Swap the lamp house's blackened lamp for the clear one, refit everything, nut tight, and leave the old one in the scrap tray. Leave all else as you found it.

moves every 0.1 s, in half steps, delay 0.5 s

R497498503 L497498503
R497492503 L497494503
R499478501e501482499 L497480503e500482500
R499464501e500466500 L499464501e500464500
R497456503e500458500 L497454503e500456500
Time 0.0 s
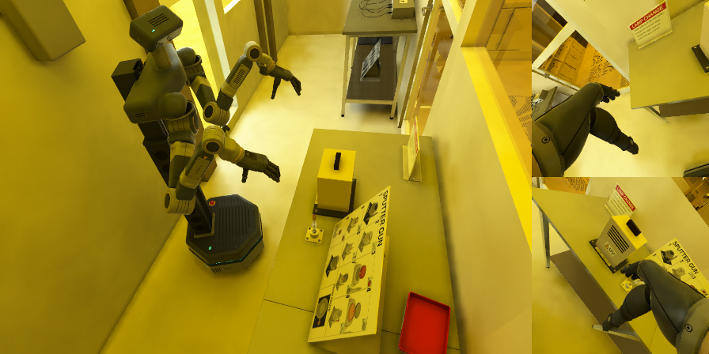C546 R467681426500600500600500508096t515488623i521606624m504606625r487607622l472604602e393688414 L499668538500600500400500492096t515512623i521394624m504394625r487393622l472396602e421668517

R496458502e499460501 L497460503e500460500
R497468503e499470504 L497470503e499470501
R497486503 L499486501
hold
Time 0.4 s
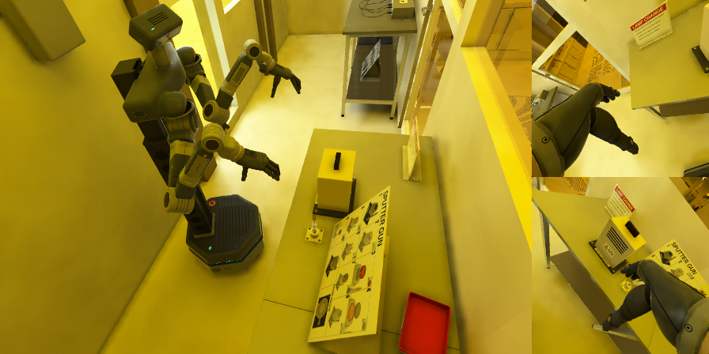C546 R468678426500600500600500508096t515488623i521606624m504606625r487607622l472604602e393686413 L499665538500600500400500492096t515512623i521394624m504394625r487393622l472396602e421667517

R499498501
hold
hold
hold
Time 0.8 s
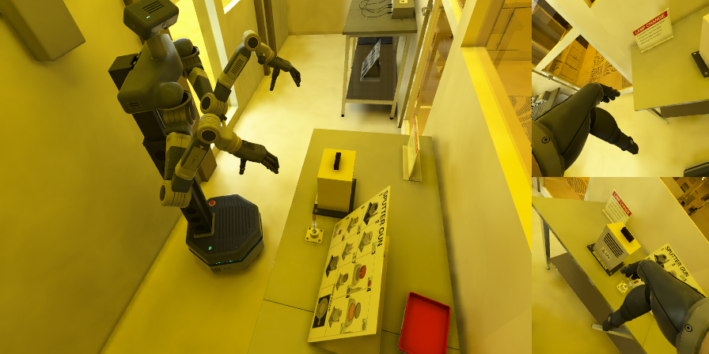C546 R467670426500600500600500508096t515488623i521606624m504606625r487607622l472604602e393677414 L499657538500600500400500492096t515512623i521394624m504394625r487393622l472396602e421658517

B502496497
B505488492
B509480487
B512472482
B515464477
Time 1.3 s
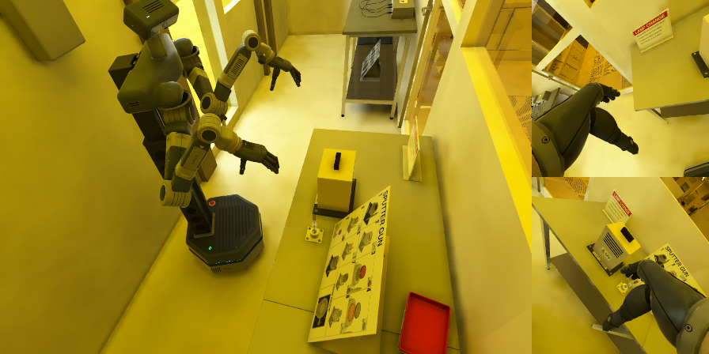C546 R467670426500600500600500508096t515488623i521606624m504606625r487607622l472604602e393677414 L499657538500600500400500492096t515512623i521394624m504394625r487393622l472396602e421658517

B518458473
L496498499 B520453470
B521448467
B522445465
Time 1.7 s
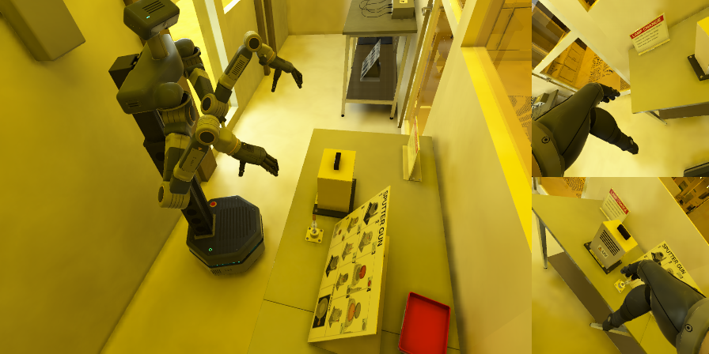C546 R467670421500600500600500506096t515488623i521606624m504606625r487607622l472604602e393677409 L501657532500600500400500494096t515512623i521394624m504394625r487393622l472396602e423658512

B523443463
B524442462
R497498503 B524442463
B523443464
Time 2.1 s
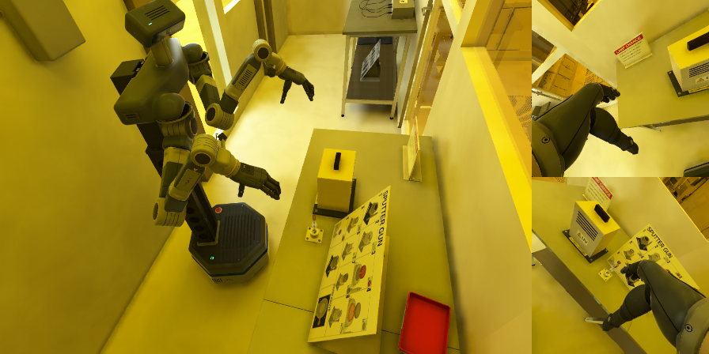C546 R467670395500600500600500498096t515488623i521606624m504606625r487607622l472604602e392677390 L510657504500600500400500502096t515512623i521394624m504394625r487393622l472396602e430658491

B521446465
B520450468
B519456472
B516462475
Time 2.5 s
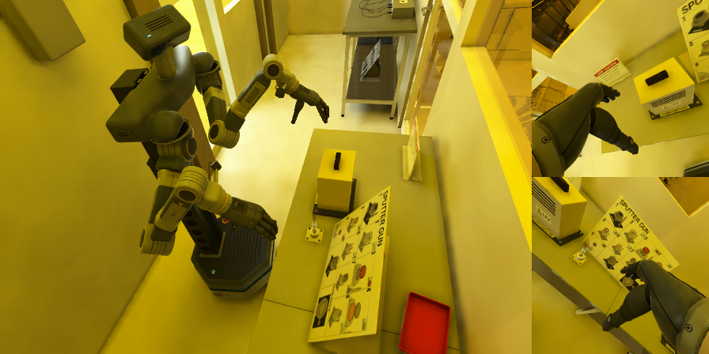C546 R463670361500600500599500487096t515488623i521606624m504606625r487607622l472604602e388677365 L518657464500600500401500513096t515512623i521394624m504394625r487393622l472396602e437658460

B513469479
B510476485
B507484490
B504492495
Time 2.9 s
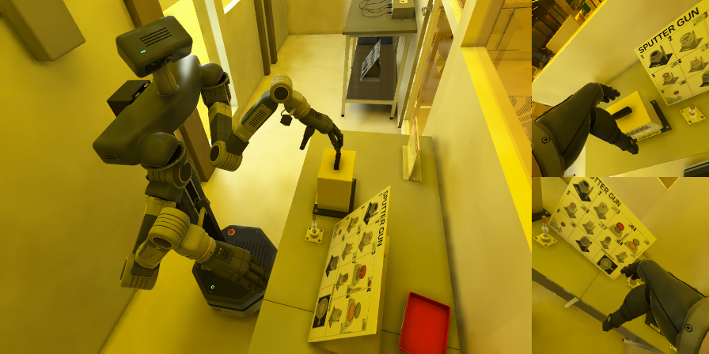C546 R456671329500600500597500476096t515488623i521606624m504606625r487607622l472604602e381677341 L521657426500600501403500524096t515512623i521394624m504394625r487393622l472396602e440658431

hold
hold
hold
hold
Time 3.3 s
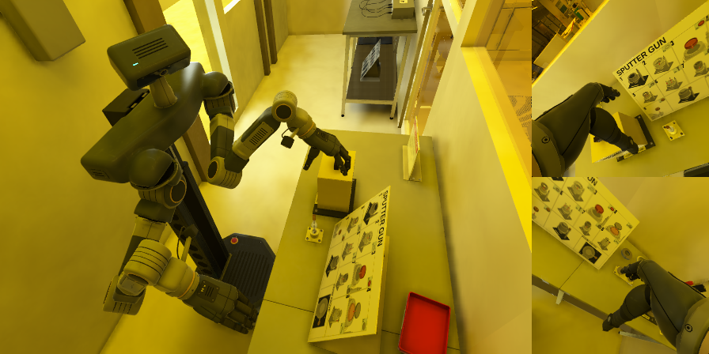C546 R450671310500600500595500470096t515488623i521606624m504606625r487607622l472604602e376677327 L521657403500600501405500530096t515512623i521394624m504394625r487393622l472396602e441658413

hold
hold
hold
hold
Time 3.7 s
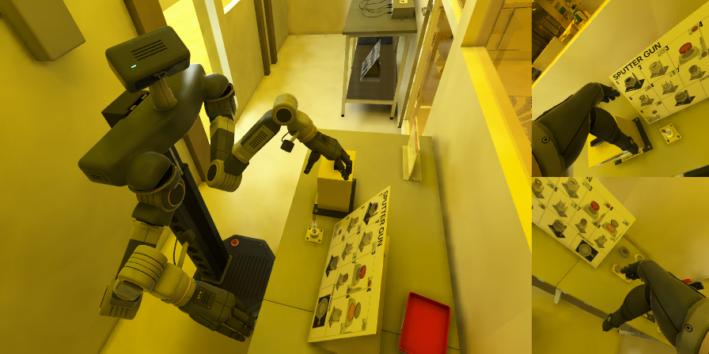C546 R449670308500600500595500469096t515488623i521606624m504606625r487607622l472604602e376677325 L521657400500600500405500531096t515512623i521394624m504394625r487393622l472396602e441658410

hold
hold
hold
Li501500500r500513502l500503502
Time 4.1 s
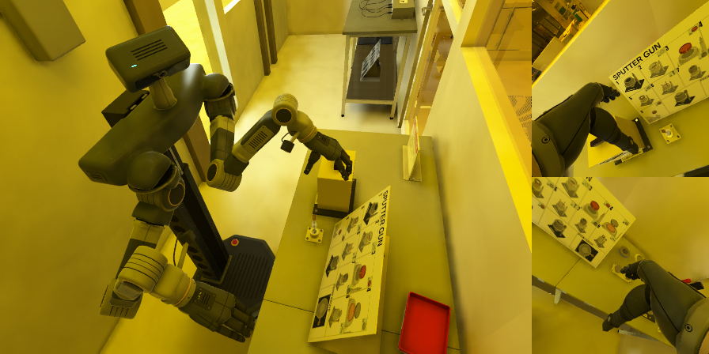C546 R449670308500600500595500469096t515488623i521606624m504606625r487607622l472604602e376677325 L521657400500600501405500531096t515512623i521394624m504394625r487393622l472396602e441658410

Li502500500m501500500r500540494l502524507
Li502500500m502500500r502561468l506556494
Lr503550450l507560465
Lr502524457l504537454
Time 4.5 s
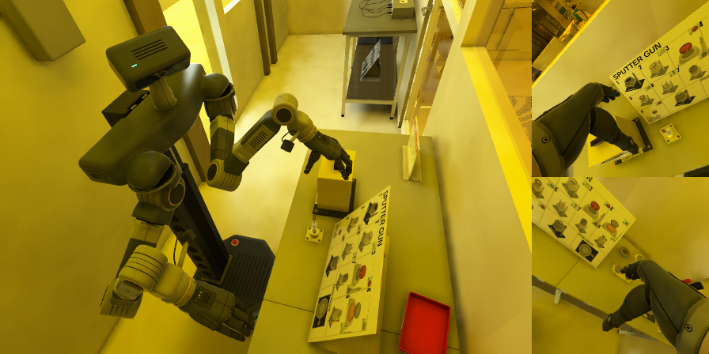C546 R449670308500600500595500469096t515488623i521606624m504606625r487607622l472604602e376677325 L521657400500600500405500531096t515512623i521394624m504394625r487393622l472396602e441658410

Lr501505479l501509465
hold
Lr500499495l501499496
Ll501499498
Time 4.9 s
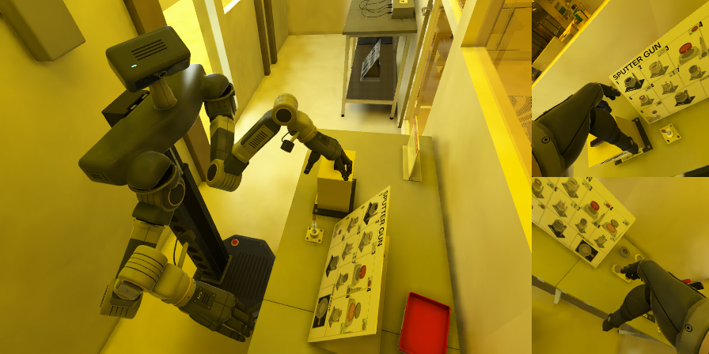C546 R449670308500600500595500469096t515488623i521606624m504606625r487607622l472604602e376677325 L521657400500600500405500531096t515512623i523395624m505394625r487437613l474425609e441658410

Ri501500500r500487501l500497502
Ri502500500m501500500r500460494l502476507
Ri502500500m502500500r502439468l506444494 Lr500500499
Rm502500500r503450451l507440465
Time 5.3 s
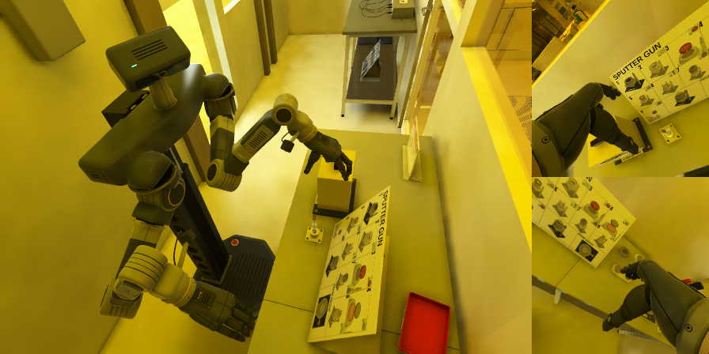C546 R449670308500600500595500469096t515488623i521606624m504606625r487607622l472604602e376677325 L521657400500600500405500531096t515512623i523394624m506394625r490461571l478462562e441658410

Rr502476457l504463454
Rr501495479l501492468
Rl500501486
Rt500501501i500497501m500498500r500501495l501501494 Lt500498501i501503501m500502500
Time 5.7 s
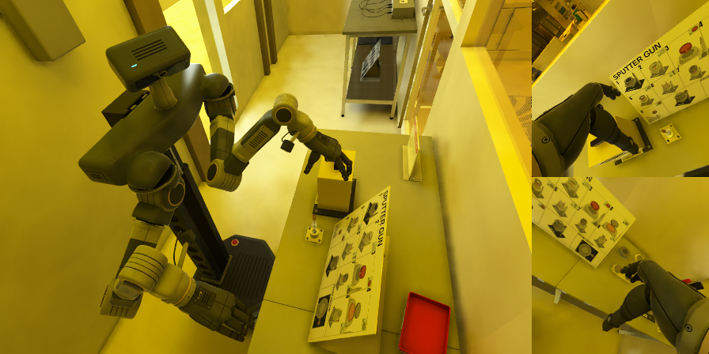C546 R449670308500600500595500469096t515488623i522605624m504606625r487589622l472597606e376677325 L521657400500600500405500531096t515512623i523394624m506394625r490460567l479461559e441658410

Rt500510501i500487501m500490500 L505502518t500490501i501513501m500510500
Rt500512501i500486501m500488500 L514508538t500489501i500514501m500512500
Rt500515501i501489500m500488500 L521514556t500486501i500511500m500512500
Rt500513500i501490500m500488500r500500499 L527516567t500488500i500511500m500512500
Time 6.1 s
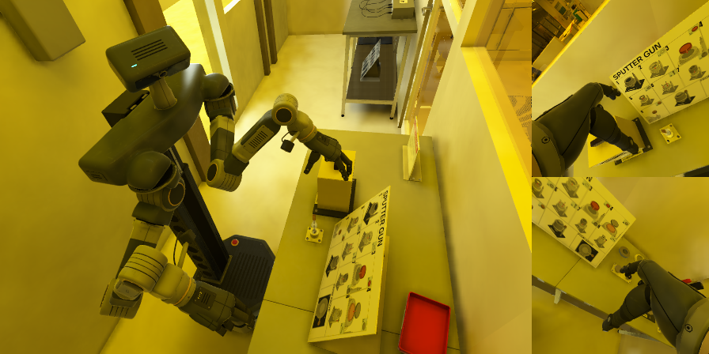C546 R449670308500600500595500469096t515488623i523606624m506606625r490539571l478538565e376677325 L521657400500600500405500531096t515512623i523394624m506394625r490460566l479461559e441658410

Rt500513500i500489500m500488500 L528518574t500488500i500511500m500512500
Rt500513500i500489500m500488500 L528520574t500488500i500511500m500512500e533502506
Rt500512500i500489500m500488500 L528520574t500489500i500511500m500512500e533502506
Rt500501500i500499500m500499500 L528518574t500490500i500505500m500510500e543500510
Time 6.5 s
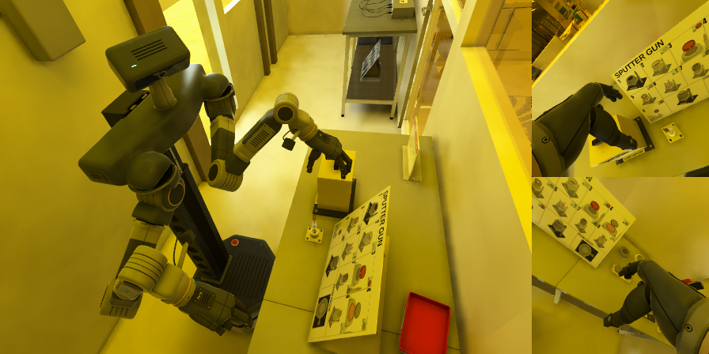C546 R449670308500600500595500469084t515496624i523593626m506598625r490540567l479539559e376677325 L523658403500600500405500531084t515504624i524407626m506403625r490460566l479461559e443658410

Rt501514498i499492499m500493499r500500498l500500499 L528520572t500498500i500505500m500505500e541504512
Rt500502500i500496500m500495500r500501500l500500501 L527524567t500497500m500503500e540502513
Rt500503500m500495500l500500501 L521530553t500497499i500504499m500503499
Rt500508499i500495499m500495499r500501500l501500500 L511538535499500499500t499500500i500501500m500501500
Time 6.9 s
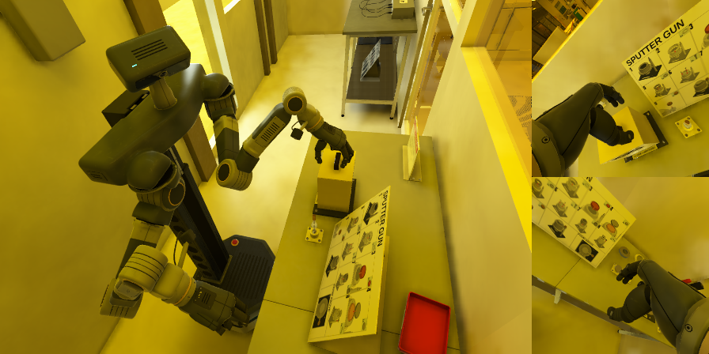C546 R449670308500600500595500469054t515513624i524581626m506583625r490540566l479539559e376677325 L529662418500600500405500531055t515489625i524420626m506417625r490460566l479461559e450660412

Rt500499500i500501500m500499500r500499500l501500500 L503542520t500499500
Ri500501500r500499500l501500500 L502544510
Rl499500500 L500544503
Ri500501500 L499542501
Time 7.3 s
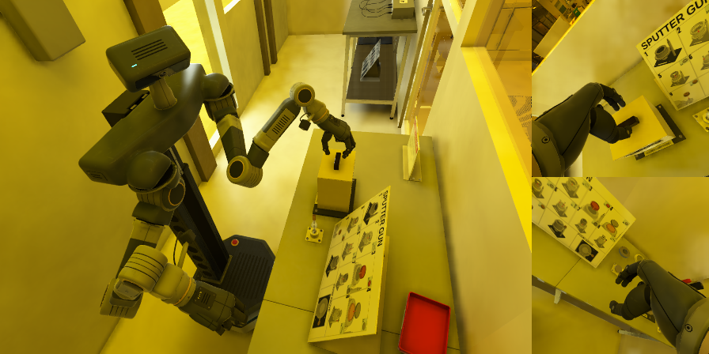C546 R449670308500600500595500469034t516524624i523572625m506574625r490540565l479539559e376677325 L536667433500600500405500531040t515481625i524427626m506427625r490460566l479461559e459660414

L497528503
Rl501500500 L499512504
Rl501500500
hold
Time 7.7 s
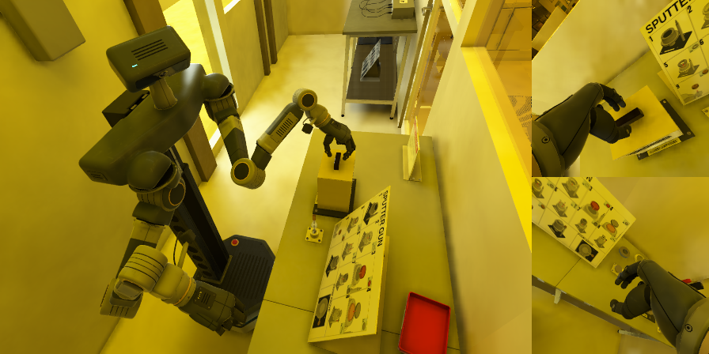C546 R449670308500600500595500469031t516525624i524571625m506571625r490540566l479539559e376677325 L538675438500600500405500531037t515480624i524428626m506428625r490460566l479461559e459666416

hold
hold
L497498503
R497496506
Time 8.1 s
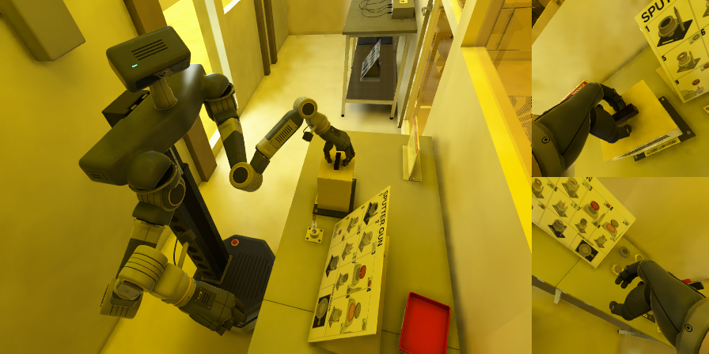C546 R449670308500600500595500469035t515521624i524572625m506572625r490540566l478539559e376677325 L538683438500600500405500531036t515479624i524428626m506428625r490460566l479461559e457670418

L499498504
L499498504
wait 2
Lt500495500i500506500m501505500
hold
Lt500495500i500506500m500505500
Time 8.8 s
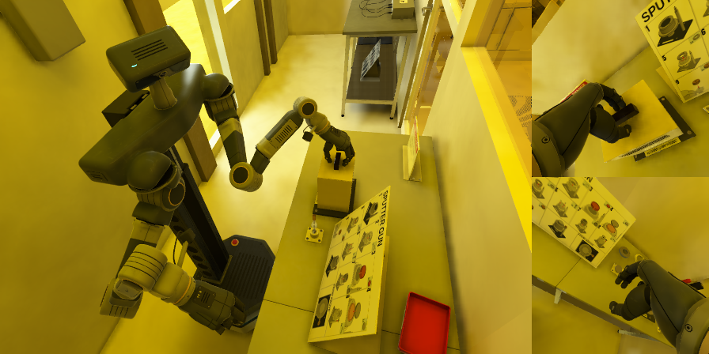C546 R449670308500600500595500469036t515521624i524572625m506572625r490540566l479539559e376677325 L538683438500600500405500531036t515479624i524428626m506428625r490460566l479461559e457670418

Lt500496500i500506500m500505500
Lt500496500i500506500m500505500
Lt500496500i500507500m500505500
Lt500495500i500502500m500505500
Lt500495500m500505500
Lt500498500i499503499m500501500
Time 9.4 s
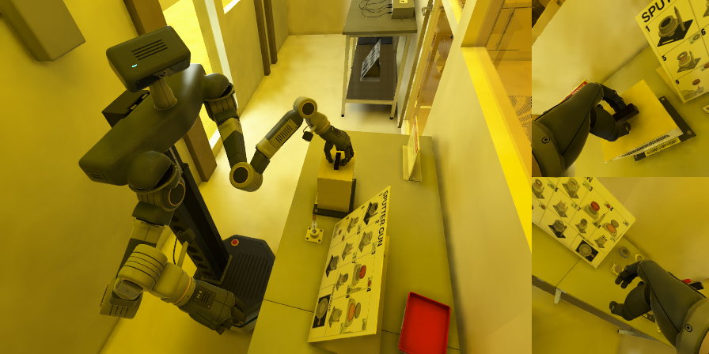C546 R449670308500600500595500469036t515521624i524572625m506572625r490540566l479539559e376677325 L538683438500600500405500531026t515474624i524434626m507433625r490460566l479461559e457670418

Lt502480493i498514495m499510495r500500498l500500499
Lt504463482i496523491m498518490r500500497l500500497
Lt506455473i495527487m498523486r500500497
L497498503r500500497l501499497
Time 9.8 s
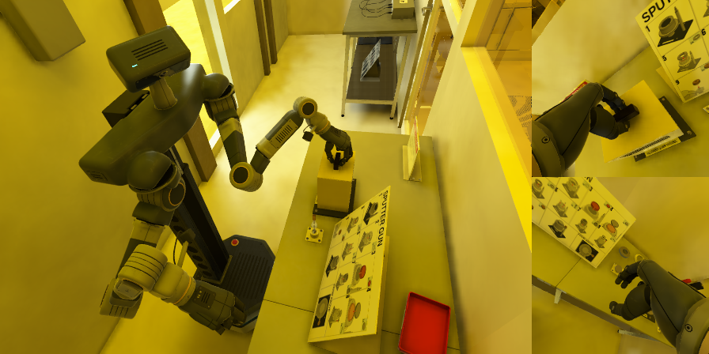C546 R449670308500600500595500469036t515521624i524572625m506572625r490540566l479539559e376677325 L538683438500600500405500531016t515470625i524439626m506439626r490460566l479461559e457670418

Lt507456473i494527487m500523487r500500497
L497492503t506456474i495528487r500500497l501499498
L497476503r500500497l500500498
L499458501e514470491
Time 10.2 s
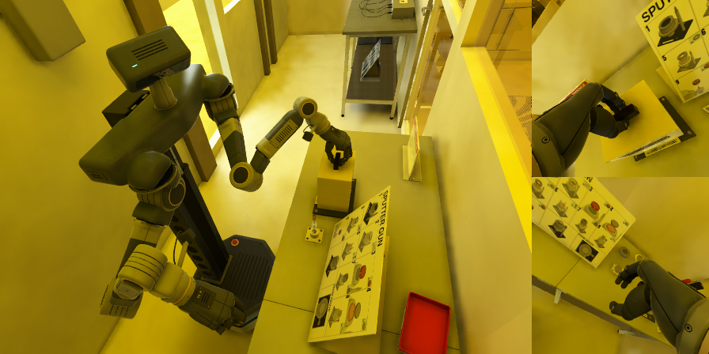C546 R449670308500600500595500469036t515521624i524572625m506572625r490540566l479539559e375677325 L538683438500600500405500531012t515467624i525441626m504440625r490460564l479461557e457670418

L499444501r500499497l500500498e517462488
L497434503e521458490
L499418504e532446492
L500404503r500499499l500499499e537434494
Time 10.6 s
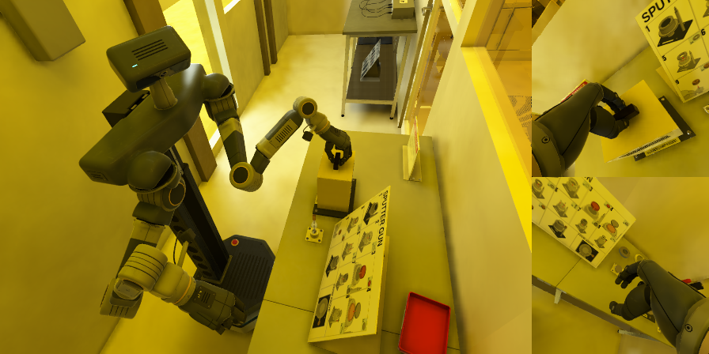C546 R449670308500600500595500469036t515521624i524572625m506572625r490540566l479539559e375677325 L537682438500600500405500531011t515467624i524441626m506441625r490460561l479460554e457670418

L499396501e521412487
L499394504e501388482
Re503500500 L497394509r499499499e498382490
L499402521e504388504
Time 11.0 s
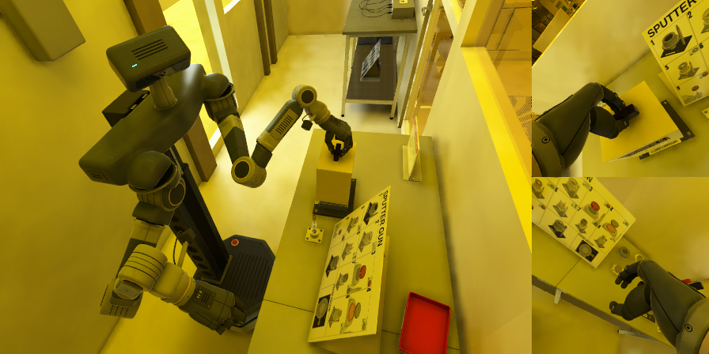C546 R449670308500600500595500469036t515521624i524572625m506572625r490540566l479539559e375677325 L537670438500600500405500531011t515467624i524441626m506441625r490459558l479460552e460663416

L508426552e522410518
L516454582e546442530
L519480599
L519494604
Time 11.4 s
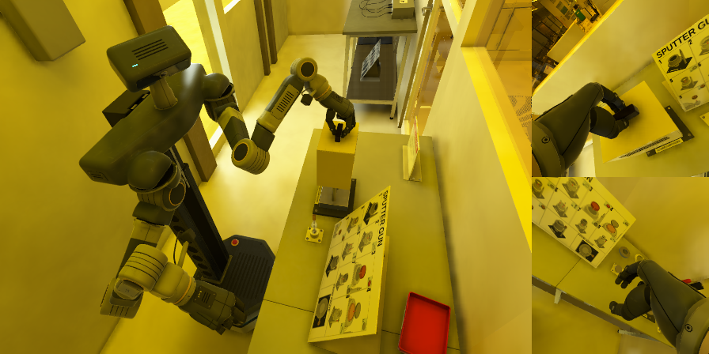C546 R449670308500600500595500469036t515521624i524572625m506572625r490540566l479539559e375677325 L538648439500600500405500531011t515467624i524441626m506441625r490458557l478459551e465644413

L516496604
L515496603e559474554
L518498603e556474560
L516506602e555484561
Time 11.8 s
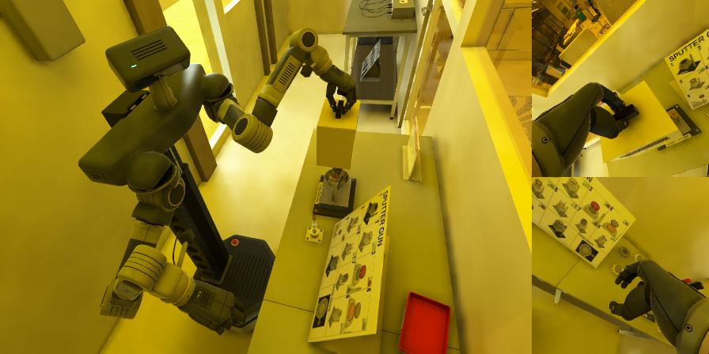C546 R449670308500600500595500469036t515521624i524572625m506572625r490540566l479539559e376677325 L540634451500600500405500531011t515467624i524441626m506441625r490458556l478459551e470625417

L515524594e549498556
L513548585e541508547
L510572565e532528530
L504586545e524542518
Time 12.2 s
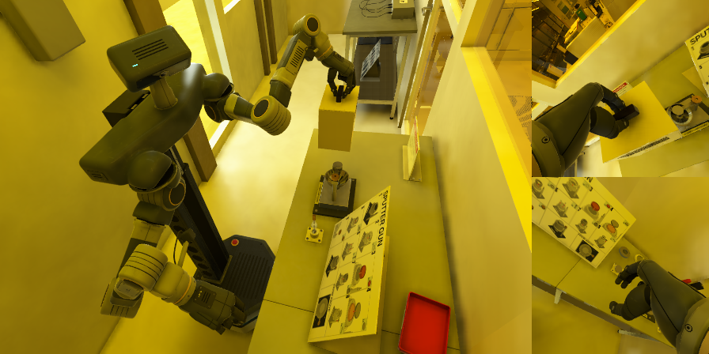C546 R449670308500600500595500469036t515521624i524572625m506572625r490540566l479539559e376677325 L545634473500600500405500531011t515467624i524441626m506441625r490458556l478459551e484619427

L501594528e514548503
L499596516e508550497
L497596506e503550491
L497592503e498550487
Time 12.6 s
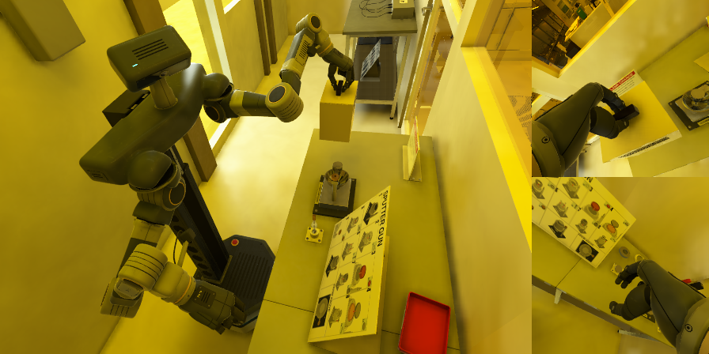C546 R449670309500600500595500469036t515521624i524572625m506572625r490540566l479539559e376677325 L548642493500600499405500531011t515467624i524441626m506441625r490458556l478459551e495618440

L499580501e498540493
L497562500
L497540500
L496528502
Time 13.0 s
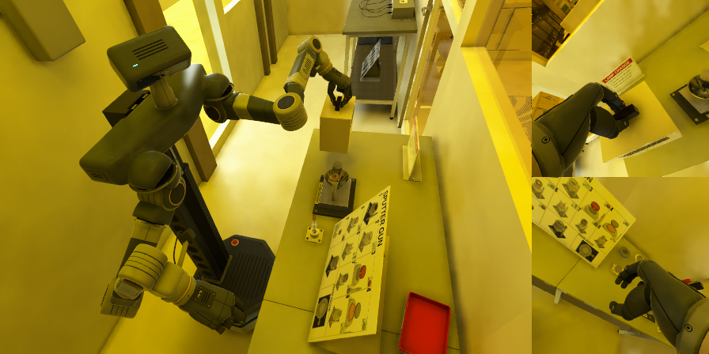C546 R449670308500600500595500469036t515521624i524572625m506572625r490540566l479539559e376677325 L549664498500600500405500531011t515467624i524441626m506441625r490458556l478459551e499628442

L497522503
L497518503
L499508501
hold
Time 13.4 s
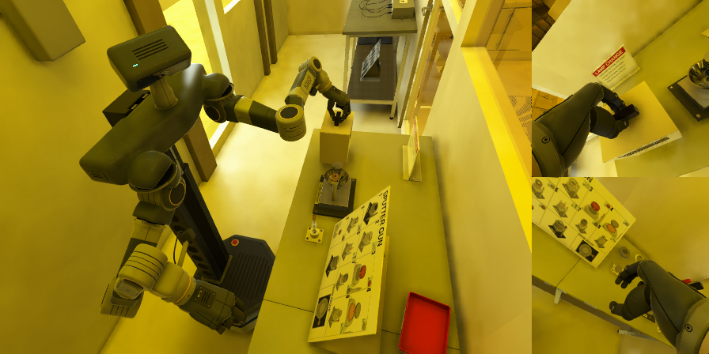C546 R449670309500600500595500469036t515521624i524572625m506572625r490540566l479539559e376677325 L549681498500600500405500531011t515467624i524441626m506441625r490458556l478459551e499637440

hold
hold
Le500546506
Le499588516
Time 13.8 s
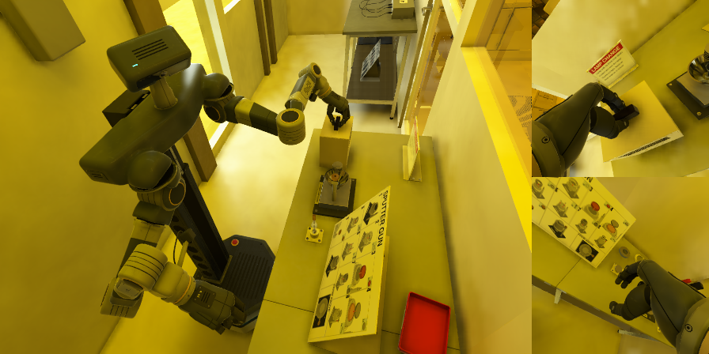C546 R449670309500600500595500469036t515521624i524572625m506572625r490540566l479539559e376677325 L549686498500600500405500531011t515467624i524441626m506441625r490458556l478459551e498640440

L499498504e496598524
Le494592530
Le492586537
Le487606551
Le486588553
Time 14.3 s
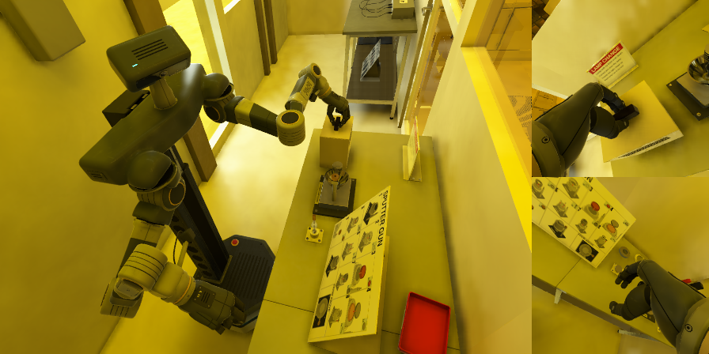C546 R449670308500600500595500469036t515521624i524572625m506572625r490540566l479539559e376677325 L549686498500600500405500531011t515467624i524441626m506441625r490458556l478459551e498644440

Le482592565
Le482574563
Le483556556
Le483550558
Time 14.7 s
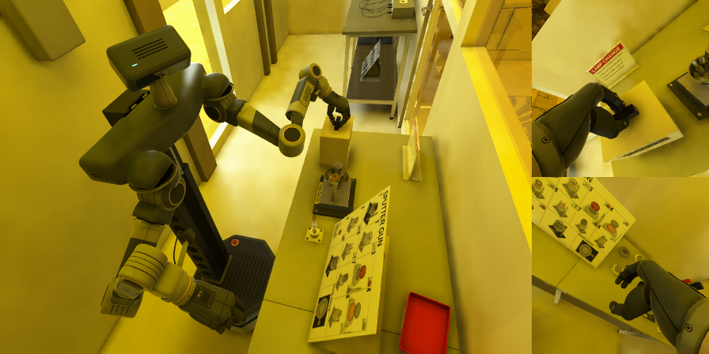C546 R449670308500600500595500469036t515521624i524572625m506572625r490540566l479539559e376677325 L549685498501600500405501531011t515467624i524441626m506441625r490458556l478459551e497663446

Le476560577
Le477546570
Le480534561
Le480528561
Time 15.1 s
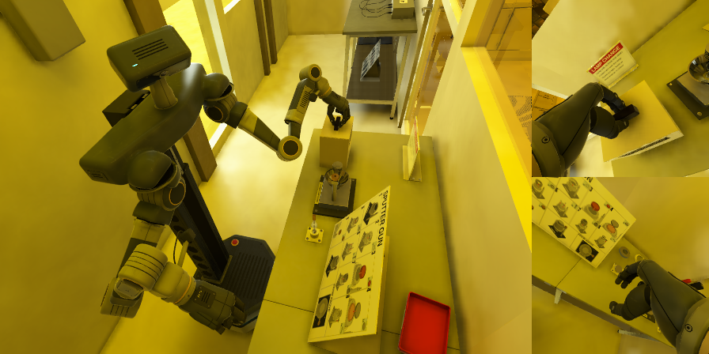C546 R449670309500600500595500469036t515521624i524572625m506572625r490540566l479539559e376677325 L549686498500600500405500531011t515467624i524441626m506441625r490458556l478459551e494680458

Le480524561
L497498500e485516544
Le493508519
hold
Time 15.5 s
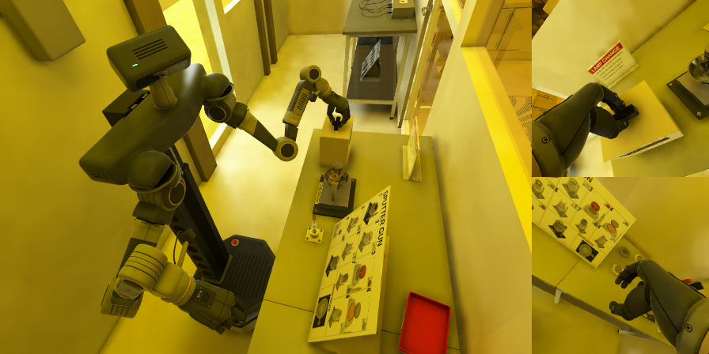C546 R449670309500600500595500469036t515521624i524572625m506572625r490540566l479539559e376677325 L549686498500600500405500531011t515467624i524441626m506440625r490458556l478459551e490689471

L499498501
hold
R499500504 L499502501t506462481i496522490m499519490r500499499
R510500521500502500500t500504500i500498500m500498500r500500499 Lt502485495i499509497m500508497
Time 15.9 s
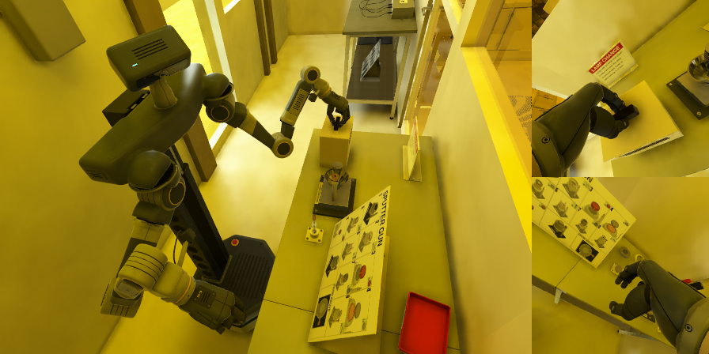C546 R449670309500600500595500469036t515521624i524572625m506572625r490540566l479539559e376677325 L549686498500600500405500531011t515467624i524441626m506441625r490458556l478459551e487694484

R525502540500506500500t500501500i500499500m500499500r500501500 Lt500501500i500499500m501500500r500501500
R539502557500508500500t500505499i500497499m500498499r500500499 Lt500501500i499498500m502498500r500501500
R548502568500510500500t500499500i501500500m500501500r500500501e532490478 Lt500502500i499497500m501497500
R550502573500512500500i500501500e531472471 Lt500503500i499496500m501496500
R548502574500510500500e522448463 L499498501t500509500i500489500m501490500r500501504l501502502
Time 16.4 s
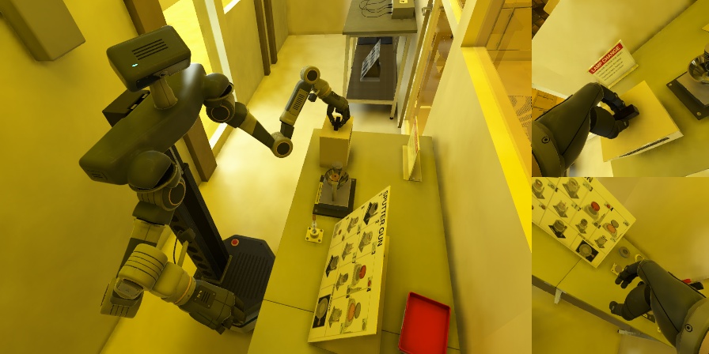C546 R449670309500600500595500469036t515521624i524572625m506572625r490540566l479539559e376677325 L549686498500600500405501531011t514467624i524441626m505441625r490458556l478459551e486694484

R548502574500510500500e527432457 L497482503t501507500i500489499m500493500l501502506
R547502573501510499500e537424458 L497466503t501504500i500493499m500495500r500501507
R541502564501510499500e550438465 L499458501i500499500l500501503
R534502552501508499500e556452476 L500458500t500499500i500501500r500500504l500500502e511484555
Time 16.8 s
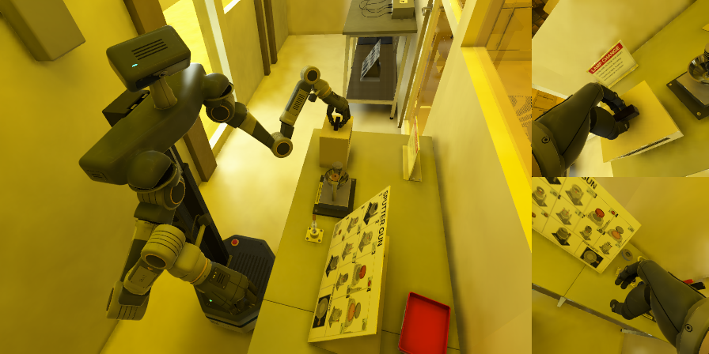C546 R456671318500600500594500465030t515525624i524570625m506570625r490540566l479539559e381676322 L549686498500600500405500531016t514470624i524439626m505439625r490458556l478459551e486694484

R532502547501508499500e555448480 L499458501r500500502l500500502e499488591
R537502557499508499500e575444483 L496464504r500500502e496482585
R542502568499508499500e595430488 L496466502l500500502e500478566
R548502571500510500500e609428499 L499478501e501484540
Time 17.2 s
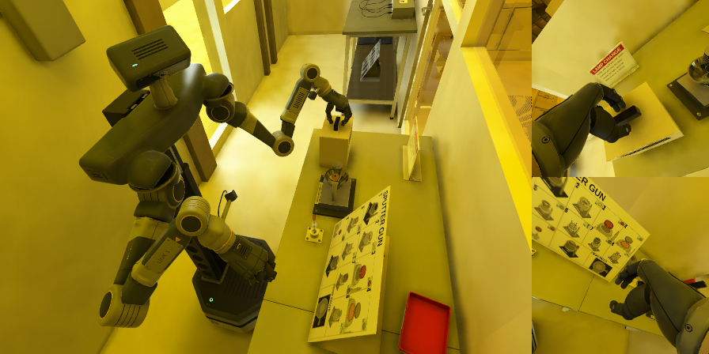C546 R468672336499600500590501457034t515523624i524572625m506571625r490540566l479539559e388662313 L549682498500600500405500531034t515478624i523428625m506430625r490460561l479461556e488692485

R548502571501512501500e611424512 L499492501e500494514
R548502571501512499500e612432527
R548502571501510499500e604436536 L497498500
R547502573501510499500e601446547
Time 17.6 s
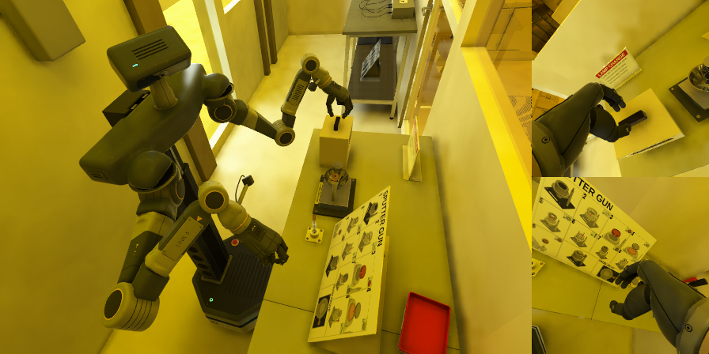C546 R477672347500600500587500451034t515523624i524572625m506571625r490540566l479539559e402651309 L549674498500600500405500531032t515477624i523429625m506429625r490460565l479461559e490689499

R547502573500510500500e599456559
R548502571500510500500e589456566
R547502570501510499500e579468568
R547502570501510499500e576490571
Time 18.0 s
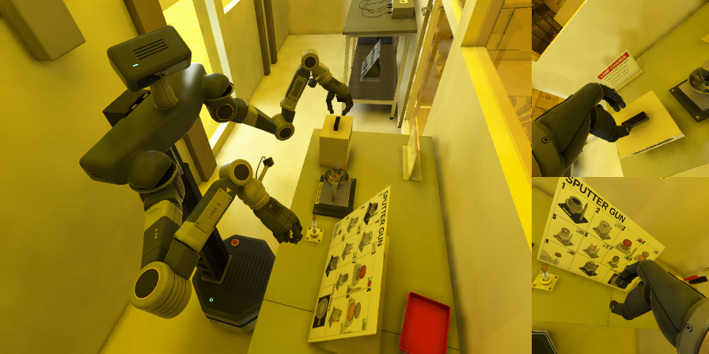C546 R488673363499600500583500444034t515523624i524572625m506571625r490540566l479539559e426634311 L549671498500600500405500531032t515477624i523429625m506429625r490460566l478461560e490686504

R547504570500512500500e574502573
R547504570500510500500e565504576
R547504570500510497500e557502579
R545504571500510497500e547486584
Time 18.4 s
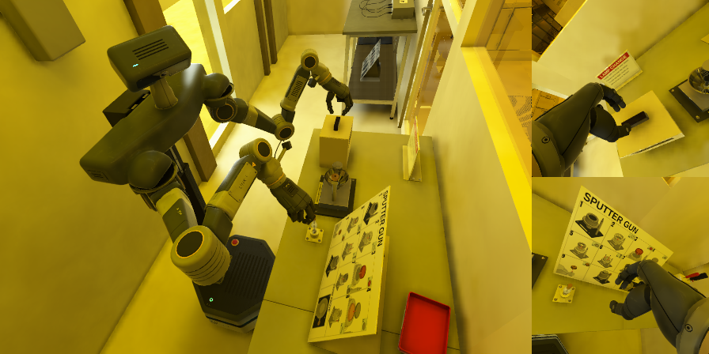C546 R499674378499600500578501438034t515523624i524572625m506571625r490540566l479539559e447623323 L549671498500600500405500531032t515477624i523429625m506429625r490460566l478461560e490687504

R545502571500510500500e540484585
R547500570501510499500e534496583
R548502568501510499500e532508586
R547504567501510499500e527514587
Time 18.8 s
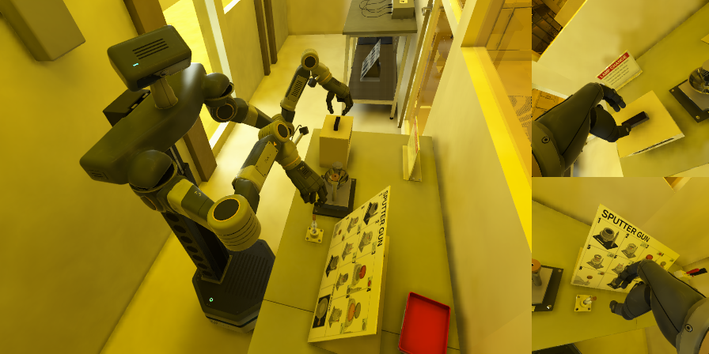C546 R510675394499600500573501432034t515523624i524572625m506571625r490540566l479539559e463622339 L549671498500600500405500531032t515477624i523429625m506429625r490460566l478461560e490687504

R544504567501510499500e523516591
R537512554499508499500
R525524538500506497500
R513534521
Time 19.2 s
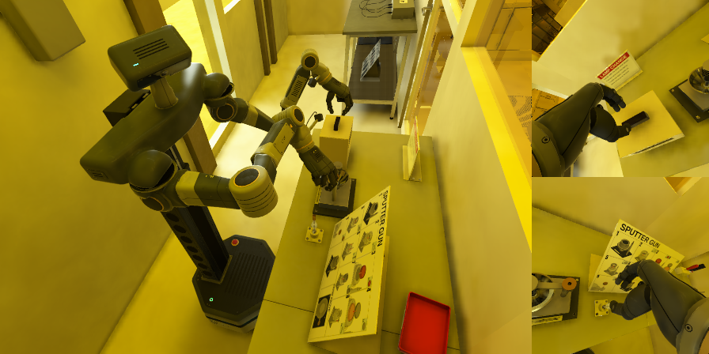C546 R520676408499600500568500427034t515523624i524572625m506571625r490540566l479539559e473620358 L549671498500600500405500531032t515477624i523429625m506429625r490460566l478461560e490687504

R504538507
R500540500
R497538500500500500500
R496526499
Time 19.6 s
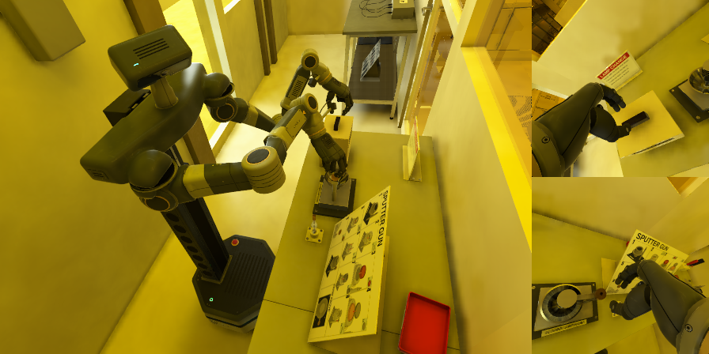C546 R531678424499600500562500421034t515523624i524572625m506571625r490540566l479539559e478623376 L549671498500600500405500531032t515477624i523429625m506429625r490460566l478461560e490686504

hold
hold
hold
hold
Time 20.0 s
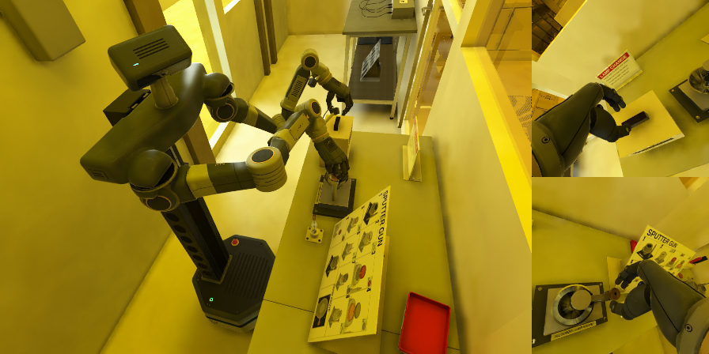C546 R534686427500600500560500420034t515523624i524572625m506571625r490540566l479539559e479628380 L549671498500600500405500531032t515477624i523429625m506429625r490460566l478461560e490686504

hold
L497498497
R496498496 L496498496
hold
hold
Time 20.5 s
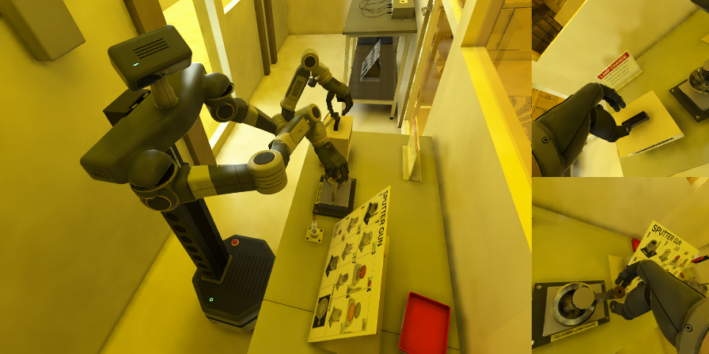C546 R534689427500600500560500420034t515523624i524572625m506571625r490540566l479539559e479630380 L549671498500600500405500531032t515477624i523429625m506429625r490460566l478461560e490686504

L497498497
hold
R497500497
R498502496
R500502494e499496499
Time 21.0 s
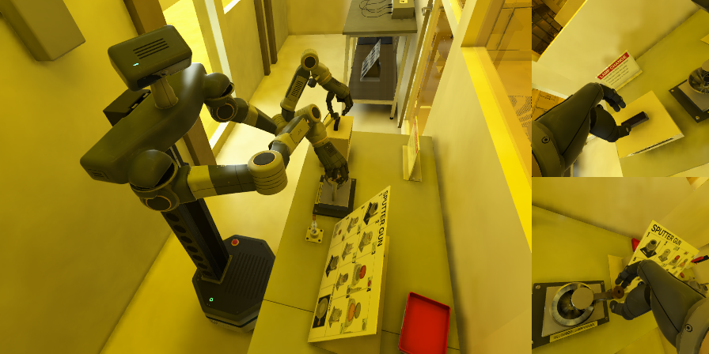C546 R533689427500600500560500420034t515523624i524572625m506571625r490540566l479539559e479630380 L549671498500600500405500531032t515477624i523429625m506429625r490460566l478461560e490687504

R498500496
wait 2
Rt500504500i500496500m500495500
hold
Ri500496500m500495500
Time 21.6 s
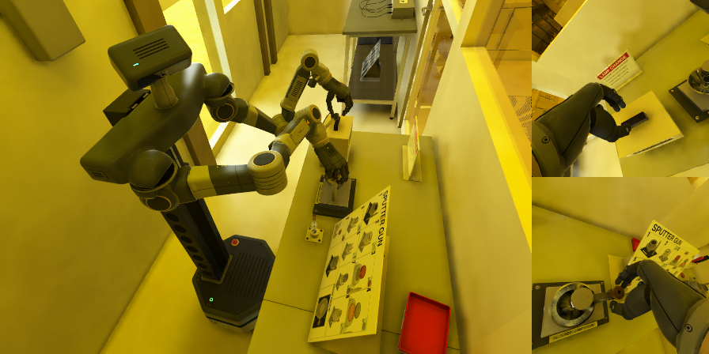C546 R534690426500600500561500420034t515523624i524572625m506571625r490540566l479539559e479630380 L549671498500600500405500531032t515477624i523429625m506429625r490460566l478461560e490687504

Rt500503500i500496500m500495500
Rt499503500i500496500m500495500
Ri500496500m500498500
Rt500498500i500496500m500501500
Rt501508498i499497499m500495498r500500499
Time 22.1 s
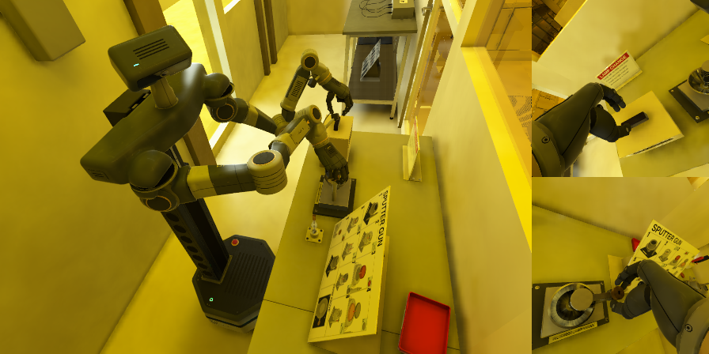C546 R534690426500600500560500420028t515525624i524569625m506568625r490540566l479539559e479630380 L549671498500600500405500531032t515477624i523429625m506429625r490460566l478461560e490687504

Rt502521493i499491497m500489495r500500497l500500498
Rt502525491i498489496m500487494l501500497
R496498499500494500500t502524492m500488495r500500497
R497498497500472500500r500500497l501501497
R499498499501452499500t501522492r500500497
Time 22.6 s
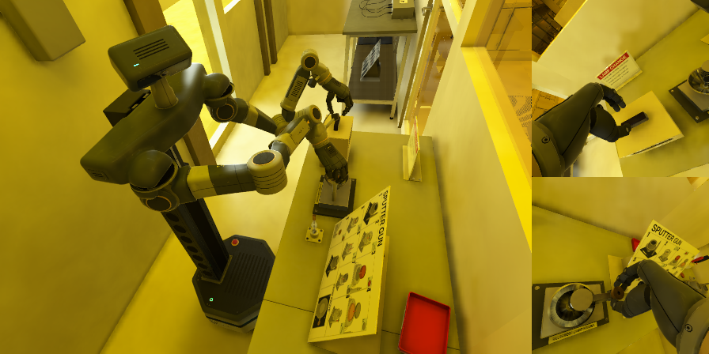C546 R534690426500600500560500420022t515527624i524564625m506564625r490540566l479539559e479630380 L549671498500600500405500531032t515477624i523429625m506429625r490460566l478461560e490687504

R497498497501444499500r500500497l500500498e493490446
R497498497500442500500r500500497l500500498
R499498499500442500500t501523492i499489496m499488495l500500498
R497498500500442500500t502527490i498487495m499486494r500501497l500501498e486498445
R497498500500442500500t501523492i498490496m499488495l500501498
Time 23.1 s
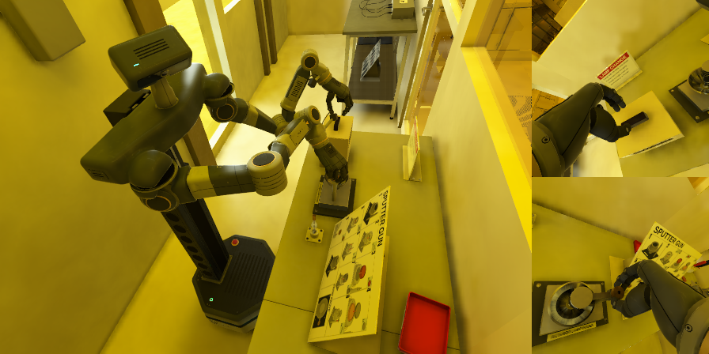C546 R534690426500600500567500426019t516530624i523563625m507563625r490540563l479539556e479629377 L549671498500600499405500531032t515477624i523429625m506429625r490460566l478461560e490687504

R497498497501450499500i498490497
R497498497501472499500r499501499l500501499
Rt502523492i499489497
Rt501522492r500502499
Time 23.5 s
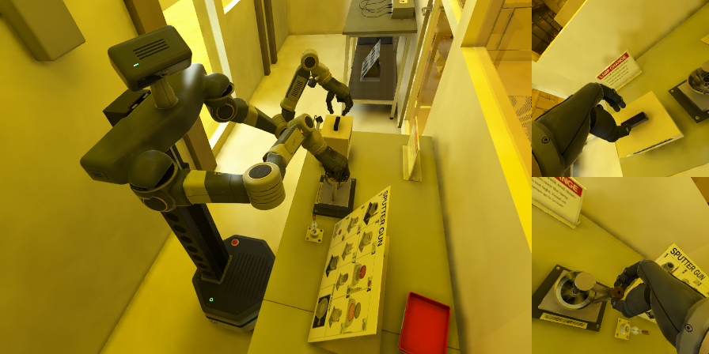C546 R534690426500600500592500461018t516530624i524563625m506563625r490540559l479540553e477628365 L549671498500600500405500531032t515477624i523429625m506429625r490460566l478461560e490687504

hold
Rt501515496i499493498m500492497r500501500
Rt500504499i499499499m500498499r500499500
Rt500499500i500501500m500501500
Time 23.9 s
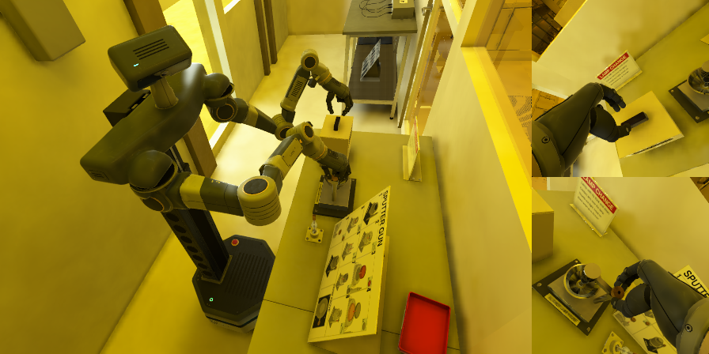C546 R534690426500600500600500495018t516530624i523564625m506563625r490541557l478541551e474629356 L549671498500600500405500531032t515477624i523429625m506429625r490460566l478461560e490687504

Rt500498500i500503500m500502500
Rt500498500i500503500m500503500
hold
R490498490t500499500
R471498464e484488465
R462496458m500501500r500499502l500499501
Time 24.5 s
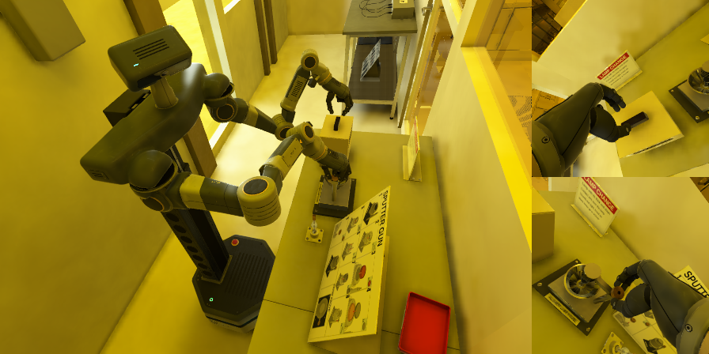C546 R534690426500600500600500495021t515528624i524564625m506564625r490541556l478542551e474629356 L549671498500600500405500531032t515477624i523429625m506429625r490460566l478461560e490687504

R482498496i499494499
R500498547i499492499l500500501
R495498575i499491499r499500501l500500501e525506560
R493498577i500489498e521504556
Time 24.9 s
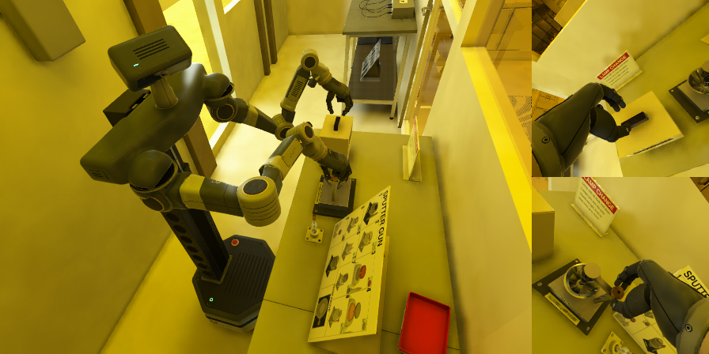C546 R533690425500600500600500495026t515526624i524567625m506567625r490541556l478541551e473628355 L549671498500600500405500531032t515477624i523429625m506429625r490460566l478461560e490687504

R528500540i499489498m501495499e514508538
R556498496501498501500i500499500m501490498e506514514
R535498461i500504501m500498499r500500502l501500502e494504480
R500500448r500500504
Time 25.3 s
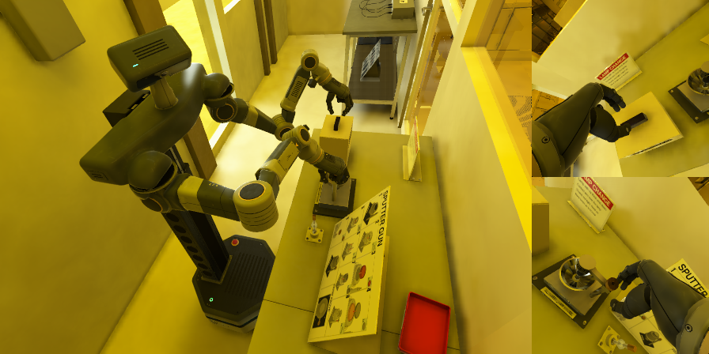C546 R531689423501600499600499493030t515526624i523574626m506568625r490540558l478541552e473627353 L549671497500600500405500531032t515477624i523429625m506429625r490460566l478461560e490687504

R497500442m500501500l501498503
R496500441t490500500r500500503l501498503
R461500448
R437500479t489511498r500500502e482484466
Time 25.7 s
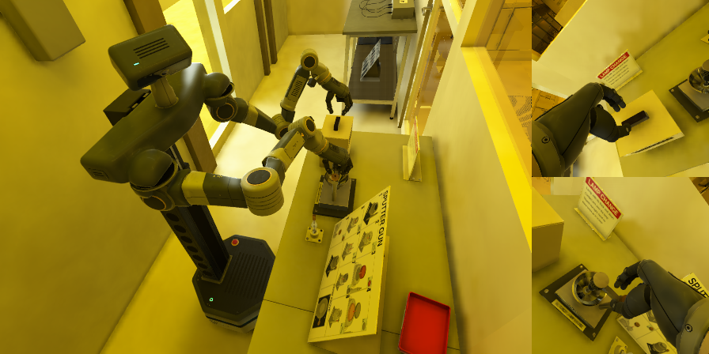C546 R537689432500600499600500495025t515526624i523563624m506568625r490540559l478541553e476629362 L549671499500600499405500531032t515477624i523429625m506429625r490460566l478461560e490687504

R462500525t498503500i500501500m500501500l500500501
R497498558t501501500r500500502l500500501
R496498579i501501500l500500501
R495498581t502499500l500500501
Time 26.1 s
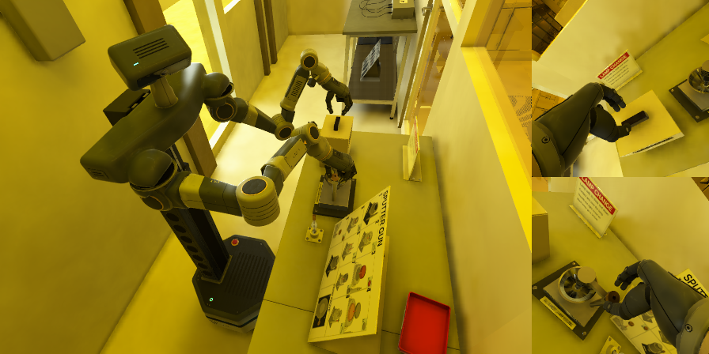C546 R537689423500600500600500495036t522517625i523567625m506568625r490540563l479539556e473628353 L549671498500600499405500531032t515477624i523429625m506429625r490460566l478461560e490687504

R531500540i501493499m501495499e515508542
R556498493i500498500m501491499e506506517
R532498461m500498500
R500500448l500500501
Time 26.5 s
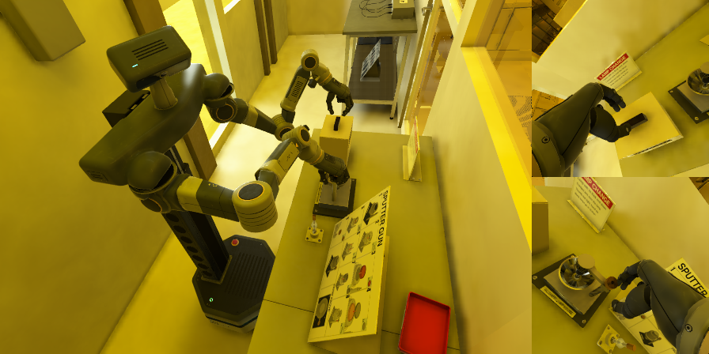C546 R531689422500600500600500493029t513526624i522572626m506568625r490540565l479539558e472627353 L549671497500600500405500531032t515477624i523429625m506429625r490460566l478461560e490687504

R500500442m500501500
R497500439t491501500
R461500448t490507500i500501500e479490455
R436500480t492511499e484484471
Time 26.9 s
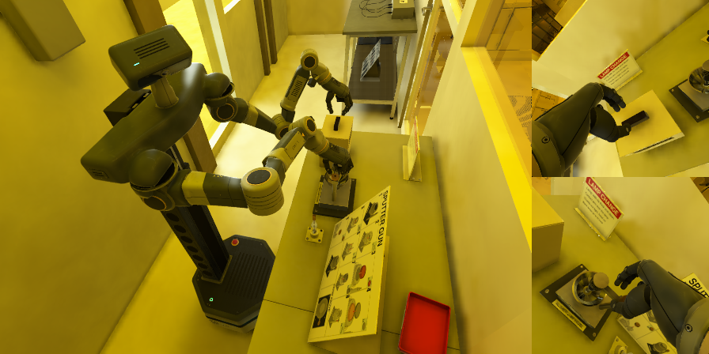C546 R537689432500600500600500495028t515525624i524568625m506568625r490540566l478539559e476628362 L549671499500600499405500531032t515477624i523429625m506429625r490460566l478461560e490687504

R461500526t499503500e505492513
R497496561
R497496578t502499500i501500500
R495498578i501494499
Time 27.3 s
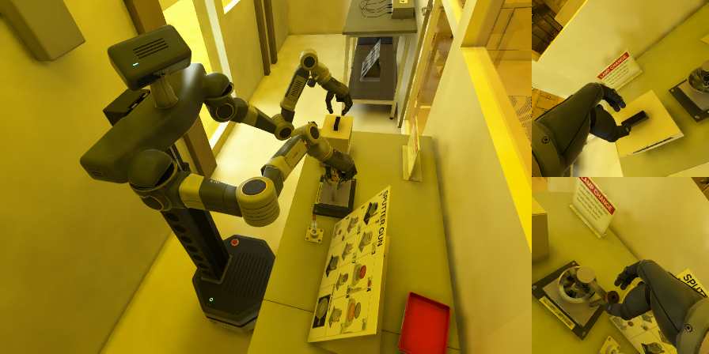C546 R537689422500600500600500495036t519517625i524568625m506568625r490540566l478539560e473629353 L549671498500600499405500531032t515477624i523429625m506429625r490460566l478461560e490687504

R531500540i500493499
R558498495i500498500m500491498e507512518
R532498461m500498500e495500485
R500500448i500501500e488496463
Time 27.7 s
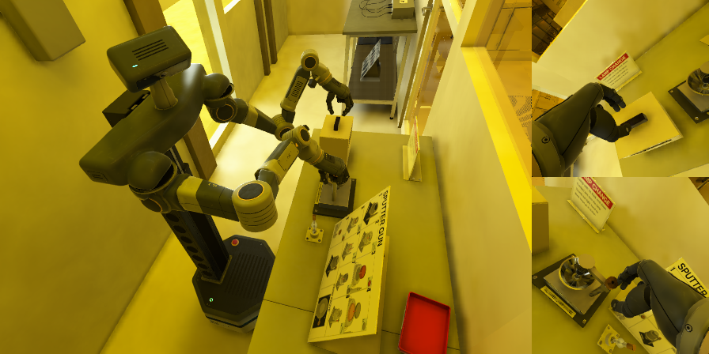C546 R531689422500600500600500493030t514526625i522574626m506568625r490540566l478539560e472627353 L549671497500600500405500531032t515477624i523429625m506429625r490460566l478461560e490687504

R500500442m500501500
R497500439t491500500
R461500448t489505499
R436500477t489511498e482486466
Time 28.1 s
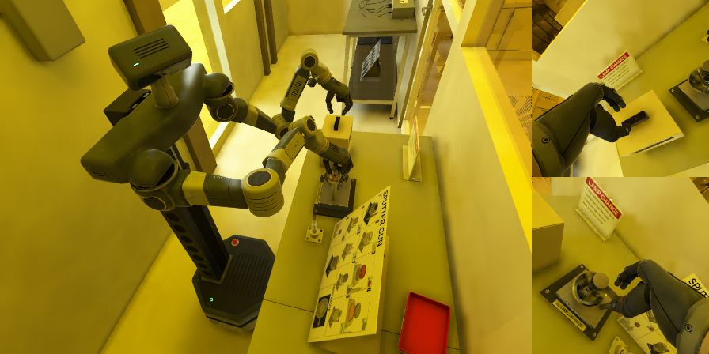C546 R537689432500600500600500495027t515526624i524567625m506568625r490540566l478539560e476629362 L549671499500600499405500531032t515477624i523429625m506429625r490460566l478461560e490687504

R462500525t498503499
R497498558t500501500
R496498579
R493498579e522502560
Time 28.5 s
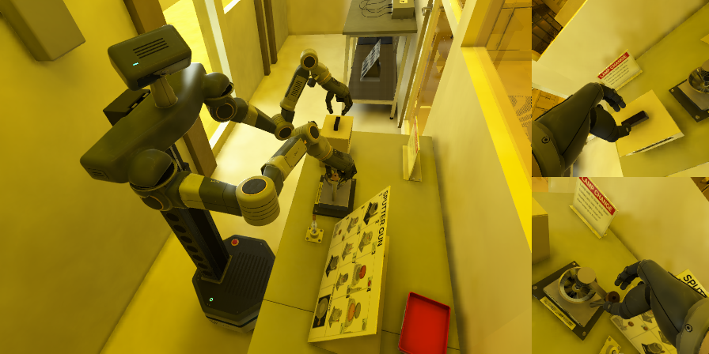C546 R537689423500600500600500495037t522516626i524568625m506568625r490540566l478539560e473628353 L549671498500600499405500531032t515477624i523429625m506429625r490460566l478461560e490687504

R531500540i500492499e515506542
R559498493t501500500i500498500m500491498e507512518
R533498460m500498500
R500498448i500501500
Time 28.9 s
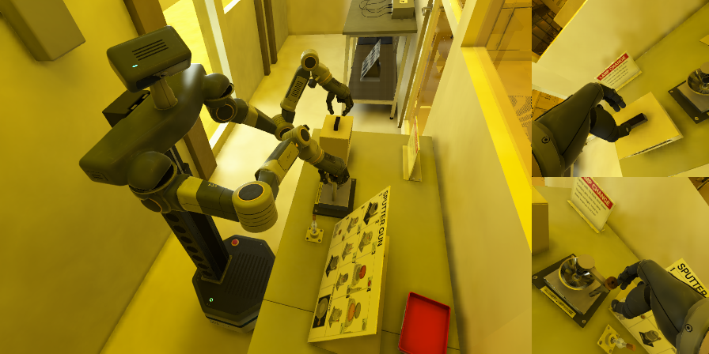C546 R531689422500600500600500493030t513526624i522573626m506568625r490540566l478539560e472627353 L549671497500600500405500531032t515477624i523429625m506429625r490460566l478461560e490687504

R499500443m500501500
R503500448t490500500
R487500482t486505499e496494490
R473500516t488512498e503490511
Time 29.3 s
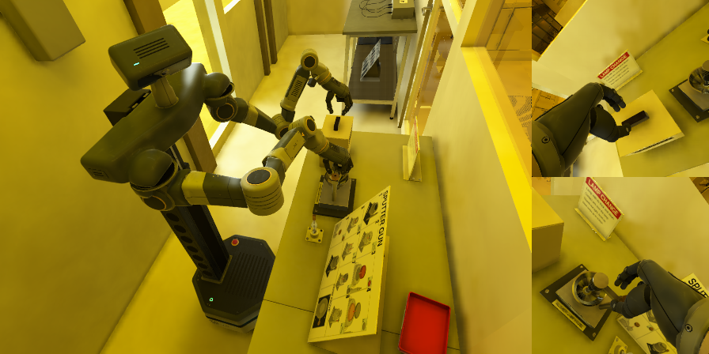C546 R537689432500600500600500495027t515526624i524567625m506568625r490540566l478539560e476628362 L549671499500600499405500531032t515477624i523429625m506429625r490460566l478461560e490687504

R476500525t495509498
Rt500503500
Rt503499501
Rt505498501
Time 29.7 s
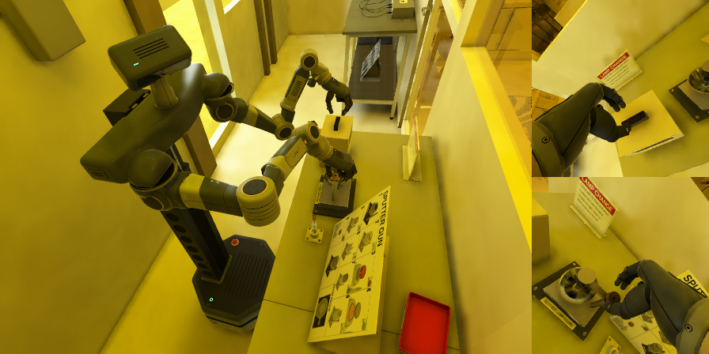C546 R537689424499600501600501495038t523515625i524568625m506568625r490540566l478539560e473629354 L549671498500600499405500531032t515477624i523429625m506429625r490460566l478461560e490687504

R490498487
R471500464
R462498458
R483500498
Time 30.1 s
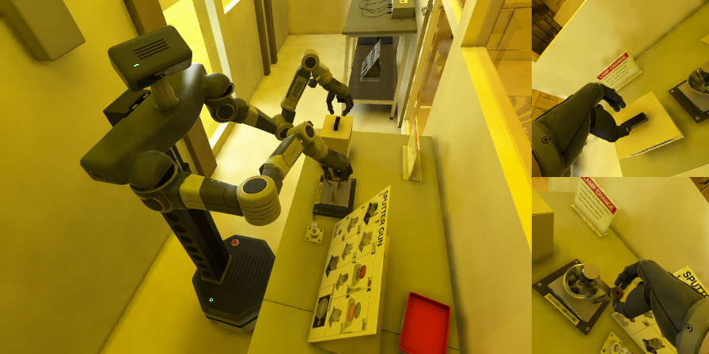C546 R534689426500600500600500495026t511527624i524568625m506568625r490540566l478539560e474627355 L549671498500600500405500531032t515477624i523429625m506429625r490460566l478461560e490687504

R500500547t499500500i499492499e519500543
R495500575i500492499
R495500575i500489498
R531500540i500490498m501494499
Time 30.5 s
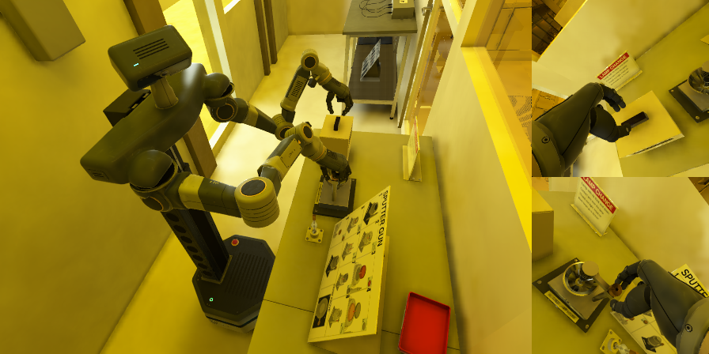C546 R531689423500600500600500495030t515525625i525573626m506568625r490540566l478539560e472627352 L549671498500600499405500531032t515477624i523429625m506429625r490460566l478461560e490687504

R559498493i500499500m500491498e507510518
R533498460i500503501m500498500
R499500446
R497500442m500501500
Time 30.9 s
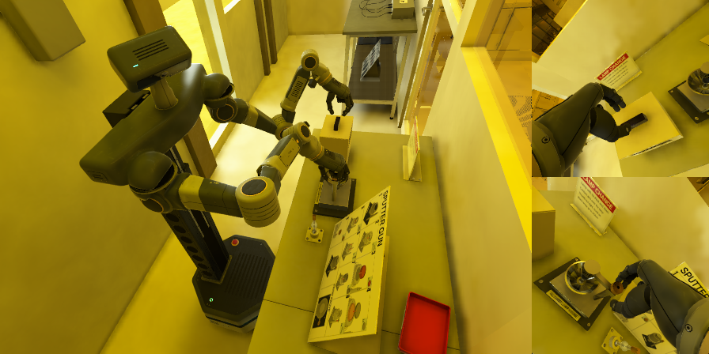C546 R531689427501600500600499493033t515525625i524573626m506574626r490540566l478539560e474627356 L549671497500600500405500531032t515477624i523429625m506429625r490460566l478461560e490687504

R497500439t490500500i500501500
R462502450t489506499e479490455
R436502480t491511498e484484471
R461500526t499503499
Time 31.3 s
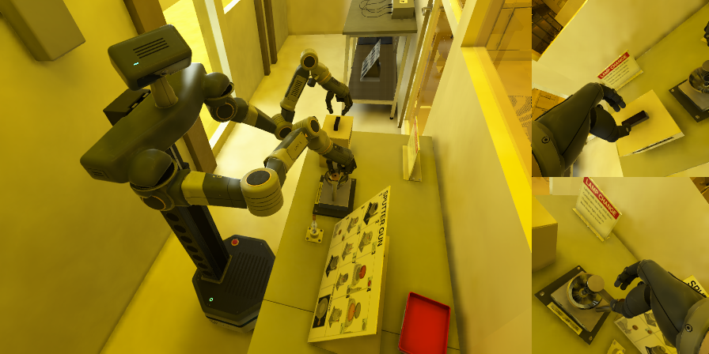C546 R538689430500600500600500495026t517525625i523566625m506567625r490540566l478539560e475628360 L549671498500600499405500531032t515477624i523429625m506429625r490460566l478461560e490687504

R496496560t501500500
R497496578
R495498578
R531500540i501492499e515506542
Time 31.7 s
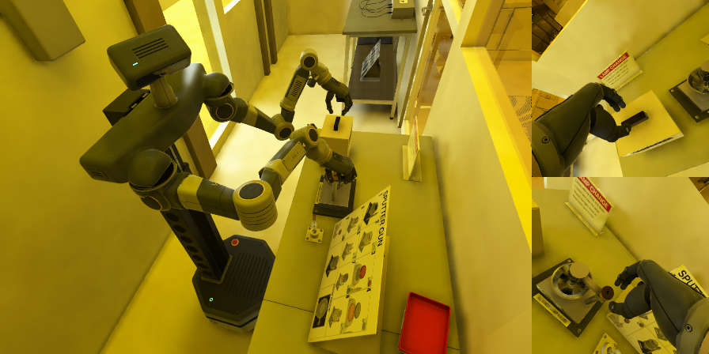C546 R534689420500600500600500495030t515523625i523568625m506568625r490540566l478539560e471628350 L549671498500600500405500531032t515477624i523429625m506429625r490460566l478461560e490687504

R558500495i500498500m500491498e506508517
R532498461m500498500e497506486
R500500448i500501500e486500459
R500500442t498500500
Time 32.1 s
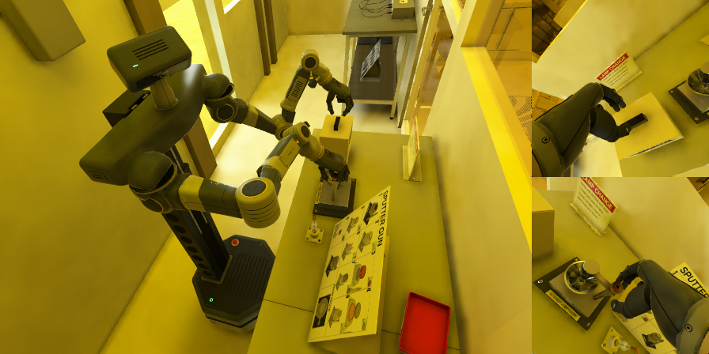C546 R531689427500600500600500493033t514526624i523574626m506573626r490540566l478539560e474627356 L549671497500600500405500531032t515477624i523429625m506429625r490460566l478461560e490687504

R497500439t491501500
R461500448t490508499
R436500480t492511498e482486466
R462500528t499503499
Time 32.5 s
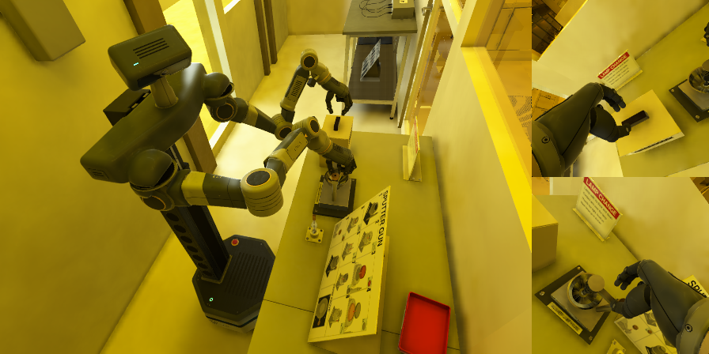C546 R538689430499600500600501495027t517525624i524567625m506567625r490540566l478539560e475628360 L549671498500600499405500531032t515477624i523429625m506429625r490460566l478461560e490687504

R497498561
R496498579t502499500
R495500578
R531500540i500493499e515506542
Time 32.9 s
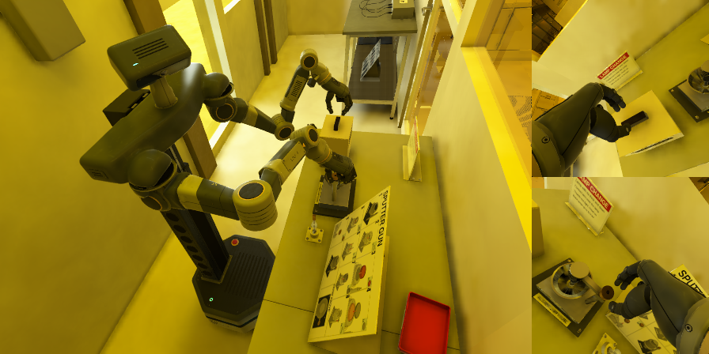C546 R534689420500600500600500495030t515523625i524568625m506568625r490540566l478539560e471628350 L549671498500600500405500531032t515477624i523429625m506429625r490460566l478461560e490687504

R558498492i500498500m500492498e506506517
R533498460m500499499
R500500448i500501500
R500500442m500501500
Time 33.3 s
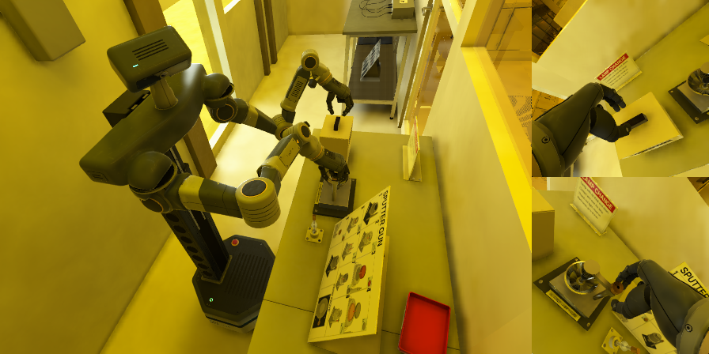C546 R531689427501600500600499493032t514526624i524574626m506573627r490540566l478539560e474627356 L549671497500600500405500531032t515477624i523429625m506429625r490460566l478461560e490687504

R500500442t493503500
R464500457t492511499e481488459
R432502490t498506499
R460498528t500502500
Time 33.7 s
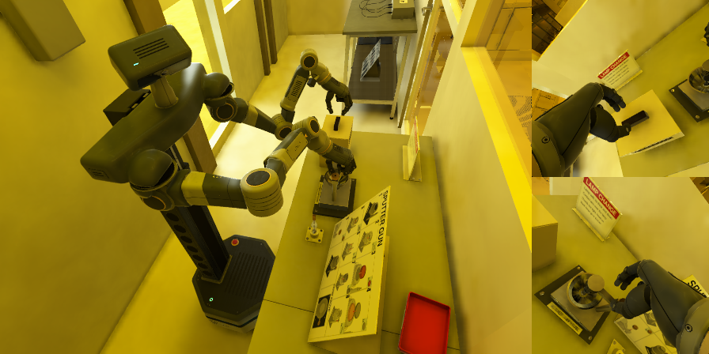C546 R538689430500600500600500495027t517525624i524567625m506567625r490540566l478539560e475628360 L549671498500600499405500531032t515477624i523429625m506429625r490460566l478461560e490687504

R496496557t502500500
R496498576e527504565
R494500569t501499500i500491499e521498559
R530500535
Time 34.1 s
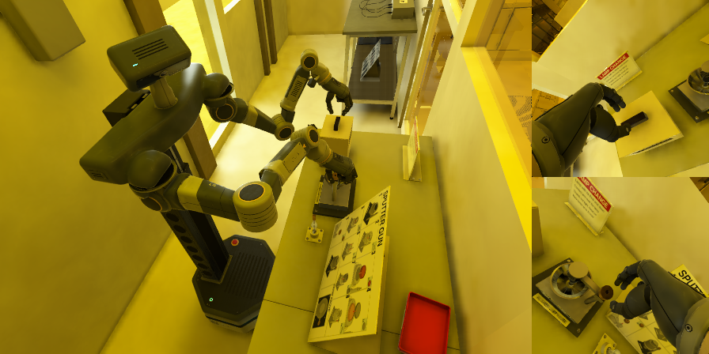C546 R534689419500600501600500495029t514524624i524568625m506568625r490540566l478539560e471628350 L549671497500600500405500531032t515477624i523429625m506429625r490460566l478461560e490687504

R561498489i500499500m500493499
R533498460m500498500
R500500448m500500501
R500500442m500501500e486496462
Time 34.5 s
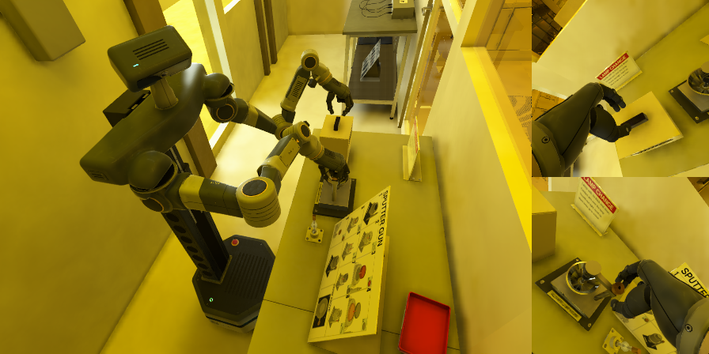C546 R531689428500600500600500494032t515526624i524572626m506575626r490540566l478539560e474627357 L549671497500600500405500531032t515477624i523429625m506429625r490460566l478461560e490687504

R505500449t491503500
R488500489t491511499
R467502529t497509499
R474498527t501502500
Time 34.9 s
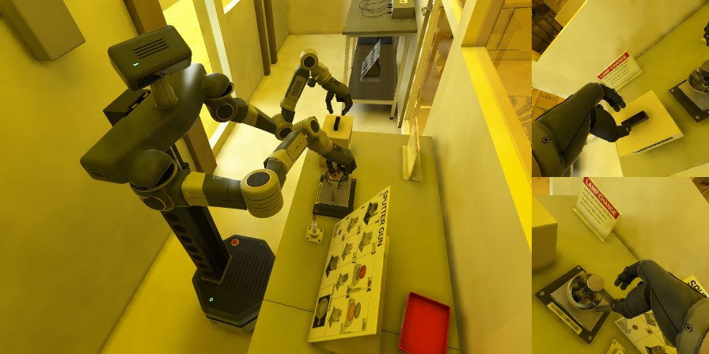C546 R538689430499600500600501495027t517525624i524568625m506567625r490540566l478539560e475629360 L549671498500600499405500531032t515477624i523429625m506429625r490460566l478461560e490687504

R487496510
R494498500
Rt501499500
hold
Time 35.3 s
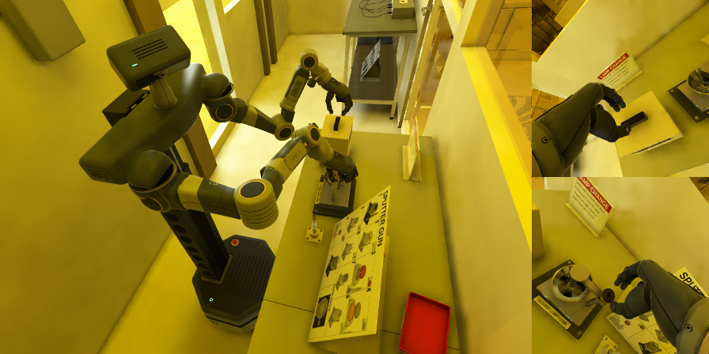C546 R536689422500600501600500495029t513524625i524568625m506568625r490540566l478539560e473628354 L549671497500600500405500531032t515477624i523429625m506429625r490460566l478461560e490687504

hold
hold
R497500500
hold
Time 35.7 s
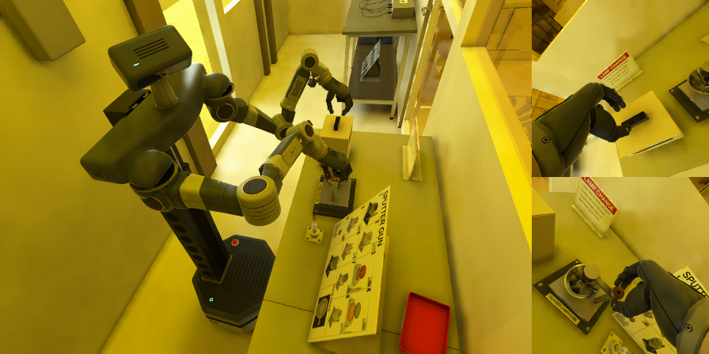C546 R533689426500600500600500495027t514526625i524568625m506568625r490540566l478539560e474628355 L549671498500600499405500531032t515477624i523429625m506429625r490460566l478461560e490687504

hold
Rt500502500i500498500m500499500
R499498499t500506500i500495500m500495500
Ri500495500
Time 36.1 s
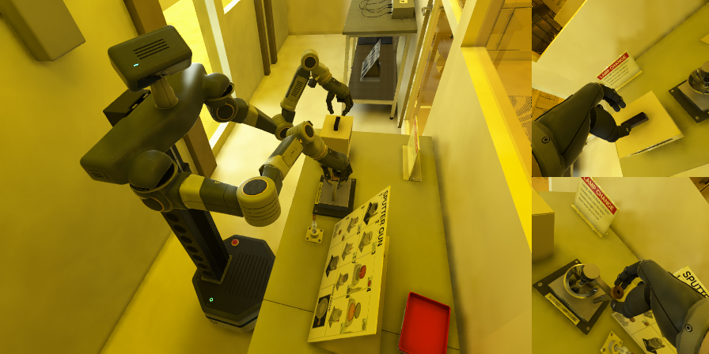C546 R534689426500600500600500495028t515525625i524568625m506568625r490540566l478539560e474628355 L549671498500600500405500531032t515477624i523429625m506429625r490460566l478461560e490687504

Rt500501500i500497500m500495500
Rt501503499m500499500
Rt502512497i499494498m500497498r500500499l501501499
Rt502520494i498491497m500493497r500500497l501501497
Rt503524492i498488496m500491496
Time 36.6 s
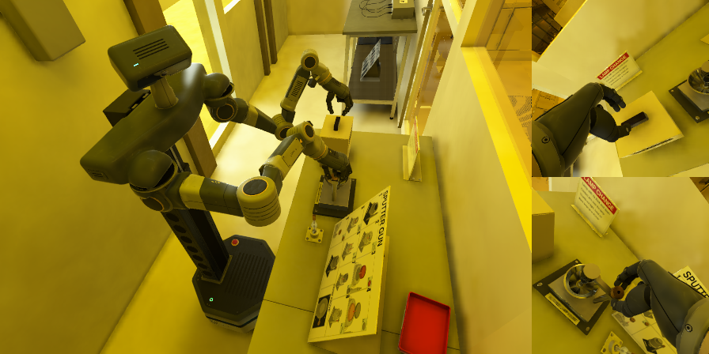C546 R534689426500600500600500495022t514528625i524566626m506566625r490540566l478539560e474628355 L549671498500600500405500531032t515477624i523429625m506429625r490460566l478461560e490687504

Rt502522492r500500497l501500497
R497496497500488500500r500500497
R499492499500474500500t502521493l501500498e493498482
R499492499500466500500r500500497l500500498e490498476
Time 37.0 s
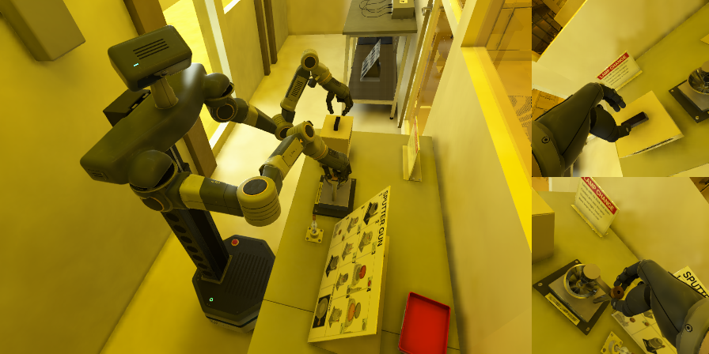C546 R534689426500600500600500495020t515529625i524564626m506564625r490540565l479539559e474628355 L549671498500600500405500531032t515477624i523429625m506429625r490460566l478461560e490687504

R497490497500464497500
R496488499501468499500r500501497l500500498
R497484497500476500500
R499482499500482500500
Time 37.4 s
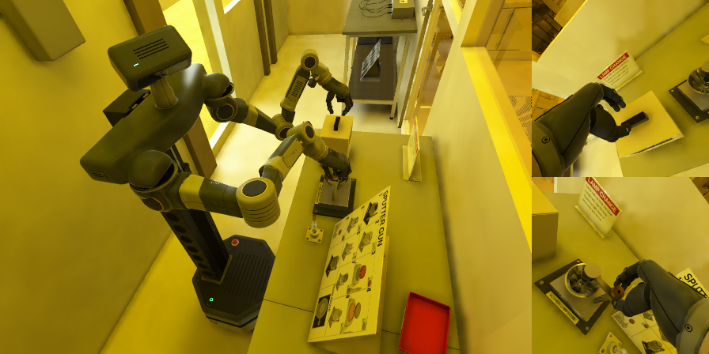C546 R534689426500600500600500501018t515530624i524564626m507564625r490540561l479539556e473629354 L549671498500600500405500531032t515477624i523429625m506429625r490460566l478461560e490687504

R497482500501482499500r500501498l500501499
R496488499501488499500
R497494497
R499496499500498500500r500502499l500501499
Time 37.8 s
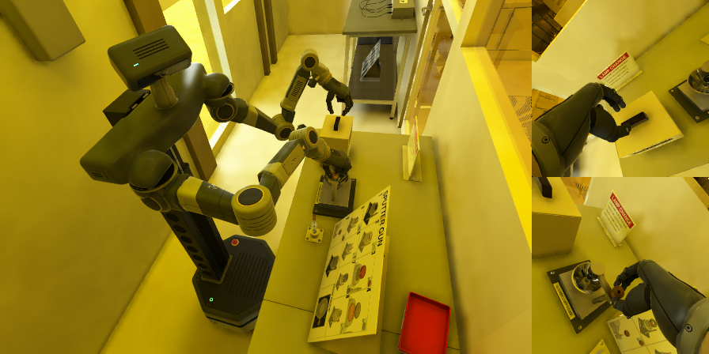C546 R534687426500600500597500526018t514530624i524564626m507564625r490540558l479540553e471629349 L549671498500600500405500531032t515477624i523429625m506429625r490460566l478461560e490687504

hold
hold
R496500499
hold
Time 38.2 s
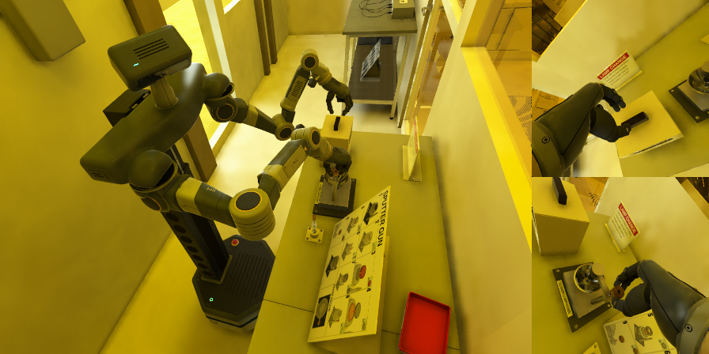C546 R534684426501600500593499536018t514530624i524564626m507564625r490541556l478540552e470629347 L549671498500600500405500531032t515477624i523429625m506429625r490460566l478461560e490687504

R493498499500504500500 Lt500498500m500501500
R480498500500512500500e499486501 Lt500491498i500504499m500504498r500500499l501500499
R466498504500520500500e500480506 Lt500498500i500501500m500501500r500500501l501500500
R455496507500528500500e502480510 Lt501491498i500505499m500505499r500500499l500500498
R448496508499532501500e505480515 Lt500502501i500499501m500499501r500500501l500500501
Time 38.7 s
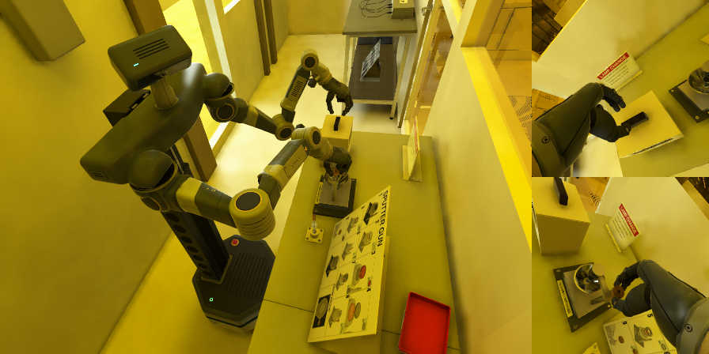C546 R534684426501600500593499536018t514530624i524564626m507564625r490543556l478541551e470629347 L549671498500600500405500531032t515477624i523429625m506429625r490460566l478461560e490687504

R445498508499534501500e506480520 Lt500503501i500500501m500499501l500500501
R445496508500536500500e508482524 L497496492m500498501l500500501
R444496507500536500500e509486528 L492494470e500500503
R444498507500536500500e512488534 L489490445e499498507
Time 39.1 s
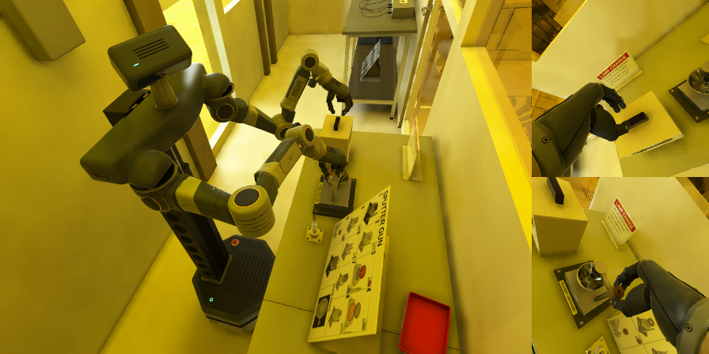C546 R529684426500600500597500526018t514530624i524564626m507564625r490543556l478541551e470627347 L549671498500600500405500531026t515472624i523431625m506432625r490460566l479461559e490687504

R446506507501536501500e514494538 L484488424e504494504
R452518507501534501500 L481486407e510490498
R460544504499526501500 L481486401e515484495
R469572503499516501500 L481488399e518482487
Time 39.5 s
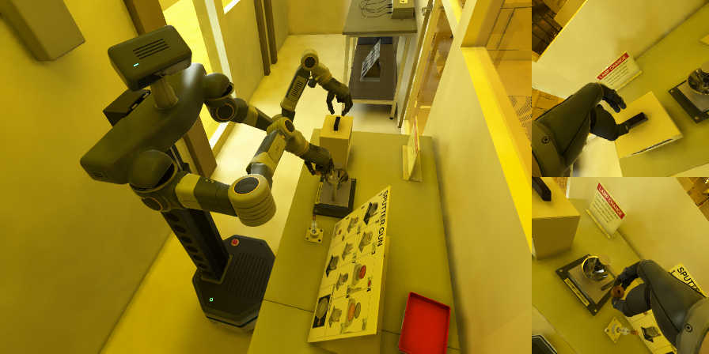C546 R518683429500600500600500499018t514530624i524564625m507564625r490543556l478541551e471622351 L549671497500600499405500531027t515474625i523432626m506431626r490460567l479461560e490687504

R483592503 L481496399e518488473
R493602502 L480506400e513494469
R497606497 L477520403e508498477
R496600499 L475530407e502506474
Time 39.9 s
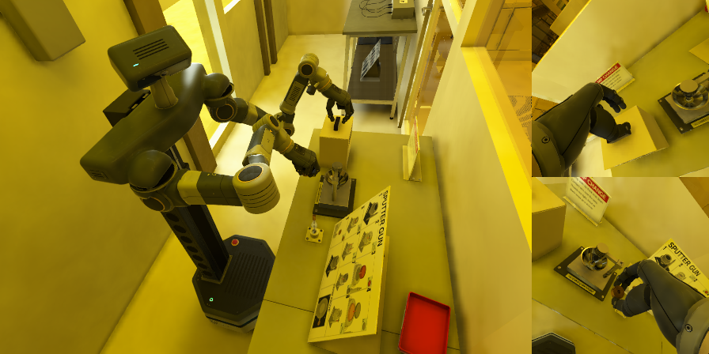C546 R507686430500600501597500474018t514530624i524564625m507564625r490543556l478541551e473621359 L546668479500600500405500531027t515474625i523432626m506431626r490460567l478461560e491685505

R497586500 L475534410e499514463
R499568499 L477536414
R497548497 L482538432
R497532497 L488538452
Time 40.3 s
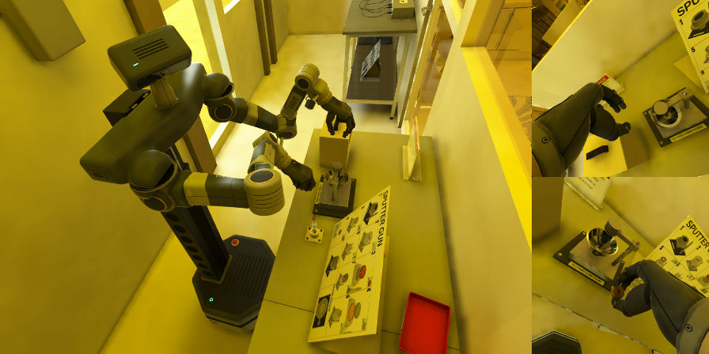C546 R504707431499600500595500469018t514530624i524564625m507564625r490543556l478541551e477630364 L542669457500600500405500531027t515474625i523432626m506431626r490460567l478461560e494683500

R497526500 L491538472500500500500
R497522500 L494538486
Re500504506 L494540494
L496540499
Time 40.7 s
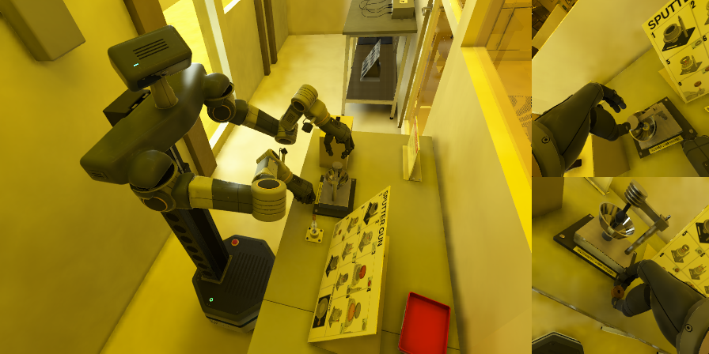C546 R504725431499600500595501470018t514530624i524564626m507564625r490543556l478541551e478642367 L537677439500600500405500531027t515474625i523432626m506431626r490460567l478461560e494685493

L497538500
L499532499
L499518499
hold
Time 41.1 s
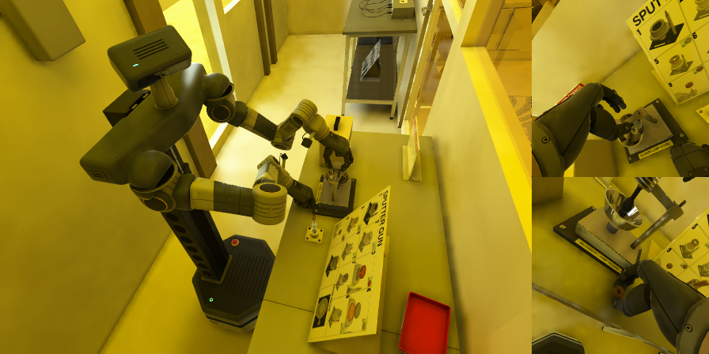C546 R504731431500600500595500469018t514530624i524564625m507564625r490543556l478541551e477646368 L536686433500600500405500531027t515474625i523432626m506431626r490460567l478461560e490690490

hold
L497498500
hold
hold
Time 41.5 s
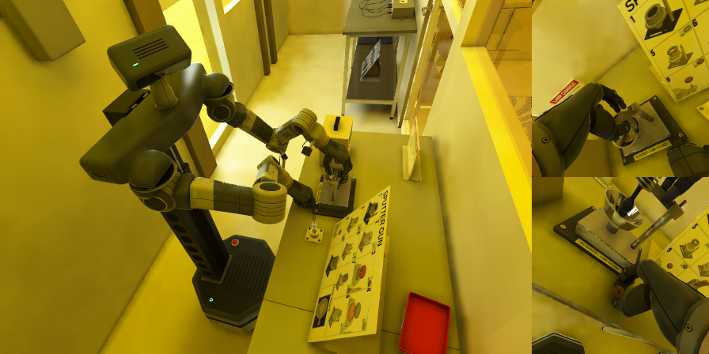C546 R504731431500600500595500470018t514530624i524564625m507564625r490543556l478541551e478646368 L536693433500600500405500531027t515474625i523432626m506431626r490460567l478461560e484695491

R499498501 L497498500
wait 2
Rt503519494i498489497m499492497 Lt500497500i500503500m500502500
Rt501509498i499495499m500496499 Lt500494500i500507500m500506500
Rt500499500i500501500m500501500 Lt500494500
Rt500498500i500501500m500502500 Lt500495500i500507500m500506500
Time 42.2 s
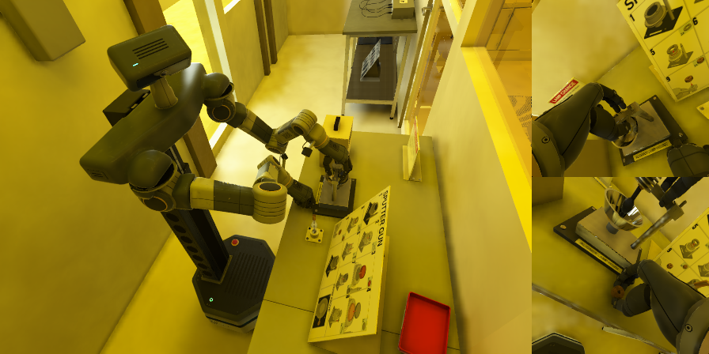C546 R504731431500600500595500470018t514530624i524564625m507564625r490543556l478541551e478646368 L536694433500600500405500531027t515474625i523432626m506431626r490460567l478461560e484696492

Rt500498500i500503500m500503500 Lt500495500i500507500m500506500
Rt500497500i500504500m500504500 Lt500495500i500507500m500506500
Rt500496500r500499502l501499502 Lt500495500i500502499m500506500
Rr500498506l501498505 L497500500t500496499i500504498m500502499
Rm500501500r500499504l500499504 Lt502477491i497514495m499510495r500500498l501500498
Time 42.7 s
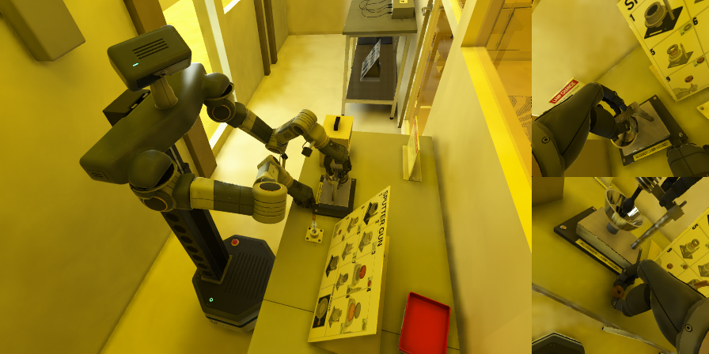C546 R504731431500600500595500469020t515530624i524565626m506564625r490543556l478541551e478646368 L536694433500600500405500531019t515470625i523436626m506435626r490460567l478461560e484696492

Ri499500500m500501500r500497504l500499502 Lt505461479i495523490m498518489r500500497l501500497
Rr500498504l500500502 Lt507454470i494528486m498523485r500500497
Lt506455472r500500497l501500497
Lt506456472m495523486r500500497
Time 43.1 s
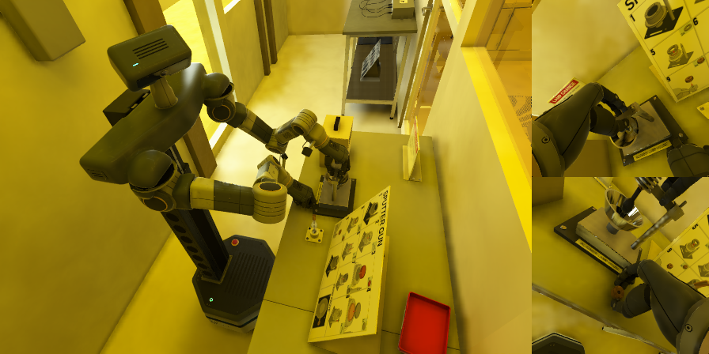C546 R504730431500600500595500470028t514526624i524569626m506568625r490543556l478541551e478646368 L536694433500600500405500531009t515466625i524442627m507442626r490460567l478461560e484696492

Rr500500502l500500502 Lr500500497l501500498
Lr500500497l500500498
R499482499r500501501
R499456499r500501501l501500501 Lr500499497l500500498
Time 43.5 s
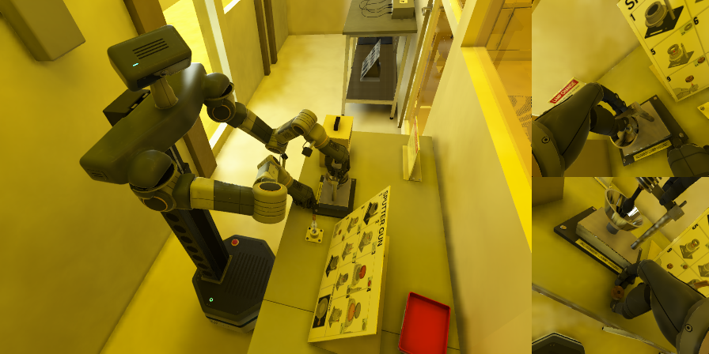C546 R504731431500600500595500470031t514524624i524570626m506570625r490539562l478539556e478646368 L536694433500600500405500531005t516463624i525443626m509443625r490460564l479461557e484696492

R497438497506502497500e498466482
R494434494513506493500e495464473 L497498500
R491446492518508490500 L497488500r500499498l500499499
R490462487524510487500 L497474500
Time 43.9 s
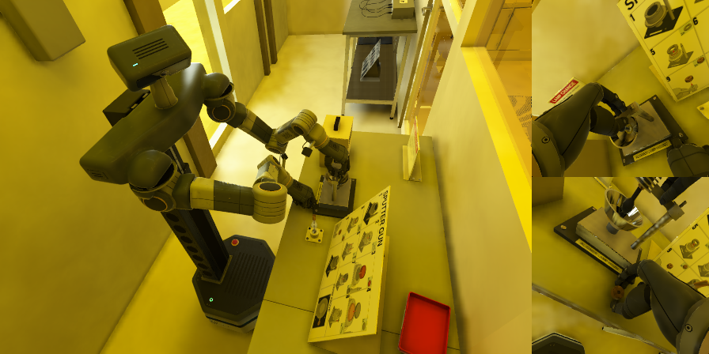C546 R504730431500600500595500470031t514524624i523570626m506570625r490539565l478539558e478646368 L536694433500600500405500531005t515463624i524443626m507443625r490460560l479461555e484696492

R488472486528510485500 L497466500
R490476487531510485500e481506448 L497462500r499499499l500499499
R488476489531512485500 L497460500
R488476489529512484500 L497456500e531468497
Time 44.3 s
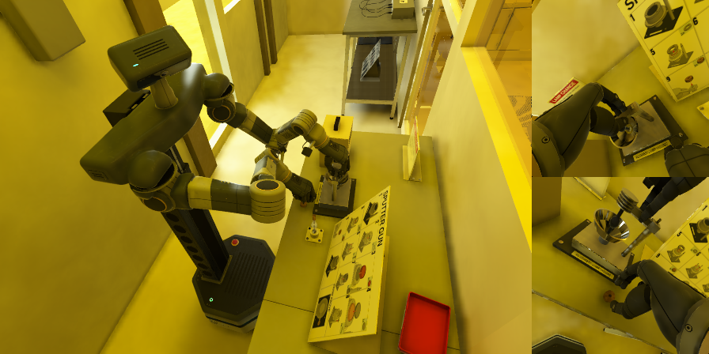C546 R504719431502600505595499468031t514524624i523570626m506570625r490540566l479539559e477639364 L536694433500600500405500531005t515463624i524443626m507443625r490459558l479461553e484696492

R490476487529512484500 L500442506
R490476487529510484500 L500428514
R488476489529510484500 L505436538
R488478489529512484500e462554456 L511458572e511476541
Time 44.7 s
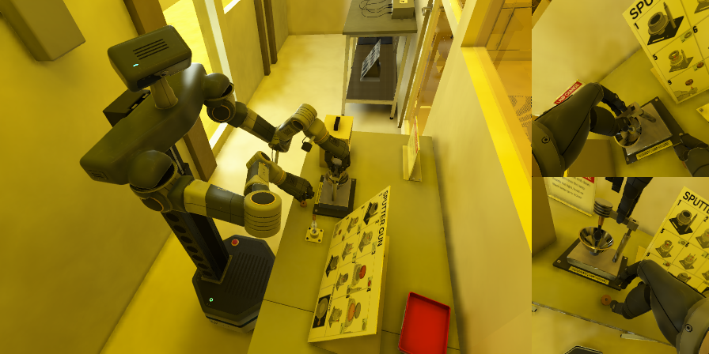C546 R503712429514596524592497460031t514524624i523570626m506570625r490540566l479539559e474640354 L536688433500600500405500531005t515463624i524443626m507443625r490459556l478460552e488692490

R490478490531512485500e452572454 L515474594e499480579
R490476493529510484500e447574460 L516482602e489474601
R491478495529510484500e444574469 L516486599e480468608
R496482496529512484500e443576479 L516486599e471466605
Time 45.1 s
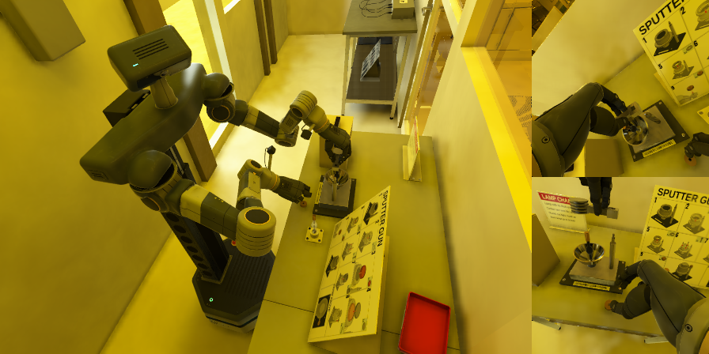C546 R501706427528586543587496451031t514524624i523570626m506570625r490540566l479539559e468644344 L536675435500600500405500531005t515463624i524443626m507443625r490458556l478459551e495684489

R504486501524518484500e459582505 L515486597e462462600
R512490511517524483500e478588540 L515486597e458464590
R520494519511528483500e487588563 L516486596e460478564
R526496525508530483500e490582574 L516486593e467490540
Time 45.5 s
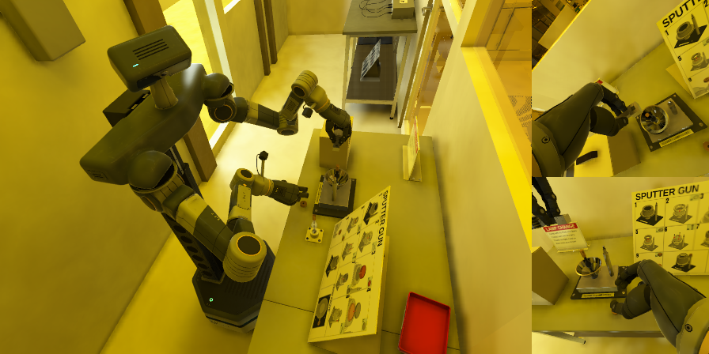C546 R500700425542570558582498443031t514524624i523570626m506570625r490540566l479539559e459658335 L540669453500600500405500531005t515463624i524443626m507443625r490458556l478459551e496679504

R527498523508530483500e488574579 L512488578
R526500522511530483500e486566581 L507490556
R526498522511530483500e488554582 L503494531
R527498523510530484500e489542584
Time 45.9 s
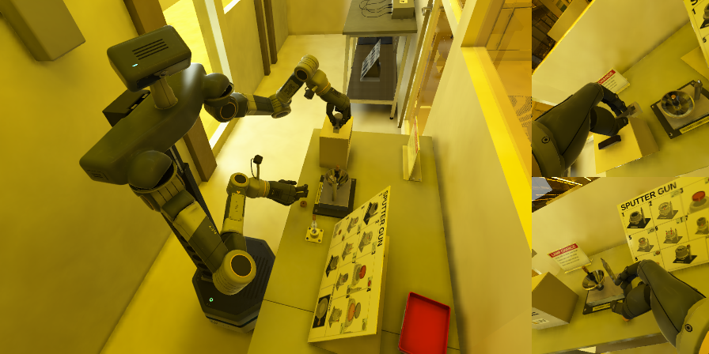C546 R502696426557553562574499433031t514524624i523570626m506570625r490540566l479539559e450676336 L544666474500600500405500531005t515463624i524443626m507443625r490458556l478459551e488671526

R527500523510530484500e495530584 L499498499
R527500523510530481500e503518581 L497498497
R526498525510530481500e509508580
R526496525510530484500e512500580
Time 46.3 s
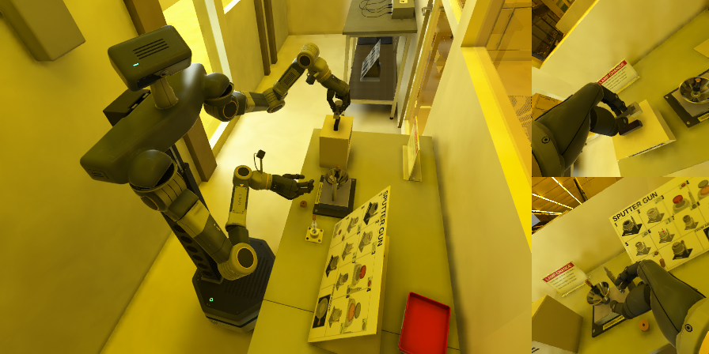C546 R509696431576541550557496418031t514524624i523570626m506570625r490540566l479539559e448692353 L547664492500600500405500531005t515463624i524443626m507443625r490458556l478459551e482670533

R527498523510526484500e511494575
R529498519508522486500e492502572
R531500513505516491500e477510561
R534504508e480508544
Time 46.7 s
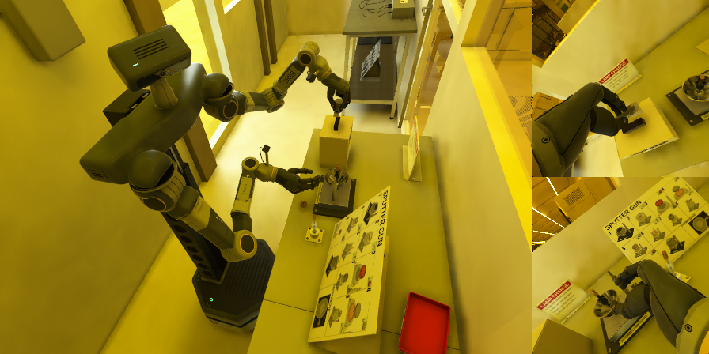C546 R516695435590528533535496407031t514524624i523570626m506570625r490540566l479539559e447699371 L548664493500600500405500531005t515463624i524443626m507443625r490458556l478459551e482669534

R538504506e487504531
R540504505e489502529
R538504503e489502531
R538502503e485500536
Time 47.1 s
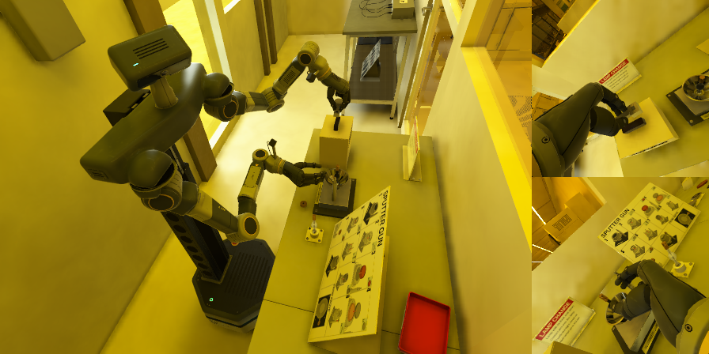C546 R523694440598515515515499401031t514524624i523570626m506570625r490540566l479539559e448699388 L548664493500600500405500531005t515463624i524443626m507443625r490458556l478459551e482669534

R524502504e488498527
Re495498511
hold
R498498496
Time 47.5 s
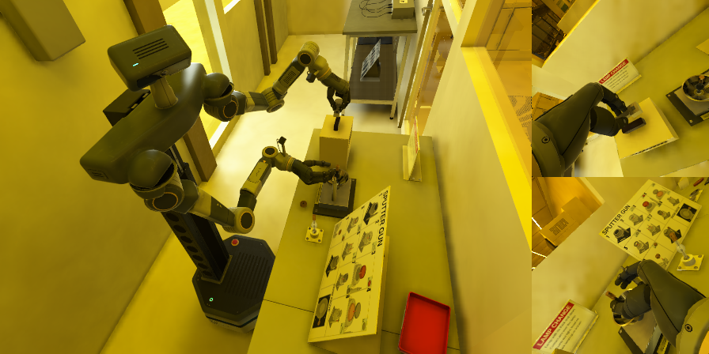C546 R532696442598514512512500401031t514524624i523570626m506570625r490540566l479539559e444700396 L547664493500600500405500531005t515463624i524443626m507443625r490458556l478459551e482669534

hold
hold
hold
hold
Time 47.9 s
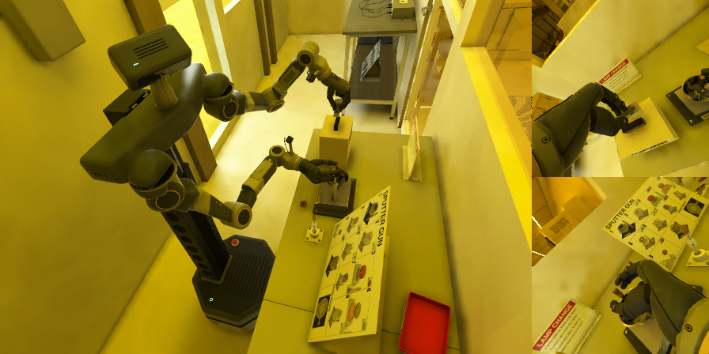C546 R538696443598514512512500401031t514524624i523570626m506570625r490540566l479539559e442700402 L547664493500600500405500531005t515463624i524443626m507443625r490458556l478459551e482669534

Rm500501501
L497498497
hold
Rm500501500
Rt501505500i500494500m500494500
hold
Rt500505500i500493499m500494499
Rt500504500i500493499m500494499
Rt500504500i500494500m500494500
Rt500504500m500495500
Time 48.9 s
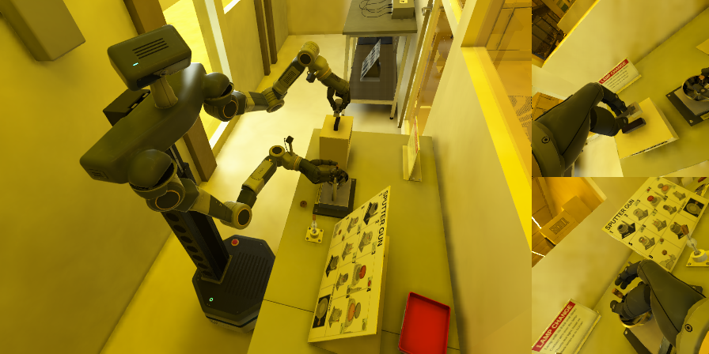C546 R538696443598514512512500401031t514524624i523570626m506570626r490540566l479539559e442700402 L547664493500600500405500531005t515463624i524443626m507443625r490458556l478459551e482669534

Rt500504500i500495500m500495500 Lt507457473m498524485r500499500l500499500
Rt500505500i500494500m500494500
Rt500500499i500494500m500499500
Rt500507498i499498499m500497498r500500499
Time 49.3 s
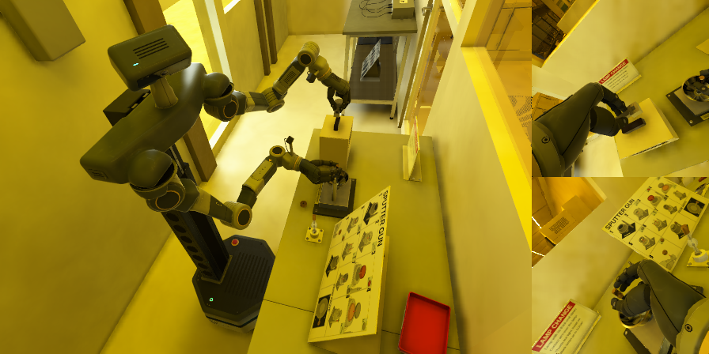C546 R538696442598514512512500401017t515529624i523561625m506562625r490540566l479539559e442700401 L548664493500600500405500531005t515463624i524443626m507443625r490458556l478459551e482669534

Rt501516495i498495497m499494496r500500497l500500498
Rt502524492i498492496m499491495
Ri498491496r500500497l500500497
Ri498489496m499489495r500500497
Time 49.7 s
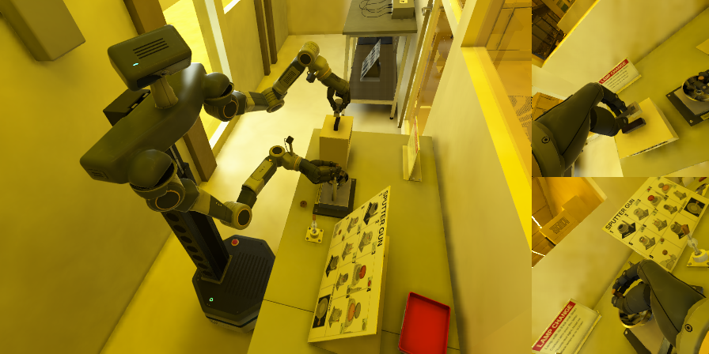C546 R538696442598514512513500401009t515532625i524556626m506557626r490540566l479539559e442700401 L547664493500600500405500531005t515463624i524443626m506443625r490457556l478458551e482669534

Rl501501498
Rr500500497l501501498
Rl500501498
Rr499500497l500500498 L497496497
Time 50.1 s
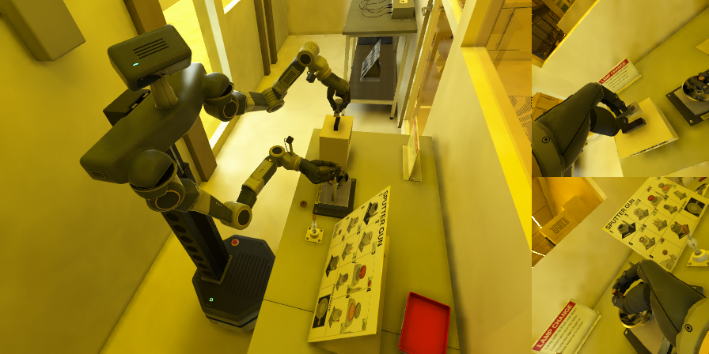C546 R538696442598514512513500401006t515535624i523555625m506556625r491540564l479540558e442700401 L547664493500600500405500531005t515463624i523443626m505443625r490457556l478458551e482669534

R496490499e501490501 L497488497e501490499
R496476499r500501498l500500498e501476501 L499474499e501476499
R499460499e501462501 L497460500e500464500
R499450499e503456503 L496450499e503454500
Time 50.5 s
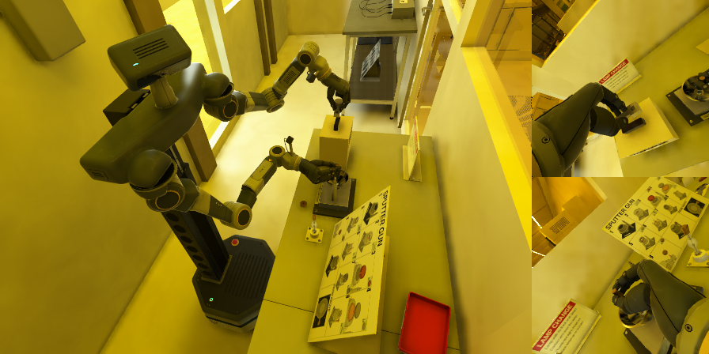C546 R538696442598514512513500401005t515535624i523555626m505556625r491540561l479540555e442700401 L547664493500600500405500531005t515463624i523443626m505443625r490457556l478458551e482669534

R496444499r499501499l500501499e503456503 L496446499e506450500
R496452499e501458501 L497452497e503456500
R497458497e501458501 L497458497e500460500
R499458499m500490495r500501499e501456501 L497456497e500458500
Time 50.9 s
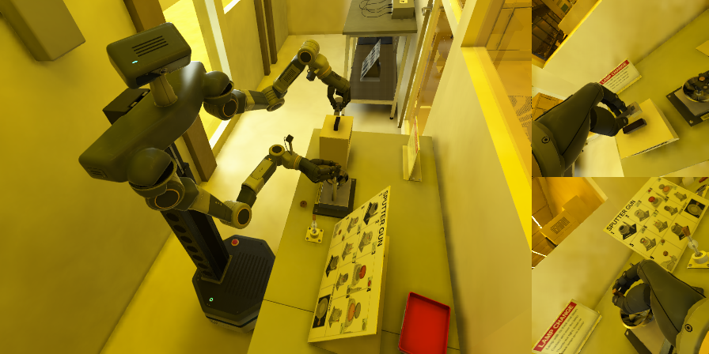C546 R538694442598514512512500401005t515535624i523555626m505556625r490540558l479541553e442698401 L548661493500600500405500531005t515463624i523443626m505443625r490457556l478458551e482667534

R499458499e501456501 L497456500e500458500
R496456499e501456501 L496456499e500458500
R496454499e501456501 L496456499e500458500
R496456499e501456501 L496456499e500458500
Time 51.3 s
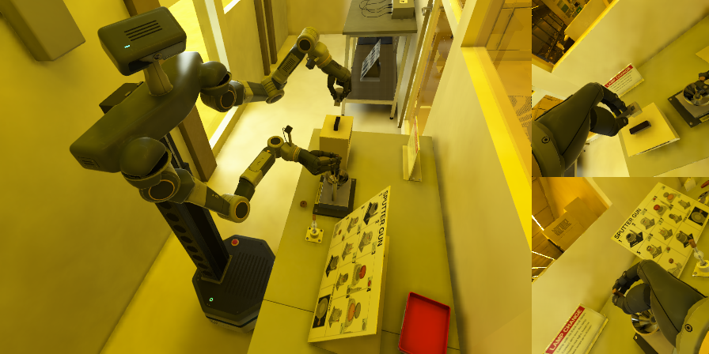C546 R538684443598514512513500401005t515535624i523555626m505556625r490541557l478541551e442689401 L547651493500600500405500531005t515463624i523443626m505443625r490457556l478458551e483657534

R497458497e501456501 L499458499e500460500
R497466497e501456501 L497464497e499464499
R499478499e501466501 L497476497e496476499
L496490499
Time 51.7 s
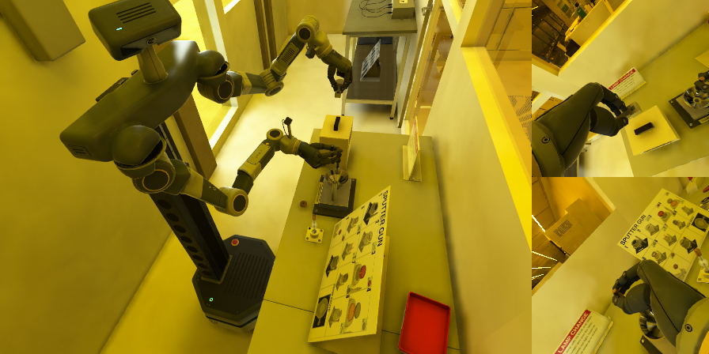C546 R538674443598514512513500401005t515535624i523555626m506556625r490542556l478542551e442680401 L548641493500600500405500531005t515463624i523443626m505443625r490457556l478458551e483647534

hold
hold
hold
Lt506457474i494529485m499523485
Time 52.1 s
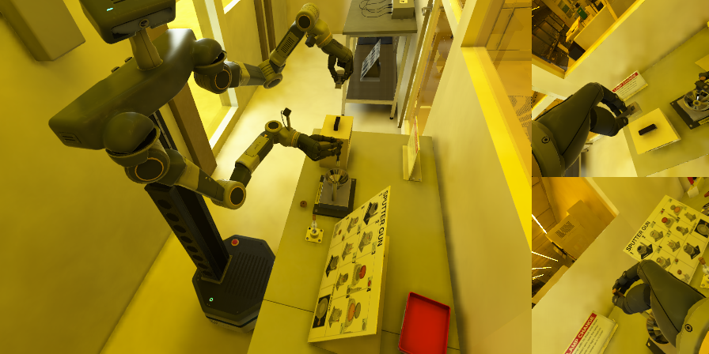C546 R538665442598514512512500401005t515535624i523555626m506556625r490542556l478542551e442670401 L548633493500600500405500531005t515463624i523443626m505443625r490457556l478458551e482639534

hold
R498496496
R504494496501500501500
R513490495502500504500e517490497
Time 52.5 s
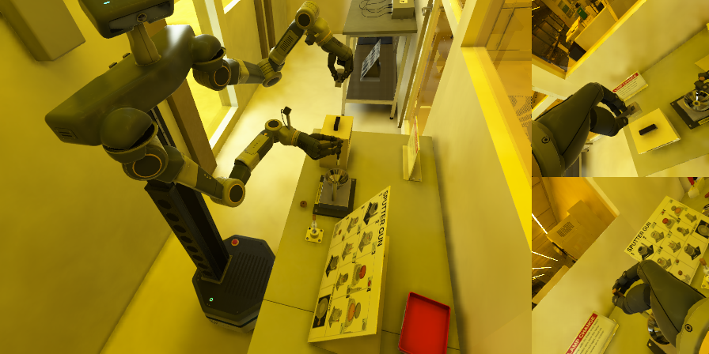C546 R538665443598514512513500401005t515535624i523555626m506556625r490542556l478542551e442669401 L547632493500600500405500531005t515463624i523443626m505443625r490457556l478458551e482637534

R521486492500498506500e525486494
R527484490500496508500e527484490
R529480487502494513500e531482488
R534476485500494514500e535478484
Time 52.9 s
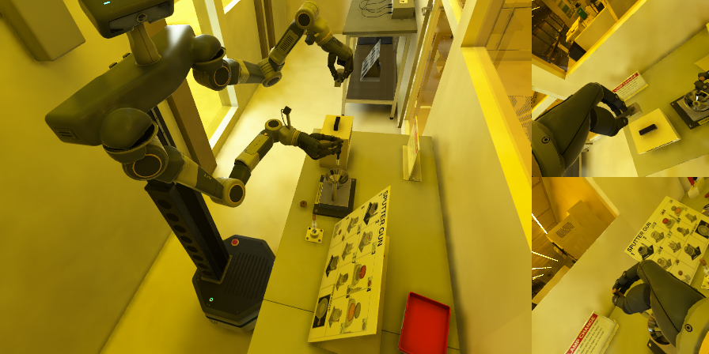C546 R538664442598514512513500401005t515535624i523555626m506556625r490542556l478542551e442669401 L547632493500600500405500531005t515463624i524443626m506443625r490457556l478458551e482637534

R536474482502492516500e538476481
R538472481502488518500e538474475
R536470479500486520500e538472470
R533470477502484521500e539470465 Lt508457473i494527485
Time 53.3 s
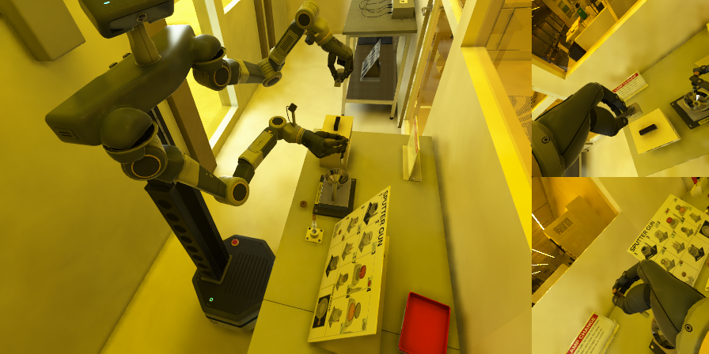C546 R543662441597518514514501401005t515535624i523555626m506556625r490542556l478542551e446666400 L548632493500600500405500531005t515463624i524444626m506443625r490457556l478458551e482637534

R531470474500482523500e539468462
R528470471498480526500e539464460
R525470468496480527500e536460457
R522472466498478528500e534456455
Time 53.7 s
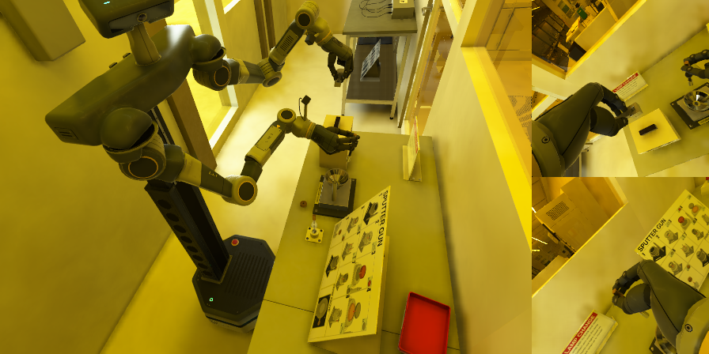C546 R551658438593530520520504402005t515535624i523555626m506556625r490542556l478542551e453661395 L548632493500600500405500531005t515463624i524444626m506443625r490457556l478458551e482637534

R519474463496474530500e532454453
R515476459494472530500e530450451
R510478457491472533500e527444451
R506482453488470533500e526438453
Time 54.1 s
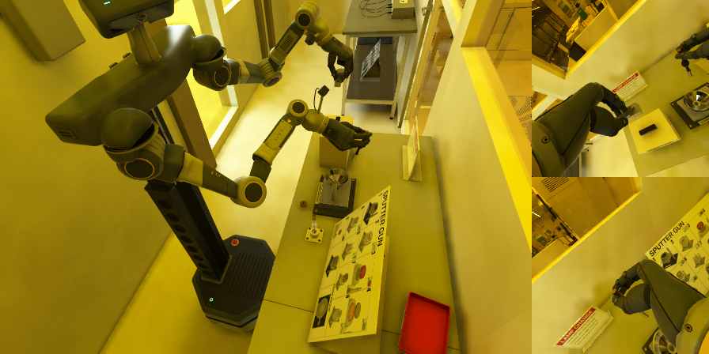C546 R559652433583546532531509405005t515535624i523555626m506556625r490542556l478542551e462655387 L548632493500600500405500531005t515464624i524444626m506443625r490457556l478458551e482637534

R502484449487466534500e523434450
R499488443484464534500e519430452
R494490436481462534500e515426453
R486492428478460534500e509422453
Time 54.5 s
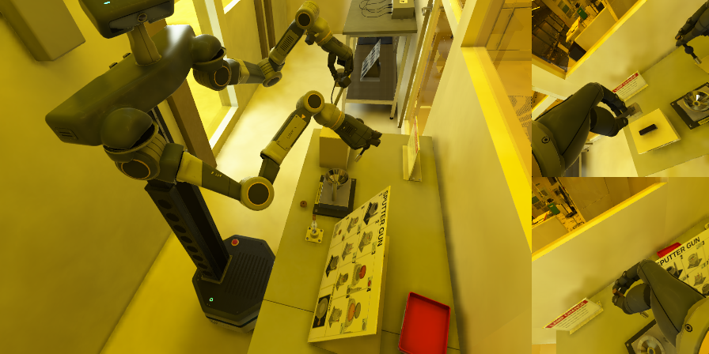C546 R563648427567561542544513411005t515535624i523555626m506556625r490542556l478542551e468645376 L548632493500600500405500531005t515464624i523444626m506443625r490457556l478458551e482637534

R480496420475458532500e503422453
R473498413471458530500e495428456
R464502402469458529500e491430455
R454506395468458525500e479436444
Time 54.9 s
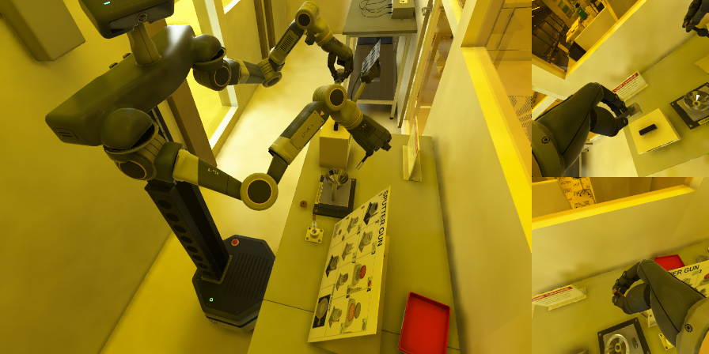C546 R563646417538579548560518422005t515535624i523555625m506556625r490542556l478542551e473631365 L547632493500600500405500531005t515464624i523444626m506443625r490457556l478458551e482637534

R445508389469462520500e469444437 Le503498500
R438508391472466518500e463450437
R436508397473472513500e456454439
R437506409478478509500e454456444
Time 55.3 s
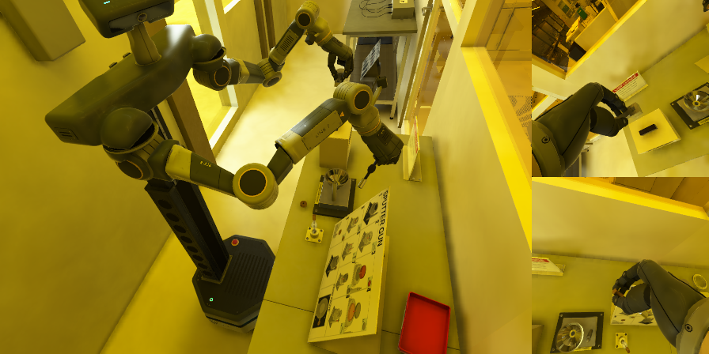C546 R558646398499593536577523441005t515535624i523555625m506556625r490542556l478542551e473615355 L548632493500600500405500531005t515464624i523444626m506443625r490457556l478458551e482637534

R439506422482484507500e452462451
R445504433486488506500e457466461
R451504442487490505500e460466470
R454502450490492504500e463468475
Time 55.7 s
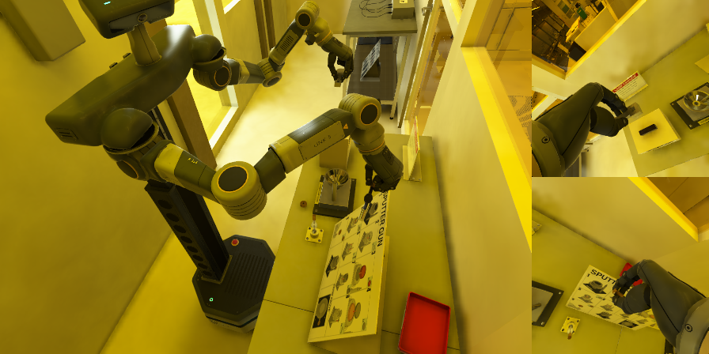C546 R547648373476597510588526459005t515535624i523555625m506556625r490542556l478542551e466602340 L548632493500600500405500531005t515464624i523444626m506443625r490457556l478458551e482637534

R460500458492496503500e470474482
R467500468493496502500e476478488
R474500478496498502500e481480493
R484500485497500503500
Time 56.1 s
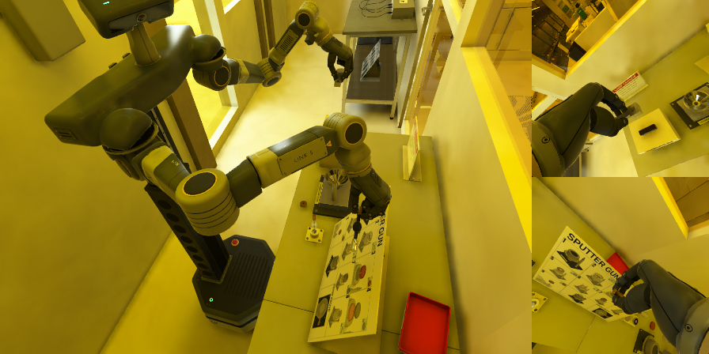C546 R534649355470595492591526468005t515535624i523555625m506556625r490542556l478542551e455593329 L547632493500600500405500531005t515464624i523444626m506443625r490457556l478458551e482637534

R491498495499500501500
R496498499
Lt509456473i494527486
hold
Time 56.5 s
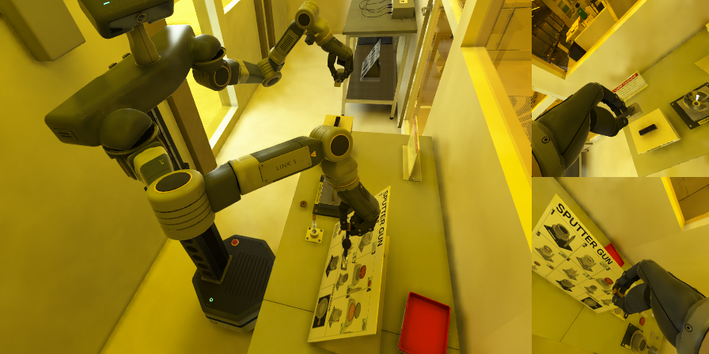C546 R526650346469594485592526470005t515535624i523555625m506556625r490542556l478542551e447587324 L547632493500600500405500531005t515464624i523444626m506443625r490457556l478458551e482637534

hold
hold
hold
R496500499
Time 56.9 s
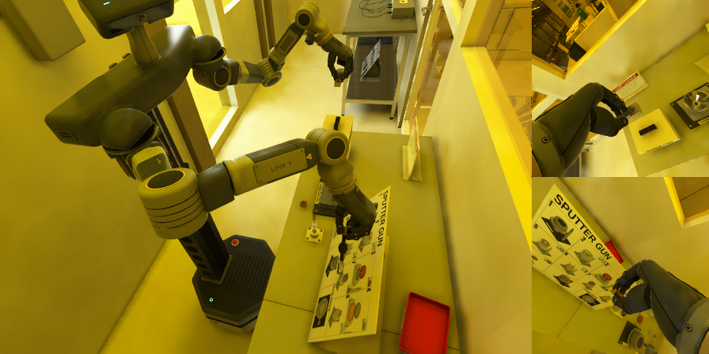C546 R523650344468593483592526470005t515535624i523555625m506556625r490542556l478542551e445585323 L547632493500600500405500531005t515464624i523444626m506443625r490457556l478458551e482637534

hold
Ri498489495r500501500
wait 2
R496498499
R493498499 B501499502
R491498497 B501499503
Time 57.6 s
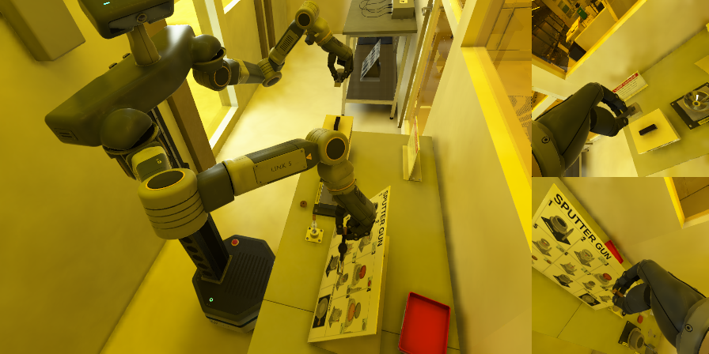C546 R523650343468593483592526470005t515535624i523555625m506556625r490542556l478542551e445585323 L547632493500600500405500531005t515464624i524444626m506443625r490457556l478458551e482637534

hold
hold
hold
hold
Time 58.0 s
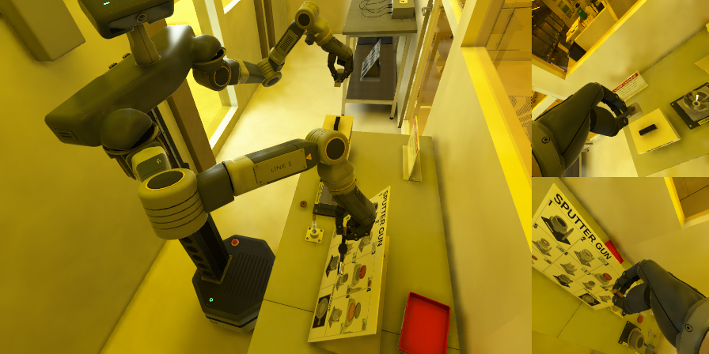C546 R523650343468593483592526470005t515535624i523554625m506556625r490543556l478542551e445585323 L547632493500600500405500531005t515464624i524444626m506443625r490457556l478458551e482637534

Re504522496
Re504542490
Re508552491
Re506542494
hold
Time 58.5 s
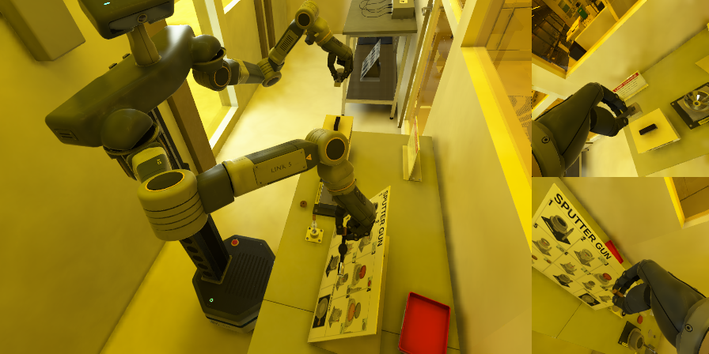C546 R523650343468593483592526471005t515535624i523554625m506556625r490543556l478542551e445585323 L547632493500600500405500530005t515464624i524444626m506443625r490457556l478458551e481637534

hold
hold
hold
hold
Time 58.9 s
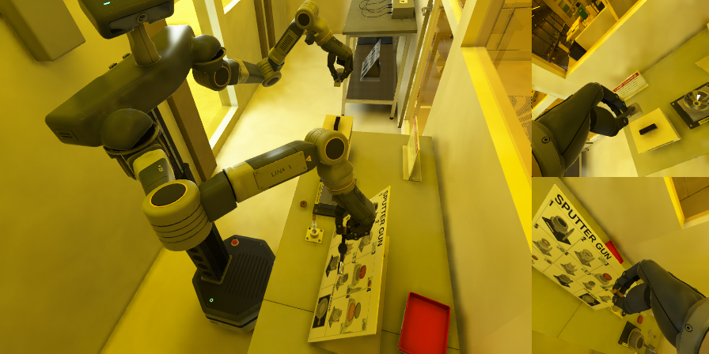C546 R523650343468593483592526471005t515535624i523554625m506556625r490543556l478542551e446592321 L547632493500600500405500530005t515464624i524444626m506443625r490457556l478458551e481637534

B501499502
B503496511
B507492525
B511488539
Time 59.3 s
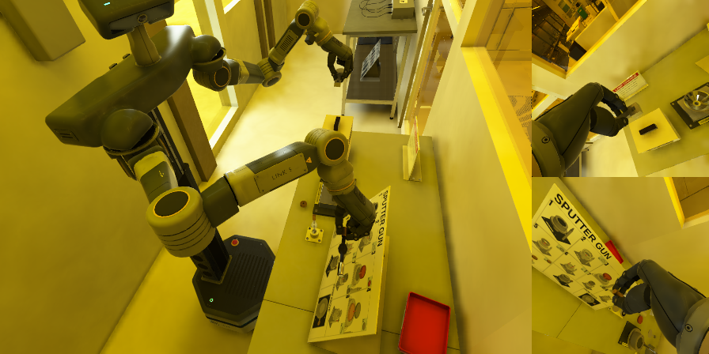C546 R523650343468593483592526471005t515535624i523554625m506556625r490543556l478542551e446594321 L547632493500600500405500530005t515464624i524444626m506443625r490457556l478458551e481637534

B515484550
B519481560
B521479567
B522478572
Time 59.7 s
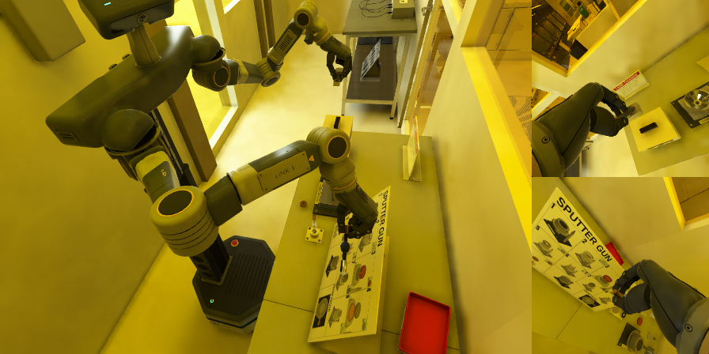C546 R524650344468593482592526472005t515535624i523554625m506556625r490543556l478542551e448594320 L547632495500600500404500529005t515464624i524444626m506443625r490457556l478458551e481637534

Lt509456473i493528485 B522478573
B522479571
B520480565
B517482558
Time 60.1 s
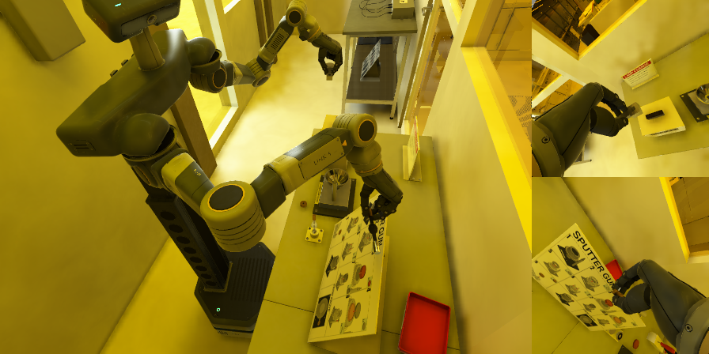C546 R544650357472593477596526488005t515535624i523554625m506556625r490543556l478542551e469595320 L540632509500600500401500512005t515464624i524444626m506443625r490457556l478458551e470637537

B514486548
B511490535
B506493520
hold
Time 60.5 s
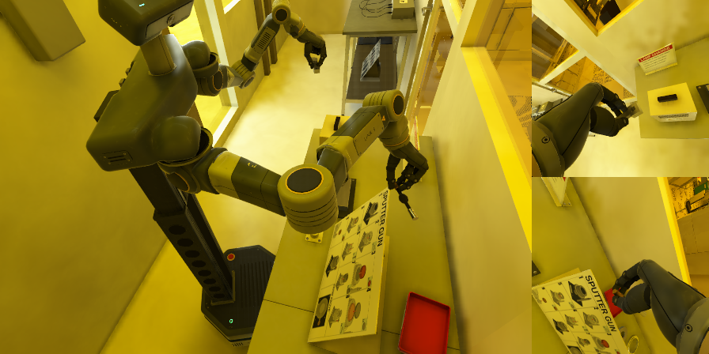C546 R565650378477593472596526509005t515535624i523554625m506556625r490543556l478542551e500594326 L528631526500600500400500490005t516464624i524444626m506443625r490457556l478458551e454637537

hold
hold
hold
hold
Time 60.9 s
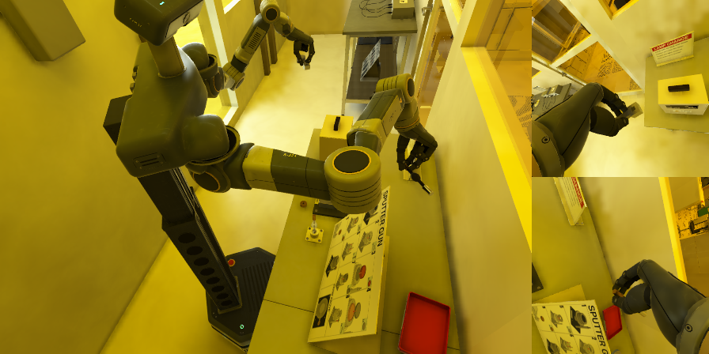C546 R575650392481593469594526521005t515535624i523554625m506556625r490543556l478542551e520594334 L520631534500600500402500478005t516464624i524444626m506443625r490457556l478458551e443637536

hold
hold
R497498497
hold
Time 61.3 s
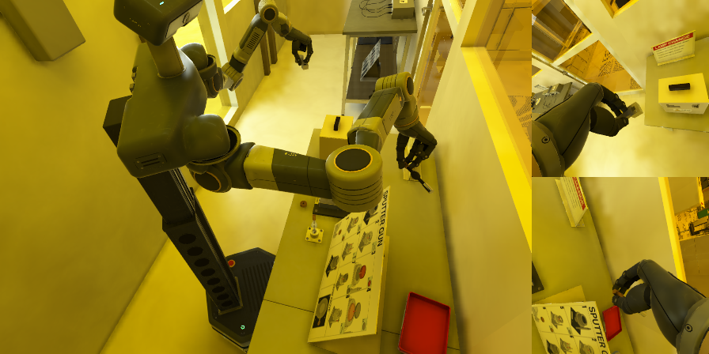C546 R575650394482593469594526522005t515535624i523554625m506556625r490543556l478542551e521594334 L519631535500600500403500477005t516464624i524444626m506443625r490457556l478458551e442637536

hold
R498500476501508501500
R499504452504518504500
R499506429507526507500
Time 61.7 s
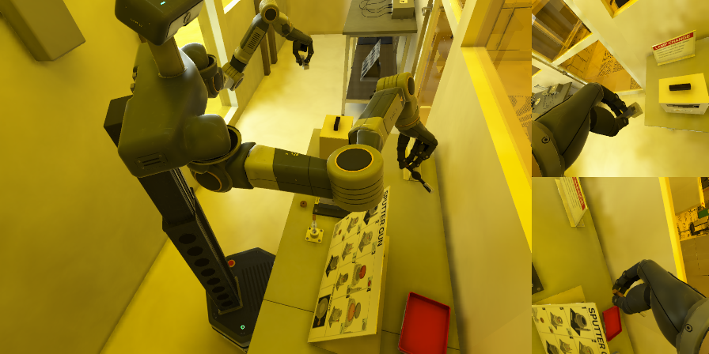C546 R576650394481593469594526522005t515535624i523554625m506556625r490543556l478542551e521594335 L519632535500600500403500477005t516464624i524444626m506443625r490457556l478458551e442637536

R497508414509530508500e474508452
R498508407509534508500e471506453
R498508407509534508500e469510454
R497506408509534508500e469508460
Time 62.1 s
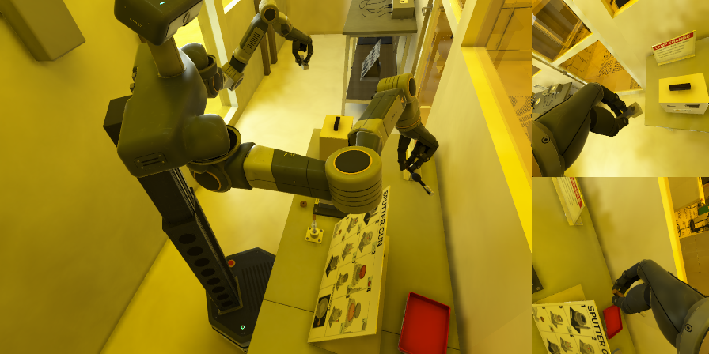C546 R576650391479593471595527518005t515535624i523554625m506556625r490543556l478542551e521595333 L519632535500600500403500477005t516464624i524444626m506443625r490457556l478458551e442637536

R497508408509534508500
R497508408509534508500
R497508408509534508500
R497514411509534508500e478510476
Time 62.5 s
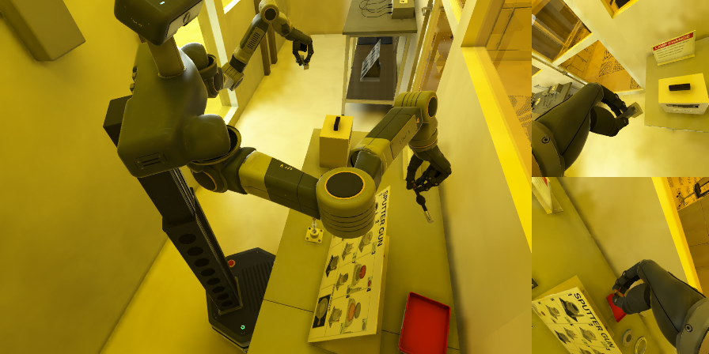C546 R575652373468593483595532498005t515535624i523554625m506556625r490543556l478542551e515596323 L519631535500600500403500477005t516464624i524444626m506443625r490457556l478458551e442637536

R497522417509532508500e484512482
R498538424507528507500e484520485
R500556434504524507500
R500576445502514504500t503522491i498490496
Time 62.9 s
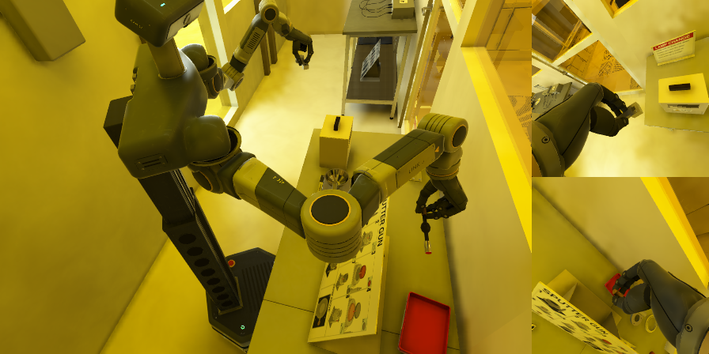C546 R574654353460592499589539476005t515535624i523554625m506556625r490543556l478542551e508599314 L519632535500600500403500477005t516464624i524444626m506443625r490457556l478458551e442638536

R503590456
R502600466e496550502
R502602474e504550510
R502600480e506548514
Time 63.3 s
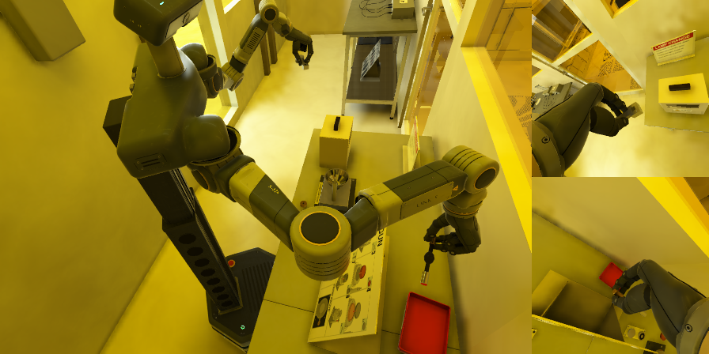C546 R574661336456589515579546459005t515535624i523554625m506556625r490543556l478542551e503602309 L519632535500600500403500477005t516464624i524444626m506443625r490457556l478458551e442637536

R504594482e507548518
R504576484e507542518
R501556487e503528514
R498528493
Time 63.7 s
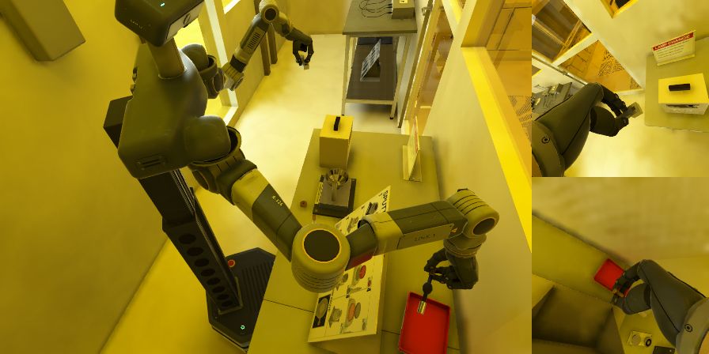C546 R575682327455588517577548457005t515535624i524554625m506556625r490543556l478542551e502613308 L519631535500600500403500477005t516464624i524444626m506443625r490457556l478458551e442637536

R497506497
hold
hold
hold
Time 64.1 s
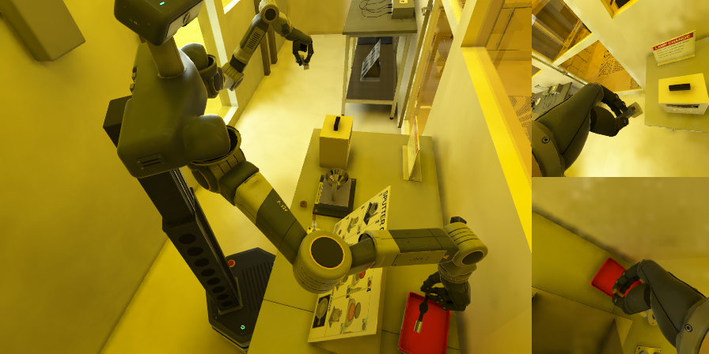C546 R576701323455588517577548457005t515535624i524554625m506556625r490543556l478542551e503623312 L519632535500600500403500477005t516464624i524444626m506443625r490457556l478458551e442637536

hold
R499498501
R499496504
hold
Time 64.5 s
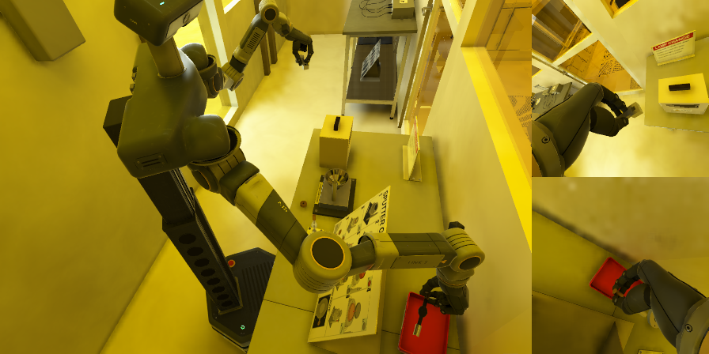C546 R576703323456588517577547457005t515535624i524554625m506556625r490543556l478542551e503625312 L519631535500600500403500477005t516464624i524444626m506443625r490457556l478458551e442637536

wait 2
Re506490503
Re511476503
Re516462504
Re519456507
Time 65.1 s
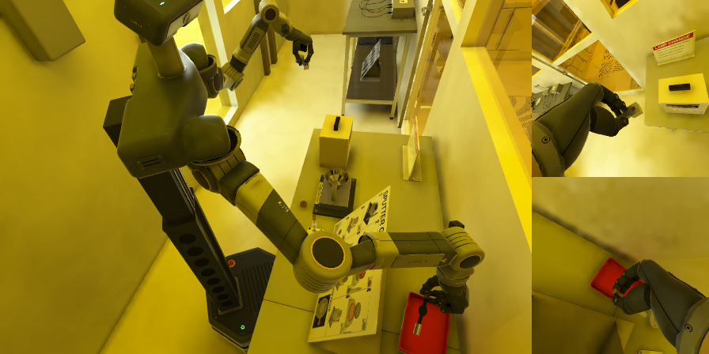C546 R576703323456588517577547456005t515535624i524554625m506556625r490543556l478542551e503625312 L519631535500600500403500477005t516464624i524444626m506443625r490457556l478458551e442637536

Re519456510 Li493529484m498522486
Re519460512
Re517464514
Re517464517
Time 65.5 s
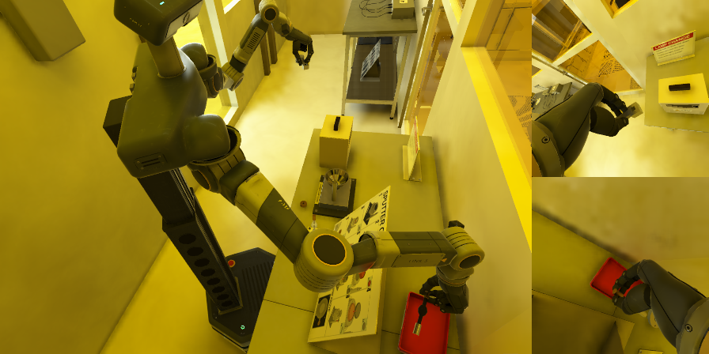C546 R576703323455588517577547457005t515535624i524554625m506556625r490543556l478542551e504622312 L519631535500600500403500477005t516464624i524444626m506443625r490457556l478458551e442637536

Re517472517
hold
hold
hold
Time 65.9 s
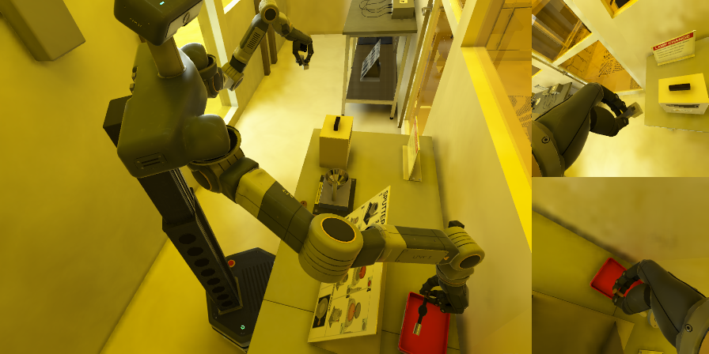C546 R576703323455588517577547457005t515535624i524554625m506556625r490543556l478542551e507613314 L519632535500600500403500477005t516464624i524444626m507443625r490457556l478458551e442637536

R499504499
R501526501e504534507
R504550504501498499500e506556511
R504566504e510560521
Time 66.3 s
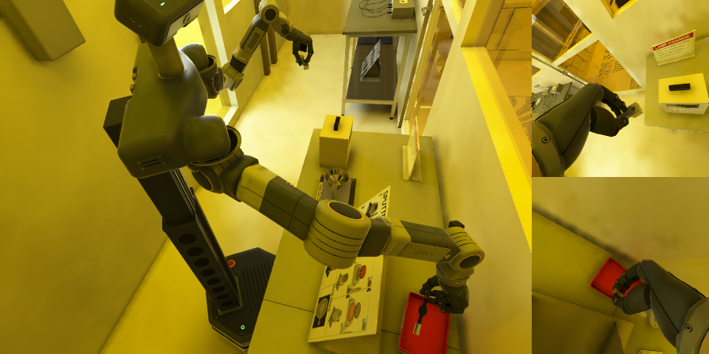C546 R576703323456588517577547456005t515535624i524554625m506556625r490543556l478542551e510607316 L519632535500600500403500477005t516464624i524444626m507443625r490457556l478458551e442638536

R504568504500498500500
R504558504
R501542501
R497534500
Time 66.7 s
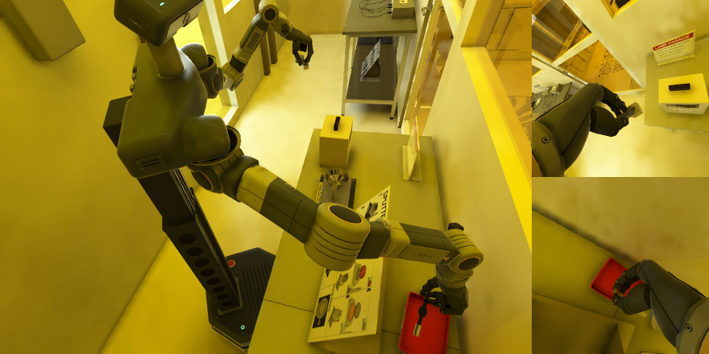C546 R577707324456588517577547457005t515535624i524554625m506556625r490543556l478542551e510610316 L519631535500600500403500477005t516464624i524444626m507443625r490457556l478458551e442637536

R497530500
R497526500499500499500
R497518500
R497508500
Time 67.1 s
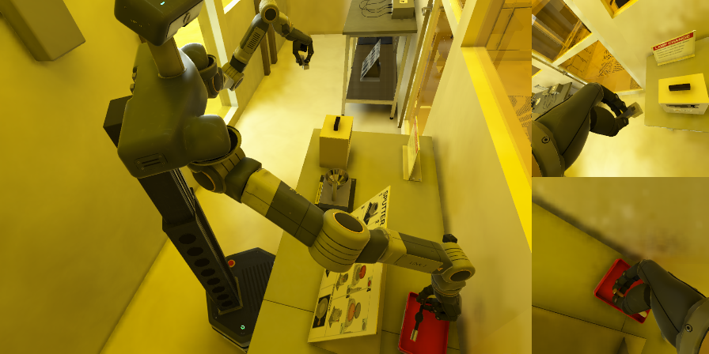C546 R578721324455588517577548458005t515535624i524554625m506556625r490543556l478542551e512622321 L519632535500600500403500477005t516464624i524444626m507443625r490457556l478458551e442637536

R499500499
hold
hold
Rt502516494i498491496m500492496
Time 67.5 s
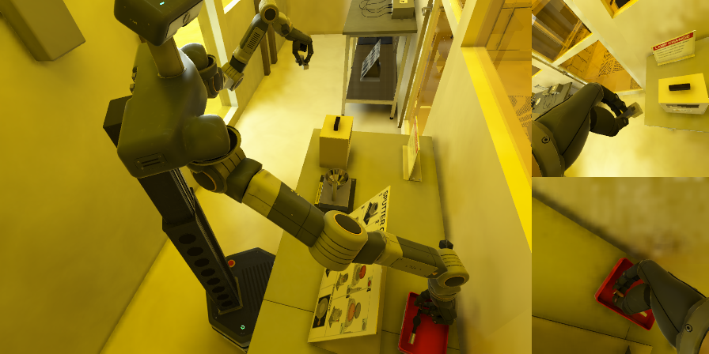C546 R578727324455588516577547458005t515535624i524554625m506556625r490543556l478542551e513628325 L519631535500600500403500477005t516464624i524444626m507443625r490457556l478458551e442637536

Rt501506499i499497499m500497499
Rt500499500i500501500m500501500
Rt500498500i500502500m500502500
Rt500498500i500503500m500504500
Rt500497500i500504500m500504500
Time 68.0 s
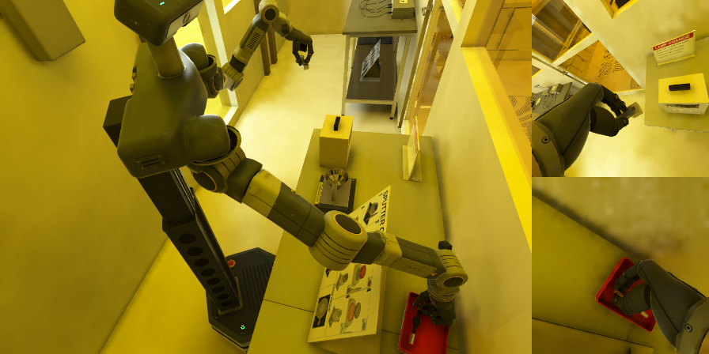C546 R578728324456588516578547458005t515535624i524554625m506556625r490543556l478542551e513629326 L519631535500600500403500477005t516464624i524444626m507443625r490457556l478458551e442637536

Rt500495500i500508500m500507500r500498503l500499504
Rt500498500m500505500r500499503l500499503
Rr500498507l501498506
Rr500500504l500499503
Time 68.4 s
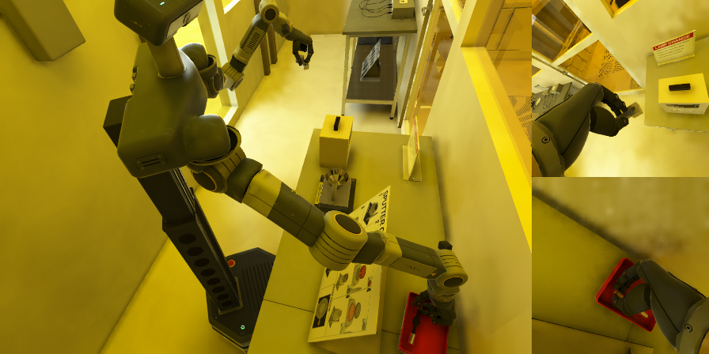C546 R578728324456588516578547458010t515532624i524556625m506558625r490543556l478542551e513629326 L519632535500600500403500477005t516464624i524444626m507443625r490457556l478458551e442637536

Rr500500504l500500503
Rr500500502l500500502
Rr500500502l501499502e494518500
Rl501500501e487528499
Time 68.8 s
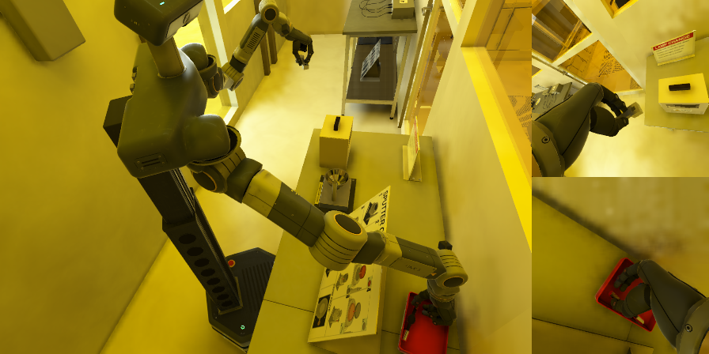C546 R578728324456588516578547458021t515528624i524564625m506564625r490542559l478541554e513629326 L519631535500600500403500477005t516464624i524444626m507443625r490457556l478458551e442637536

Rr500499501l501500501e489528500
Rr500499501l500500501e492526503
Re492528506
Rr500500501e490526507
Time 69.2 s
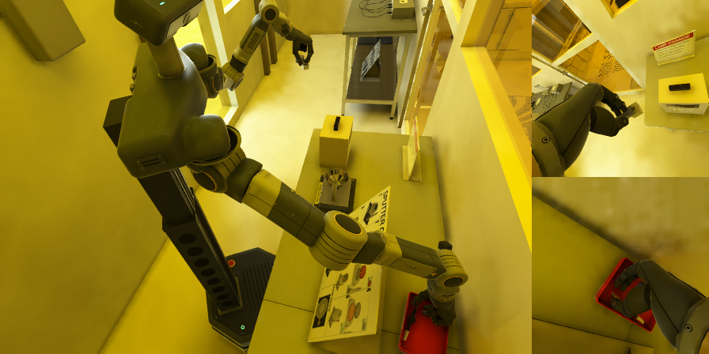C546 R579728324456588516578547458021t515529624i524565625m506565625r490541564l478540558e513629326 L519632535500600500403500477005t516464624i524444626m507443625r490457556l478458551e442637536

Re492526509
Re493524510
R499488501
R503472500
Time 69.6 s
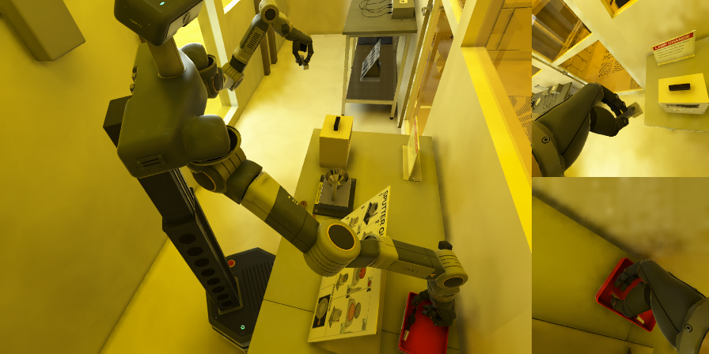C546 R579728324456588516578547458021t515529624i524565625m506565625r490540565l479539559e510634325 L519631535500600500403500477005t516464624i524444626m507443625r490457556l478458551e442637536

R501462499
R500458500
R496444502
R492426506
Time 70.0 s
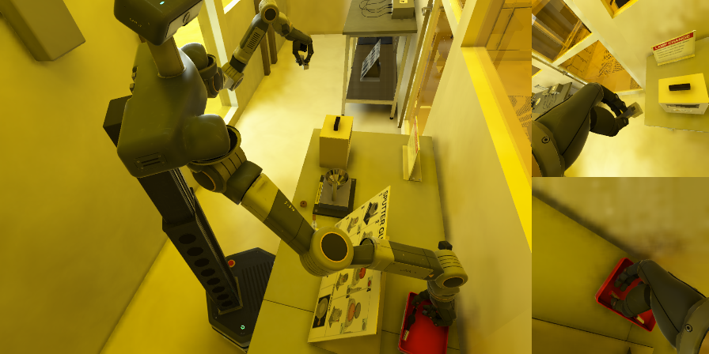C546 R578728324455588516578547458021t515529624i524565625m506565625r490540566l478539560e507640326 L519632535500600500403500477005t516464624i524444626m507443625r490457556l478458551e442637536

R487410505
R486402506
R486398509e492456470
R486398512e495454476
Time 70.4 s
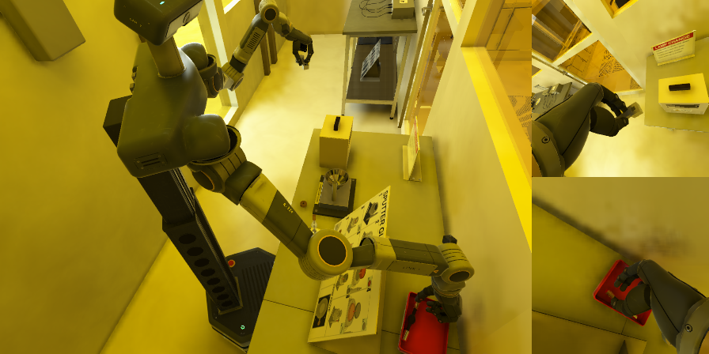C546 R579719324456588516578547458021t515529624i524565625m506565625r490540566l478539560e506638322 L519632535500600500403500477005t516464624i524444626m507443625r490457556l478458551e442637536

R485398516501496499500e494454477
R482398522501490496500e488458478
R478402526498484493500e487460479
R475402529497480492500e487462482
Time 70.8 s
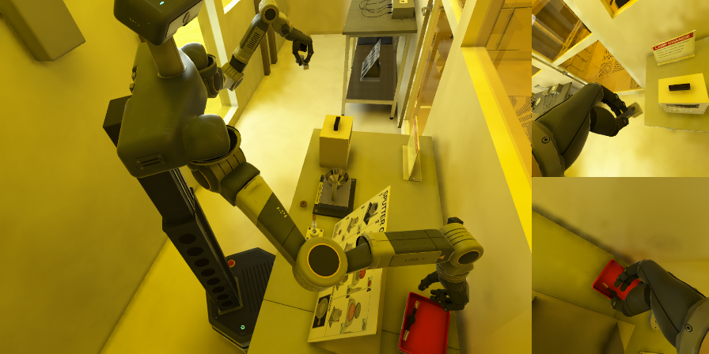C546 R577700326456588516578546458021t515529624i524565625m506565625r490540566l478539560e502631314 L519631535500600500403500477005t516464624i524444626m507443625r490457556l478458551e442637536

R475404532497478492500e486460483
R475406532498478490500e490462487
R478416529500482492500e494462492
R482430524498486493500
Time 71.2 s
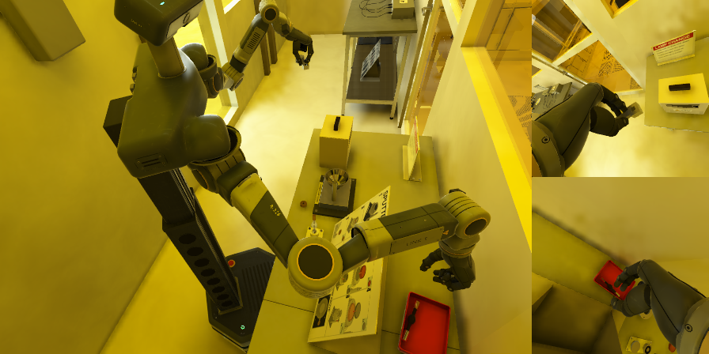C546 R574678329458590513581544461021t515529624i524565625m506565625r490540566l478539560e499621308 L519632535500600500403500477005t516464624i524444626m507443625r490457556l478458551e442637536

R488458516498490496500
hold
R497498500
hold
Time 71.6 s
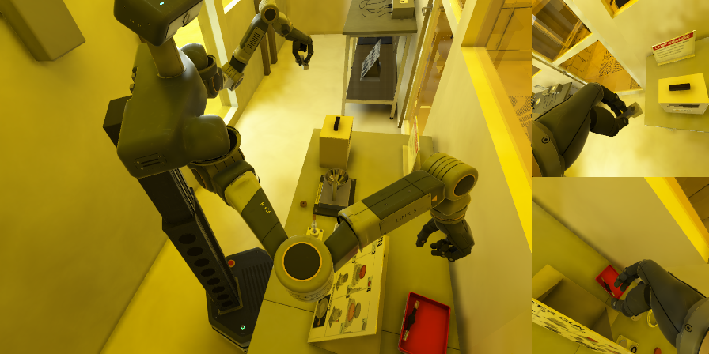C546 R569657336464593505590536474021t515529624i524565625m506565625r490540566l478539560e495613304 L519631535500600500403500477005t516464624i524444626m507443625r490457556l478458551e442637536

hold
B499502494
B495506483
B492510469
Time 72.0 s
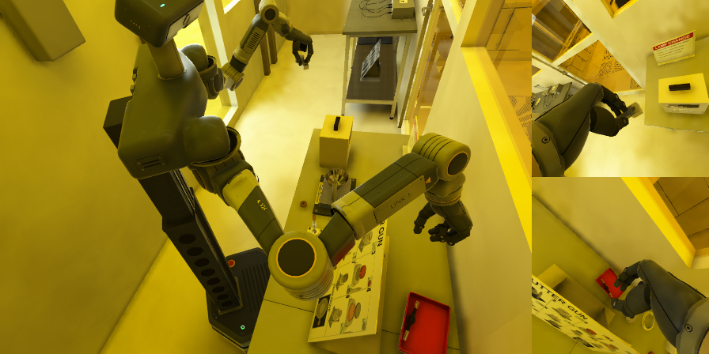C546 R568650339466594502592534479021t515529624i524565625m506565625r490540566l478539560e494608303 L519631535500600500403500477005t516464624i524444626m507443625r490457556l478458551e442638536

B489515456
B486519445
B483522437
B482524431
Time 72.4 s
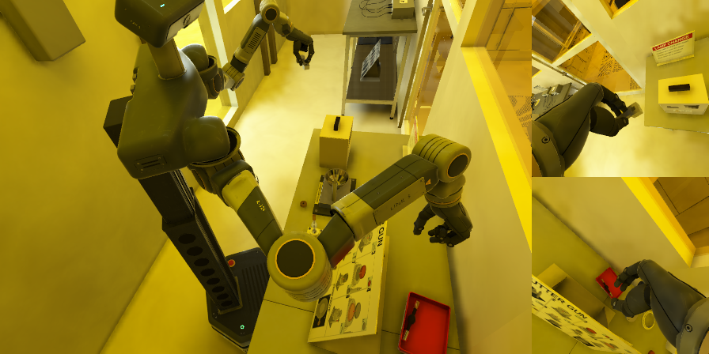C546 R567650338466594502592534479021t515529624i524565625m506565625r490540566l478539560e494608303 L520632534500600500403500477005t516464624i524444626m507443625r490457556l478458551e443638536

B482525428
R499500501 B483525427
B483523430
B484521437
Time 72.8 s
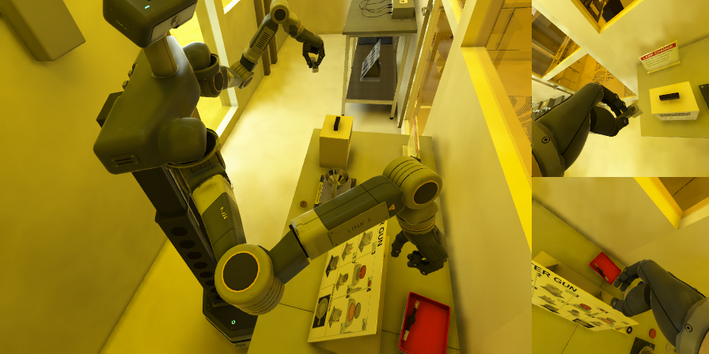C546 R547650323466594508587534465021t515529624i524565625m506565625r490540566l478539560e473608299 L530631524500600500400500492005t516464624i524444626m507443625r490457556l478458551e452638538

B486519446
B489515456
B492510468
B496506482
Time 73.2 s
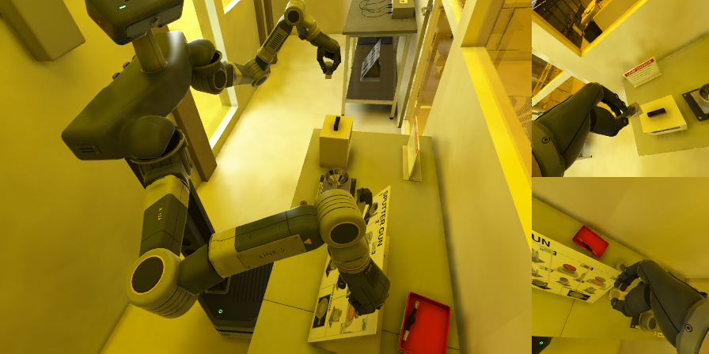C546 R515650307469594515578534447021t515529624i524565625m506565625r490540566l478539560e438608300 L542631507500600500401500514005t516464624i524444626m507443625r490457556l478458551e469638537

hold
Li493530483m498522487
hold
hold
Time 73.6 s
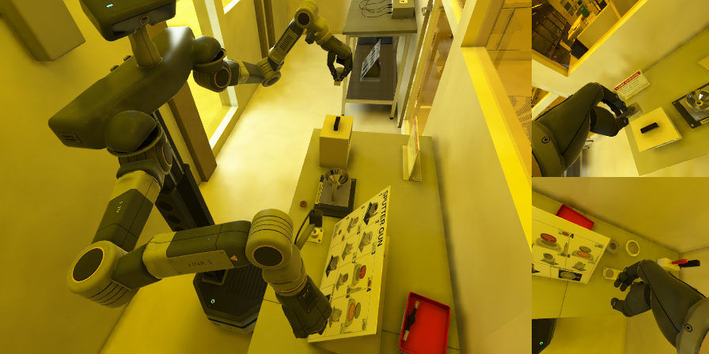C546 R490650301472594519568534435021t515529624i524565625m506565625r490540566l478539560e411609306 L548631494500600500404500529005t516464624i524444626m507443625r490457556l478458551e482638534

hold
hold
hold
hold
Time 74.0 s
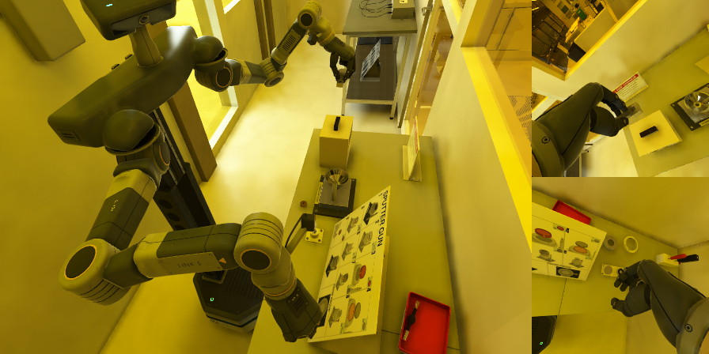C546 R488650300472594520567534434021t515529624i524565625m506565625r490540566l478539560e406609308 L549632492500600500405500531005t516464624i524444626m506443625r490457556l478458551e484638534

hold
hold
R502508527500496497500t500497500i500503500m500503500
R507520554497494494500
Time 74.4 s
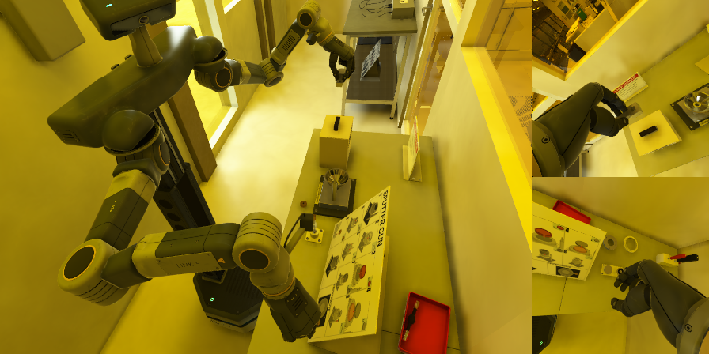C546 R487650300472594520567534434021t515529624i524565625m506565625r490540566l478539560e406609308 L549631492500600500405500531005t516464624i524444626m506443625r490457556l478458551e484638534

R513530576496490493500i500502500
R517534592497488492500e510522501
R520538600496486490500e517524502
R520540600496486490500e527522504
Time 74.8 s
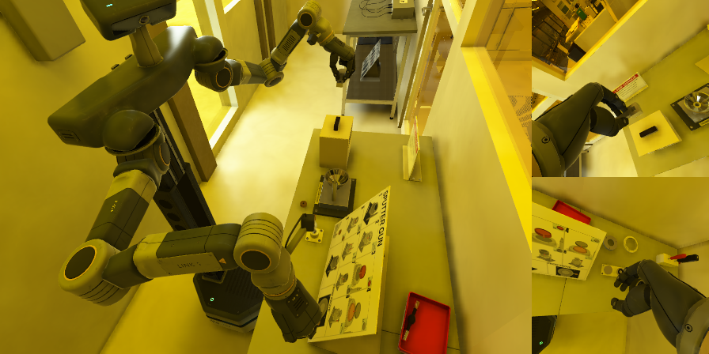C546 R488650300472594520567534434021t515529624i524565625m506565625r490540566l478539560e406609308 L549632492500600500405500531005t516464624i524444626m506443625r490457556l478458551e484638534

R519540599497488492500
R518540600498488490500
R518540600497486489500
R519540599496486490500e551526513
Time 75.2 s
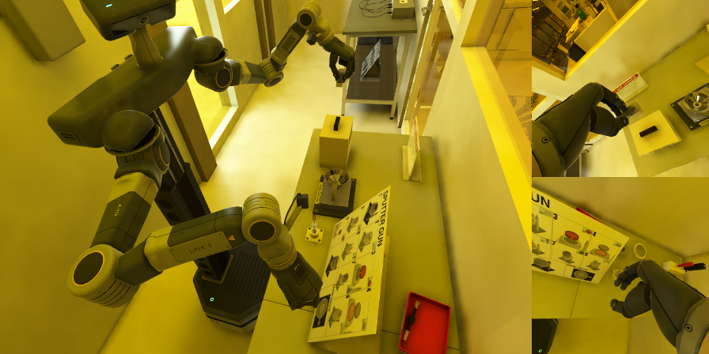C546 R491657317476596515574528439026t515526624i524567625m506568625r490540566l478539560e407613308 L549632492500600500405500531005t516464624i524444626m506443625r490457556l478458551e484638534

R519540599496486490500e563518518
R520540600496486490500e566520521
R520540600497488489500e567528528
R519540599497488489500e569532535
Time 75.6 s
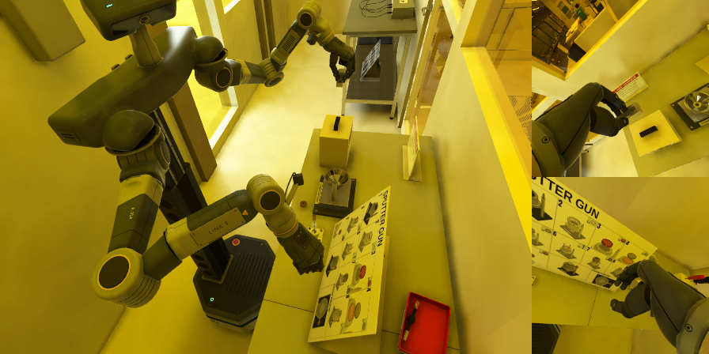C546 R496666339482598510582521446026t515526624i524567625m506568625r490540566l478539560e414619309 L549632492500600500405500531005t516464624i524444626m506443625r490457556l478458551e484638534

R516540599496486490500e569534541
R518540597497486492500e569530547
R518538594498488490500e565526551
R516538585496488490500e556528551
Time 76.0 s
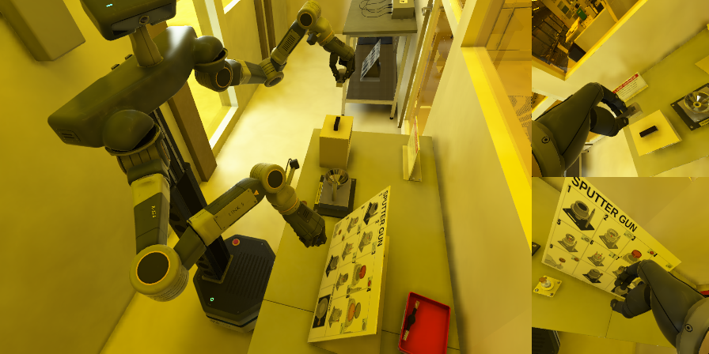C546 R502676361489599505588512455026t515526624i524567625m506568625r490540566l478539560e426624313 L549632492500600500405500531005t516464624i524444626m506443625r490457556l478458551e484638534

R511536563497490492500e540522542
R505536541500494494500
R500534520
R500534508
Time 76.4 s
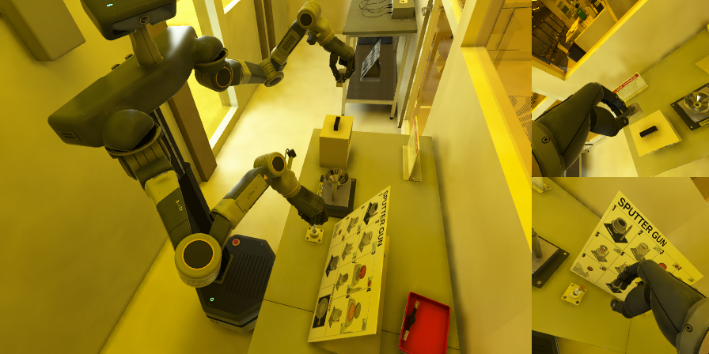C546 R507685382495600501593505464026t515526624i524567625m506568625r490540566l478539560e442631322 L549632492500600500405500531005t516464624i524444626m506443625r490457556l478458551e484638534

R499534501
R497534500
R499532499e499508504
R496530499
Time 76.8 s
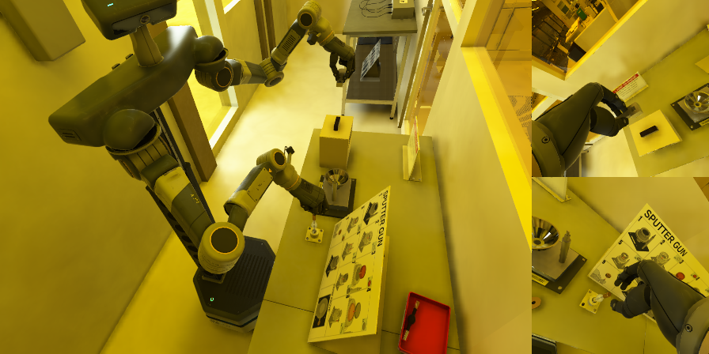C546 R510693395500600499595500469026t515526624i524567625m506568625r490540566l478539560e451636331 L549632493500600500405500531005t516464624i524444626m506443625r490457556l478458551e484638534

R497518500
hold
hold
R497498497
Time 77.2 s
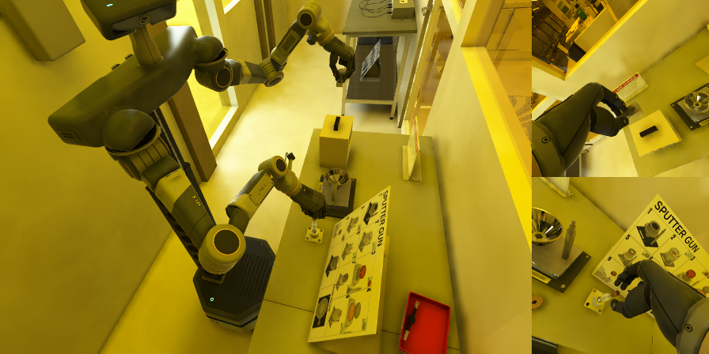C546 R510701396500600500595500469026t515526624i524567625m506568625r490540566l478539560e451640333 L549632492500600500405500531005t516464624i524444626m506443625r490457556l478458551e484638534

Rt500504500i498498500m499497500
Rt500506500i498495499m499495498
Rt500507500i499495499m499495498
Rt501507499i500495498m499495498
Rt501508499i500495499m499495498
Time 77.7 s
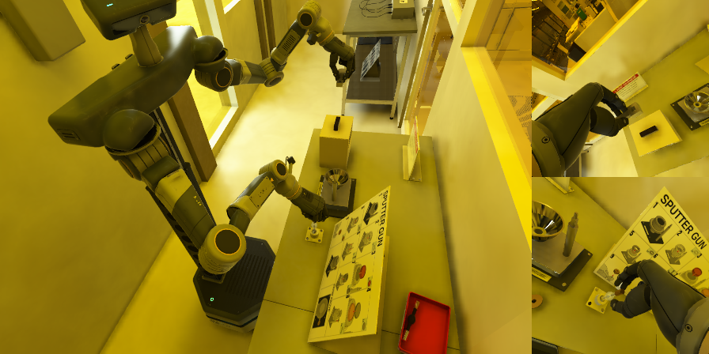C546 R510704396500600500595500469026t515526624i524567625m506568625r490540566l478539560e450641333 L549632493500600500405500531005t516464624i524444626m506443625r490457556l478458551e484638534

Rt501508499i499495499m499495498
Rt501508499i499496499m500495498
Rt501509498i499495498m500495498
Rt501511496
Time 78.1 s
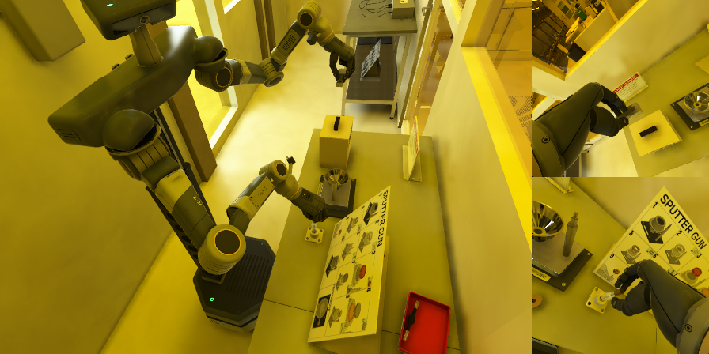C546 R510704396500600500595500469017t515531624i522563625m505563624r490540566l478539560e450641333 L549632493500600500405500531005t516464624i524444626m506443625r490457556l478458551e484638534

hold
Rm501496498
Rt500509497i500495498
hold
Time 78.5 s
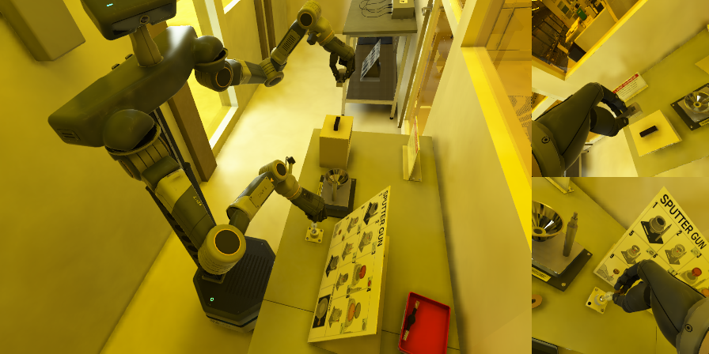C546 R510704396500600500595500469005t516539624i521559623m504558622r490540566l478539560e450641333 L549632493500600500405500531005t516464624i524444626m506443625r490457556l478458551e484638534

hold
hold
hold
R497500497
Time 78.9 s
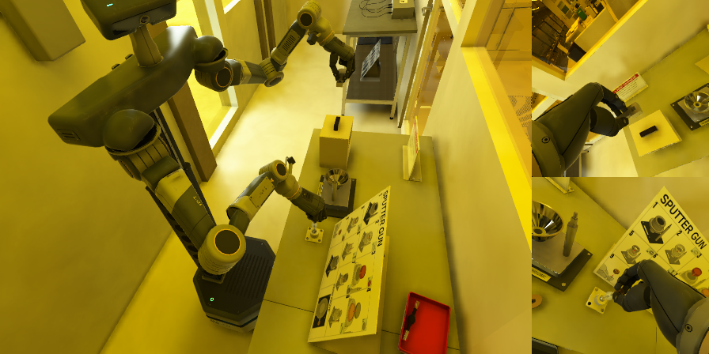C546 R510704396500600500595500469003t517540623i521558623m504558622r490540566l478539560e450641333 L549632493500600500405500531005t516464624i524444626m506443625r490457556l478458551e484638534

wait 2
R496498499
hold
R499490499
R499472499
R497458500
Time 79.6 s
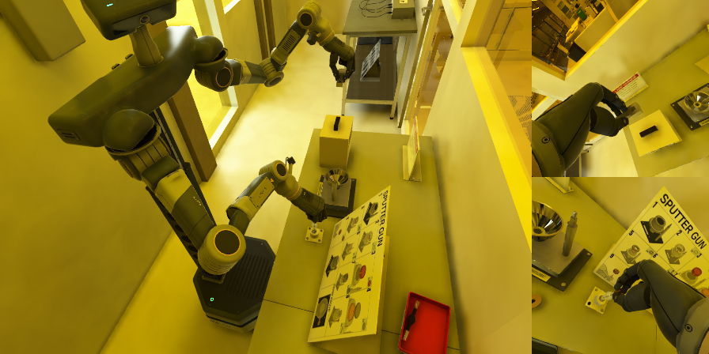C546 R510704395500600500595500469003t517540624i522558623m504558622r490540566l478539560e450641333 L549632493500600500405500531005t516464624i524444626m506443625r490457556l478458551e484638534

R496454499
R496446499e511474494
R499432499e514466494
R499418501e517462497
R499406504e520458497
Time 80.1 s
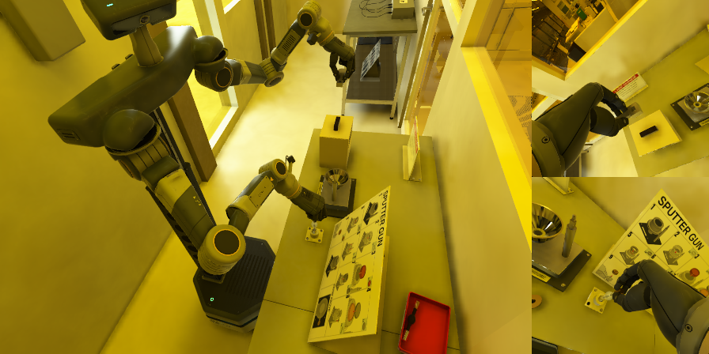C546 R510701395500600500595500469003t517540624i522558623m504558622r490540566l478539560e450640333 L549632492500600500405500531005t516464624i524444626m506443625r490457556l478458551e484638534

R505412524e536462518
R518434553e555470547
R529460580e565482571 Lt508456473m498521487
R533482593e564488584
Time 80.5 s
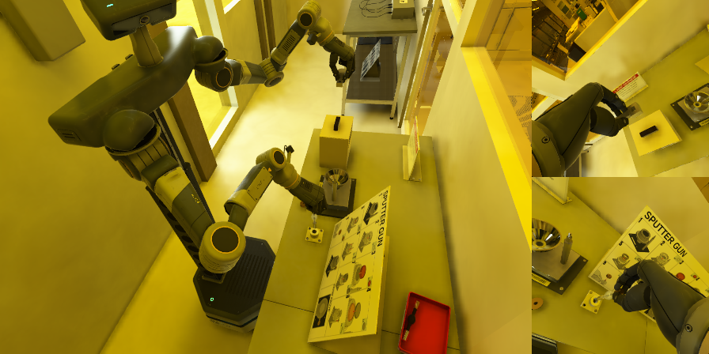C546 R510689395500600500595500469003t517540624i522558623m504558622r490540566l478539560e452635331 L549632492500600500405500531005t516464624i524444626m506443625r490457556l478458551e484638534

R536494595e557490591
R536496595e549490594
R541496590e539490590
R551498585e532490591
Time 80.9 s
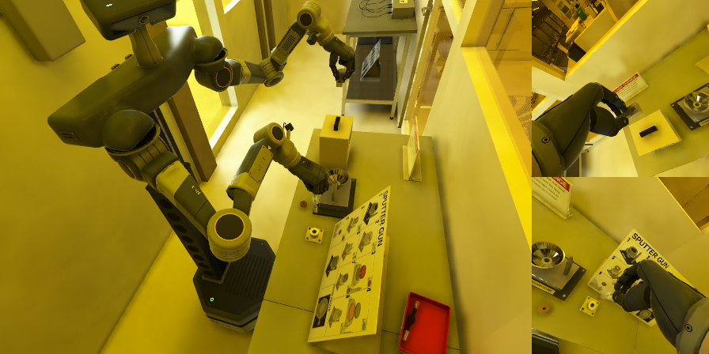C546 R512672401500600500595500469003t517540624i522558623m504558622r490540566l478539560e460627335 L549631492500600500405500531005t516464624i524444626m506443625r490457556l478458551e484638534

R558506575e522494584
R559512562e514494577
R549522544
R533534526
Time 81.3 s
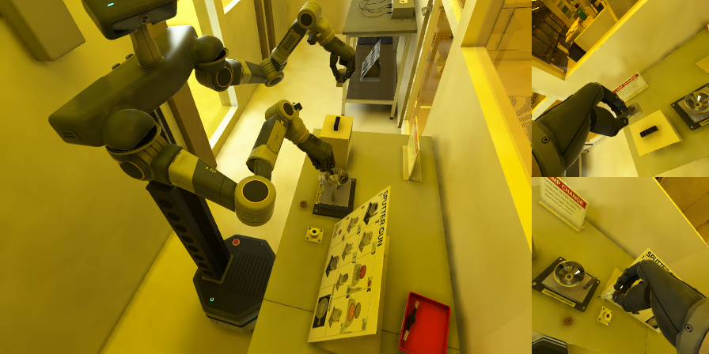C546 R520669422500600499595500469003t517540624i522558623m504558622r490540566l478539560e473624355 L549632493500600500405500531005t515464624i524444626m507443625r490457556l478458551e484638534

R516544510
R504548501
R499548499
R497546497
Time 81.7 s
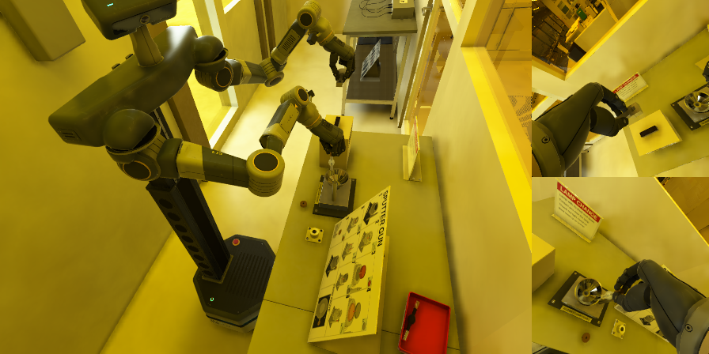C546 R533671439499600499595501469003t517540624i522558623m504558622r490540566l478539560e478622374 L549632493500600500405500531005t515464624i524444626m507443625r490457556l478458551e484637534

R497534497e497510503
R497516497
hold
hold
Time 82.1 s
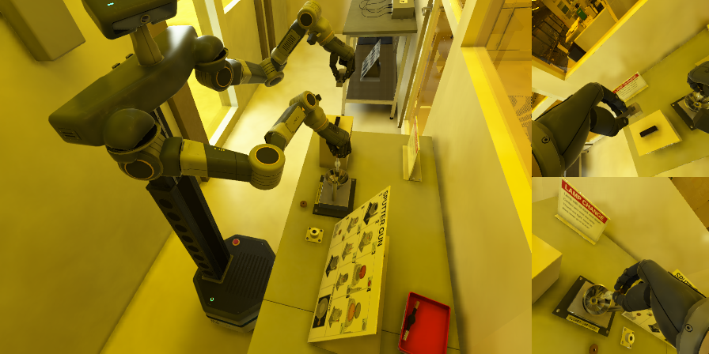C546 R538678443499600499595500469003t517540624i522558623m504558622r490540566l478539560e478626380 L549632493500600500405500531005t515464624i524444626m507443625r490457556l478458551e484637534

hold
hold
R496500499
R496506499
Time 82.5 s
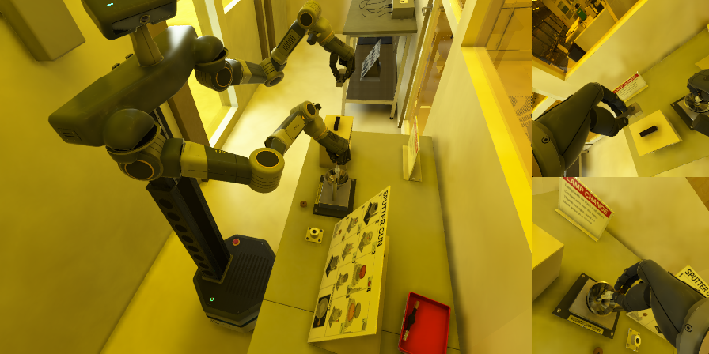C546 R538687443500600500595500469003t517540624i522558623m504558622r490540566l478539560e477629381 L549632493500600500405500531005t515464624i524444626m507443625r490457556l478458551e484638534

R496508499
R496508499
R496510499
R494510497
R494510497
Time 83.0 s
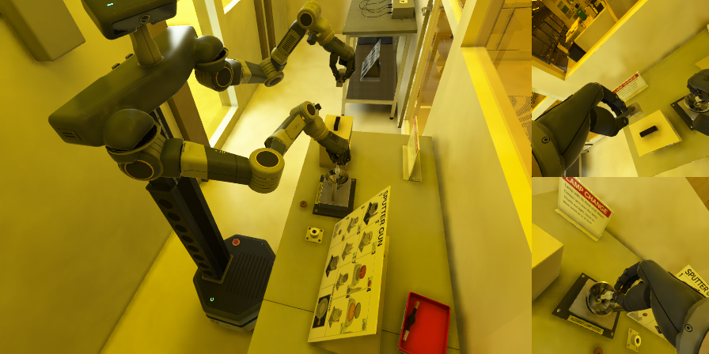C546 R538688443500600500595500469003t517540624i522558623m504558622r490540566l478539560e477629381 L549632493500600500405500531005t515464624i524444626m507443625r490457556l478458551e484638534

R496510499
R499510499
R500508500
R499508499
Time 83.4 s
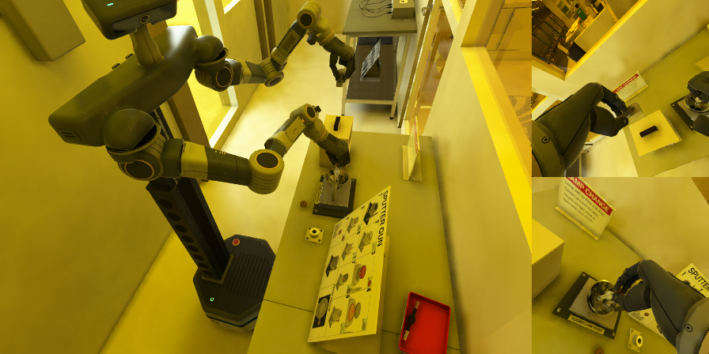C546 R538690443500600500595500469003t517540624i522558623m504558622r490540566l478539560e477630381 L549632493500600500405500531005t515464624i524444626m507443625r490457556l478458551e484638534

R499508499
R499508499
R497506500
hold
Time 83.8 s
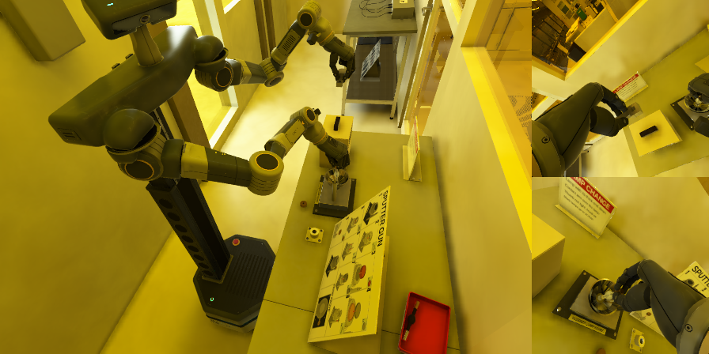C546 R538693443500600500595500469003t517540624i522558623m504558622r490540566l478539560e476632381 L549632493500600500405500531005t515464624i524444626m507443625r490457556l478458551e484638534

hold
Rt499502499i500502500m500502500
Rt499497500i499502500
Rt500498499i499503500m501503500
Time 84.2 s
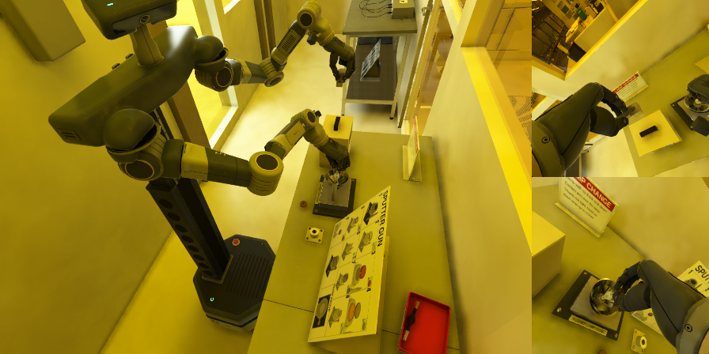C546 R538695443500600500595500469003t517540624i522558623m504558622r490540566l478539560e476633382 L549632493500600500405500531005t515464624i524444626m507443625r490457556l478458551e484638534

Rt501498499i499502500m501503500
Rt501497500i499502500
Rt499494501i500502500m500503500
Rt497492501i500503500m499504501
Rt497492501i501505502m499505502
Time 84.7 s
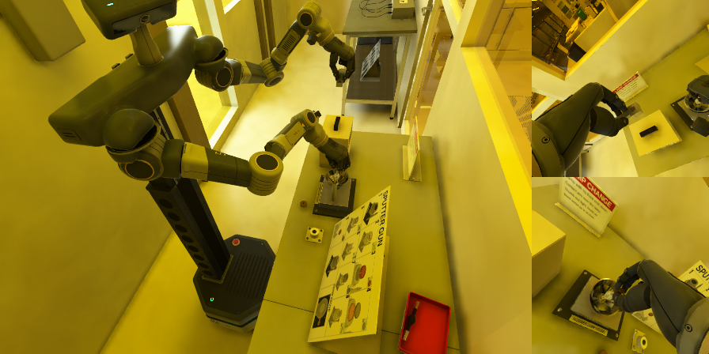C546 R538695443500600500595500469006t516539624i521560623m504560622r490540566l478539560e476633382 L549632493500600500405500531005t515464624i524444626m507443625r490457556l478458551e484638534

Ri500503501m499502501
Rt499497500m500501501
Rt499498500i500500501m500500501
Ri500500501
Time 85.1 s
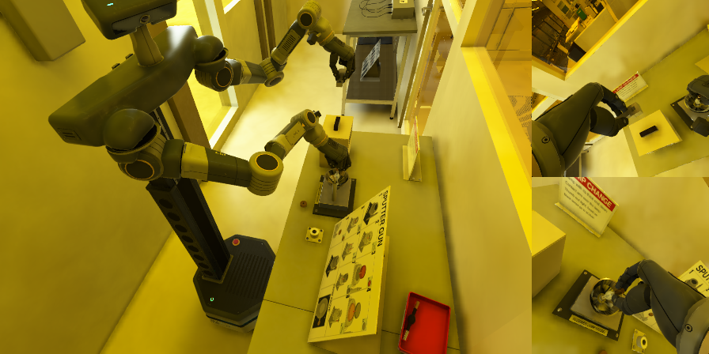C546 R538695443500600500595500469014t517534624i521563623m505563622r490540566l478539560e476633382 L549632493500600500405500531005t515464624i524444626m507443625r490457556l478458551e484638534

R497496497t501494500i503506501m502505501
R497480497
R496460499
R496442499e510472496
R489434495e510468487
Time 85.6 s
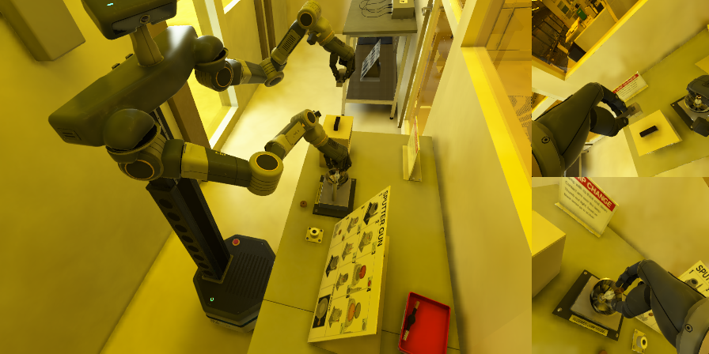C546 R538695443500600500595500469024t514527624i521566624m504567624r490540566l478539560e476633382 L549632493500600500405500531005t515464624i524444626m507443625r490457556l478458551e484638534

R454452481e504484467
R417476468e495504448 L496500496
R400494460e487516441 L491512478
R396506458e483522445 L488528455
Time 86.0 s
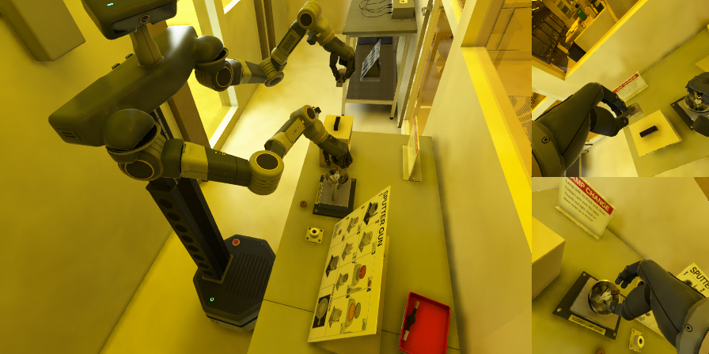C546 R538690443500600500595500469035t515522624i524572625m506572625r490540566l478539560e476631381 L549632493500600500405500531005t515464624i524444626m507443625r490457556l478458551e484638534

R399524461e481528454 L484542435
R410542467499500501500e478534462 L483554425
R437570476e477540478 L483558420
R466594487e476546491 L481560418
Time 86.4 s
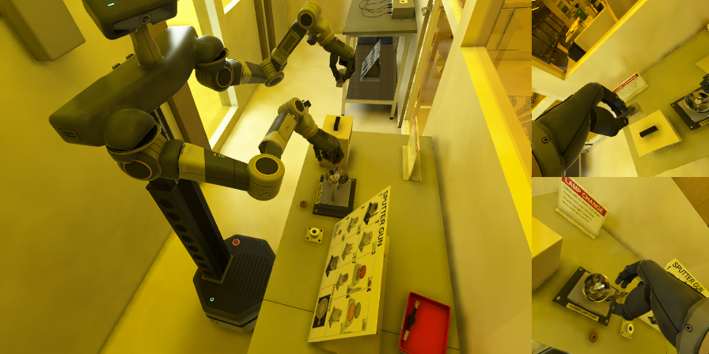C546 R526681439501600500595499469036t515521624i524572625m506572625r490540566l478539560e477628373 L549632492500600500405500531005t515464624i524444626m507443625r490457556l478458551e484638534

R484604493e479544502 L481560416
R494598497e482538507 L481560416500498500500
R496580499e486530509 L478560416
R496558499 L478558416
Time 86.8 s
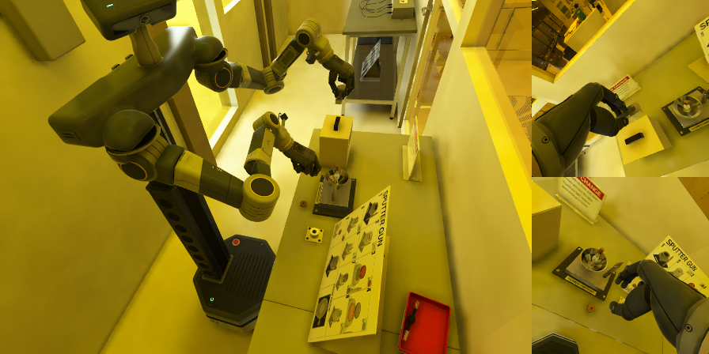C546 R506687432501600500595499469036t515521624i524572625m506572625r490540566l478539560e472634362 L546643478500600500405500531005t515464624i524444626m507443625r490457556l478458551e484644529

R497530497 L480560417
L481560418
L479560424
R497498500 L479558435e497520469
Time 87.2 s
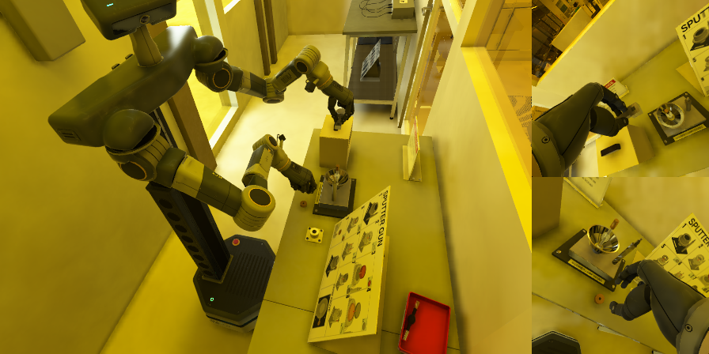C546 R504709430500600499595500469036t515521624i524572625m506572625r490540566l478539560e468643362 L542656460500600500405500530005t515464624i524444626m507443625r490457556l478458551e485652521

L485550455e491516480
L488544475e486516489
L491542489
L497536497
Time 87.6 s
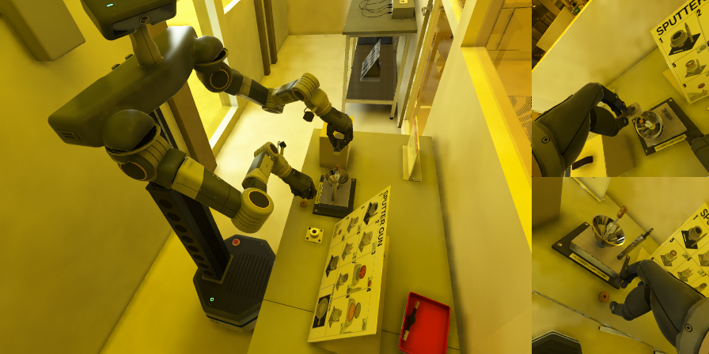C546 R504715430500600499595500469036t515521624i524572625m506572625r490540566l478539560e466646363 L539670442500600500405500530005t515464624i524444626m507443625r490457556l478458551e485658512

L499520499
L497506500
hold
hold
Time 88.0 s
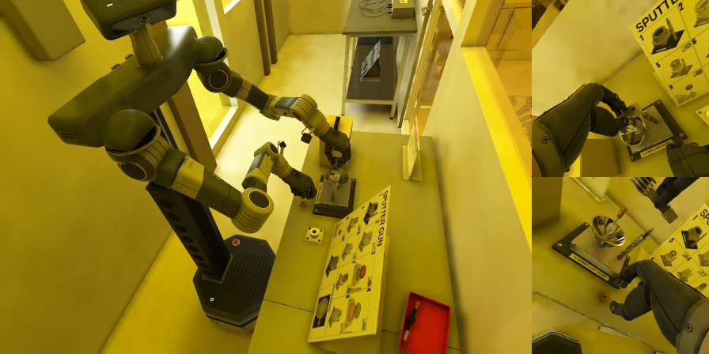C546 R504715430500600499595500469036t515521624i524572625m506572625r490540566l478539560e466646363 L536680433500600500405500531005t515464624i524444626m507443625r490457556l478458551e483662507

hold
hold
hold
L499498501
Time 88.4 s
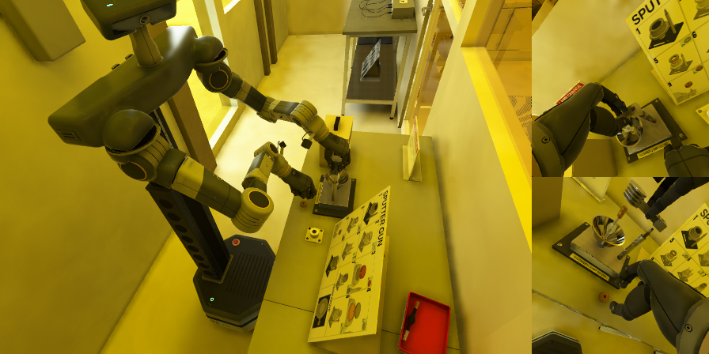C546 R504715430500600499595500469036t515521624i524572625m506572625r490540566l478539560e466646363 L536685433500600500405500530005t515464624i524444626m507443625r490457556l478458551e480665507

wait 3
L497500500
L497506500500500497500
L499508499500500494500
L499508499
L496510499500500497500
L497510500498498496500
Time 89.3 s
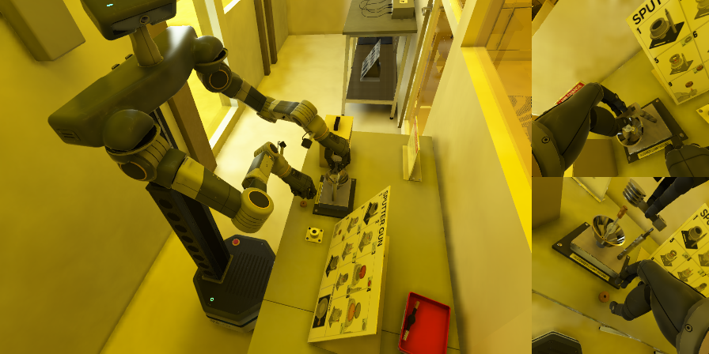C546 R504715430500600499595500469036t515521624i524572625m506572625r490540566l478539560e466646363 L536685433500600500405500530005t515464624i524444626m507443625r490457556l478458551e479665507

L499510499
L499510499
L497510500501500499500
L497510500
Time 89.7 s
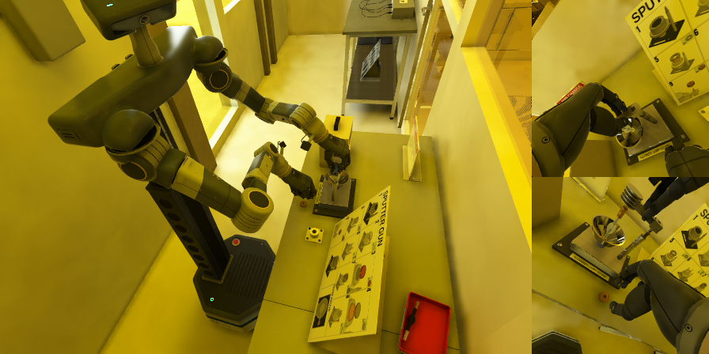C546 R504715430500600499595500469036t515521624i524572625m506572625r490540566l478539560e466646363 L536687433502600500405502530005t515464624i524444626m507443625r490457556l478458551e478666507

L497510500
L497510500
L497510500
L497510500
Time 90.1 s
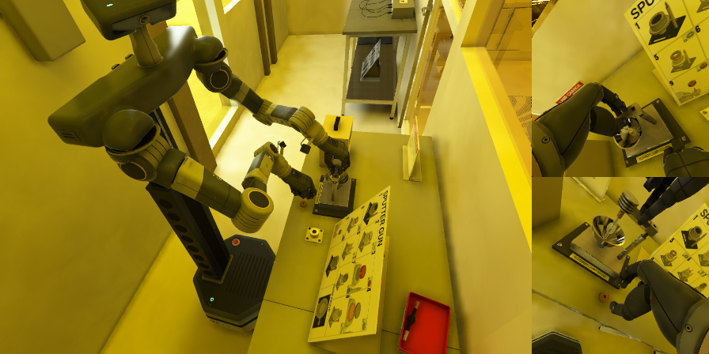C546 R504715430500600499595500469036t515521624i524572625m506572625r490540566l478539560e466646363 L536690433504600499405504530005t515464624i524444626m507443625r490457556l478458551e475668507

L499506501
hold
hold
R499512501 Lt506469486i496520491m498515493
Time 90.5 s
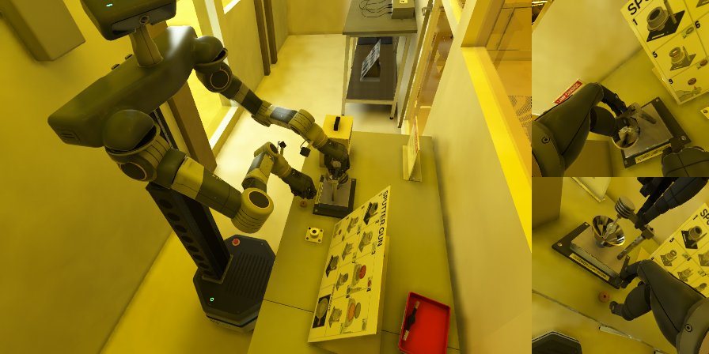C546 R504715430500600499595500469036t515521624i524572625m506572625r490540566l478539560e466646363 L536693433504600499405504530005t515464624i524444626m507443625r490457556l478458551e474669507

R499524501 Lt501492498i499505499m499504499
R499528501 Lt500501500i502499500m500499500
R499528501 Lt500502500i504498500m501497500
R499528501 Lt500503499i502497499m501497499
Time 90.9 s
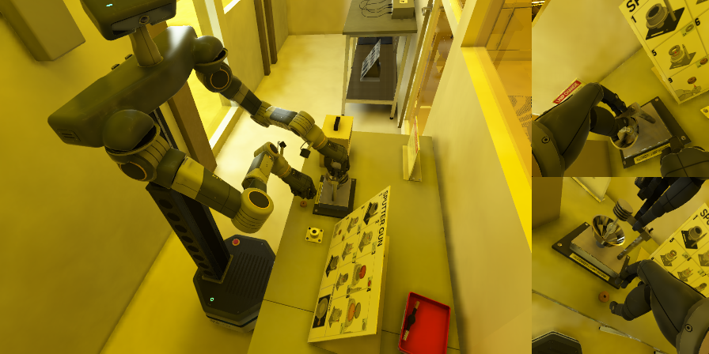C546 R504715430500600499595500469036t515521624i524572625m506572625r490540566l478539560e466646363 L536694433505600499405505530005t516464624i524444626m507443625r490457556l478458551e473669507

R499528501e499506507 Lt500504499i501494499m501495499r500500501l500500501
R500528500e500504508 Lt499511500i501487500m500488500r500500503l501502503
R499526499 L497494497t499509500i500490500m499490500r500501504l501503504e510492504
R497526500 L497472497r500502507l500501504
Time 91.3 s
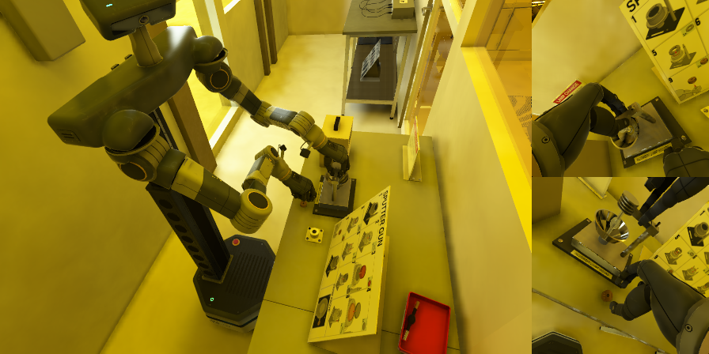C546 R504719430500600499595500469036t515521624i524572625m506572625r490540566l478539560e465648364 L536694433505600499405505530008t516466625i522443627m506442626r490457556l478458551e473669507

R499524501 L497446500l500500503
R499514501 L499426516r500499503l500500503
L504416534r500500502
L511424561e518470534
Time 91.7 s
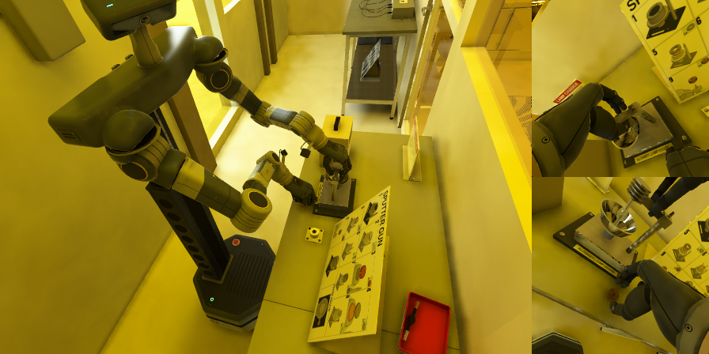C546 R504726431500600499595500469036t515521624i524572625m506572625r490540566l478539560e465650366 L536694433504600499405504530026t515474624i524432626m507433625r490458558l478459553e473669507

L514442583l501500501e498476548
L515454594r500501501l501500501
L515462597
L518478600
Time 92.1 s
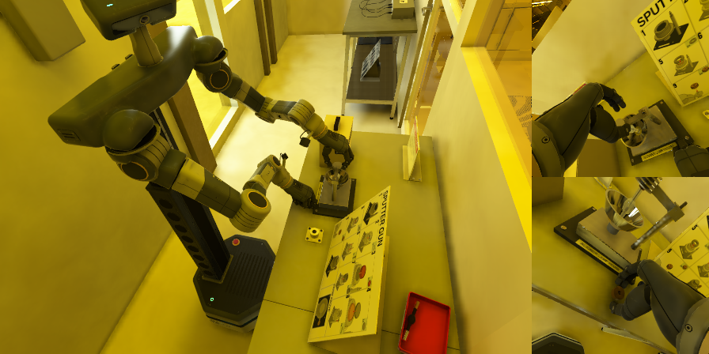C546 R504731431500600499595500469036t515521624i524572625m506572625r490540566l478539560e464652367 L537681436505600499405505530033t515477624i524430625m506429625r490459564l478460557e478666508

L519492601l500500501e458496540
L518504603e456498538
L516510602
L515510600
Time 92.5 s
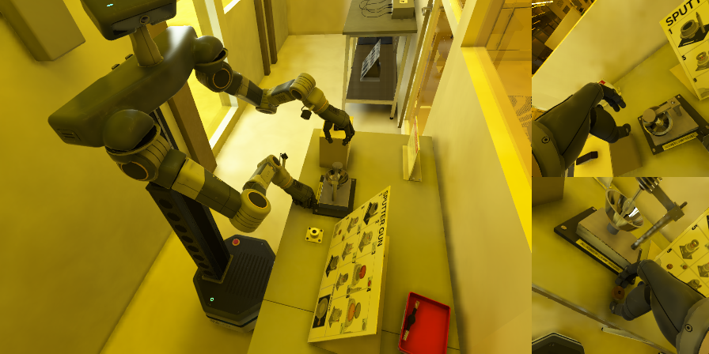C546 R504731431500600499595500469036t515521624i524572625m506572625r490540566l478539560e464652367 L540669454505600499405505530033t515477624i524430625m506429625r490460566l479460559e478661517

L515508594
L511508575
L508506555
L503502528e493492510
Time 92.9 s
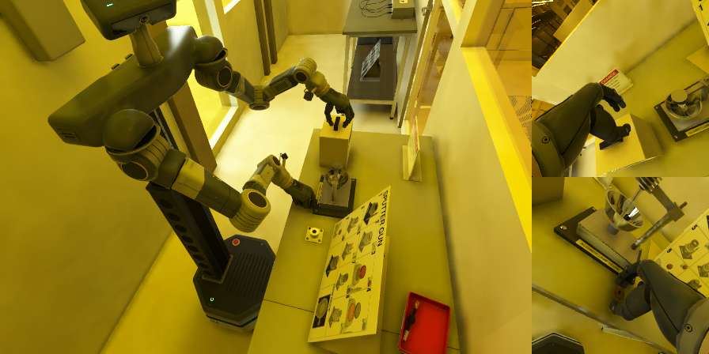C546 R504731431500600499595500469036t515521624i524572625m506572625r490540566l478539560e464652367 L545668477504600499405504530033t515477624i524430625m506429625r490460566l478461560e468661526

hold
L496498499
hold
hold
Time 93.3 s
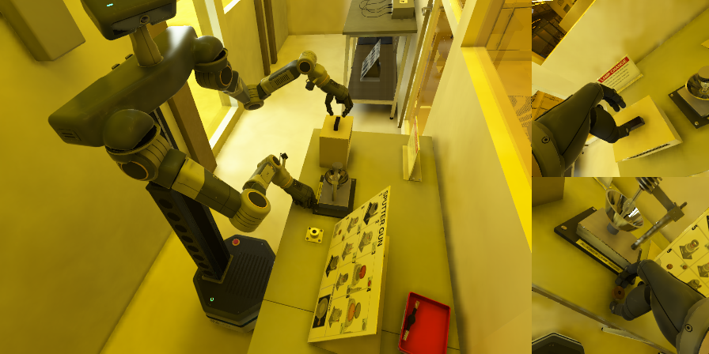C546 R504731431500600499595500469036t515521624i524572625m506572625r490540566l478539560e464652367 L548671496504600499405504530033t515477624i524430625m506429625r490460566l478461560e461661530

hold
hold
L497498497
hold
L497498497
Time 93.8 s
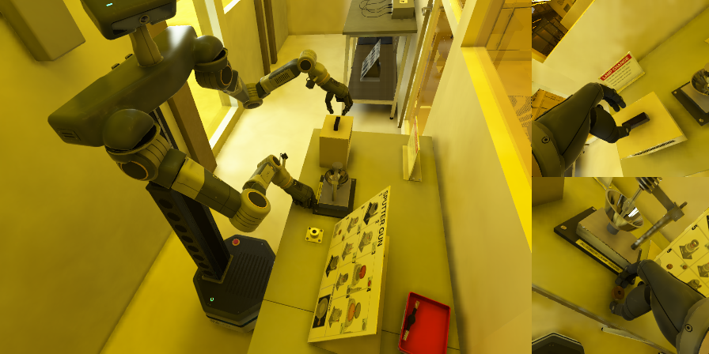C546 R504731431500600499595500469036t515521624i524572625m506572625r490540566l478539560e464652367 L549671498504600499405504530033t515477624i524430625m506429625r490460566l478461560e460660531

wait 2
Rt500505500i500495500m500495500
hold
Ri500495500m500495500
Rt500503500i500495500m500495500
Rt500503500i500495500m500495500
Rt500503500i500494500m500495500
Rt500499500i500494500m500501500
Rt500505499i499497499m500498499r500500499l500500499
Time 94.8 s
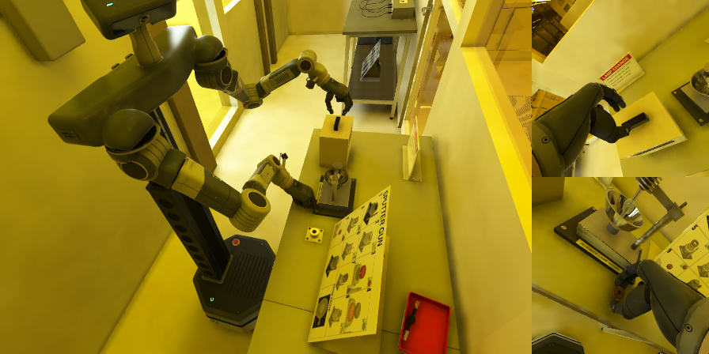C546 R504731431500600499595500469029t515525624i524569625m506568625r490540566l478539560e464652367 L549671498504600499405504530033t515477624i524430625m506429625r490460566l478461560e460660531

Rt501513497i499496498m500495498r500500497l501500497
Rt501514497
R499490499t501512497i499495498r500500497l501501497
R499472499t501512497i499493498m500494498r500500497l501500497
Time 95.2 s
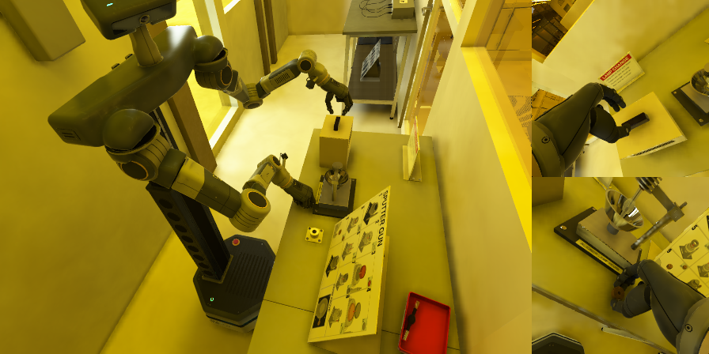C546 R504731431500600499595500469022t515527624i524564626m506564626r490540566l478539560e464652367 L549671498504600499405504530033t515477624i524429625m506429625r490460566l478461560e460660531

R499454499500496500500r500500497l500500498
R497440500500490500500t501512497r500500497l500500498e514472480
R497424500500486500500e518462473
R499410499500480500500t501513496m499493497r500501497l500501498e519454468
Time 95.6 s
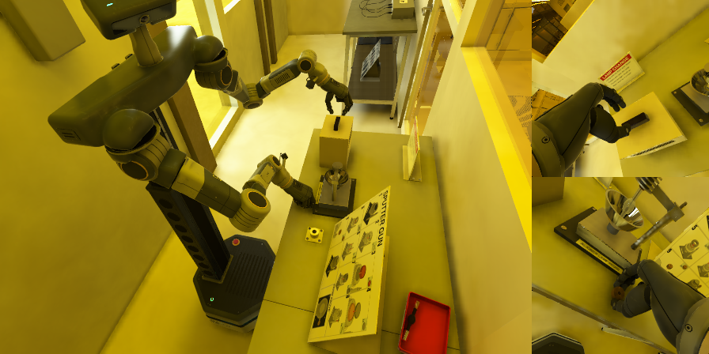C546 R504731431500600499595500469020t515528624i524563625m506563625r490540564l479539558e464652367 L549671498504600499405504530033t515477624i524430625m506429625r490460566l478461560e460660531

R497400497500478500500t501514496l500501498e516450466
R497396500500476500500t502516496i498492498m499492497e516446469
R500396500500476500500t502517495i498491497r499501498l500501499e515444470
R504398498500474500500l500501499e511444471
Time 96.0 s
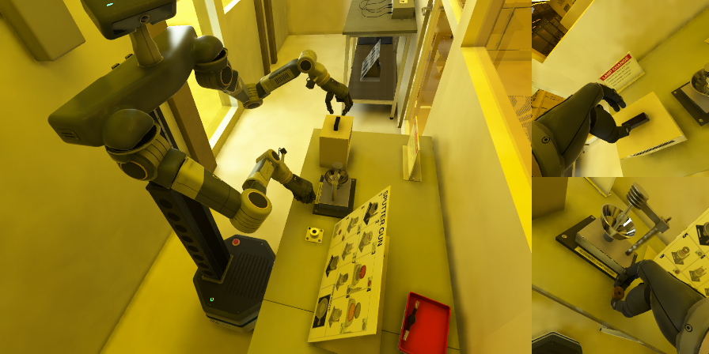C546 R504722431500600499596500473019t515528624i524563625m507563625r490540560l479539555e465648364 L549671498504600499405504530033t515477624i524430625m506429625r490460566l478461560e460660531

R517412497500472500500t501516495e505446469
R532436492500468500500r500502499
R546462489500466500500
R558484489500466503500
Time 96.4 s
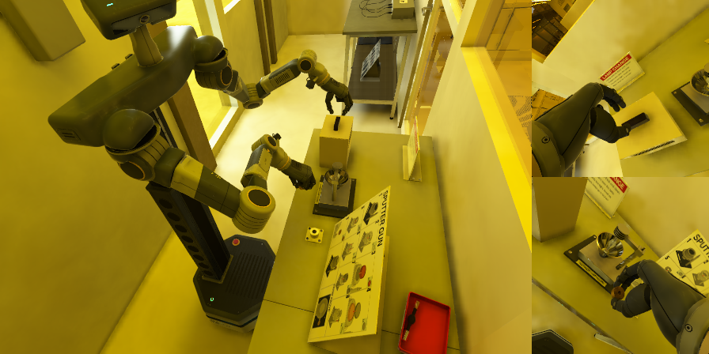C546 R504701431501600500599499488019t515529624i524563625m506563625r490541558l479541552e469638357 L549671498504600499405504530033t515477624i524430625m506429625r490460566l478461560e460660531

R563494489501466501500
R566496486501466499500e495484485
R563496486501466499500e500482492
R558494486501468499500
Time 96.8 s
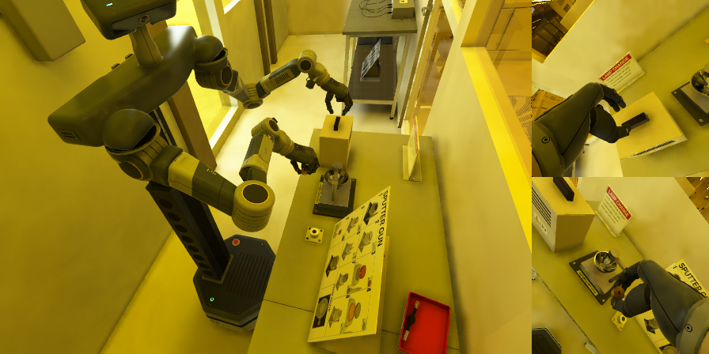C546 R508682431501600499599499510019t515529624i523563625m505563625r490542556l478542551e470626350 L549671498504600499405504530033t515477624i524430625m506429625r490460566l478461560e460660531

R545500491501476499500
R527512492499486499500
R513524495499492499500
R503530497
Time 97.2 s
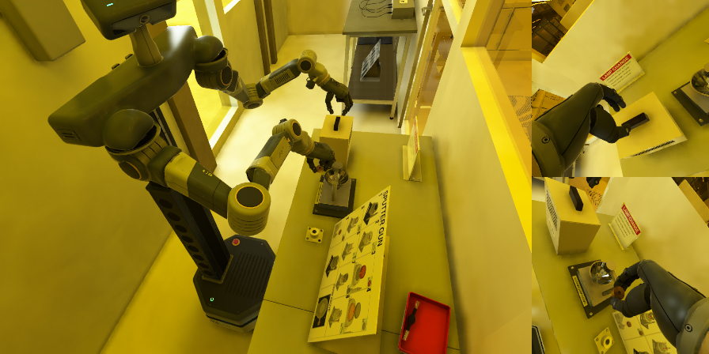C546 R522680428500600499593501536019t515529624i523563625m505563625r490543556l478542551e469622346 L549671498504600499405504530033t515477624i524430625m506429625r490460566l478461560e460660531

R496524499t500516495
R496510499
hold
hold
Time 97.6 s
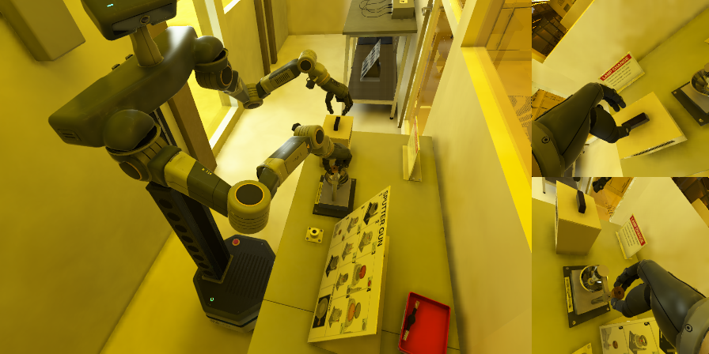C546 R533681426500600499585501552019t515529624i523563625m505563625r490543556l478542551e469621346 L549671498504600499405504530033t515477624i524430625m506429625r490460566l478461560e460661531

hold
R496502499
R496508499
R497510497
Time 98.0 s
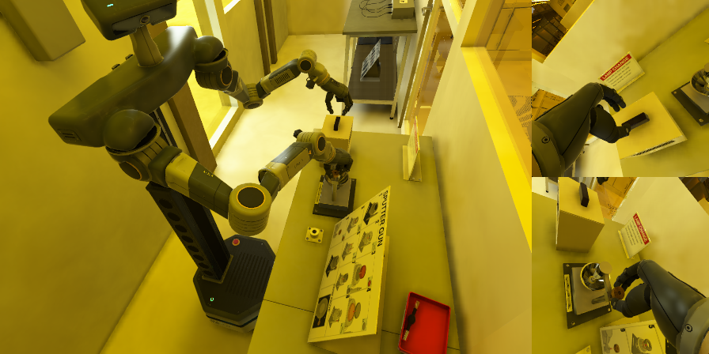C546 R534686426500600499585500553019t515529624i523562625m505563625r490543556l478542551e469624347 L549671498504600499405504530033t515477624i524430625m506429625r490460566l478461560e460661531

R499510499e502502504
R497510500e502500504
R496508499
R496502499
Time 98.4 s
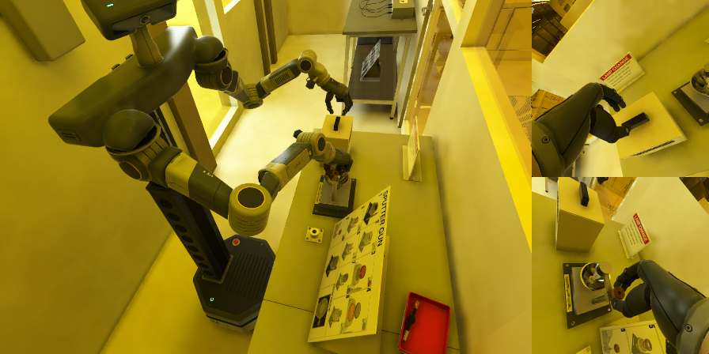C546 R533686426500600499585500553019t515529624i523562625m505563625r490543556l478542551e469624347 L549671498504600499405504530033t515477624i524430625m506429625r490460566l478461560e460661531

hold
hold
hold
hold
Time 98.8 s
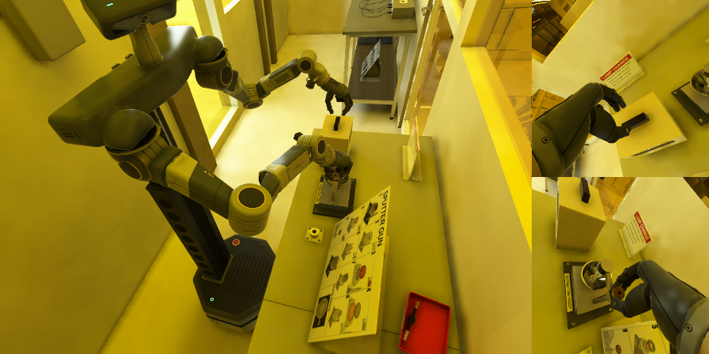C546 R534689426500600499585500553019t515529624i523562625m505563625r490543556l478542551e469625347 L549671498504600499405504530033t515477624i524430625m506429625r490460566l478461560e460660531

hold
R494498497
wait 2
R494498497500532500500
R494498497500564500500
R496498499500578500500t500515495m500490496e518510542
R496498499500578500500
R496498499501552499500
hold
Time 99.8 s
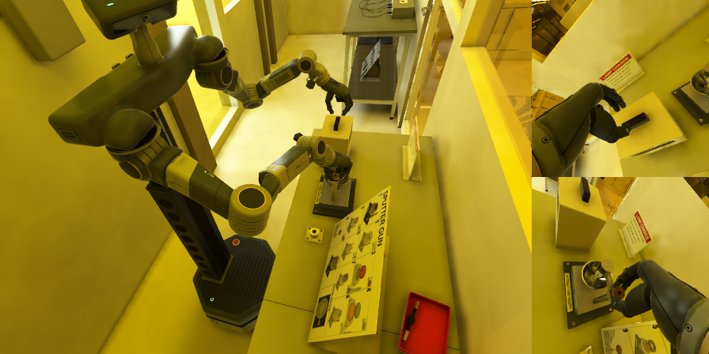C546 R533689426501600499585500553019t515529624i523563625m505563625r490543556l478542551e468625347 L549671498504600499405504530033t515477624i524430625m506429625r490460566l478461560e460660531

hold
hold
Rt502512497i499493498m500492497
Rt501505499i500497499m500497499
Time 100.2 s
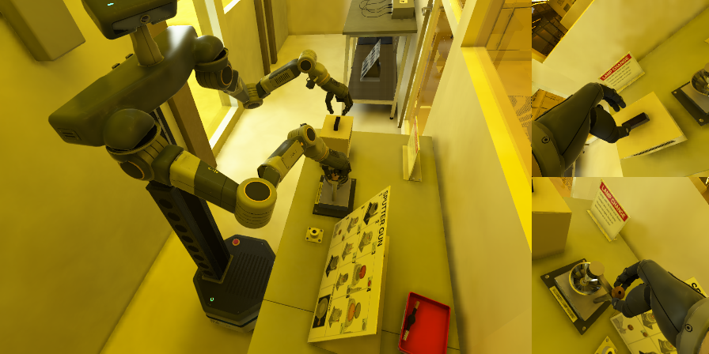C546 R533689426500600499600500504019t514530624i524563625m506563625r490543556l478542551e472628355 L549671498504600499405504530033t515477624i524430625m506429625r490460566l478461560e460660531

Rt500499500i500501500m500501500 L496498499
R494498497t500498500i500502500m500502500
Rt500497500i499503500m500503500
hold
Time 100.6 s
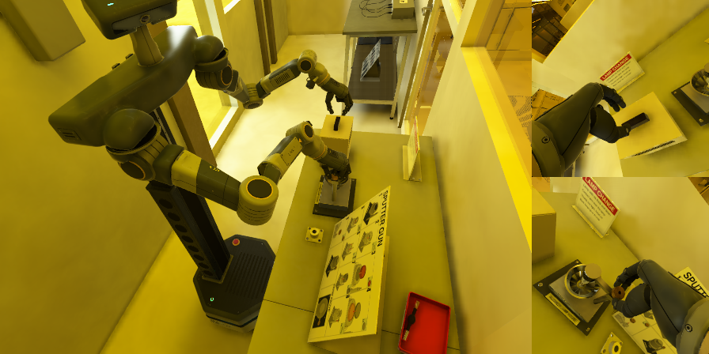C546 R534689426501600500600499496019t514529624i524563625m506564625r490543556l478542551e472629356 L549671498504600499405504530033t515477624i524430625m506429625r490460566l478461560e460660531

Rt500499500
hold
R496498502
R481496526
R467496549501500501500e513496532
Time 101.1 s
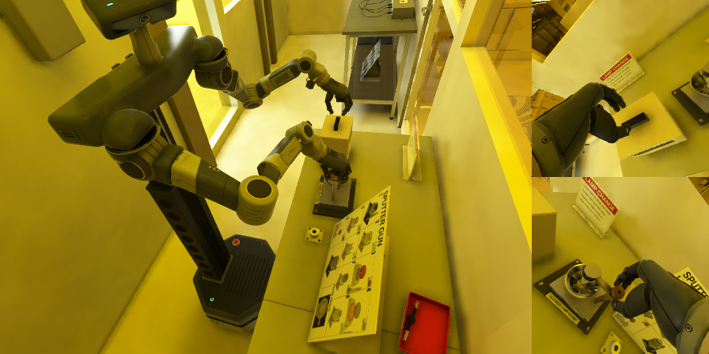C546 R533689426500600500600500496025t514527624i524567626m506567626r490543556l478542551e472629356 L549671498504600499405504530033t515477624i524430625m506429625r490460566l478461560e460660531

R475496520m500496499
R494498466m500491498
R496500429m499492498
R483504420m498488496
R514502447i499494499m499486496e491496478
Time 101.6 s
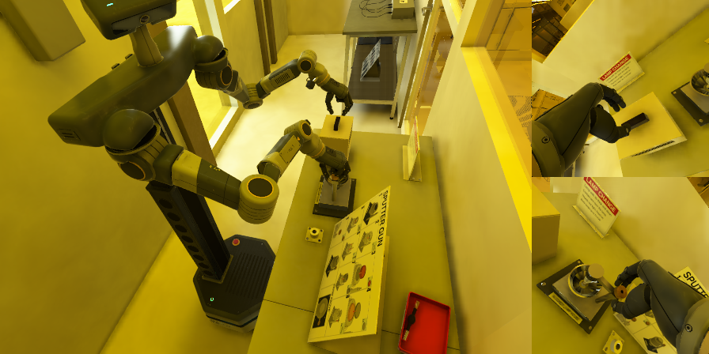C546 R532689428501600499600499495028t514526624i523567626m505571626r490543556l478542551e472629357 L549671498504600499405504530033t515477624i524430625m506429625r490460566l478461560e460660531

R556500490i498487498m500497499e516488527
R549496527i500497499m500503501r500498502l500499501e524492548
R509500548t501500500i500501500m501505501r500499504l501497503e518498542
R500500552t501499500r500497504l501498505
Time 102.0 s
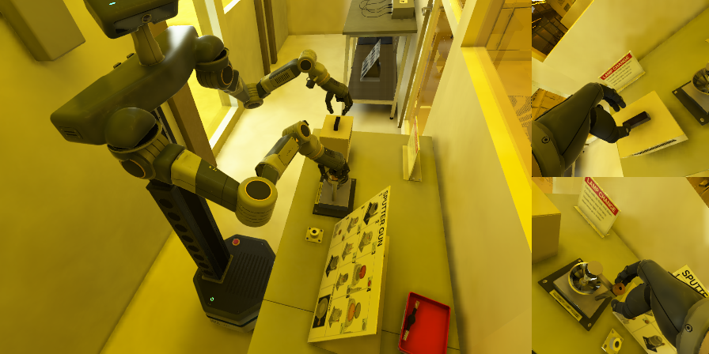C546 R530688424500600501600500496033t514526624i525577627m506571627r490543556l478542551e471628354 L549671499504600499405504529033t515477624i524430625m506429625r490460566l478461560e460661531

R504498556t509501501r500497503
R471498553t516506501r500498503l500500503
R436498535t517515500r500500502e499506501
R449500490t505506499r500500502l500500502e491502472
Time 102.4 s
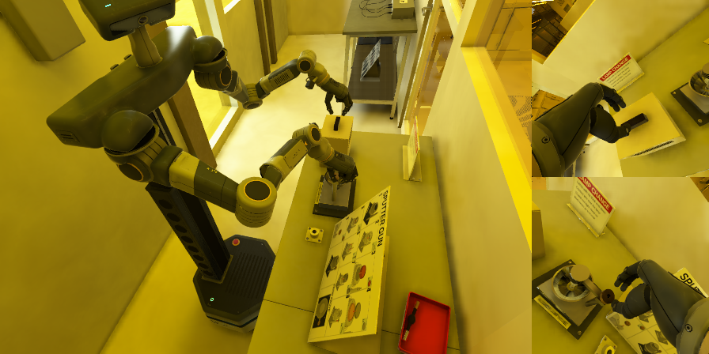C546 R538689423499600500600501495025t510525624i523566625m505566625r490542557l478541552e472627355 L549671497505600500405504530033t515477624i524430625m506429625r490460566l478461560e460660531

R486500448t499500500r500500502e483500454
R494500425t497498500r500500502l500500502e478500442
R491502411e473500438
R519502443t498499500m497488497r500501501e491498478
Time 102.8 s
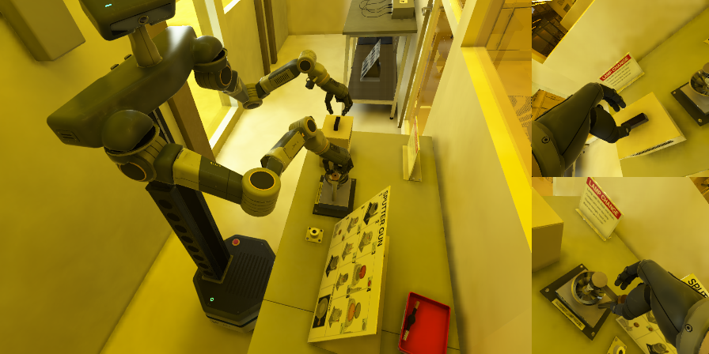C546 R534689433499600500600501496029t515524624i524568625m506568625r490539562l479539557e474628362 L549671498504600500405504530033t515477624i524430625m506429625r490460566l478461560e460660531

R556502485i497488498m499495499r500501501e513494527
R547498526i499496499m500499500l501500500e522494546
R509498548i500499500r500500501e519498543
R500498555i501501500m500501500e516500544
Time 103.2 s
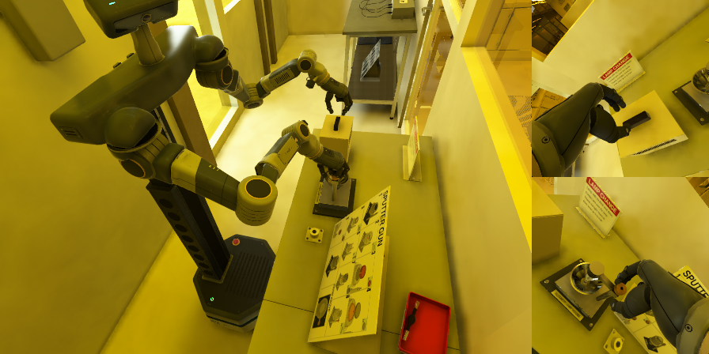C546 R530688425501600501600499497035t516526624i526576626m508576627r490540564l478539559e471628354 L549671499504600499405504529033t515477624i524430625m506429625r490460566l478461560e460660531

R505498558t507501501
R473498549t514509501i500501500
R437498525t511513500
R449498487t502504499e489502471
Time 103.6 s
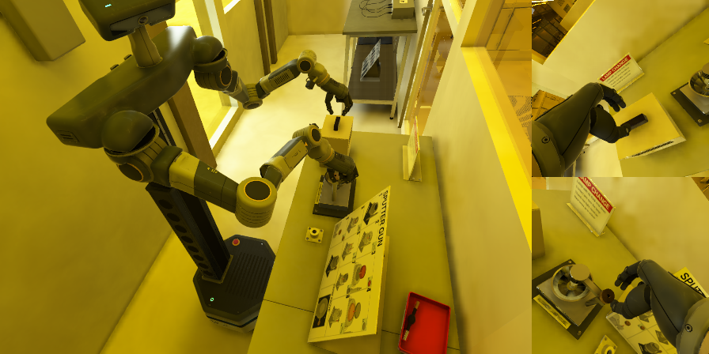C546 R538689422499600500600501495027t512525624i523567625m506567625r490540565l479539559e472627355 L549671497505600500405504530033t515477624i524430625m506429625r490460566l478461560e460660531

R485498447t499500499e485498455
R494500425t497499500e478496440
R492502410m498495499e475498440
R519504443m498487498e491496478
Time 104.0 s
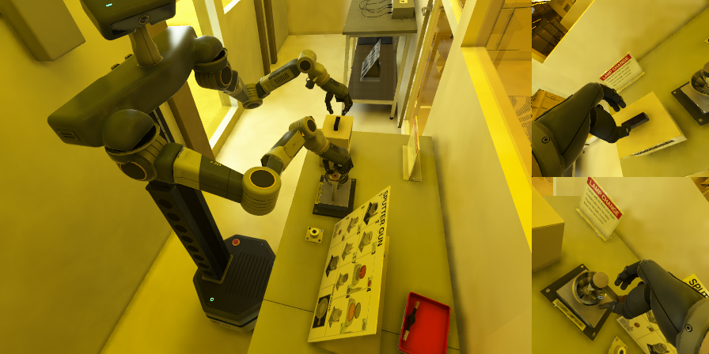C546 R534689433499600500600501496029t516524625i524568625m506568625r490540566l479539559e474627362 L549671498504600499405504530033t515477624i524430625m506429625r490460566l478461560e460660531

R558502486i497487499e515494528
R547496526i499495500m500499500
R509498548i500499500m500501500
R501498554
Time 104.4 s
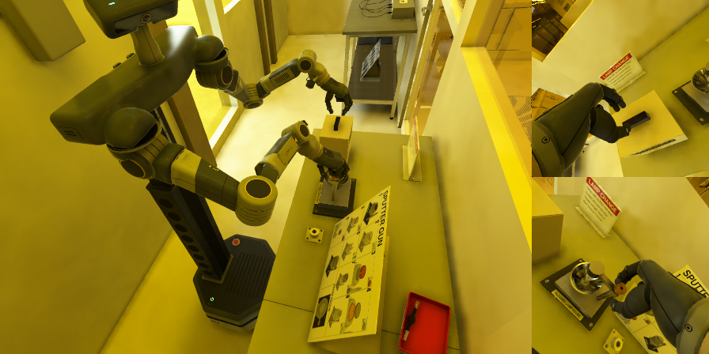C546 R530688425501600501600499497036t516526624i526577626m507576627r490540566l479539559e471628354 L549671499504600499405504529033t515477624i524430625m506429625r490460566l478461560e460661531

R507498556t507501500m500501500
R473498549t515508500i500501500e509500528
R436498530t513514499e500500500
R449500487t503504500
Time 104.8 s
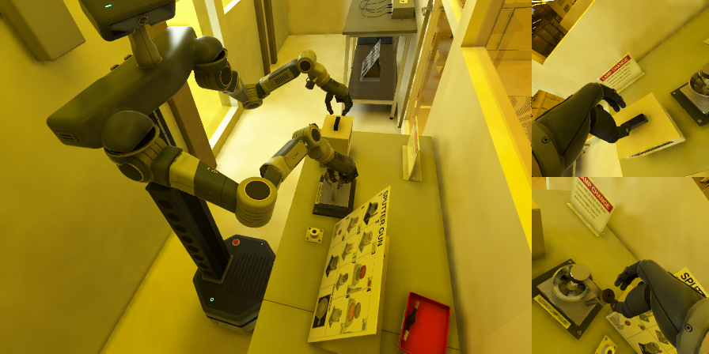C546 R537689421499600501600501496026t515526624i523567625m506567625r490540566l479539559e472627355 L549671497505600500405504530033t515477624i524429625m506429625r490460566l478461560e460661531

R488498447t498500500
R494498425
R491502411e475496440
R517504444m497488497e492494479
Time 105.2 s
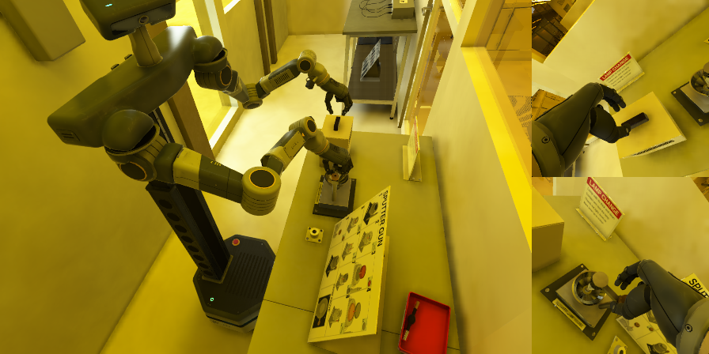C546 R536689432499600500600501496031t514522625i524568625m506568625r490540566l479539559e475627362 L549671498505600499405504530033t515477624i524430625m506429625r490460566l478461560e460661531

R558502486i497488498e515494528
R547498526i499496499m500499500e524494548
R509498548i500499500m501501500
R501498554
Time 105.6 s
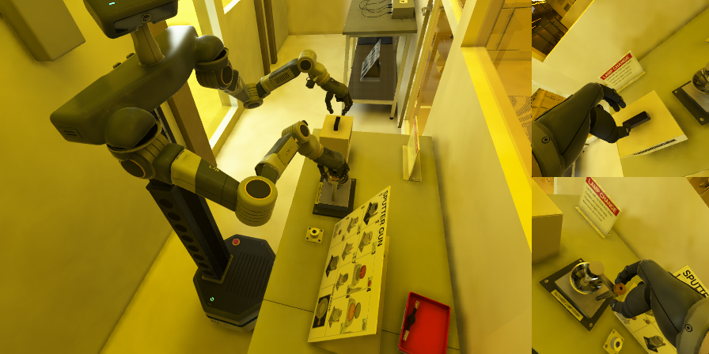C546 R530688425501600501600499497036t516526624i526577626m507576627r490540566l479539559e471628354 L549671499504600499405504529033t515477624i524430625m506429625r490460566l478461560e460660531

R505498558m500501500
R474496550t514508500i500501500
R437498528t511513499e499502499
R449500487t502504500e491500472
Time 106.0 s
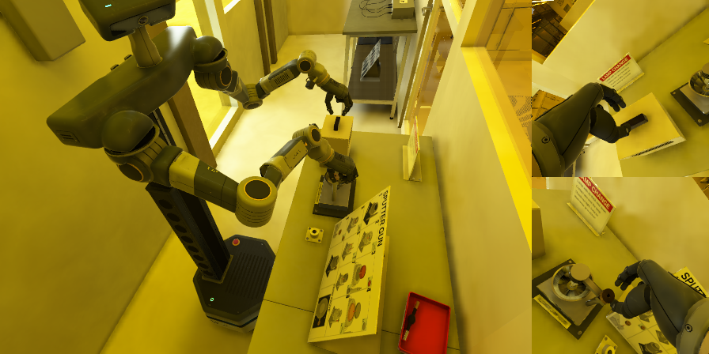C546 R537689422499600500600501495027t512525624i523567625m506567625r490540566l479539559e472627355 L549671497504600500405504530033t515477624i524430625m506429625r490460566l478461560e460661531

R486498445t499500500e483500454
R494500425t497499500e478500442
R487504415t498499500e473500438
R496504466m498488497e494500486
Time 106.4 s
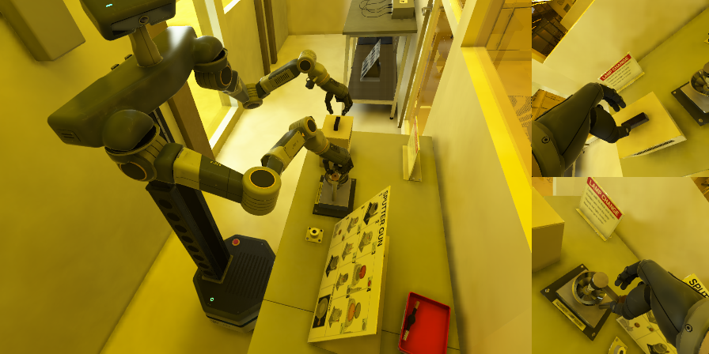C546 R534689433499600500600501496029t516524624i523568625m506568625r490540566l479539559e475627362 L549671498504600499405504529033t515477624i524430625m506429625r490460566l478461560e460661531

R520502522i498487499m500495499e519498541
R522498541i499489499m500499500
Ri500492499m500501501
Ri500494499
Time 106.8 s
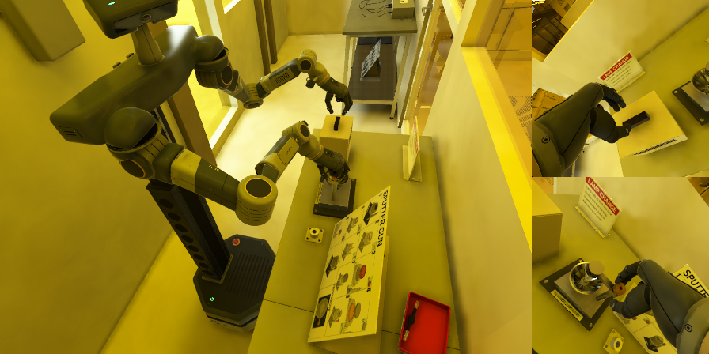C546 R530689427501600501600499497034t516526624i525573626m508578627r490540566l479539559e472627354 L549671499504600499404504529033t515477624i524430625m506429625r490460566l478461560e460660531

Rm500501500
hold
Ri500500499
R498498496i499500500
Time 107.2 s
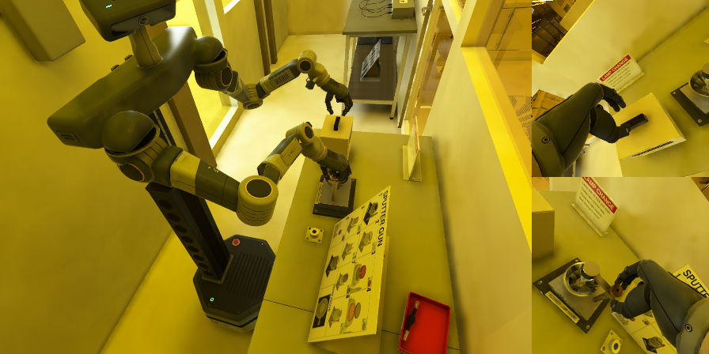C546 R533689426500600500600500495027t515525624i523568626m506567625r490540566l479539559e472627356 L549671497504600500405504530033t515477624i524430625m506429625r490460566l478461560e460661531

R498498496i499500500
R498498496i499501500
Ri500501500
hold
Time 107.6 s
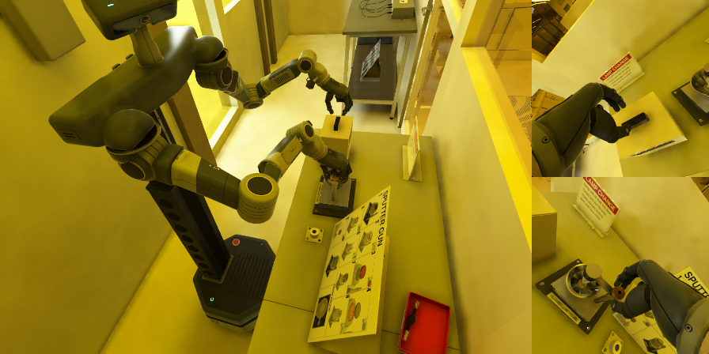C546 R533689426500600500600500496026t515525624i524565625m506569625r490540566l479539559e473627356 L549671498504600499405504530033t515477624i524430625m506429625r490460566l478461560e460661531

Ri500501500
R507498490i500501500
R529498470
R531498471500502497500
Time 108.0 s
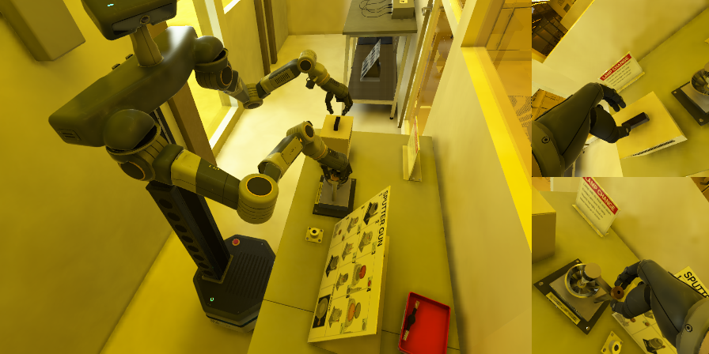C546 R533689426500600500600500496027t515525624i523567625m506569625r490540566l479539559e472627356 L549671498504600499405504530033t515477624i524430625m506429625r490460566l478461560e460661531

R509498505
R495500540t501504500
R504498554t504504500e518496548
R490498557t511505500e515494542
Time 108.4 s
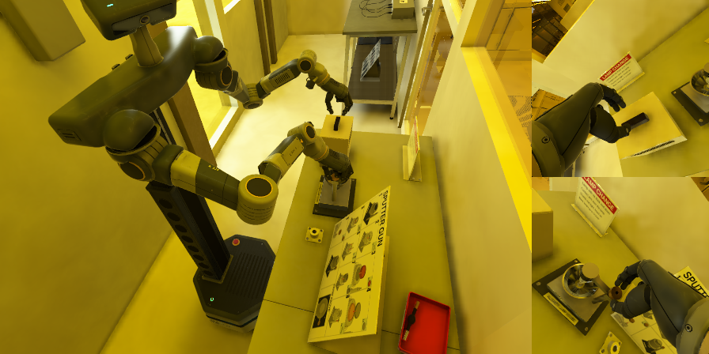C546 R534689425500600500600500496028t515525624i523568625m506569625r490540566l479539559e472627355 L549671498504600499405504530033t515477624i524430625m506429625r490460566l478461560e460661531

R449498553t518510500e505502518
R438500521t516515499e496506490
R468500470t502503500
R494500434t497499500
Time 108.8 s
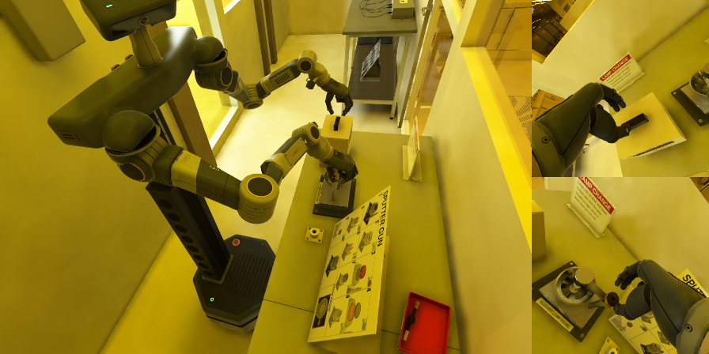C546 R538690425500600499600500494032t504521624i523568625m506569625r490540566l479539559e473627357 L549671497504600500405504530033t515477624i524430625m506429625r490460566l478461560e460661531

R488502414t496497500m499496499
R496502432t497498500m498490498e481496457
R540502469i498490499e506490506
R561498511m500499500
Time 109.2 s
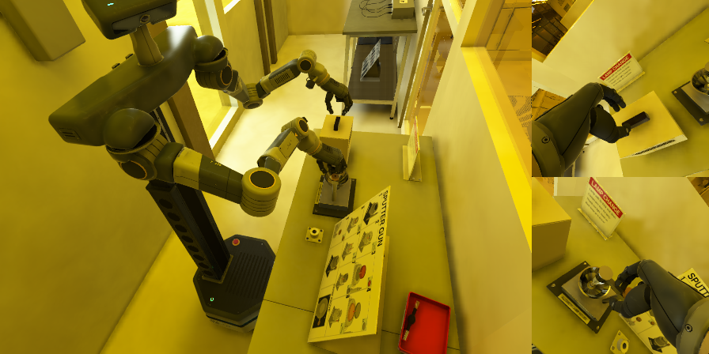C546 R530689433501600500600499495026t519528624i523568625m506570626r490540566l479539559e474627361 L549671499504600499405504529033t515477624i524429625m506429625r490460566l478461560e460661531

R528498540i500499500m500501500
R503498552
R505498555i500501500
R488498555t512502501e514498541
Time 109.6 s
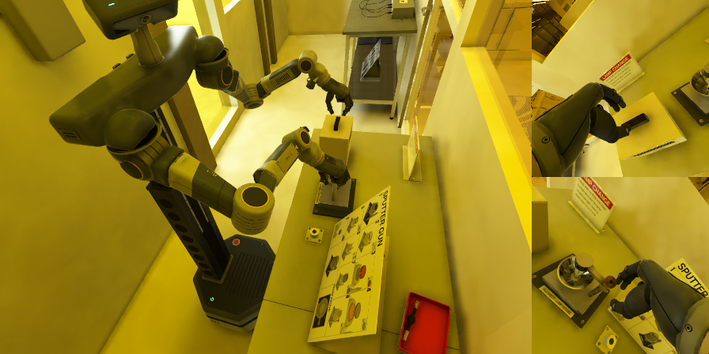C546 R532690419501600500600499495028t515526624i524570625m506568625r490540566l479539559e469627349 L549671497504600500405504530033t515477624i524430625m506429625r490460566l478461560e460660531

R445496552t520507502e505500515
R435496524t521513500e496504490
R470502471t504504500e487506465
R496502435t498500500e481500448
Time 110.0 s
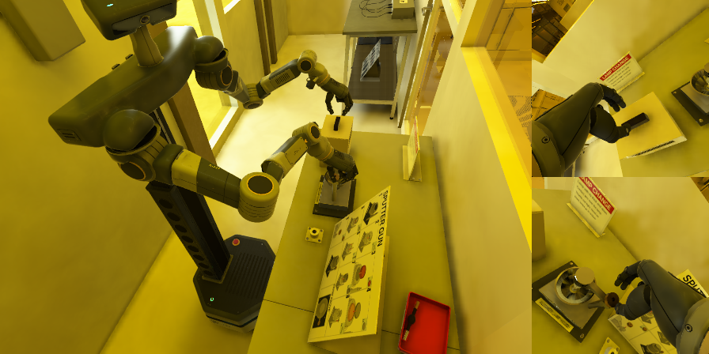C546 R538690425500600499600500494031t501522623i523568625m506568625r490540566l479539559e473627357 L549671498504600499405504530033t515477624i524429625m506429625r490460566l478461560e460661531

R488502414t495499500e475498437
R497502428500502503500m498490498
R539502465i498490499m499493499
R560496510i499494499m500499500
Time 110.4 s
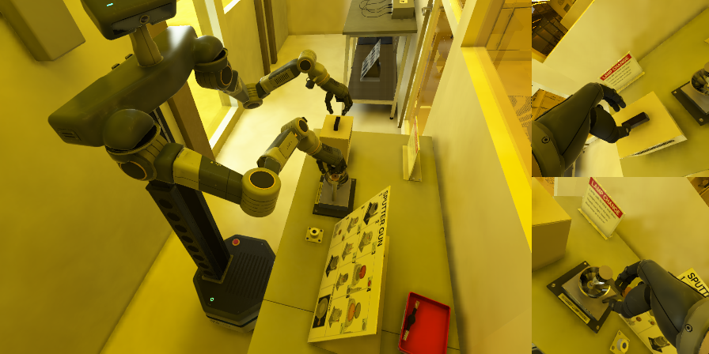C546 R530689433501600500600499495028t520526624i523568625m506570626r490540566l479539559e474627361 L549671498504600499405504529033t515477624i524430625m506429625r490460566l478461560e460661531

R528498540i500499500
R503500552e518496542
R505498555e518494548
R490496554t512501501e514498541
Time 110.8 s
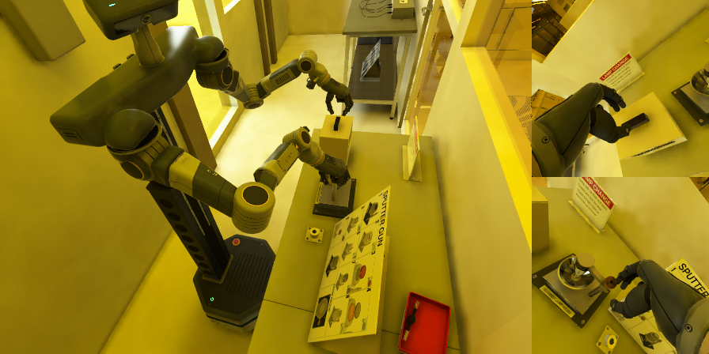C546 R532690419500600500600500495028t515526624i524570626m506568625r490540566l479539559e470627349 L549671497504600500405504530033t515477624i524430625m506429625r490460566l478461560e460661531

R445498552t519506502e503506517
R434498528t523511501e494508489
R470500474t507505500e488504466
R494500436t499501500e481500448
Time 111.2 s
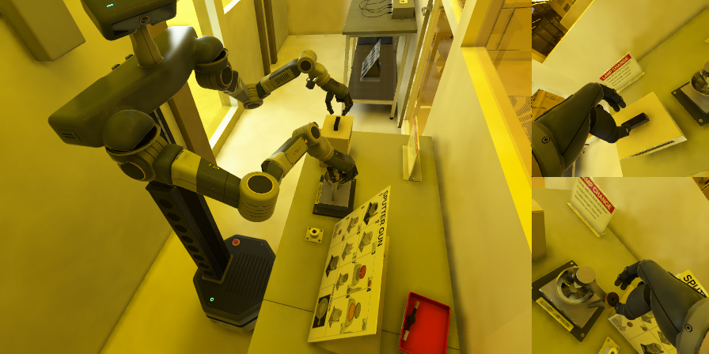C546 R538690425500600499600500494030t502523623i524568625m506568625r490540566l479539559e473626357 L549671498504600499405504530033t515477624i524430625m506429625r490460566l478461560e460661531

R490502415t496499500e475498437
R501502415t496499500m496492498
R541504451m498487497
R558498503i498491499m500497499
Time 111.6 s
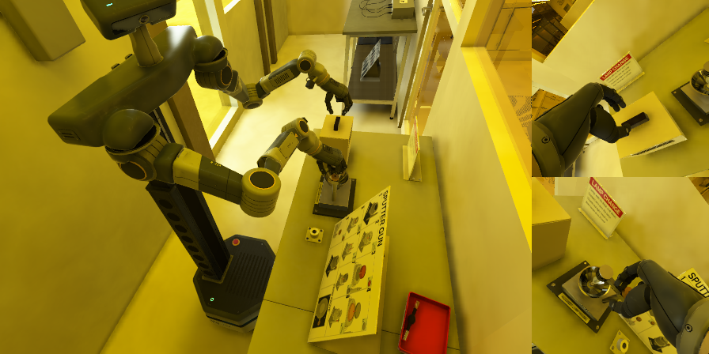C546 R530690433500600500600500495029t517525625i524568625m506569626r490540566l479539559e474627361 L549671498504600499405504529033t515477624i524430625m506429625r490460566l478461560e460661531

R528498540i500498500
R501498557m500502501e519496546
R504498556i500501500e518494548
R491498555t511501501m500501500e514498541
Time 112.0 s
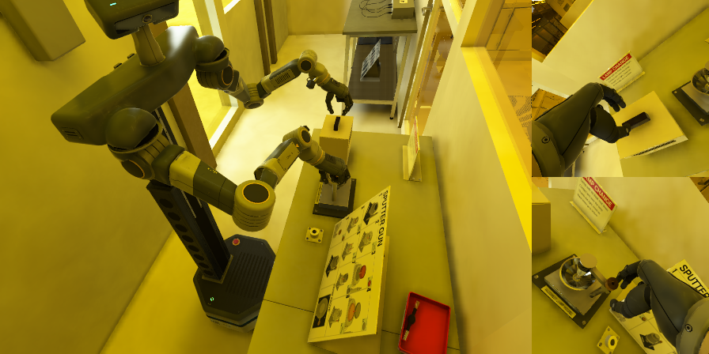C546 R532690420500600500600500495029t516526624i524571626m506569625r490540566l479539559e470627350 L549671498504600500405504530033t515477624i524430625m506429625r490460566l478461560e460661531

R446496551t519506502e505506518
R434496525t523512501e496506490
R468500472t506505499e486502462
R494500436t498501500e481500448
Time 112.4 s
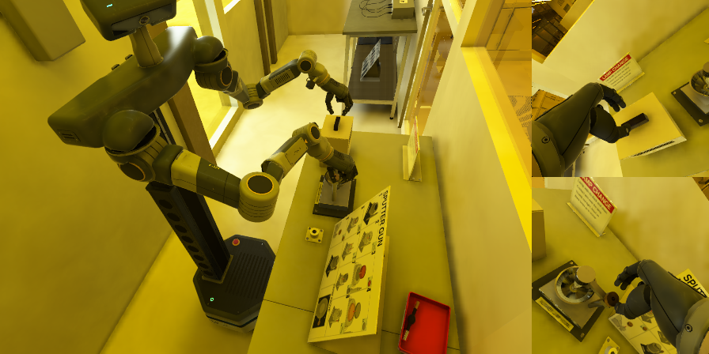C546 R538690424500600499600500494028t505525624i524567626m506567625r490540566l479539559e473626357 L549671497504600500405504530033t515477624i524430625m506429625r490460566l478461560e460661531

R490502415t495499500m499495499e475500440
R490504432m497489498
R510504487i497492499m498487497
R522498532i497488498m500498499
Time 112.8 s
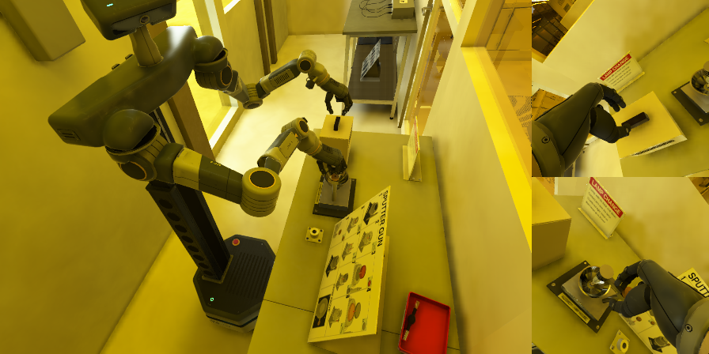C546 R530690433501600500600499496029t519526625i524568625m507572626r490540566l479539559e474627361 L549671498504600499405504529033t515477624i524430625m506429625r490460566l478461560e460661531

R515498534i499492498m500501500
hold
Rm500502501
R498498496
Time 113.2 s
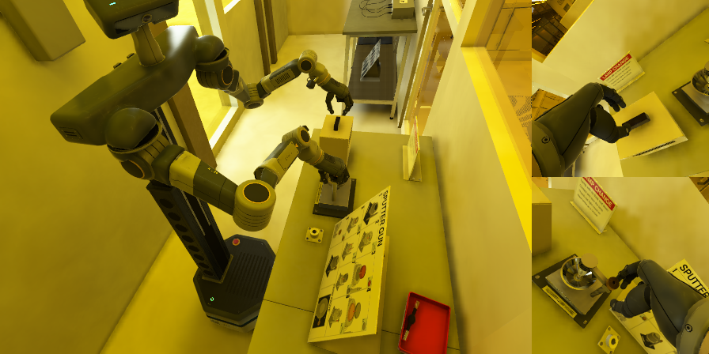C546 R530690421500600500600500495030t515526625i525574626m506568625r490540566l479539559e470627350 L549671497504600500405504530033t515477624i524430625m506429625r490460566l478461560e460661531

Rt500505500i500502501m500495500
Ri501503501
Rt500505500m500495500
Rt500504499i500499500m500498499
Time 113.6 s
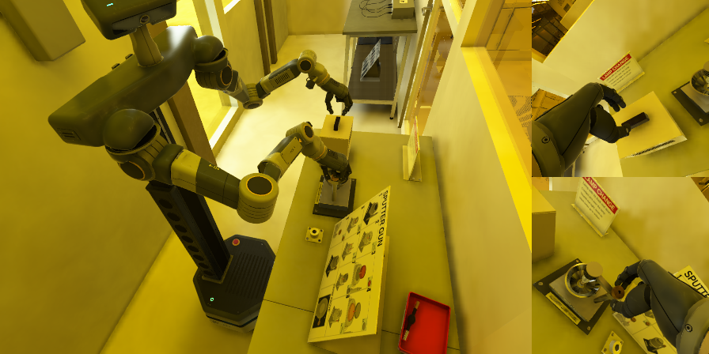C546 R533690426500600500600500495026t515526625i523566625m506568625r490540566l479539559e473627356 L549671498504600499405504529033t515477624i524430625m506429625r490460566l478461560e460661531

Rt501514495i499493498m500494497r500500498l500500499
Rt502524491i498488497m500489495r500500497l500500497
R499498499500510500500t503528489i498488496m500487494
R499498499500534500500r500500497l501501497e511500529
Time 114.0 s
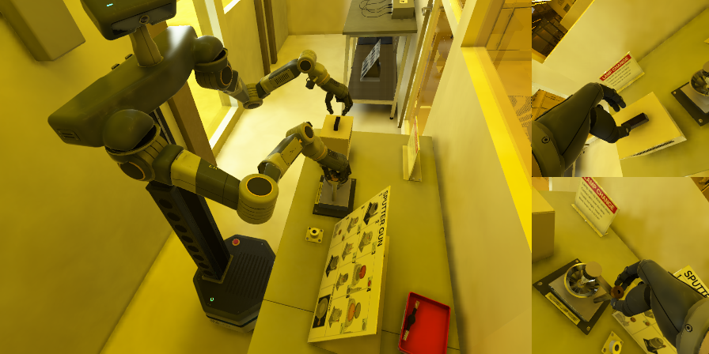C546 R533690426500600500600500495023t515529625i524568625m506565626r490540566l479539559e473627356 L549671497504600500405504530033t515477624i524430625m506429625r490460566l478461560e460661531

R499498499500552500500t502524491i499490497m499488495r500500497
R499498499500558500500t503521493i499492498m499489496l501501498
R498498496499558499500t506524491i499491497m499487495r500500497l500500498e513504556
R497498494499558499500t509527490i498491497m499486494l500500498
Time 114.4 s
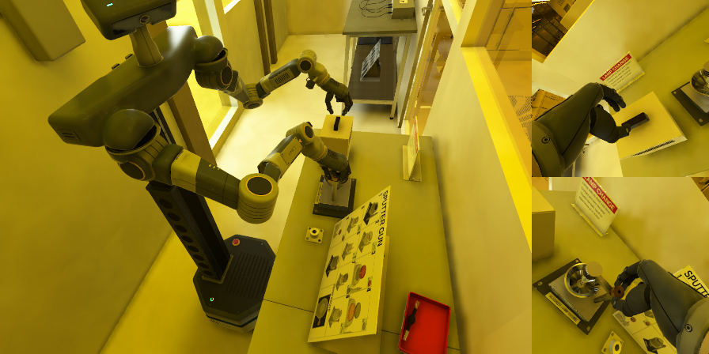C546 R533690426500600500600500494019t515531624i523565625m506564625r490540563l479539557e473627356 L549671498504600499405504530033t515477624i524430625m506429625r490460566l478461560e460661531

R497498494500558500500t511527490m499485494r500501497l500500498
R497498494500558500500t512527490l500501498
R496498496500548500500t513527490
R499498499500524500500t513527489i498490497m499489495r499501499e502494527
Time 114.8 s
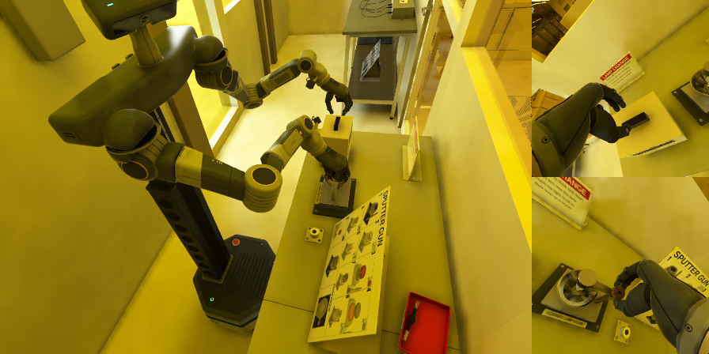C546 R533690427500600500591500458018t510531624i524563624m506565625r490540560l479540555e475628365 L549671498504600499405504529033t515477624i524430625m506429625r490460566l478461560e460661531

R499498499
Rt514526490i498489497r499501499l500501499
hold
Rt508515496i498493498m500494498r500501500
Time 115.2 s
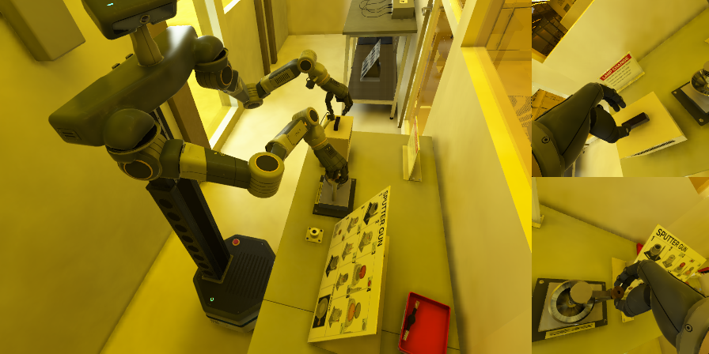C546 R533690426500600500565500424016t509532623i524564624m506562625r490541557l479541552e477630377 L549671498504600499405504530033t515477624i524430625m506429625r490460566l478461560e460660531

Rt500501500i500499500m501500500r500500501l500499501
Rt499499500i500501500m500502500
Rt500498500i500503500m500503500
Rt501497500i500504500m500504500
Rt503493500i500506500m500506500r500499501l501500501
Rt505492500i499504500m500506500r500498503
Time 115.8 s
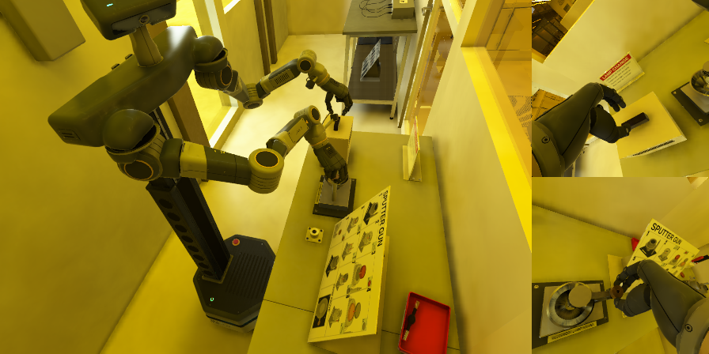C546 R533690426500600500560500420015t510532623i525565625m505561624r490542556l478542551e477629380 L549671498504600499405504530033t515477624i524430625m506429625r490460566l478461560e460661531

Rt505495500i499502500m501504500r500499506l501498505
Rm501502501
Rm501501501r500500503l500499503
Rt501500501r500500502l500500502
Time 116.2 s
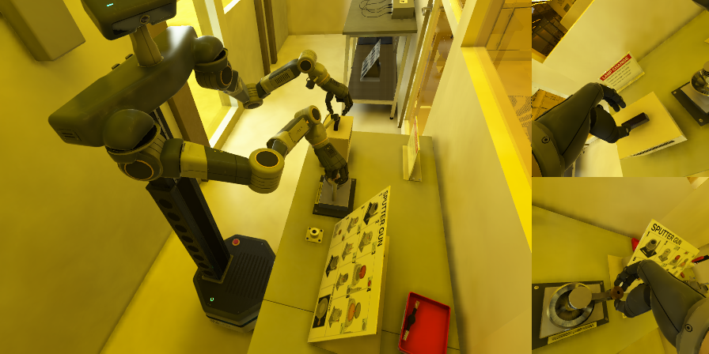C546 R533690426500600500560500420022t508529624i525567625m505565624r490542557l478541552e477629380 L549671498504600499405504530033t515477624i524430625m506429625r490460566l478461560e460661531

Rr500500502
Rr500500502l500500502
Rr500500502
R499486499 L496506499
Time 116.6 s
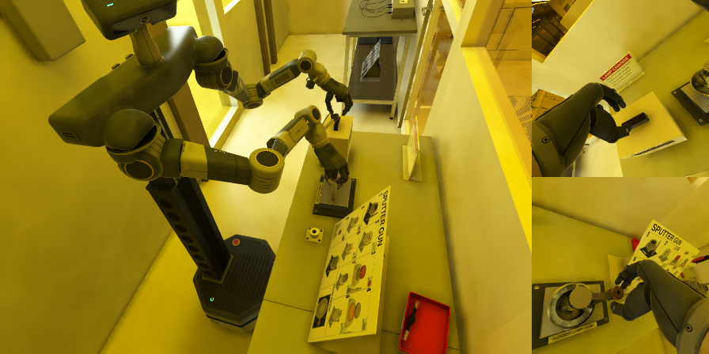C546 R533690426500600500560500420034t514522624i524571625m506570625r490540562l479539556e477629380 L549671498504600499405504530033t515477624i524430625m506429625r490460566l478461560e460661531

R499462499l501500501 L497518500500502503500
R488444489500498500500 L497528500
R470438468500492500500 L499532499500502503500
R452448443500486500500e494480417 L496534499500504503500
R439468425500480500500 L496532499
R432484418500478500500 L497532497501502501500
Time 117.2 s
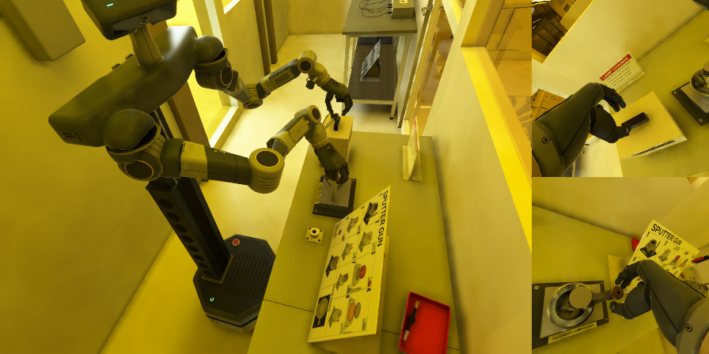C546 R533689426500600500561500420034t515522625i524571625m506571625r490540566l478539559e477628380 L549672498504600499405504530033t515477624i524430625m506429625r490460566l478461560e460661531

R430490417500478500500e457502392 L496532499501502501500
R429490418499478501500e450494396 L497524500500502503500
R429488418500478503500e438492397 L499512501
R432488418500478503500e427492400
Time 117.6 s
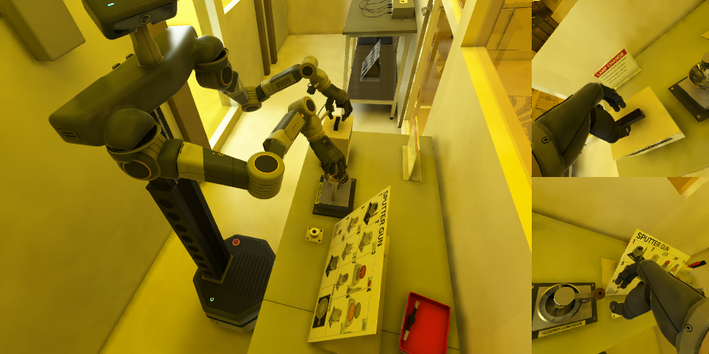C546 R528677420501600500565500424034t515522625i524571625m506571625r490540566l479539560e477624369 L549679498502600499405502532033t515477624i524430625m506429625r490460566l478461560e458663529

R433490419499478501500e417490407
R441492429500480500500e415488418
R452494446500486500500e428488439
R468494464499490501500
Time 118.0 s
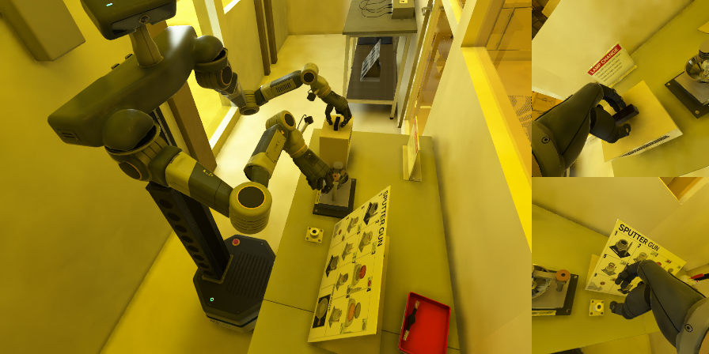C546 R514674402501600500577499436034t515522625i524571625m506571625r490540566l479539560e468624345 L549686498500600500406500533033t515477624i524430625m506429625r490460566l478461560e456665527

R484496485
hold
hold
hold
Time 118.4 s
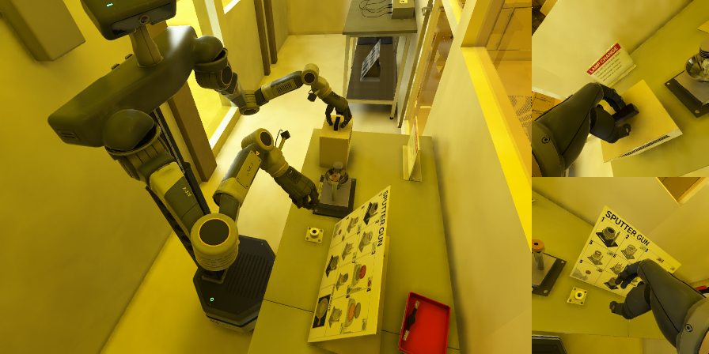C546 R500672385501600500586499449034t515522625i524571625m506571625r490540566l479539560e450622324 L549686498500600499406500533033t515477624i524430625m506429625r490460566l478461560e456665527

hold
hold
R499500501
hold
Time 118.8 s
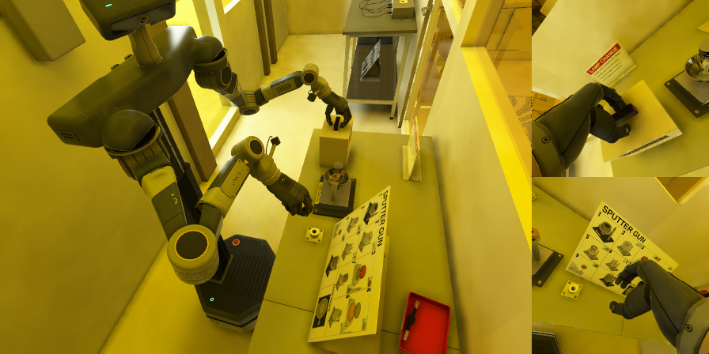C546 R495671381500600500589500453034t515522625i524571625m506571625r490540566l479539560e443621320 L549686498500600500406500533033t515477624i524430625m506429625r490460566l478461560e456665527

hold
hold
Lt500496500i500505500m500504500
hold
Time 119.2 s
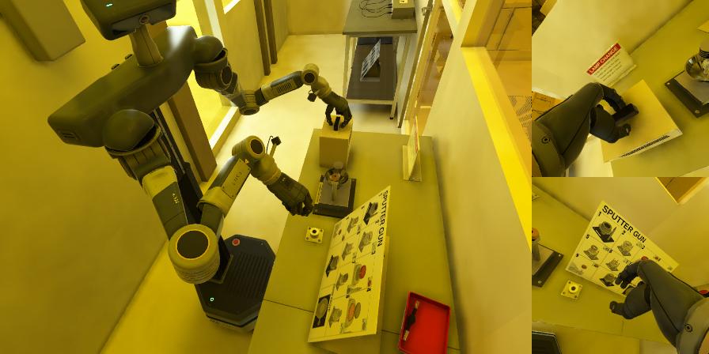C546 R496671381500600500588500453034t515522625i524571625m506571625r490540566l479539560e444621320 L549686498500600500406500533033t515477624i524430625m506429625r490460566l478461560e456665527

Li500505500m500504500
Lt500497500i500505500m500504500
Lt500497500i500505500m500504500
Lt500497500i500506500m500504500
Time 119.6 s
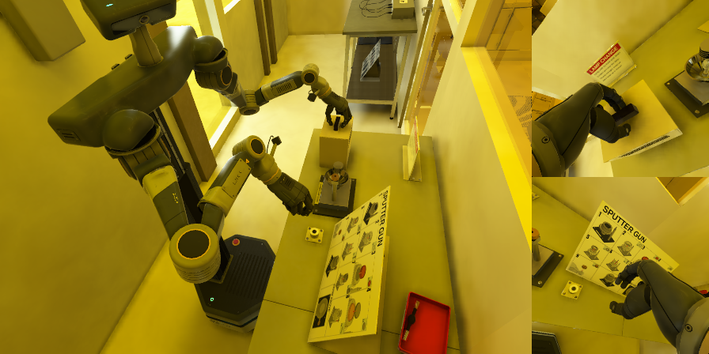C546 R496671381500600500588500453034t515522625i524571625m506571625r490540566l479539560e444621320 L549686498500600500406500533033t515477624i524430625m506429625r490460566l478461560e456665527

Lt500497500i500504500m500504500
Lt500497500i500500499m500504500
Lt500496500m500505500
Lt500495499i499506499m500502499
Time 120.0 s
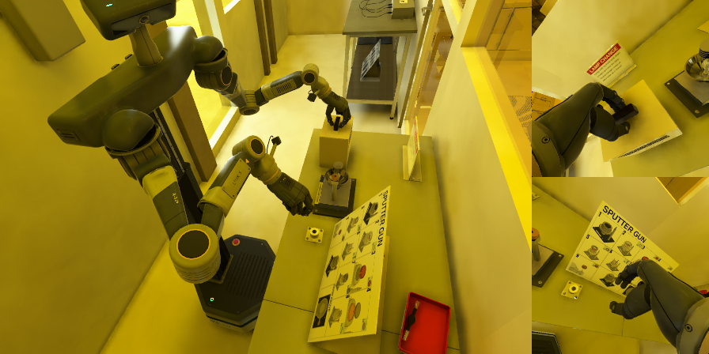C546 R496671381500600500588500453034t515522625i524571625m506571625r490540566l479539560e444621320 L549686498500600500406500533022t515473624i524437626m506435625r490460566l478461560e456665527

Lt502476491i498515495m499511494r500499498l501500498
Lt505461480i496523491m499519489r500500497
L497490500t506456474i495525488m499522487r500500497l501500497
L497472500i495526488m497522488r500500497
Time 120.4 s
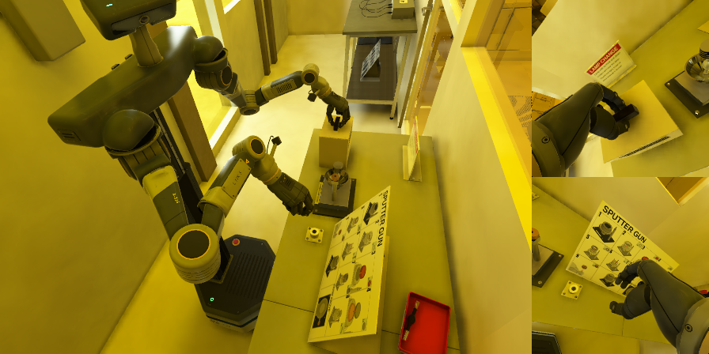C546 R496671381500600500588500453034t515522625i524571625m506571625r490540566l479539560e444621320 L549686498500600500406500533016t515470624i524439625m506439625r490460566l478461560e456665527

L497450500r500500497l500500498
L497432497t508457475i495526488m498523487r500500497l500500498e526470525
L497416497r500500497l500500498e535460530
L497402500e542450532
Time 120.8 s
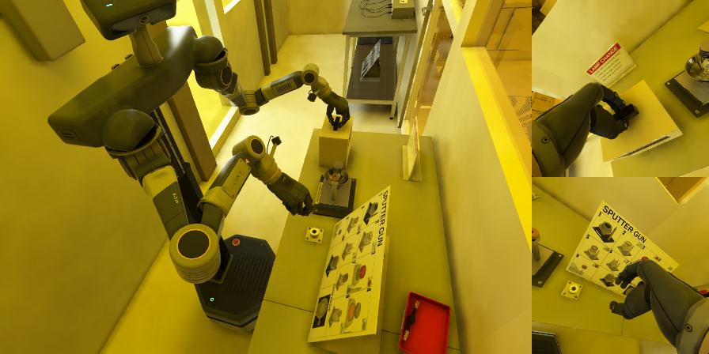C546 R496671381500600500588500453034t515522625i524571625m506571625r490540566l479539560e444621320 L549686498499600500406500533012t515467624i524441625m509440624r490460564l479460558e456665527

L497394497r500499497l500499498e547444529
L497390492e551438527
L495392482e554436521
L492394470500498500500r500499499l500499498e557434513
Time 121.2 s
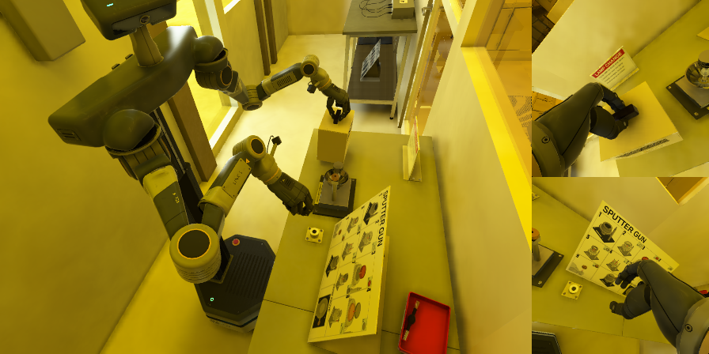C546 R496671381500600500588500453034t515522625i524571625m506571625r490540566l479539560e444621320 L549675498500600499406500533011t514466623i523441626m507440625r490460560l479460555e459662530

L491404455500496500500e559436502
L487420435500496500500e561442489
L484442415500496500500t509457475r499499499e559456476
L480468403e556470465
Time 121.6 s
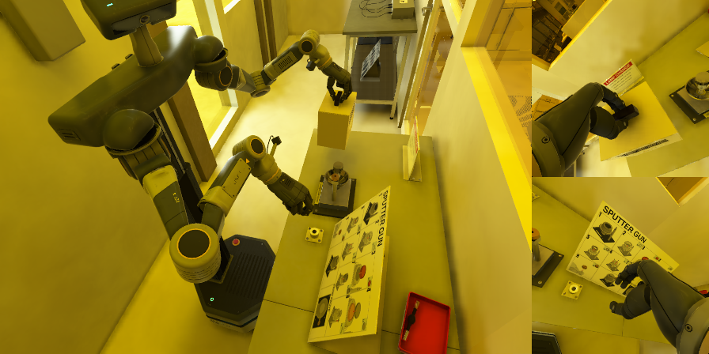C546 R496672381500600500588500453034t515522625i524571625m506571625r490540566l479539560e444621320 L549653497500600499406500533011t514467623i524441626m507440625r490459557l478459553e469650536

L478488396e552478461
L477496394e551480455
L478496396e553480448
L478496396e551466449
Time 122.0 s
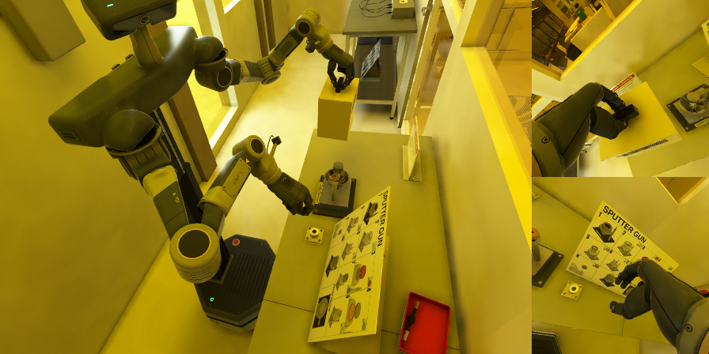C546 R496671381500600500588500453034t515522625i524571625m506571625r490540566l479539560e444621320 L547634486500600499405500531011t514466623i524441626m507440625r490458557l478459551e481637537

L478502399e544456457
L480516406e537474450
L484536427e523504456
L489562459e501532482
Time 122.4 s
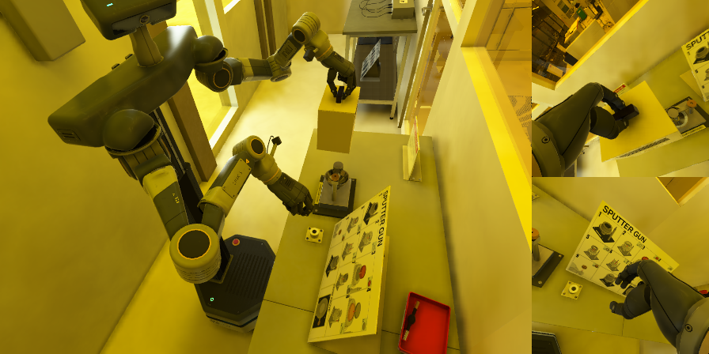C546 R496672381500600500588500453034t515522625i524571625m506571625r490540566l479539560e444621320 L543632463500600499405500530011t515467624i524441626m507440625r490458556l478458551e492631528

L493574487e484546502
L496572502e478548509
L497568503e476542510
L499564501i495527487r500499500
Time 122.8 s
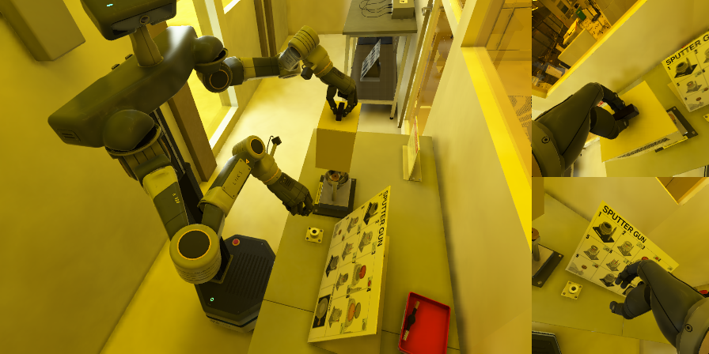C546 R496671381500600500588500453034t515522625i524571625m506571625r490540566l479539560e444621320 L539634444500600500405500530011t515467624i524441626m507440625r490458556l478458551e502625518

L497562500
L497562500e472550498
L496560499e473546496
L497554500e477532500
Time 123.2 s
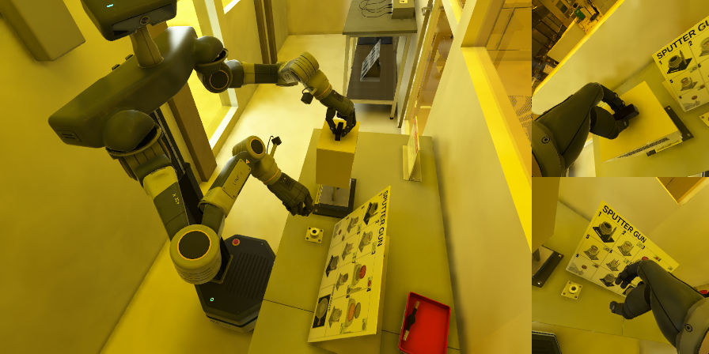C546 R496671381500600500588500453034t515522625i524571625m506571625r490540566l479539560e444621320 L538651438500600499405500530011t515467624i524441626m507440625r490458556l478458551e500633516

L497538503
L496516502
hold
hold
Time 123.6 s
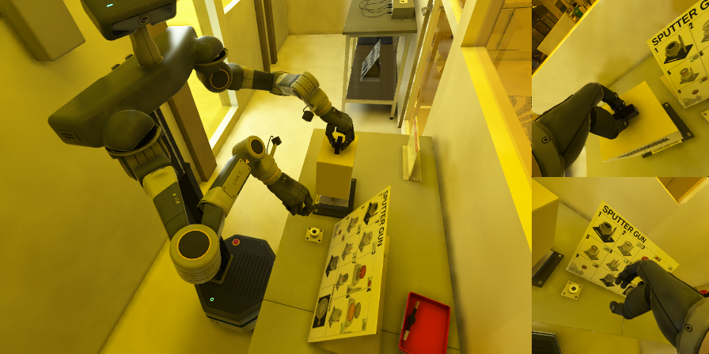C546 R496671381500600500588500453034t515522625i524571625m506571625r490540566l479539560e444621320 L538666438500600499405500530011t515467624i524441626m507440625r490457556l478458551e494643518

hold
hold
L499496501
L499494504
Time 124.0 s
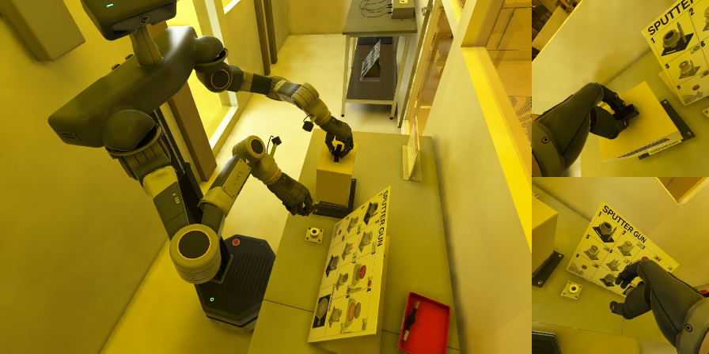C546 R496671381500600500588500453034t515522625i524571625m506571625r490540566l479539560e444621320 L538674438500600499405500530011t515467624i524441626m507440625r490457556l478458551e490648518

hold
hold
hold
L496500499
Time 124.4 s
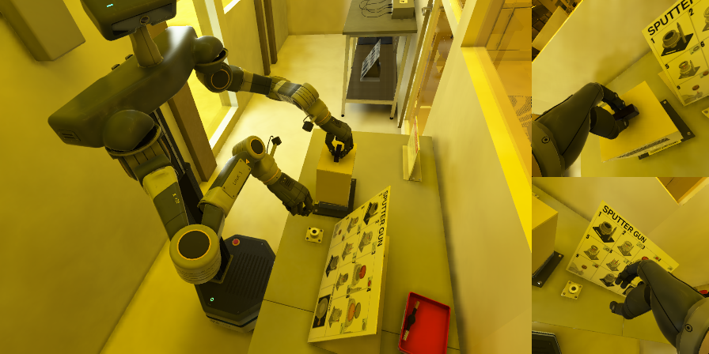C546 R496671381500600500588500453034t515522625i524571625m506571625r490540566l479539560e444621320 L538673438500600499405500530011t515467624i524441626m507440625r490457556l478458551e490648518

L496504499497496497500
L494506497494494494500
L496506499
L496506499
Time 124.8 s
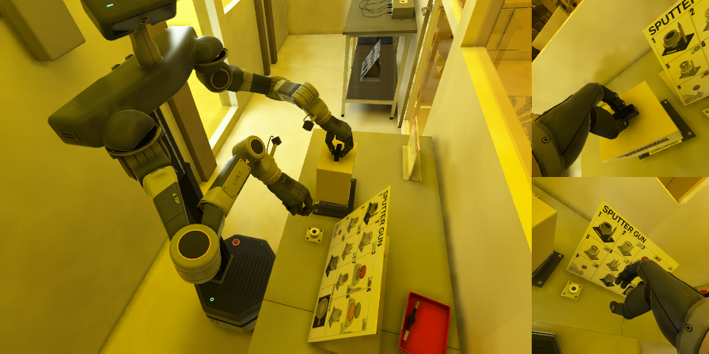C546 R496671381500600500588500453034t515522625i524571625m506571625r490540566l479539560e444621320 L538673439500600499405500530011t515467624i524441626m507440625r490457556l478458551e490648518

L497506500
L497508500
L496508502t509458475i494527486
L496508502
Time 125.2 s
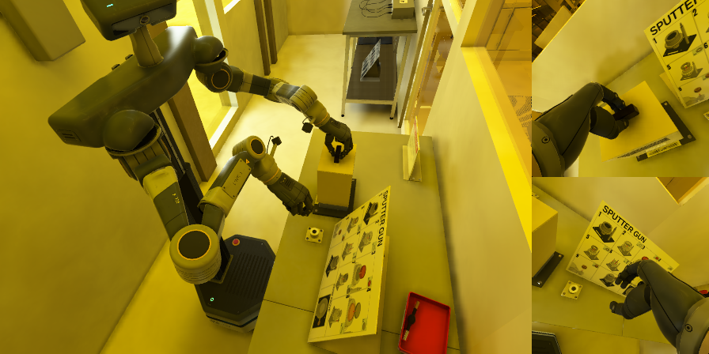C546 R496672381500600500588500453034t515522625i524571625m506571625r490540566l479539560e444621320 L538675438502600497404503528011t515467624i524441626m507440625r490457556l478458551e488650519

L497508500499498499500
L497508500
L497506500
L497506500
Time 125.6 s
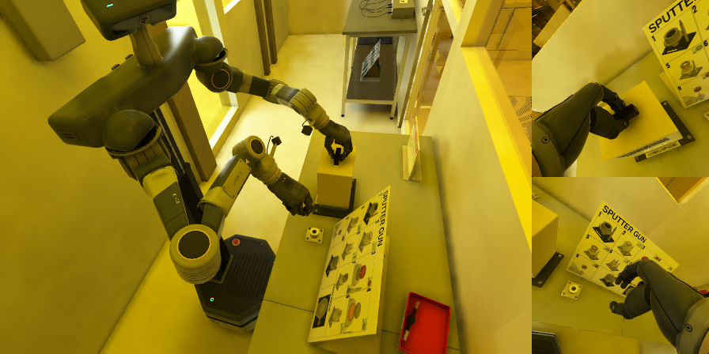C546 R496672381500600500588500453034t515522625i524571625m506571625r490540566l479539560e444621320 L538677438502600497404503528011t515467624i524441626m507440625r490457556l478458551e487652519

L497508500
L497508500
L497508500
L497506500
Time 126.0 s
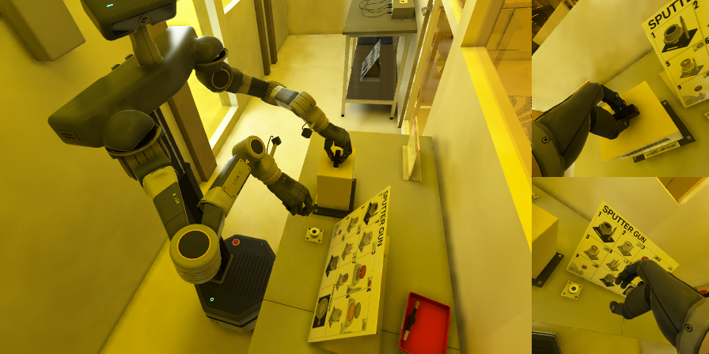C546 R496671381500600500588500453034t515522625i524571625m506571625r490540566l479539560e444621320 L538680438503600496404504527011t516467624i526442626m507441625r490457556l478458551e485653519

hold
hold
L497500500t505470487i495518492m498515493
Lt501492498i499504499m499504499
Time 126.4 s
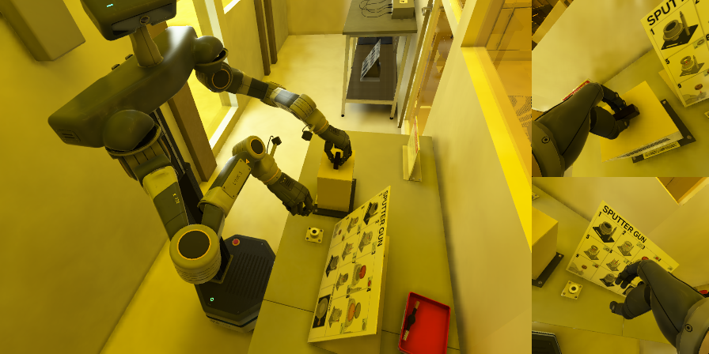C546 R496671381500600500588500453034t515522625i524571625m506571625r490540566l479539560e444621320 L538682438503600496404504527011t516467624i526442626m507441625r490457556l478458551e484654519

Lt500501500i500499500m500499500
Lt500502500i500498500m501498500
Lt500503499i500497499m501497499
Lt500504500i500494500m500495500r500500501l500500501
Lt500510500i499488499m499489500r500501502l500501504
Li498491500m499493500r500502506l500501503
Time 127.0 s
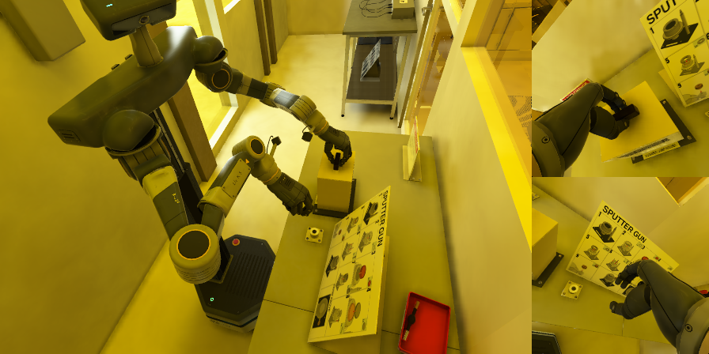C546 R496671381500600500588500453034t515522625i524571625m506571625r490540566l479539560e444621320 L538683438503600496404504527012t516468624i526441626m507440625r490457556l478458551e484655519

Lt500508501m499496500r500501504l501502505
Lt500505501i499500500l501500503
L499494501r500502503l500500503e506492503
L496476502r500502503l500500502e514484503
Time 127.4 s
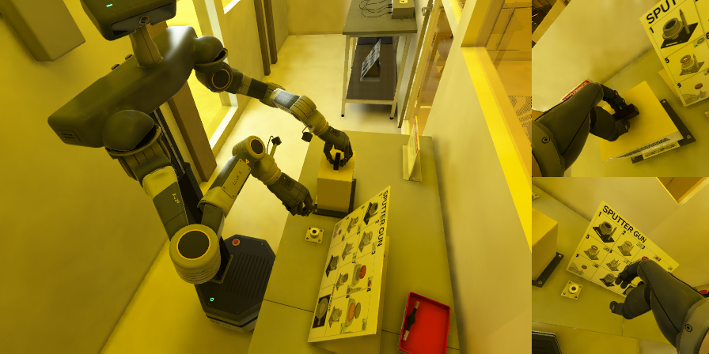C546 R496672381500600500588500453034t515522625i524571625m506571625r490540566l479539560e444621320 L538683438503600496404504527022t515472624i526435626m508435625r490457557l478458552e484655519

L497456500t500498500r500501503
L497440500t500497500
L497434500t500497500r500499502l501500501
L497442500
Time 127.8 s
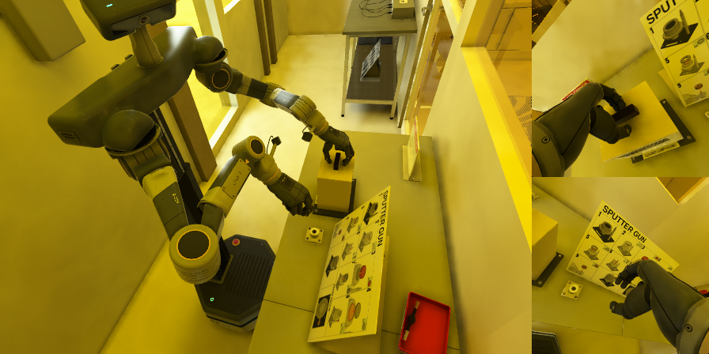C546 R496671381500600500588500453034t515522625i524571625m506571625r490540566l479539560e444621320 L538683438503600496404503527037t515480624i524428625m506429625r490459562l478460557e484655518

L499458499e523474497
Ll500501501
L499494501
hold
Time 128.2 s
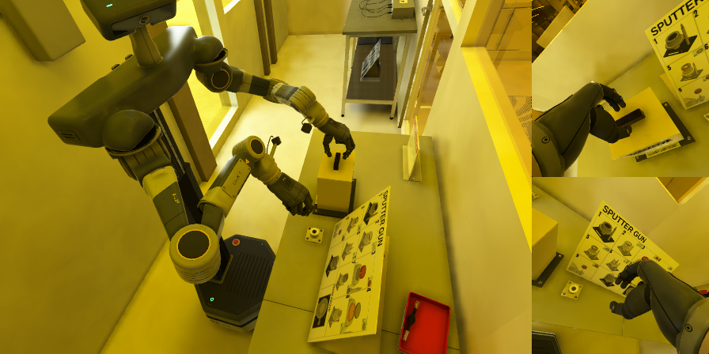C546 R496671381500600500588500453034t515522625i524571625m506571625r490540566l479539560e444621320 L538673438503600496404504527036t515480625i524429625m506429625r490460565l478460558e488651518

hold
hold
hold
hold
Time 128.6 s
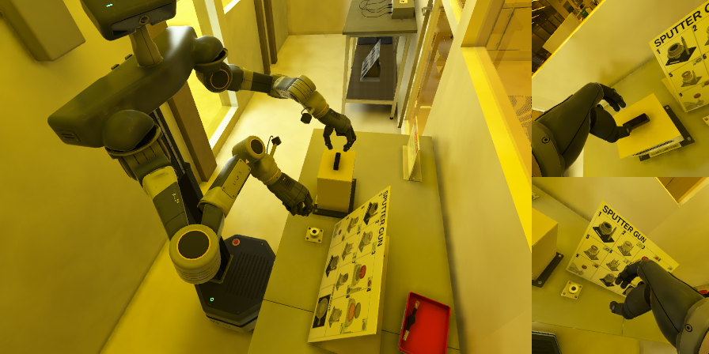C546 R496671381500600500588500453034t515522625i524571625m506571625r490540566l479539560e444621320 L538666438503600496404504527035t515479625i524429625m506429625r490460566l479460559e492646518

hold
hold
hold
hold
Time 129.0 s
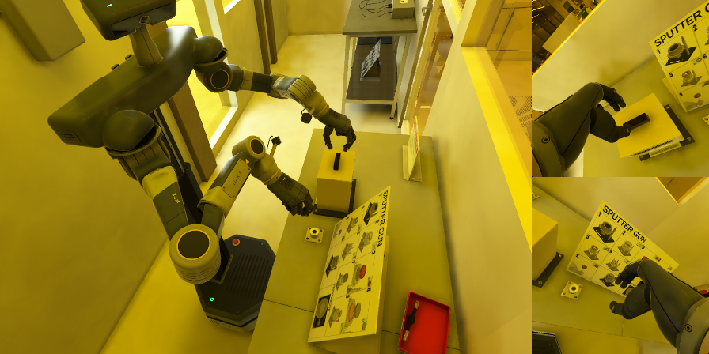C546 R496671381500600500588500453034t515522625i524571625m506571625r490540566l479539560e444621320 L538666438503600496404504527035t515479625i524429625m506429625r490460566l478461560e492646518

hold
hold
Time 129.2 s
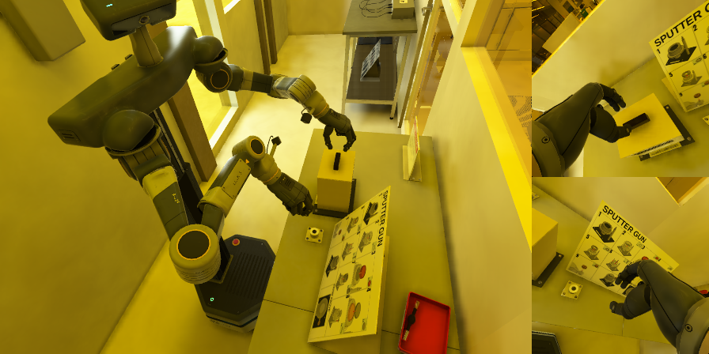C546 R496671381500600500588500453034t515522625i524571625m506571625r490540566l479539560e444621320 L538666438503600496404504527035t515479625i524429625m506429625r490460566l478461560e492646518

hold
hold
L497498500
done
